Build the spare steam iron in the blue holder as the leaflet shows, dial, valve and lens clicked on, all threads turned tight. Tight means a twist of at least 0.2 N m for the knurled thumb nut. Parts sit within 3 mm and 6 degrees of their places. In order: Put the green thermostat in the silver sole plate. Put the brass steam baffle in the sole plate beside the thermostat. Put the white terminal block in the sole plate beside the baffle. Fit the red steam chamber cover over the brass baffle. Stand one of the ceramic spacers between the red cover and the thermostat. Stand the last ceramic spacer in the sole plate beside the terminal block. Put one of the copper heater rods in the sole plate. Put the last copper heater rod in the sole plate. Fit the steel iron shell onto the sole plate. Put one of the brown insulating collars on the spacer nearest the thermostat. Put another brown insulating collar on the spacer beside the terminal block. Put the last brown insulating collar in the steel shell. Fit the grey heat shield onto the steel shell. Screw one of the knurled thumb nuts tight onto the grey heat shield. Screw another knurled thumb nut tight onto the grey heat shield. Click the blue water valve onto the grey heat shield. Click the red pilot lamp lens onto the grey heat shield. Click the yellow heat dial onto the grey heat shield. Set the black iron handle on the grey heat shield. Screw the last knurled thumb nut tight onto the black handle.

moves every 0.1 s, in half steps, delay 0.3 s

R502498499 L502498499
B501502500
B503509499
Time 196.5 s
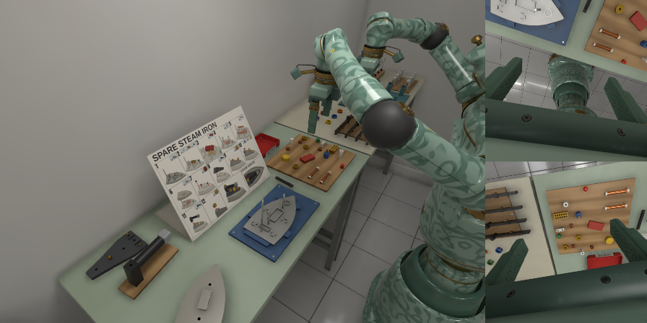C536 R604613503500600500447500415110e669572534 L552612444500600500553500585110e565573374

R499500498 L499500498 B507518497
B510527495
B513534495
B516541494
B518548492
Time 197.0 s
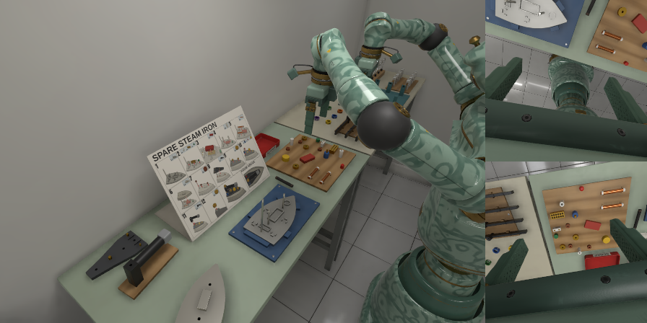C536 R601613500500600500446500416110e666572531 L548611442500600500553500585110e561573372

B520553491
B522556491
B523558491
B523559491
B522558491
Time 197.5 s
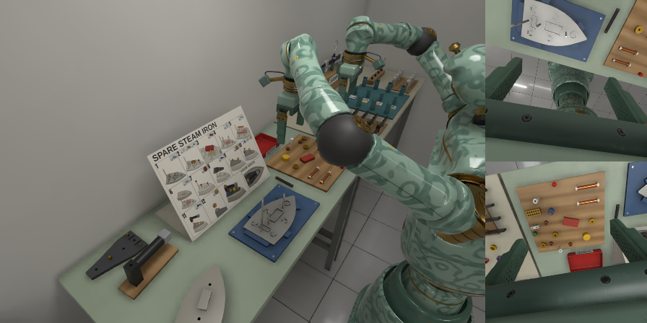C536 R581613485500600500444500417110e649572517 L527612429500600500556500583110e540573360

B521556491
B520553492
B519548493
B516542493
B513535494
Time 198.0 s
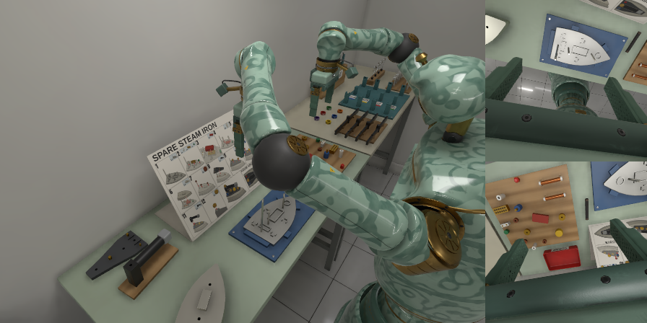C536 R559613470500600500441500419110e625572498 L503612416500600500558500581110e511573345

B510527496
B507518497
B504510499
hold
hold
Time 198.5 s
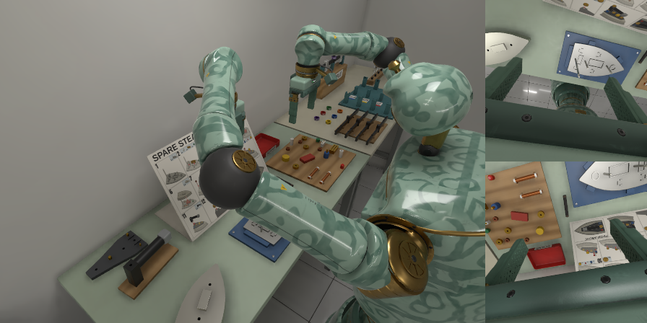C536 R541613459500600500439500421110e609572485 L484612406500600500560500580110e491573335

hold
E503510
E511532
E519556
E522567
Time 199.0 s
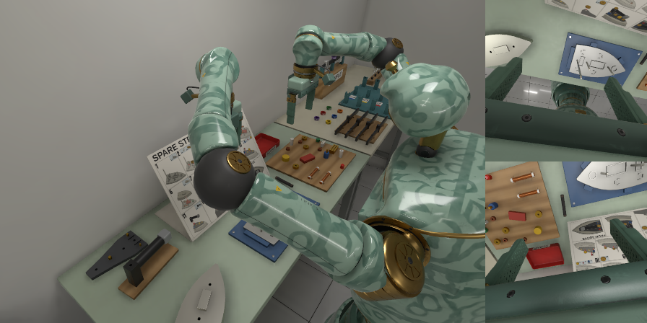C536 R540613458500600500439500421110e607572484 L482612405500600500560500580110e489573334

E518554
hold
hold
hold
hold
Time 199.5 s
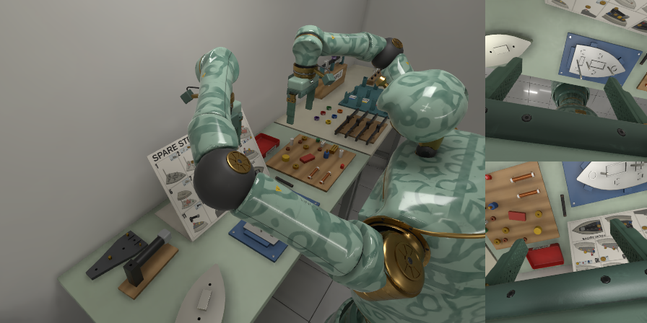C536 R540613458500600500439500421110e607572484 L482612405500600500560500580110e489573334

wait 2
R504498502500502500460
R517498523499518498460
R533498545498536497460
R548498564495552496460
R556498578492560495500
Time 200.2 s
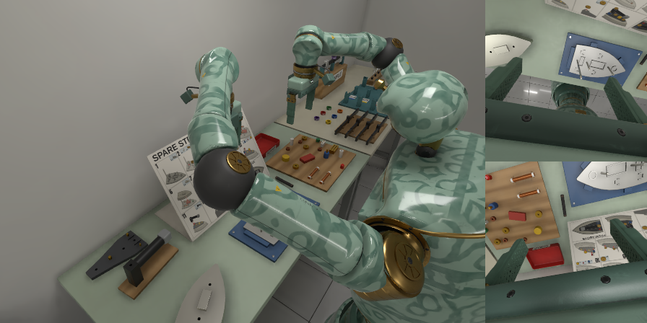C536 R540613459500600500439500421104e607572484 L482612405500600500560500580110e489573334

R559496581492564495500
R557496580493564497500
R556498581493564497500
R556500581493564497500
R555502579492564498500
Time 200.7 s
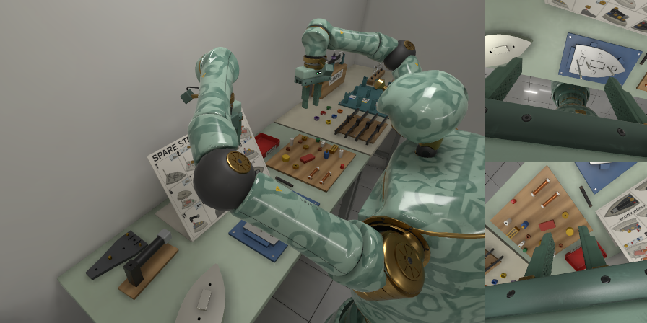C536 R551613475502600494412499453034e621576489 L482612405500600500560500580110e489573334

R552508578493564500500
R547524570493564500500
R541540561494564502500
R535556556495566503500
R531568549495564503500
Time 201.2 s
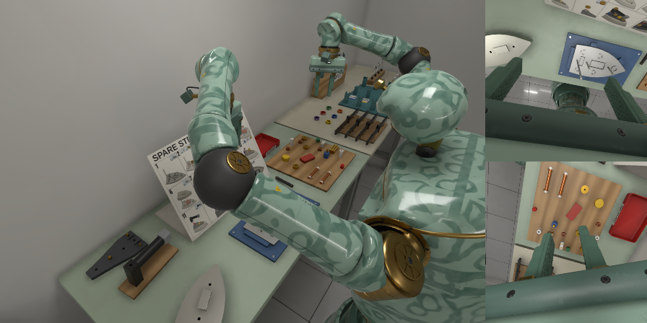C536 R567613499497599486402499519034e636582492 L482612405500600500560500580110e489573334

R528578544495564503500
R526584541496564505500
R524586542497564507500
R524586542498564508500
R524586542498564508500
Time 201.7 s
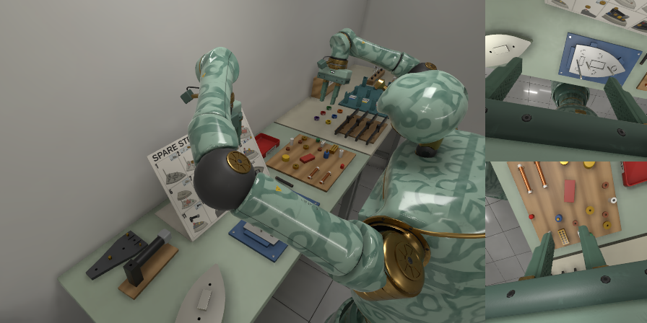C536 R576630514484598485431500572034e649597494 L482612405500600500560500580110e489573334

R524586542500564507500
R524588542500564507500
R526584541503562508500
R524574537504554507500
R518558529504544507500
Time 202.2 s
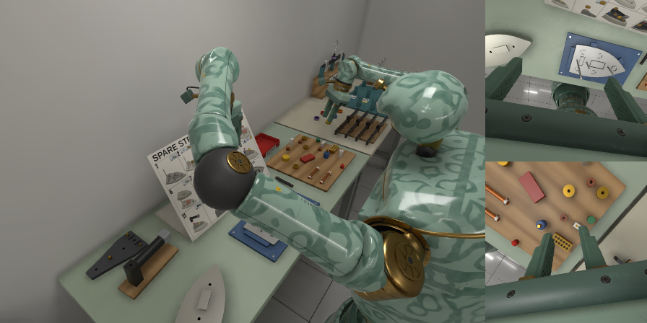C536 R582654526471596495485500599034e660609492 L483612405500600500560500580110e489573334

R511532517502526503500
R503508505501508502500
hold
hold
hold
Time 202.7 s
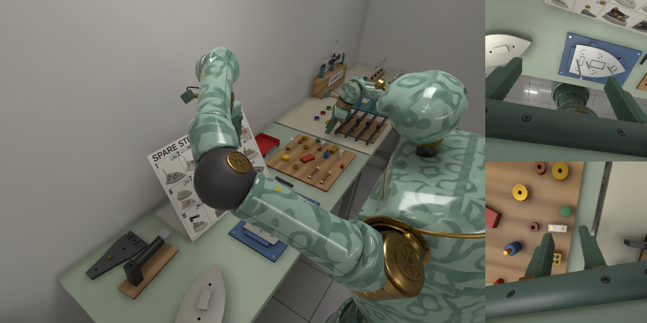C536 R587672534467594510529500596034e666614489 L483612405500600500560500580110e489573334

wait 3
R488512503
R474528507
R469536508
R472536508
R480532506
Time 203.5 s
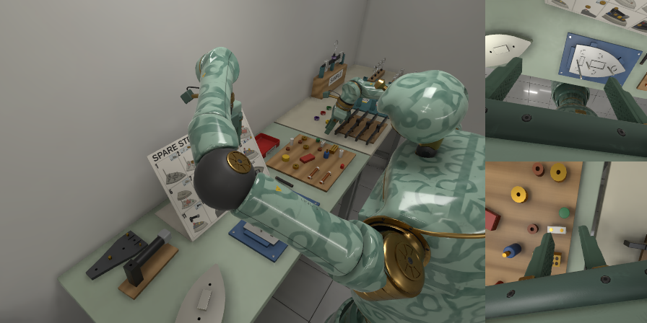C536 R587672535467594510530500596034e665614490 L483612405500600500560500580110e489573334

R488526503e480494510
R491522501e485494507
R492516503e489502505
R496512500
hold
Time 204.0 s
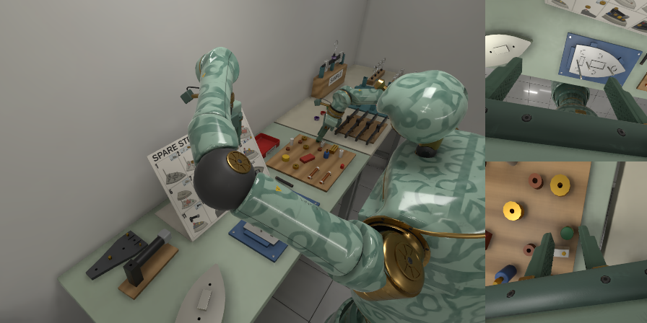C536 R580682537467594510530500596034e658614494 L482612405500600500560500580110e489573334

R502498499
hold
R500498500500500500475
hold
hold
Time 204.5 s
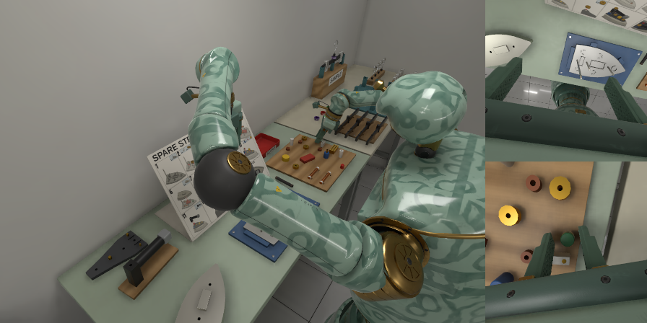C536 R578685537467594510530500595034e656614494 L483611405500600500560500580110e489573334

hold
hold
hold
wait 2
R502494499
R502474499
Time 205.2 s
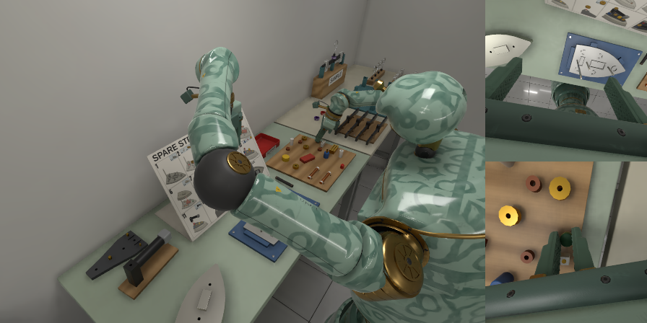C536 R578685537467594510530500595016e656614494 L482612405500600500560500580110e489573334

R498452494500498500500
R487436475500492500500
R476434451499484498500
R466456427499474498500
R458482411500468500500
R455496406500466500500
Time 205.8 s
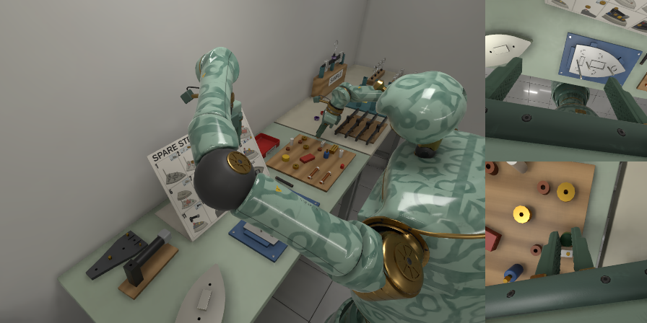C536 R577676535467594510527500596016e658612493 L483612405500600500560500580110e489573334

R454500404498466501500
R452498402498466501500
R454498401498466501500e469486510
R454500401498466501500
R455500403498466501500
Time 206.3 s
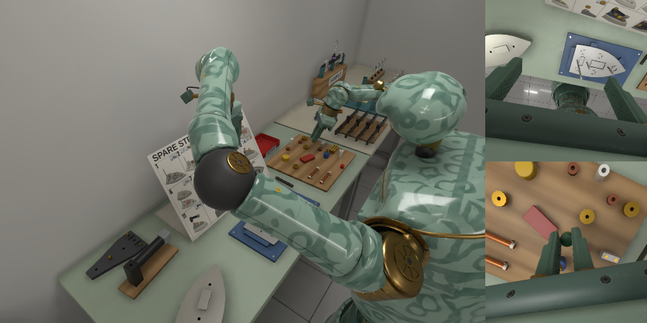C536 R566670512466594500499499600016e656611494 L482612405500600500560500580110e489573334

R456500405498466501500
R457498406498468501500
R458500408500468500500
R459500410500468500500e430484506
R460500414498470501500
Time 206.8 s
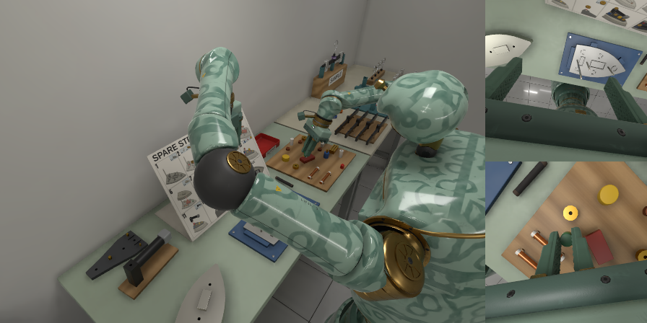C536 R554670485467594489468500595016e644608497 L482612405500600500560500580110e489573334

R462500418498472501500
R463500419498472501500
R464502421498472501500
R464502421500472500500
R467500422500474500500
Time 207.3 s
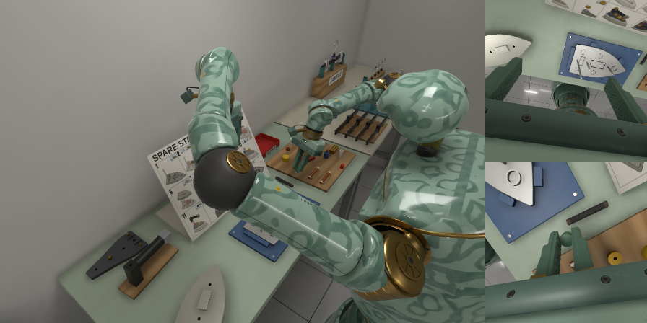C536 R544670463472594481444500583016e625605499 L482612405500600500560500580110e489573334

R471500431498478501500
R475500445498480501500
R487498468
hold
hold
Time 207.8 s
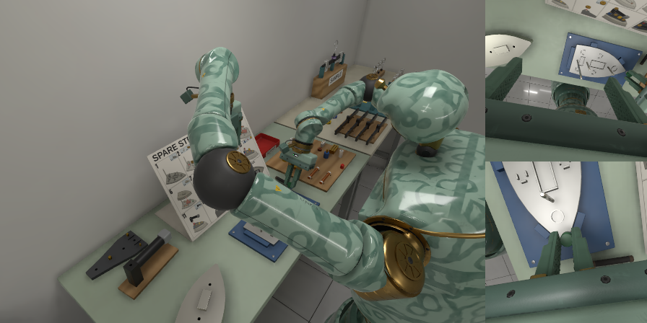C536 R534671440478594474424500565016e605605495 L482612405500600500560500580110e489573334

hold
R501514494
R501528490498500501500
R502534489
R501534490498500501500e493514500
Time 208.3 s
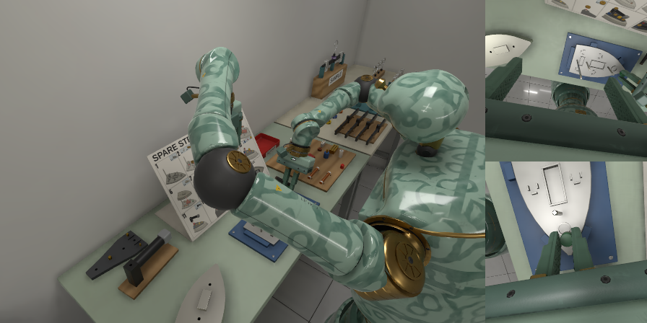C536 R532671436479594472421501561016e601606494 L483612405500600500560500580110e489573334

R501530490
R501524494
R503512498
R503504501
R500502500
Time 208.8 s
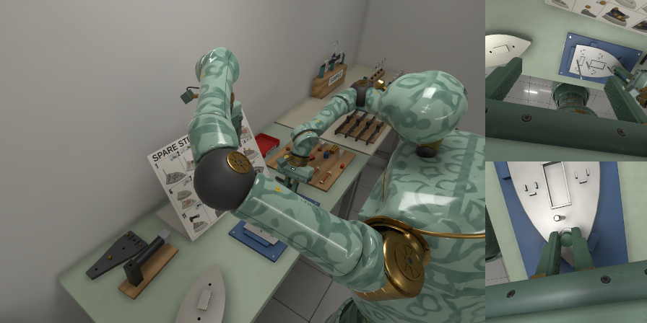C536 R533679434479593471420501561016e599610494 L482612405500600500560500580110e489573334

hold
R499500498
R500498496
R502498496
R503500498
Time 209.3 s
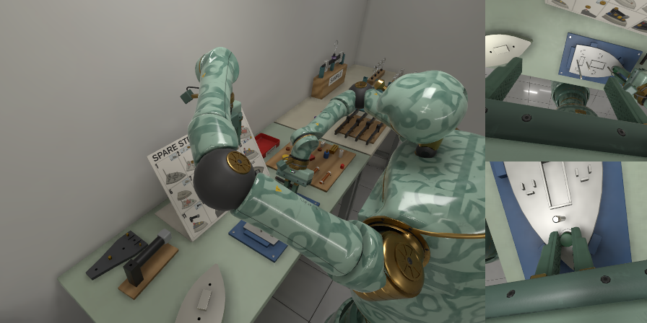C536 R533682433479593471421501561016e599611494 L482612405500600500560500580110e489573334

R502504499498498501500
R502506499
R502506499500500500500
hold
hold
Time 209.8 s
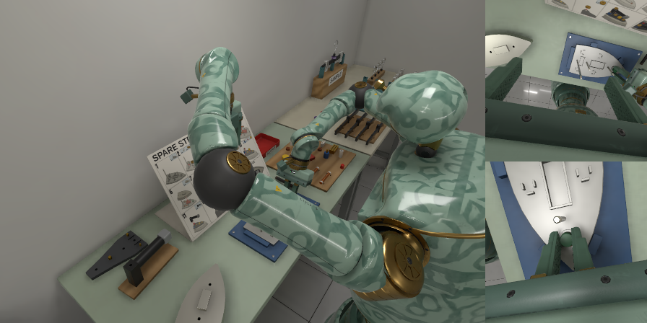C536 R533682433479593471420501560016e599611494 L482612405500600500560500580110e489573334

R500506500500500500510
R500506500500500500508
R500504500
hold
R503494501
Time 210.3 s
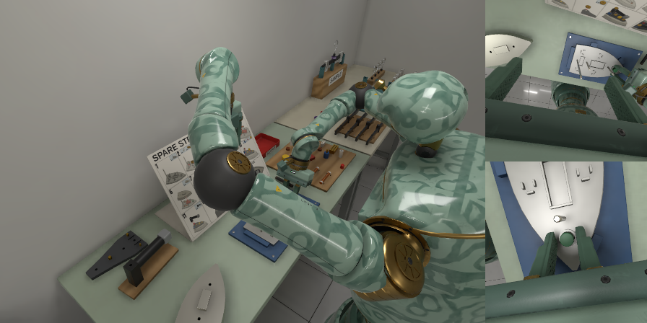C536 R533683433479593471420500560026e599612494 L482612405500600500560500580110e489573334

R505474504
R509452511
R524440530
R539442554
R552464571499498498500
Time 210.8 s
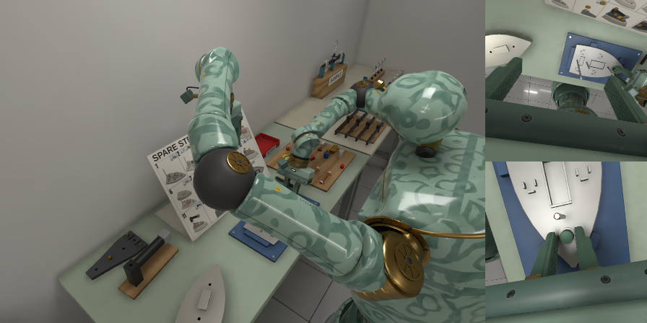C536 R533679434478593471420500560024e600611494 L482612405500600500560500580110e489573334

R561486582501498497500
R564498587
R564500587502498499500
R564502587e588502497
R564502587501498497500
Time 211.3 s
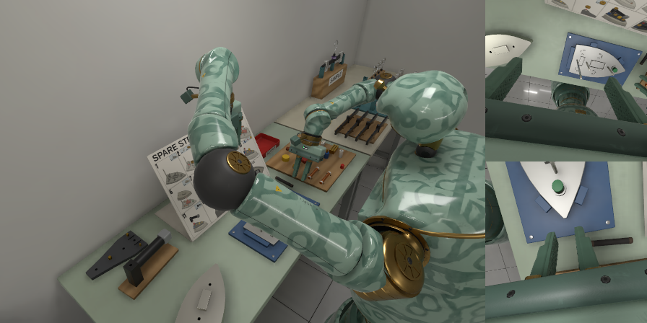C536 R545669451479593471420500560024e619606498 L482612405500600500560500580110e489573334

R563502588501498497500
R564502590501498497500
R566500589
R566502589501498497500
R564502587
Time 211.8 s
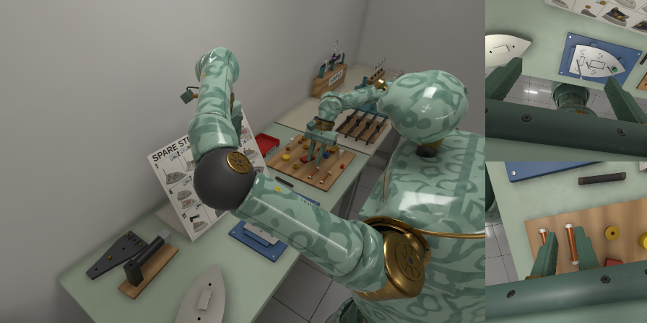C536 R562669476479593471419500558024e644607497 L482612405500600500560500580110e489573334

R564502587
R566504589502498499500
R564504590
R563504588
R562504584501498497500
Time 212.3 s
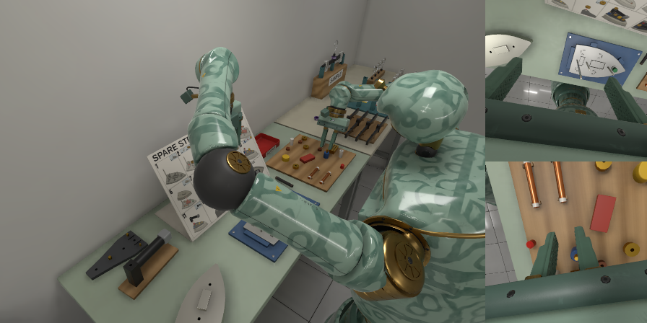C536 R579670500479593471418500557024e658611493 L482612405500600500560500580110e489573334

R556502573
R544502558
R523502533
hold
R501500502
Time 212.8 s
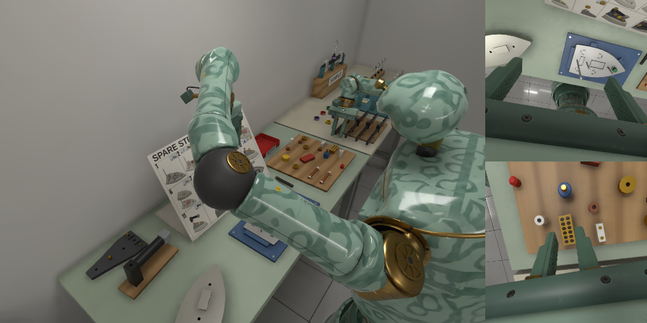C536 R594670522480593471417500556024e662612492 L482612405500600500560500580110e489573334

R502500499502500499500
hold
hold
R494522490502502499515
R488546481
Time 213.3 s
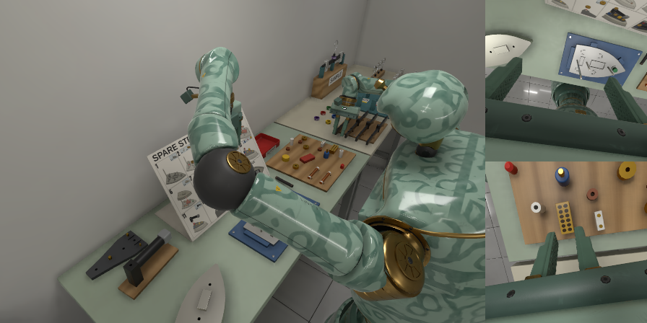C536 R596671525481594471417500556024e661612492 L482612405500600500560500580110e489573334

R489550479500502500500
R491544482e499498503
R494536487
R495526492
R498516494
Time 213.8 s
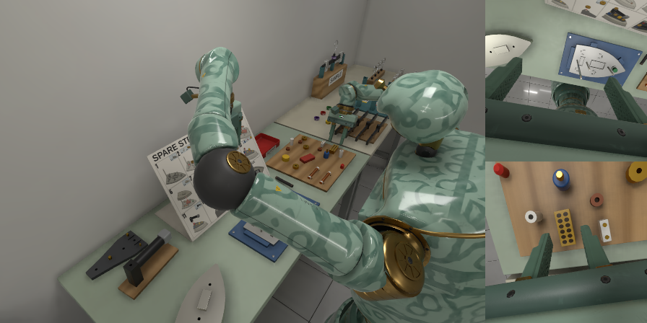C536 R594680521481594472418500557039e661613492 L482612405500600500560500580110e489573334

hold
hold
hold
R500498500500500500473
hold
hold
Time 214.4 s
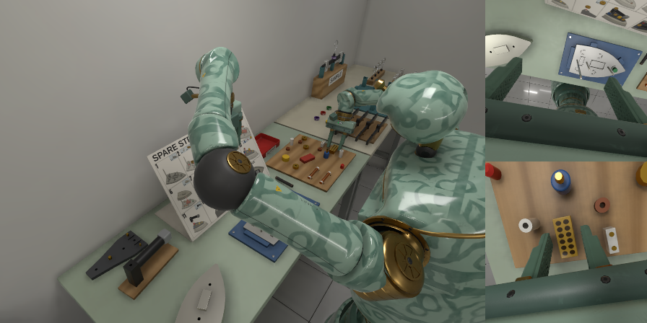C536 R593685520481594472418500557039e660613493 L482612405500600500560500580110e489573334

hold
R502486499
R502462499
R499434498
R499410498
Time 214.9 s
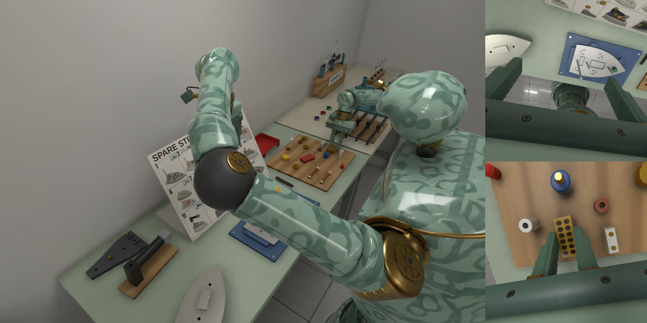C536 R593685520481594472418500557022e660613493 L482612405500600500560500580110e489573334

R493402488500502500500
R479408471
R463430450
R448462429
R439486418
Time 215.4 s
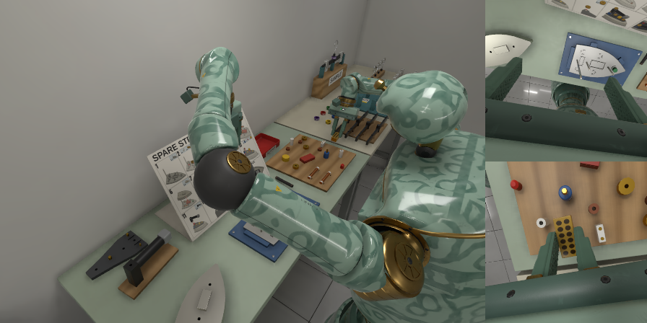C536 R593669519480594473418499557022e663611491 L482612405500600500560500580110e489573334

R438496414
R437498412498502501500
R437498412e466482514
R437498412e456480513
R436498413499500503500e450480515
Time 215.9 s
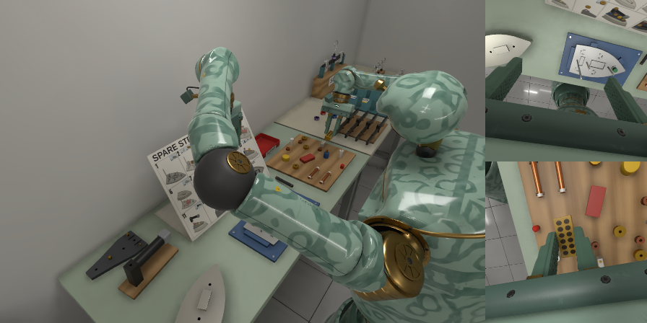C536 R579657500481594473418500558022e659609493 L482612405500600500560500580110e489573334

R436500413
R437498412498502504500
R437498412
R437498412
R436498413
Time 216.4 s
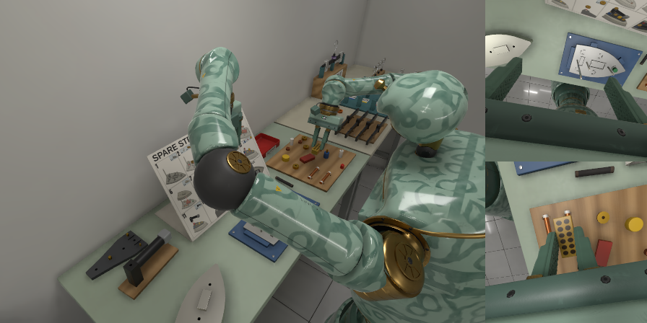C536 R564657478481594473419500559022e645604497 L482612405500600500560500580110e489573334

R436498413e408486497
R437498412499502503500e405482489
R437498412e404486483
R436498410497502502500e402494477
R436500410e401494468
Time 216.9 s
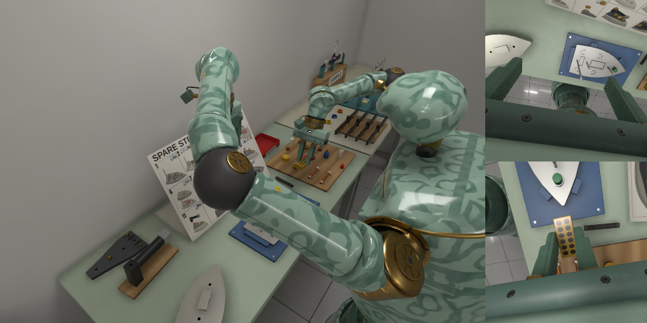C536 R545657452480594472419501559022e622600498 L482612405500600500560500580110e489573334

R439508415
R443520420
R456542438
R472566463
R488576484
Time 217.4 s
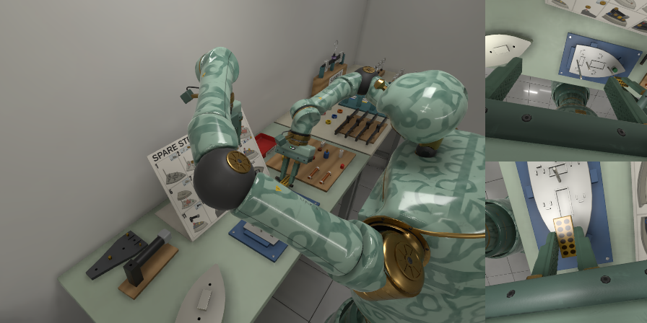C536 R529658429480594472420501560022e596597490 L482612405500600500560500580110e489573334

R497570495
R502550499
hold
R502504499
hold
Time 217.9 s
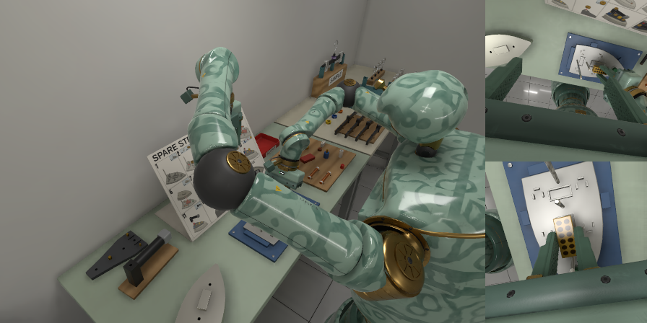C536 R522672419479594471420501560022e584607485 L482612405500600500560500580110e489573334

hold
R500512500
R503524501502500499500
R503518501
R501506502
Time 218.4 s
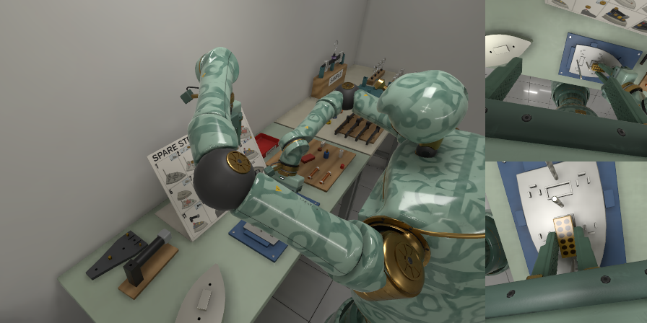C536 R522677419479593471420501560022e584608485 L482612405500600500560500580110e489573334

hold
R498500501
R499500498
hold
R501498497
R503500498
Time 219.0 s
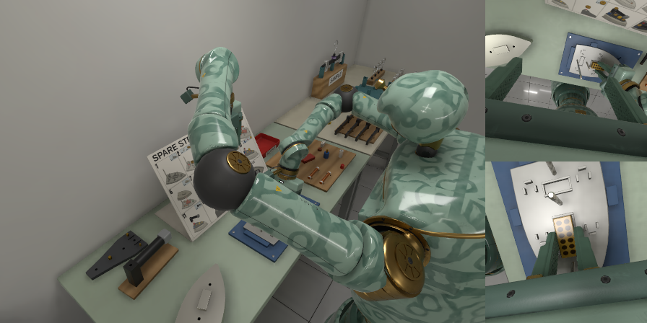C536 R522681420480594472420501560022e583610485 L482612405500600500560500580110e489573334

R502504499
R500510500
hold
hold
R500502500500500500510
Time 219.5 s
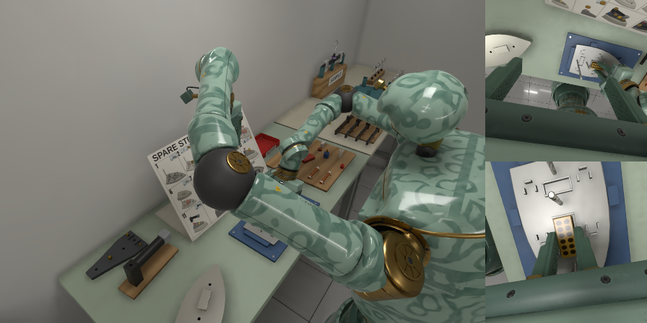C536 R522681419480594472420501561022e583611485 L482612405500600500560500580110e489573334

R500502500500500500507
hold
hold
R503494501
R505470504
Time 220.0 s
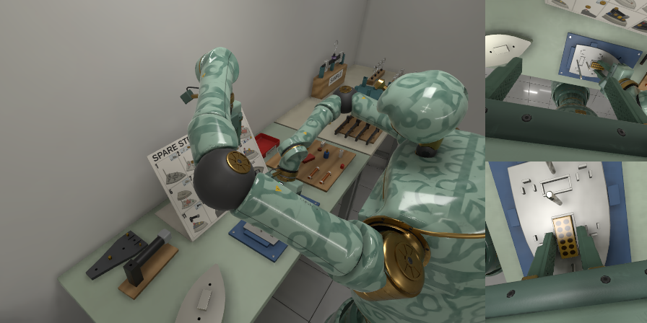C536 R522682419480594472420501560029e583611485 L482612405500600500560500580110e489573334

R509446511501502502500
R523444533500512500500
R536454557500524500500
R549474578500532500500
R556492588500536500500e596490539
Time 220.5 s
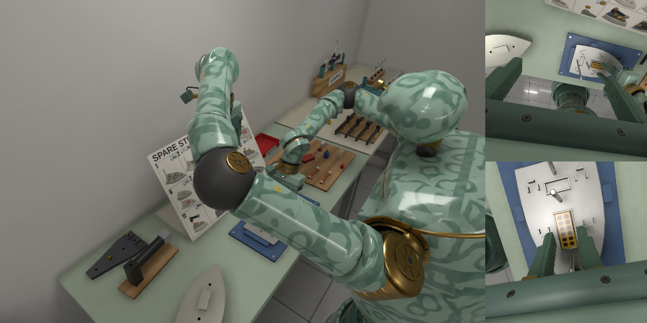C536 R523675422479594473421500562029e585608486 L482612405500600500560500580110e489573334

R559500593500536500500e601494533
R559500593502538499500
R559500593501538497500
R559500593502538499500
R562502594502538499500
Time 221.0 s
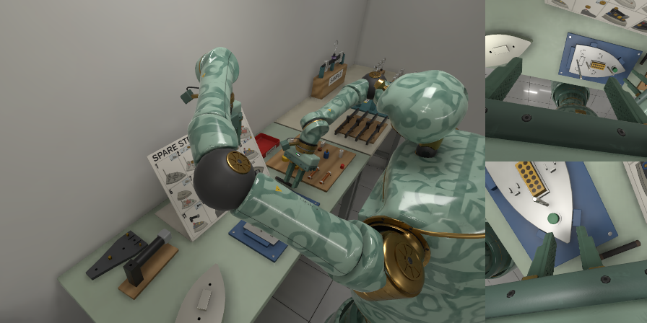C536 R537670444471594480445500583029e608604496 L482612405500600500560500580110e489573334

R562502594500538500500
R562500594500538500500
R562500594501538497500
R562502594501538497500
R561502596502538499500
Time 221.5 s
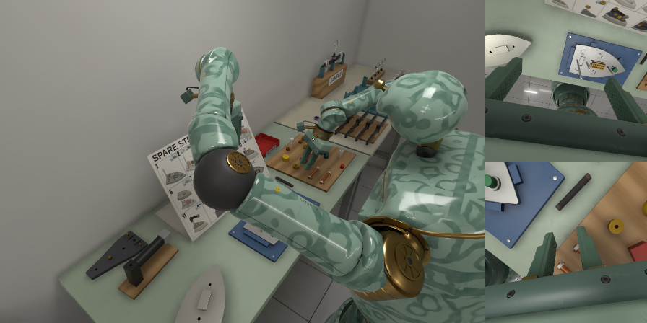C536 R553670470465593491478501597029e637607498 L482612405500600500560500580110e489573334

R563502595502538499500
R563502595501538497500
R562502594502538499500
R562502594502538499500
R564504594502538499500
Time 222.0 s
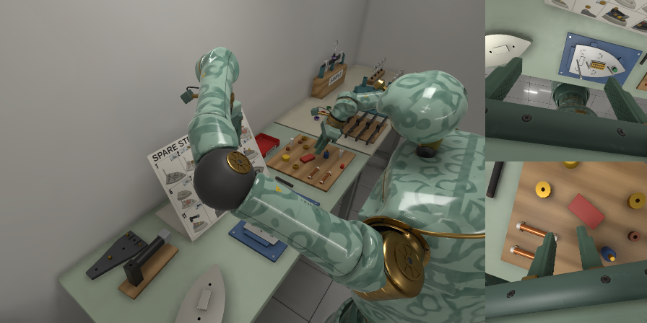C536 R569670496465594504513501599029e659612493 L483612405500600500560500580110e489573334

R562504591502536499500
R552502578502532499500
R541502561501526497500
R524500534501514497500
R509498511
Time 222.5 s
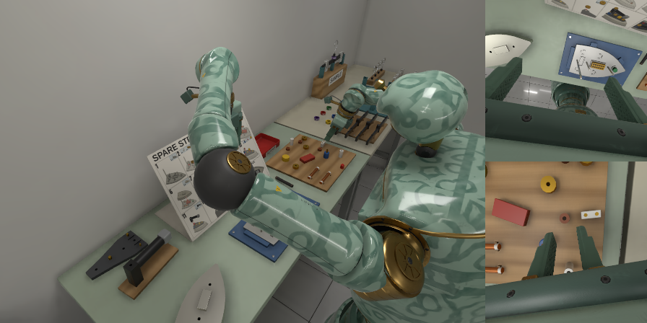C536 R585671521468594515546501589029e670615487 L483612405500600500560500580110e489573334

hold
R500500500
R497504502501502502512 Le490516504
R487522506501500502500
R479542511
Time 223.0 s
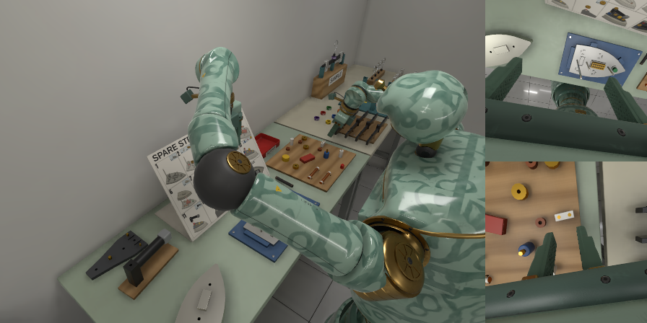C536 R589671527471594518553500585029e671615486 L482612405500600500560500580110e489573334

R477548512
R480542510
R485534507
R492528505
R497514502
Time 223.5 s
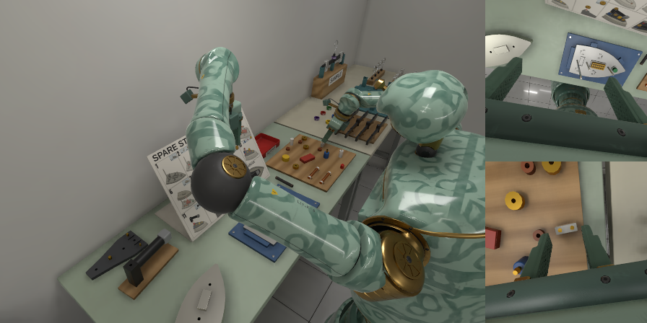C536 R585679530471594518553500585041e667615489 L482612405500600500560500580110e487575335

hold
hold
R500498500500500500480
R500500500
hold
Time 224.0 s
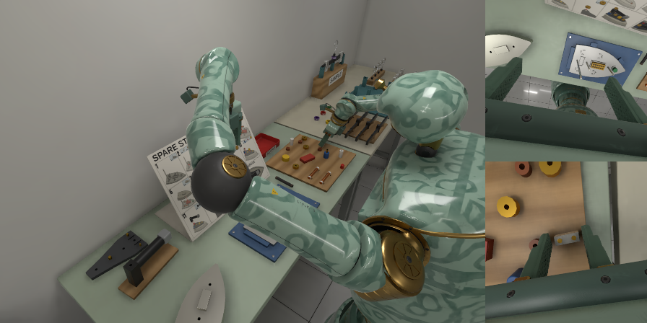C536 R583685531470594518554500584041e663615491 L482612405500600500560500580110e487575335

hold
R502496499
R502484499
R497470495500498500500
R484466475500490500500
R472466452500482500500
R460460433500476500500
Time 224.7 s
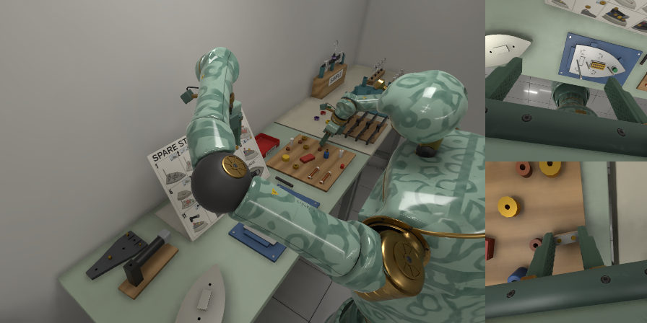C536 R583685531471594518554500584031e664615491 L482612405500600500560500580110e487575335

R453456421500472500500
R449454416500470500500
R449456416498468501500
R449456416498468501500
R448456414498470501500e459478517
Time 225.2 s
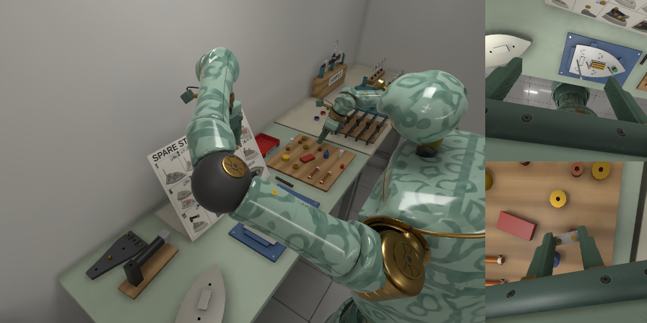C536 R575674517468594514538500593031e663614491 L483612405500600500560500580110e487575335

R449460412498470501500
R449466412498468501500
R448474410498468501500
R447482408498468501500
R446488407500468500500
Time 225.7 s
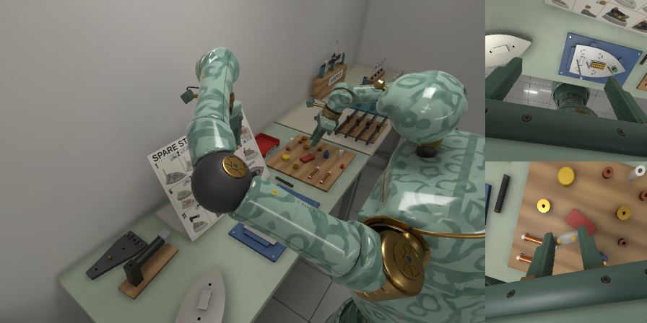C536 R561662494465594504510500600031e654609495 L482612405500600500560500580110e487575335

R446494407500470500500e418480509
R446498407498470501500e415484504
R446498407498470501500e412486499
R447498408498470501500
R447500408498470501500
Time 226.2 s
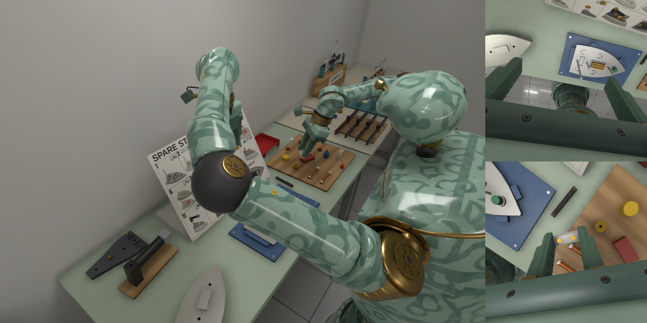C536 R547658468466594493480500598031e634604498 L482612405500600500560500580110e487575335

R446500407498470501500
R446498407499468503500
R448498407499468503500
R448498407497470502500
R447498408497470502500
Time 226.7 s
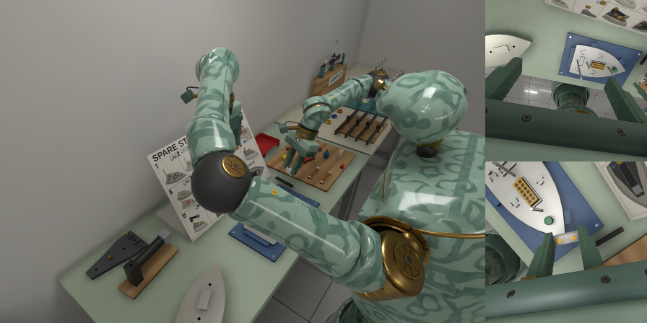C536 R533658443470594483453500588031e608602496 L482612405500600500560500580110e487575335

R448502410498470501500
R451516415498472501500
R457532425498476501500
R472556452499484503500
R485574476499492503500
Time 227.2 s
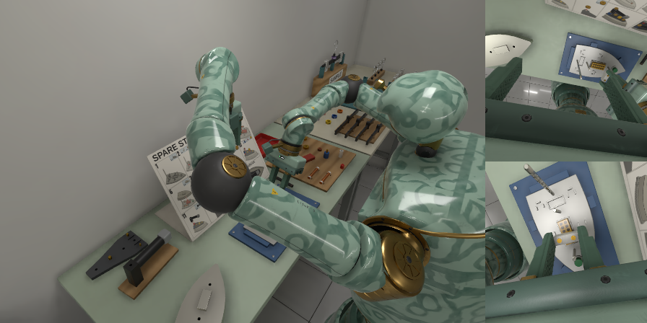C536 R519658418476594474429501570031e583602484 L482612405500600500560500580110e487575335

R496574493
R500560500
R500534500
R500512500
hold
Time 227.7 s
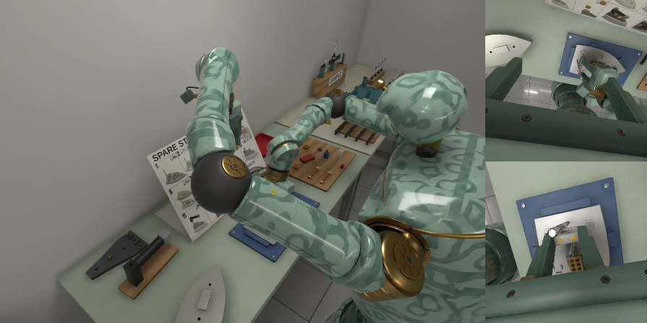C536 R512673406479593471420501560031e572612476 L482612405500600500560500580110e487575335

hold
R501512502502500499500
R501522502503500498500
R501518502
hold
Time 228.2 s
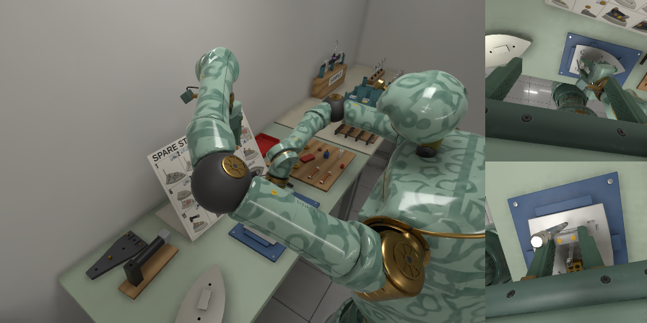C536 R512678406479593471420501561031e572615476 L482612405500600500560500580110e487575335

hold
R498504501
hold
R499506498
R502504496
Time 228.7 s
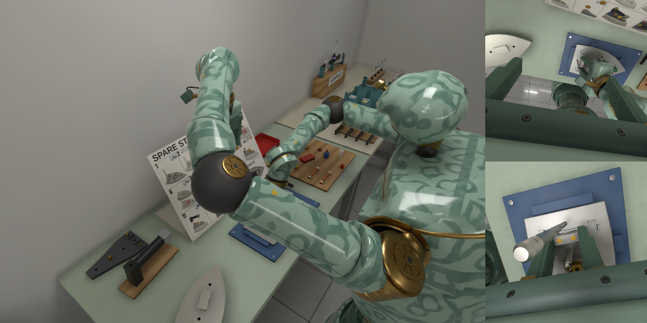C536 R512681406479594472420501561031e571616475 L483612405500600500560500580110e487575335

R504500500
R503502501
R501506502
R500504500
hold
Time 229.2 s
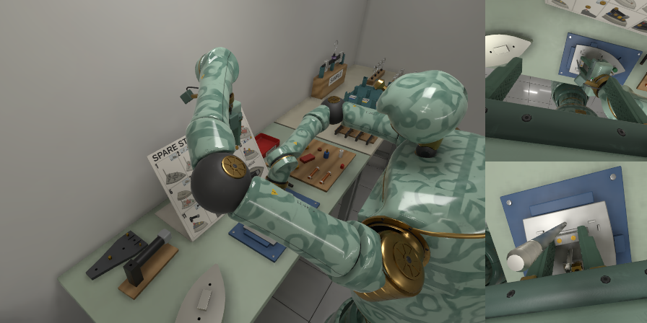C536 R512682406479594472421500561031e571616475 L482612405500600500560500580110e487575335

hold
R500502500502500499510
R500502500502500499507
R500502500
hold
R505486504498502501500
R510466512
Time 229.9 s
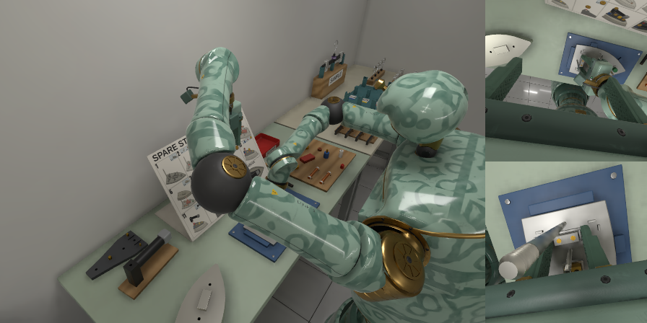C536 R512683406480594473420500561038e571616475 L482612405500600500560500580110e487575335

R518444529500504500500
R525428543502506499500
R533422555500506500500
R538428564500508500500
R542440573501508497500e569458542
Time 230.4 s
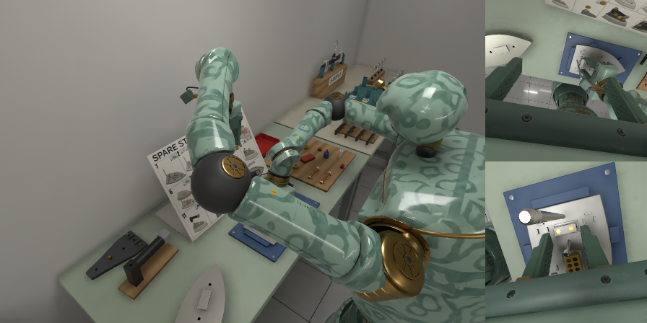C536 R514678408479594472421501562038e574613478 L482612405500600500560500580110e487575335

R546456580501508497500
R549472585500508500500
R552488590500508500500
R553496592501508497500
R553500592501508497500
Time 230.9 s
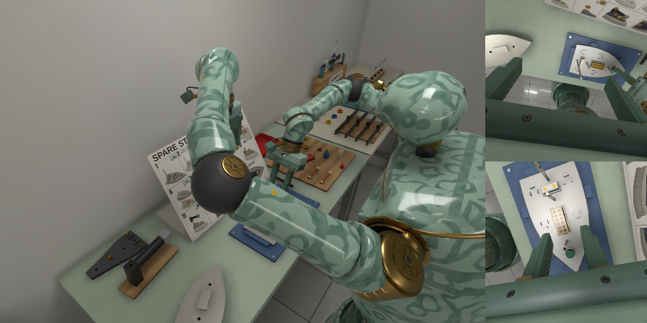C536 R524659428477594474427500568038e592602490 L482612405500600500560500580110e487575335

R550502591502508499500
R553502592502508499500
R553504592502508499500
R552508590501508497500
R552514590501508497500
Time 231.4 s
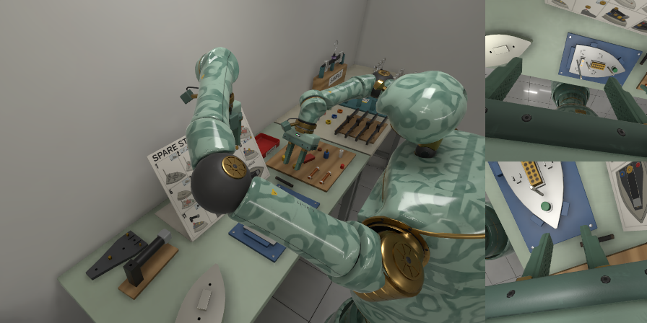C536 R536657450475594476431500573038e617603498 L482612405500600500560500580110e487575335

R552522590502510499500e565510494
R551528588502510499500
R550532587502508499500
R551536584502508499500
R548534583502508499500
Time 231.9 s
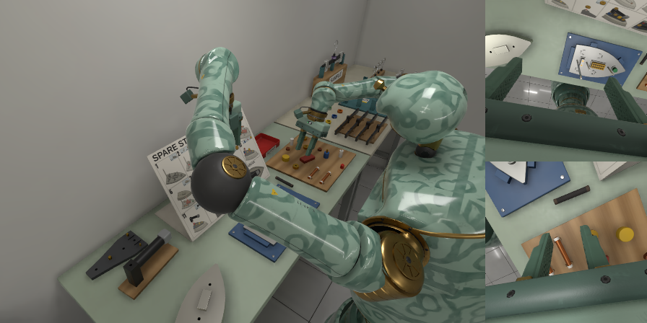C536 R551661478473594479438500578038e639606498 L482612405500600500560500580110e487575335

R545532575502508499500
R538526564502506499500
R525518543500504500500
R511508517
hold
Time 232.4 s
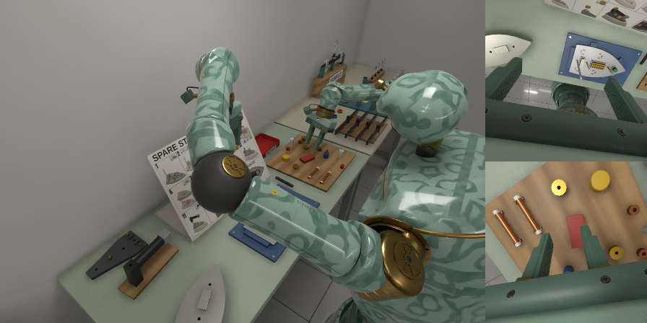C536 R564670501471594481444500583038e651611496 L483612405500600500560500580110e487575335

hold
R500498500
R496508498502500499508
R490524492
R484538486
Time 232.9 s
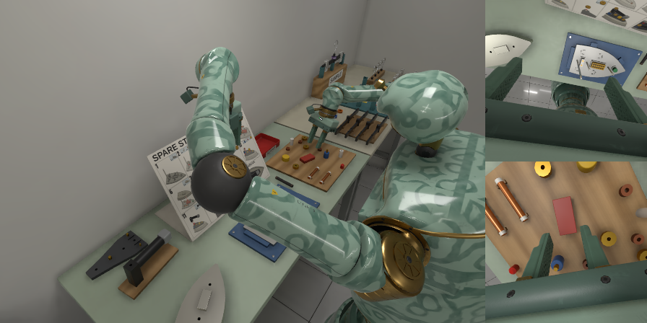C536 R567672506471594482446500584038e652612495 L482612405500600500560500580110e487575335

R481542486500502500500
R485540488
R489532490
R493524493
R494520494e488500503
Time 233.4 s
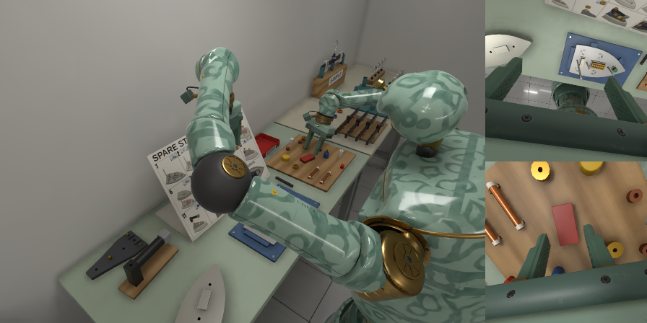C536 R564678504472594482446500584046e649614496 L482612405500600500560500580110e487575335

R496516498
R499506498
hold
hold
hold
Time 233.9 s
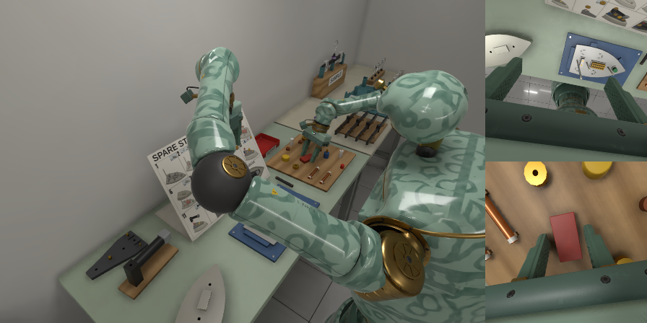C536 R561687503471594482446500584046e646615497 L482612405500600500560500580110e487575335

R500498500500500500473
hold
hold
R502500499
R502486499
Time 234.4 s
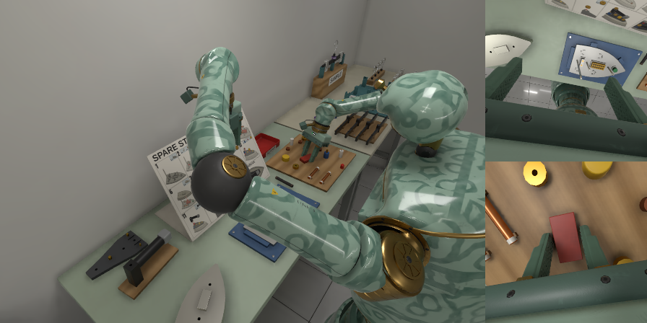C536 R561687503471594482446500584037e646615497 L482612405500600500560500580110e487575335

R500462500
R499434498
R499410498
R491406482497498499500
R479418456497494499500
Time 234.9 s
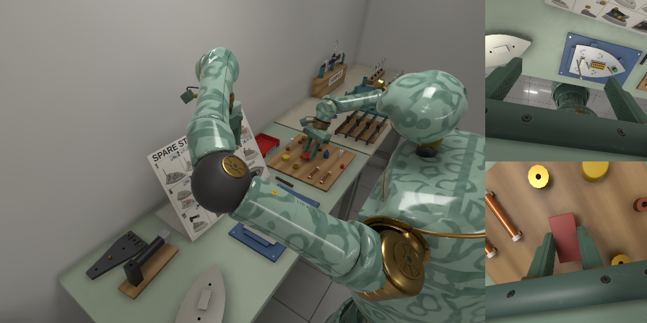C536 R561681503471594482446499584029e647614497 L482612405500600500560500580110e487575335

R467444433500492500500
R458474415500490500500e467482507
R455492406498488501500e455482507
R452496405498488501500e443492507
R454498404498488501500e438494506
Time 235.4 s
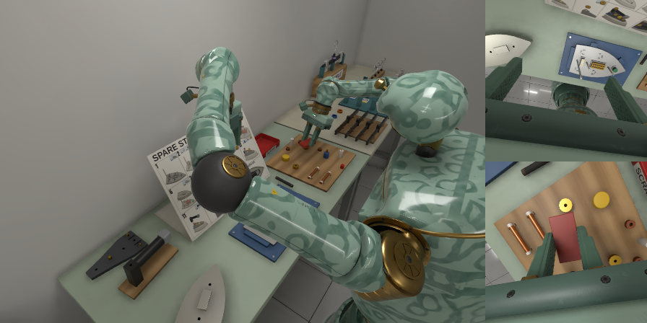C536 R556662492472594481443500582029e645608497 L483612405500600500560500580110e487575335

R454500404499488503500e436490503
R454498404499488503500e429494500
R453498404498488501500e419494495
R454500404498488501500
R454498404498490501500
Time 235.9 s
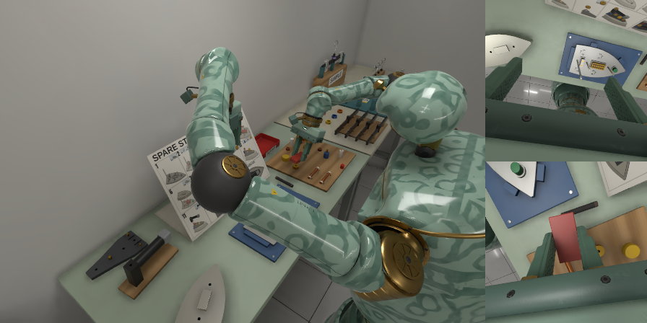C536 R544661466475594478434500575029e630605499 L482611405500600500560500580110e487575335

R453498404499490503500
R454498404499488503500
R453498404498488501500
R452498402498488501500
R461516420498490501500
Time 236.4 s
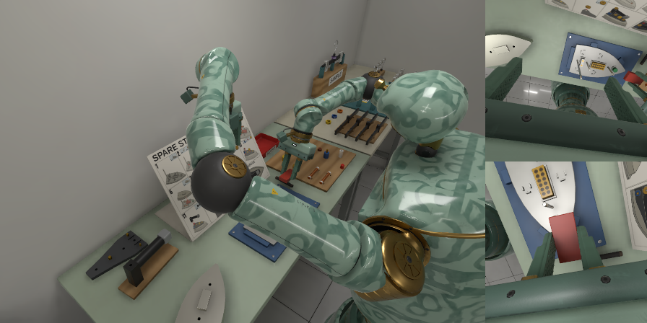C536 R531661439477594475426500567029e606603495 L482612405500600500560500580110e487575335

R476546451
R491566478
R497566495499500503500e492534498
R500548500e498522501
hold
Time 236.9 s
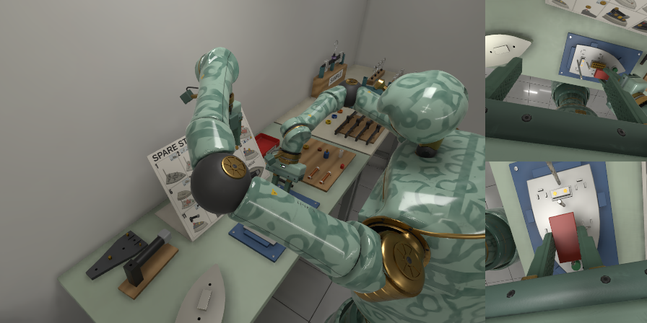C536 R522668419480594473421501561029e585606486 L482612405500600500560500580110e487575335

R503504501
hold
hold
R500508500
R500516500502500499500
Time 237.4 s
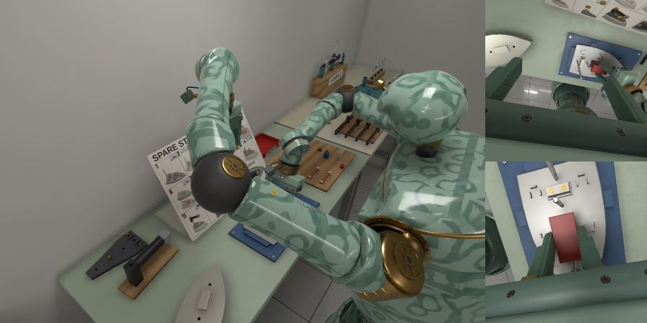C536 R522676419479594472421500561029e584611486 L482612405500600500560500580110e487575335

R500516500
R500512500
R503508501
hold
R501500502
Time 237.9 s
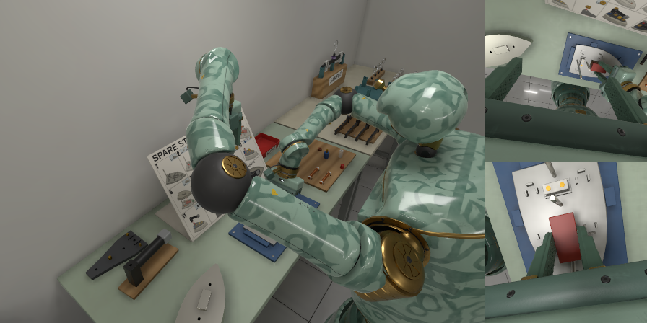C536 R522679419479594473421500561029e583612485 L482612405500600500560500580110e487575335

R498500501
R499500498
R500500496
R502500496
R504500500
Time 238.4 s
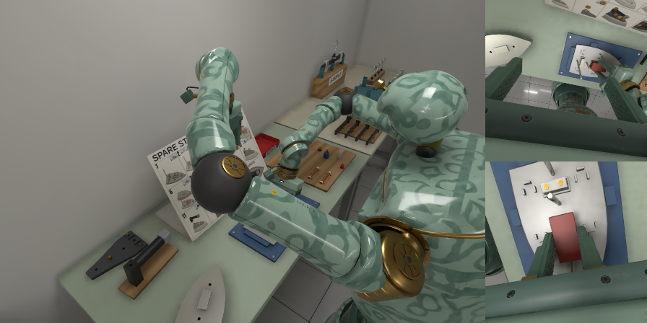C536 R522680420479594473421500561029e583613485 L482612405500600500560500580110e487575335

R503506501
R500512500
R500510500
hold
hold
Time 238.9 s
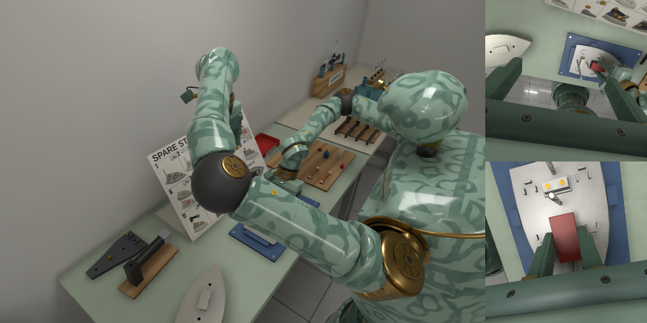C536 R522681419479594473421500561029e583614485 L482612405500600500560500580110e487575335

R500502500500500500510
R500502500500500500507
hold
hold
R504484502
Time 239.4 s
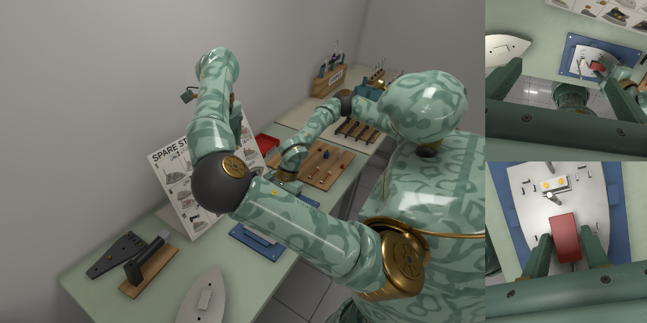C536 R522683419480594473421500561038e583614485 L482612405500600500560500580110e487575335

R507462507
R509440518
R512420530500502500500
R516428551499504498500
R524460579501506497500
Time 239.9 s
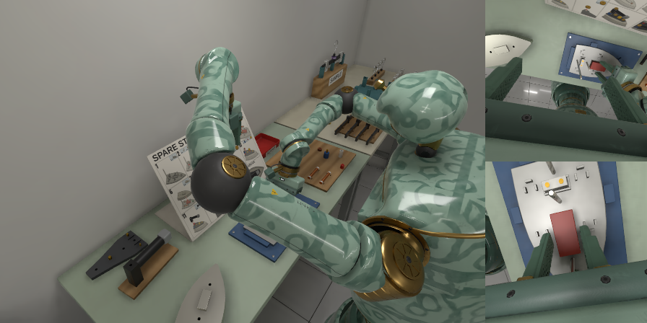C536 R523677421479594473421500561036e584612486 L482612405500600500560500580110e487575335

R527486599502508499500
R530496604500510500500
R530498604500510500500
R532500603500508500500
R530500604502508499500
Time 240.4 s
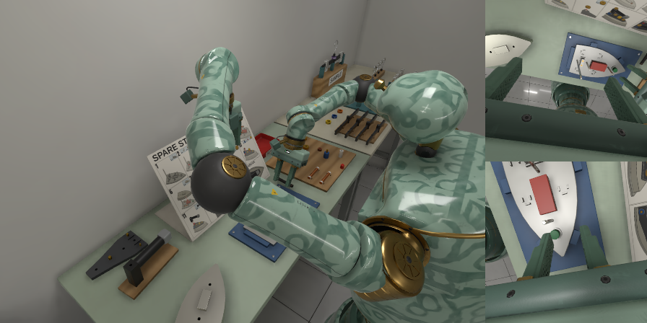C536 R528665441478594474424500565036e599605493 L482612405500600500560500580110e487575335

R530500604501510497500
R529500602501510497500
R529502602500508500500
R529502602500508500500
R531502601502510499500e533496500
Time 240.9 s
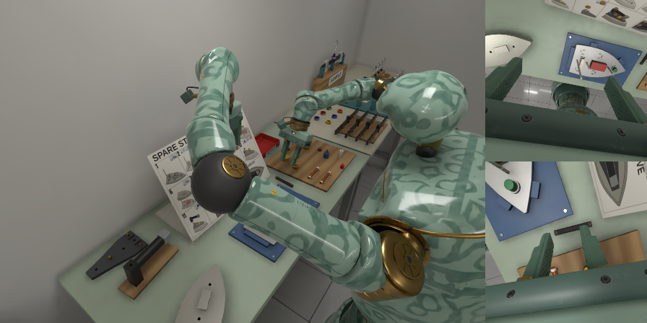C536 R536665469476594476430501572036e619606498 L482612405500600500560500580110e487575335

R531504601502510499500
R529506602502508499500
R529510602500510500500
R529512602500510500500
R531512601502508499500
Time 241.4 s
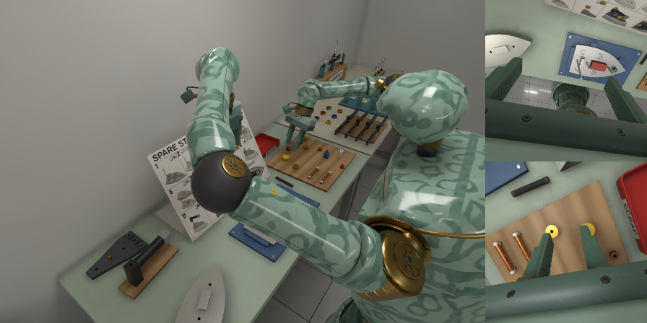C536 R543666498474594478437500577036e629607499 L483612405500600500560500580110e487575335

R528512601502508499500
R525512593502510499500
R522510576500508500500
R515506550
R507502522502502499500
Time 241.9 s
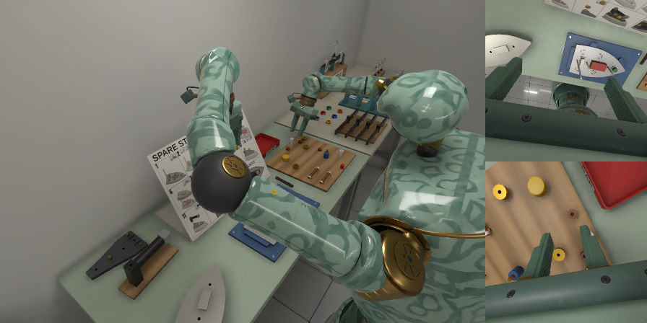C536 R551669526472594480443501582036e629609499 L483612405500600500560500580110e487575335

hold
hold
R499500498
hold
hold
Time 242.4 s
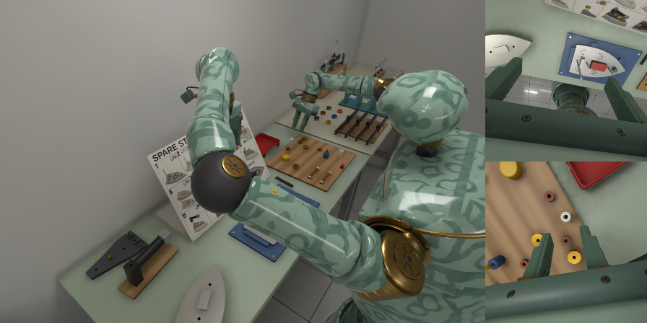C536 R554670536472594481446501584036e625611499 L482612405500600500560500580110e487575335

R499500498
hold
hold
hold
R490520492500500500496
R479542485
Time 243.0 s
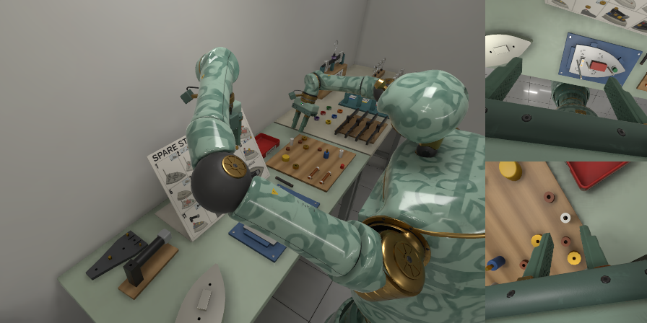C536 R553670536472594481446500584036e624611499 L482612405500600500560500580110e487575335

R477548486
R482542490
R487534491
R493526493
R497514495
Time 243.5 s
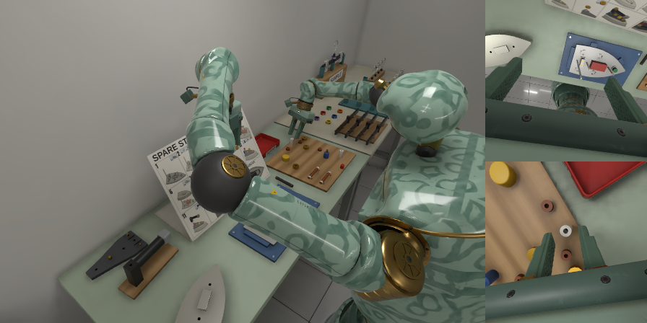C536 R549679533472594481446501584032e622614499 L482612405500600500560500580110e487575335

R499504498501500502500
hold
hold
hold
hold
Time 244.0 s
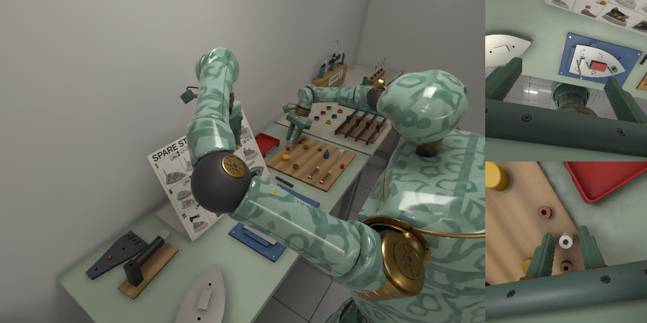C536 R547684532471594481446500584032e620617499 L482612405500600500560500580110e487575335

R502498499
R503496501
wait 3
R499498498500500500475
hold
R502500499
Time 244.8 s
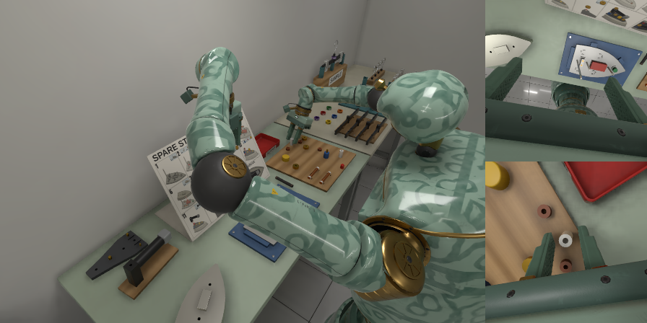C536 R548684532471594481446500584032e620617499 L482612405500600500560500580110e487575335

hold
R502490499
R500476500
R497464488
R493460462500496500500
R490454440500494500500
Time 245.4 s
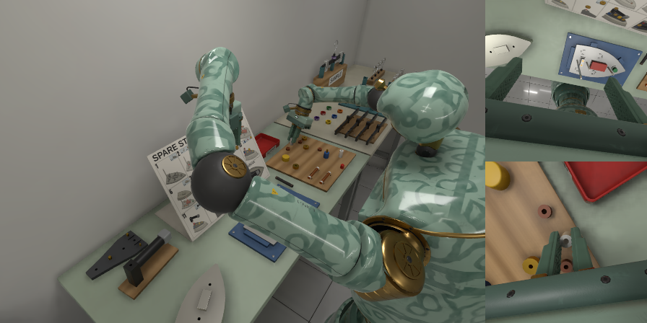C536 R548683532471594481446500584015e620617499 L482612405500600500560500580110e487575335

R488448425500492500500e529470501
R486444419500490500500e519466500
R484442415497490499500
R483444414498490501500
R483450409498490501500
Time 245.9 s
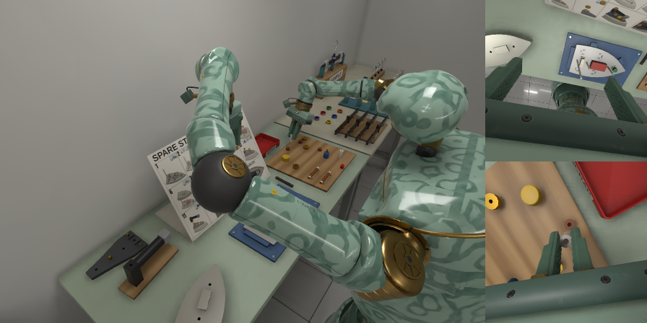C536 R546672520472594481442499582015e626611499 L483612405500600500560500580110e487575335

R482458405498490501500
R483468402497490499500
R482480400497490499500
R482490400498490501500
R480496401498490501500
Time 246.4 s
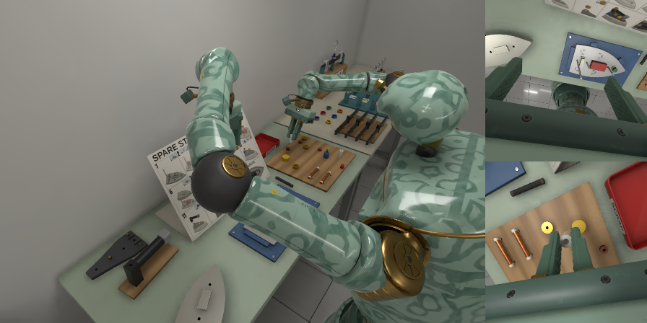C536 R541658496473594478435499576015e629604499 L482612405500600500560500580110e487575335

R481498403498490501500e465490496
R483500406498492501500
R484500411498492501500
R485500413498492501500
R484500415498492501500
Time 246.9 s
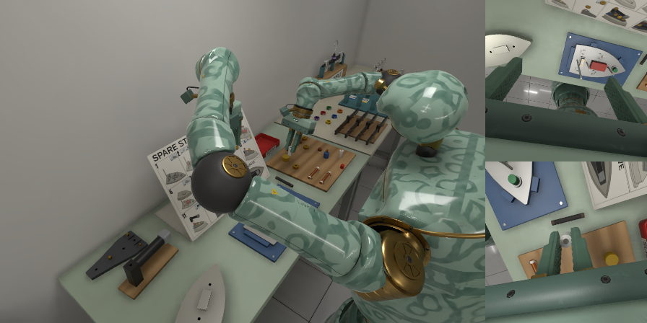C536 R537656469476594475428500570015e622602498 L482612405500600500560500580110e487575335

R484500415498492501500
R484502415498492501500
R487500423498492501500
R489500434
R493500452500496500500
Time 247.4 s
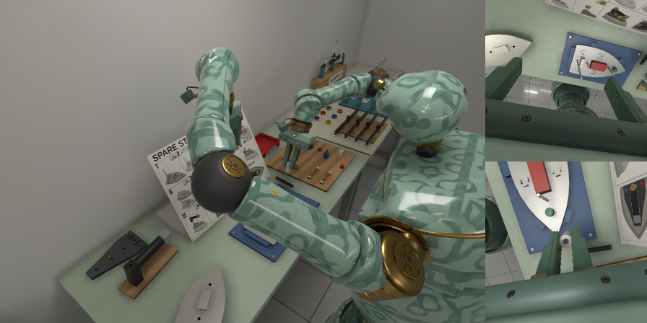C536 R533656448478594473424501565015e609601496 L482612405500600500560500580110e487575335

R498500478
R500498496
hold
hold
R497516495
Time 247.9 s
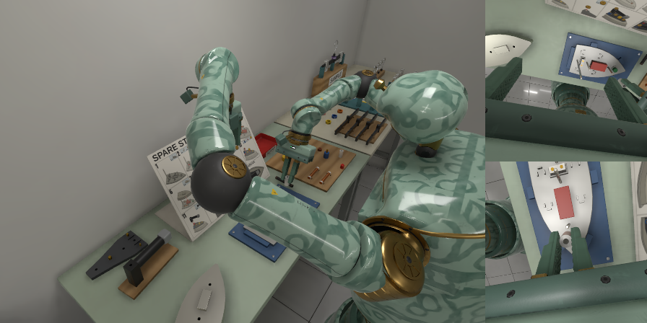C536 R530657430479594471420501560015e598600492 L482612405500600500560500580110e487575335

R494534490
R494538487e486512497
R495534489501500502500
R496524493
R501516497
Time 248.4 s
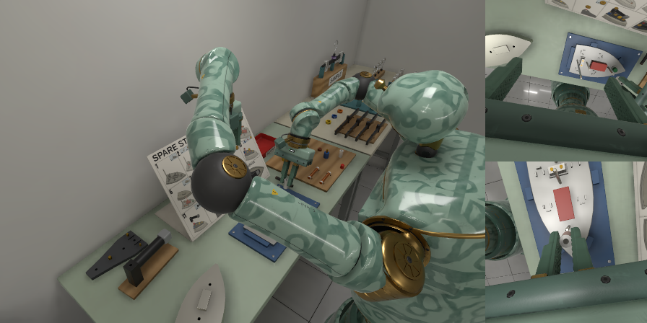C536 R529660429479594471420501560015e597603492 L482612405500600500560500580110e487575335

R502508499
hold
hold
hold
R500522500
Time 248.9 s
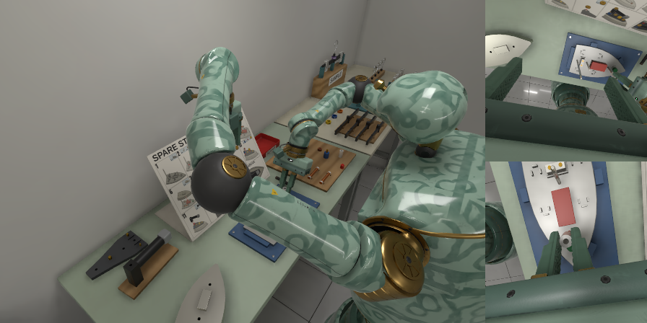C536 R529667428479593471420500561015e595605491 L482612405500600500560500580110e487575335

R500546500
R502558499
R502556499
R500544500
R501528502
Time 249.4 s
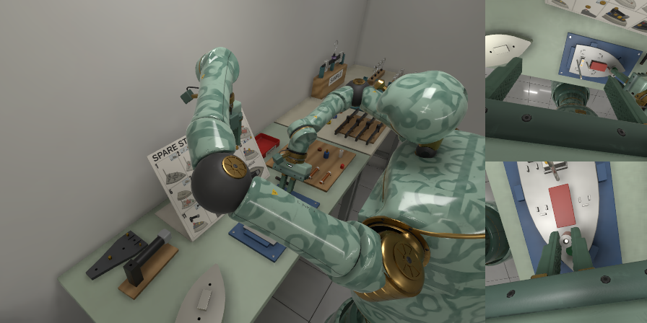C536 R528673428479594471420501560015e594608491 L482612405500600500560500580110e487575335

R503512501
hold
hold
R502506499501500497510
R502506499501500497507
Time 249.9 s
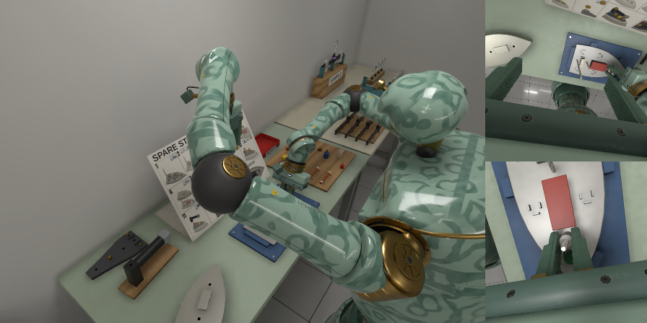C536 R528681428478593471420500560015e593613491 L483611405500600500560500580110e487575335

hold
hold
R501494502
R504478507
R510460512
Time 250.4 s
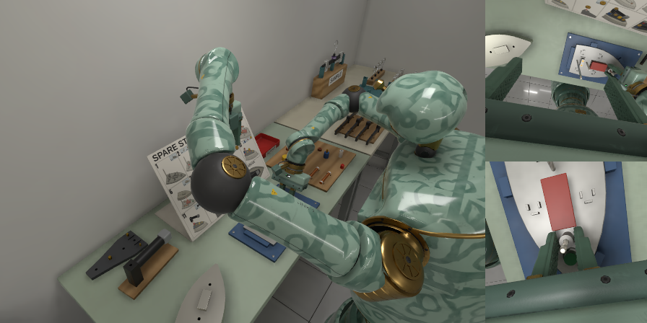C536 R529682428479594471420501560022e593614491 L482612405500600500560500580110e487575335

R523444526
R537438540
R555458560
R569484575
R575498581
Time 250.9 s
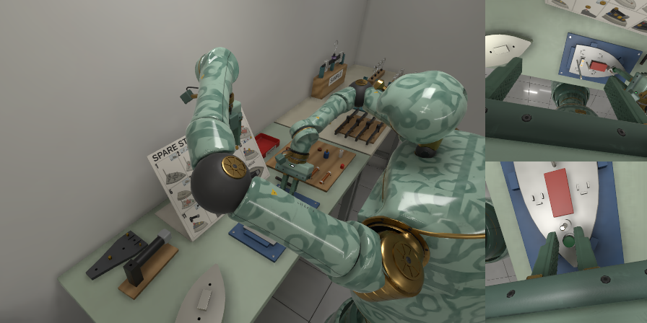C536 R532672432479594472420501561022e598609493 L482612405500600500560500580110e487575335

R574500583
R574500583e605500502
R576502582502500499500
R576502582
R576502582
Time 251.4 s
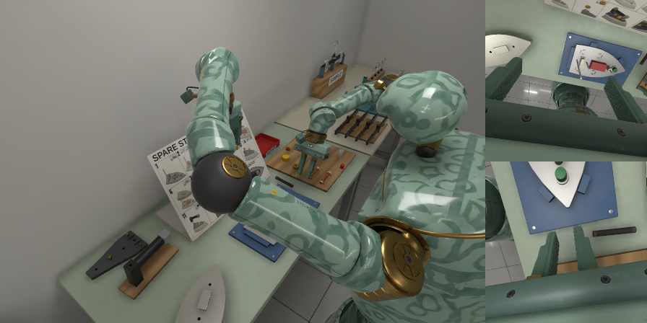C536 R550669453478593471420500561022e625607499 L482612405500600500560500580110e487575335

R574502583501500497500
R576502582
R576502582
R576502582501500497500
R574502583
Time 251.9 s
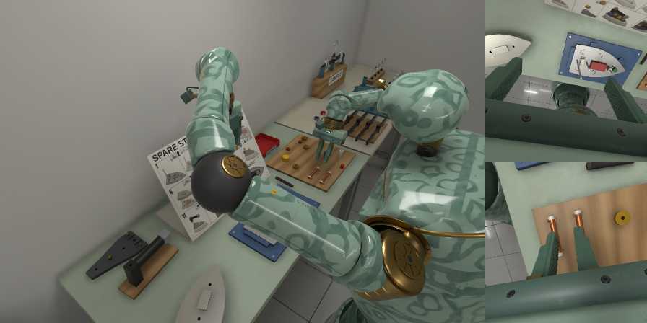C536 R568669474478593472420500561022e652610495 L482612405500600500560500580110e487575335

R574502583
R575504581
R572504580
R563504569
R550504553
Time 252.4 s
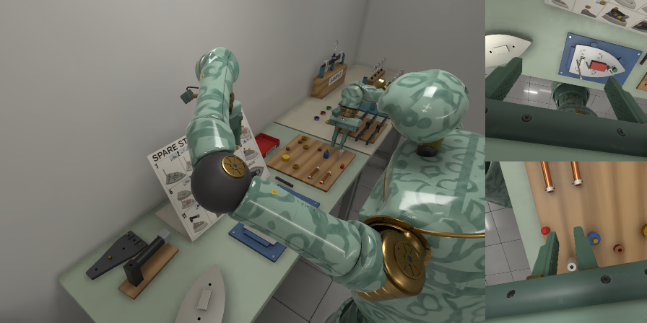C536 R589669499478593472420499561022e668614488 L482612405500600500560500580110e487575335

R529502531
hold
hold
hold
R494522490501500497510
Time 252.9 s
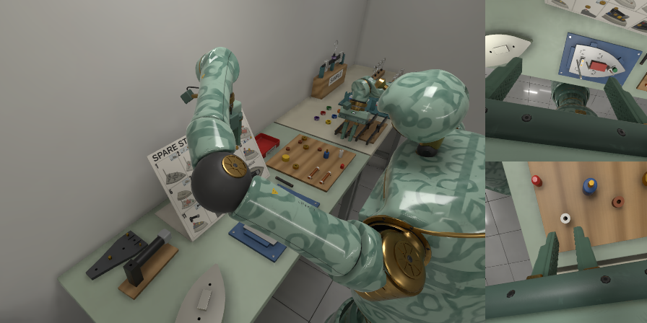C536 R601670513478594472420499560022e673615485 L483612405500600500560500580110e487575335

R485544481
R484548479502500499500
R487542482
R491534486
R495528492
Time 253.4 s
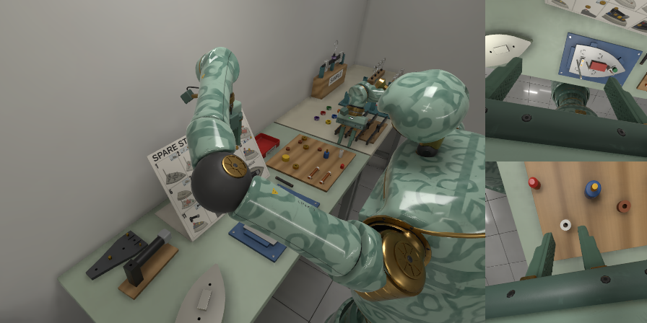C536 R600675511480594472420500560032e672615486 L483612405500600500560500580110e487575335

R497516495
hold
hold
hold
R500498500500500500476
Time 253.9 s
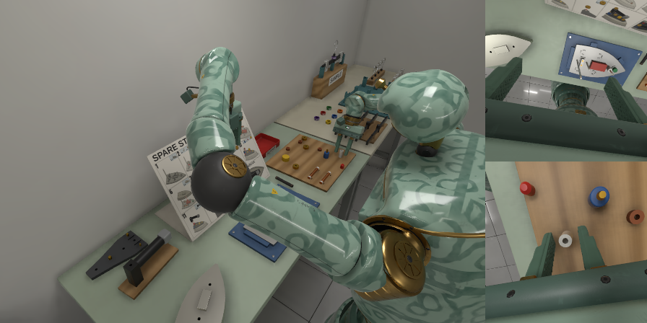C536 R597684508480594473420500561032e670615487 L482612405500600500560500580110e487575335

hold
hold
hold
R502490499
R502476499
R491466489
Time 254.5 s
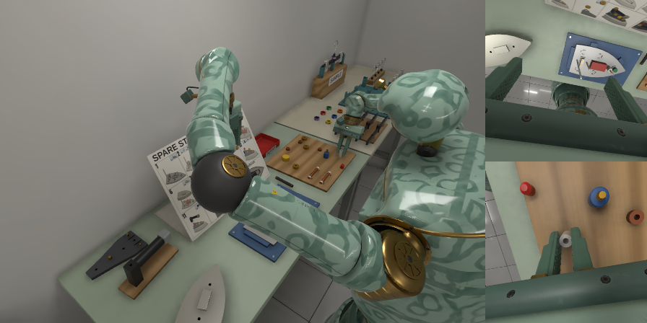C536 R597684508480594473420500561015e670615487 L482612405500600500560500580110e487575335

R475464471
R458462453
R447456439
R443450432
R442448430
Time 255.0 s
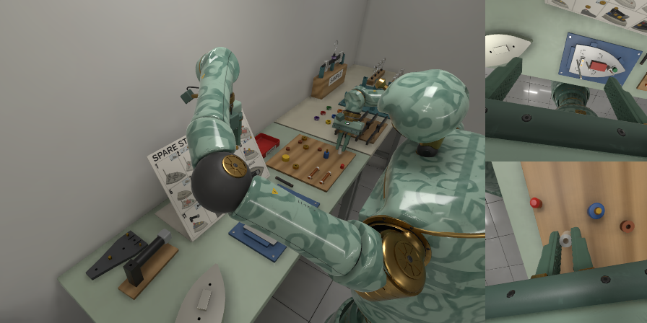C536 R594677504480594473421500561015e670615487 L483612405500600500560500580110e487575335

R440450431
R440452431
R438456428499500503500e448476523
R437464426
R436472425
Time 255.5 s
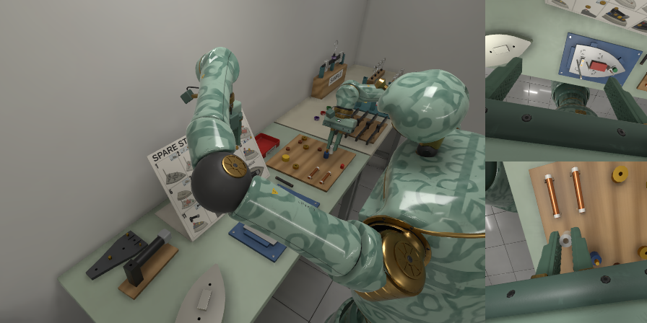C536 R578663485480594473420501560015e663613491 L483612405500600500560500580110e487575335

R435482423
R432490422
R432494422498500504500
R435498423
R436500425
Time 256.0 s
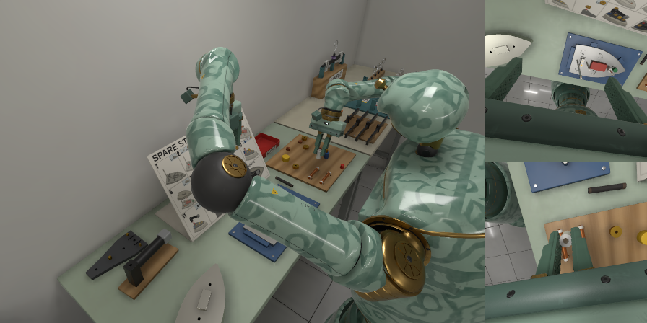C536 R561656464481594473420501560015e645607497 L482612405500600500560500580110e487575335

R435500427e406488493
R439500430e409488487
R442500430e414494483
R441502433497500502500e415500478
R443502436
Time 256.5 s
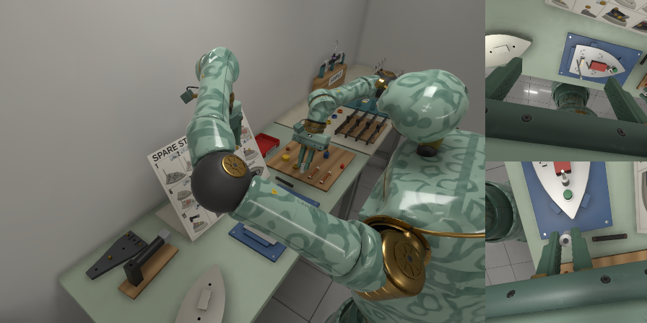C536 R543655444480594473420501560015e619604498 L482612405500600500560500580110e487575335

R443502436
R445502435
R445502435
R448500440
R454500449
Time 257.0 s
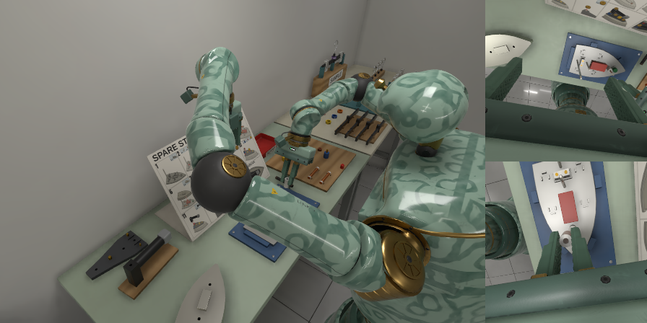C536 R528656425480594471420502560015e595603491 L482612405500600500560500580110e487575335

R468500464499500503500
R485500484
hold
hold
hold
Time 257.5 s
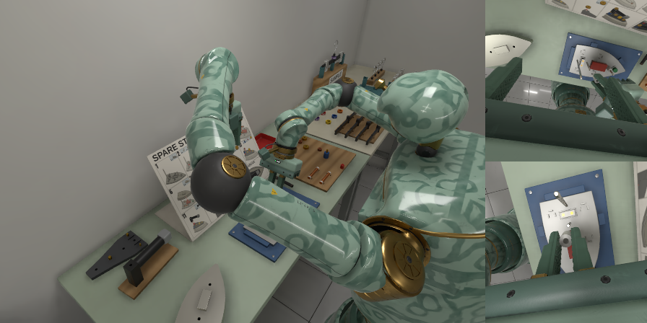C536 R517656412480594472420501560015e579603481 L482612405500600500560500580110e487575335

hold
R497516495
R492534491502500499500
R492538491
R495534492502500499500
R498526494
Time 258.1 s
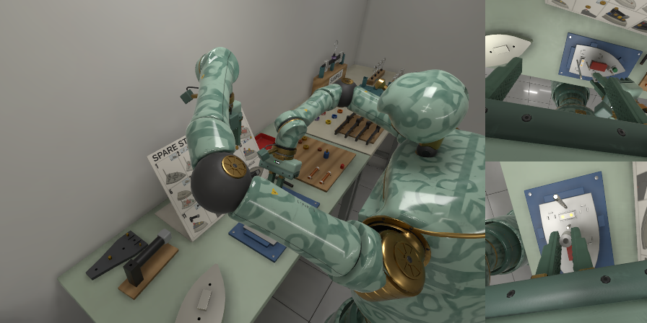C536 R517657412479594471420501560015e578604480 L482612405500600500560500580110e487575335

R501516497
R502508499
hold
hold
hold
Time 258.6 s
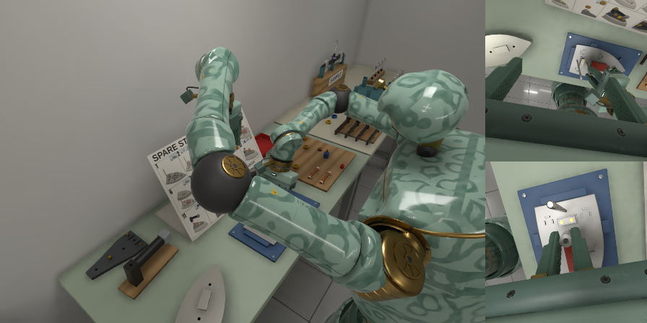C536 R515666410480594472420501560015e575608479 L482612405500600500560500580110e487575335

R500522500
R500546500
R500556500
R502556499
R502544499
R502528499
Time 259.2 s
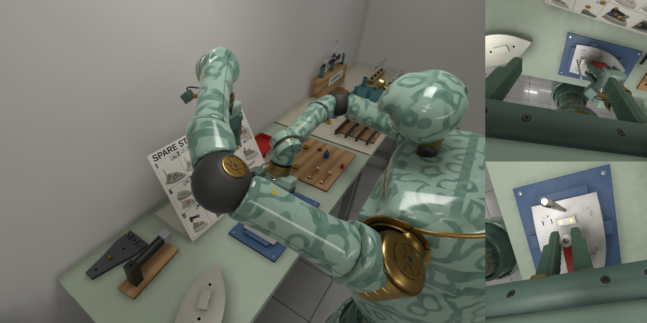C536 R515670410480594472420501560015e575611478 L483612405500600500560500580110e487575335

R502514499
hold
hold
R503506501501498497510
R503506501502498499507
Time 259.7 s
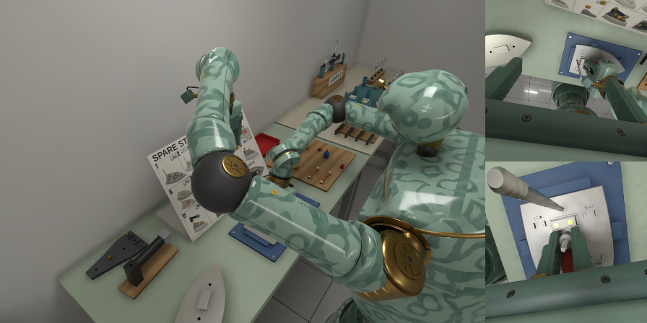C536 R515681410480594472420501560015e575617478 L483611405500600500560500580110e487575335

R500502500500500500500
hold
R502494499
R505480504
R507462512
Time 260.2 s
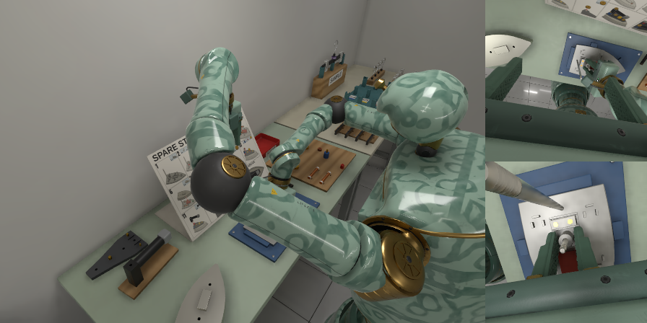C536 R515682410481594472420501560022e575617478 L482612405500600500560500580110e487575335

R515442519
R523432528
R538450552502500499500
R552476571503500498500
R559492581
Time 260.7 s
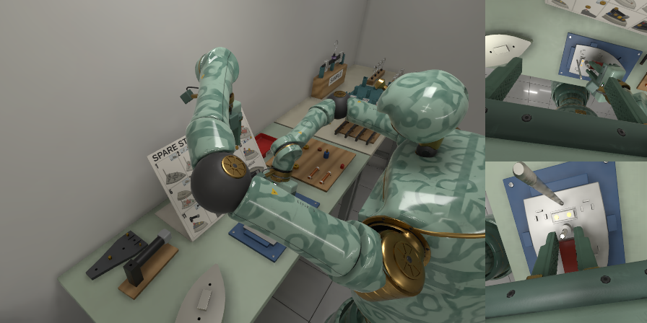C536 R516676412481594472420501560022e577613480 L482612405500600500560500580110e487575335

R561498582503500498500
R561500582
R561502585502500496500
R561502585502500496500
R561502582502500496500
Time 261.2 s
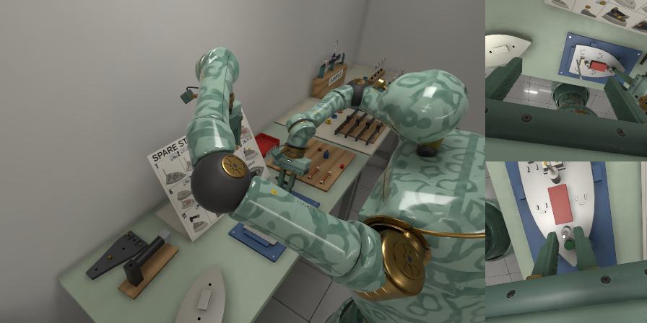C536 R528667429481595474420501560022e596607492 L482612405500600500560500580110e487575335

R561506582504500495500
R562508584
R562510584503500498500e587498502
R561512582503502498500
R560514583503502498500
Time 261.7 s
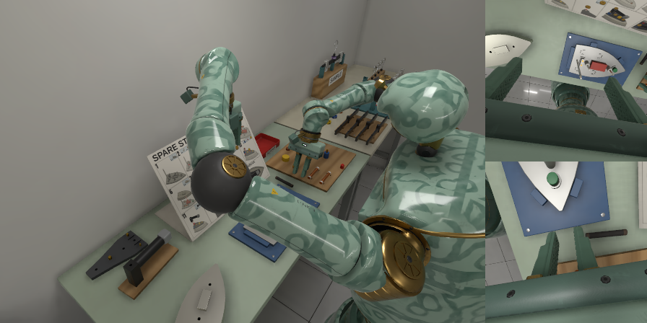C536 R546668454483595476420501560022e621607499 L482612405500600500560500580110e487575335

R559516579504500495500
R550514568
R538510552
R523506528
hold
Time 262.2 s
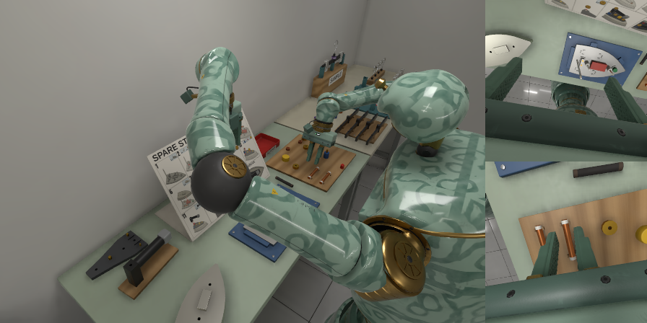C536 R561671476483596478421500561022e642609498 L483612405500600500560500580110e487575335

R501500502502500499500
R500500500
R501504497500500500506
R497524488
R493544481
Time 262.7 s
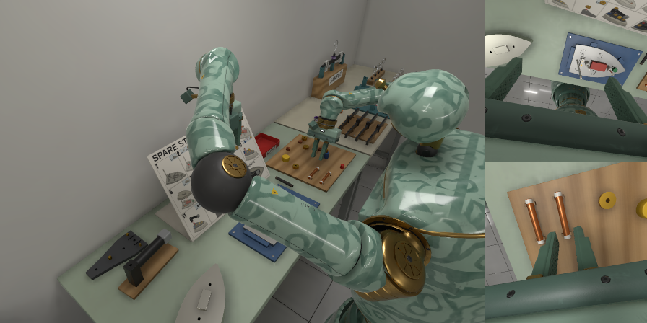C536 R566673484484597479421500561022e647610497 L482612405500600500560500580110e487575335

R491550482502500499500
R493546485
R495538489
R497530492
R500516496
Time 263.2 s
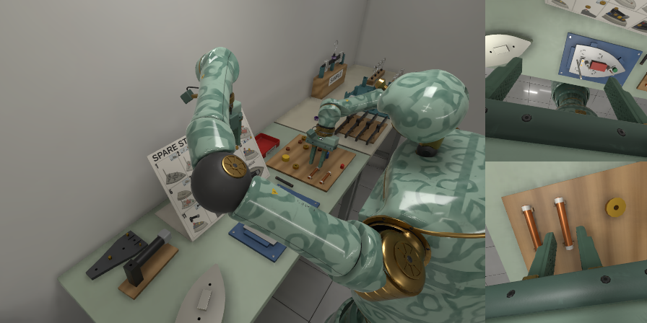C536 R565681481485597479421500561028e645612497 L482612405500600500560500580110e487575335

hold
R500498500
hold
R500498500501500502472
hold
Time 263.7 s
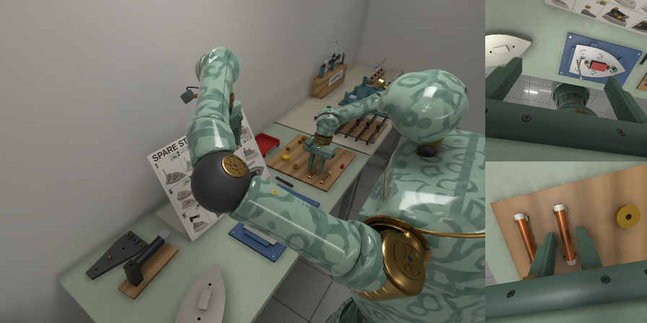C536 R564687479485597480421500561028e642615498 L482612405500600500560500580110e487575335

hold
hold
R499496498
R501476497
R496456493e500480500
R474460469e470480505
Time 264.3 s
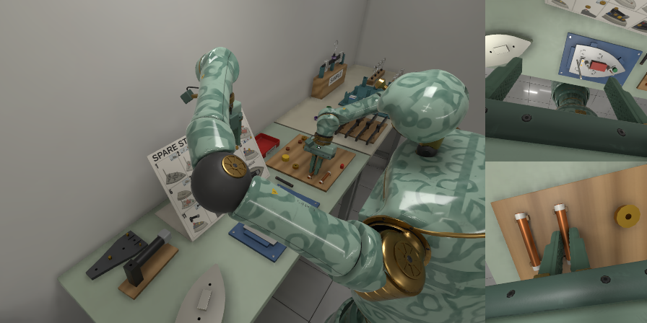C536 R564687479484597480421500561010e643615498 L482612405500600500560500580110e487575335

R448472443e439488508
R436486429e422494507
R434494426498500501500e414496502
R433498424
R433498424
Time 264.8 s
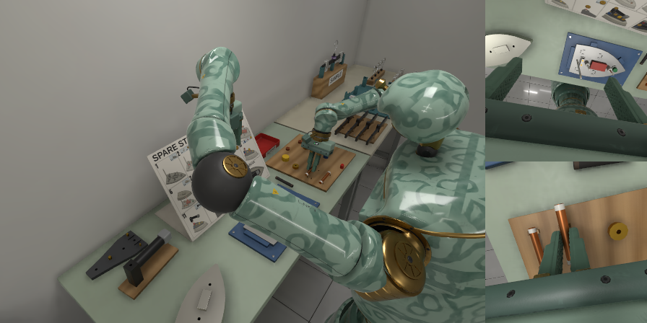C536 R558679473485597480421500561010e636611499 L483612405500600500560500580110e487575335

R433500424
R434500426
R434498426
R433498424497500502500
R431498425
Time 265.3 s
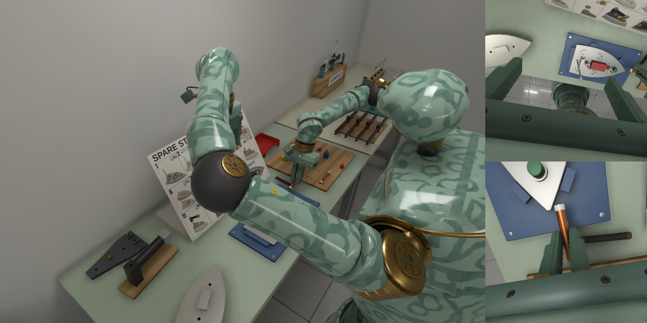C536 R540679452485597480421501561010e611611497 L482612405500600500560500580110e487575335

R432498427
R434500426
R436500429
R447502439
R459504455
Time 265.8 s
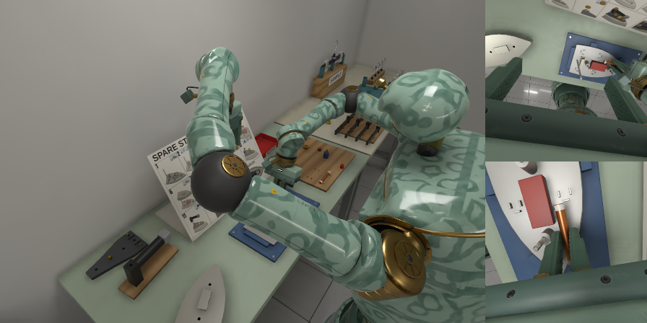C536 R524679433485597478420501560010e587613487 L482612405500600500560500580110e487575335

R478504476
hold
hold
hold
R501512502
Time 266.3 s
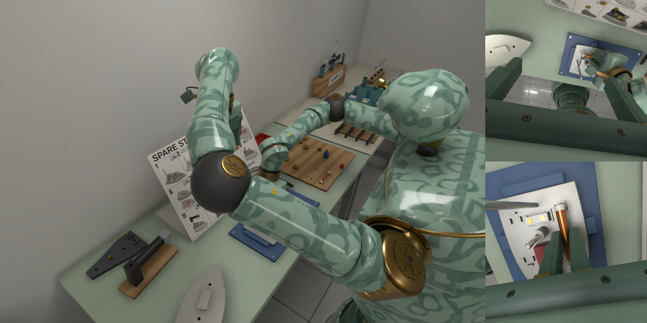C536 R510680417485597479420501560010e573615476 L482612405500600500560500580110e487575335

R499522503
R499516503
R501504502501500502500
R500500500
R499500498
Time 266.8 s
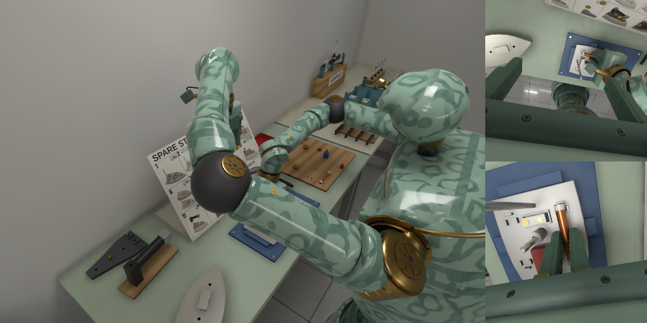C536 R509682418485596478420501561010e573616476 L482612405500600500560500580110e487575335

R501504497
R502508499
hold
hold
hold
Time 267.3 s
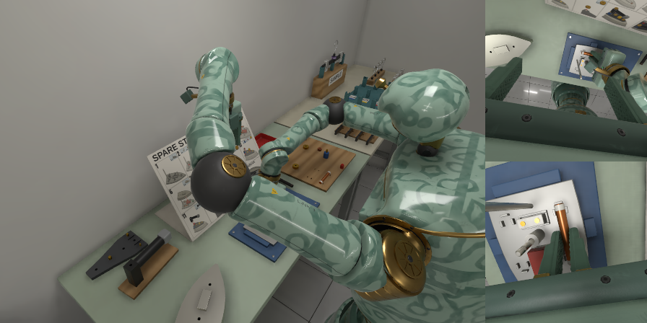C536 R509684418484596479420500561010e573617476 L482612405500600500560500580110e487575335

R501500502500500500510
R500500500500500500507
hold
R502500499
R503488501
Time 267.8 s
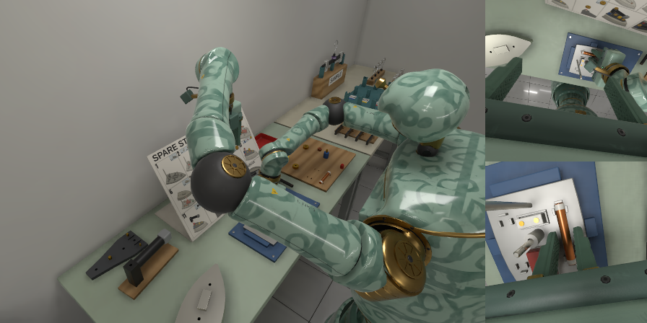C536 R509684418484597479420500561020e573617476 L482612405500600500560500580110e487575335

R505466504
R511446517
R522436535
R535450556
R546476573
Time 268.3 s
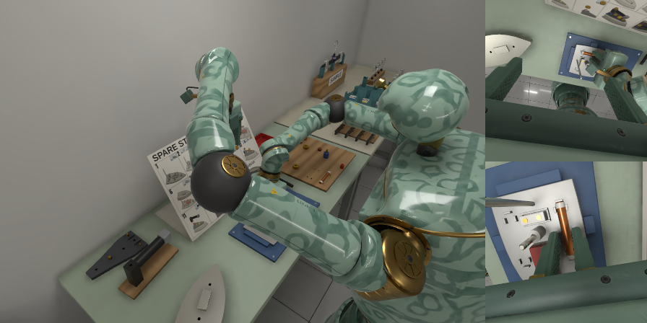C536 R510681418484596479420500561017e573616477 L482612405500600500560500580110e487575335

R555494579
R562500579
R567500576
R572500573
R576502568
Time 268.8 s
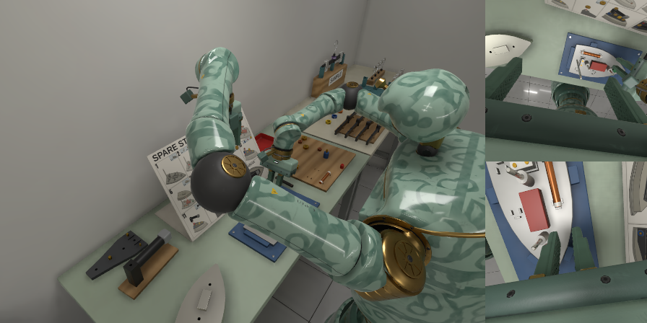C536 R521671436484596479420500561017e588609488 L482612405500600500560500580110e487575335

R578502564
R581502560e597492519
R586502557
R588502553
R589502548501498497500
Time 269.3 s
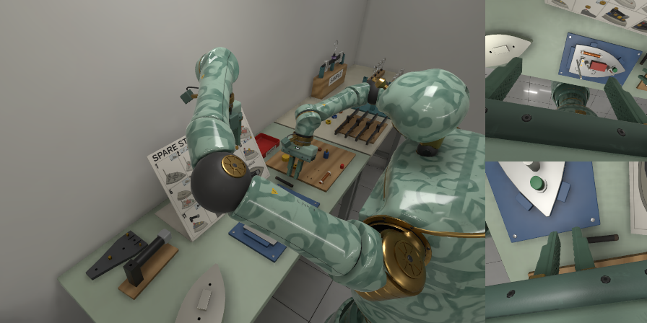C536 R541672455483596479421500561017e613609497 L482612405500600500560500580110e487575335

R593504546
R593504546
R584502539
R570502532
R547504522
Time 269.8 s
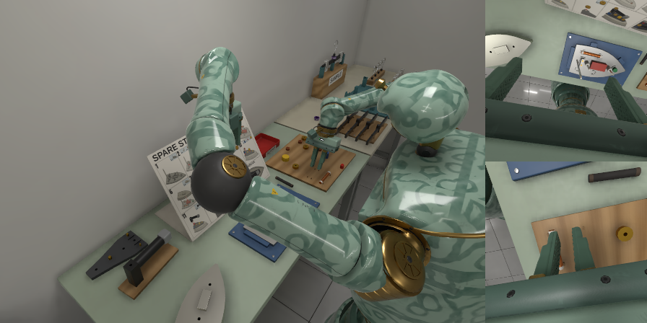C536 R562672468483596479420500560017e642610498 L482612405500600500560500580110e487575335

R521502510
hold
R500500500502500499500
hold
hold
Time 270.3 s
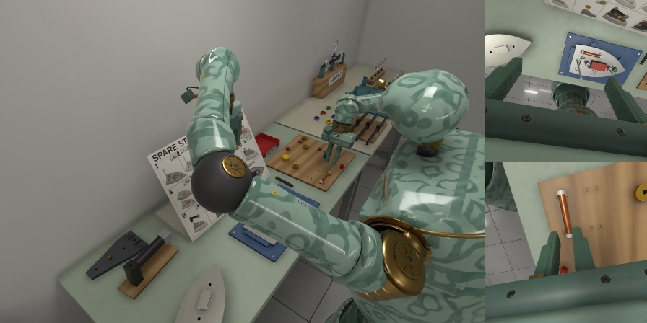C536 R577673476484596479420500560017e659612493 L483612405500600500560500580110e487575335

R494524490500502500510
R487548482
R487552482
R489544486
R494536490
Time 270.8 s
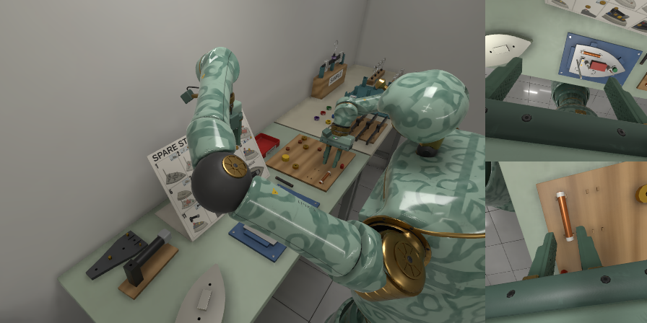C536 R576677474484596479420500561027e658612493 L483611405500600500560500580110e487575335

R496528493
R498516497
R499504498502500499500
hold
hold
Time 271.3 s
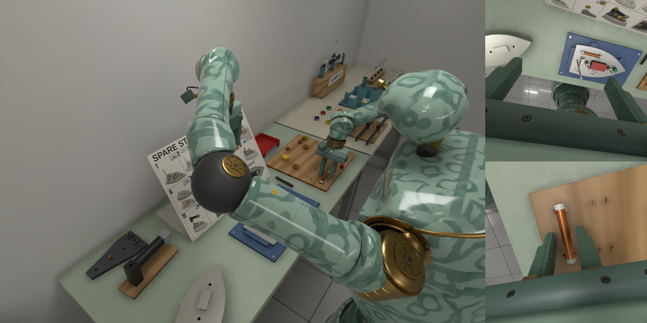C536 R574687471484596479421500561027e652615495 L482612405500600500560500580110e487575335

R502498499500500500472
hold
hold
R500500500
R500496500
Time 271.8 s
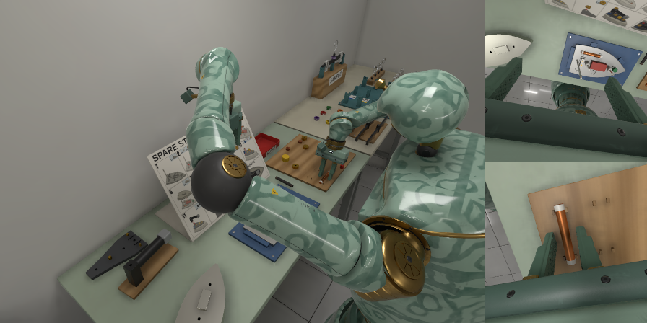C536 R574687471485597480421500561027e652615496 L482612405500600500560500580110e487575335

R499474498e504488500
R495454492e503480501
R473458465
R448472436498500501500
R436486422
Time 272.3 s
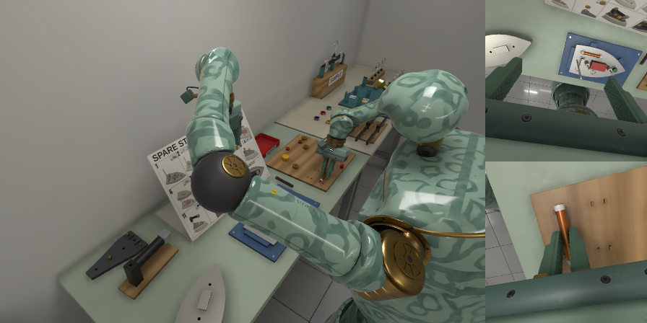C536 R574684471484597480421500561010e652614495 L482612405500600500560500580110e487575335

R434494418
R435498416
R435498416499500503500e393498499
R434498419e391498488
R435498420e393504480
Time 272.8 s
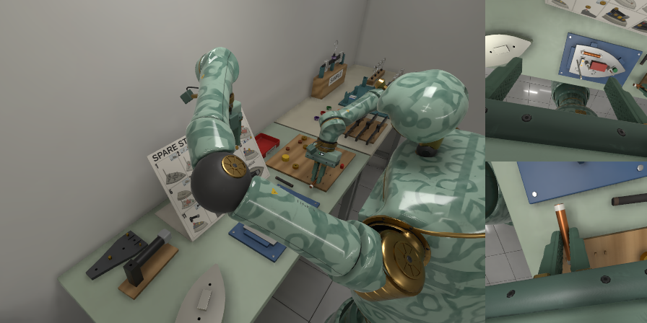C536 R561678455485597480421501561010e633612499 L482612405500600500560500580110e487575335

R438500421e400508476
R439500423498502504500e403508467
R441500426
R444500427498500501500
R445500428
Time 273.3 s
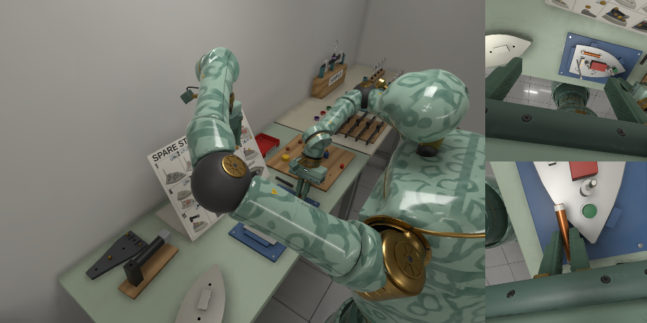C536 R542679431485597480421500561010e603612495 L482612405500600500560500580110e487575335

R446502433
R454502442
R463500452
R478500473
R492500491
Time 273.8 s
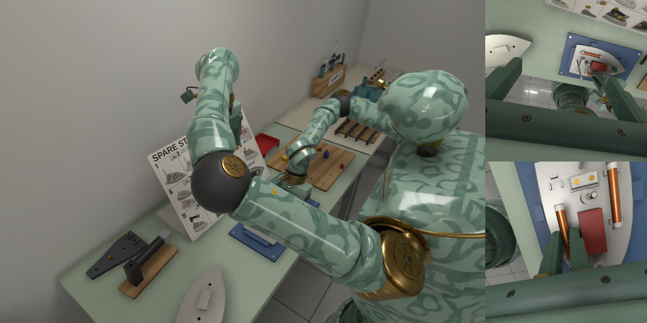C536 R528679412485597479421501561010e580614483 L482612405500600500560500580110e487575335

R500498500498500501500
R500498500498500501500
R502500499
hold
R502508499
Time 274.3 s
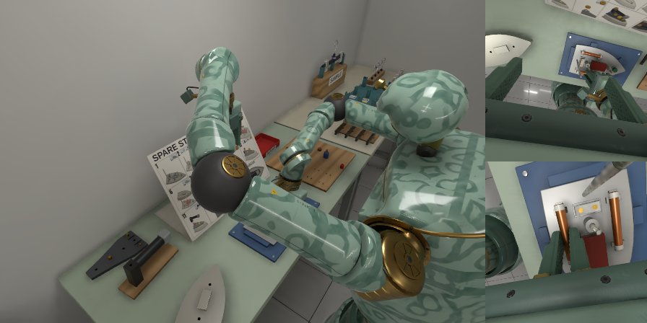C536 R524679407484596478421500561010e574615478 L482612405500600500560500580110e487575335

R502516499
R503518498
R503514501
R503508501
hold
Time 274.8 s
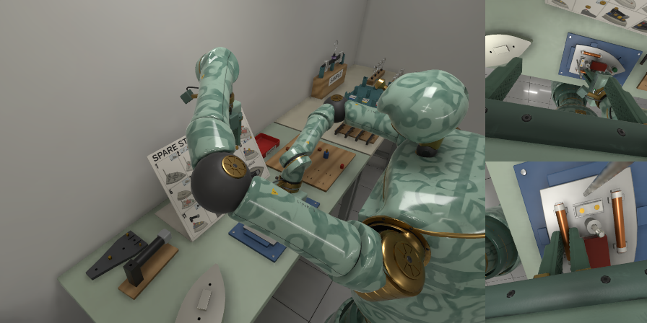C536 R524682407484596478421501561010e574616478 L482612405500600500560500580110e487575335

R500502500502500499500
R499502498
R501504497
R502506499
hold
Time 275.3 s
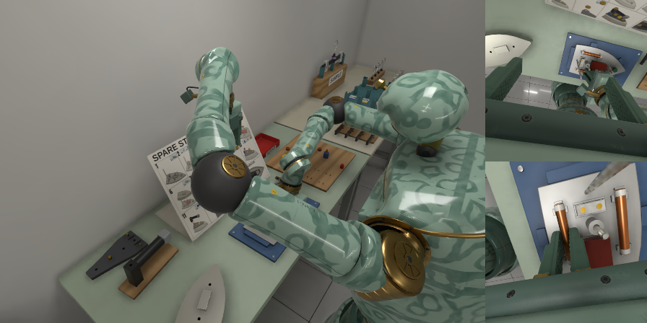C536 R524684407484596479421500561010e574617477 L482612405500600500560500580110e487575335

hold
R500504500498500501510 L500500500500500500460
R500504500498500501507 L502500499500500500460
L502498499500500500460
L502498499500500500470
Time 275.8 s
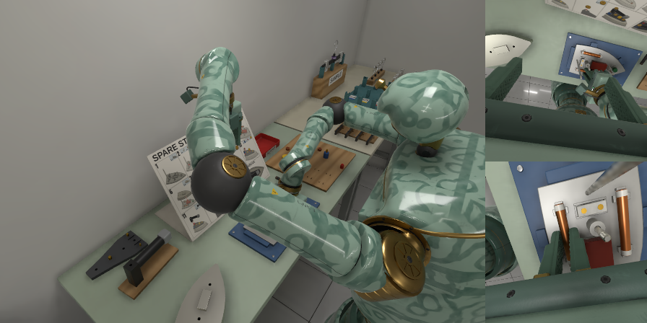C536 R524684407484597479421500561010e574618477 L482612405500600500560500580110e487575335

hold
hold
R504486502502506499500 L486498492500504500500
R506464510502512499500 L462496481500512500500
R508444516502528496500 L441496466500520500500
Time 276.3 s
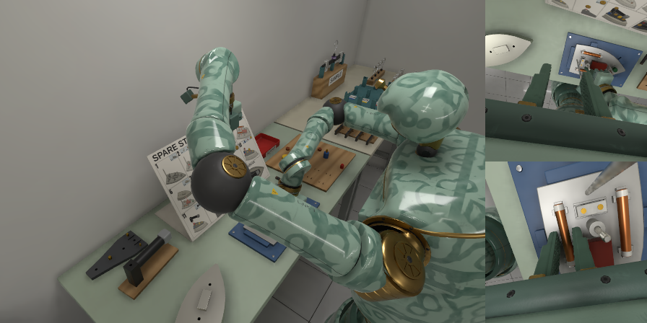C536 R524685407484596479421500561017e574618477 L483612405500600500560500580040e487575335

R508434521506550494500 L426496454500528500500
R511432524506566491500 L423496442500532500500
R511432524505570490500 L432498430498532501500
R512430523505570490500 L449504419499532503500
R515430524504568488500 L472516411501534502500e495518421
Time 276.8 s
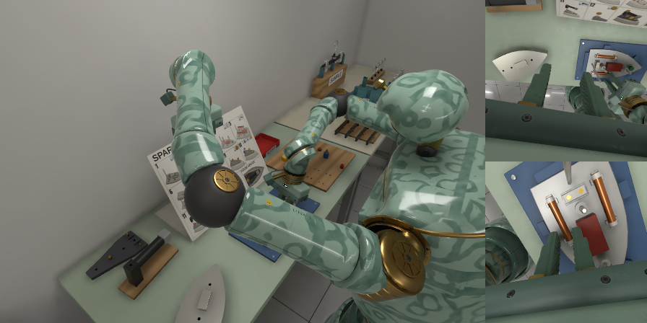C536 R526672411482598487441501581017e575611479 L468611397501600500573499568040e485578331

R515432524501568487500 L492536413500534500500
R514432522500570488500 L506556423498534501500
R514432522499570487500 L513572438498532501500
R514432522497570488500 L518580446499530498500
R514432522495570489500 L520584449499530498500
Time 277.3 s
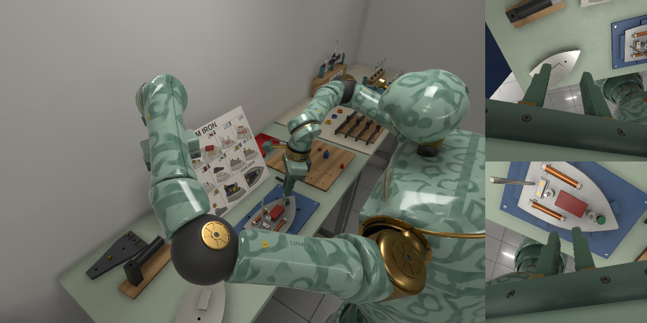C536 R529654418489599499503501600017e577599478 L459617375500600501591500541040e483585313

R514434522494568490500 L520584449498530501500
R517438523494568490500 L520582449498530501500
R517444527492568491500 L521582451499530498500
R519454533490568492500 L521584451499530498500
R522464538490568492500 L521584451500530500500
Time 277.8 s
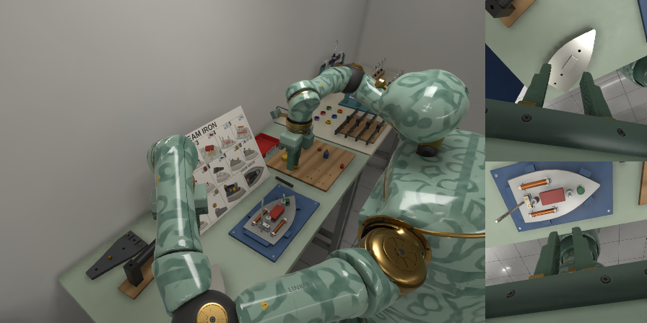C536 R532636424499600499564501577017e581590479 L463639360499600500599501513040e484602294

R524478546490568495500 L519576455500528500500
R528494556489568498500 L516564462500524500500
R530504562489568498500 L512542474500516500500
R530510562489568498500 L507518489
R527512561488568500500
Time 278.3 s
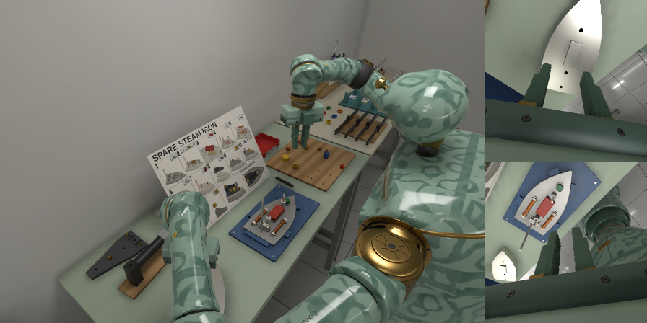C536 R538626435501599488598501521017e590589485 L469662347500600500599500485040e491613279

R527514561489568502500 L500498500
R524514556490562504500
R520512547493552504500
R513508532497534502500
R506504513498514501500
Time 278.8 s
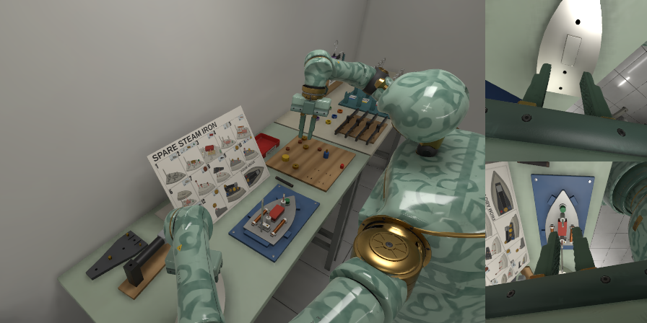C536 R544628450492598480593500463017e609599495 L470666345500600500598500480040e494614276

hold
hold
hold
L504520500
L507540500500502500500
L507548500
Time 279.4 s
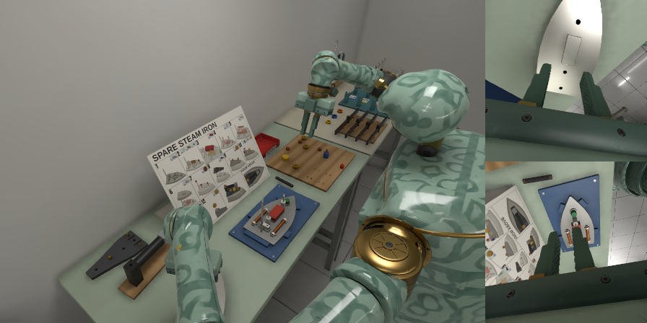C536 R547631457484596479579500439017e618604498 L469666345500600500598500480040e493614276

L506546501
L504538500
L502530499
L502526499
L502522499
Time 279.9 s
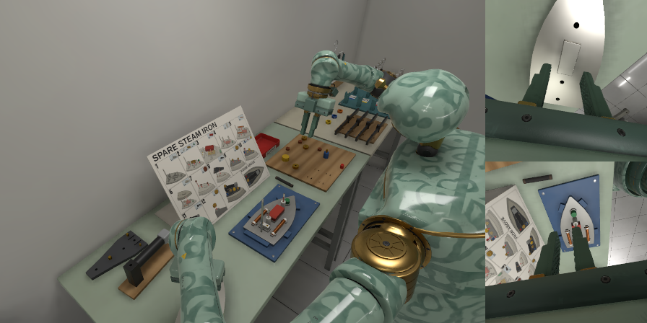C536 R547630457484597479580500440017e618604498 L471675345500600500598500479040e494616276

L500512500
hold
hold
hold
hold
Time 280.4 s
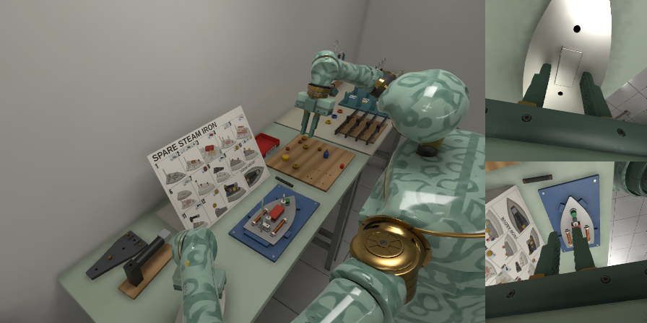C536 R547630457484597479580500440017e618604498 L471682345500600500598500479040e493618276

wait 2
L502496499
hold
L500498500
L500500500
R500500500500500500540 L500500500500500500473
R502498499500500500540
R502498499500500500540
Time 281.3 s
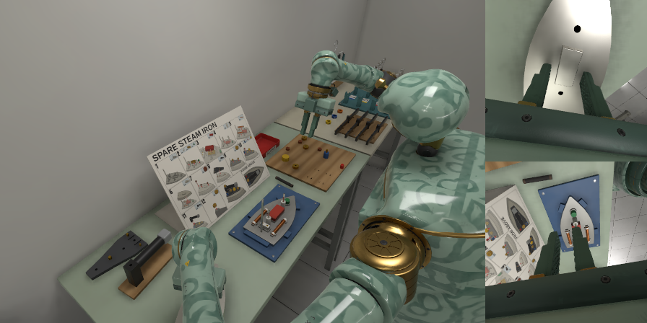C536 R547630457484597479580500440017e618604498 L471682345500600500598500479040e493617276

R502500499500500500540
R501500502500500500540
R501498502500500500517
hold
hold
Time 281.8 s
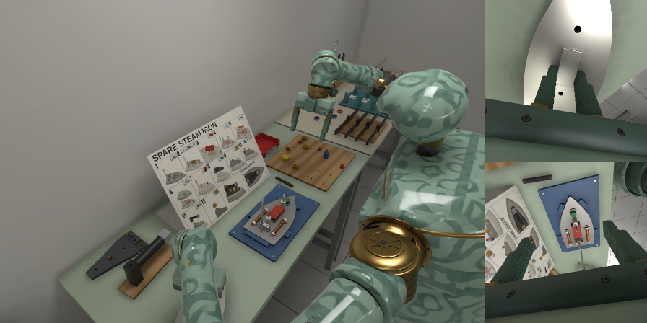C536 R547631457484597479580500440103e618604498 L471682345500600500598500479023e493618276

L502496499
L502478499
R502500499 L502454503500502500500
L510430512500506500500
L516412521500508500500
L517402527500510500500
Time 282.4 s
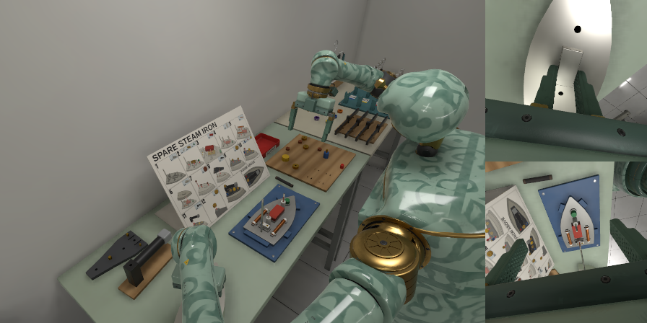C536 R547630457484597479580500440110e618604498 L471679345500600500598500479023e494617276

L518400529500512500500
L522400531500512500500
L525404536500512500500
L533416548499514498500
L542432563499514498500
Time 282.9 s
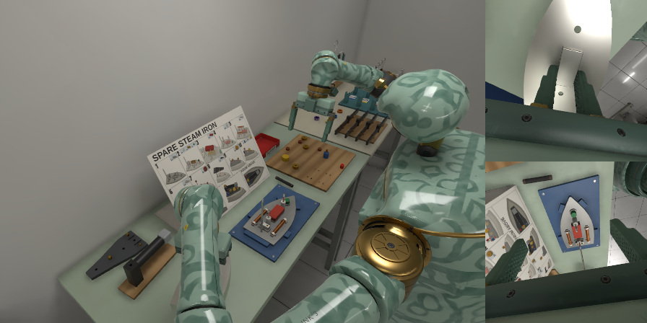C536 R547631457484597479580500440110e618604498 L474657350500600500596500472023e491613280

L551456577500512500500
L557476582501512502500
L560490583502512499500
L559496586502512499500
L559498586502512499500
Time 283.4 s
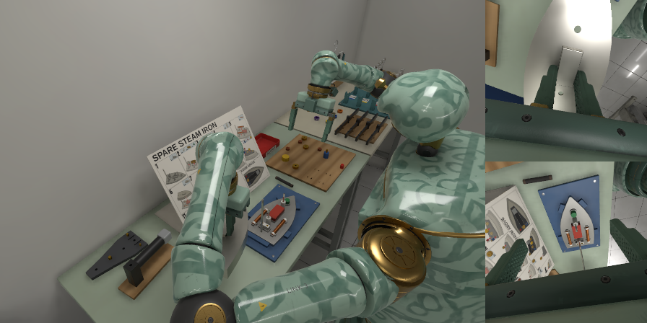C536 R547631457484597479580500440110e618604498 L484638365500600499592500461023e483603296

L558498584502512499500
L556500581502510499500
L555500576502510499500
L553500576503510501500
L551500574503510501500
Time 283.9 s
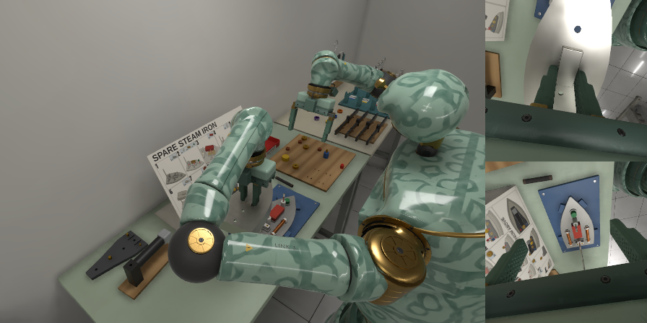C536 R547631457484597479580500440110e618604498 L502636390500600499586500450023e478598321

L550500572502510499500
L548502569500510500500e521502579
L543502560500508500500e522504569
L534500550502506499500e521506555
L518498529
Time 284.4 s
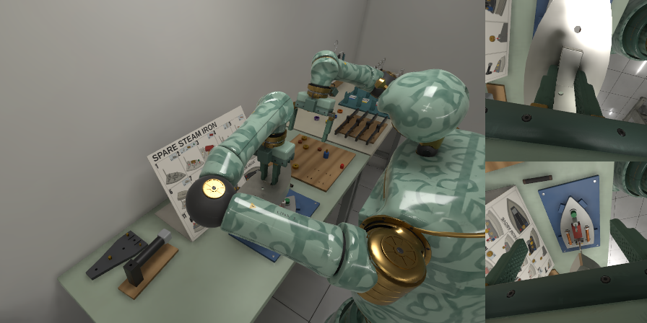C536 R547631457484597479580500440110e618604498 L516637411500600499581500442023e482595345

L508498509
hold
hold
L499514498
L497530499
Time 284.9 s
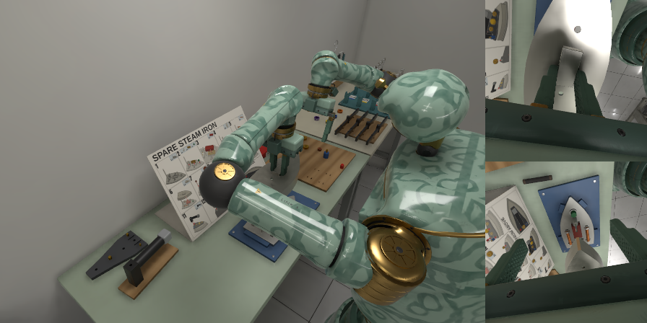C536 R547631457484597479580500440110e618604498 L522638419500600500579500439023e486596357

L497538499
L499538498
L499534498
L501528497
L502520499
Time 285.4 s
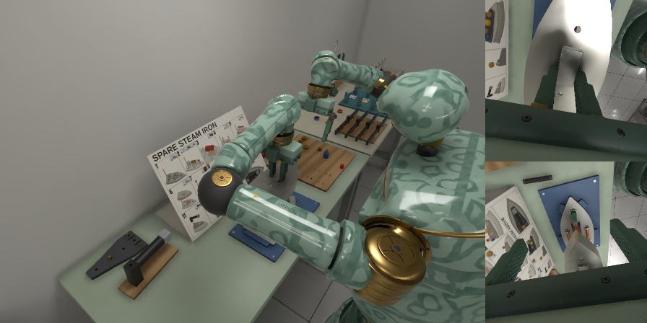C536 R547631457484597479580500440110e618604498 L521645419500600500579500439023e485600357

L502514499
hold
L500500500
hold
hold
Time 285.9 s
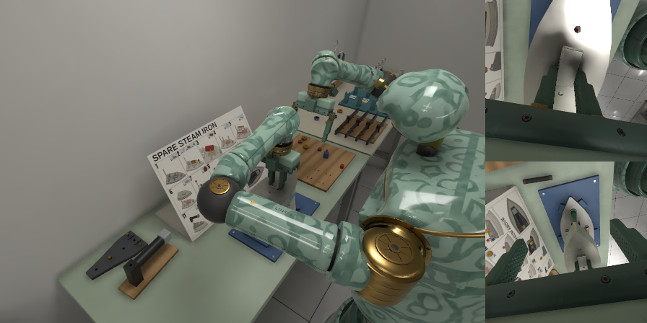C536 R547631457484597479580500440110e618604498 L521651419500600500579500439023e484605357

L502518499
L502538499502500499500
L500552500
L500554500e499552498
L500546500501502502500
L500534500
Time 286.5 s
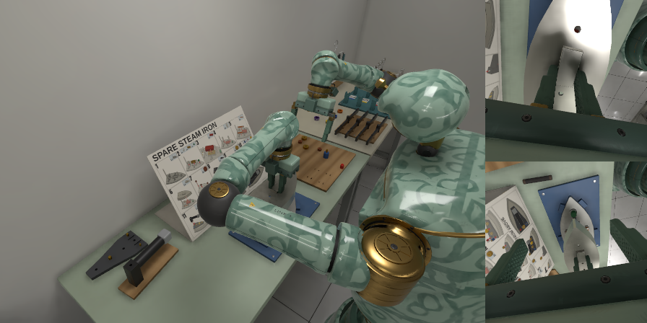C536 R547630457484597479580500440110e618604498 L521654419500600500579500439023e484609357

L499524498
L499516498
L500508500
L500502500500500500500
hold
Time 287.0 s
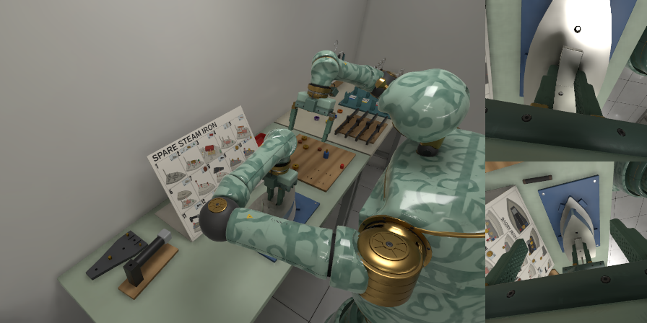C536 R547631457484597479580500440110e618603498 L521668419500600501579500439023e484619357

hold
L502500499
L502504499
L502518499
L502530499
L500530500
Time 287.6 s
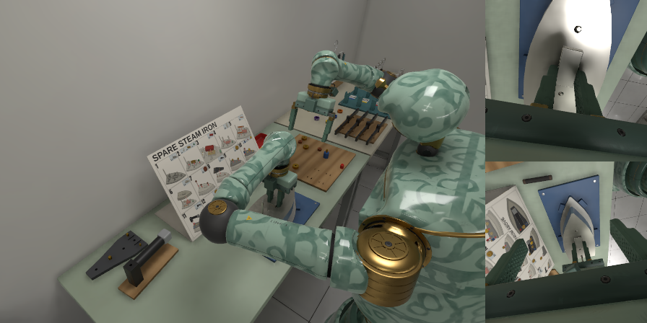C536 R547631457484597479580500440110e618603498 L521669419501600501579500439023e484621357

L500522500
L502510499
hold
hold
R501498497500500500460 L500500500500500500510
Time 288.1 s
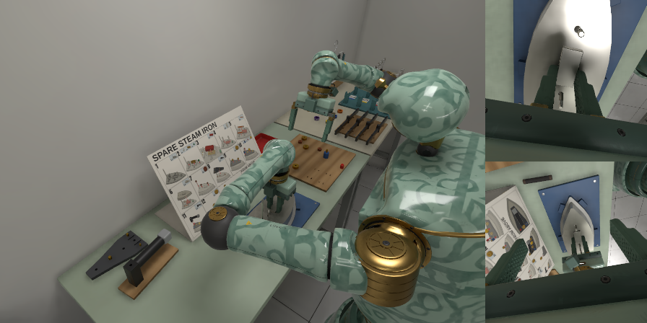C536 R547631457484597479580500440110e618603498 L521676419501600501579500439023e484626356

R501498497500500500460 L500500500500500500507
R500500500500500500460
R500500500500500500460
R502498499500500500464
R502498499
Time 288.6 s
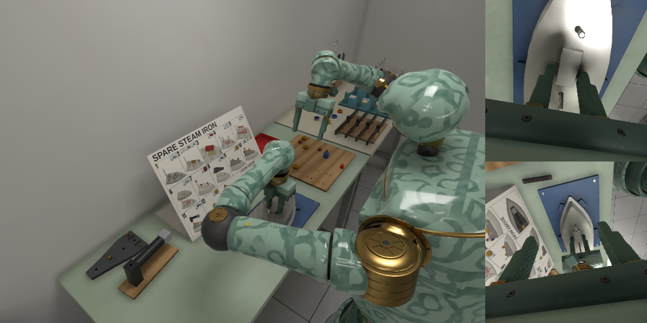C536 R547630457484597479580500440080e618603498 L521676419501600501579500439030e484626356

hold
hold
R502498503502498499500 L499496498
R504498521503482498500 L498472497
R504498544507462496500 L492446495
R508498566510448494500 L482422490e489446490
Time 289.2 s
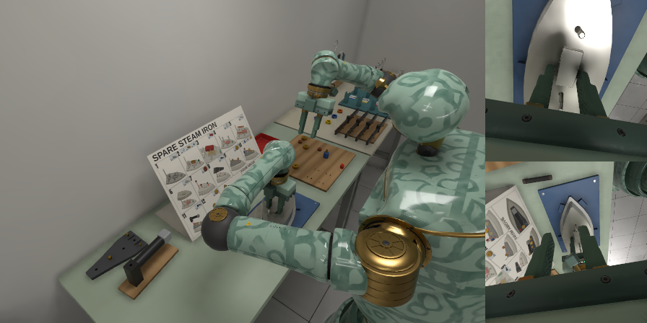C536 R547631457484597479580500440034e618603498 L521676419501600501579500439030e484626356

R509496577515438493500 L470406486e487436480
R509496582516434495500 L457404480e488432470
R507496583515434498500 L445412473e488440458
R507498583517434501500 L428434465e486462447
R506500584518434503500 L412460458e485482439
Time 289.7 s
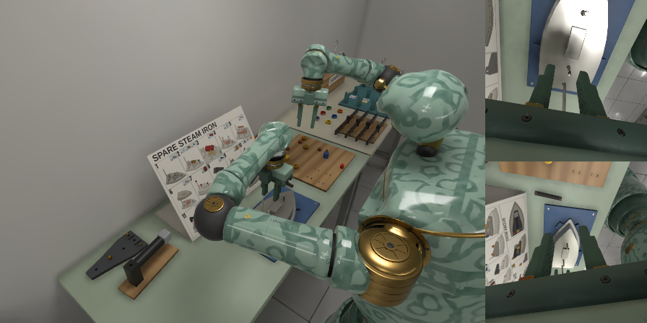C536 R548630473496599484598500479034e619598497 L516658417501600501579500439030e482614354

R504506581518434503500 L403482455498500501500e485502436
R502516574517432504500 L402498453
R501532566514432508500 L403512455
R501544558514434510500 L404520457
R500554552514434510500 L406528456
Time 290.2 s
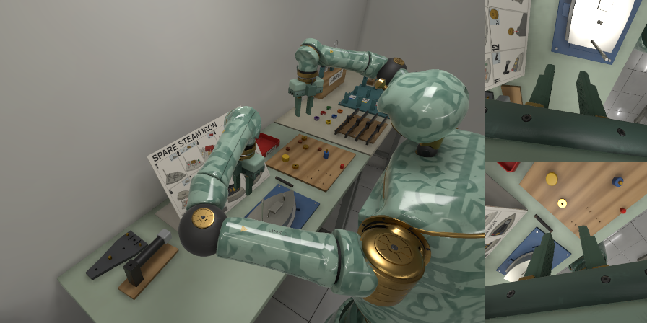C536 R550631496500600498591500541034e621591496 L493645407501600501579500439030e478606339

R500560545512434511500 L408534456
R500566540509434514500 L423532464499498503500
R499570539507434515500 L442526473
R500570538505434516500 L469514484
R501570535503434517500 L490506495
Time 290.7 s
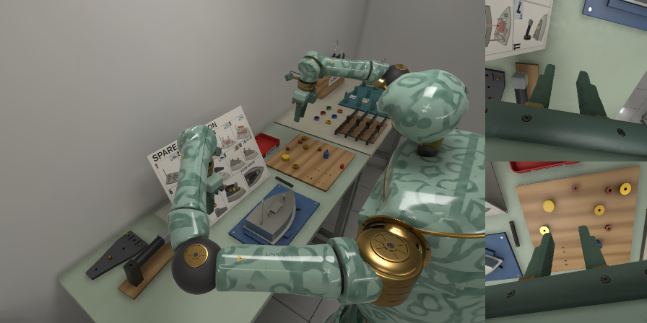C536 R549645511489599506549500587034e627598498 L467653395501600501579500439030e476613325

R500570533501434516500 L500500500
R499568532498436515500
R500560526497444514500
R501548521498454511500
R502526511498474508500
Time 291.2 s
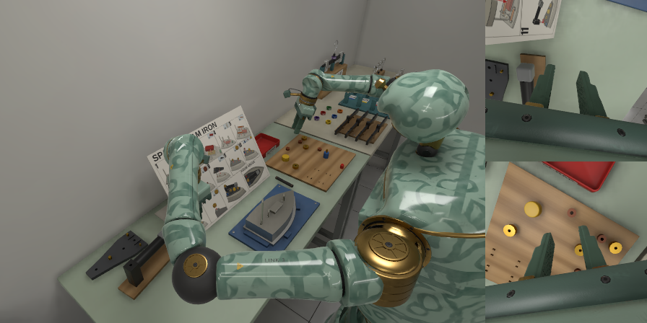C536 R548664521473596496488500599034e633609499 L461655393500600501579500439030e477617323

hold
R500498500
hold
R499502498
R489522493
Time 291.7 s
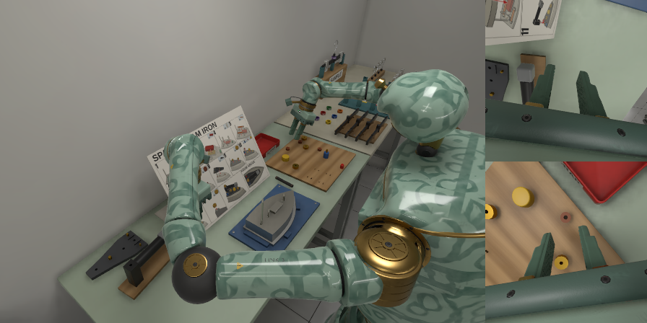C536 R548673524468594487462500592034e631614499 L461655393500600500579501439030e476616323

R476542489
R476548489
R480544491
R486536492
R492528495
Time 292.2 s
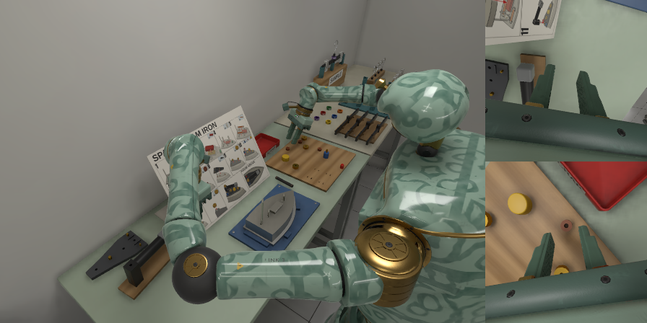C536 R545679523468594487462500593034e628616499 L461655393500600500579501439030e477616323

R496514498
hold
hold
hold
R502498499500498500475
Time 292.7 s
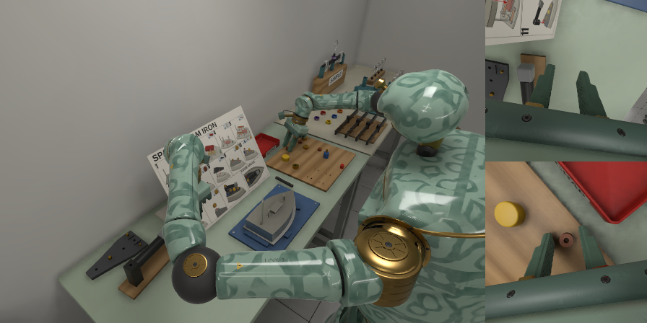C536 R542687522468594487462500593034e624620499 L461655393500600500579501439030e477616323

hold
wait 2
R501486497
R500464493
R497440481500496500500
R495420465500488500500
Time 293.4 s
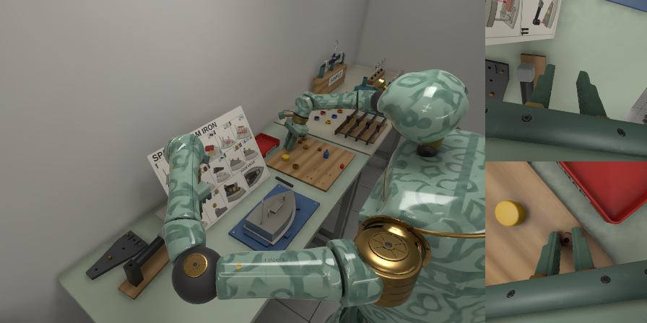C536 R542687522468594487461500592016e624620499 L461655393500600500579501439030e477616323

R493410452500486500500
R494412445500484500500
R492422434498484501500
R489438419497484499500e499468498
R486458407497484499500
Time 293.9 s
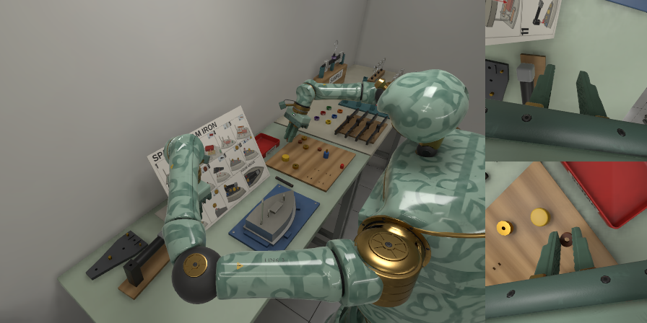C536 R541670515469594485455499590016e627613499 L461655393500600500579500439030e477616323

R485478398498484501500
R486490395498484501500
R486496395498484501500
R484500396498484501500
R485502398498484501500
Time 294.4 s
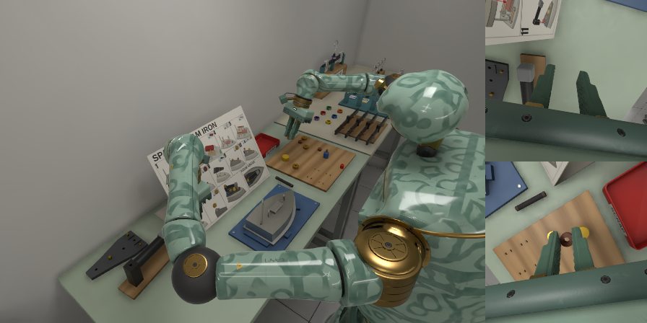C536 R539656495471594481444500583016e627607499 L461655393500600500579500439030e476617323

R487504401500486500500
R488506406500488500500
R489508408497486499500
R488510410498486501500
R488510413498488501500e450500489
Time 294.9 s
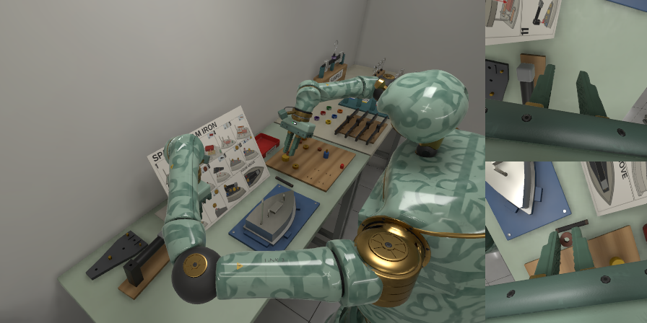C536 R535656467474594477432500574016e619607498 L461655393500600500579500439030e476617323

R489510415498488501500e448498485
R490510421498488501500
R492510432498490501500
R494506454498494501500
R499502479
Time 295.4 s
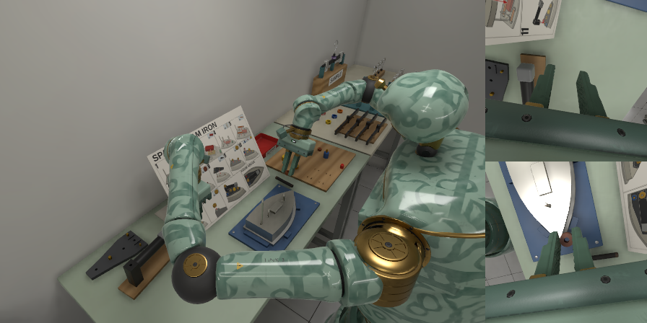C536 R532659442478594473424500565016e605607495 L461655393500600500579501439030e477616323

hold
hold
hold
R495516496
R492532491
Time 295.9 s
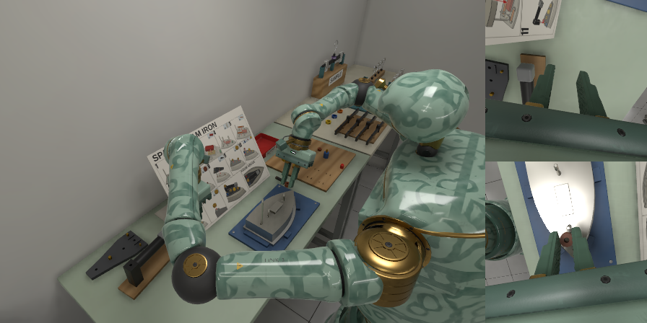C536 R531661430479593471420501560016e598608493 L461655393500600500579501439030e477616323

R491534489502498499500
R494530490
R498524494
R502518499
hold
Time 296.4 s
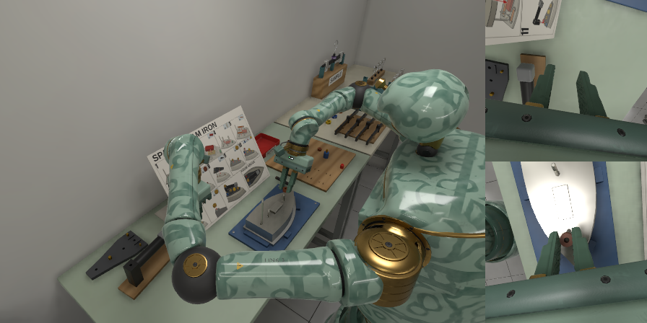C536 R529666428480594471420501560016e595611492 L461655393500600500579500439030e477616323

R502502499
hold
hold
R502516499
R502532499
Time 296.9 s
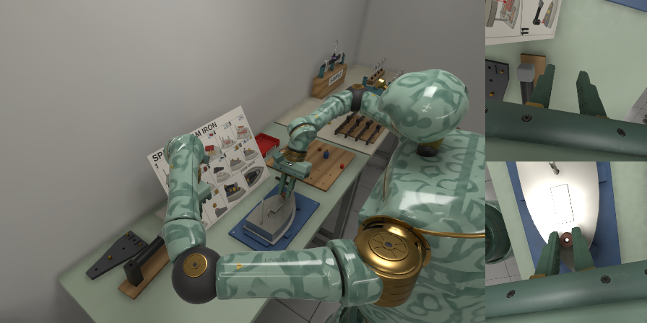C536 R529670428480594471420501560016e595613492 L461655393500600500579501439030e477616323

R502534499
R502522499
hold
R503510501
hold
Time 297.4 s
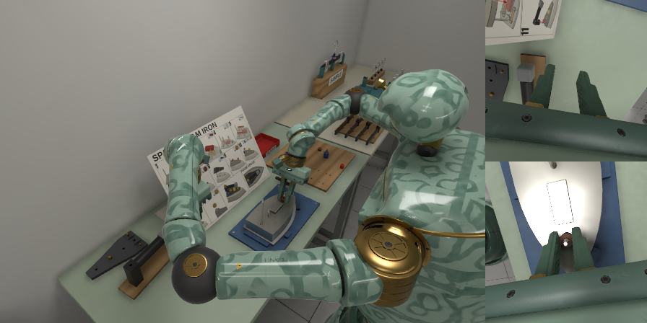C536 R529675428480594471420501560017e594616491 L461655393500600500579500439030e477616323

hold
R503510501500500500510
R503510501500500500507
R500502500
R503480508502500499500
R509458518
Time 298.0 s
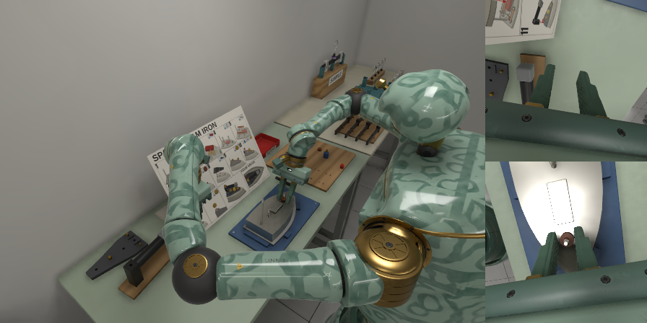C536 R529676428479593471420501560026e595616492 L461655393500600501579501439030e477617323

R526456545
R543472572
R551486588
R552496590
R552500590502500499500
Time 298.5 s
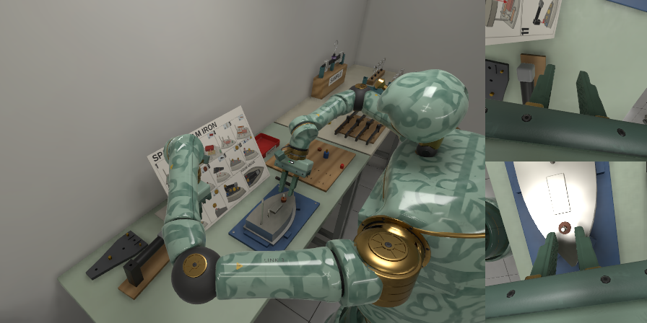C536 R531670433480594471420501560023e600612494 L461655393500600501579501439030e477616323

R552500590
R552500593
R553500592501500497500
R552500590
R552500590
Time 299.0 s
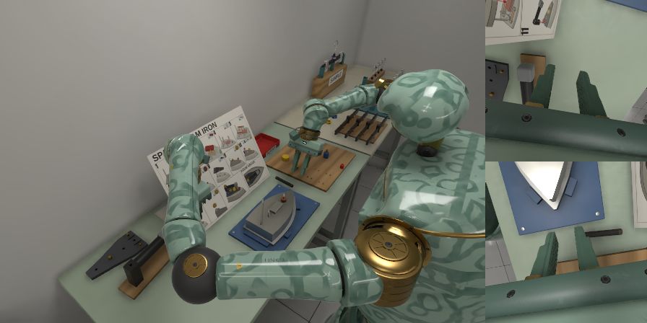C536 R545668457479594472420500560023e624612499 L461655393500600501579501439030e477616323

R550500591
R550502591
R552506590
R552508590e531494492
R552510590
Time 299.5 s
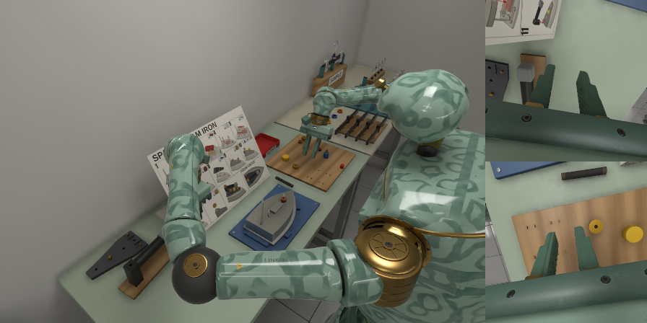C536 R558668483479594472420500560023e643612498 L461655393500600501579501439030e477616323

R549510589
R551512588501500497500
R550512587
R543512575
R532510558
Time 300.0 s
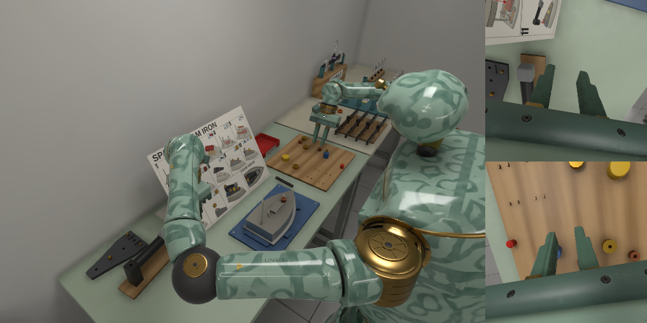C536 R572670508479594472420500560023e651612496 L461655393500600501579501439030e476617323

R518504531
R505500508
hold
hold
R491522489502500499510
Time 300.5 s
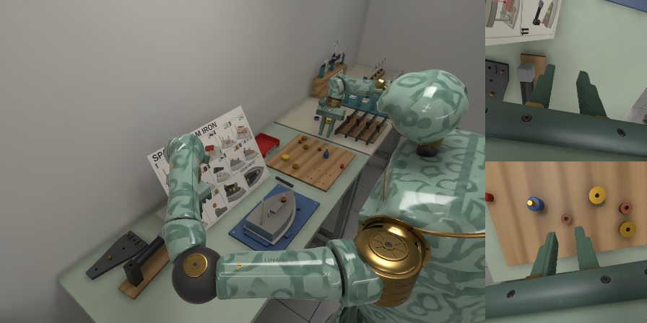C536 R581673525479594472420500560023e650612496 L461655393500600500579501439030e476617323

R484546479
R484550479
R488544484
R491536486
R494528490
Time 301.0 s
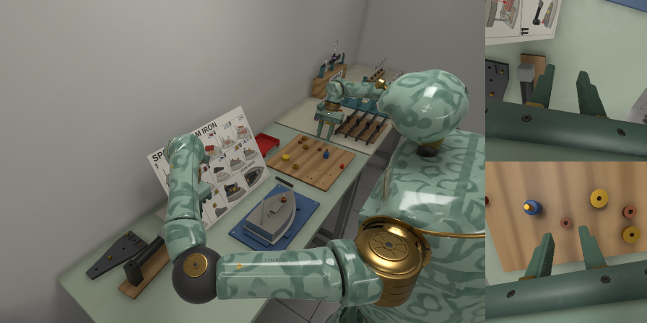C536 R580678523480594473420500560033e649614496 L461655393500600500579501439030e477617323

R498514494501500502500
hold
hold
R500500500
R500500500500500500475
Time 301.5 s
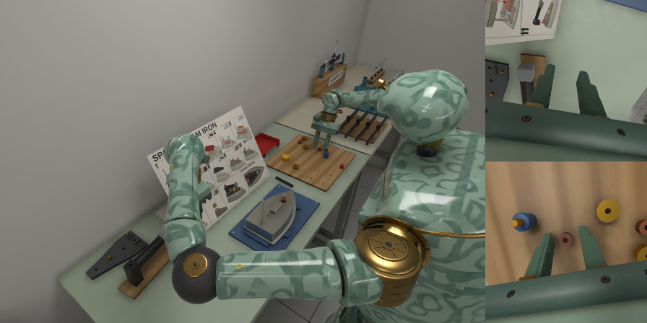C536 R577687520480594473420500560033e648617497 L461655393500600500579501439030e476617323

hold
hold
hold
R500496500
R500484500
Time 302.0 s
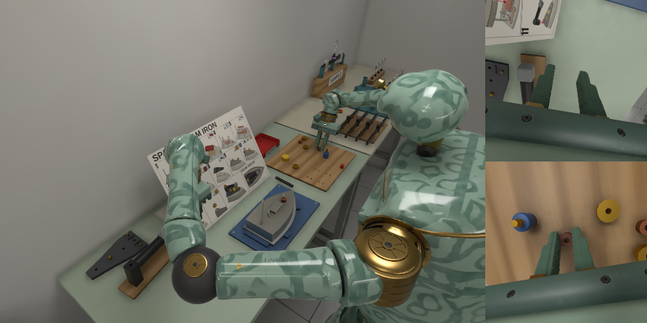C536 R577687520480594473420500560017e648617497 L461655393500600500579501439030e476617323

R500470496
R487462475
R471460450
R460456429
R454450420e494482502
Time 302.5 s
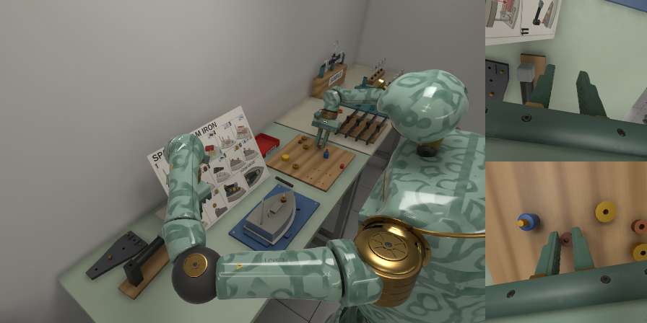C536 R577683519479594473420500560016e649616496 L461655393500600500579501439030e476617323

R452446417e486480504 Le500506504
R451446415498500501500e482482505
R448450414
R447456413498500501500
R447464408
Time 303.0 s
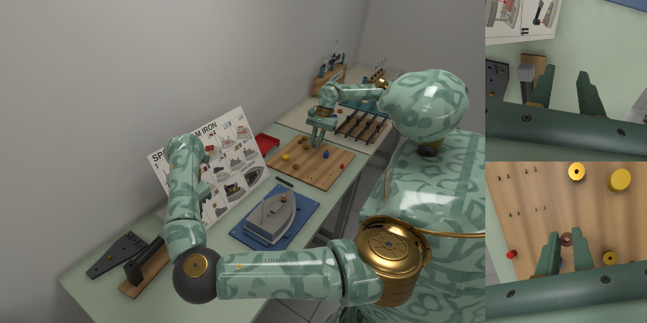C536 R565670499480594473420500560016e648612497 L461655393500600500579501439030e477617323

R447472406
R446482407
R445492405
R445496405499500503500e426492499
R447498408e423490494
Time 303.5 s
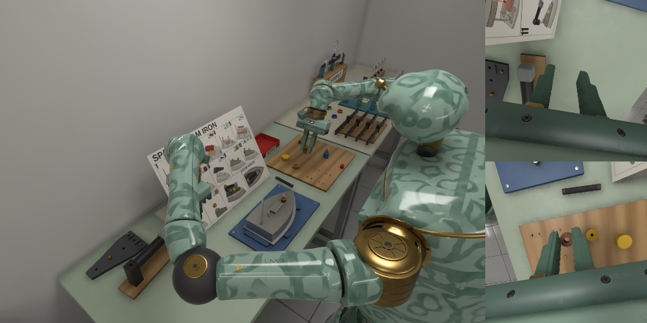C536 R551660474480594473420500560016e636608499 L461655393500600500579501439030e477617323

R448500410
R450502413497500502500
R450500418
R453500418
R454502420
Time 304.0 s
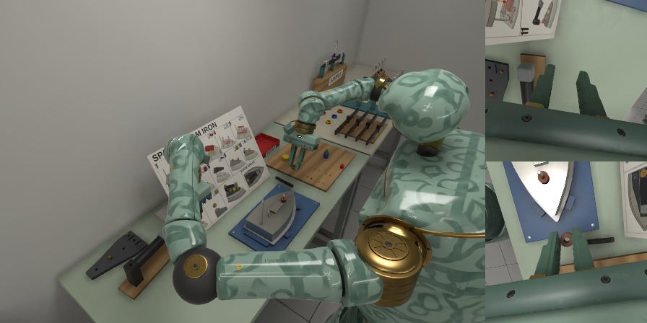C536 R538659451480594473420500560016e615606498 L461655393500600500579501439030e477617323

R453500421
R453500421
R455500422
R461500430499502503500
R466502443
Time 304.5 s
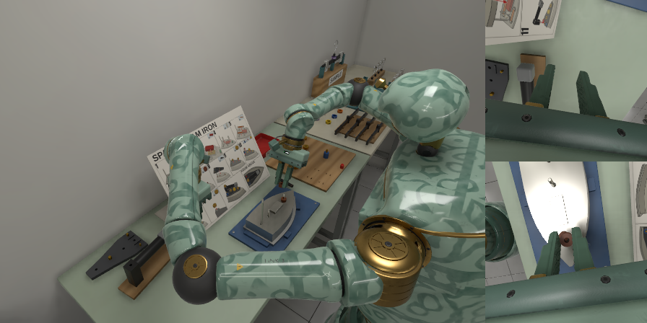C536 R524660426480594472420501560016e593607490 L461655393500600500579501439030e477617323

R481502467
hold
R500498500
hold
hold
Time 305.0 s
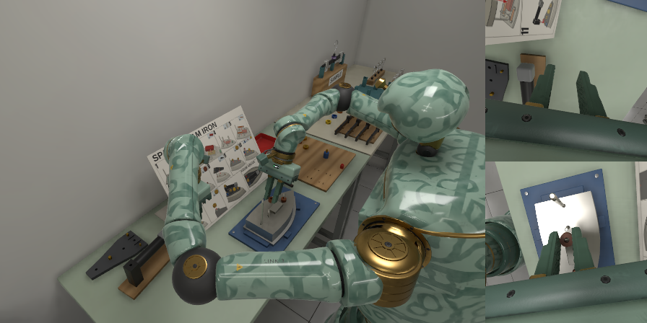C536 R516660412479594472420500561016e578607481 L461655393500600500579501439030e477617323

hold
R500514496
R496530490
R494534490500498500500
R495530492
R498522494
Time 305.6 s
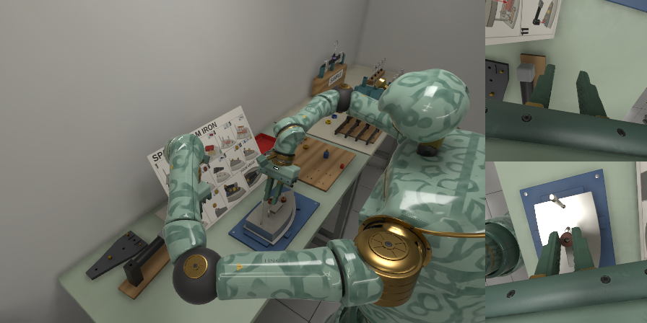C536 R516663411479594472420500561016e578608480 L461655393500600500579501439030e477617323

R501514497
R502508499
hold
hold
hold
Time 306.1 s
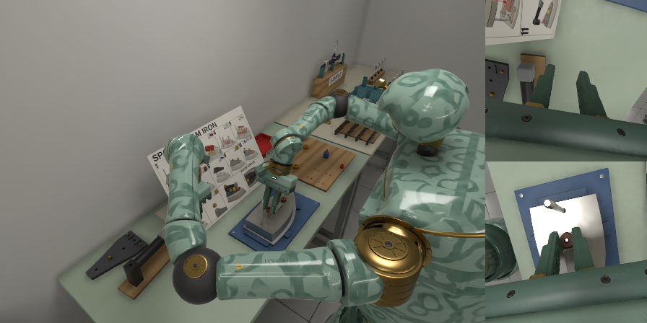C536 R515669410479594472420500560016e576612479 L461655393500600500579501439030e477617323

R502516499
R502532499
R500530500
R500520500
R502510499
hold
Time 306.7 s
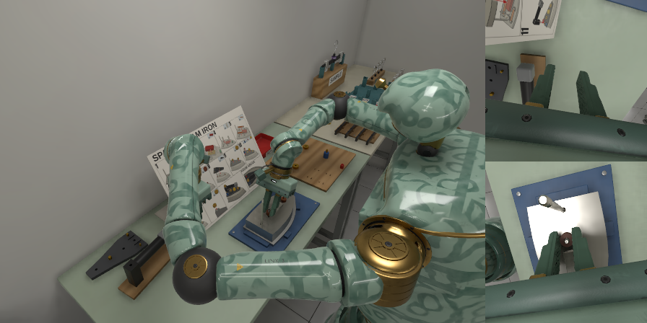C536 R515673410479594472420500560016e576614479 L461655393500600500579501439030e477617323

hold
R502502499500500500510
R502502499500500500507
R500502500
hold
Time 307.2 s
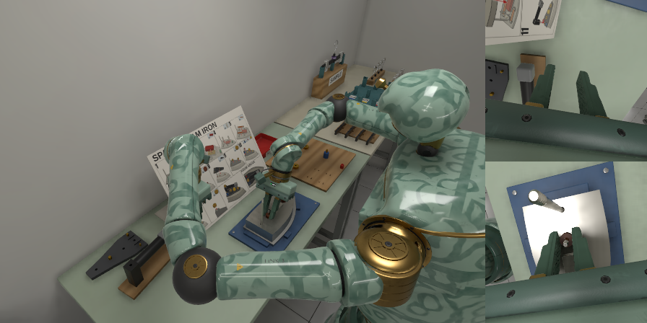C536 R515675410479594472420500560016e576616479 L461655393500600501579501439030e477617323

R503494501
R505470504
R509444514
R518438540500504500500
R528446570500506500500
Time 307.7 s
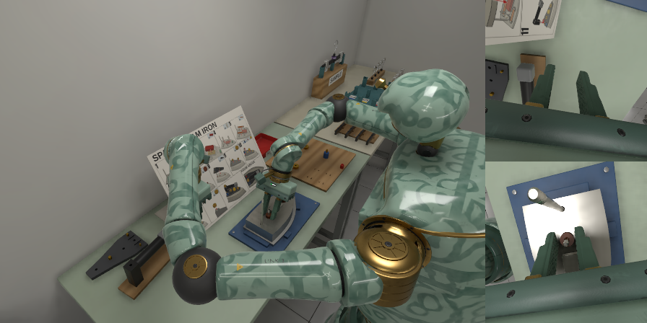C536 R515675410479594471420501560023e576616479 L461655393500600500579501439030e477617323

R538470590498506501500
R542490601497508499500
R542498604497508499500
R542500604498508501500
R544502603498508501500
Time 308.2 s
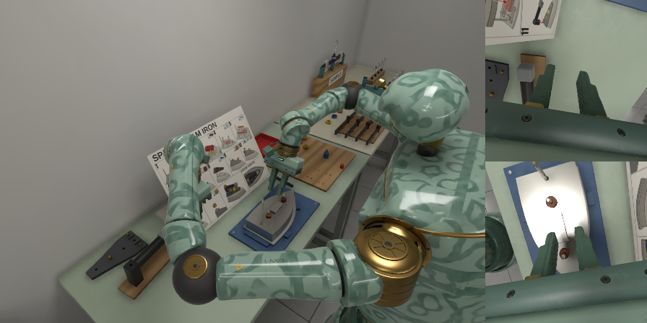C536 R522662427477593472423500563023e588609488 L461655393500600501579501439030e477617323

R544502603500508500500
R542500604500508500500
R542500604498508501500
R544500603498508501500
R542500601500506500500
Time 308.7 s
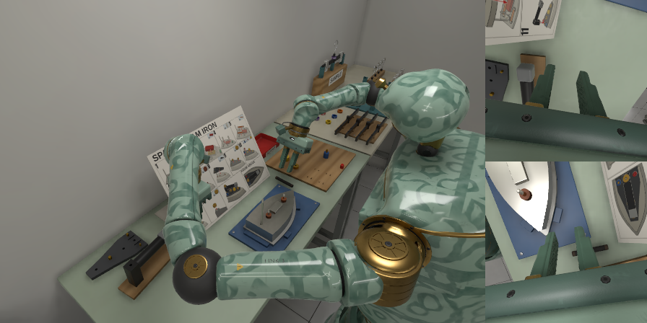C536 R532662455473592472428500569023e613610498 L461655393500600501579501439030e477617323

R542502601500508500500
R541504602498508501500
R542506601498508501500
R541510602498508501500e531498497
R540514600498508501500
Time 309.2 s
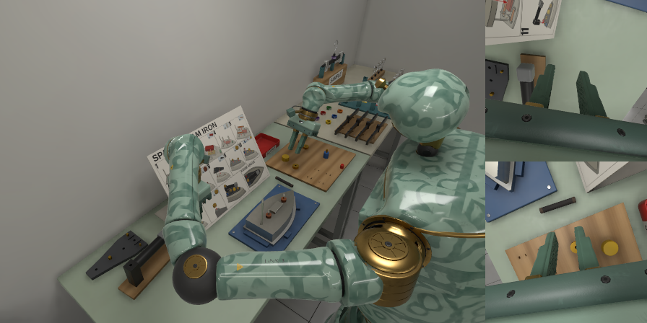C536 R543663484470591472433500575023e632611499 L461655393500600501579501439030e477617323

R541518599500508500500
R541522599500508500500
R540524598499508503500
R539526599499508503500
R539526596500508500500
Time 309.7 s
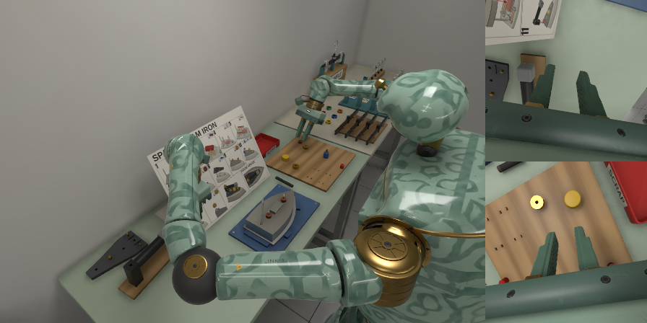C536 R553666509466590473438501579023e640612498 L461655393500600501579501439030e477617323

R533522583500508500500
R524516565501506502500
R514508536501504502500
hold
hold
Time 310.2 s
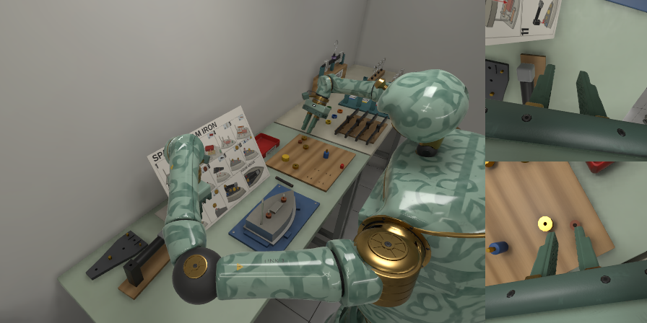C536 R564673538462589474445501583023e635615499 L461655393500600500579501439030e477617323

hold
hold
hold
R487520491500500500510
R473542484
R472546482
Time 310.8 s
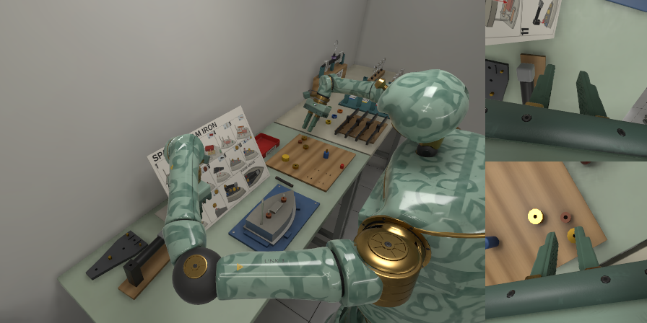C536 R565674541462589475446500584023e633616499 L461655393500600500579501439030e477617323

R479540485502500499500
R484532489
R487524491
R495514496
hold
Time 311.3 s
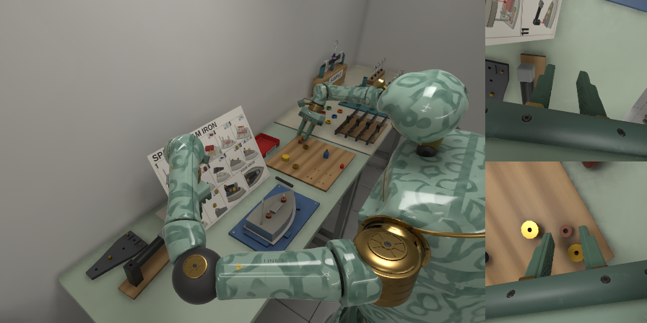C536 R560682538462589475446500584033e630620499 L461655393500600500579500439030e477617323

hold
hold
R502498499500500500475
hold
hold
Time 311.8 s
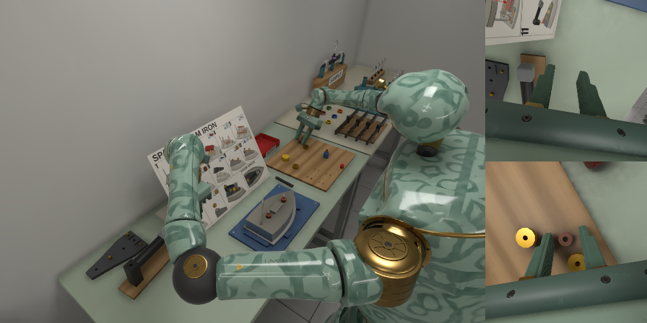C536 R558687536462589475446500584033e629622499 L461655393500600500579501439030e477617323

R500500500
R500492500
R499476498
R496460486
R488452463500496500500
R480444442500494500500
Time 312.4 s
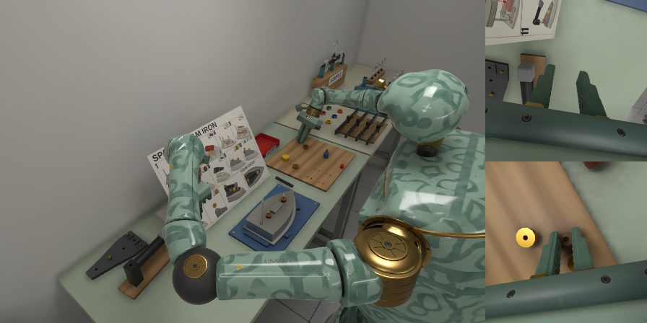C536 R558686536462589475446500584016e629622499 L461655393500600500579501439030e477617323

R474434429498494501500e522466501
R472428423498492501500
R471426421498492501500
R470426419498492501500
R469426420498492501500
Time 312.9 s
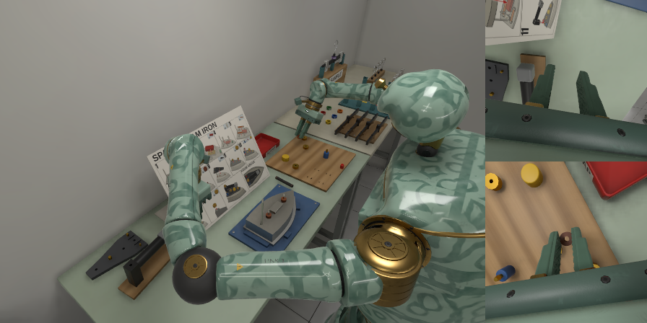C536 R554672525463589474443500582016e635615499 L461655393500600500579500439030e477617323

R470428419497492499500
R468430416499492498500
R468440412500492500500
R466452405498492501500
R464466402498492501500
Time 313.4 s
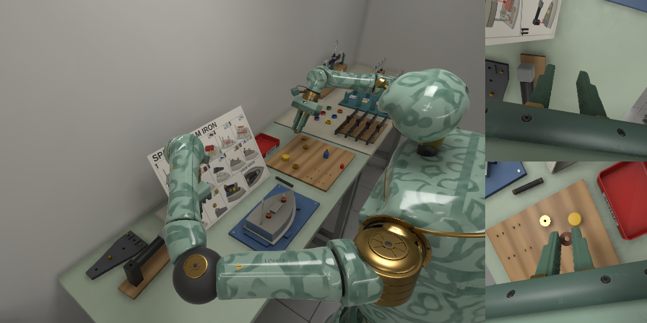C536 R546653503465589471437500578016e636608499 L461655393500600500579500439030e477617323

R462478399498492501500
R461488397498492501500e456484497
R462494399498494501500e450488496
R465498399498494501500e444492493
R464500402499492503500
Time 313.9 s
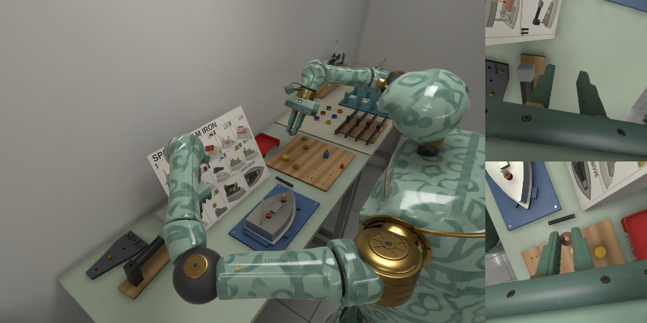C536 R538642480467589469432500573016e627604499 L461655393500600500579500439030e477617323

R465498404499492503500
R466500405498494501500
R467500410498494501500
R467500414498494501500
R469500413500494500500
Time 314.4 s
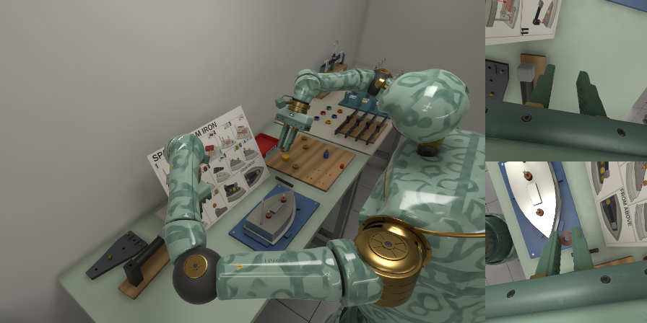C536 R527641449469589466427501568016e611601496 L461655393500600500579501439030e477617323

R469500413501494502500
R468498416499494503500
R471500417498494501500
R473500420498494501500
R474500429
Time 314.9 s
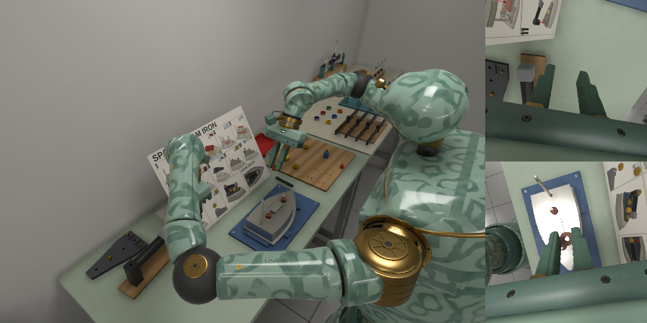C536 R518641425472589465423501564016e592599489 L461655393500600500579501439030e477617323

R482500450498498501500
R492500477
R500498496
hold
hold
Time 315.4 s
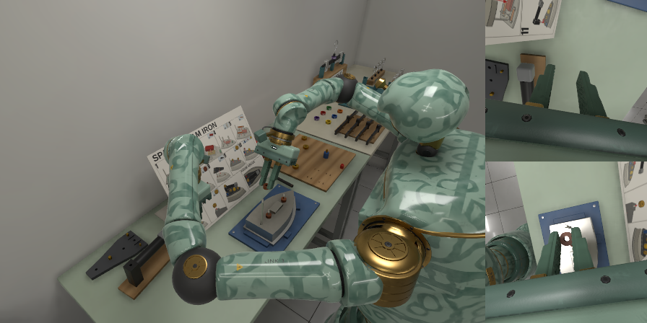C536 R511642405473589463420501560016e577599478 L461655393500600500579501439030e477617323

R497514492503500501500
R493530488
R493534488
R495530492
R498524494
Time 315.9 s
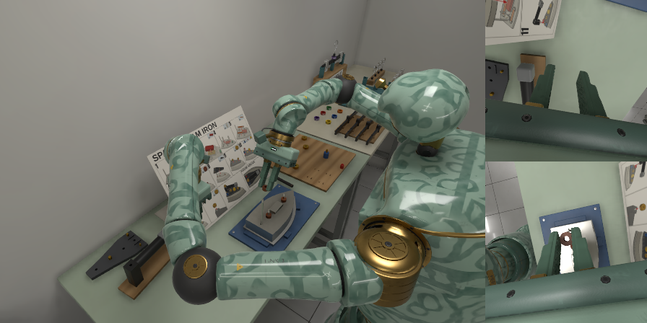C536 R511643404473589463420501560016e576599478 L461655393500600500579501439030e477617323

R501516497
R502506499
hold
hold
R500526500
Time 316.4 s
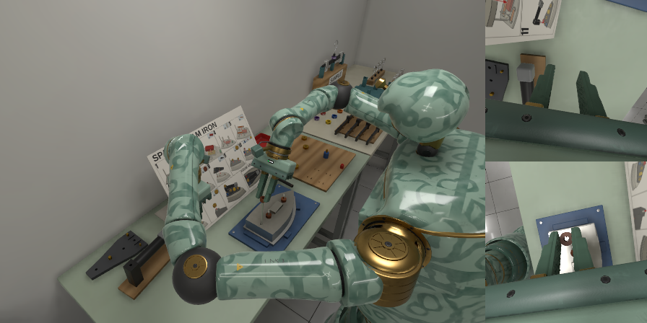C536 R509651402473589463420501560016e574603476 L461655393500600500579501439030e477617323

R500552500
R502564499
R503564501
R503566501
R500564500
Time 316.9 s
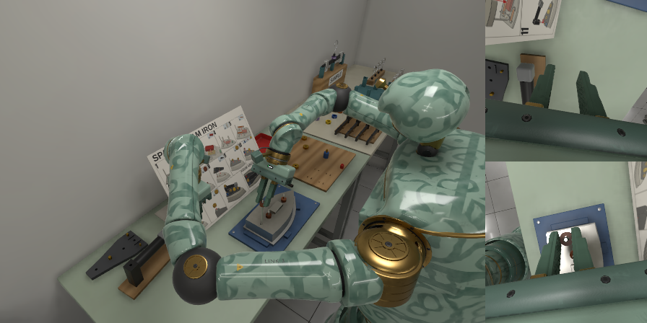C536 R509656402473589463420501560016e574607477 L461655393500600501579501439030e477617323

R502552499
R503532501
R503514501
hold
hold
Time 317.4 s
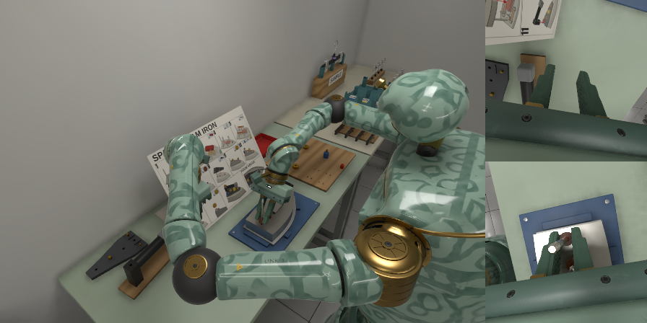C536 R509674402473589463420501560016e573617476 L461655393500600500579501439030e477617323

R500502500502500499510
R500502500502500499508
hold
hold
R503494501 L502494499
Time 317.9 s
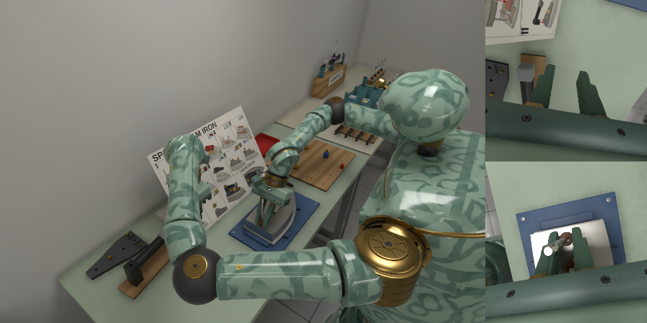C536 R509675402472589463420500560017e573617476 L461655393500600501579501439030e477617323

R505472504 L502476499
R508448509 L502456499
R513426518 L502434499
R519422523 L506422498
R524452534 L520428490
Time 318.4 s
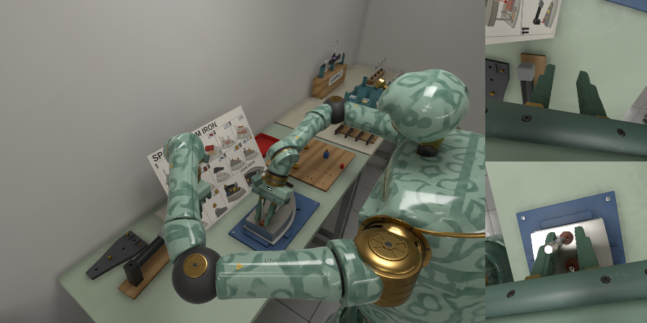C536 R510673403473589463420500560024e573616477 L461653393500600501579500439030e477616323

R528490541 L532444480
R518504529 L537472476
L536494478
L521504484
R501500497500500500500
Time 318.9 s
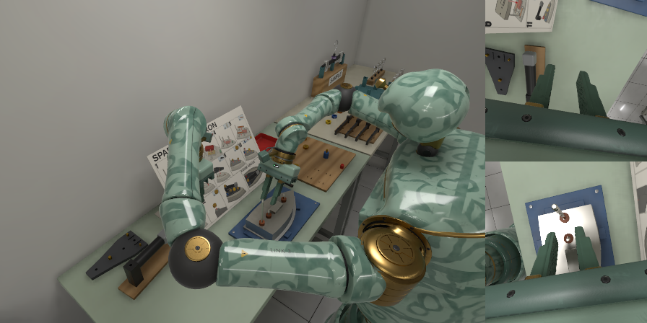C536 R515660411472589464420500560024e581608483 L465636390499600501579501439030e477603322

hold
hold
R502496499 L502498499
R502486499e503490498 L503486498e507470496
R503474501e507484496 L503472498e514440491
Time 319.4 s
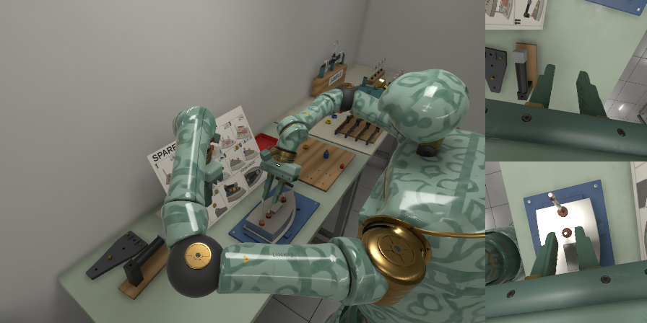C536 R515660412473589463420500560024e582609484 L470635387500600500580501439030e478602318

R503466501e507482493 L503464498e516434492
R502476499e506488494 L502474499e512450497
Re502500496 L498490501e507472500
hold
L498500501
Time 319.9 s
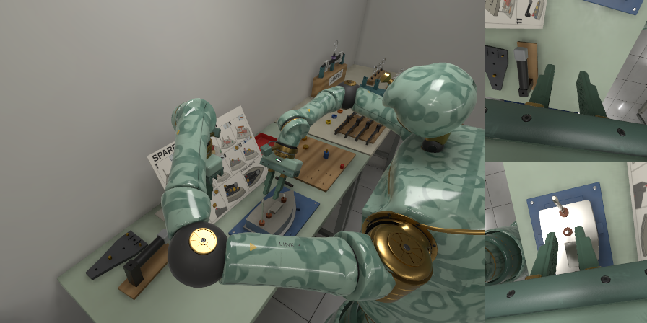C536 R516656412473589463420500560024e583606483 L470631387500600500579500439030e480592317

hold
hold
R500498500
B503502496
B507505490
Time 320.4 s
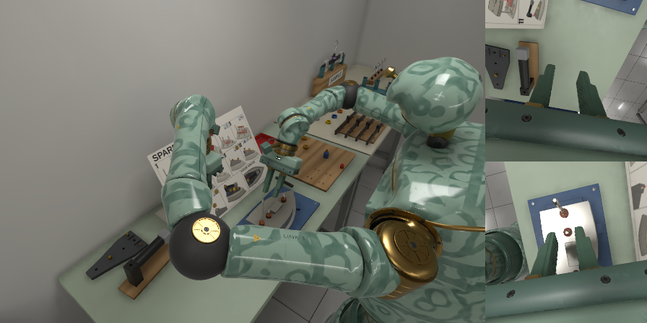C536 R516654412473589463420500560024e584606483 L470629387500600500579500439030e481589317

B511508483
B514511477
B517513473
B520514470
B521514468
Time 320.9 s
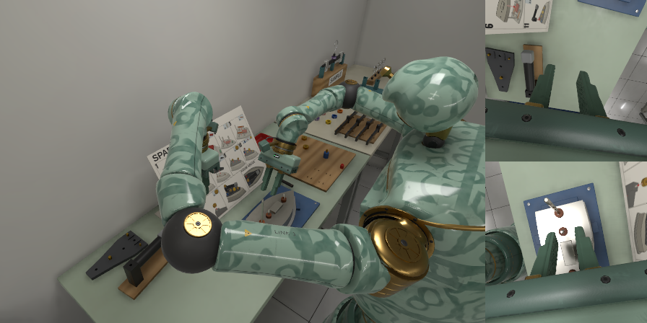C536 R514654415471589464422500563024e584606484 L467629391500600500578501437030e476589321

B521514469
B519513471
B517512474
B514510479
B510507485
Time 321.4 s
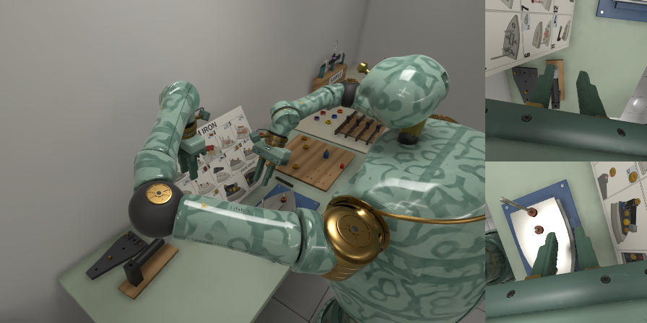C536 R508654425468589467429500570024e585606486 L460629407500600500571500429030e460589337

B505503492
hold
hold
hold
hold
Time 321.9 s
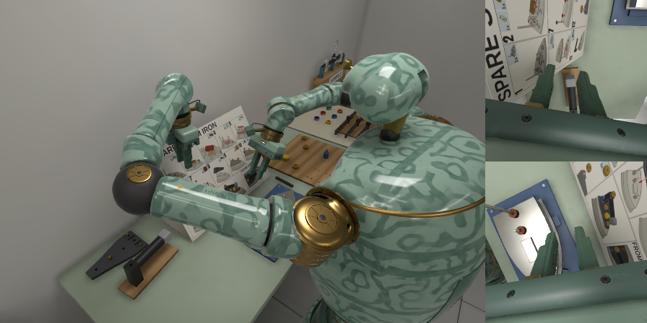C536 R504654434466589470435500576024e586606488 L455630419500600500565500424030e451589348

hold
hold
R524498524506494494500 L494498486499480501540
R548498551511488486500 L488498473497458503540
R563496570516484482500 L485496464497444503540
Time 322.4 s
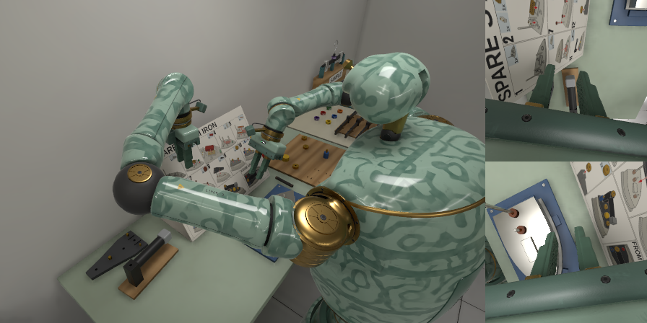C536 R505654434465589470435500576024e586606488 L455629419500600500565500424030e451589348

R571496579520482480500 L482496459497436503535
R574500584521480479500 L479496459496434501500
R574502584523480480500 L478496460494434500500
R574504587523480480500 L476498462494432500500
R573506586524480482500 L476498462494432500500
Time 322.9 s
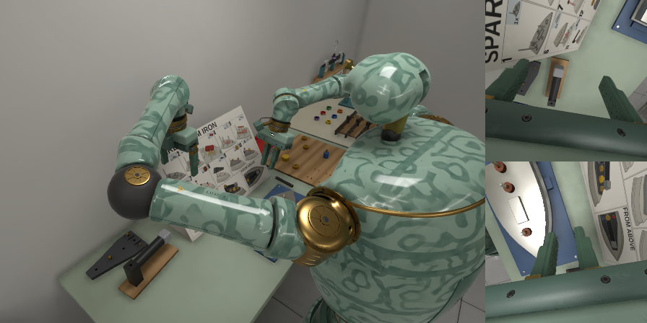C536 R517654448479595477427500568024e595599491 L451629412498600498589501455105e451586341

R561506574521484485500 L473498464494434500500
R549504558519488487500 L471498467494434500500
R529502533511492492500 L469498471494434497500
R511500511 L468498473494434497500
L463498477494434497500
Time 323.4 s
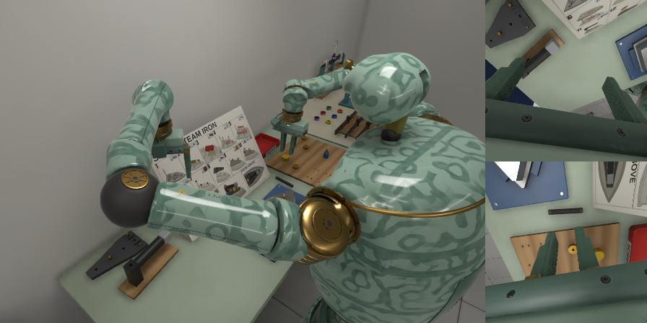C536 R535655470496600495416499554024e607591493 L444628402501600492598500518104e452582334

L462498481496434496500
L462498484497434497500
L462500487497432497500
L461498488499432496500e496510501
L459498490499434496500e493520501
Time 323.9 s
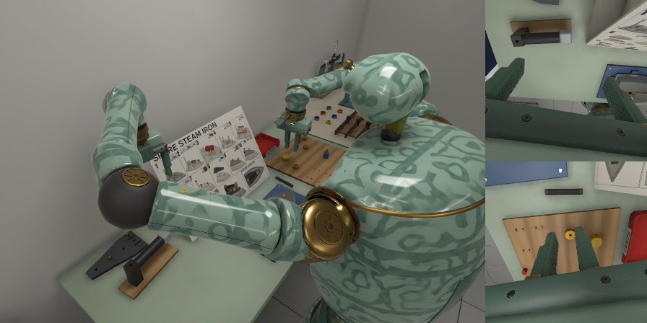C536 R539656475500600500414500551024e609589493 L435628395510599491568500574104e453580332

L459500493499434496500e493516507
L459500495499434496500e494518506
L459498495501434496500
L456500495501434496500e497514503
L455500497501434496500e496514507
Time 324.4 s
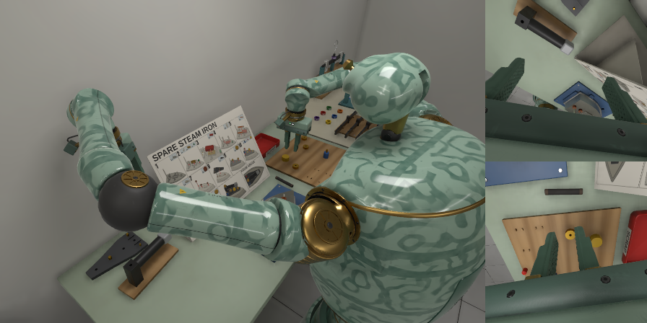C536 R539656475500600500414500551024e609589493 L424628392518598497516500599104e452582332

L455504500501434496500e496516507
L455516500503434497500e493518504
L458534500503436497500e492528497
L469564500503454500500e490538484
L482590498501476501500
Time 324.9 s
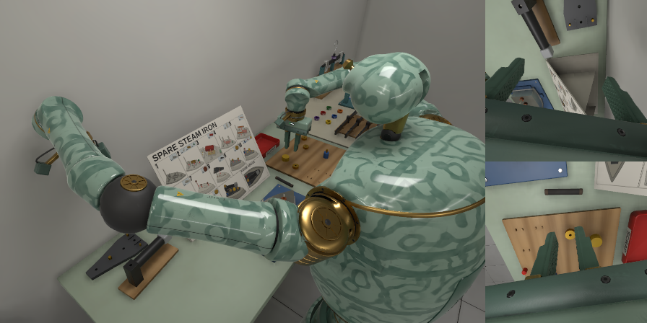C536 R539656475500600500414500551024e609589493 L412628392521597510454500589104e451586335

L493604499501492501500
L499606499
L503606500
L503602500
L501590499
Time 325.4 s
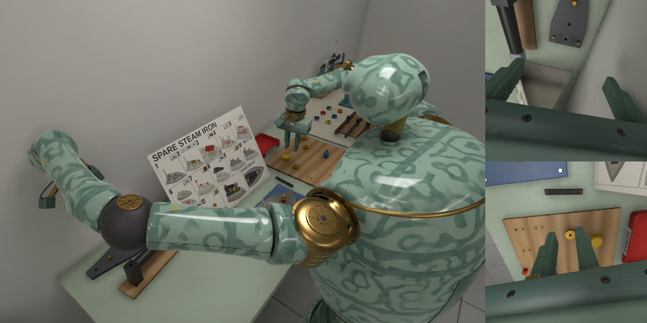C536 R539656475500600500414500551024e609589493 L403648392516597520421501561104e449596332

L501572499
L501538499
L501510499
hold
hold
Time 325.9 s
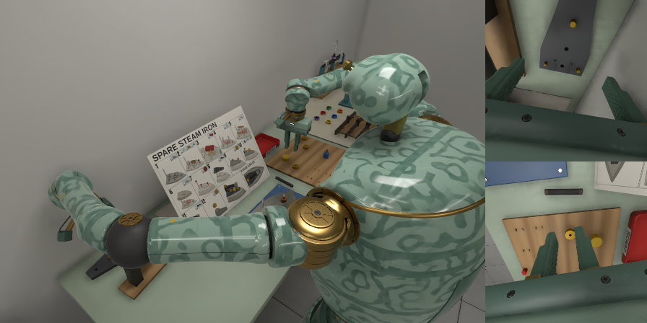C536 R539656475500600500414500551024e609589493 L404674392516597520421500562104e448607333

L507516507
L513534513500498500500
L517544514
L517542514
L511536511
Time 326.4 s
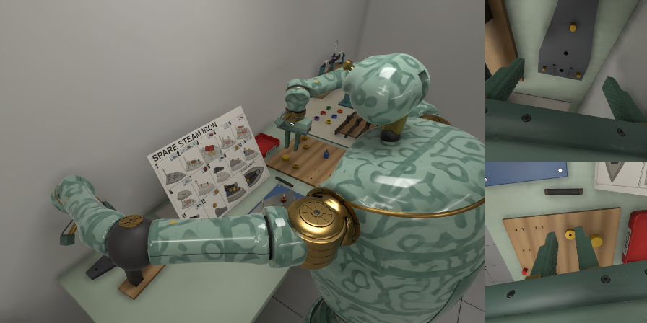C536 R539656475500600500414500551024e609589493 L404676392516597520421500562104e448608333

L507528507
L504524504e501504510
L504520501
L503510503
hold
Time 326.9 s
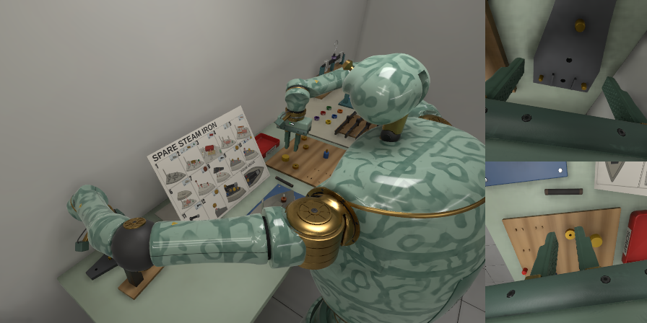C536 R539656475500600500414500551024e609589493 L407687396516597520421500561104e448612335

hold
hold
L501498499500500500473
hold
hold
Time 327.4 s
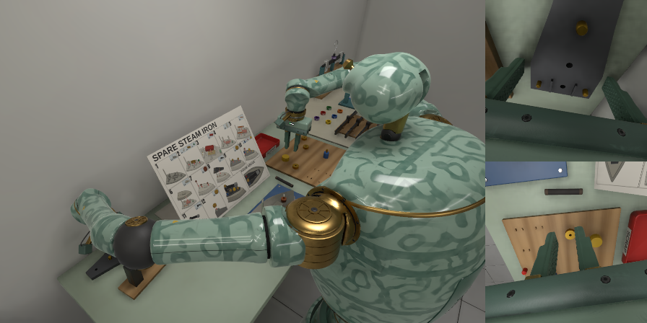C536 R539656475500600500414500551024e609589493 L408690396516597520421500561104e448613337

hold
L500494500
L500472500
L500444500
L501418499
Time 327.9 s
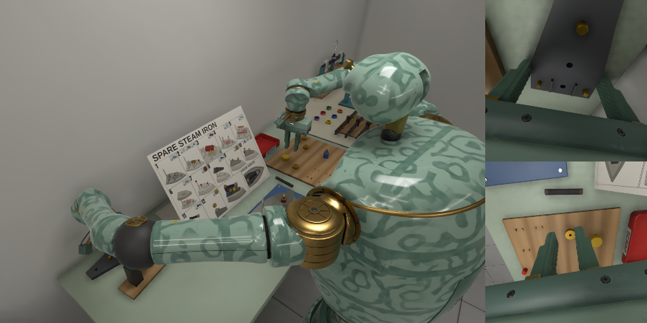C536 R539656475500600500414500551024e609589493 L408690396516597520421500561087e448613337

L501400499
L501392499
L503390500
L503390500
L506392500500502500500e503454503
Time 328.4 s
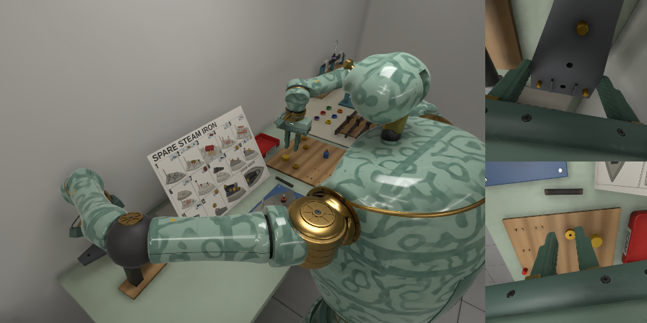C536 R539656475500600500414500551024e609589493 L408671396515597521421500561087e448606333

L518396499500512500500e504452501
L537406498500528500500
L562438495499546499500
L582470492499562499500
L591490492499568499500
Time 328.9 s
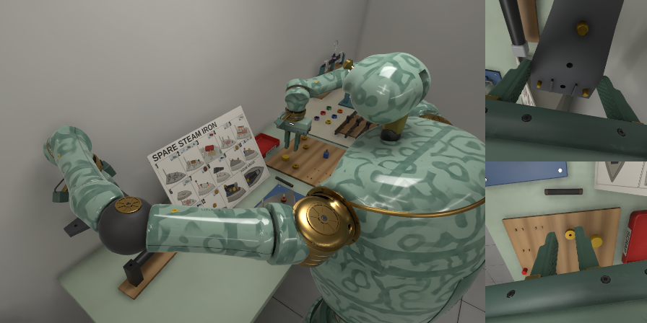C536 R539656475500600500414500551024e609589493 L409645396516597520423499564087e449594331

L592496494499568499500
L592498494499570499500
L591500495500570497500
L589500497500570497500
L591498498499570499500
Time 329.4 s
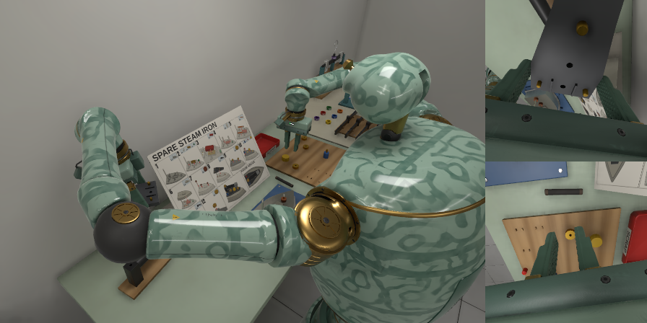C536 R539656475500600500414500551024e609589493 L433636394524597507474500596087e451591325

L591498501499570499500
L588498504499568499500
L586500505499568499500
L588500507499570499500
L588500509499570499500
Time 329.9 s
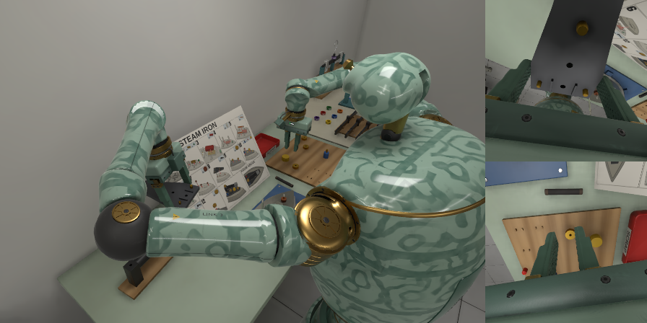C536 R539656475500600500414500551024e609589493 L454636394524597492532500595087e451591326

L586500511500568500500
L583502516501568499500
L580506522500570497500
L579512526499570499500
L577516530500568500500
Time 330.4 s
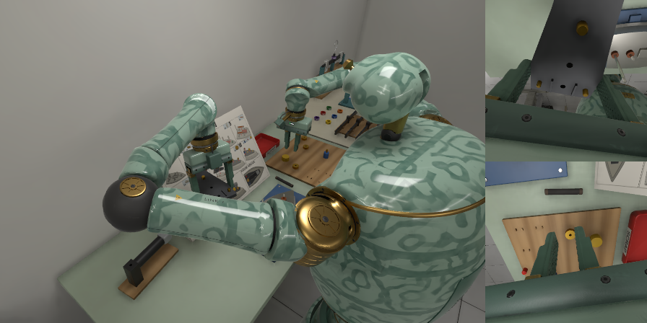C536 R539656475500600500414500551024e609589493 L480636396512597478586501551087e450588337

L576518535500568500500
L573522538500568497500e526522598
L573524540500568497500e533532599
L570524540501566499500e537532592
L562518535501558499500
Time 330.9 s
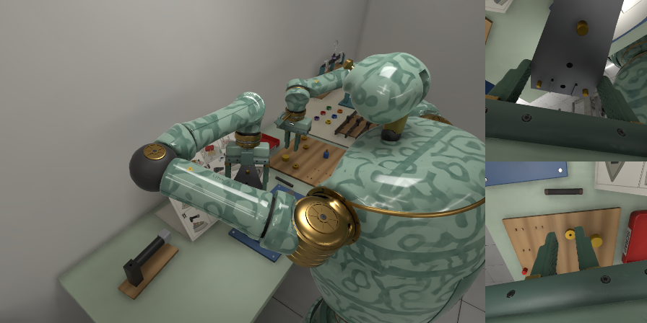C536 R539656475500600500414500551024e609589493 L500640404496596474599501487087e454588361

L549516527500546500500
L527508516500526500500
L510502504
L503500500501500499500
hold
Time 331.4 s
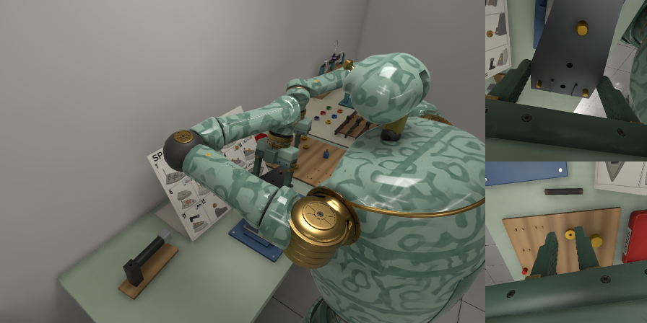C536 R539656475500600500414500551024e609589493 L516646413484596479580500439087e464594383

L500498497
L493504487
L488512476501500499500
L486516474
L487516479
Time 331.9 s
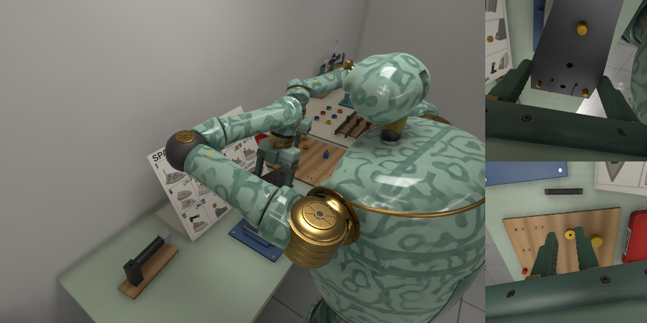C536 R539656475500600500414500551024e609589493 L516646413484597479579500439087e464595384

L493514487500498500500
L499512496
hold
hold
Le501508501
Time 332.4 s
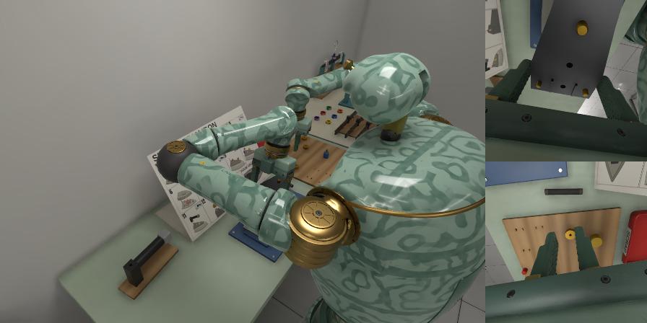C536 R539656475500600500414500551024e609589493 L513651408485597480579500439087e460598380

hold
hold
L500518500
L500538500500500497500
L500552497
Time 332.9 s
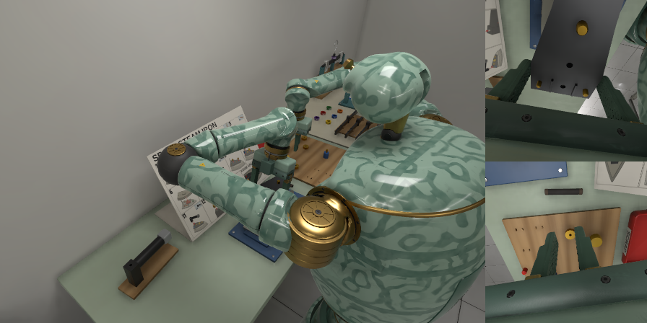C536 R539656475500600500414500551024e609589492 L513651408485597480580500439087e460600380

L500556497
L501550499
L500540500e503542500
L500528500e501534499
L500518500e500520497
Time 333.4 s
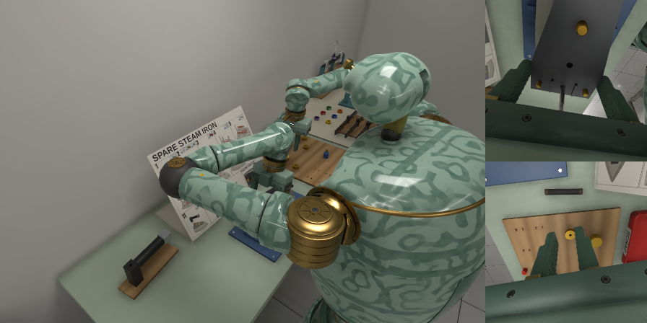C536 R539656475500600500414500551024e609589492 L513664408486597479580499439087e460610379

L501508499e503510500
hold
hold
hold
L500500500500500500500
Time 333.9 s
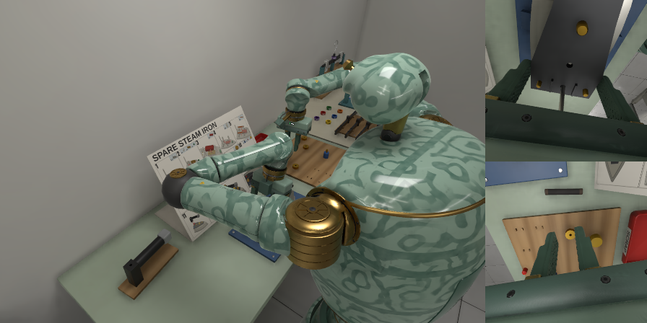C536 R539656475500600500414500551024e609589493 L513669408486597480579499439087e460617379

L501504501499502501500
L501510501
L501516499500500500500
L501514499
L500510500
hold
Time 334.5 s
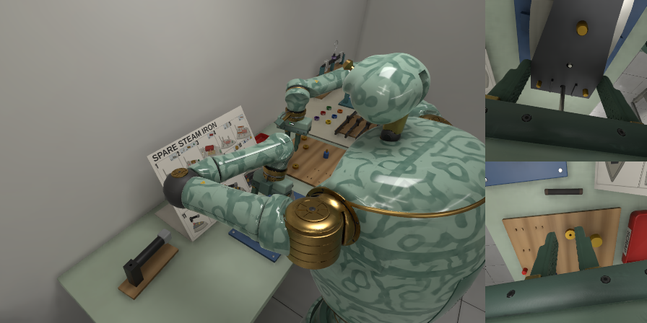C536 R539656475500600500414500551024e609589493 L513671408485597479579499439087e461618380

hold
L501500499
R500498500500500500518 L501500499500500500510
L501500499500500500507
hold
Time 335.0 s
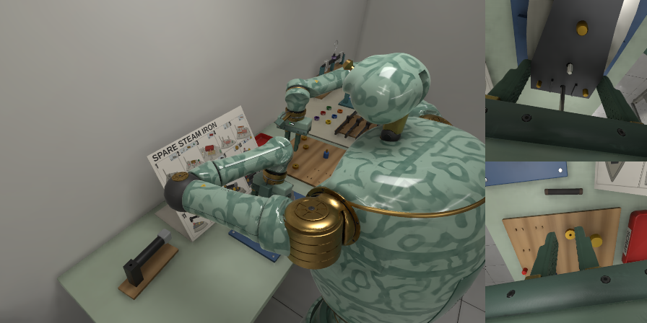C536 R539656475500600500414500551024e609589493 L513673408485597479579499439087e461620379

hold
R503498500500496500500 L500496500
R513498513500482500500 L503472503
R522496529500464500500 L501442504
R529498538500448500500 L487420496e489434491
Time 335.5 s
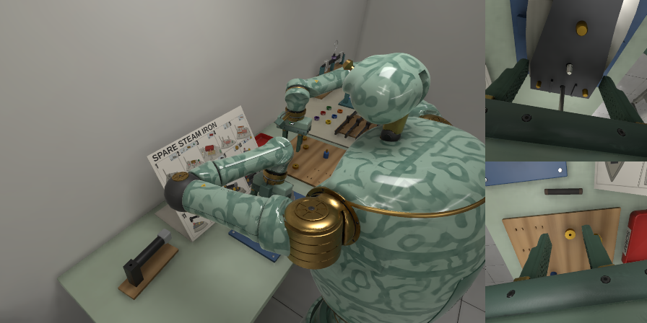C536 R539656475500600500414500550042e609589493 L513673408485597479579499439094e461620379

R532506541500440500500 L468416484501498499500
R527524536501438499500 L437442470
R520542528501436499500 L413472460501496499500e457470402
R517552523500436497500 L400490455501496499500
R515552519500438500500 L399498454501496499500
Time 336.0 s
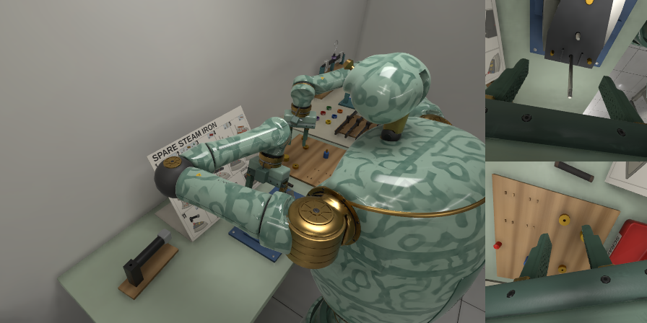C536 R546656484499600500401499510042e616589493 L508656407486597480579499439094e458607377

R514546514500446500500 L399500454501496501500
R511536511501458499500 L399500454501496501500
R504520507501476499500 L399502454501496499500
R501506501 L397502452501496499500e504526404
L397502452501496501500e509522415
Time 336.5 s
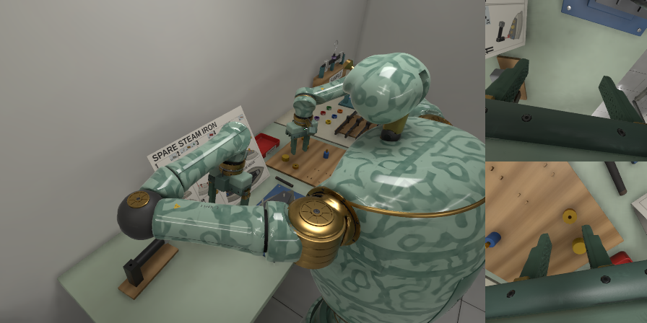C536 R550670490500600500410500456042e619594494 L481654395488598482582499442094e448605347

L399504454501496501500
L399504454501496501500
L401504454501496501500
L414504458501496501500
L434502467501496501500
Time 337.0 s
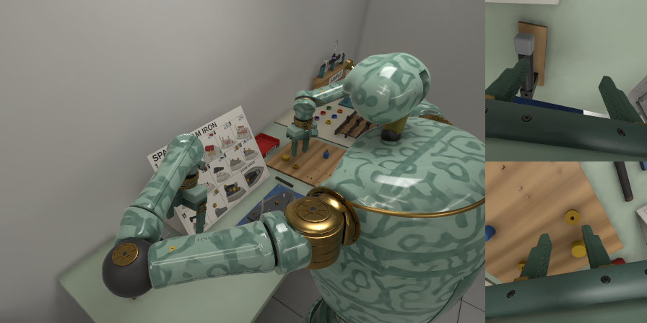C536 R550672490500600500413500450042e619595494 L454655383491598484584499445094e450610322

L462502481
hold
L499500499
hold
R499502499
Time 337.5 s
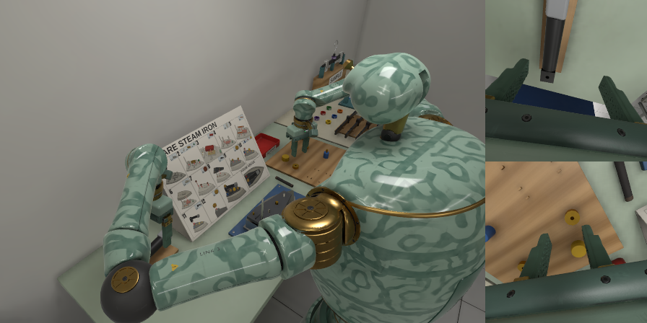C536 R550672490500600500413500450042e619595494 L437656376492599486585500448094e452611312

R496518496
R493534493
R493544493499498501500
R493546493
R496538496
R497528497
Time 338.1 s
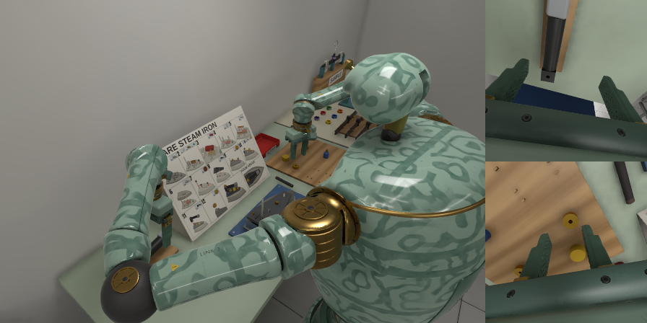C536 R549676489500600500413500450042e617597494 L437656375491598485585500448094e453611312

R500524497
R501520499
R503512500
hold
R500500500
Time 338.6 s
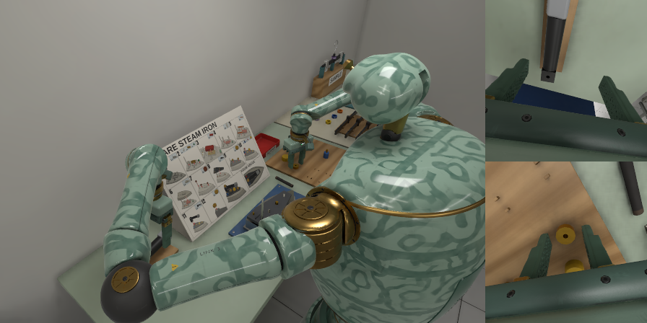C536 R548685488500600499414500449042e615602495 L437656376491598485585500448094e453611312

hold
R500498500500500500472
hold
hold
hold
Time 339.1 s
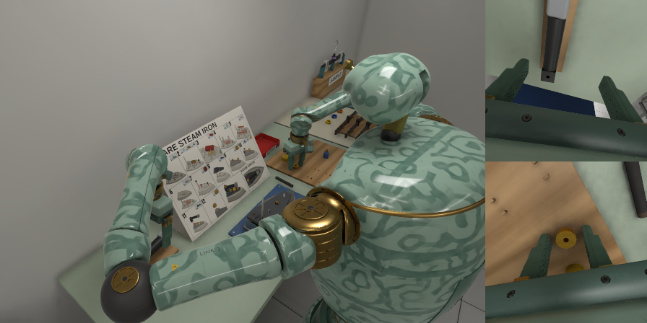C536 R548687488500600499414500449036e615603495 L437656376491598485585500448094e453611312

R500494497
R499474496501496501500
R497448491500490500500
R493422479500476500500
R488406467500464500500
R482406453500456497500
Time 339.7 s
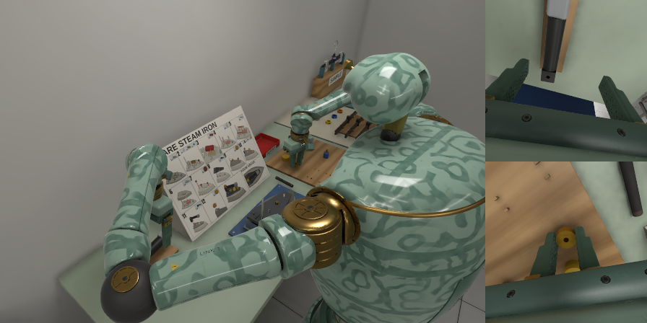C536 R548684488499600500415499447024e615602495 L436656376491598485585500448094e453611312

R478416438499452499500
R471440422499452499500
R467462409499452499500
R464482403500454500500
R464494403499458501500
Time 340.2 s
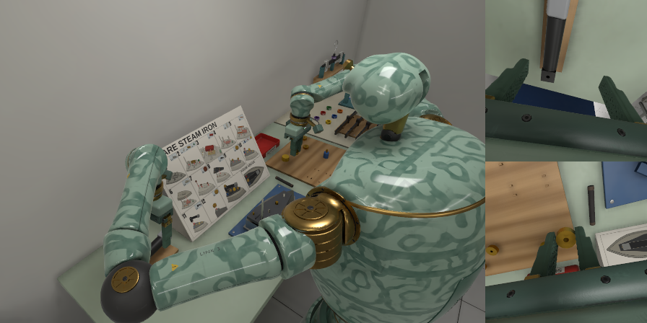C536 R543661476499600500440500420024e613589493 L436656376491598485585500448094e453611312

R466500405499460501500
R467502406499462501500
R467502409500462500500
R468502413500464500500
R472502426499470501500
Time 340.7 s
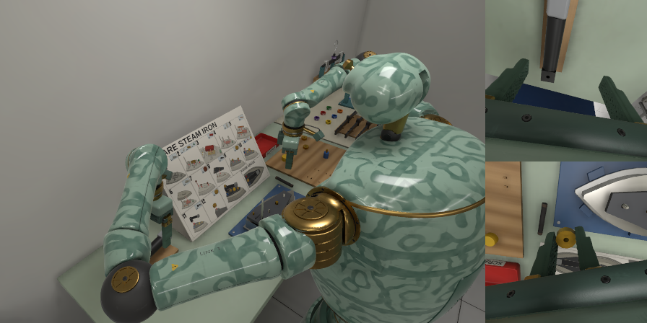C536 R534658450500600500477500403024e595584488 L437656376491598485585500448094e452611312

R478502440499476501500
R489500466499486501500
R497500489
hold
hold
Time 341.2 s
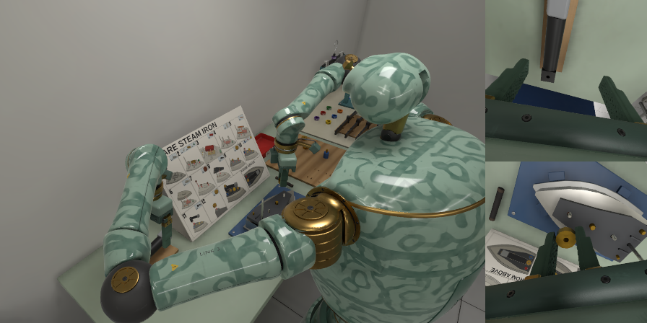C536 R527658430500600500506500400024e578583479 L436656376491598485585500448094e453611312

hold
hold
R507514499
R511530497
R513536499
R511534497
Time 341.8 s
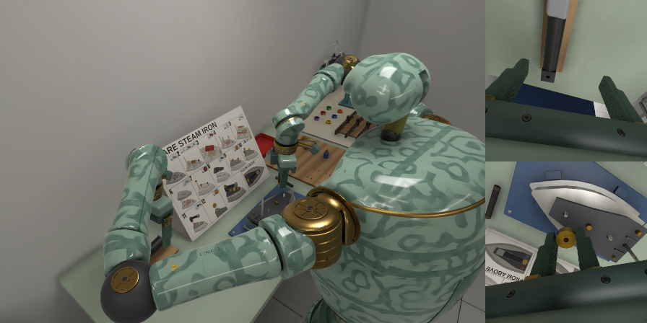C536 R527659429500600500506500400024e577584479 L436656375491598485585500448094e453611312

R510528499
R504522499
R501516499
R501512499
R503506500
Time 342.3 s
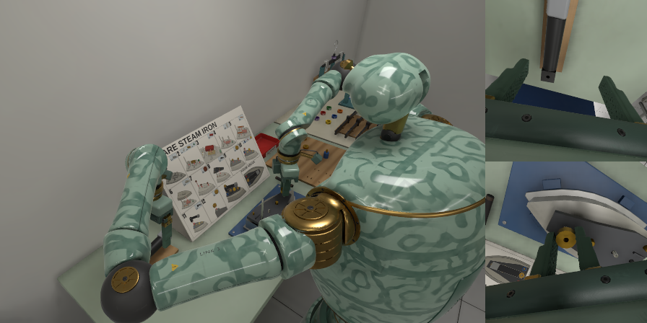C536 R529667429500600500506500400024e576588480 L436656376491598485585500448094e453611312

R500502500
hold
hold
R500502500500524500500
R500502500500552500500
R500502500500582500500
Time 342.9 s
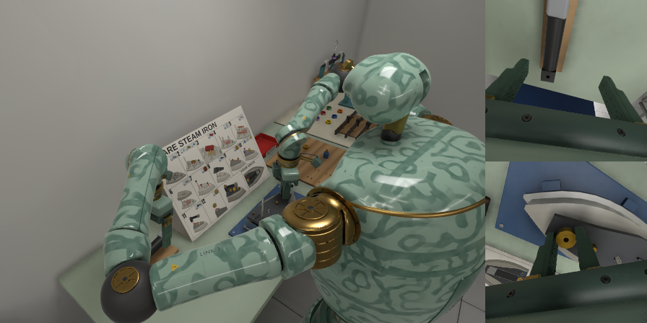C536 R530670429500600500506500400024e575590480 L437656375491598485585500448094e453611312

R500502500500604500500
R501502501500614500500
R501502501499616501500
R501502501499618501500
R501502501500618500500
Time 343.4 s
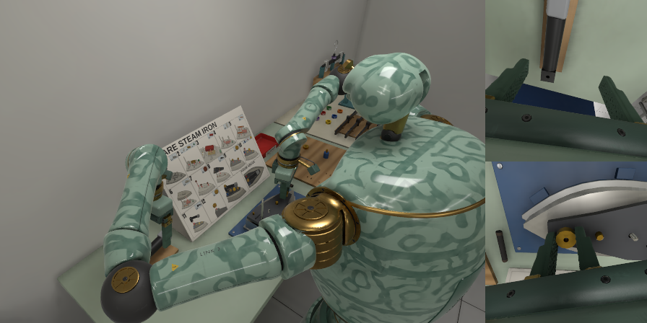C536 R530670429500600500451500413024e575593481 L437656375491598485585500448094e453611312

R501502501501618501500
R501502501500618503500
R501502501499616501500
R501502501499616501500
R501502501501618501500
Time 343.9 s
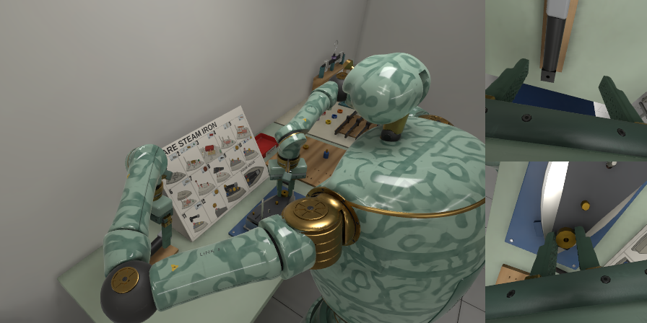C536 R529670429501600500400501504024e576600483 L436656375491598485585500448094e453611312

R501502501500618500500
R504502501500618500500e504542501
R504502501501616501500
R503502500500616500500
R503502500500618500500
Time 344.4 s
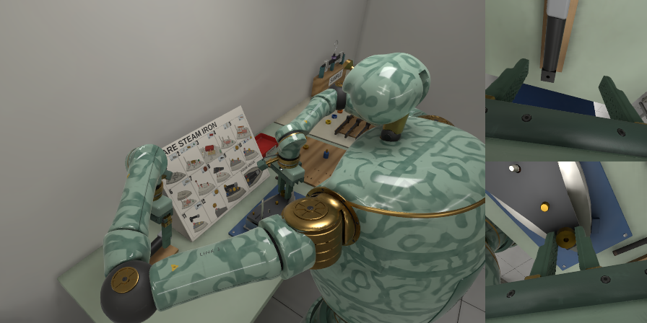C536 R529670429500600500458501591024e577608484 L436656375491599485585500448094e453611312

R504502501500618500500
R504502501500618500500
R504502501500618500500e504546493
R503502500500616500500
R503502500500616500500e503528494
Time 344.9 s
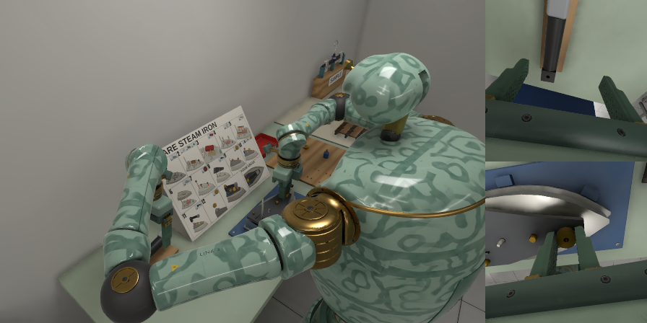C536 R529670429500600500553500585024e578618483 L436656375491599485585500448094e453611312

R504502499499618501500e503510500
R503502500499618501500e503502500
R504502499500608500500
R503502500500568500500
hold
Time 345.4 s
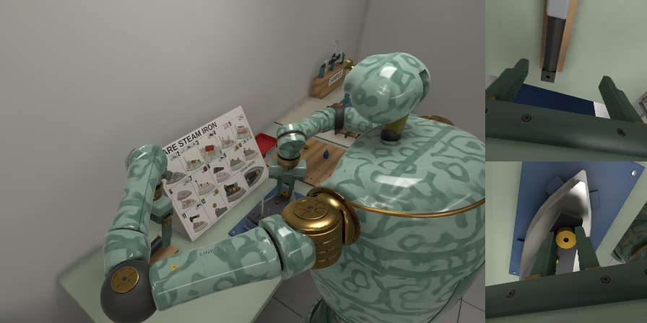C536 R529670429500600500598500480024e579626482 L436656375491598485585500448094e452611312

R503502500500504500500
hold
R503502500500496500510
R503502500500476500508
R503502500500452500500
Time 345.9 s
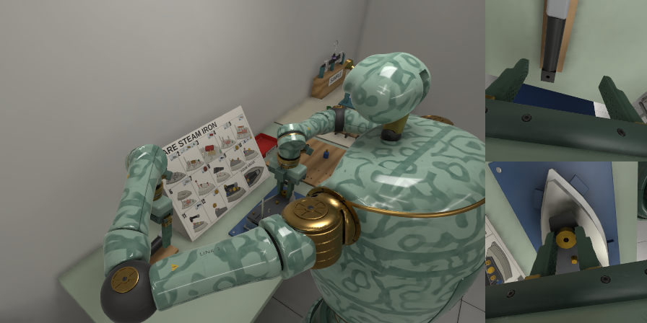C536 R529670429500600500575500434024e579628481 L436656375491598485585500448094e453611312

R501498499501424499500
R499498499501402499500
R499498499500392500500
R500498500499390499500
R501498501500390500500
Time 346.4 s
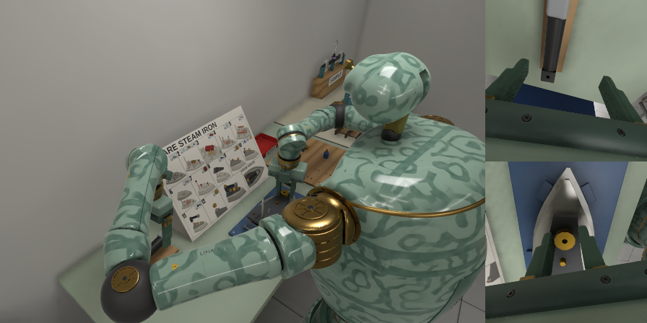C536 R530670429500600501596500474032e579624482 L437656376491598485585500448094e453611312

R501498499500390500500
R501498499499390499500
R500498500499390499500
R500498500500390500500
R500498500500390500500
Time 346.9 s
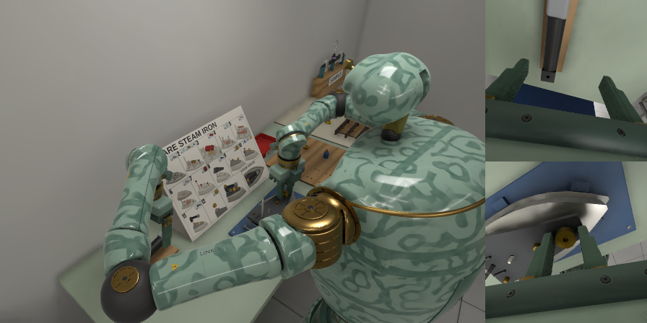C536 R530670429500600500571499570032e578613484 L437656376491598485585500448094e453611312

R501500499500392500500
R501500499500392500500
R500498500500390500500e497478497
R499498499500390500500
R500500500499390499500
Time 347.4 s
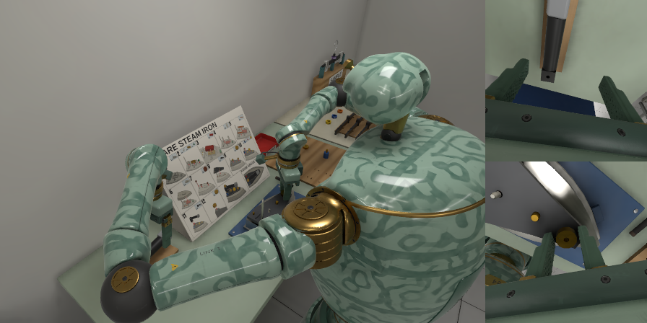C536 R530671429500600500475500597032e577604483 L436656375491598485585500448094e453611312

R500498500499390499500
R501498499500390500500
R501498499500390500500
R501500499501390499500
R500500500501390499500
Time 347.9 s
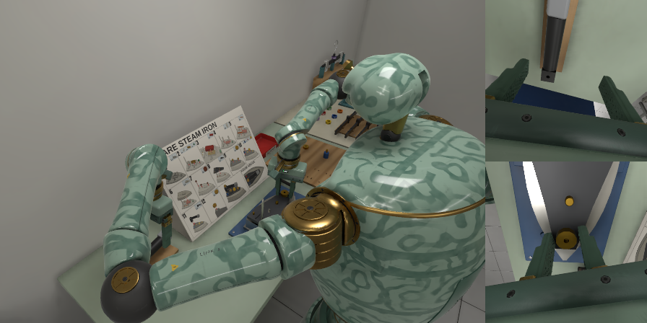C536 R530671429500600500407500536032e576597482 L436656376491598485585500448094e452611312

R500498500500390500500
R501498499500392500500
R501498499500392500500
R500500500501398499500
R500500500501436499500
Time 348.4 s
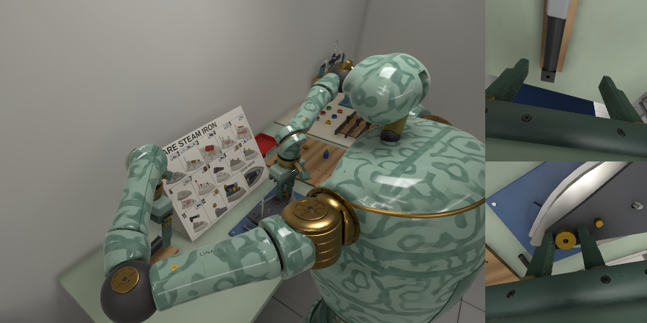C536 R530671429500600500429500430032e575590480 L436656375491598485585500448094e452611312

R500500500500478500500
hold
hold
R501498499500524500482
R501498499500550500500
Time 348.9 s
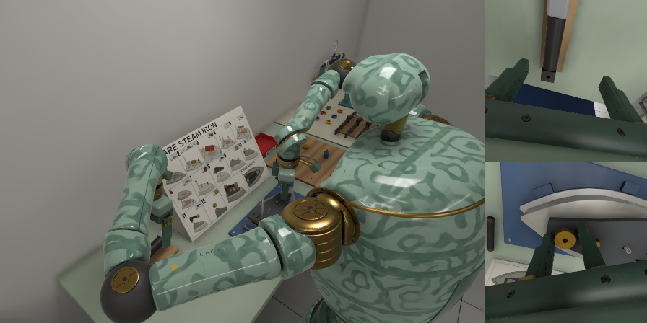C536 R529671429500600500481500402032e574586478 L436656375491598485585500448094e452611312

R500500500500578500500e503520509
R501500499500600500500
R500500500499608501500
R500500500499610501500
R500500500499610501500
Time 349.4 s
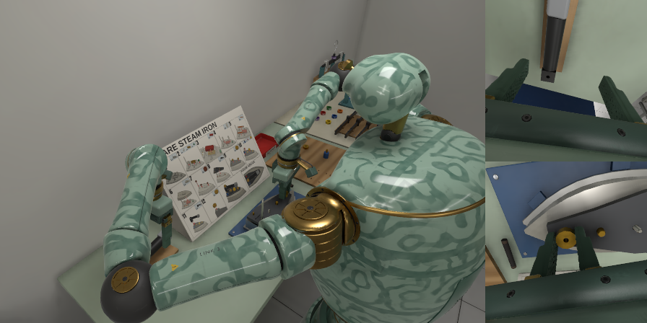C536 R530671429500600500440501420024e575589479 L436656375491598485585500448094e453611312

R500500500499610501500
R500500500501610501500
R500500500501610501500
R500500500499610501500
R500500500499610501500
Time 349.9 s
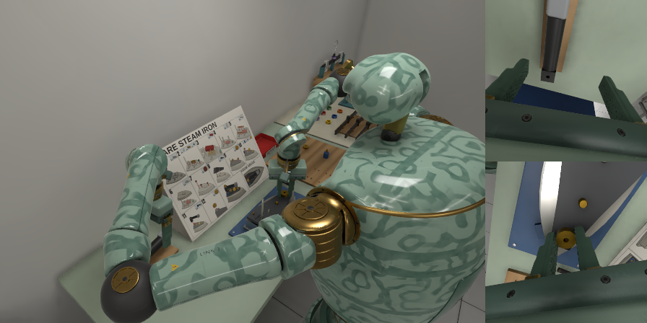C536 R529671429501600500401501512024e576595481 L437656375491598485585500448094e453611312

R500500500501610501500
R500500500501610501500
R500502500500610503500
R500502500500610503500
R499502501501610501500
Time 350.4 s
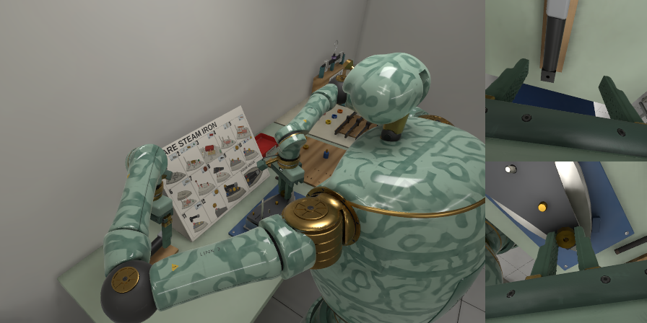C536 R530671429501600500461500592023e576601483 L437656375491598485585500448094e453611312

R499502501500610500500
R500502500501610501500
R500502500501610501500
R501502501500610500500
R501502501500610500500e504544496
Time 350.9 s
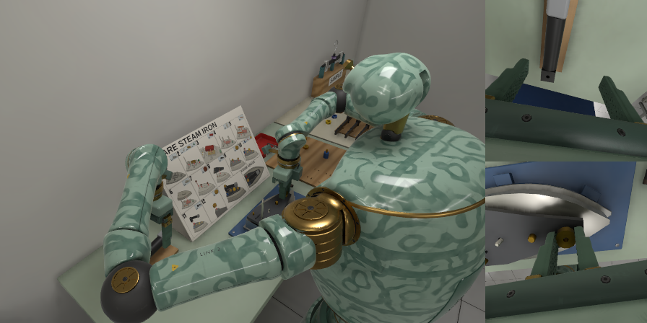C536 R529671429500600500560500580023e577610484 L437656375491598485585500448094e453611312

R501502501500610500500
R501502501500610500500
R503502500500610500500
R503504500501602501500
R503504500500564500500
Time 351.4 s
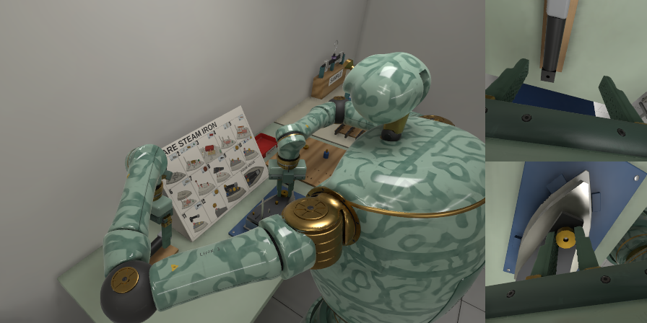C536 R529671429500600500600500498023e578620483 L436656375491599485585500448094e453611312

R503504500500522500500
hold
hold
R503502500500474500510
R503502500500446500509
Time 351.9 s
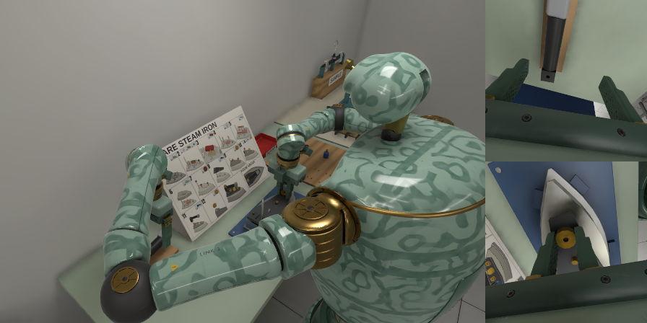C536 R529670429500600500575500434023e579627482 L436656375491599485585500448094e453611312

R503502500500416500500
R501498499500394500500
R500498497500386500500
R500498500500384500500
R500498500499384499500
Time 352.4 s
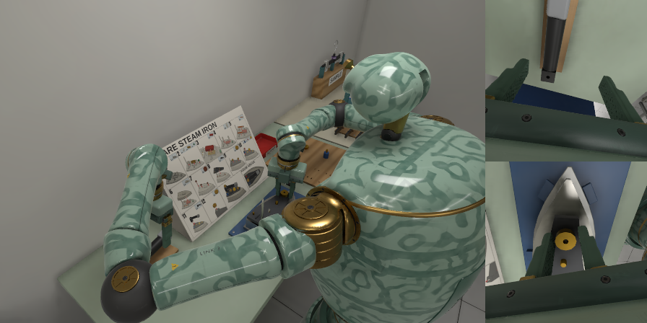C536 R529671429500600500597500476032e579623483 L437656376491598485585500448094e453611312

R500498500499386499500e497470503
R501498499500386500500
R501498499500384500500
R501498499500384500500
R501500499500384500500
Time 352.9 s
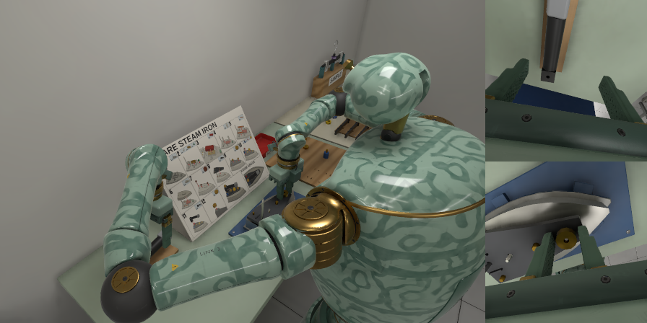C536 R529671429501600500574500567032e578613484 L437656376491598485585500448094e453611312

R500500500500384500500
R500498500500386500500
R500498500500386500500
R501498499501384499500
R501498499501384499500e497476494
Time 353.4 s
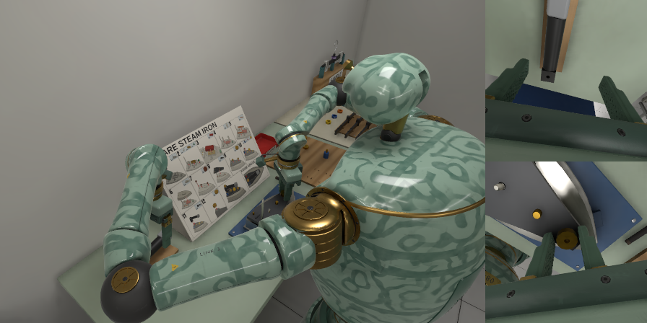C536 R529671429500600500463500593032e577603483 L436656376491598485585500448094e452611312

R501498499499384499500
R500498500499386499500
R500500500500386500500
R500500500501384499500
R501498499501384499500
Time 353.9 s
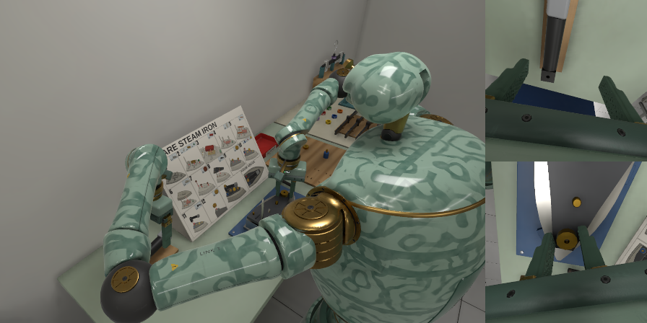C536 R530671429500600500400500509032e576595482 L437656376491598485585500448094e453611312

R501498499500384500500
R501498499500384500500
R501498499501386499500e497486494
R501498499501394499500
R500500500500434500500
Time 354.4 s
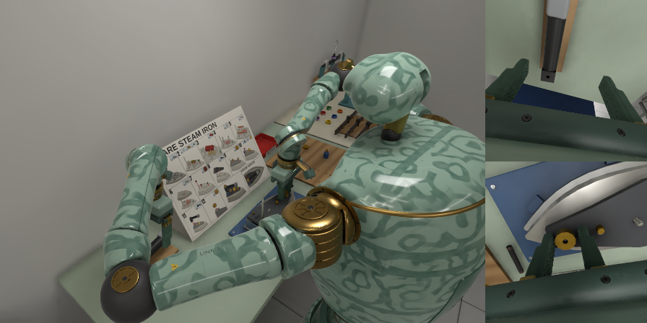C536 R530671429500600500447500415032e575589479 L437656376491598485585500448094e453611312

R501500501500476500500
hold
hold
R500498500500526500482
R500498500500554500500
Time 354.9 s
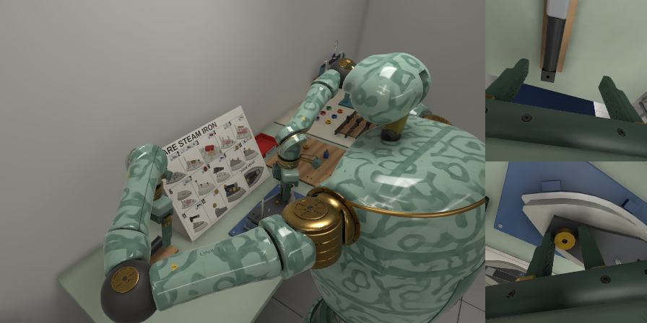C536 R530671429500600500507500400032e574586478 L437656376491598485585500448094e453611312

R500500500500582500500
R501500499500604500500
R500500500499614501500
R500500500499616501500
R500500500500616500500
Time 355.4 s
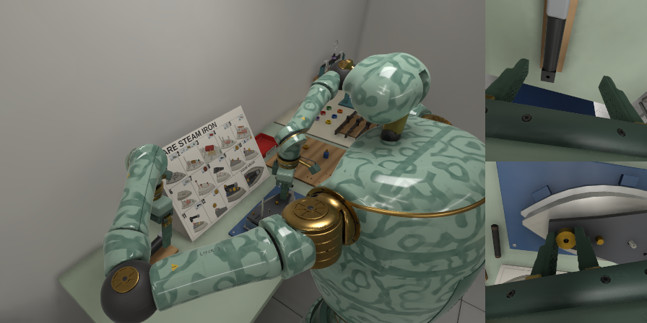C536 R530671429500600500460500408023e575587479 L437656375491598485585500448094e453611312

R500500500500616500500
R500500500500616503500
R500500500500616503500
R500500500500614503500
R500500500500614503500
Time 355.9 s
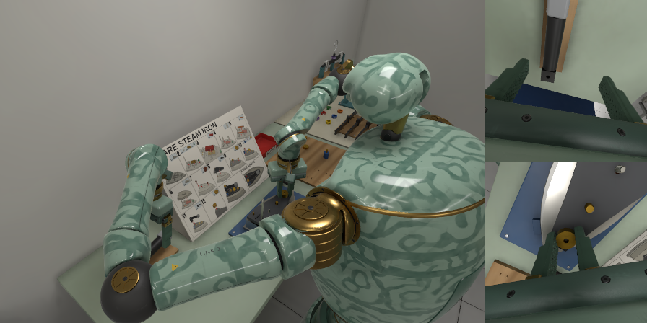C536 R529671429501600500400501494023e575593481 L437656375491598485585500448094e453611312

R500500500500616503500
R500500500500616500500
R500500500500616500500
R500502500500616503500
R500502500500616503500
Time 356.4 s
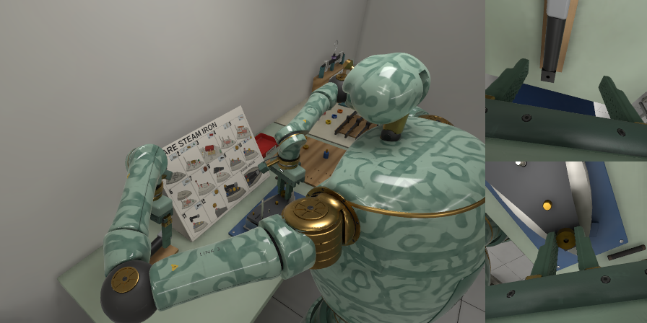C536 R529671429500600500449500586023e576600483 L436656376491598485585500448094e453611312

R500502500500616500500
R500502500500614500500
R500502500500614500500
R500502500500616500500e504546499
R500502500500616503500
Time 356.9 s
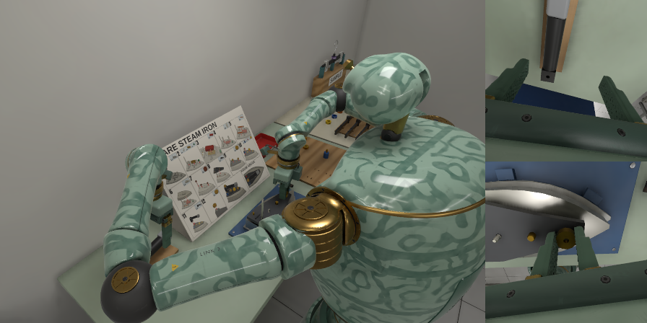C536 R529671429500600500554500584023e577609484 L437656375491598485585500448094e453611312

R501502499500616503500
R501502499500616500500
R501502499500614500500
R501502499499606501500
R500502497499566501500
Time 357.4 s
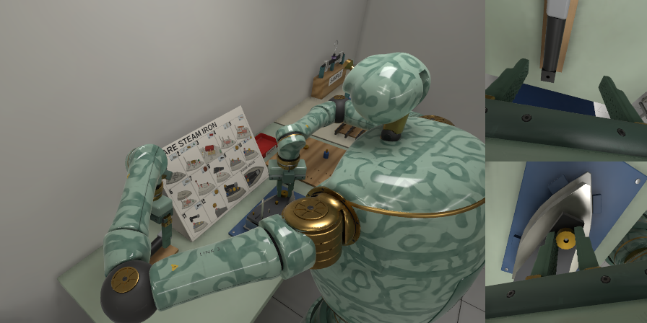C536 R529671429500600500600500490023e578619483 L436656375491598485585500448094e453611312

R500502497500524500500
hold
hold
R501502499500474500510
R501502499500444500509
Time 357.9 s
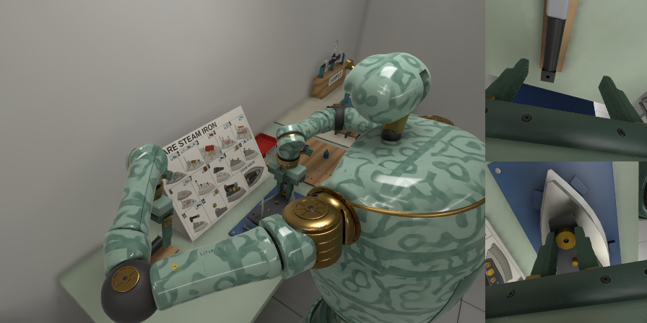C536 R529671429500600500574500433023e579626482 L437656376491598485585500448094e453611312

R500502497500416500500
R499500499500394500500
R500498500500384500500
R501498499500384500500
R501498499500386500500
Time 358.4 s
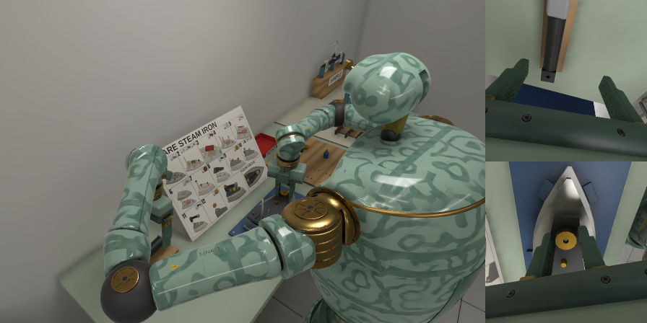C536 R529671429500600500594500465032e578623483 L436656376491598485585500448094e453611312

R501498499500386500500e499468501
R501498499499384499500
R500498500499384499500
R500498500500384500500
R501498499500384500500
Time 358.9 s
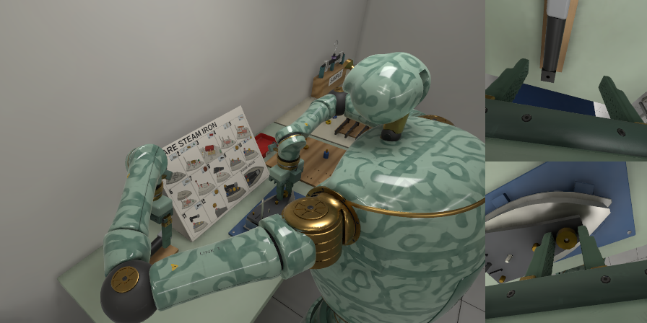C536 R529671429500600500566500575032e577612484 L436656375491598485585500448094e453611312

R501498499500386500500
R500498500500386500500
R500498500500384500500e497476497
R501498499500384500500
R503500500501384499500
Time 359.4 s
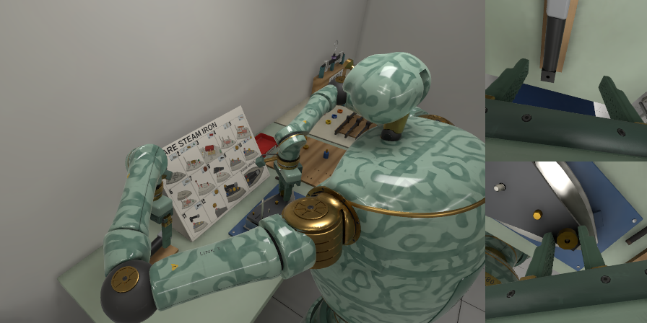C536 R529671429500600500463500593032e576602483 L437656375491598485585500448094e453611312

R500498500501386499500
R500498500500386500500
R500498500499384499500
R501498499500384497500
R501498499500384500500
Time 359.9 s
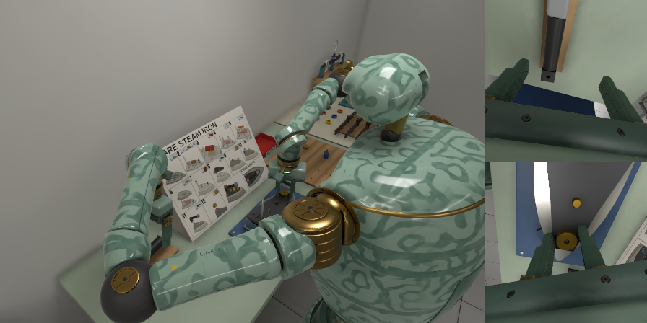C536 R529671429500600501400500509032e575595481 L437656375491598485585500448094e452611312

R501500499500384500500
R503500500501386499500
R500498500501386499500
R500498500500392500500
R501498499500434500500
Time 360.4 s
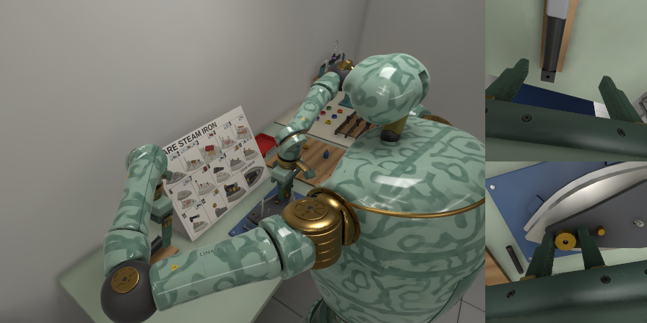C536 R530671429500600500447500415032e575588479 L437656376491598485585500448094e452611312

R501500499500478500500
hold
hold
R501498501500524500482
R501498501500552500500e503512506
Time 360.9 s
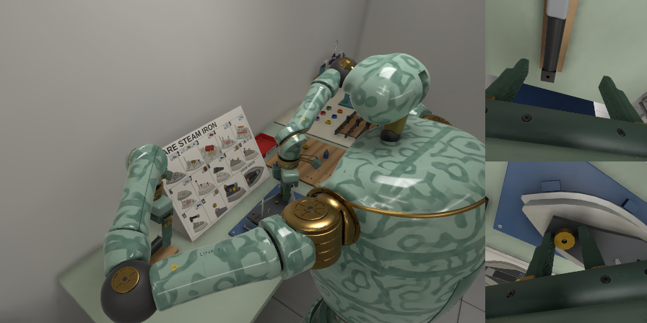C536 R530671429500600500507500400032e574585478 L437656376491598485585500448094e452611312

R500500500500582500500
R500500497500606500500
R501500499499614501500
R501500499499616501500
R500500500500616500500
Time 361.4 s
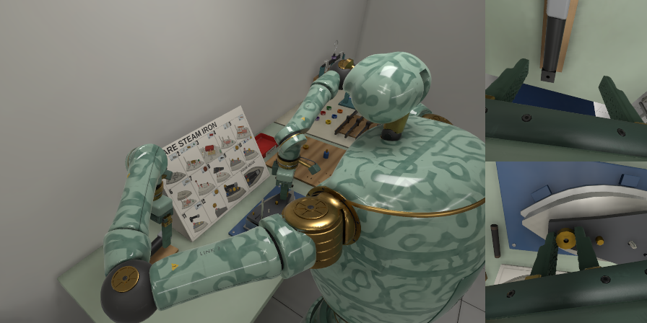C536 R529671429500600500460500408023e574587479 L437656376491598485585500448094e453611312

R500500500499616501500
R500500500499616501500
R500500500500614503500
R500500500501614501500
R500500500500616503500
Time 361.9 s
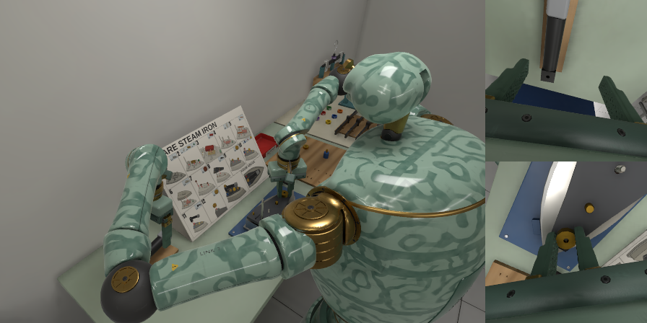C536 R529671429501600500401501483023e575593481 L437656375491598485585500448094e453611312

R500500500500616503500
R500502500500616500500
R500502500500616500500
R500502500501616501500
R500502500500616503500
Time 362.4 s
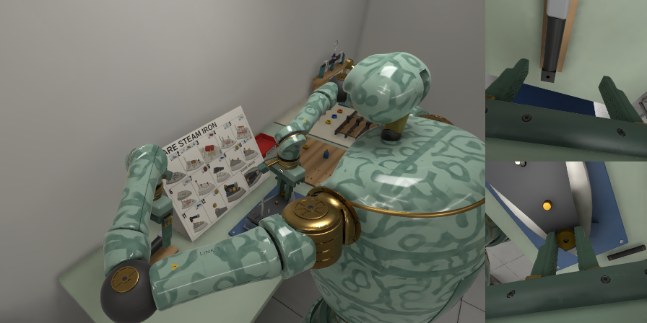C536 R529671429500600500449500586023e576600482 L437656376491598485585500448094e453611312

R500502500500616503500
R500502500500614500500
R500502500500614500500
R500502500500616500500
R500502500499616501500e504546499
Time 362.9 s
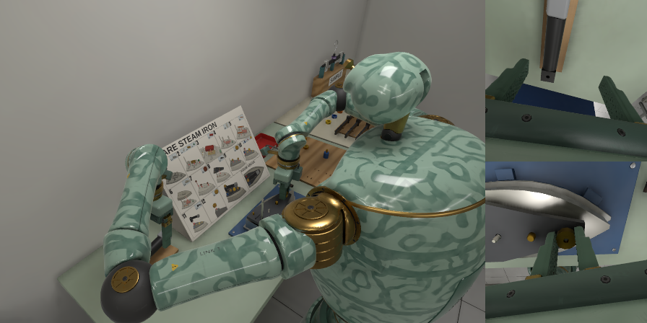C536 R529671429500600500544500590023e577608484 L437656375491598485585500448094e453611312

R500502500500616503500
R500502500501616501500
R500502500500616500500
R500504500499606501500
R500504500499566501500
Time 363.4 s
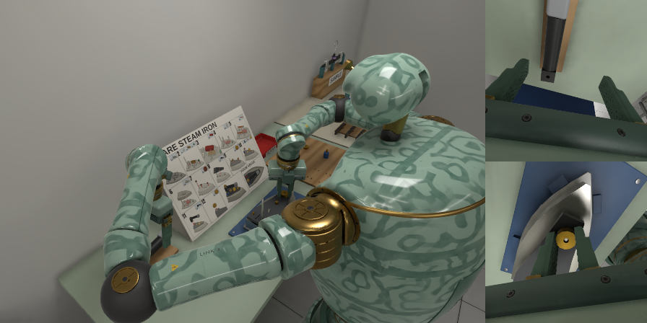C536 R529671429500600500600500490023e578619483 L436656375491598485585500448094e452611312

R500504500500524500500
hold
hold
R500502500500474500510
R500502500500448500509
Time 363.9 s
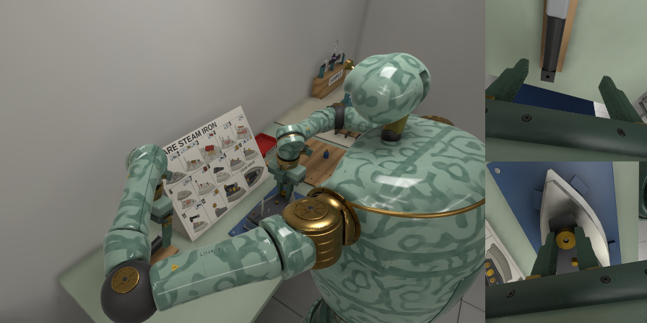C536 R529671429501600500575500433023e579626482 L437656375491598485585500448094e453611312

R500502500500422500500 L500498500
R501500499500402500500
R501498499500394500500
R501498499500392500500
R501498499500392500500
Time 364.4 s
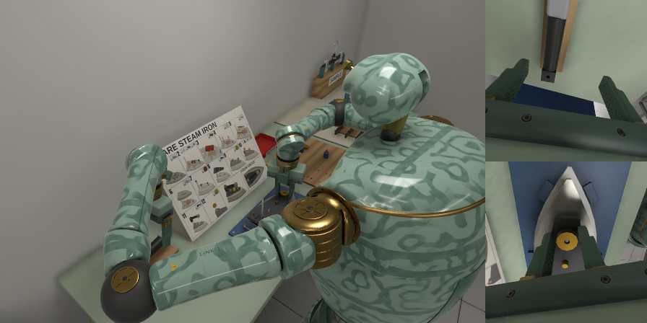C536 R529672429500600500593500463032e578622483 L436656376491598485585500448094e452611312

R501498499500394500500e499472501
R500498500500394500500
R500498500500392500500
R500498497500392500500
R501498499500392500500
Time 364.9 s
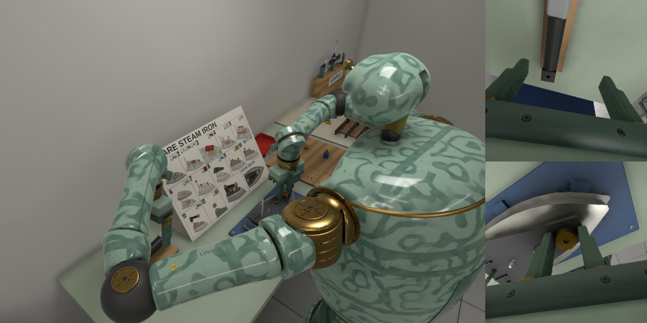C536 R529672429500600500580500560032e578613484 L436656376491598485585500448094e452611312

R500498500501392499500
R500498500501394499500
R501498499499394499500
R501498499499392499500
R500498500500392500500e499478496
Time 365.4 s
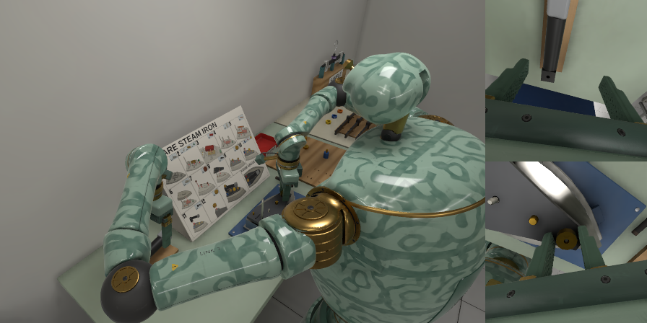C536 R529672429500600501490499599032e576603483 L436656376491598485585500448094e452611312

R500498500500392500500
R501500499500392500500
R501500499500394500500
R501498499501394499500
R500498500501392499500
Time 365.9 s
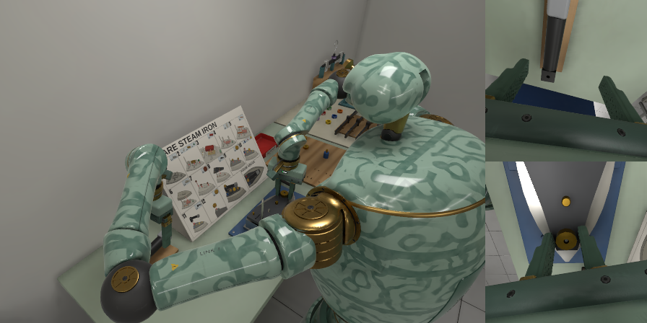C536 R529672429500600500406500534032e576596482 L436656376491598485585500448094e453611312

R500498500501392499500
R501498499499400499500
R501500499499438499500
hold
R501498501500498500500
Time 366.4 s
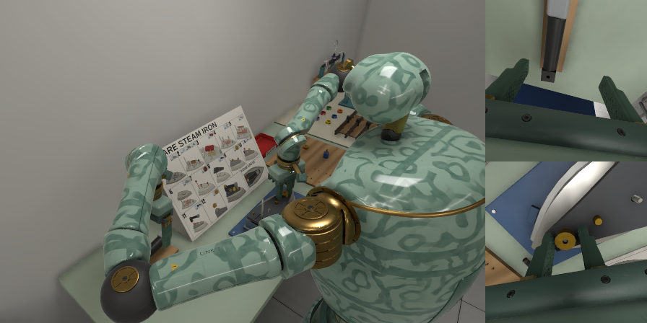C536 R529671429500600501422500438032e574590479 L436656376491598485585500448094e453611312

hold
R501500499
R501500499500504500482
R500500500500524500500
R500498500500548500500e500512503
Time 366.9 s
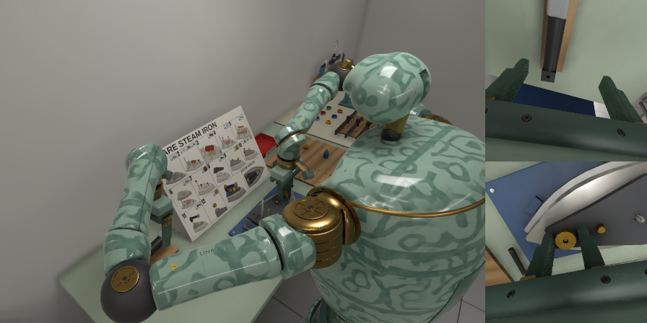C536 R529671429500600500434500425032e575588479 L436656376491598485585500448094e453611312

R500498500501578501500
R500498500501600501500
R500500500500608500500
R500500500499610501500
R500500500500612503500
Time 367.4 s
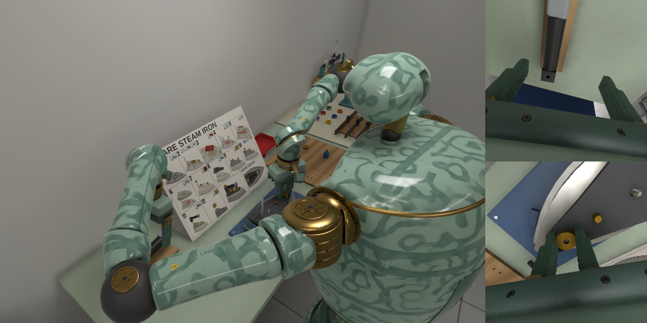C536 R529672429500600500408501462023e575591480 L436656376491598485585500448094e453611312

R501500501500612503500
R501500501500610503500
R501500501501610501500
R501500501500612500500
R503500500500612500500
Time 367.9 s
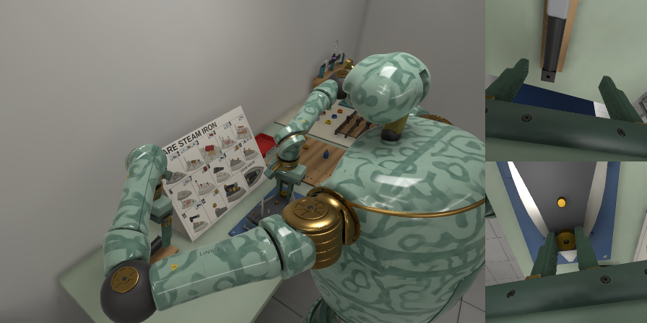C536 R529672429500600500421500561023e576597482 L436656375491599485585500448094e453611312

R503500500501610501500
R503500500501610501500
R501500499501612501500e504540504
R501500499500612500500
R501500499499610501500
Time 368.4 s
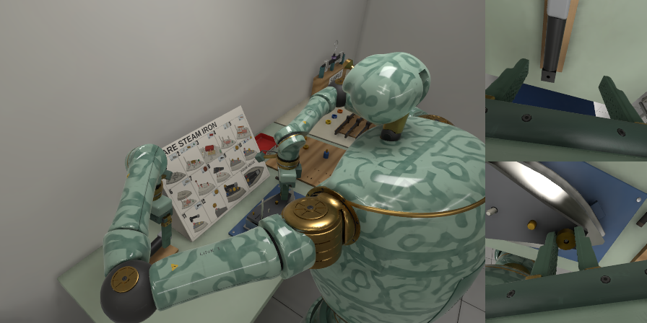C536 R529672429501600500514500599023e577604483 L436656376491598485585500448094e453611312

R501500499500610503500
R501502499500610503500
R501502499499604501500
R500502497499566501500
hold
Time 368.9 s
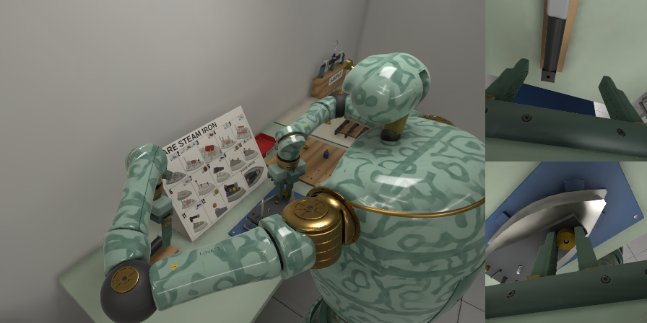C536 R529672429500600500589499546023e578614484 L436656376491598485585500448094e452611312

hold
hold
R499502499500520500500
R499502499500536500500
R499502499500526500500
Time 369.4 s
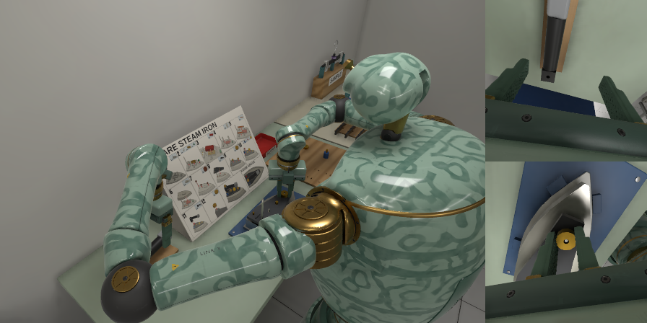C536 R529672429500600500600500498023e578619483 L436656376491598485585500448094e453611312

R499502499500510500500
hold
hold
R499502499499502501510
R499502499499502501508
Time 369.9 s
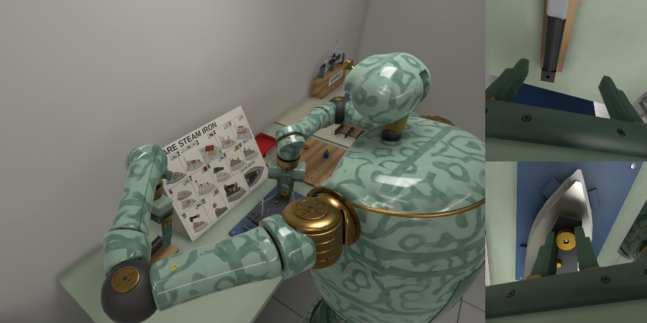C536 R529672429501600500598500481023e578620483 L437656376491598485585500448094e453611312

hold
hold
R501486499
R501462499
R508452517500486500500
R521460553501460499500
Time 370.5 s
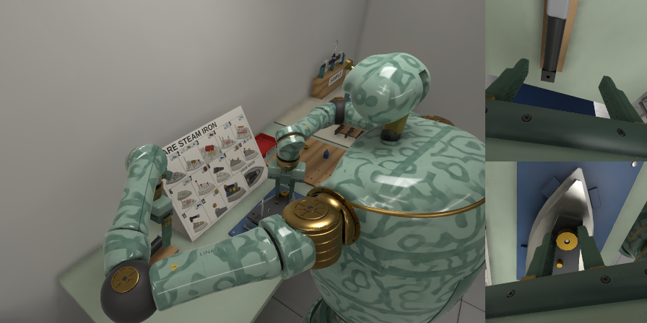C536 R529672429500600500598500480031e578621483 L436656376491598485585500448094e453611312

R532474581501442499500
R537488589499434499500
R539496591499432499500
R537498592501432499500
R537498592501432499500
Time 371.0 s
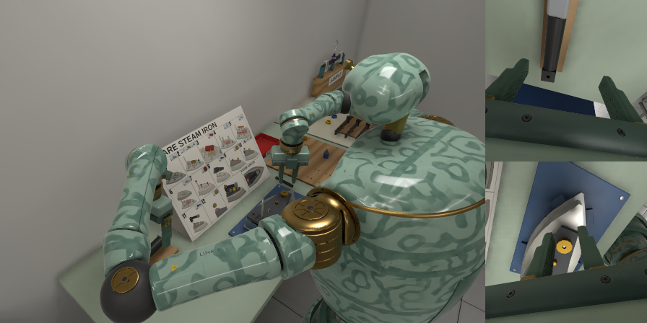C536 R533663439500600500600500506031e587611488 L436656376491599485585500448094e453611312

R536500591501430499500
R537500589501430499500
R539498591500432500500
R537500592500432500500
R536504591501432499500
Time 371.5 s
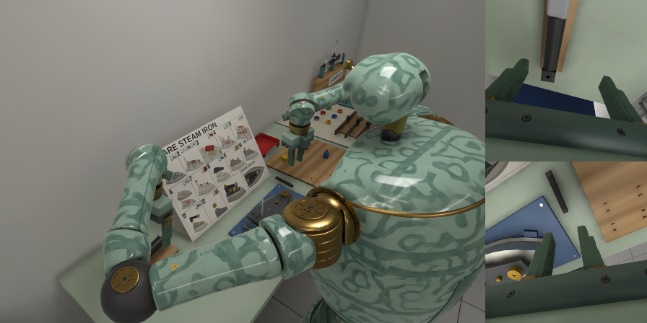C536 R542662465500600500576500566031e609604495 L436656376491599485585500448094e453611312

R537508589501430499500
R536512588501430499500
R536516588500432500500
R536520588499432499500
R536522588500430497500
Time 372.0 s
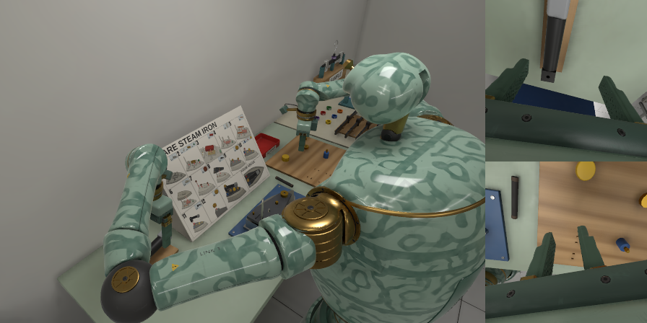C536 R551663488500600500527500596031e625600495 L436656376491598485585500448094e453611312

R536524588501430499500
R533524580500436500500
R528520565500448500500
R518512544503464500500
R507504518
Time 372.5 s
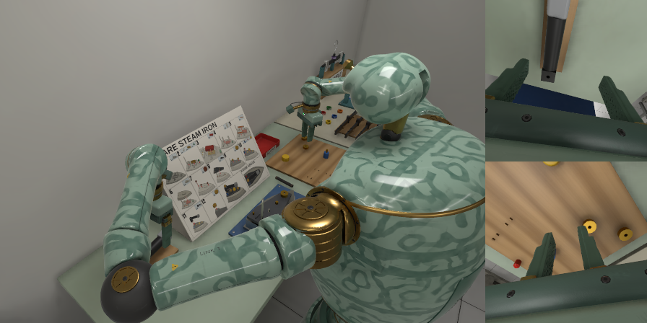C536 R562669515500600500456501590031e630601494 L436656376491598485585500448094e453611312

R500500503500496500500
hold
hold
hold
R494524494500498500510
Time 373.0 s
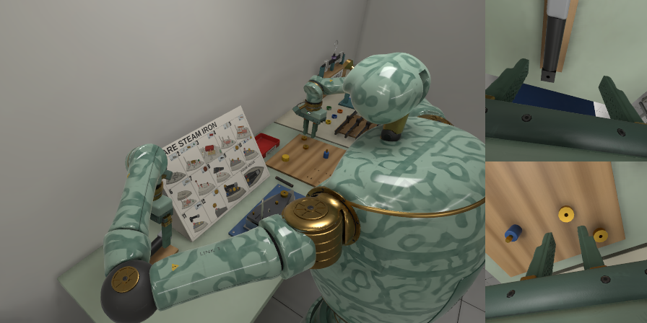C536 R566672525500600500433500575031e630602494 L436656376491598485585500448094e453611312

R490550493501496499500
R490556496
R494548497501498501500
R497538497
R500530497
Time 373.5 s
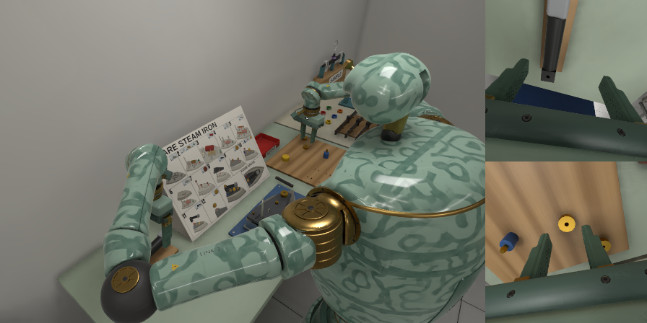C536 R564679524501600500432501573041e628604495 L436656376491598485585500448094e453611312

R501516499
hold
hold
hold
R500500500500500500473
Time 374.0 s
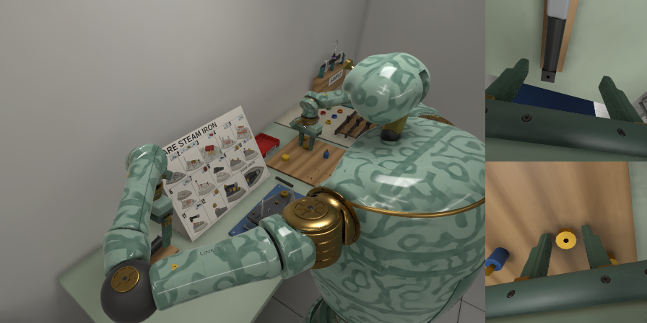C536 R563687524500600500432500573041e626609495 L436656376491598485585500448094e452611312

hold
hold
hold
R501490499
R501476499
R494464486500490500500
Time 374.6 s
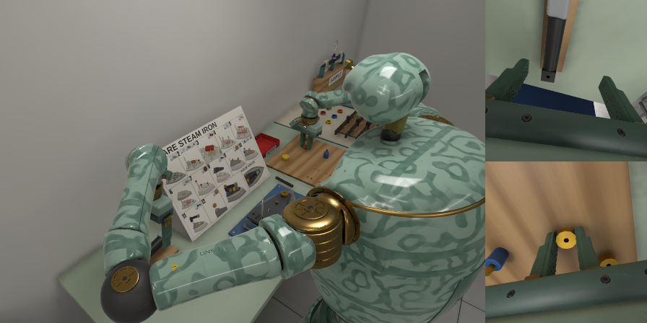C536 R563687524500600500432500573024e626609495 L436656376491598485585500448094e453611312

R482460462500474500500
R472456437500460500500
R465448422499450501500
R463442416497444500500
R461442412499442499500
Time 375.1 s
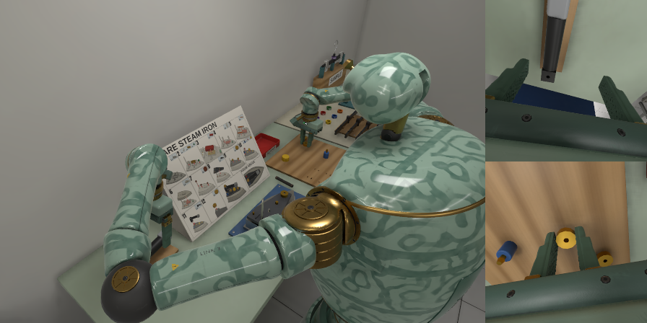C536 R562681520500600501425499566024e627606495 L436656376491598485585500448094e452611312

R460444410500442500500
R460448410499442501500
R460456408497442500500
R457464402497442500500
R457474399497442500500
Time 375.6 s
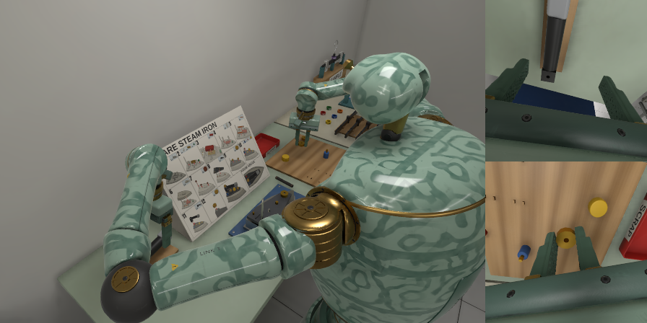C536 R552666498500600501402499521024e624597494 L436656376491598485585500448094e452611312

R457484399499442501500
R457492399499442501500
R456496401500444500500
R456500403499446501500
R460500405497448500500
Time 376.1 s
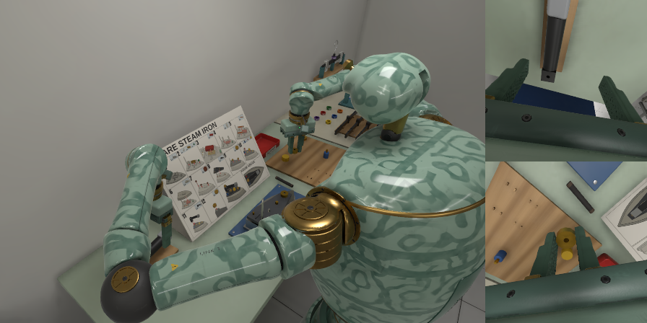C536 R541658471499600500406499466024e610591493 L436656376491598485585500448094e452611312

R463500408497450500500
R461500412499450501500
R464500415499452501500
R465500416499454501500
R465500416499454501500
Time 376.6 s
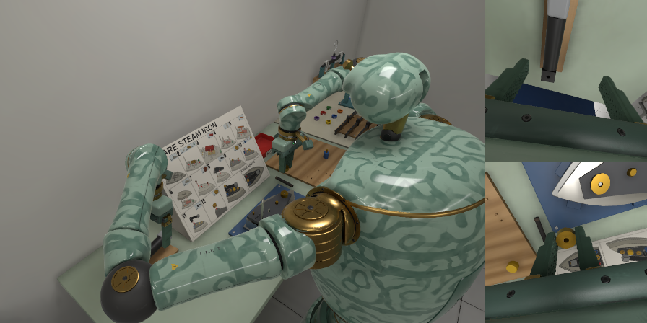C536 R530658445500600499435499424024e588589487 L436656376491598485585500448094e452611312

R464500418500454500500
R467502423500456500500
R471500430499462501500
R481500452499474501500
R492498477499488501500
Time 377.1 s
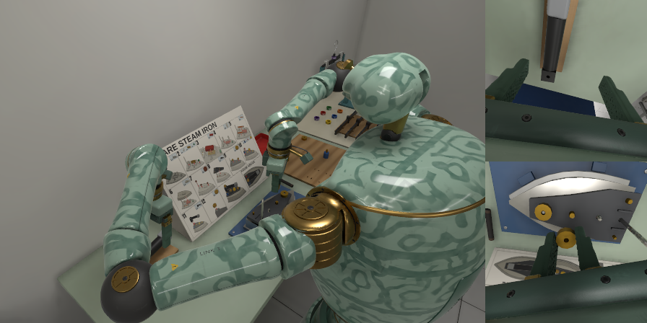C536 R520658422501600499474499403024e569588474 L436656376491598485585500448094e452611312

hold
hold
R501500501
hold
hold
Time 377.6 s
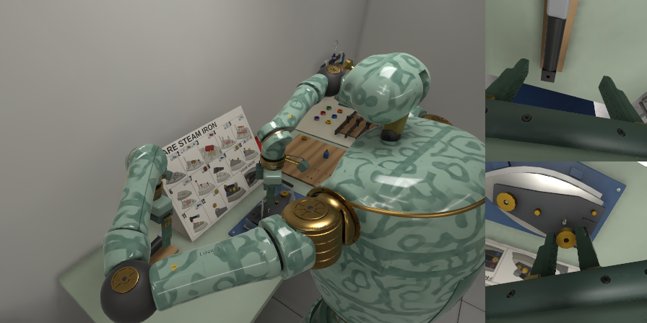C536 R516659411500600498495498400024e561588467 L436656376491598485585500448094e453611312

R501500501
hold
R501500501
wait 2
R501514499
R501530499503500500500
R501536499
R501534501503498500500
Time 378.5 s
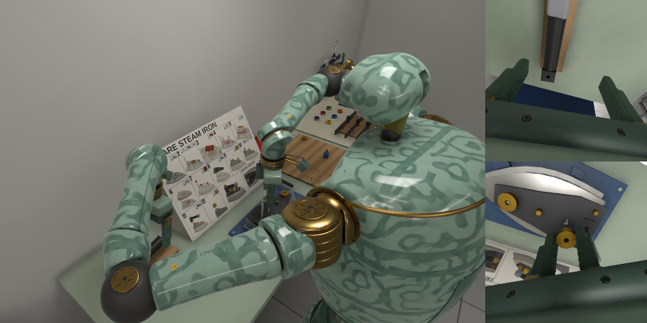C536 R516659412500600498494498400024e562588467 L436656376491598485585500448094e453611312

R503526500
R501520499
R501514499
R501512499
R500508500
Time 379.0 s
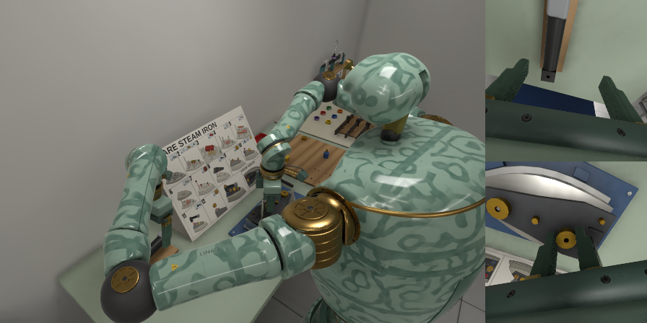C536 R516668412501600500495500400024e560592466 L436656376491598485585500448094e453611312

hold
hold
hold
R503502500500526500500
R501502501500554500500
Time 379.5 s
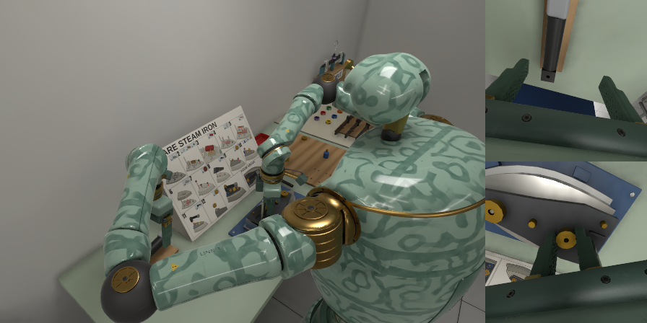C536 R516670412500600500495500400024e559594466 L436656376491598485585500448094e453611312

R501502501500582500500
R501502501499604501500
R501502501499614501500e503530509
R501502501500618500500
R501502501500618500500
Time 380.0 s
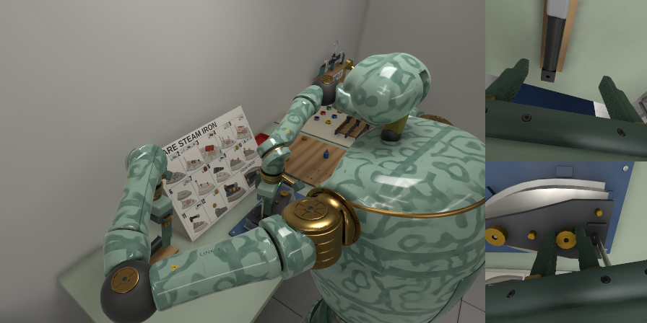C536 R516670411500600500450500413024e559595467 L436656375491598485585500448094e453611312

R501502501499616501500
R501502501499618501500
R503502503500618500500e503536506
R503502503501618501500
R503502503501618501500
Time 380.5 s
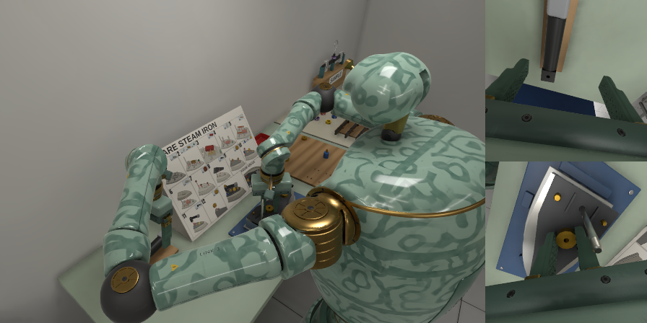C536 R516670411500600500400500493024e559602468 L436656375491599485585500448094e453611312

R503502503499616501500
R503502503499616501500
R503502503500618500500e503540500
R503502503501618499500
R501502501500618500500
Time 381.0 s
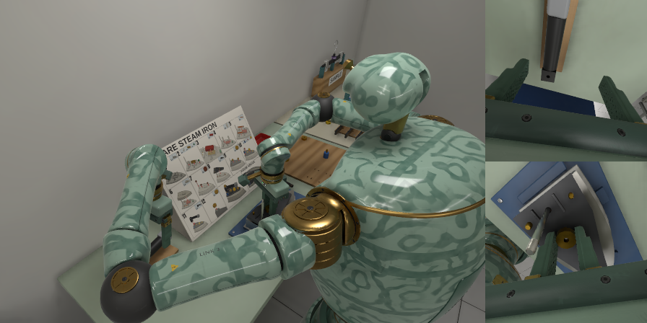C536 R516670411500600500458500591024e560610469 L436656375491599485585500448094e453611312

R501504501500618500500
R501504501500618500500e504542493
R501504501500618500500e503532494
R501504501500616500500e501512499
R501502501501616501500e500502500
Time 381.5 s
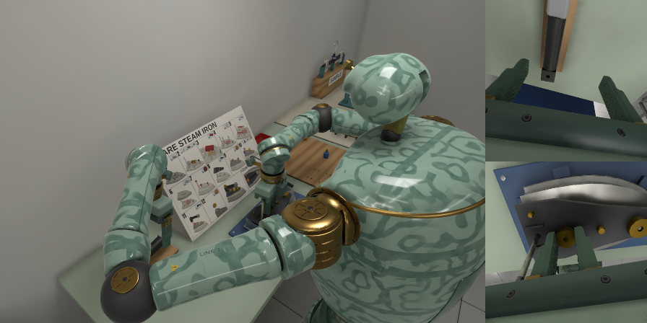C536 R516670411500600500562500578023e561620469 L436656375491599485585500448094e453611312

R500502503501618501500e501500501
R500502503500618500500e503506500
R500502503500616500500e503506500
R501502501501608501500
R501502501501568501500
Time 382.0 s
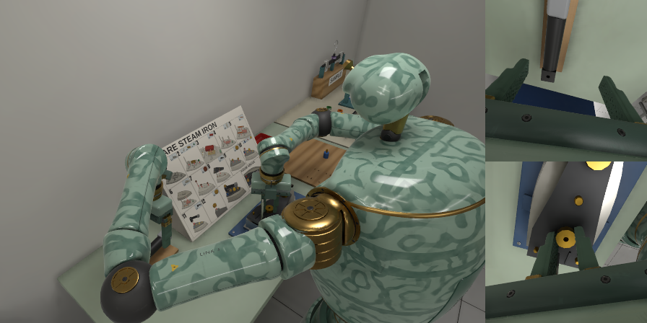C536 R516670411500600500598500480023e561624468 L436656375491598485585500448094e452611312

R501502501500526500500
hold
hold
R501502501500476500510
R501502501500446500509
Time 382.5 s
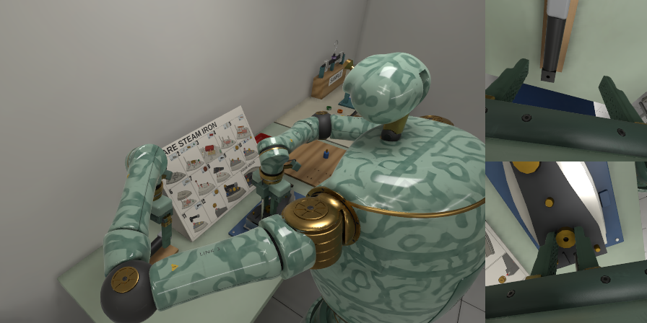C536 R515670411500600500567500426023e561626467 L436656375491598485585500448094e452611312

R501502501500418500500
R500500500500396500500
R501498499500386500500
R501496499500384500500
R500498500500384500500
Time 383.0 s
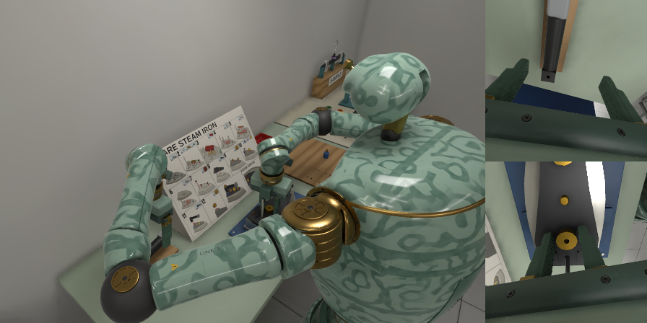C536 R516671412500600500589500455032e561623468 L436656376491598485585500448094e453611312

R500498500500386500500
R501498499500386500500
R501498499500384500500e499472501
R500498500500384500500
R500498500501384499500
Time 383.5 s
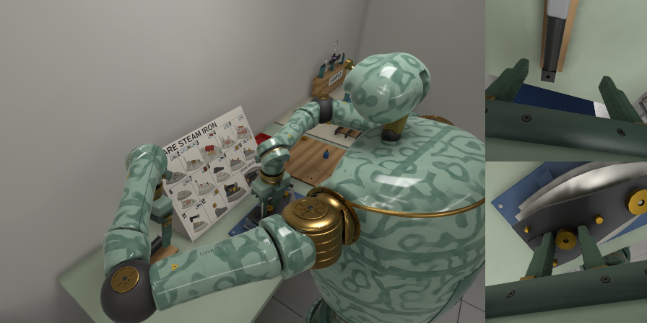C536 R516671412500600500574500567032e560612469 L436656376491598485585500448094e453611312

R501498499501386499500
R501500499499386499500
R503498500499384499500
R501498501500384500500e501482499
R501500499500386500500
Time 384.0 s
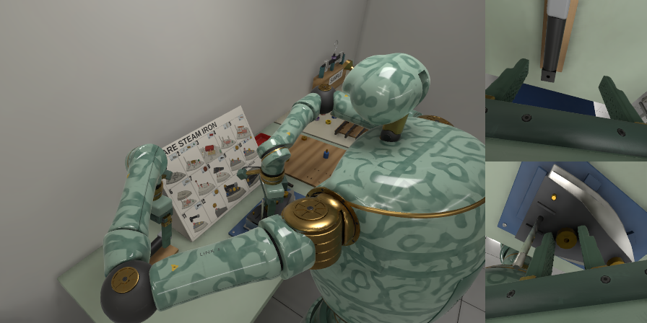C536 R516671411500600501474499597032e559603468 L436656375491598485585500448094e452611312

R501500499501386499500
R500498500501384499500
R500498500500384500500
R501498499499384499500
R501500499501384499500
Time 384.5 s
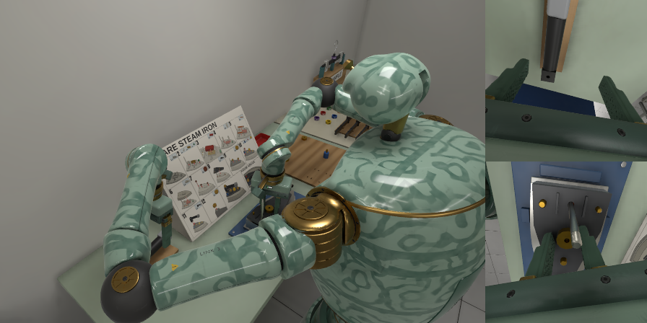C536 R516671412500600501402500521032e559597467 L436656376491598485585500448094e452611312

R501500499500386500500
R501498499500386500500e500492497
R501498501501384499500
R500500500501392499500
R501500499500434500500
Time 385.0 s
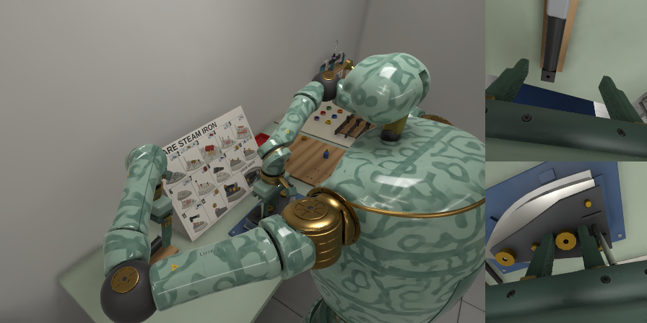C536 R516671411500600500437500422032e559591465 L436656375491598485585500448094e452611312

R501500499500478500500
hold
hold
R501498499500524500482
R501498499500552500500
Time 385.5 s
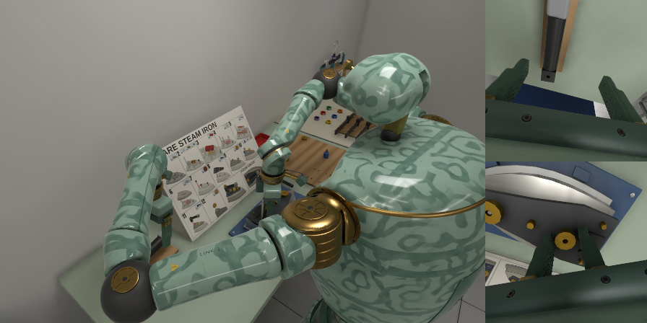C536 R516671412500600500495500400032e559589464 L436656376491598485585500448094e452611312

R501498499500582500500
R500500500499604501500
R500500500499614501500
R500500500499616501500
R500500500499616501500
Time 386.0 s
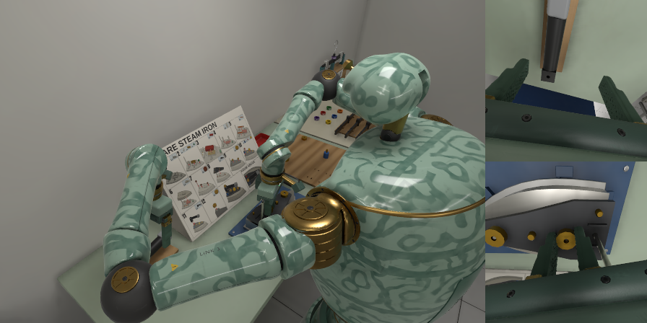C536 R516671411500600501450501413023e559590464 L436656376491598485585500448094e452611312

R501500501499616501500
R501500501499616501500
R501500501500616503500e501526507
R501500501501616501500
R501500501499616501500
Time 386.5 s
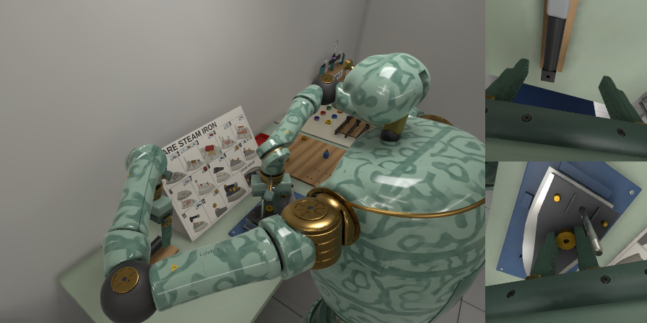C536 R516671411501600500400501505023e559594466 L436656375491599485585500448094e453611312

R501500501500614503500
R501500501501614501500
R503500500500616500500
R503500500500616500500
R503500500500616500500e501536501
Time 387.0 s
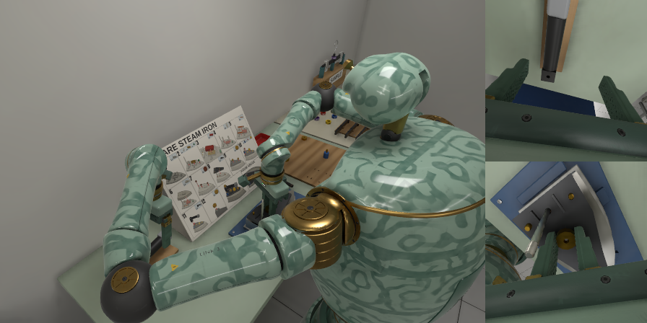C536 R516671411500600500459500591023e559601468 L436656375491598485585500448094e453611312

R503500500500616500500
R501502499500616500500
R501502499500616500500
R501502499500614503500
R501502499500614503500
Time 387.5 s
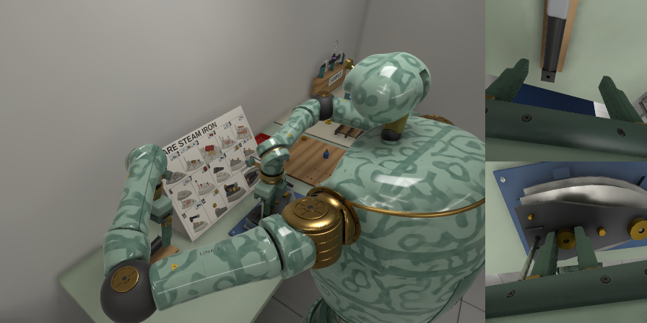C536 R516671412500600500563500578023e560609469 L436656376491598485585500448094e453611312

R501502499500616500500
R501502499499616501500
R500502497499614501500
R499502499500606500500
R499502499500566500500
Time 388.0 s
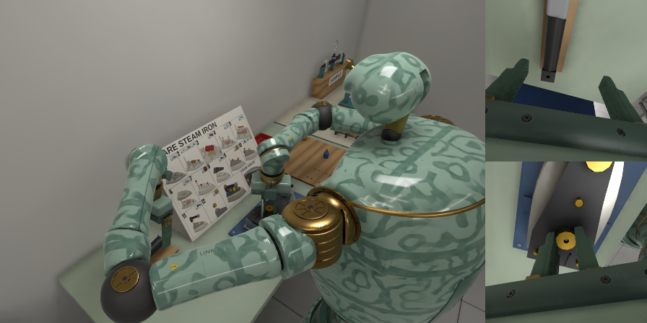C536 R516671412500600500598500479023e561618469 L436656376491598485585500448094e453611312

R499502499500524500500
hold
hold
R499502499500474500510e500502500
R499502499500446500509
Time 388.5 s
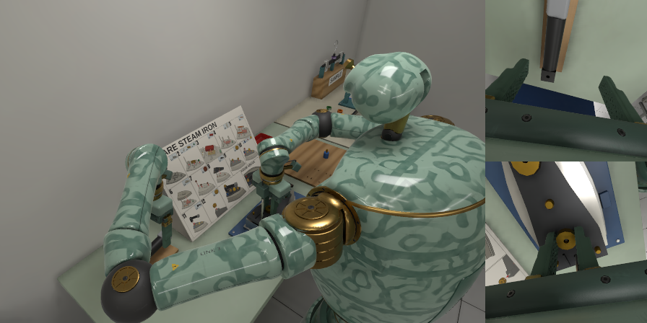C536 R516671412501600500566500425023e561624468 L437656376491598485585500448094e453611312

R499502499500416500500
R501498499499394501500
R501498499500386500500
R500498500500384500500
R500498500500384500500
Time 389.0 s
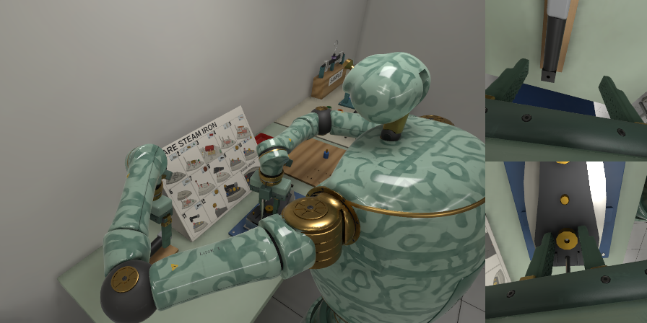C536 R515671411501600500589500455032e561622468 L436656376491598485585500448094e453611312

R503498500500386500500
R501498499500384500500e499472501
R501498499500384500500
R500498500500386500500
R500498500500386500500
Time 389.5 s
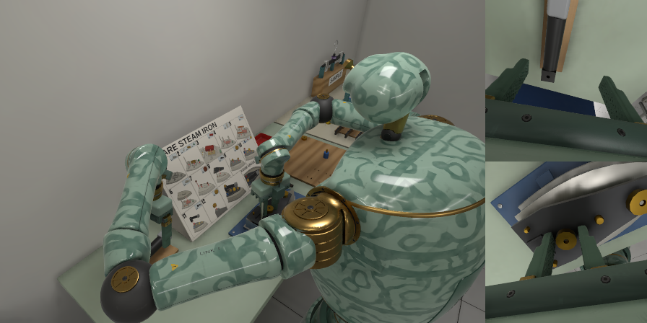C536 R516671412500600501574499567032e560611469 L436656376491598485585500448094e453611312

R501498499501384499500
R501498499501384499500
R500498500499386499500e499478496
R500498500499384499500
R503500500500384500500
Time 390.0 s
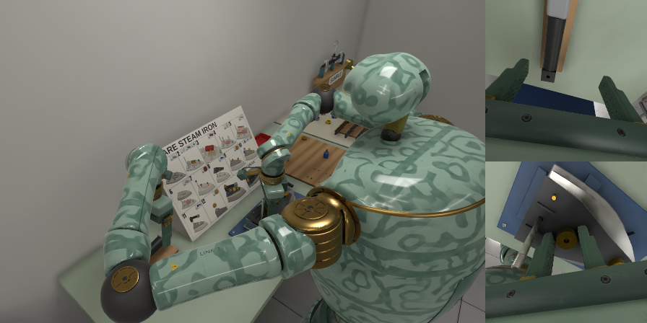C536 R516671411500600501484499599032e559603468 L436656376491598485585500448094e453611312

R501498499500384500500
R501498499501386499500
R500498500501386499500e499486496
R503500500500384500500
R503498500499384499500
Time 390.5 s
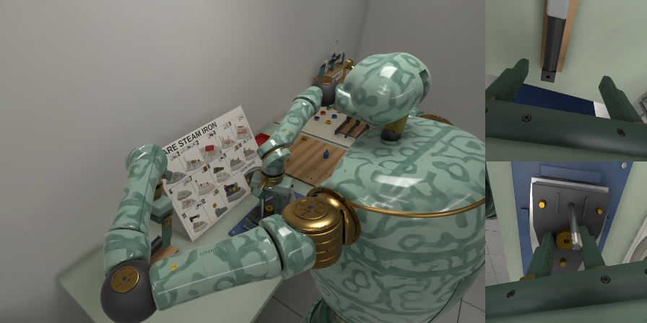C536 R516671412500600500402500520032e559596467 L436656376491598485585500448094e453611312

R500498500501384499500
R500498500501386499500
R501500499500386500500
R501500499500392500500
R501500499501432499500
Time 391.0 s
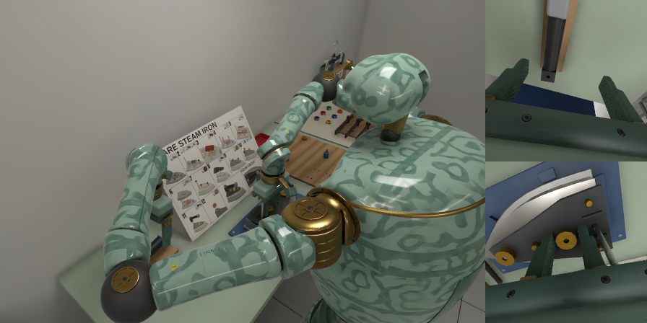C536 R516671412500600500429500429032e559591465 L436656376491598485585500448094e452611312

hold
R500498500500498500500
hold
R501498501500504500482
R501498499500524500500
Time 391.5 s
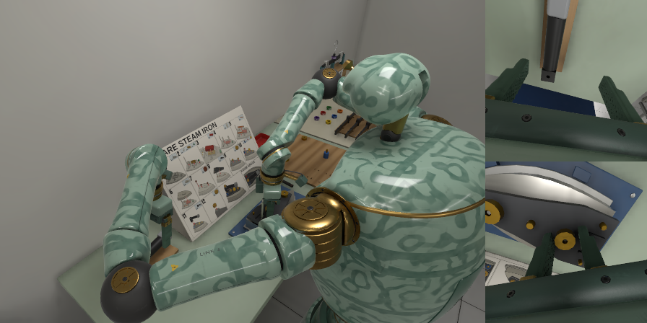C536 R516671411500600501495501400032e558588464 L436656375491598485585500448094e452611312

R501500499500552500500
R501500499499582501500
R500500500499604501500e503522511
R500500500499612501500
R500500500499616501500
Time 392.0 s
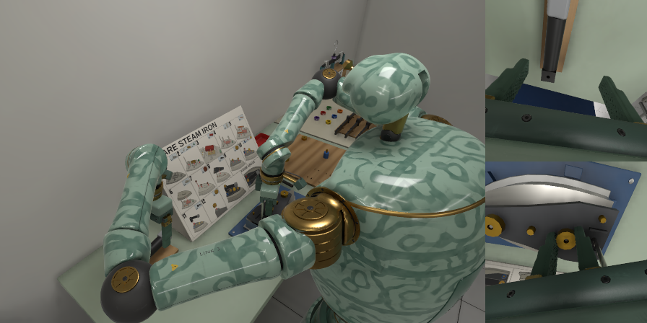C536 R516671412500600500468500405023e558589464 L436656376491598485585500448094e452611312

R500500500499616501500
R500500500499616501500
R501500501499616501500
R501500501500616503500
R501500501501616501500
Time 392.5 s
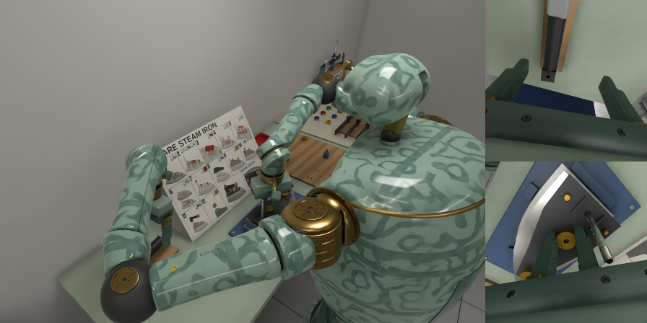C536 R516671411501600500404501472023e559594466 L436656375491598485585500448094e452611312

R501500501501614501500
R503500500501614501500
R503500500501616501500
R503502500500616503500e504534507
R503502500500616503500
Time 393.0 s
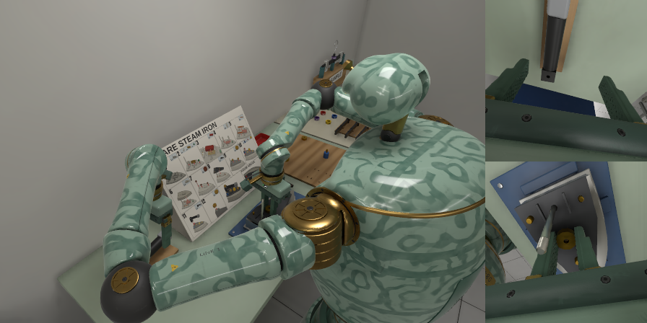C536 R516671411501600500440500580023e559599468 L436656375491598485585500448094e452611312

R503502500500616500500
R503502500499616499500
R503502500499616501500
R503502500499614501500
R503502500499614501500
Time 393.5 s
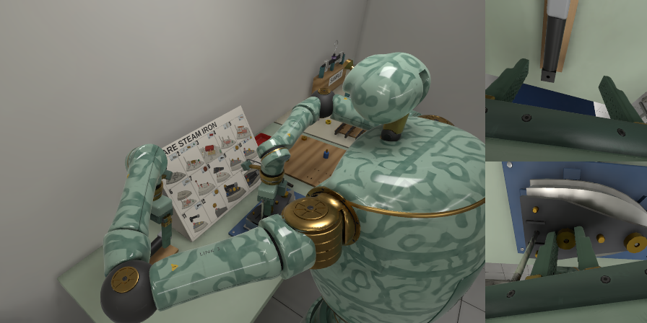C536 R516671412500600501534499594023e560607469 L436656376491598485585500448094e453611312

R501502499499616501500
R501502499499616501500
R501502499499616501500e504546496
R501504499499616501500
R501504499499606501500
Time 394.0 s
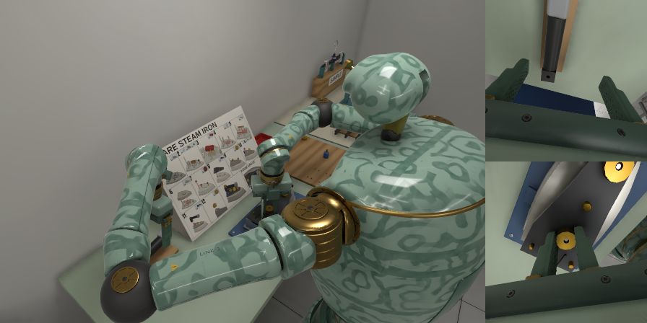C536 R516671412500600501600500501023e560615469 L436656376491598485585500448094e453611312

R501504499499566501500
R501504499500524500500
hold
hold
R501504499500474500510
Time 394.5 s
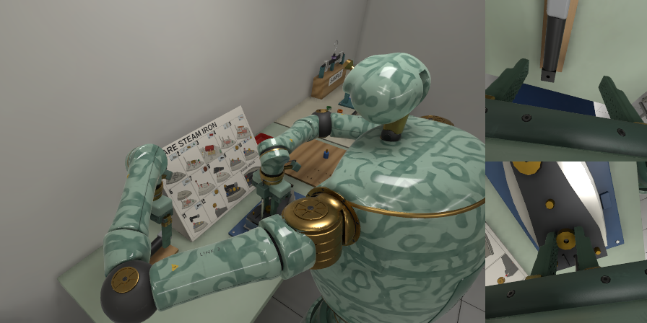C536 R516671412500600500567500426023e561625468 L436656375491598485585500448094e453611312

R500504500500444500509
R500500500500416500500
R501496499500396500500
R500496497500386500500
R501498499500384500500
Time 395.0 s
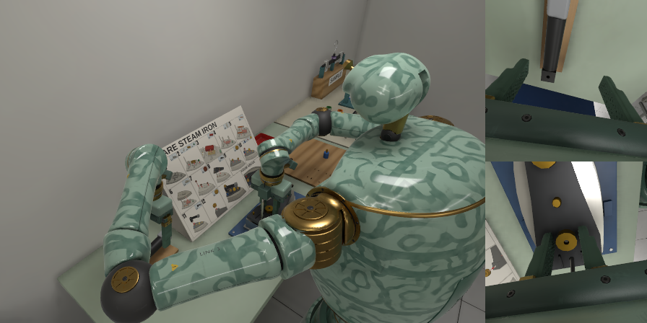C536 R516672412500600500585500447032e561623468 L436656376491598485585500448094e452611312

R500500500500384500500e499470501
R500498500500384500500
R501498499500384500500
R501498499500386500500
R500498500500386500500
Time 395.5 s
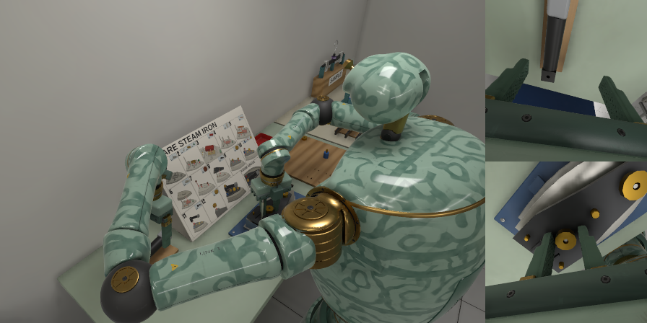C536 R516671412500600500587500549032e560613469 L436656376491598485585500448094e453611312

R500498500501384499500
R501498499501384499500e497476497
R501498499500386500500
R501500501499386499500
R500498500500384500500
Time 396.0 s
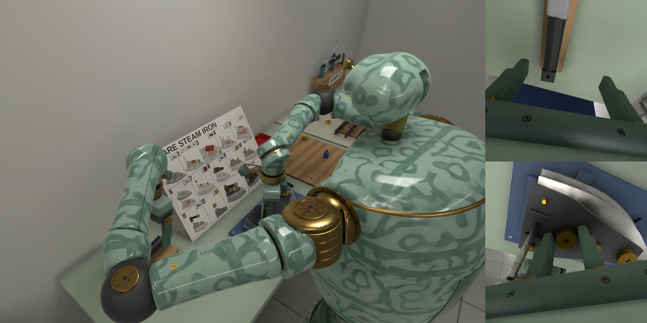C536 R516671412500600501495499600032e559604468 L436656376491598485585500448094e453611312

R501498499500384500500
R501498499501384499500
R500500500501384499500
R500498500500386500500e500488497
R501498499500386500500
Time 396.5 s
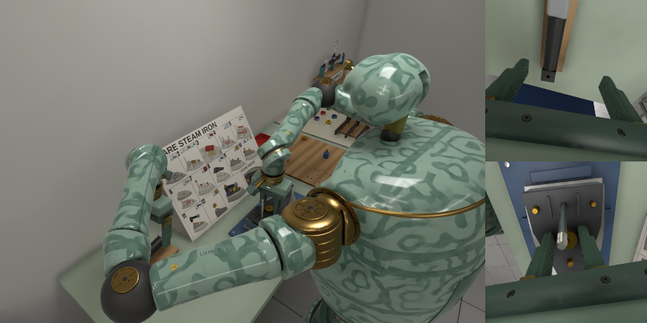C536 R516671412500600500409500541032e559597467 L436656375491598485585500448094e452611312

R501498499500384497500
R500498500501384499500
R500500500500384500500
R501500499500384500500
R503498500501394499500
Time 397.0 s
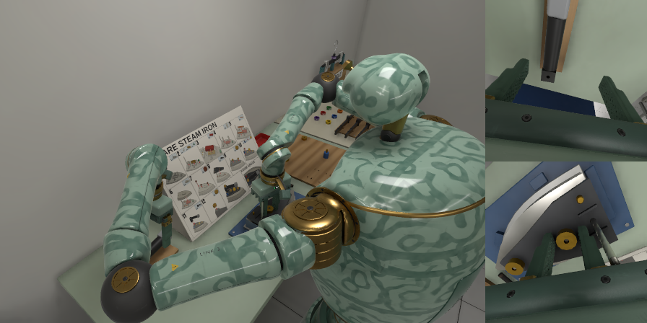C536 R516671412500600500422500438032e559592465 L436656376491598485585500448094e452611312

R503500500501434499500
hold
hold
R500498500500500500500
hold
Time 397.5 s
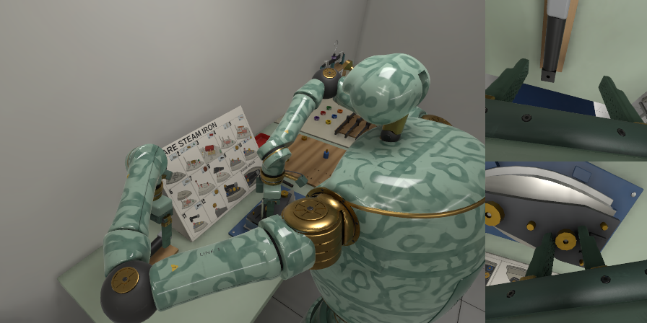C536 R516671412500600500495500400032e558588464 L436656375491598485585500448094e452611312

hold
R501500499500526500482
R501500499500554500500
R501500499499582501500
R501500499499604501500
R500500500499614501500e503524511
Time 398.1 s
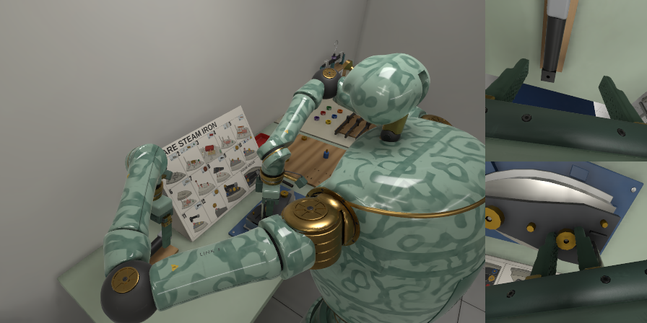C536 R516671412500600500482501402023e558588464 L436656376491598485585500448094e452611312

R500500500499616501500
R500500500499614501500
R501500501499614501500
R501500501499616501500
R501500501500616503500
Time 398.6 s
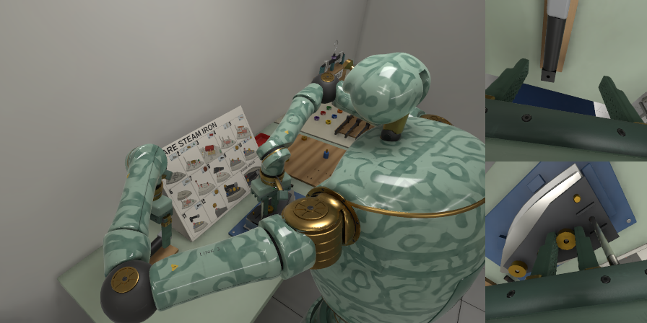C536 R516671411501600500407501462023e559593465 L436656375491598485585500448094e453611312

R501500501500616503500
R501500501501616501500
R503500500500616500500
R503500500500616500500
R503500500501616501500
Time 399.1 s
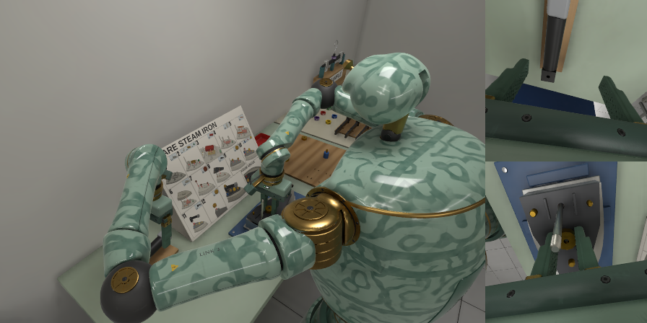C536 R516671411500600500418500557023e559598467 L436656375491599485585500448094e453611312

R503500500501616501500
R503502500499614501500
R503502500499614501500e506538506
R503502500500616500500
R503502500500616500500
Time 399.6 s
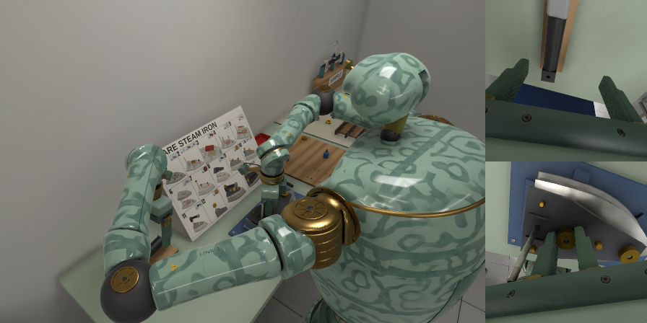C536 R516671412500600500524500597023e559604469 L436656376491598485585500448094e452611312

R503502500500616500500
R503502500499616501500
R503502500499616501500
R503502500500614500500
R501502499500614500500
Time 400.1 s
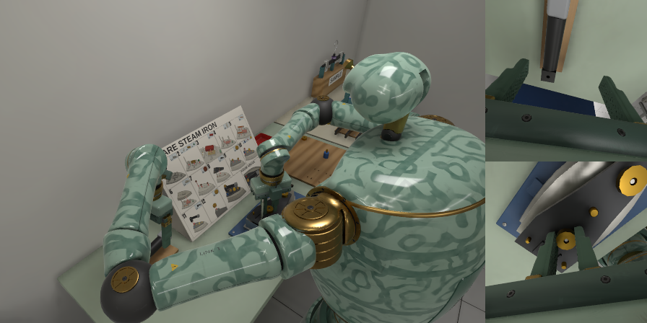C536 R516671412500600500594499533023e560613469 L436656375491599485585500448094e453611312

R501502499501608501500e504544493
R501502499500568500500
hold
hold
hold
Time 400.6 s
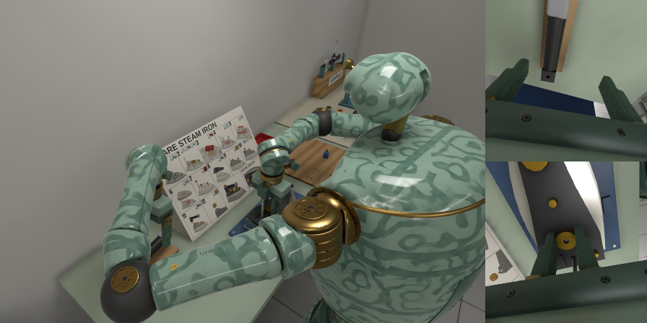C536 R516671412500600500570500429023e561623468 L436656375491598485585500448094e453611312

R500502500500476500510
R500502500500450500509
R500502500500422500500
R501500499500402500500
R501498499500394500500
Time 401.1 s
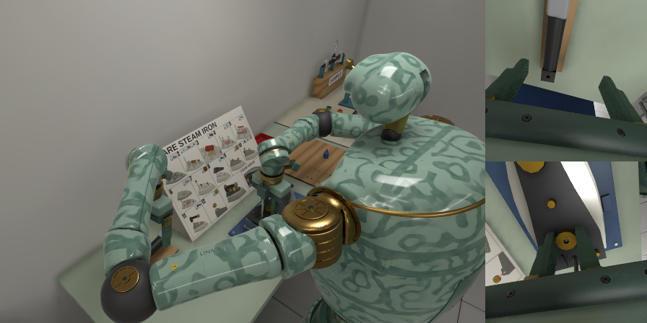C536 R516671412500600500572500430025e561624468 L436656376491598485585500448094e453611312

R501498499500392500500
R500498500500392500500
R500498500500392500500
R501498499499392499500
R501498499499392499500
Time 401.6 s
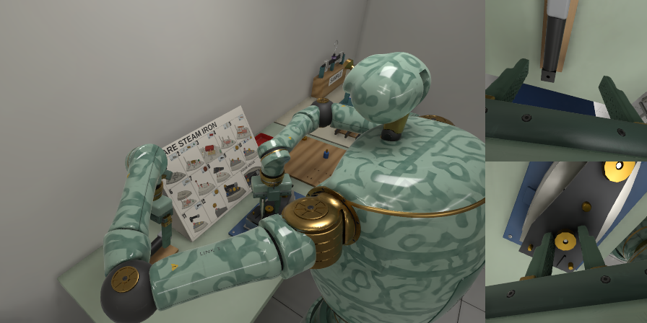C536 R516672412500600501598500522032e560615469 L436656376491598485585500448094e453611312

R500498500500394500500e497476497
R500498500500394500500
R501498499500392500500
R501498499500392500500
R501500499500392500500
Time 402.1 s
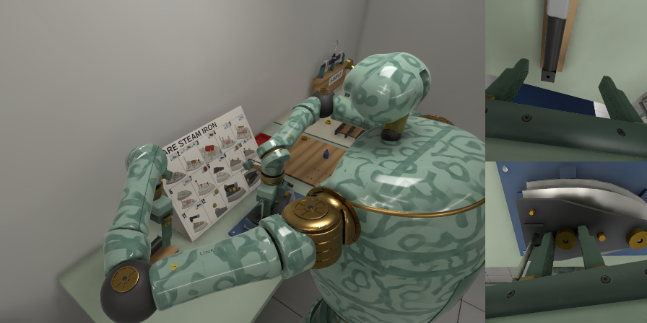C536 R516672412500600500532500595032e560607469 L436656376491598485585500448094e453611312

R500498500500394500500
R500498500500394500500e499482496
R501498499500392500500
R501498499501392499500
R501498499501392499500
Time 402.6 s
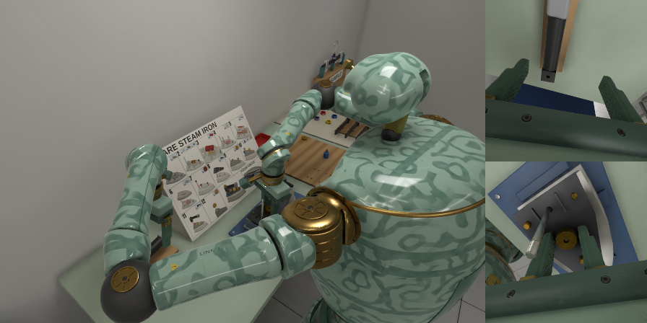C536 R516672412500600500436500577032e559599468 L436656376491598485585500448094e453611312

R500500500500392500500
R500500500500394500500
R501498499501394499500e499490496
R501498499501400499500
R500498500499438499500
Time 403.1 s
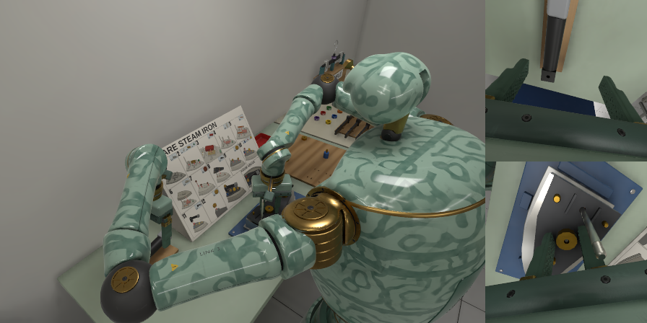C536 R516672412500600500401500485032e559594466 L436656375491598485585500448094e453611312

R501500501500478500500
hold
hold
R500498497500524500482
R501498499500548500500
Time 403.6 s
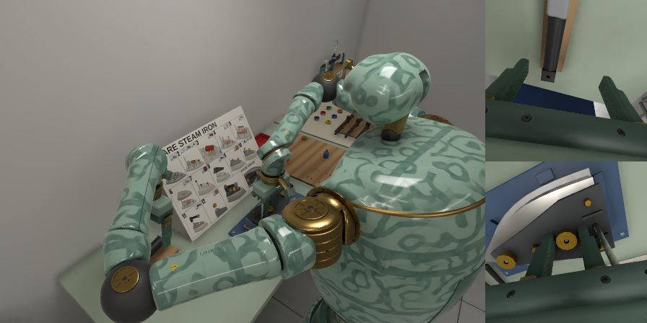C536 R516672412500600500426500432032e559591465 L436656376491598485585500448094e453611312

R500500500500574500500
R500500500499594501500
R501500501499602501500
R501500501499604501500
R501500501499604501500
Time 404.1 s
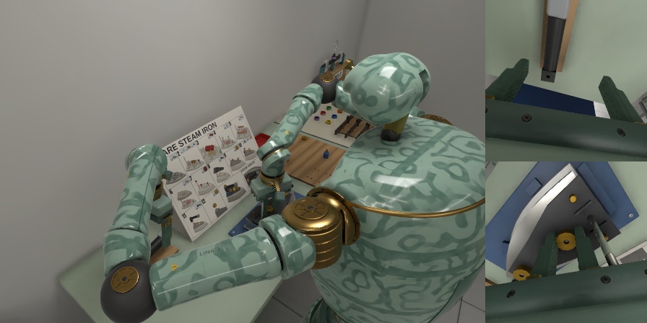C536 R516672411500600501405500470023e558593465 L436656375491598485585500448094e453611312

R501500501500604500500
R501500501500604500500
R504500501500604500500
R504500501500604500500
R504500501500604500500
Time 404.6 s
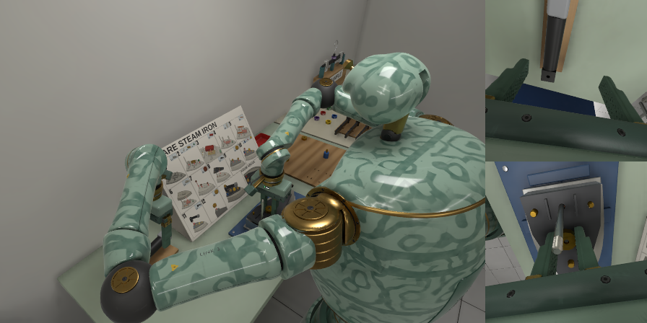C536 R516672411500600500416500555023e559597467 L436656375491598485585500448094e453611312

R504500501501602501500
R503500500501602501500
R504500499500604500500e503534506
R504500499499604501500
R504502499499604501500
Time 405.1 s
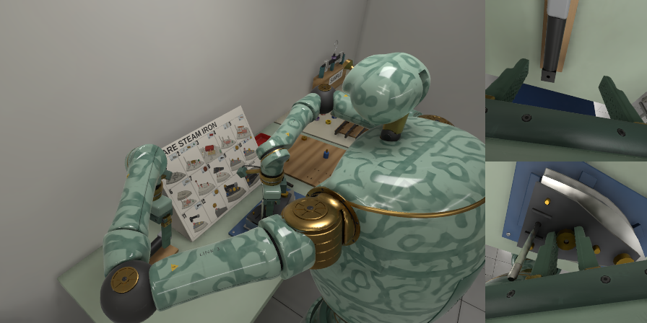C536 R515672412500600500509500600023e559603468 L436656375491599485585500448094e453611312

R503502500500604500500
R503502500500604500500
R501502499499596501500
R501502499499560501500
hold
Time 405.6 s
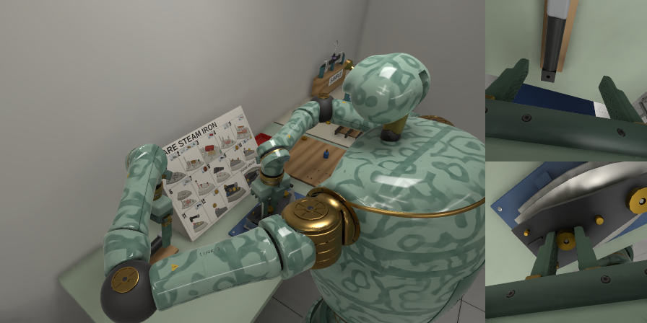C536 R516672412500600501588499547023e560611469 L436656376491598485585500448094e452611312

R501502499500504500500
hold
R501502499500502500510
R501502499500500500508
hold
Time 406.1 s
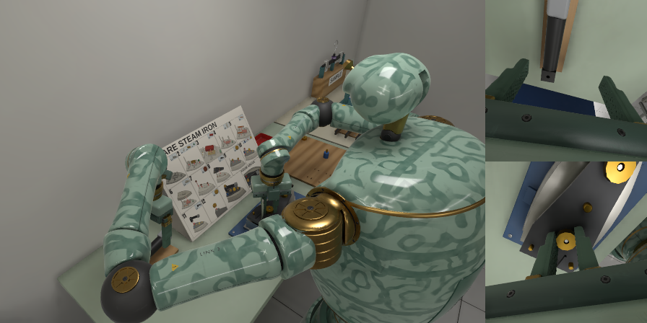C536 R516672412500600500599500513023e560615469 L436656376491598485585500448094e452611312

hold
R501494499
R501474499
R504456504500498500500
R525456531503486500500
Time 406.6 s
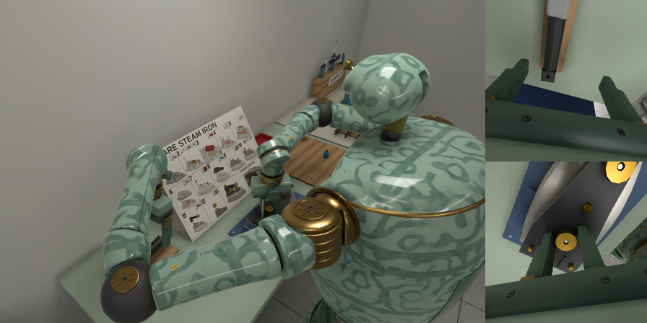C536 R516672412500600500599500513031e560615469 L436656376491598485585500448094e452611312

R546464561507472501500
R560480578508464503500
R566494584507462501500
R566498587507460501500
R566498587508460503500
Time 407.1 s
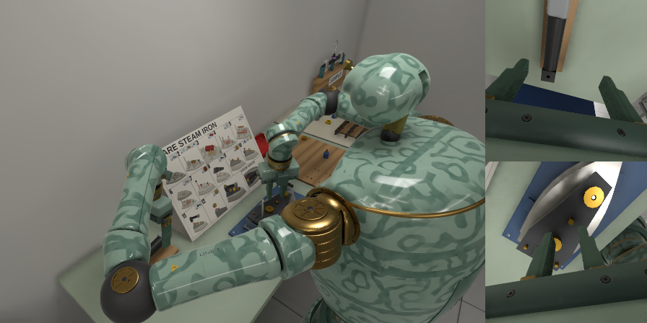C536 R522662421499600504596500526031e566607475 L436656376491599485585500448094e452611312

R567500588508460503500
R566500587508460503500
R566500587510462504500
R567500586510462504500
R566500584507460504500
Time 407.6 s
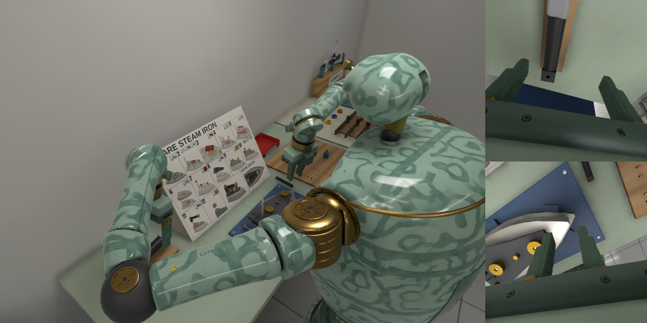C536 R540662445493599508580501560031e592601490 L436656376491599485585500448094e452611312

R566500584506460506500
R566502584506462506500
R566508581506462506500
R566512581506460506500
R566514581504460504500
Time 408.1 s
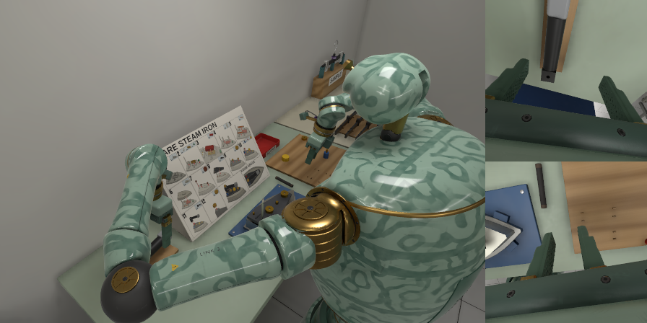C536 R557662468483598510552501585031e629600494 L436656376491599485585500448094e452611312

R564518580503460506500
R563522578501460507500
R564522580501460507500
R563522576501462507500
R555518564501468507500
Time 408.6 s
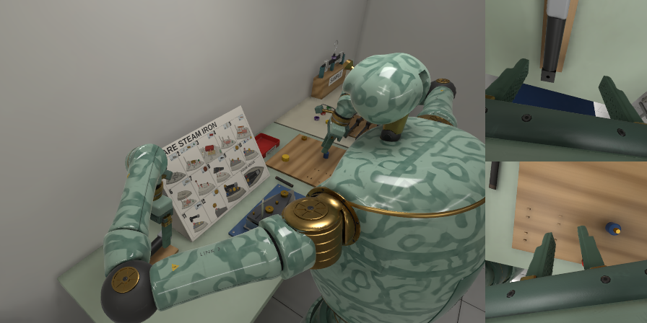C536 R574666491473596504517501598031e660605483 L436656376491599485585500448094e452611312

R543514550501474504500
R524508527500484503500
hold
R500498500
R500498500501500499500
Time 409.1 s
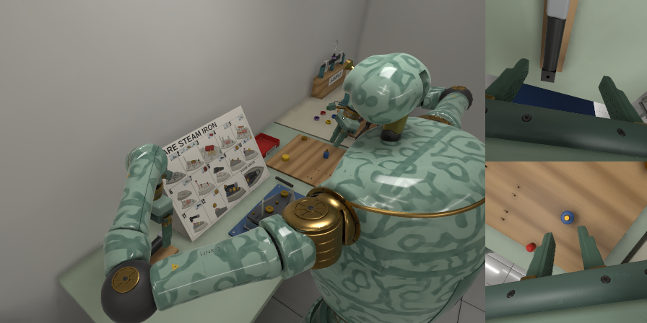C536 R588671508466594496488500599031e670608476 L437656376491598485585500448094e453611312

hold
R499504499500500500507
R486522497
R476542496
R475548497
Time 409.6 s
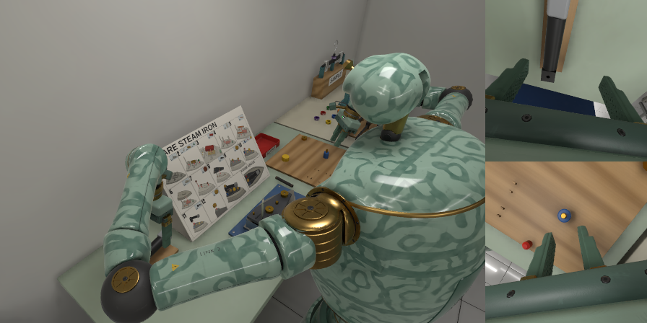C536 R588671509466594496487500599031e670608476 L436656376491598485585500448094e452611312

R480544497
R486536497
R490528498e481500513
R496516499
hold
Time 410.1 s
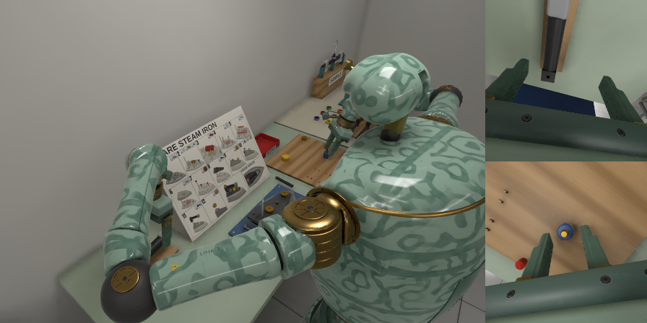C536 R583682508466594495487500599038e665609480 L436656376491598485585500448094e452611312

hold
R500498500
hold
hold
hold
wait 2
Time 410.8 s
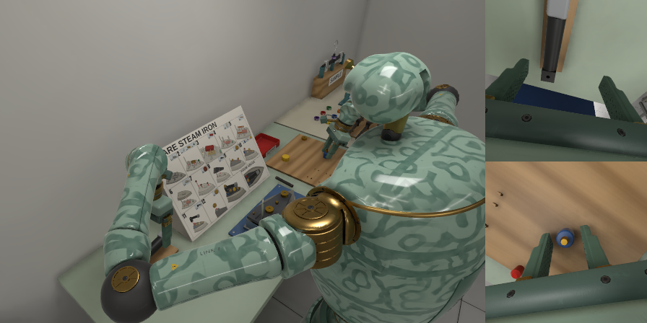C536 R582685508466594496487500599038e663609481 L436656376491598485585500448094e453611312

R499498499501500499473
hold
R501498499
hold
R500490500
R500476500
R489466489
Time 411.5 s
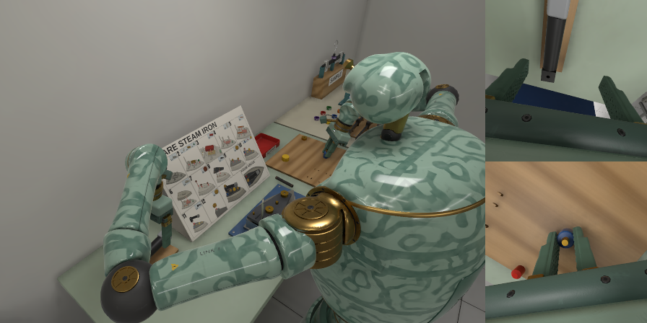C536 R582685508467594496487500599020e663609481 L436656376491598485585500448094e453611312

R471466470
R454464453
R441458440
R437454433
R436454431499500501500e454480525
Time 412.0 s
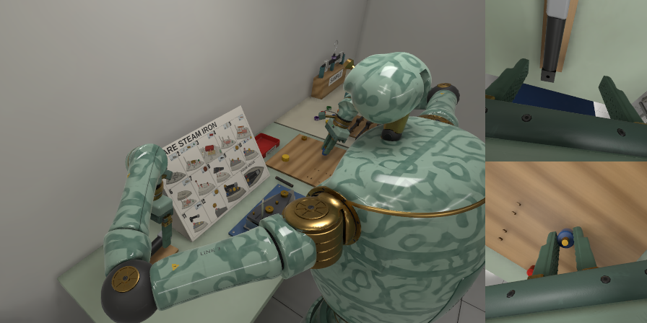C536 R577678503467594496487500599020e663608481 L437656376491598485585500448094e453611312

R434454433e450476526
R434456430e440478528
R436462426e433478526
R437466424
R439474420
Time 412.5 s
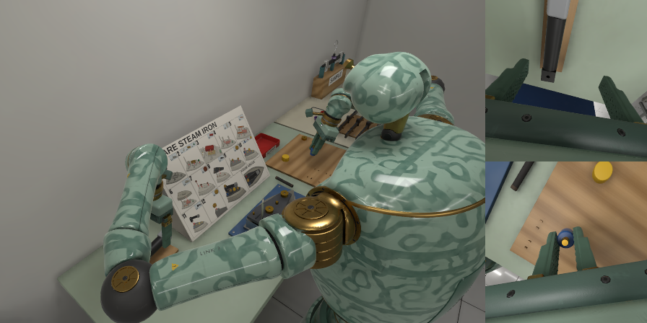C536 R560666485467594496487500599020e652604487 L436656376491598485585500448094e453611312

R440484416500500503500
R443490413
R447494412e400490506
R449498410499500501500e397488500
R453500412
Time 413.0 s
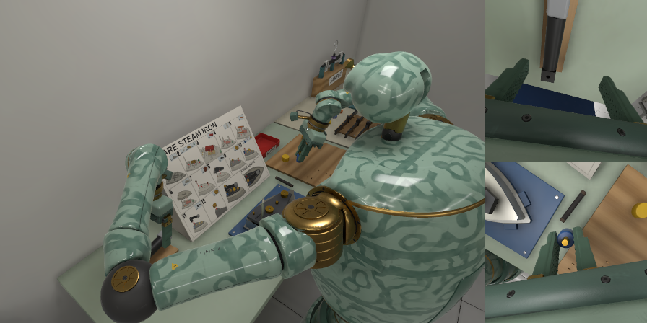C536 R544659463467594496487500599020e631599494 L436656376491598485585500448094e453611312

R457498413
R463498413
R467500415
R470502418499500501500
R471500419
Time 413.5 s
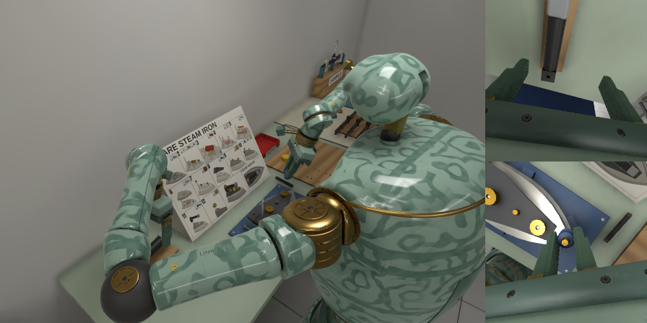C536 R532659441468595496487500599020e603597493 L436656376491598485585500448094e452611312

R474500419
R475500418
R474500416499500501500
R475500423
R479500433
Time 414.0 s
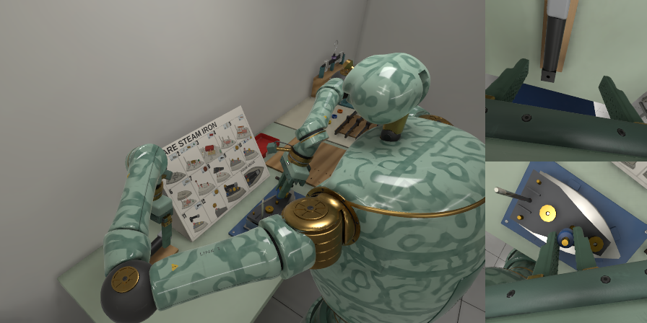C536 R524660419468595496487500599020e578597483 L436656376491598485585500448094e452611312

R488500453
R495500477
hold
hold
hold
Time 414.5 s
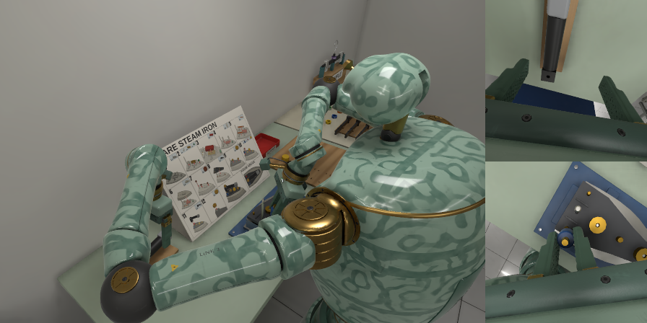C536 R518660399467594496487500599020e561597470 L436656375491598485585500448094e452611312

hold
R497514500499498499500
R493530501500498497500
R493532501
R496528499
R499520499
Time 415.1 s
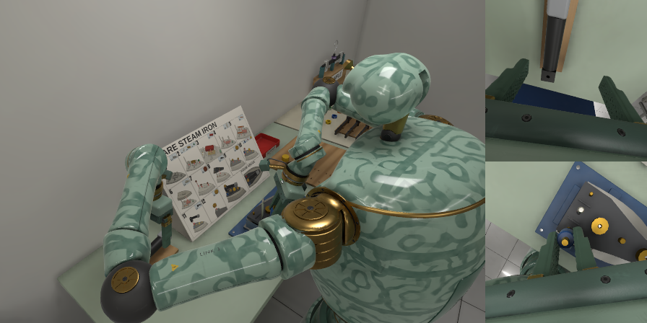C536 R518661399468595495487501599020e561598469 L436656375491598485585500448094e452611312

R500514500
R500516500
R500518500
R500522500500500497500
R501524499
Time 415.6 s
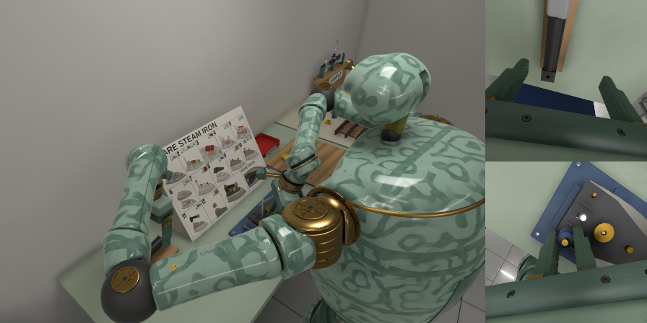C536 R516668399468595495486500599020e560602469 L437656376491598485585500448094e452611312

hold
hold
R501510499
R503502500
R501498499
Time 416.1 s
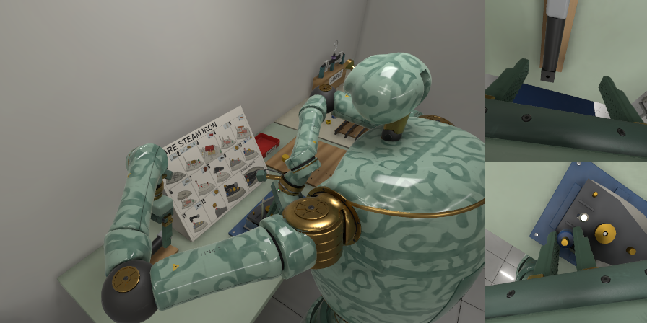C536 R516669399468595495486500599020e560603469 L437656376491598485585500448094e452611312

R501496499
R501494499
hold
hold
R501496499500500500510
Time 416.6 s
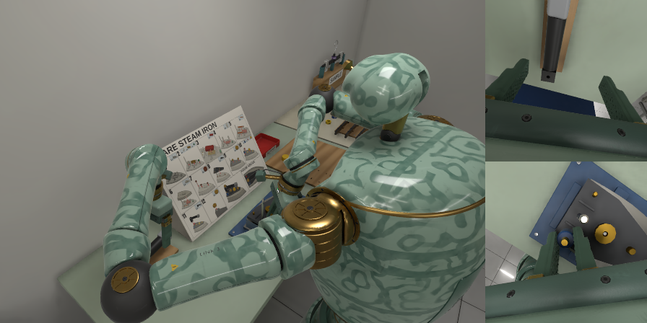C536 R516669399469595495486500599020e559603468 L436656376491598485585500448094e452611312

R501496499500500500508
hold
R501500501
R504490501
R510472502
R514454503
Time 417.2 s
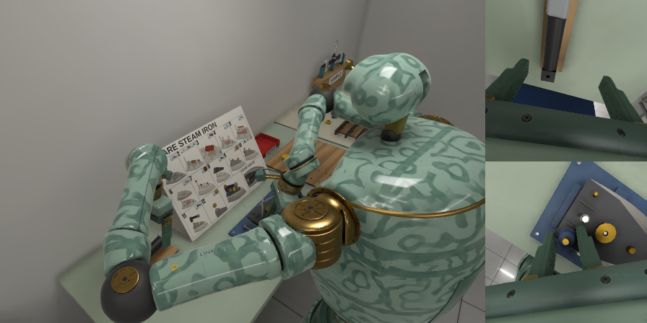C536 R516669399469595495486500599028e559603468 L436656375491598485585500448094e453611312

R514442506500498500500
R521450527500490500500
R530468563501476501500
R539484588501464501500
R544496597500462500500
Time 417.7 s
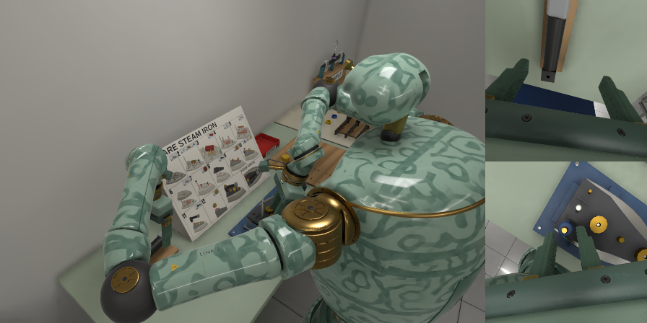C536 R519660400469595495486500599028e562597470 L436656376491598485585500448094e452611312

R547502594500462500500
R550502591501462499500
R553502591501462499500
R556502591500462497500
R558502591500460497500
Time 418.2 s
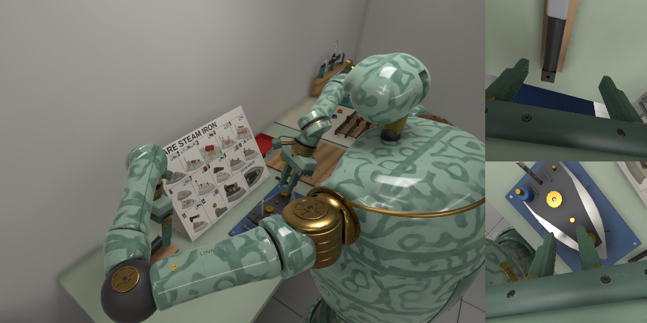C536 R529655422470594486457500590028e588596488 L436656376491599485585500448094e453611312

R560500590501460499500
R564502585501462499500
R566504584500462497500
R568508581500462497500
R571514579499462499500
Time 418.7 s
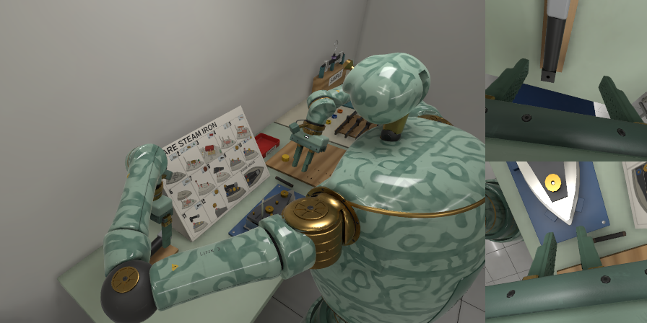C536 R544655447477594476427500568028e620597495 L436656376491599485585500448094e453611312

R576522574500460497500e560502484
R578528571500460497500
R579534569500462497500
R580540564500462497500
R580540564500460497500
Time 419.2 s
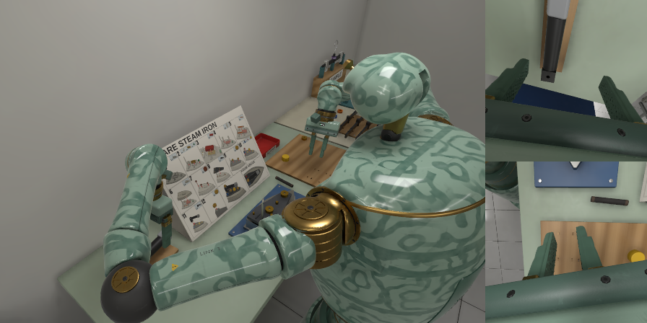C536 R560658467485594469409499541028e642600491 L436656376491599485585500448094e453611312

R580538564500460497500
R573534560500466497500
R562530552500472497500
R543520536501480496500
R521508516503490497500
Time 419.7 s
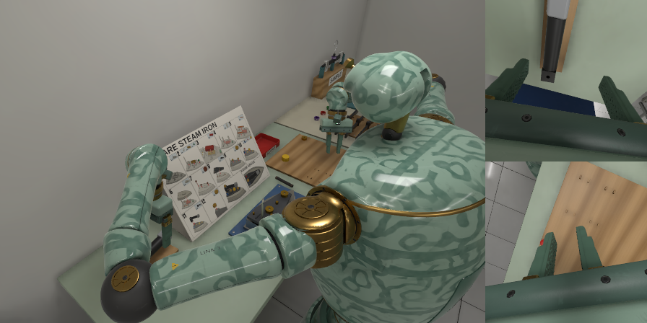C536 R583668487498594465400499501028e653603487 L436656376491599485585500448094e453611312

hold
hold
hold
R503522489501500499503
R507544476
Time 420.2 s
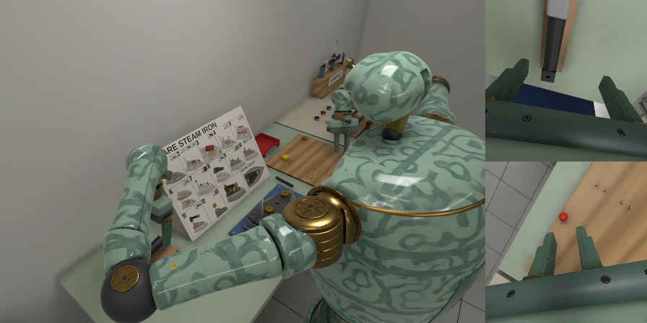C536 R593673495504594465401499486028e656604486 L436656376491598485585500448094e453611312

R507550473
R506544477
R504536484
R503526489
R501514493
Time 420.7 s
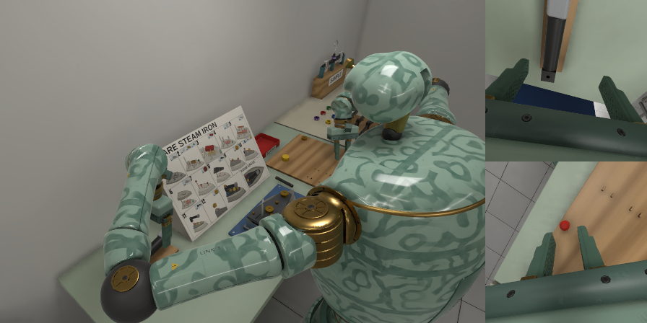C536 R594681491505594466401500486031e656606485 L437656376491598485585500448094e453611312

hold
hold
hold
R500500500500500500476
hold
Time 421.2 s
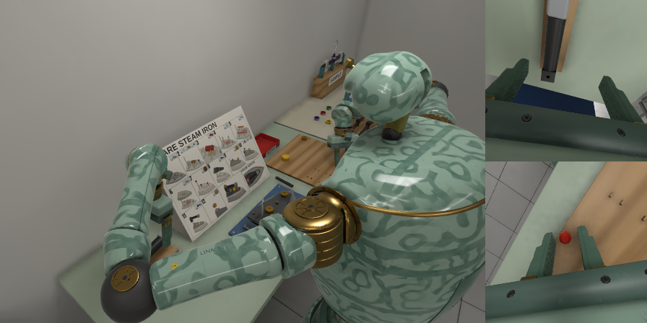C536 R594687488505594466401500486031e656608485 L436656376491598485585500448094e453611312

hold
hold
R501490499
R500476500
R487466490500498500500
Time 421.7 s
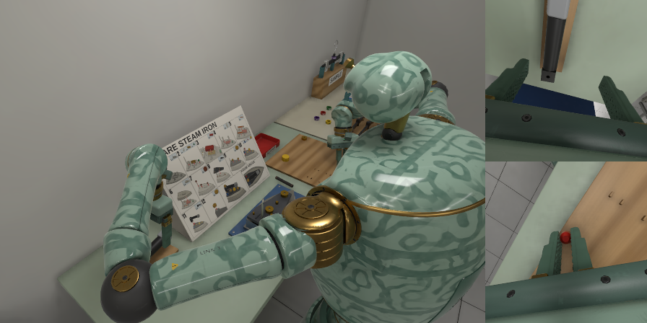C536 R594687489505594466401500486014e656608485 L436656376491598485585500448094e453611312

R468464473500494500500e480482511
R448462456500490500500
R434456444500488500500
R428452438500488500500
R427452437499488501500
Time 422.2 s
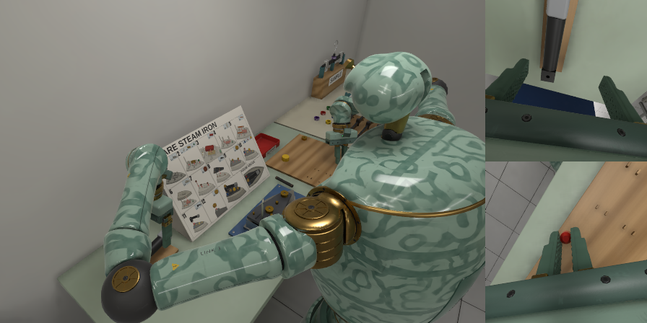C536 R590680485506594467401500483014e655605486 L437656375491598485585500448094e453611312

R426454438499488501500
R424458437499488501500
R421464434499488501500
R421472431499486501500
R419480431499486501500e397490503
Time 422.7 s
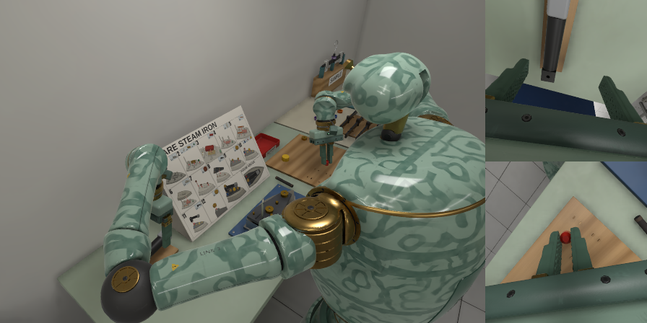C536 R572668469510594468404501473014e638600492 L436656376491598485585500448094e453611312

R419490431499488501500e394490495
R419496431499488501500
R419498431497488503500
R421500434497490503500
R424500437499490501500
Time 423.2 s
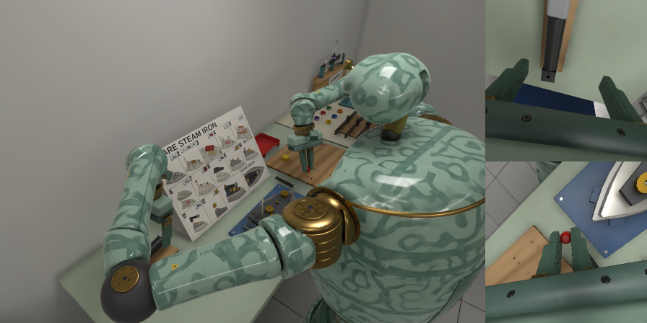C536 R549662449516594469409502460014e610596494 L436656376491598485585500448094e453611312

R427502437500488503500
R428502438500488503500
R430502443499490501500
R431502444499490501500
R433502443499490501500
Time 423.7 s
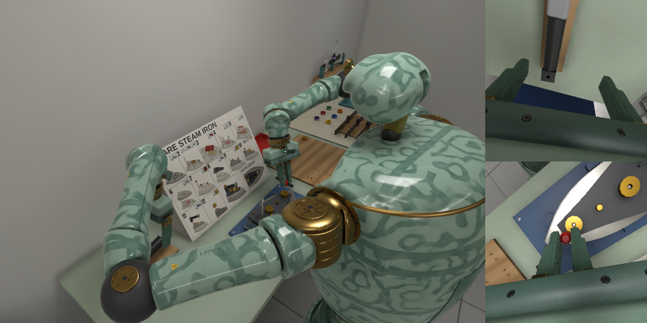C536 R528662431519594471414501449014e582597486 L436656376491598485585500448094e453611312

R433502443500490503500
R437502447500492503500
R442502453499492501500
R459500467
R483500486
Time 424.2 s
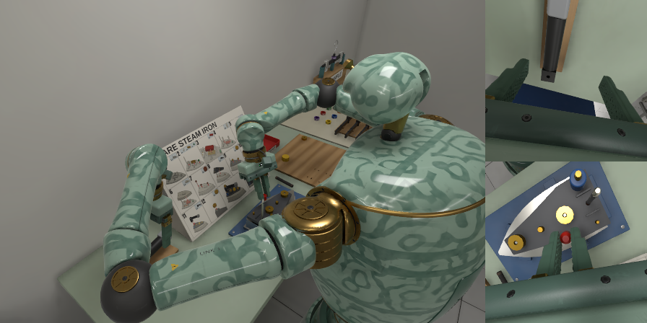C536 R510662416522594473419501441014e561599470 L436656376491598485585500448094e453611312

R496500499
hold
hold
hold
R503516494
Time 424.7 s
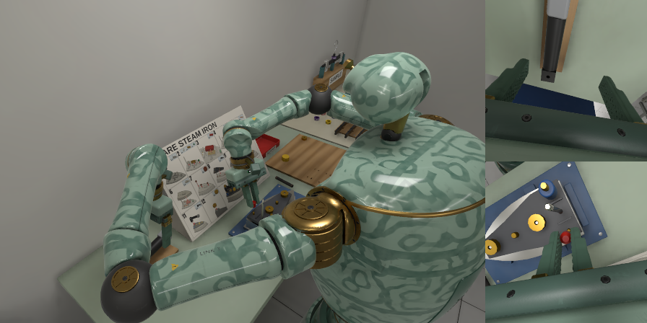C536 R503662410522594473421501439014e554600461 L437656376491598485585500448094e453611312

R504532490
R503532492
R500522497
R500516500500500503500
R501516499
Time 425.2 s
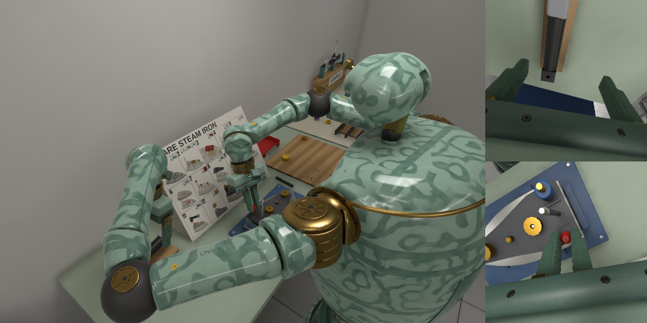C536 R504667409522594473421501439014e553602460 L436656376491598485585500448094e453611312

R503516500
R503518500
R501518499501500499500
hold
hold
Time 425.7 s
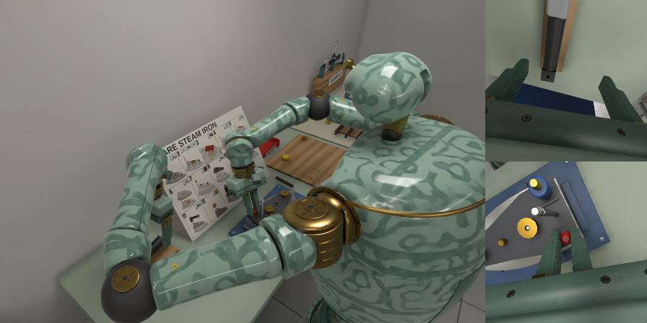C536 R504670409521594472421499439014e553604461 L437656375491598485585500448094e453611312

R501508499
R501502499
R501498499
R501496499
R501494499
hold
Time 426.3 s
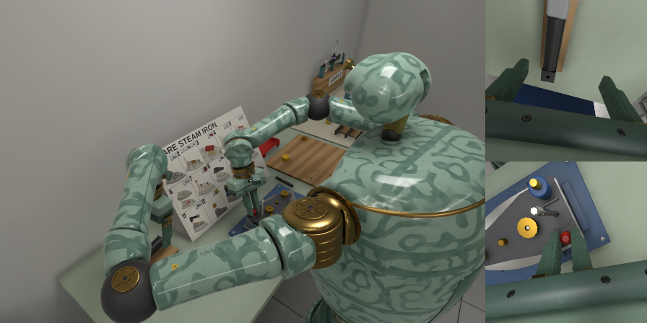C536 R504670409521594473421500439014e553604460 L436656376491598485585500448094e453611312

hold
R501494499500500500510
R501494499500500500507
hold
hold
R499490504
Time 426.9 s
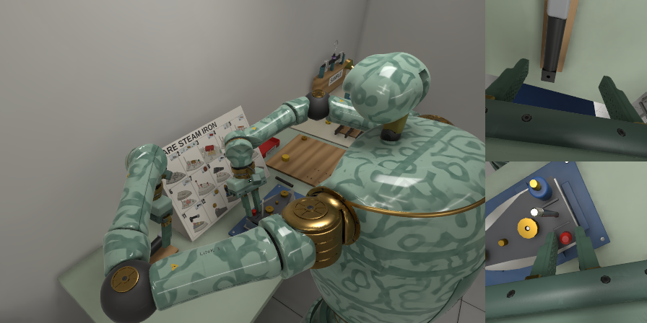C536 R504670408521594473421500439024e553604461 L436656376491598485585500448094e453611312

R494468508
R501454524500506500500
R517456545500516500500
R529470570500526500500
R539486588500532500500
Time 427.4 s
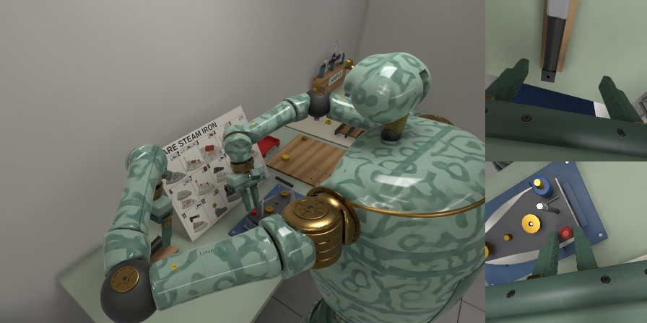C536 R503665410521594473421500439021e553602461 L436656375491598485585500448094e453611312

R543496595500534500500
R544500597500536500500
R544500597501536499500
R543500598501536499500
R543500598500536500500
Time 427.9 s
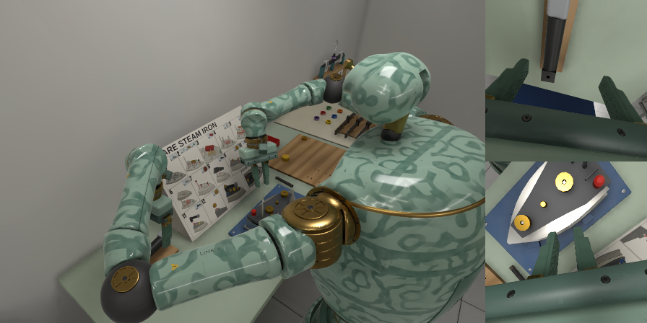C536 R510660429513594469408499460021e569598477 L436656376491599485585500448094e453611312

R543500598500536500500
R543500598501536499500
R543500598500536497500
R543500598500536497500
R543500598500536500500
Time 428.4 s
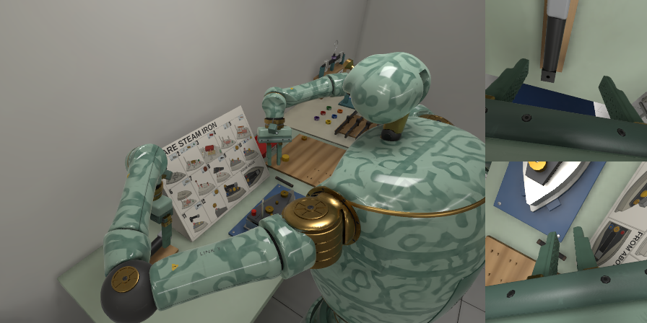C536 R522660456501594466400499494021e592599490 L436656376491599485585500448094e453611312

R543504598501536501500
R543510598501536499500
R541522594501538499500
R539540588501538499500
R533548577501534499500
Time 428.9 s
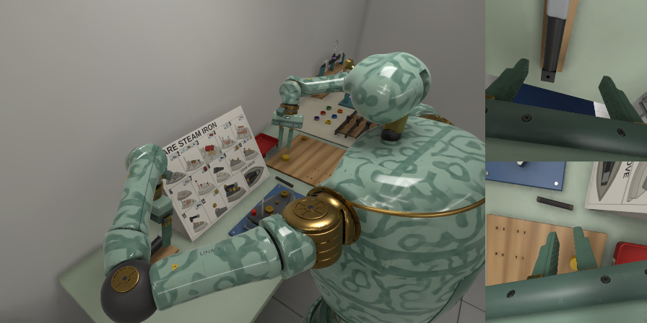C536 R534660486488594467405499532021e611600494 L436656376491599485585500448094e453611312

R525548560501528499500
R515534536501518501500
R506514514501508501500
hold
hold
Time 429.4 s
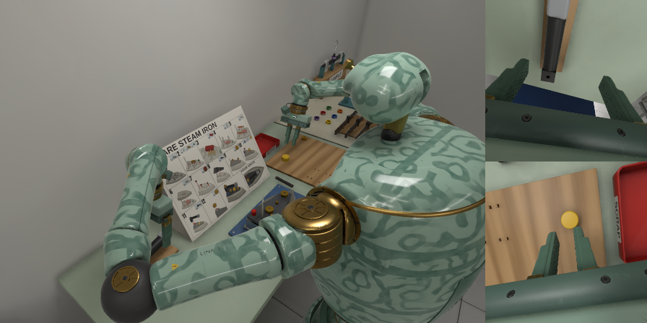C536 R543671507480594472419501559021e620606495 L436656376491598485585500448094e453611312

R490522490501498499527
R482546481
R480552480500500500500
R485544484
R490536487
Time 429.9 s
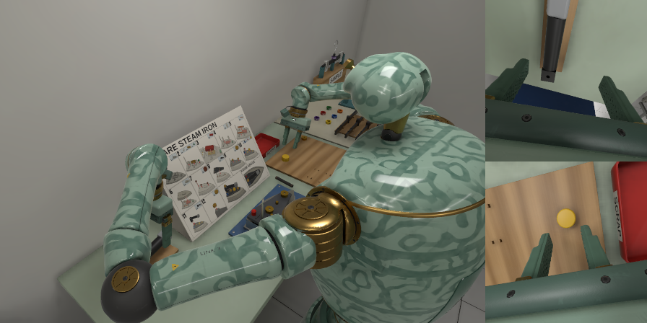C536 R542674508480594473420500561039e619608495 L437656376491598485585500448094e453611312

R493528490
R497514494
R500504497
hold
hold
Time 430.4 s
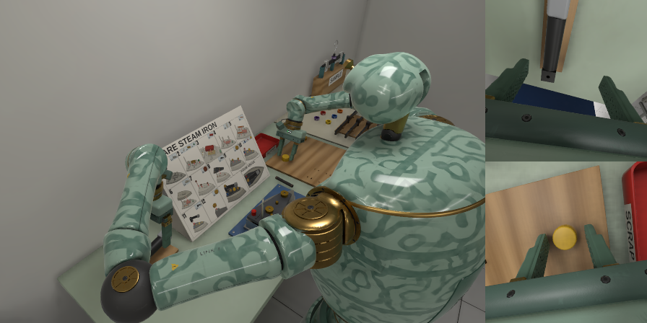C536 R538686503480594473420500561048e615614495 L436656376491598485585500448094e453611312

R500500500500500500473
hold
R501498499
hold
R500486497
R500464494
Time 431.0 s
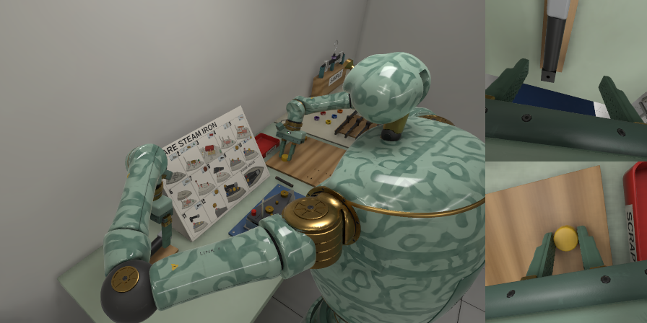C536 R538687503480594473420500561030e615614495 L436656376491598485585500448094e453611312

R497440483
R495420466
R491414450500500500500
R489416440
R487430429e501462499
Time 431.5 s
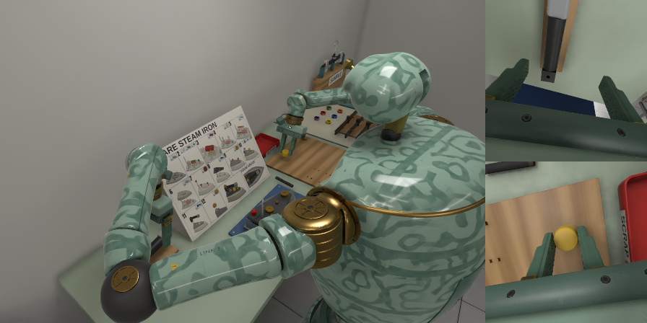C536 R538677500479594473421500561030e617611495 L436656376491598485585500448094e453611312

R484450415
R483470405499500501500
R481484401
R480494399
R480500399
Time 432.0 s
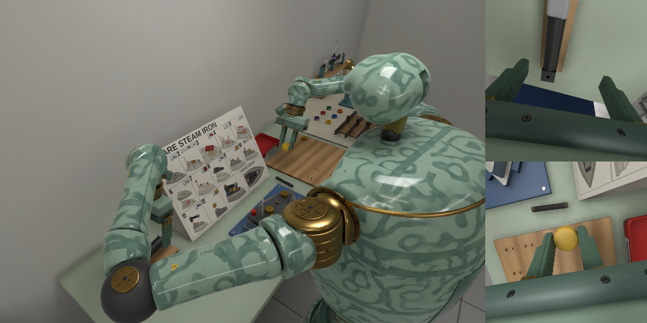C536 R534659481480594474421500561030e619601495 L436656376491598485585500448094e452611312

R483500402
R483500405
R483500408
R483500411
R482500414
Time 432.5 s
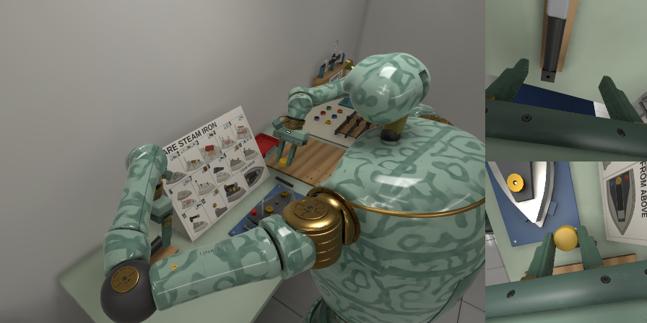C536 R529658454480594473421500561030e610600494 L436656376491598485585500448094e452611312

R484502415499500501500e442496484
R487502423
R488500433
R492500452
hold
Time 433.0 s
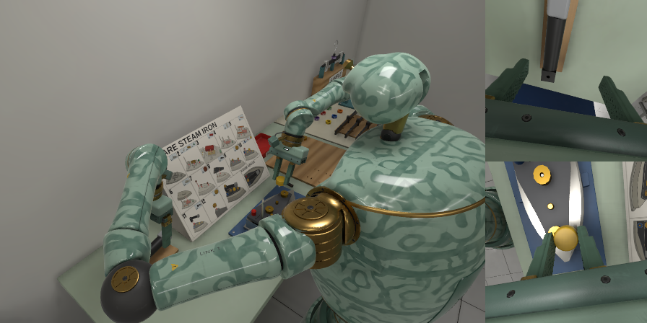C536 R525659430480594473421501561030e594600491 L436656376491598485585500448094e453611312

hold
hold
R501500499
hold
hold
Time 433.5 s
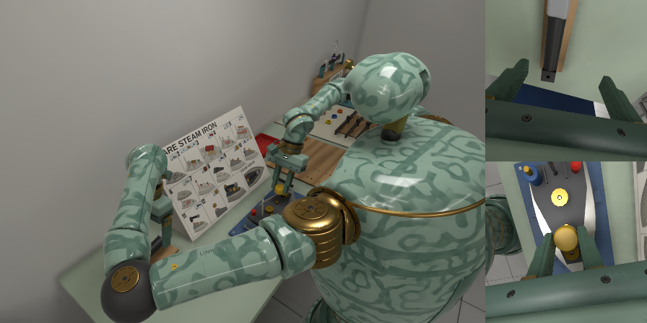C536 R524659422480594473421501561030e587600488 L436656376491598485585500448094e453611312

hold
R497514494
R493530490
R493536490
R494534491500498500500
R497528494
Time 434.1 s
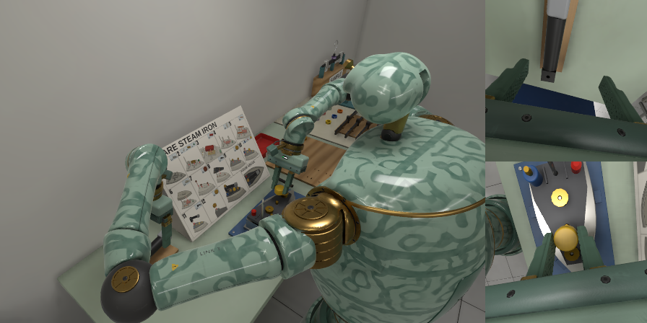C536 R524661422480594472421501561030e586601488 L436656376491598485585500448094e453611312

R500520497
R501514499
R501512499
R500514500
R501516501
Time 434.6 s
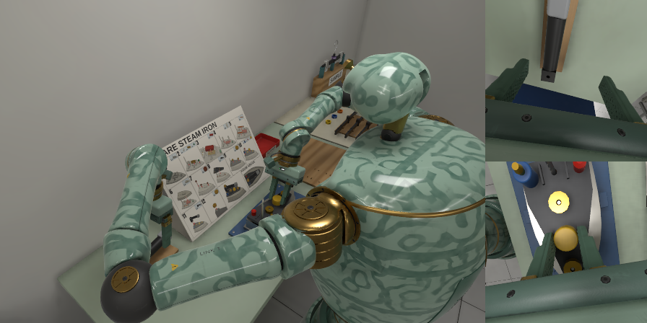C536 R522669420481594472420501560030e583606487 L436656376491598485585500448094e453611312

R501518501
R501516499
hold
hold
R501508499
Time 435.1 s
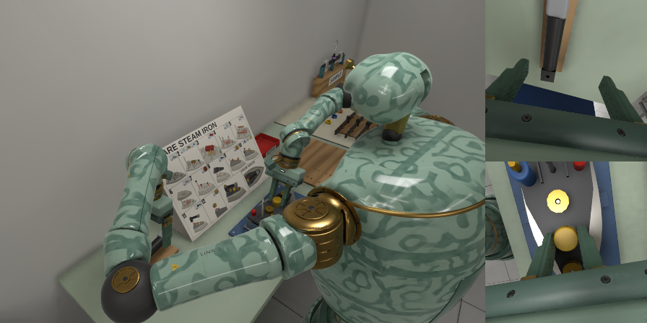C536 R522670420480594472420501560030e584607487 L437656375491598485585500448094e453611312

R501500499
R501496499
R501494499
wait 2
R501494499500500500510 L501498499500500500460
R501494499500500500508 L501500499500500500460
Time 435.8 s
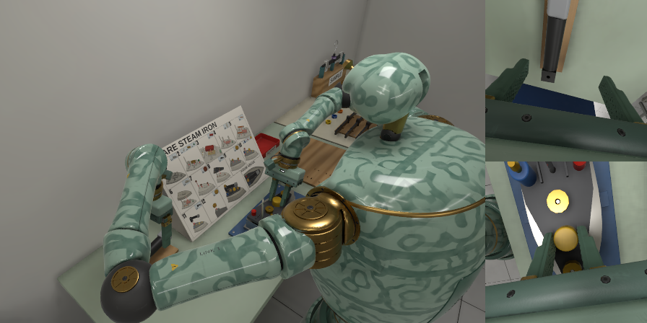C536 R522670420480594472420501560030e583607487 L436656376491598485585500448094e453611312

L501500499500500500460
L500500500500500500480
hold
hold
hold
hold
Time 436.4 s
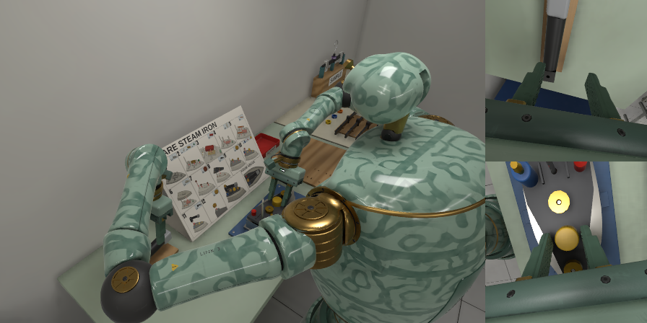C536 R522670420480594472420501560038e583606487 L436656375491598485585500448052e453611312

R503486503 L493498496
R507464507 L475494488
R511444520503500500500 L455498480
R515430538506498497500 L442510473
R523440564509496492500 L445522473
R530468588511496489500 L458528480
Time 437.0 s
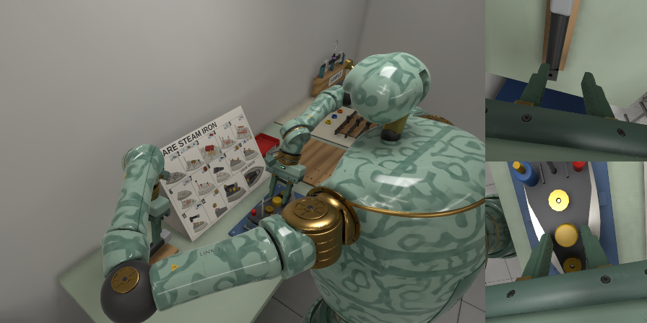C536 R523667420480594472420501560038e584604487 L435656375491598485585500448044e453611312

R534490604514494489500 L476522490
R537500609514494489500 L492508497
R538502611514494489500 L499500499
R537502609516494490500
R537504609517494489500
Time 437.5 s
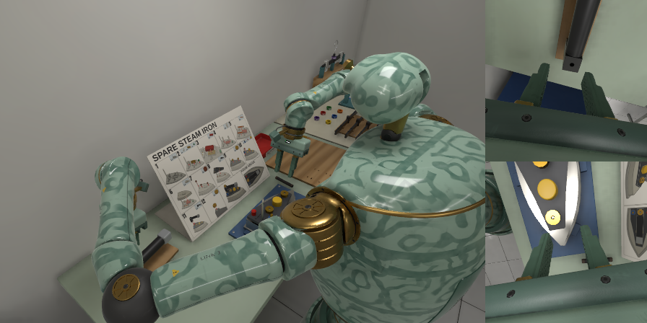C536 R529654440487597480418500557038e597593491 L421661369491599485585500448044e453613310

R537504609517494489500
R534504601516496490500
R529504584514496492500
R519504557
R508502526506498497500
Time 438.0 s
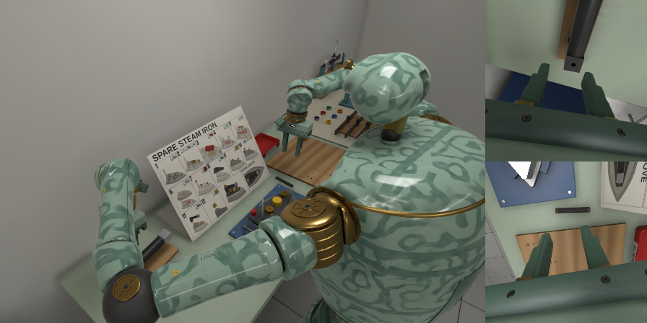C536 R538655470496600493415500553038e610589493 L421661369491599485585500448044e454613310

R503500506
hold
hold
L511516494
L517536489500498500500
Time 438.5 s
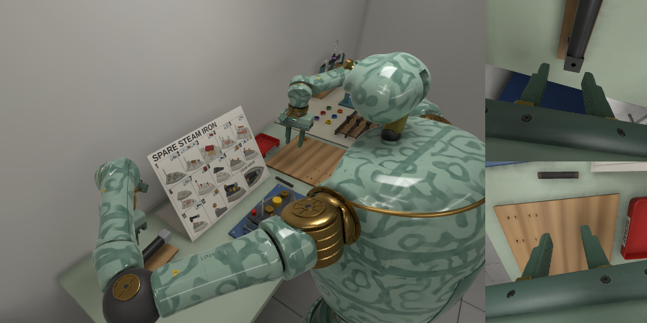C536 R542656482499600500414500550038e614588493 L421661369491598485585500448044e454613310

L513546487
L504548490
L499540493
L497530494
L499524496
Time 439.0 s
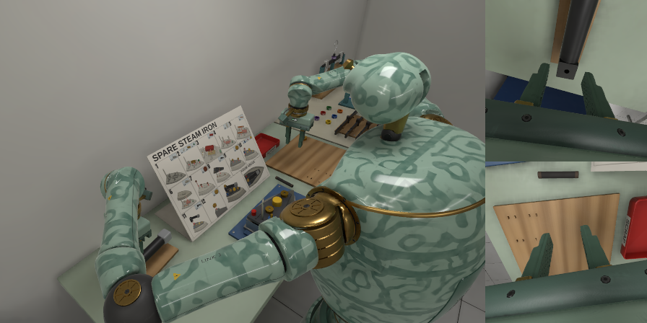C536 R542656482500600500414500551038e614588493 L424667367491598485586500449044e455614308

L499520496
L500512497
hold
hold
hold
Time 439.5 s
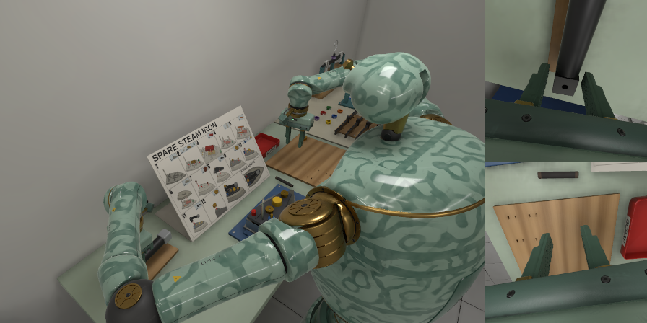C536 R542656482500600500414500551038e614588493 L423676366491599485586500448044e455616307

L500498500500500500473
hold
hold
hold
L500490500
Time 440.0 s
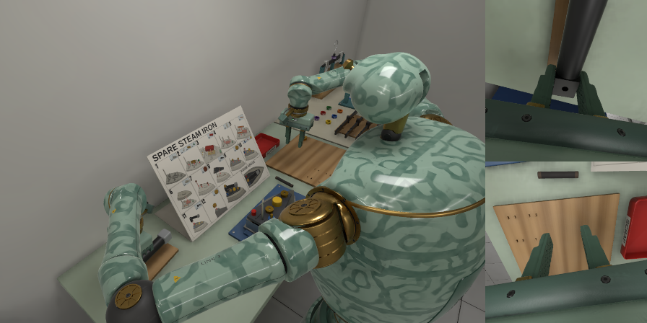C536 R542656482500600500414500551038e614588493 L423677366491599485586500448028e455616307

L500472500
L501458499
L503452500
L503452500
L500454500
L500456500
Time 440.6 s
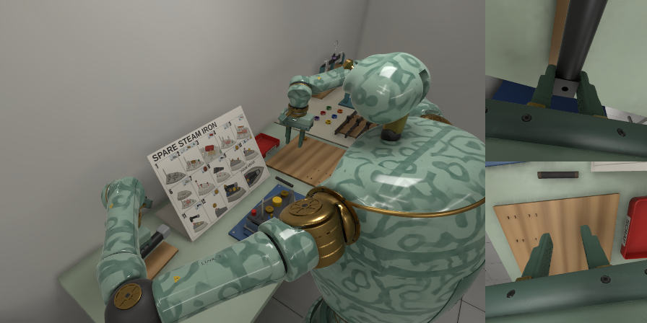C536 R542656482500600500414500551038e614588493 L423670366491598485586500448028e455615306

L501458499
L514456506
L537454517
L558448527500502500500
L570440535500504500500
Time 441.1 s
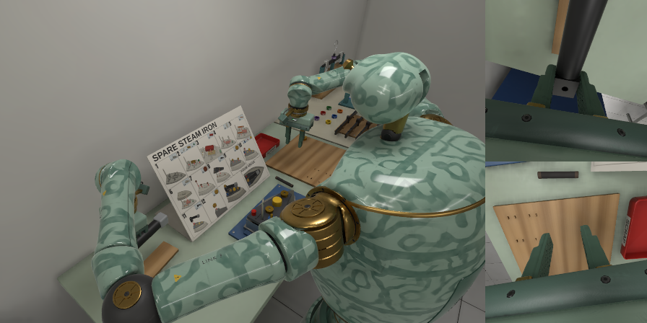C536 R542656482500600500414500551038e614588493 L423658366491598485586500448028e455612307

L580436539499504499500
L583436539500504497500e488454534
L584440540500504497500e490440535
L590446543e491434542
Re500496500 L594458545499502499500e497432548
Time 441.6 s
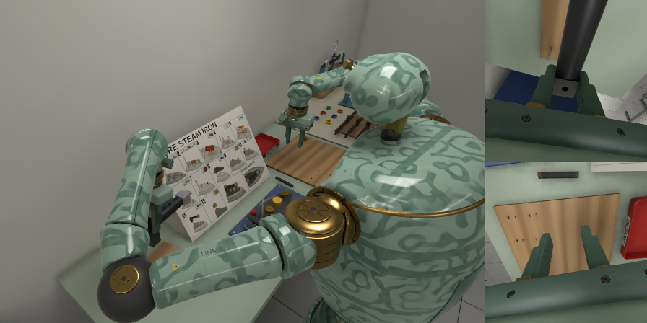C536 R542656482500600500414500551038e614588493 L441643375490598485584501446028e453607311

L599472546501504499500e502428554
L601484546501504499500e504438561
L600492548500504497500
L596498546500504497500
L594502545
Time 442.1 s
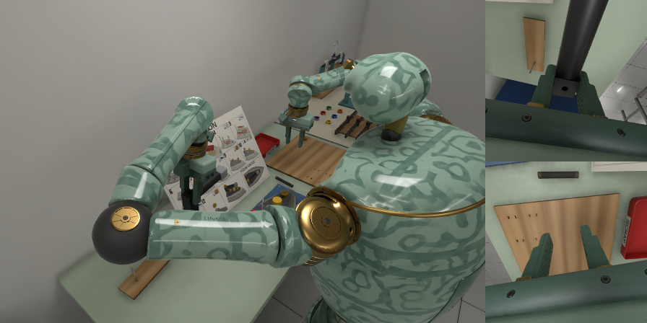C536 R542656482500600500414500551038e614587492 L463632385489598485583500444028e451590323

L592502542501502499500
L590502541501504499500
L587502540
L584502540500502497500
L579502538501504496500e528492577
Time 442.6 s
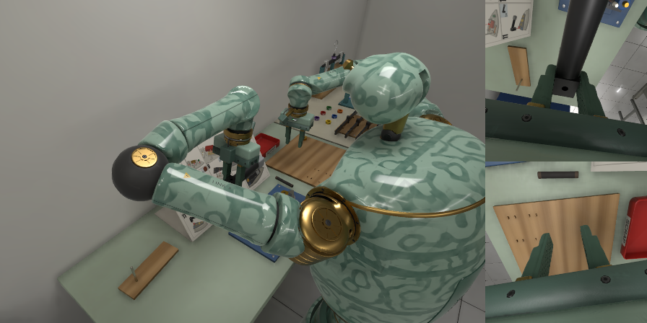C536 R542656482500600500414500551038e614587492 L491632398489598485581500441028e454578345

L572502533
L551502523
L524500510
hold
hold
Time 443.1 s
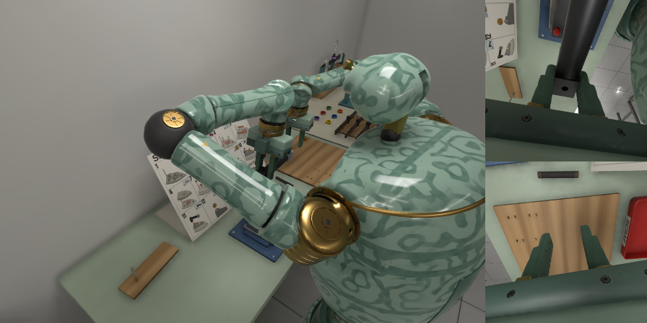C536 R542656482500600500414500551038e614587492 L511632408489598485579499439028e462573367

hold
hold
L503498500
L503500500
hold
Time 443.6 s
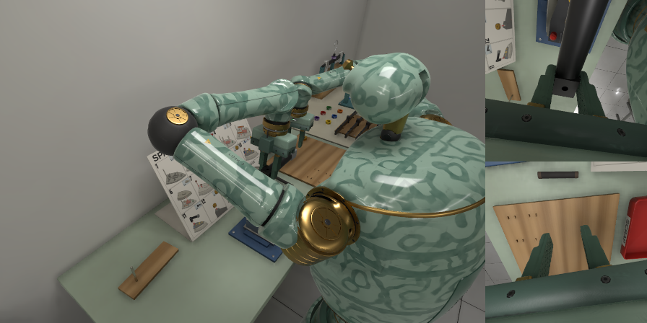C536 R542656482500600500414500551038e614587492 L513632408490598486579499439028e463573369

hold
hold
L494510491
L490524484501500501500
L489528483
L490524487
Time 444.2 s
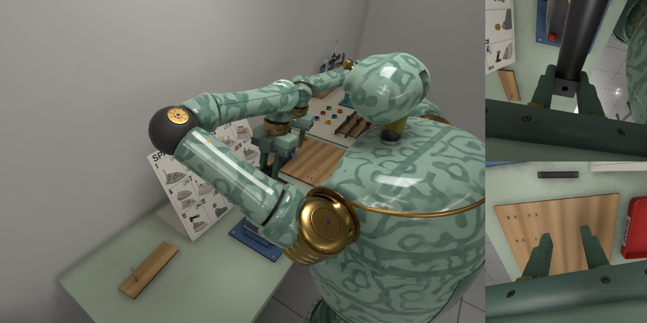C536 R542656482500600500414500551038e614587492 L513633409490598486579499439028e463573370

L496518493
L500514497
hold
hold
L500498500
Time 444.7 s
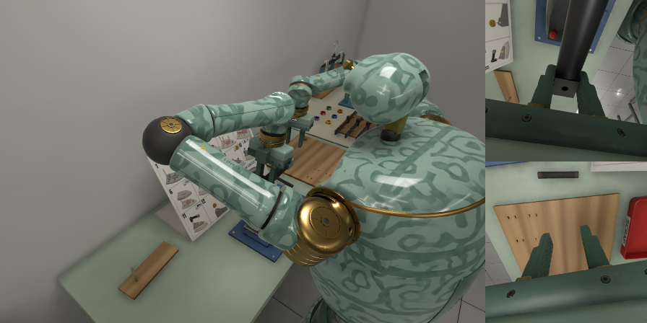C536 R542656482500600500414500551038e614587492 L511639405489598486579500439028e460577368

hold
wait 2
L501518499
L501540499
L500550500
L500552500
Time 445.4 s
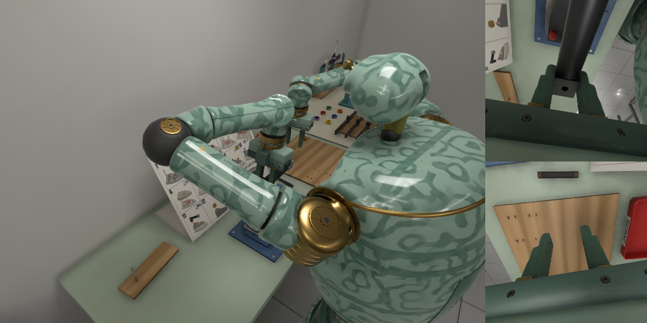C536 R542656482500600500414500551038e614587492 L510640405489598486579500439028e460578368

L501550499
L501546499e493542510
L500534500e494534506
L500520500e496518501
L500510500e497510500
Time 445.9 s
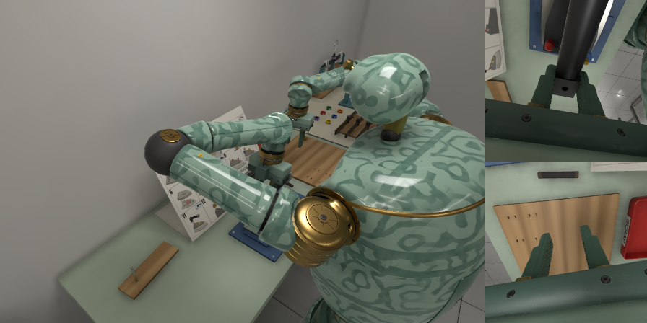C536 R542656482500600500414500551038e614587492 L511653405489598486579500439028e458587371

L499504501
hold
L500500500
L501500499
L503500497
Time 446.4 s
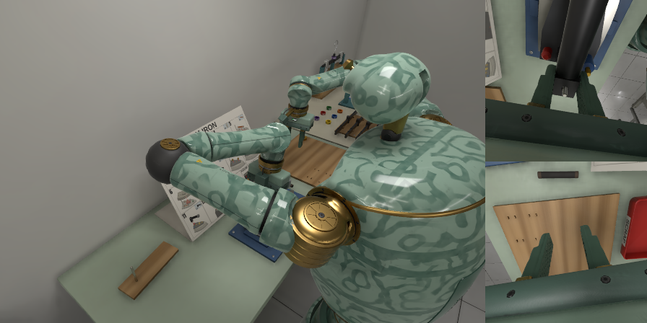C536 R542656482500600500414500551038e614587492 L511659405489598486579500439028e457593372

hold
L503498497
L501500499
L500504500
hold
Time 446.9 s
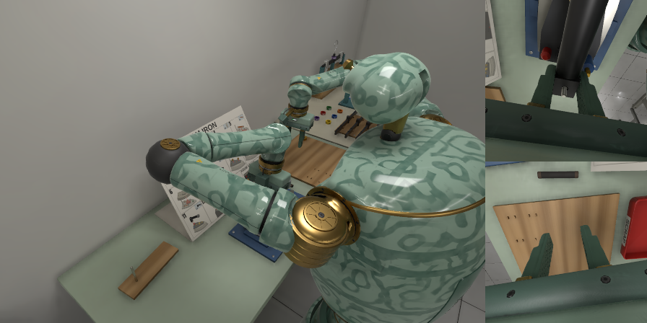C536 R542656482500600500414500551038e614587492 L511660405489598486579500439028e457593373

hold
hold
R500498500500500500503 L500502500500498500510
L500502500500498500506
L500502500
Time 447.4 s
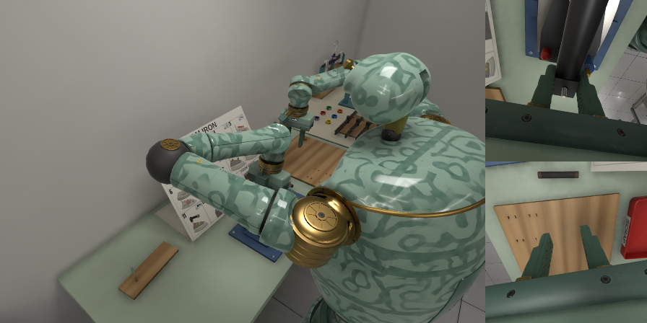C536 R542656482500600500414500551038e614587492 L511660405489598486579500439028e457593373

hold
R507498513 L503490500
R517498540 L504472501
R526498564500498500500 L504454504
R533496582 L501440504
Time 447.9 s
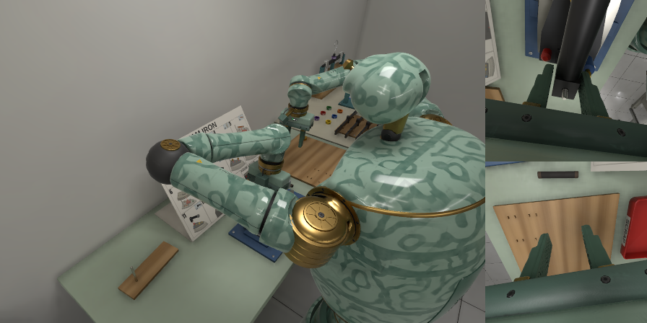C536 R542656483500600500414500550041e614587492 L511660405489598486580500439034e457593373

R537496592500496500500 L484438498501500499500
R539496594 L453444490503500497500
R537500592501498499500 L425460481503500497500
R536508594500496497500 L411482478506500497500e464524406
R536520591 L405496478506500497500e468538408
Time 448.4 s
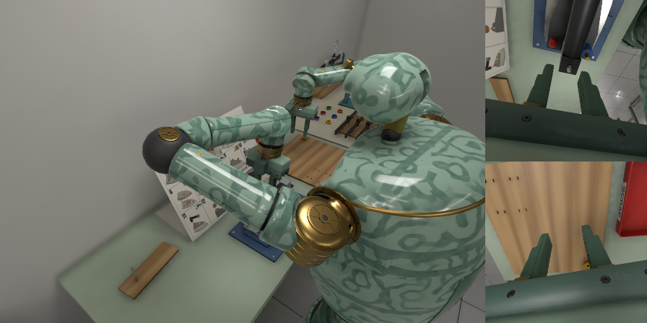C536 R549655501499600500413500549041e621588493 L510648406490599487579500439034e458584369

R534534587500498500500 L403502478504500496500
R535546584503496500500 L404506476504500496500
R532554581503496500500 L404510476504500499500
R529552570 L405518478504500499500
R522544557501498499500 L407526479506500497500
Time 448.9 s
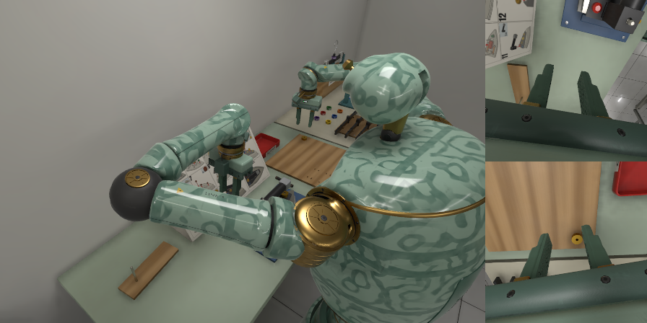C536 R560660529500600499411500546041e623592494 L484643400495600492579499439034e450589344

R514530537 L408532478506500497500
R506512514 L413540477506500497500
R501502501 L424540479504500499500
L438534485503500500500
L459524490503500500500
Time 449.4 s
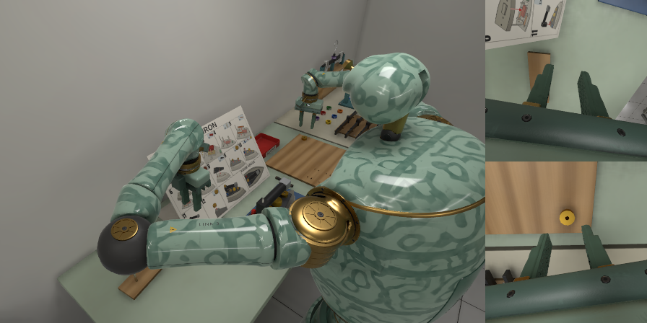C536 R566672544500600500410500544041e617601495 L458649395499600497579499439034e449600326

L482512496
hold
hold
R497526497
R494550494
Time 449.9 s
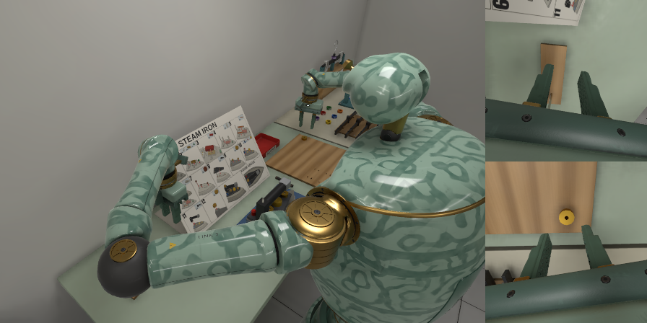C536 R565672544500600500410500544041e617601495 L447656392500600500579500439034e450605320

R496554496
R499546496
R500538497 L501498499
R501530499
R500516500
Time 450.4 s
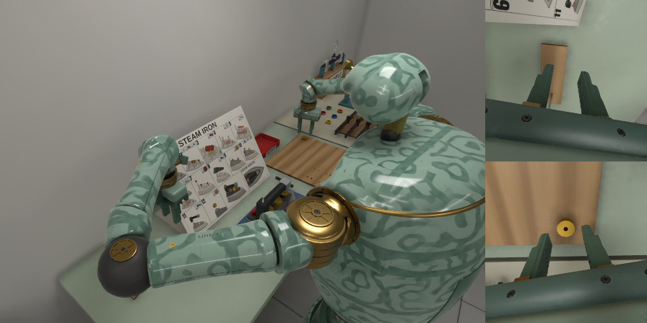C536 R565680543500600500410500545041e615605495 L447656392500600500579500439034e450605320

hold
hold
hold
R501500499499500501473
hold
hold
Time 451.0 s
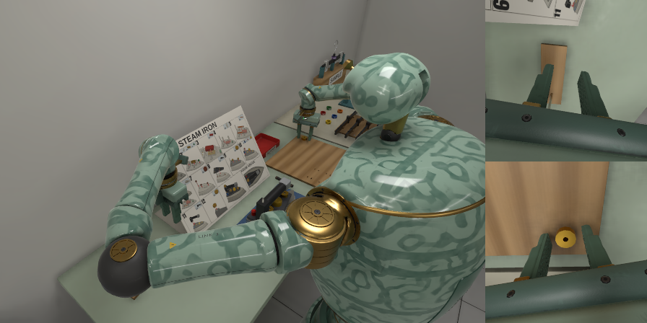C536 R564687543500600500410500545041e614609495 L447656392500600500579500439034e450605320

hold
R500490500
R500476500
R494460486500492500500
R485450462500480500500
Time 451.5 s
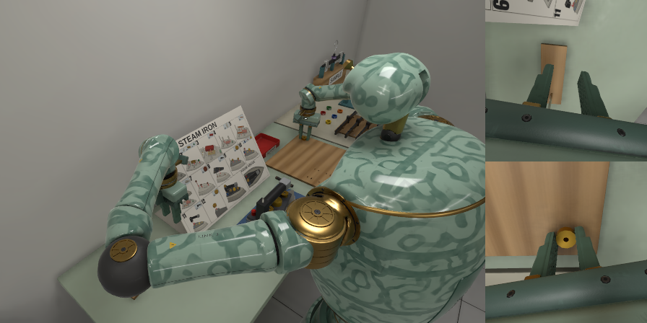C536 R564687543499600499410500545024e614609495 L447656392500600500579500439034e450605320

R477442442500472500500
R472434429500466500500
R470430423500462500500
R470428420497460500500
R468428419497460500500
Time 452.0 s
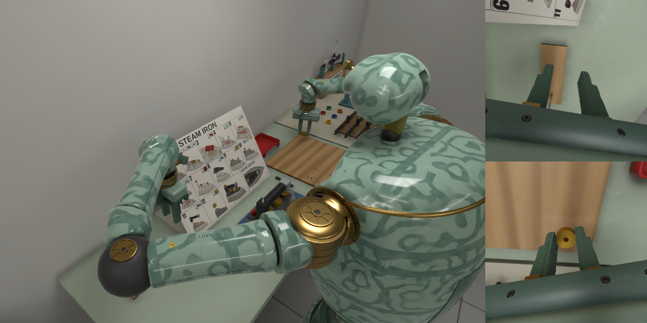C536 R562678538499600500406499535024e619602495 L447656392500600500579500439034e450605320

R467426420499460501500e497452491
R467426420499460501500
R468428419499460499500
R467436415499460499500
R463444411497460500500
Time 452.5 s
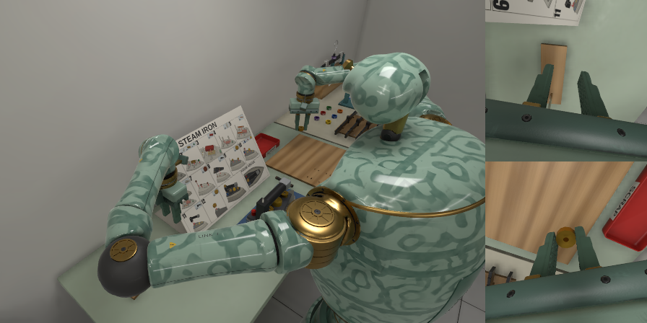C536 R553657515499600500400499496024e623589493 L447656392500600500579500439034e450605320

R460456405499458501500
R460468399500458500500
R460480396500460500500
R459490398497460500500
R459498398497460500500
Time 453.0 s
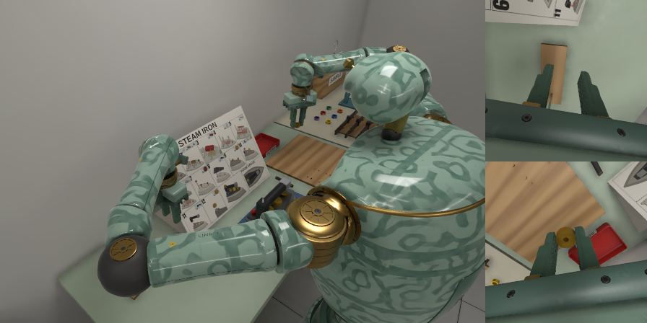C536 R544641491499600500409499459024e617579490 L447656392500600500579500439034e450605320

R459498398499460501500
R460498399499462501500
R461500401499464501500
R463500405499464501500
R463500408499466501500
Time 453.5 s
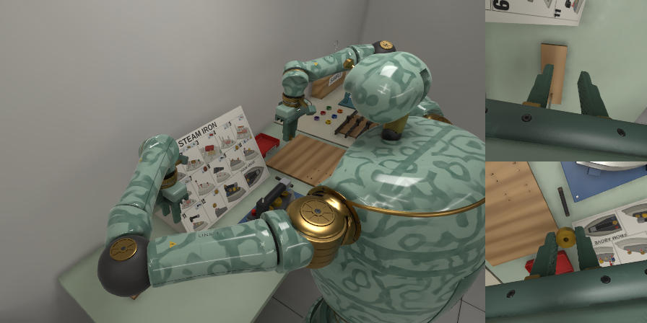C536 R534639466500600500428500430024e602575487 L447656392500600500579500439034e450605320

R463500411497466500500
R466500413497468500500
R467500415499468501500
R467500415499468501500
R466500413499468501500
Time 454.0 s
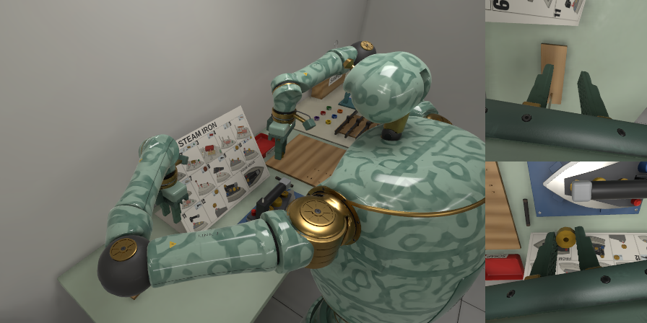C536 R523639438500600499459499409024e584574479 L447656392500600500579500439034e450605320

R466500413499468501500
R468500419499470501500
R472500429499472501500
R481498449500480500500
R490498476
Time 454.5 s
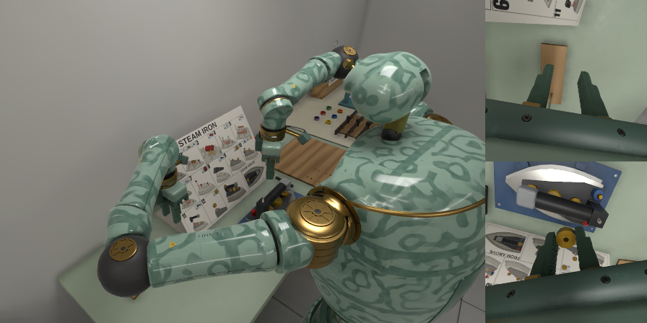C536 R515639417500600499485499401024e567573465 L447656392500600500579500439034e450605320

R499498496499498501500
R501500501
hold
R501508499
R501524501501502501500
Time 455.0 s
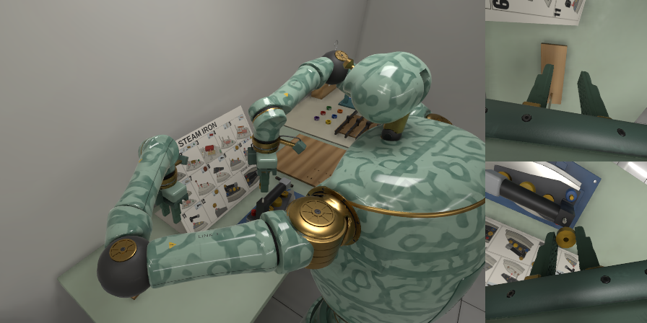C536 R510639403500600499503499400024e560574457 L447656392500600500579500439034e450605320

R501536501503502500500
R501538501503502500500
R501534501
R501528501
R500520500
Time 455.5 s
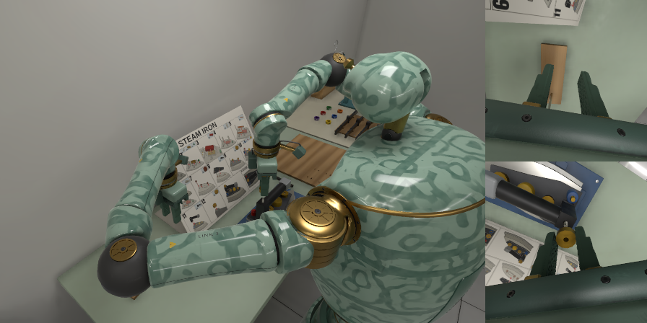C536 R510643404500600499502499400024e559576457 L447656392500600500579500439034e450605320

R501516499
R501510499
hold
R501502501
hold
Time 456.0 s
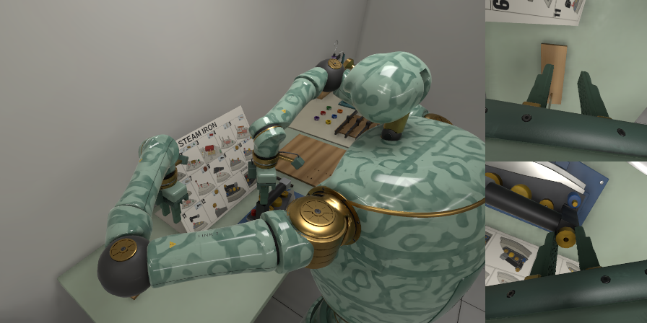C536 R510652404500600500501500400024e557580458 L447656392500600500579500439034e450605320

hold
R501502501500524500500
R501502501500552500500
R501502501500582500500
R501502501499606501500
R501502501499616501500
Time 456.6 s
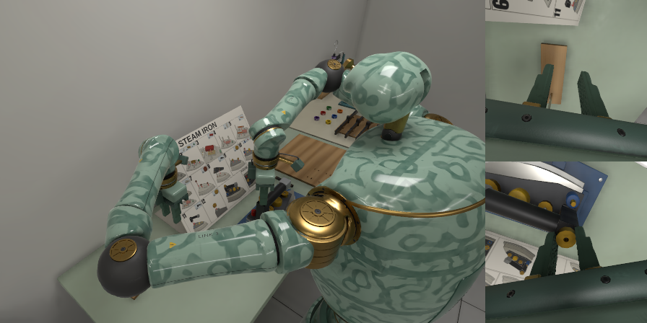C536 R510652404500600500489500401024e557580458 L447656392500600500579500439034e450605320

R501502501499616501500
R501502501499616501500
R501502501499618501500
R501502501499618501500
R501502501499616501500
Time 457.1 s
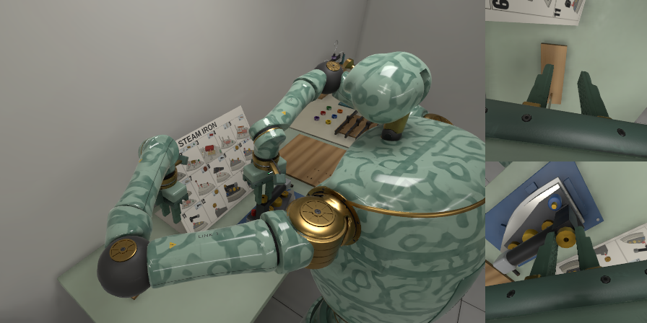C536 R510652404500600500410500455024e557581458 L447656392500600500579500439034e450605320

R501502501499616501500
R501502501499618501500
R501502501499618501500
R500502503500616500500
R500502503500616500500
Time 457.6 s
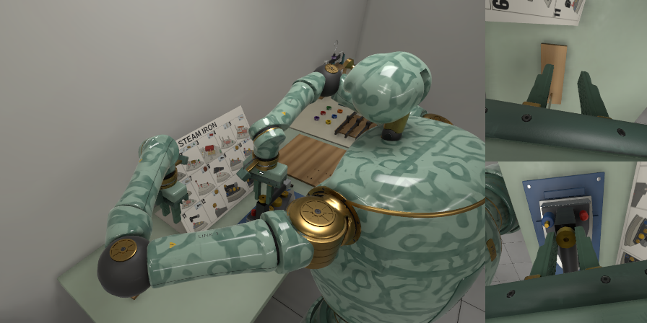C536 R510652404500600500420500560024e556584459 L447656392500600500579500439034e450605320

R500502503499618501500
R500502503499618501500
R500502503499618501500
R500502503499618501500
R500502503499616501500
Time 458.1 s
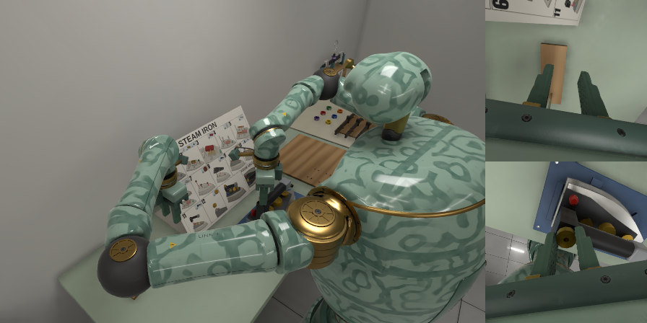C536 R510652404499600500517500599024e556587460 L447656392500600500579500439034e450605320

R499502501499616501500
R499502501497618500500
R499502501499618501500
R499502501499618501500
R500502503499616501500
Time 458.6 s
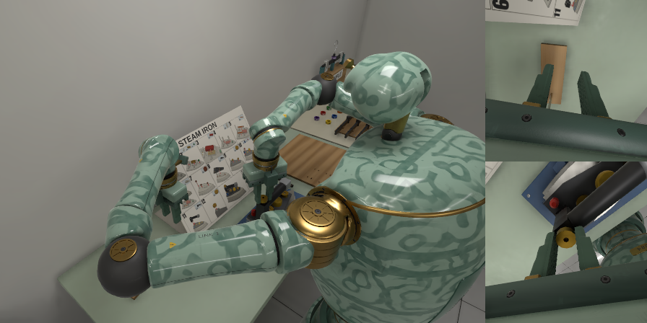C536 R510652404500600501592500540024e555591461 L447656392500600500579500439034e450605320

R500502503499608501500
R499502501500570500500
hold
hold
hold
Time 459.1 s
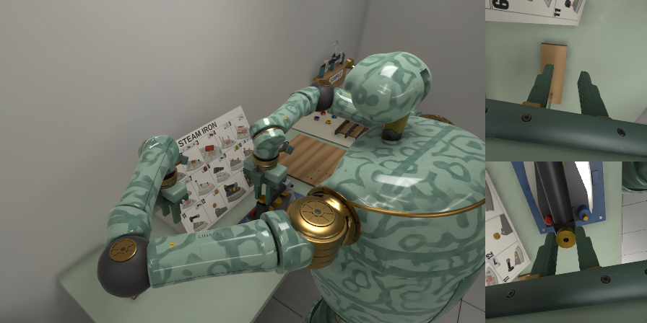C536 R510652404500600500575500434024e555597462 L447656392500600500579500439034e450605320

R499502501500478500510
R499502501500450500508
R501500501500422500500
R503498500501402501500
R501498499501392501500 L501498499
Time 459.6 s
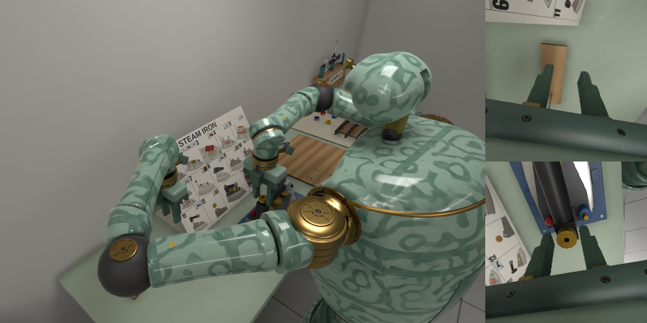C536 R510652404500600500580500440034e555598462 L447656392500600500579500439034e450605320

R500498500501390499500
R500498500501390499500
R501498499500390500500
R501500499500390500500e501490499
R500500500500390500500
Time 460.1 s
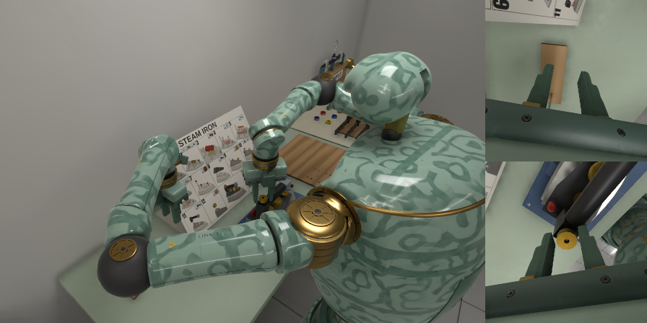C536 R510652404500600500595500530032e555592461 L447656392500600500579500439034e450605320

R501498499500390500500
R501498499501390501500
R503500500503390500500
R500498500501392499500
R500498500500392500500
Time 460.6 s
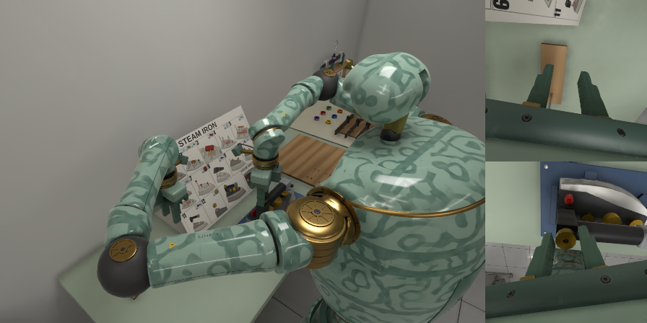C536 R510652404500600500521500598032e556588460 L447656392500600500579500439034e450605320

R501500499500390500500
R503500500501390499500e501494499
R501498499501390499500
R500498500500390500500
R500500500500390500500
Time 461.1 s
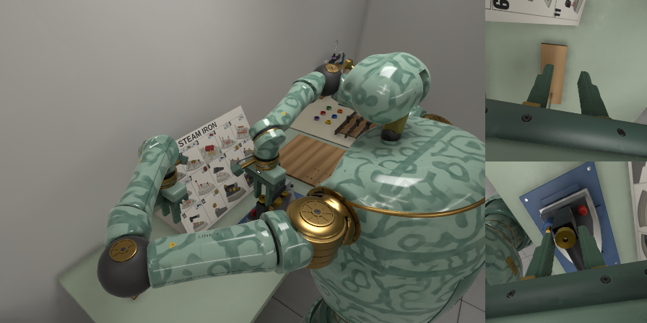C536 R510653404500600500434500575032e556584459 L447656392500600500579500439034e450605320

R503500500501390499500
R501500499501390499500
R501500499500390500500
R500498500500390500500
R501498501501390499500e500500500
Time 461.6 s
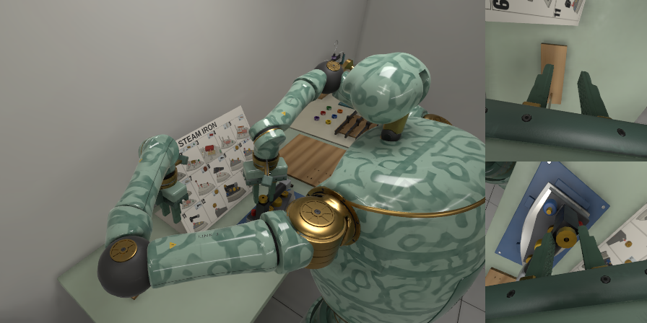C536 R510653404500600500405500470032e557581458 L447656392500600500579500439034e450605320

R501500499501398499500
R501500499500438500500
R500498500500478500500
hold
hold
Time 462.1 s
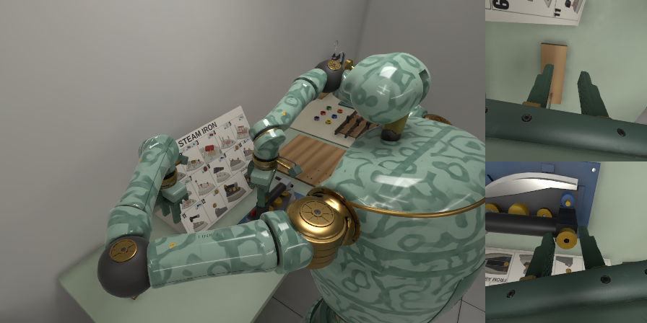C536 R510653404500600500472500404032e557580457 L447656392500600500579500439034e450605320

R501500499501524501482
R501500499500552500500
R501500501499578501500
R501500501499600501500
R501500501499608501500
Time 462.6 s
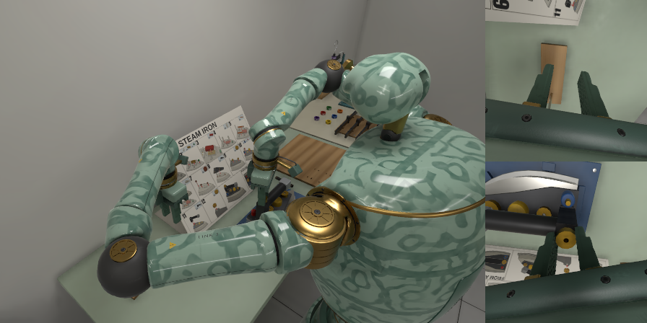C536 R510653404500600500464500407024e557580457 L447656392500600500579500439034e450605320

R501500501499610501500
R501500501499610501500
R501500501499610501500
R501500501499612501500
R501500501499612501500
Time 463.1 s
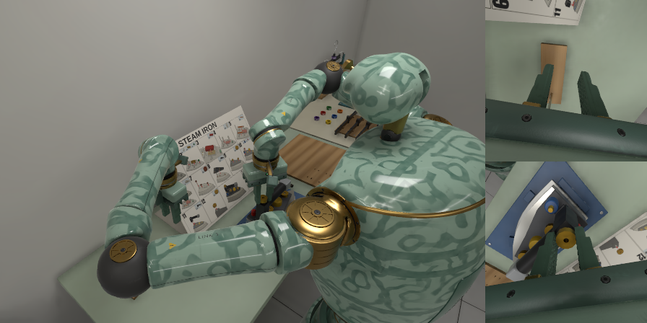C536 R510653404500600501403500475024e557581458 L447656392500600500579500439034e450605319

R501500501499610501500
R501500501499610501500
R501500501499610501500
R501500501500610500500
R501500501500610500500
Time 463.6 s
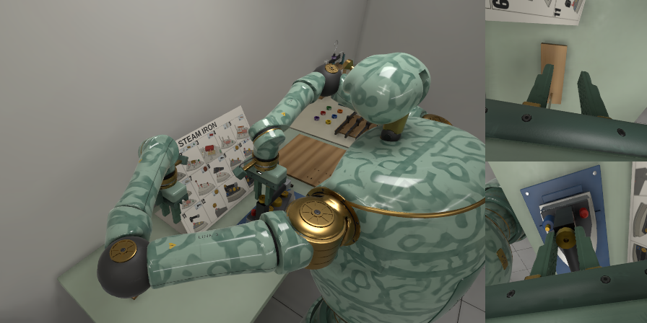C536 R510653404500600500430500572024e556584459 L447656392500600500579500439034e450605320

R501500501500610500500
R501500501500610500500
R501500501500612500500e497522506
R501500501499610501500
R501500501499610501500
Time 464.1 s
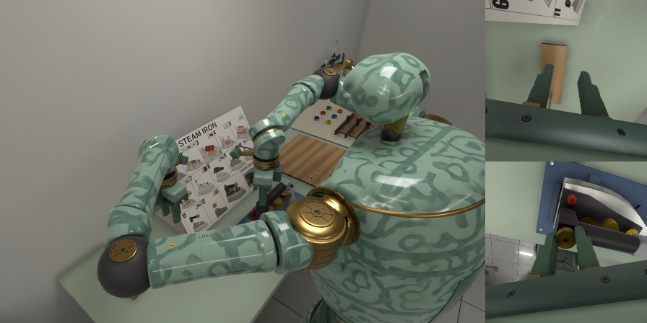C536 R510653404500600500517500599024e556587460 L447656392500600500579500439034e450605320

R501502501499610501500
R501502501499610501500
R501502501497610500500
R503502500497610500500
R501502499500610500500
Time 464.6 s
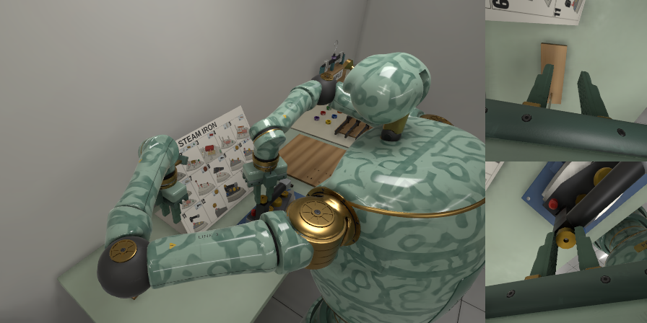C536 R510653404499600501597500524024e555592461 L447656392500600500579500439034e450605319

R500502500500602500500
R500502500499564501500
hold
hold
R500502500500500500500
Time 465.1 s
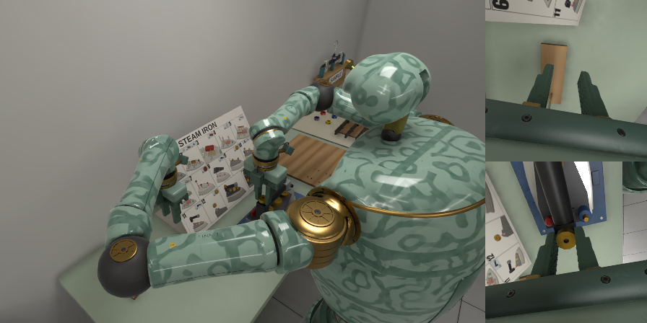C536 R510653404500600501578500438023e555597462 L447656392500600500579500439034e450605320

hold
R500502500500494500510
R500502500500474500509
R500500500500448500500
R501498499500418500500
R501498499500396500500
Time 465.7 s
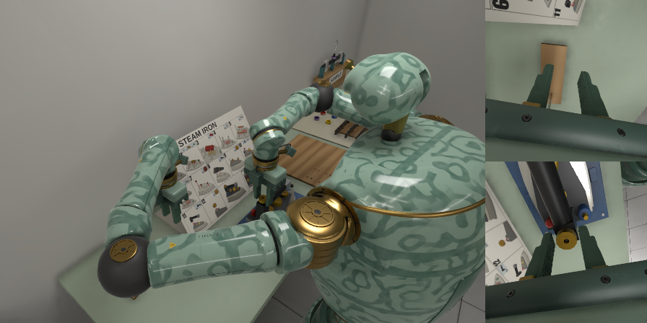C536 R510653404500600500574500433033e555598462 L447656392500600500579500439034e450605320

R501498499500386500500
R501498499500384500500
R500498500501384501500
R500500500503386500500
R501498499501386499500e500486494
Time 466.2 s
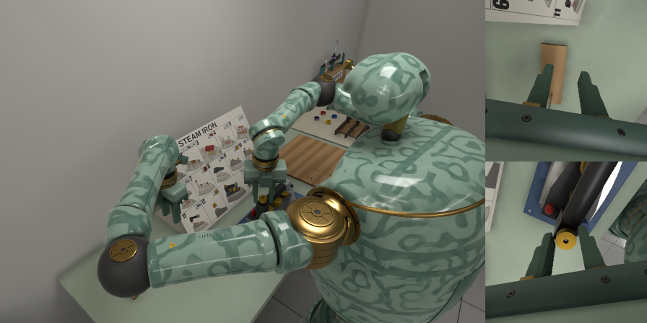C536 R510653404500600500599500514032e555593461 L447656392500600500579500439034e450605320

R501498499500384500500
R501500501500384500500
R503500500500384500500
R501498499500384500500
R500498500503386500500
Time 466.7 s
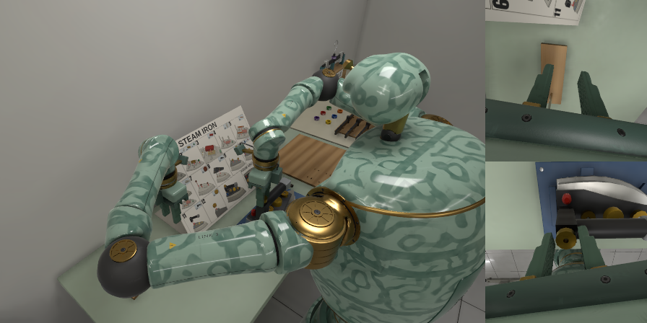C536 R510653404500600500532500595032e556588460 L447656392500600500579500439034e450605320

R500498500501386501500
R501498499500384500500e501494499
R501500499501384499500
R501500499501384499500
R500498500501386499500
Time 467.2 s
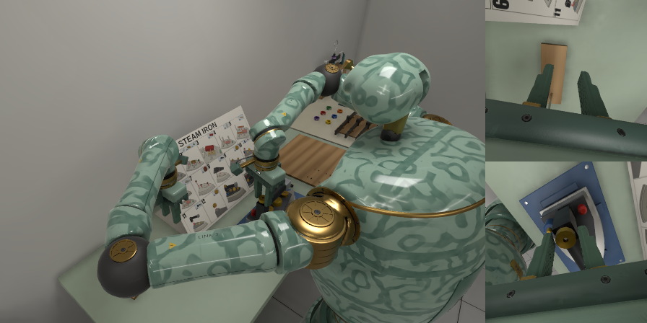C536 R510653404499600500431499572032e556584459 L447656392500600500579500439034e450605320

R500498500500386500500
R500500500500384500500
R503500500501384499500
R501498499501384499500e500500500
R500498500500384500500
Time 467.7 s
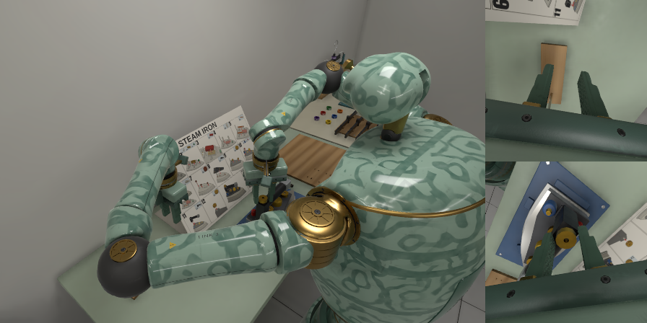C536 R510653404499600500404499471032e557581458 L447656392500600500579500439034e450605320

R501500501500386500500
R503500500503394500500
R501498499503434500500
R500498497500476500500
hold
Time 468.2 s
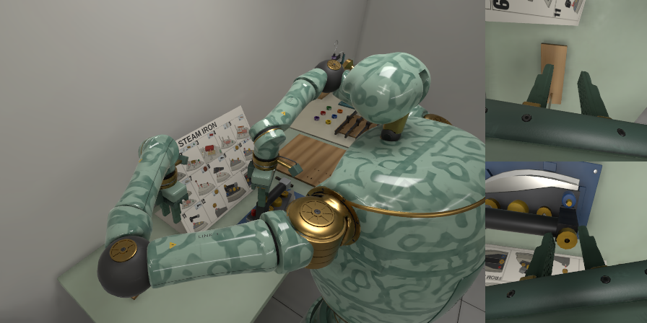C536 R510653404500600500472499404032e557580458 L447656392500600500579500439034e450605320

hold
R501500501500526500482
R501500501500554500500
R501500501500582500500
R501500501500604500500
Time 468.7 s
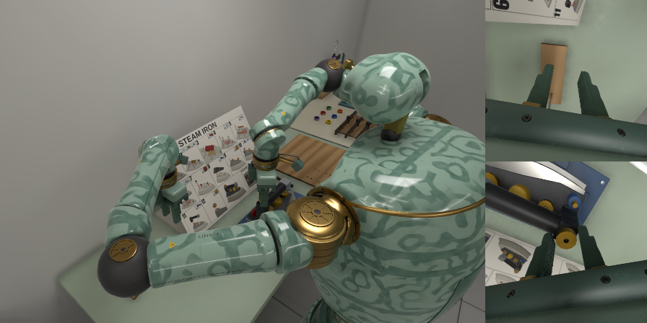C536 R510653404499600500502500400032e557580457 L447656392500600500579500439034e450605320

R501500501499614501500
R501500501499616501500
R501500501499616501500
R501500501499616501500
R501500501499616501500
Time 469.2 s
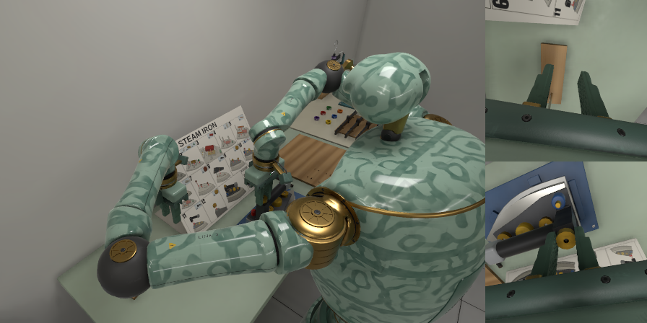C536 R510653404500600500422500437023e557581457 L447656392500600500579500439034e450605319

R501500501499616501500
R501500501499616501500
R501500501499616501500
R503500503499618501500
R503500503500618500500
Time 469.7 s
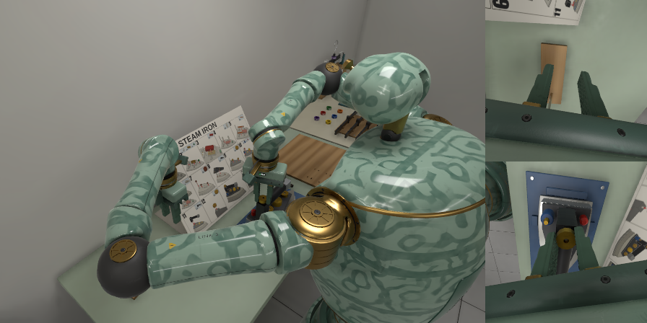C536 R510653404500600500409500541023e556582458 L447656392500600500579500439034e450605320

R504500501500616500500e499518507
R504500501500616500500
R504500501499616501500
R503500500499616501500
R503500500497616500500
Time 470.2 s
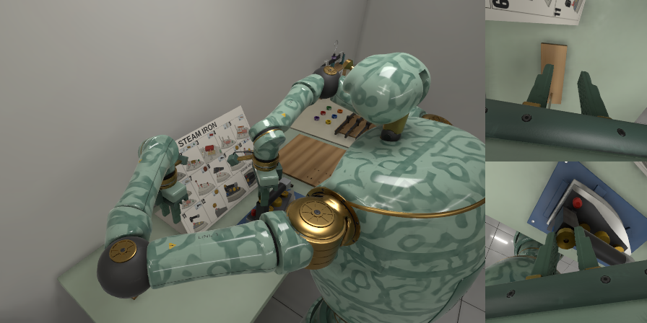C536 R510653404500600500495500600023e556586459 L446656392500600500579500439034e450605319

R503500500497616500500
R503500500497616500500
R503500500499616501500
R501500501499616501500
R501502501499616501500
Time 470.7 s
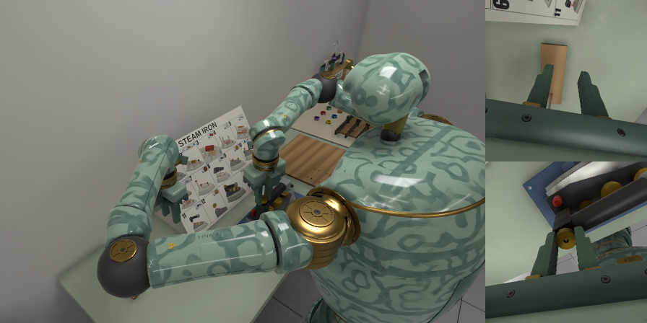C536 R510653404500600500587500549023e556590461 L447656392500600500579500439034e450605320

R501502501499616501500
R501502501499608501500
R501502501499566501500
R501502501500522500500
hold
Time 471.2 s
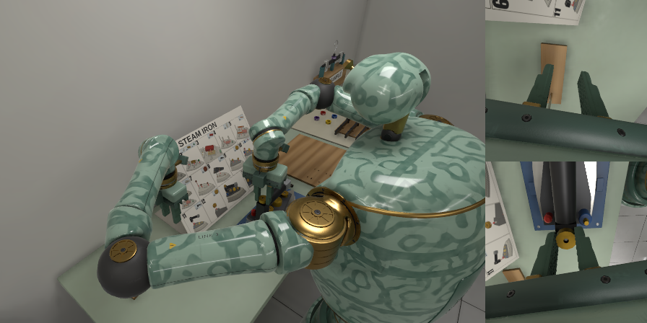C536 R510653404500600500584500445023e555595461 L447656392500600500579500439034e450605319

R501502501500500500500
hold
R501502501500496500510
R501502501500474500509
R501502501500448500500
R501498499500418500500
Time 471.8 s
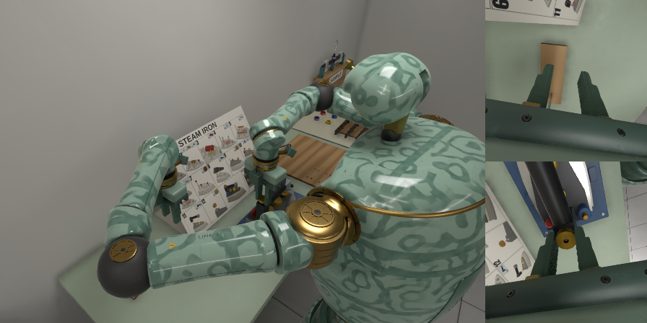C536 R510653404500600500571500430023e555597462 L447656392500600500579500439034e450605320

R501498499501396501500
R500498500501386501500
R500498500501384499500e500482494
R501498499501384499500
R501498499500384500500
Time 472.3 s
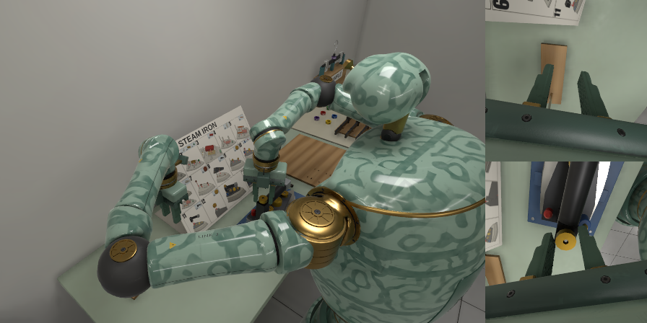C536 R510653404499600500598501481032e555594462 L447656392500600500579500439034e450605320

R500498500500384500500
R500500500503386500500
R501500499501386501500
R501498499500384500500
R501498501501384499500e500494497
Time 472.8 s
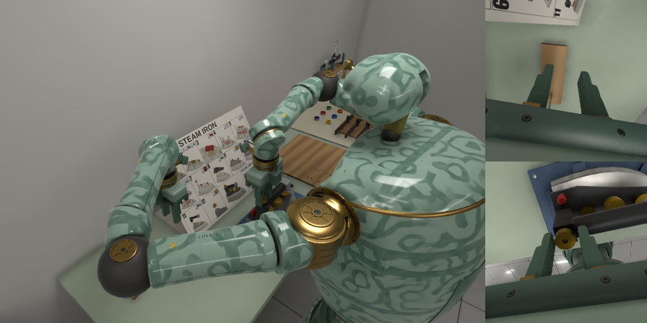C536 R510653404500600500552500585032e556588460 L447656392500600500579500439034e450605320

R501500499501384499500
R501500499500386500500
R501498499500386500500
R500498500500384500500
R500498500501384499500
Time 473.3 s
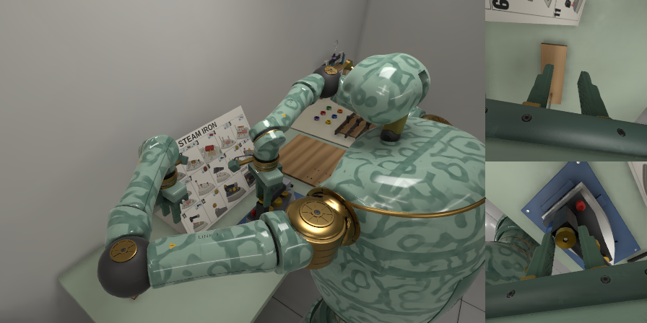C536 R510653404500600500448500585032e556585459 L447656392500600500579500439034e450605320

R500498500503384500500
R501500499500384500500
R501500499500386500500
R500498500501386499500
R501498499501384499500
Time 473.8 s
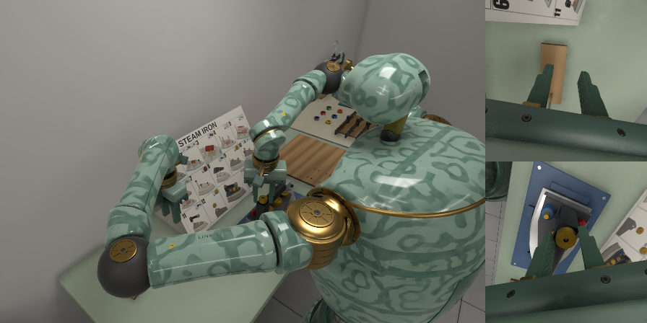C536 R510653404500600501400499503032e557582458 L447656392500600500579500439034e450605320

R501500499501384499500
R501500501500384500500
R501498501500394500500
R500498500501434501500
hold
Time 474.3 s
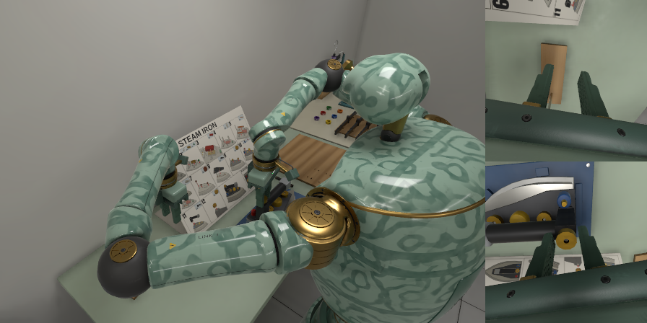C536 R510653404500600500462500408032e557580457 L447656392500600500579500439034e450605320

R501500499501496499500
hold
hold
R500498500499526501482e500508506
R500498500499554501500
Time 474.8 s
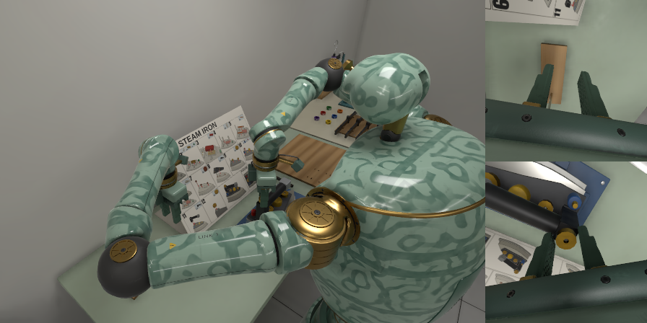C536 R510653404500600500502500400032e557579457 L447656392500600500579500439034e450605320

R501500501500582500500
R501500501499604501500
R501500501499614501500
R501500501499616501500
R501500501499616501500
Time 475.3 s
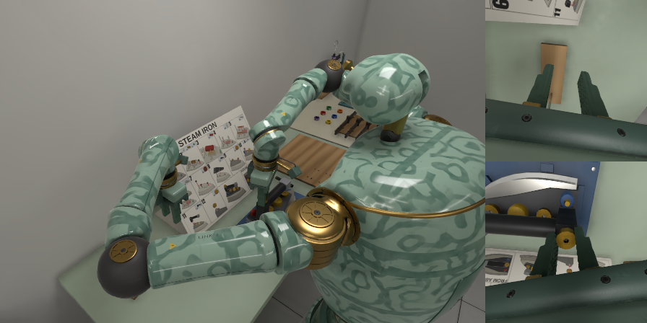C536 R510653404500600500456500410023e557580457 L447656392500600500579500439034e450605320

R501500501499616501500
R501500501499616501500
R501500501499616501500
R501500501499616501500
R501500501499616501500
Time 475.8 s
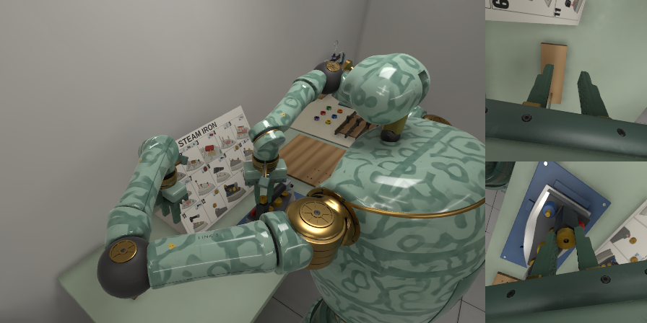C536 R510653404500600501401500488023e556581458 L447656392500600500579500439034e450605320

R501500501499616501500
R501500501499616501500e500516508
R501500501499616501500
R501500501499616501500
R501500501499616501500
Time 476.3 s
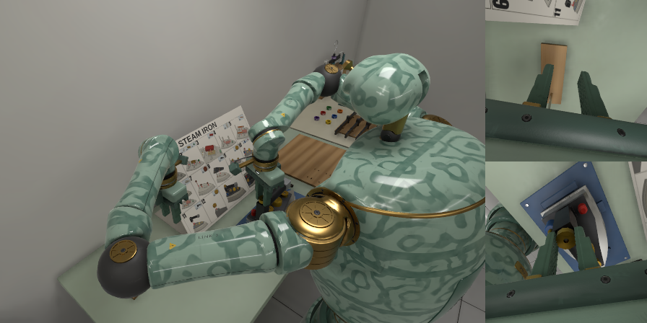C536 R510653404500600500453500588023e556584459 L447656392500600500579500439034e450605320

R501500501499616501500
R501500501499616501500
R501500501499614501500
R501500501499614501500e499524507
R501500501499616501500
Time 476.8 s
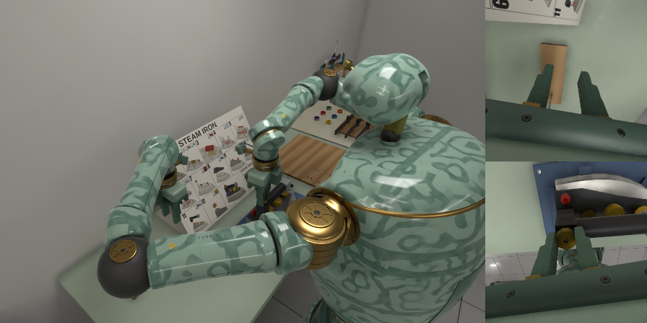C536 R510653404500600500549500587023e556588460 L447656392500600500579500439034e450605320

R501502501499616501500
R501502501499616501500
R501502501499616501500
R501502501499608501500
R501502501499566501500
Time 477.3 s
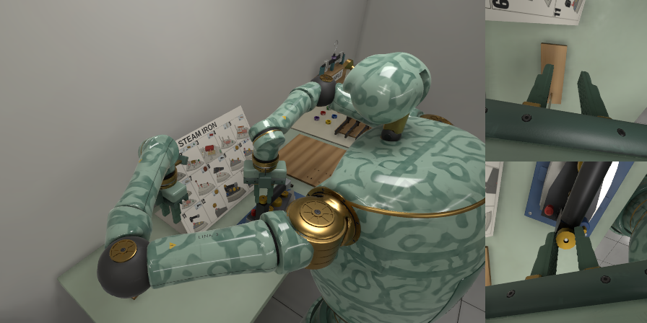C536 R510653404500600500599500486023e555593461 L447656392500600500579500439034e450605320

R501502501499524501500
hold
hold
R501502501500476500510
R501502501500450500509
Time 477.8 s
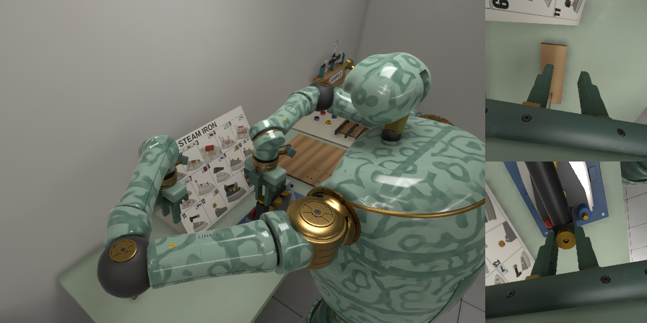C536 R510653404500600500571500430023e555597462 L447656392500600500579500439034e450605320

R501502501500422500500
R503498500501402501500
R501498499503392500500
R501498499501392499500
R500498500500392500500
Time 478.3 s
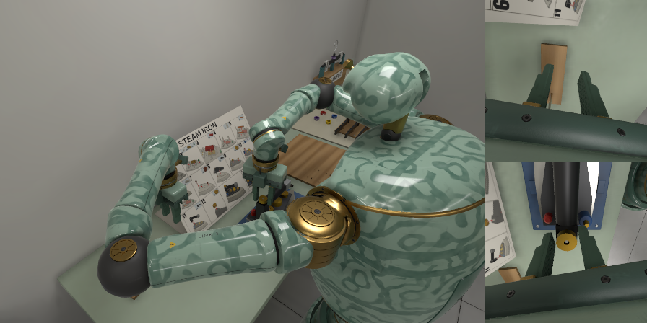C536 R510654404500600500591500458032e555595462 L447656392500600500579500439034e450605320

R500498500500392500500
R501498499500394500500e500492497
R501500499500394500500
R500500500501392501500
R501498499503392500500
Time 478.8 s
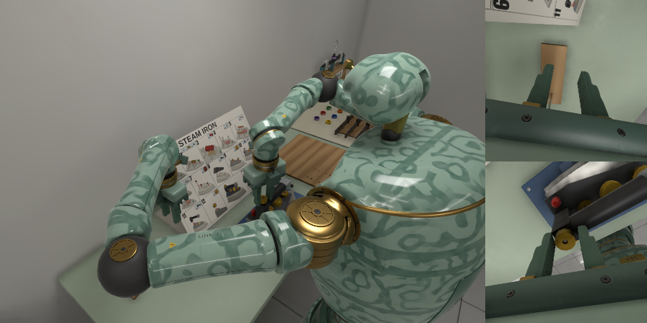C536 R510654404500600500577500564032e556589461 L447656392500600500579500439034e450605320

R501498499501392499500
R501498499500392500500
R500500500500392500500
R500500500500394500500
R501498499500394500500
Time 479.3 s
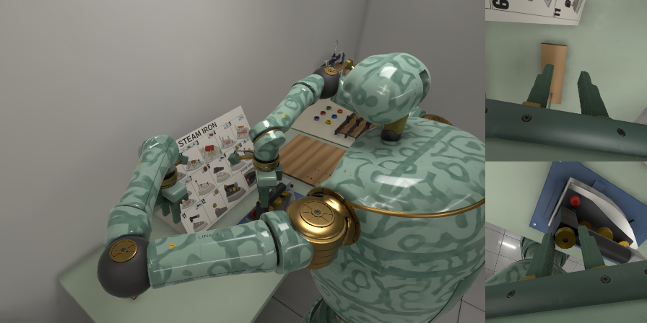C536 R510654404500600500485500599032e556586459 L447656392500600500579500439034e450605320

R501498499501392499500
R500498500503392500500
R500498500500392500500e500498500
R503500500500392500500
R503500500500394500500
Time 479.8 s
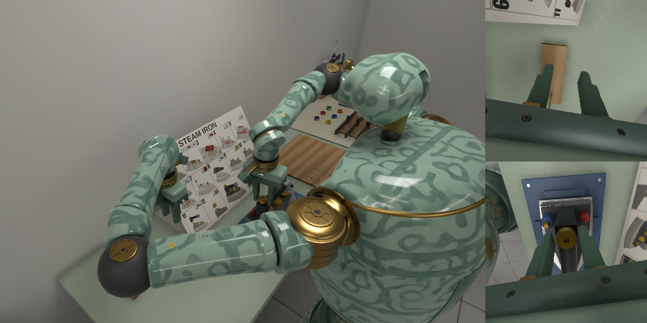C536 R510654404500600500408500539032e556583458 L447656392500600500579500439034e450605320

R500500500501394499500
R500498500501400499500
R501498499500438500500
R501498499500478500500
hold
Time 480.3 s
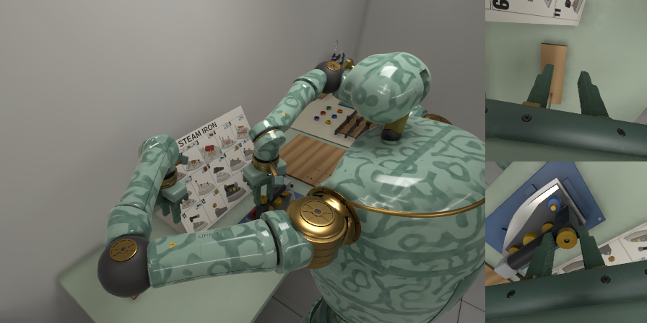C536 R510654404500600500418500442032e557581458 L447656392500600500579500439034e450605320

R500500500
hold
hold
R501498499500524500482
R501498499500552500500
R501500501500580500500
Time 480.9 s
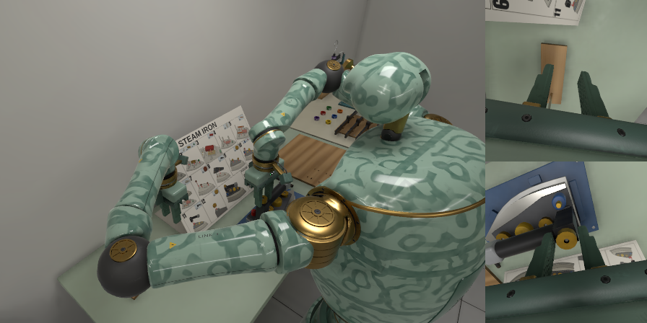C536 R510654404500600500431500428032e557580457 L447656392500600500579500439034e450605320

R501500501499600501500
R501500501499608501500
R501500501499610501500
R501500501499612501500
R501500501499612501500e499516507
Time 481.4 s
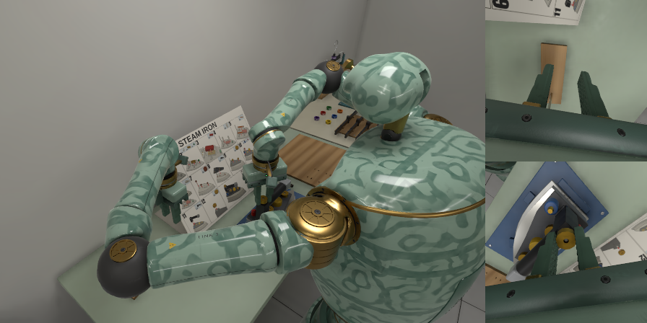C536 R510654404500600500403500476023e557581458 L447656392500600500579500439034e450605319

R501500501500612500500
R501500501500612500500
R501500501499612501500
R501500501499610501500
R501500501499610501500
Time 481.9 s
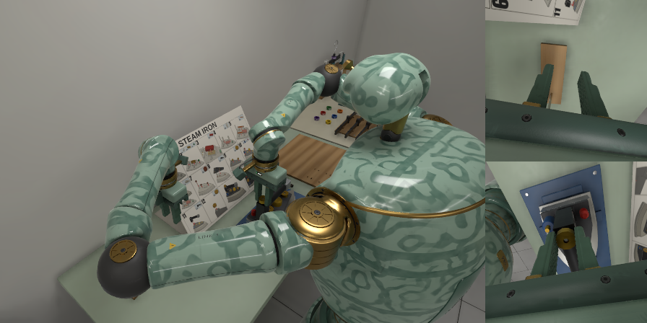C536 R510654404500600500424500565023e556584459 L447656392500600500579500439034e450605320

R501500501500612500500
R501500501499612501500
R501500501499610501500
R501500501499610501500
R501500501499612501500
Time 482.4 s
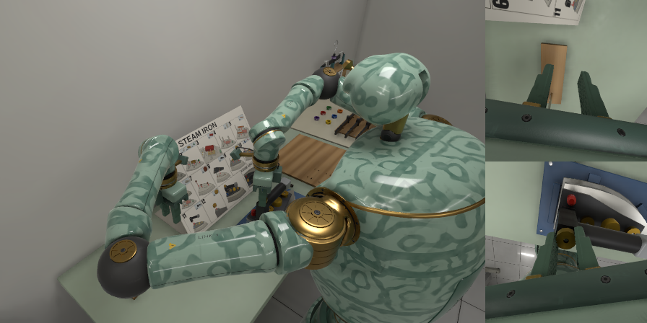C536 R510654404500600500530500595023e556587460 L447656392500600500579500439034e450605320

R501500501499612501500
R501500501499604501500
R501500501499564501500
R501500501499522501500
hold
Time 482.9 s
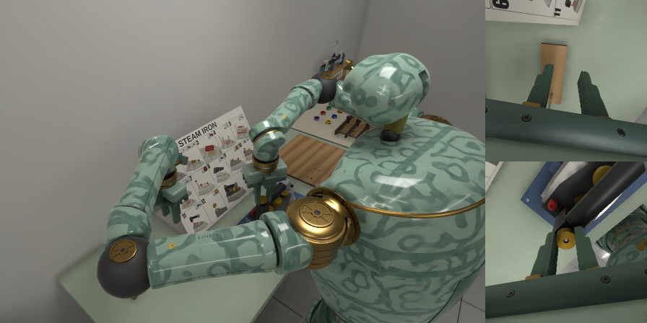C536 R510654404500600501598500521023e555591461 L447656392500600500579500439034e450605320

hold
R501500501500514500500
R501500501500528500500
R501500501500544500500e501518507
R501500501499552501500
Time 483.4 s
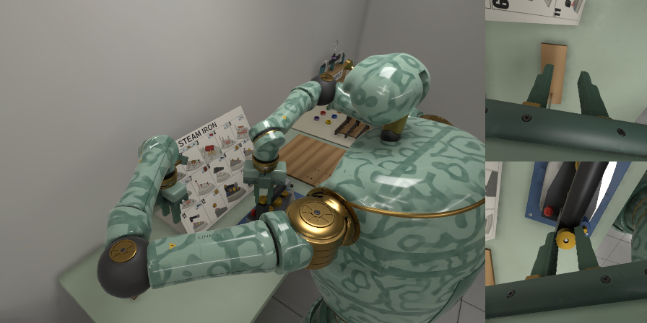C536 R510654404500600500600500493023e555592461 L447656392500600500579500439034e450605320

R501500501499536501500
R501500501500514500500
hold
hold
R501500501500502500532
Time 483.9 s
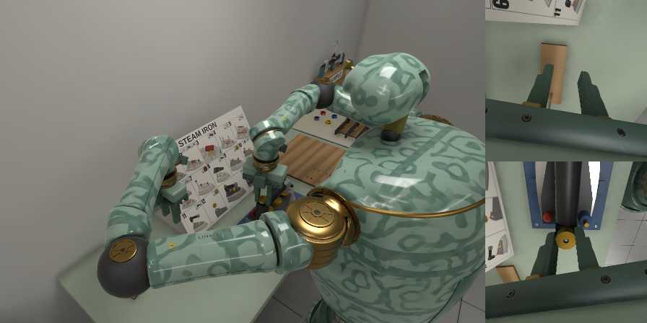C536 R510654404500600500592500460023e555595462 L447656392500600500579500439034e450605320

hold
hold
hold
R503490500
R503470500
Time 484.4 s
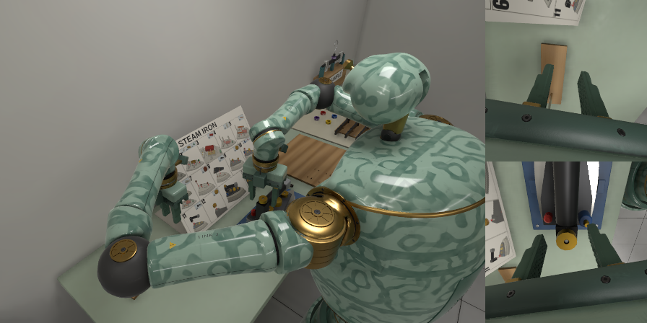C536 R510654404500600500591500458055e555595462 L447656392500600500579500439034e450605320

R508450509
R518432521
R529424533
R534422540
R541440550
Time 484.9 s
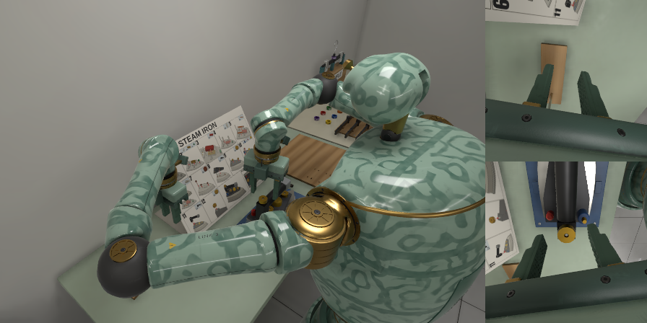C536 R511646406500600500591500458055e556592462 L447656392500600500579500439034e450605320

R552468561
R553490563
R545502554
R529506536
R513504516
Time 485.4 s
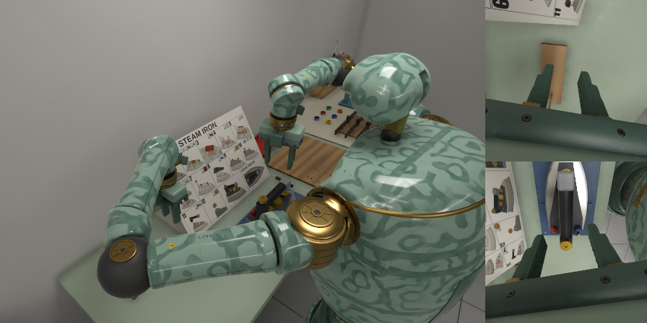C536 R521631417499600500591501458055e569581472 L447656392500600500579500439034e450605319

hold
R501500499
hold
hold
hold
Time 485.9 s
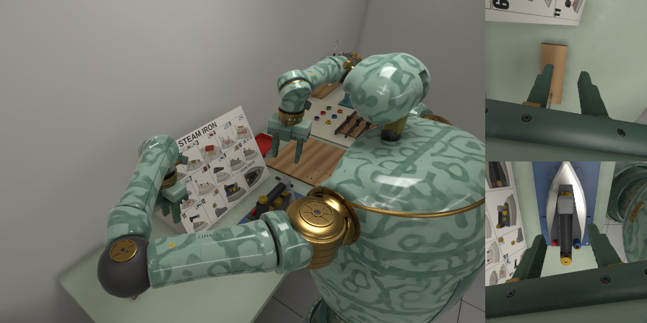C536 R527632426500600500591500458055e578582479 L447656392500600500579500439034e450605319

hold
hold
hold
hold
hold
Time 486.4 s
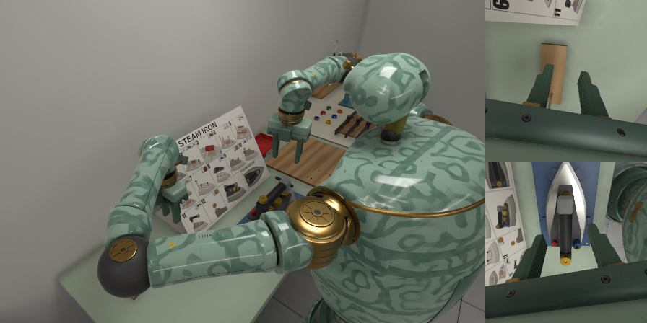C536 R527632426500600500591500458055e577582479 L447656392500600500579500439034e450605320

hold
hold
hold
hold
hold
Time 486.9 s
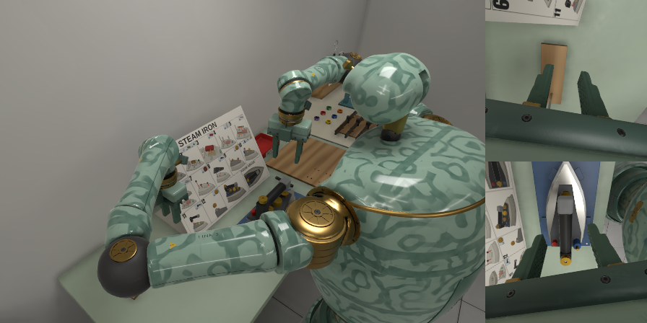C536 R527632426500600500591500458055e577582479 L447656392500600500579500439034e450605320

done
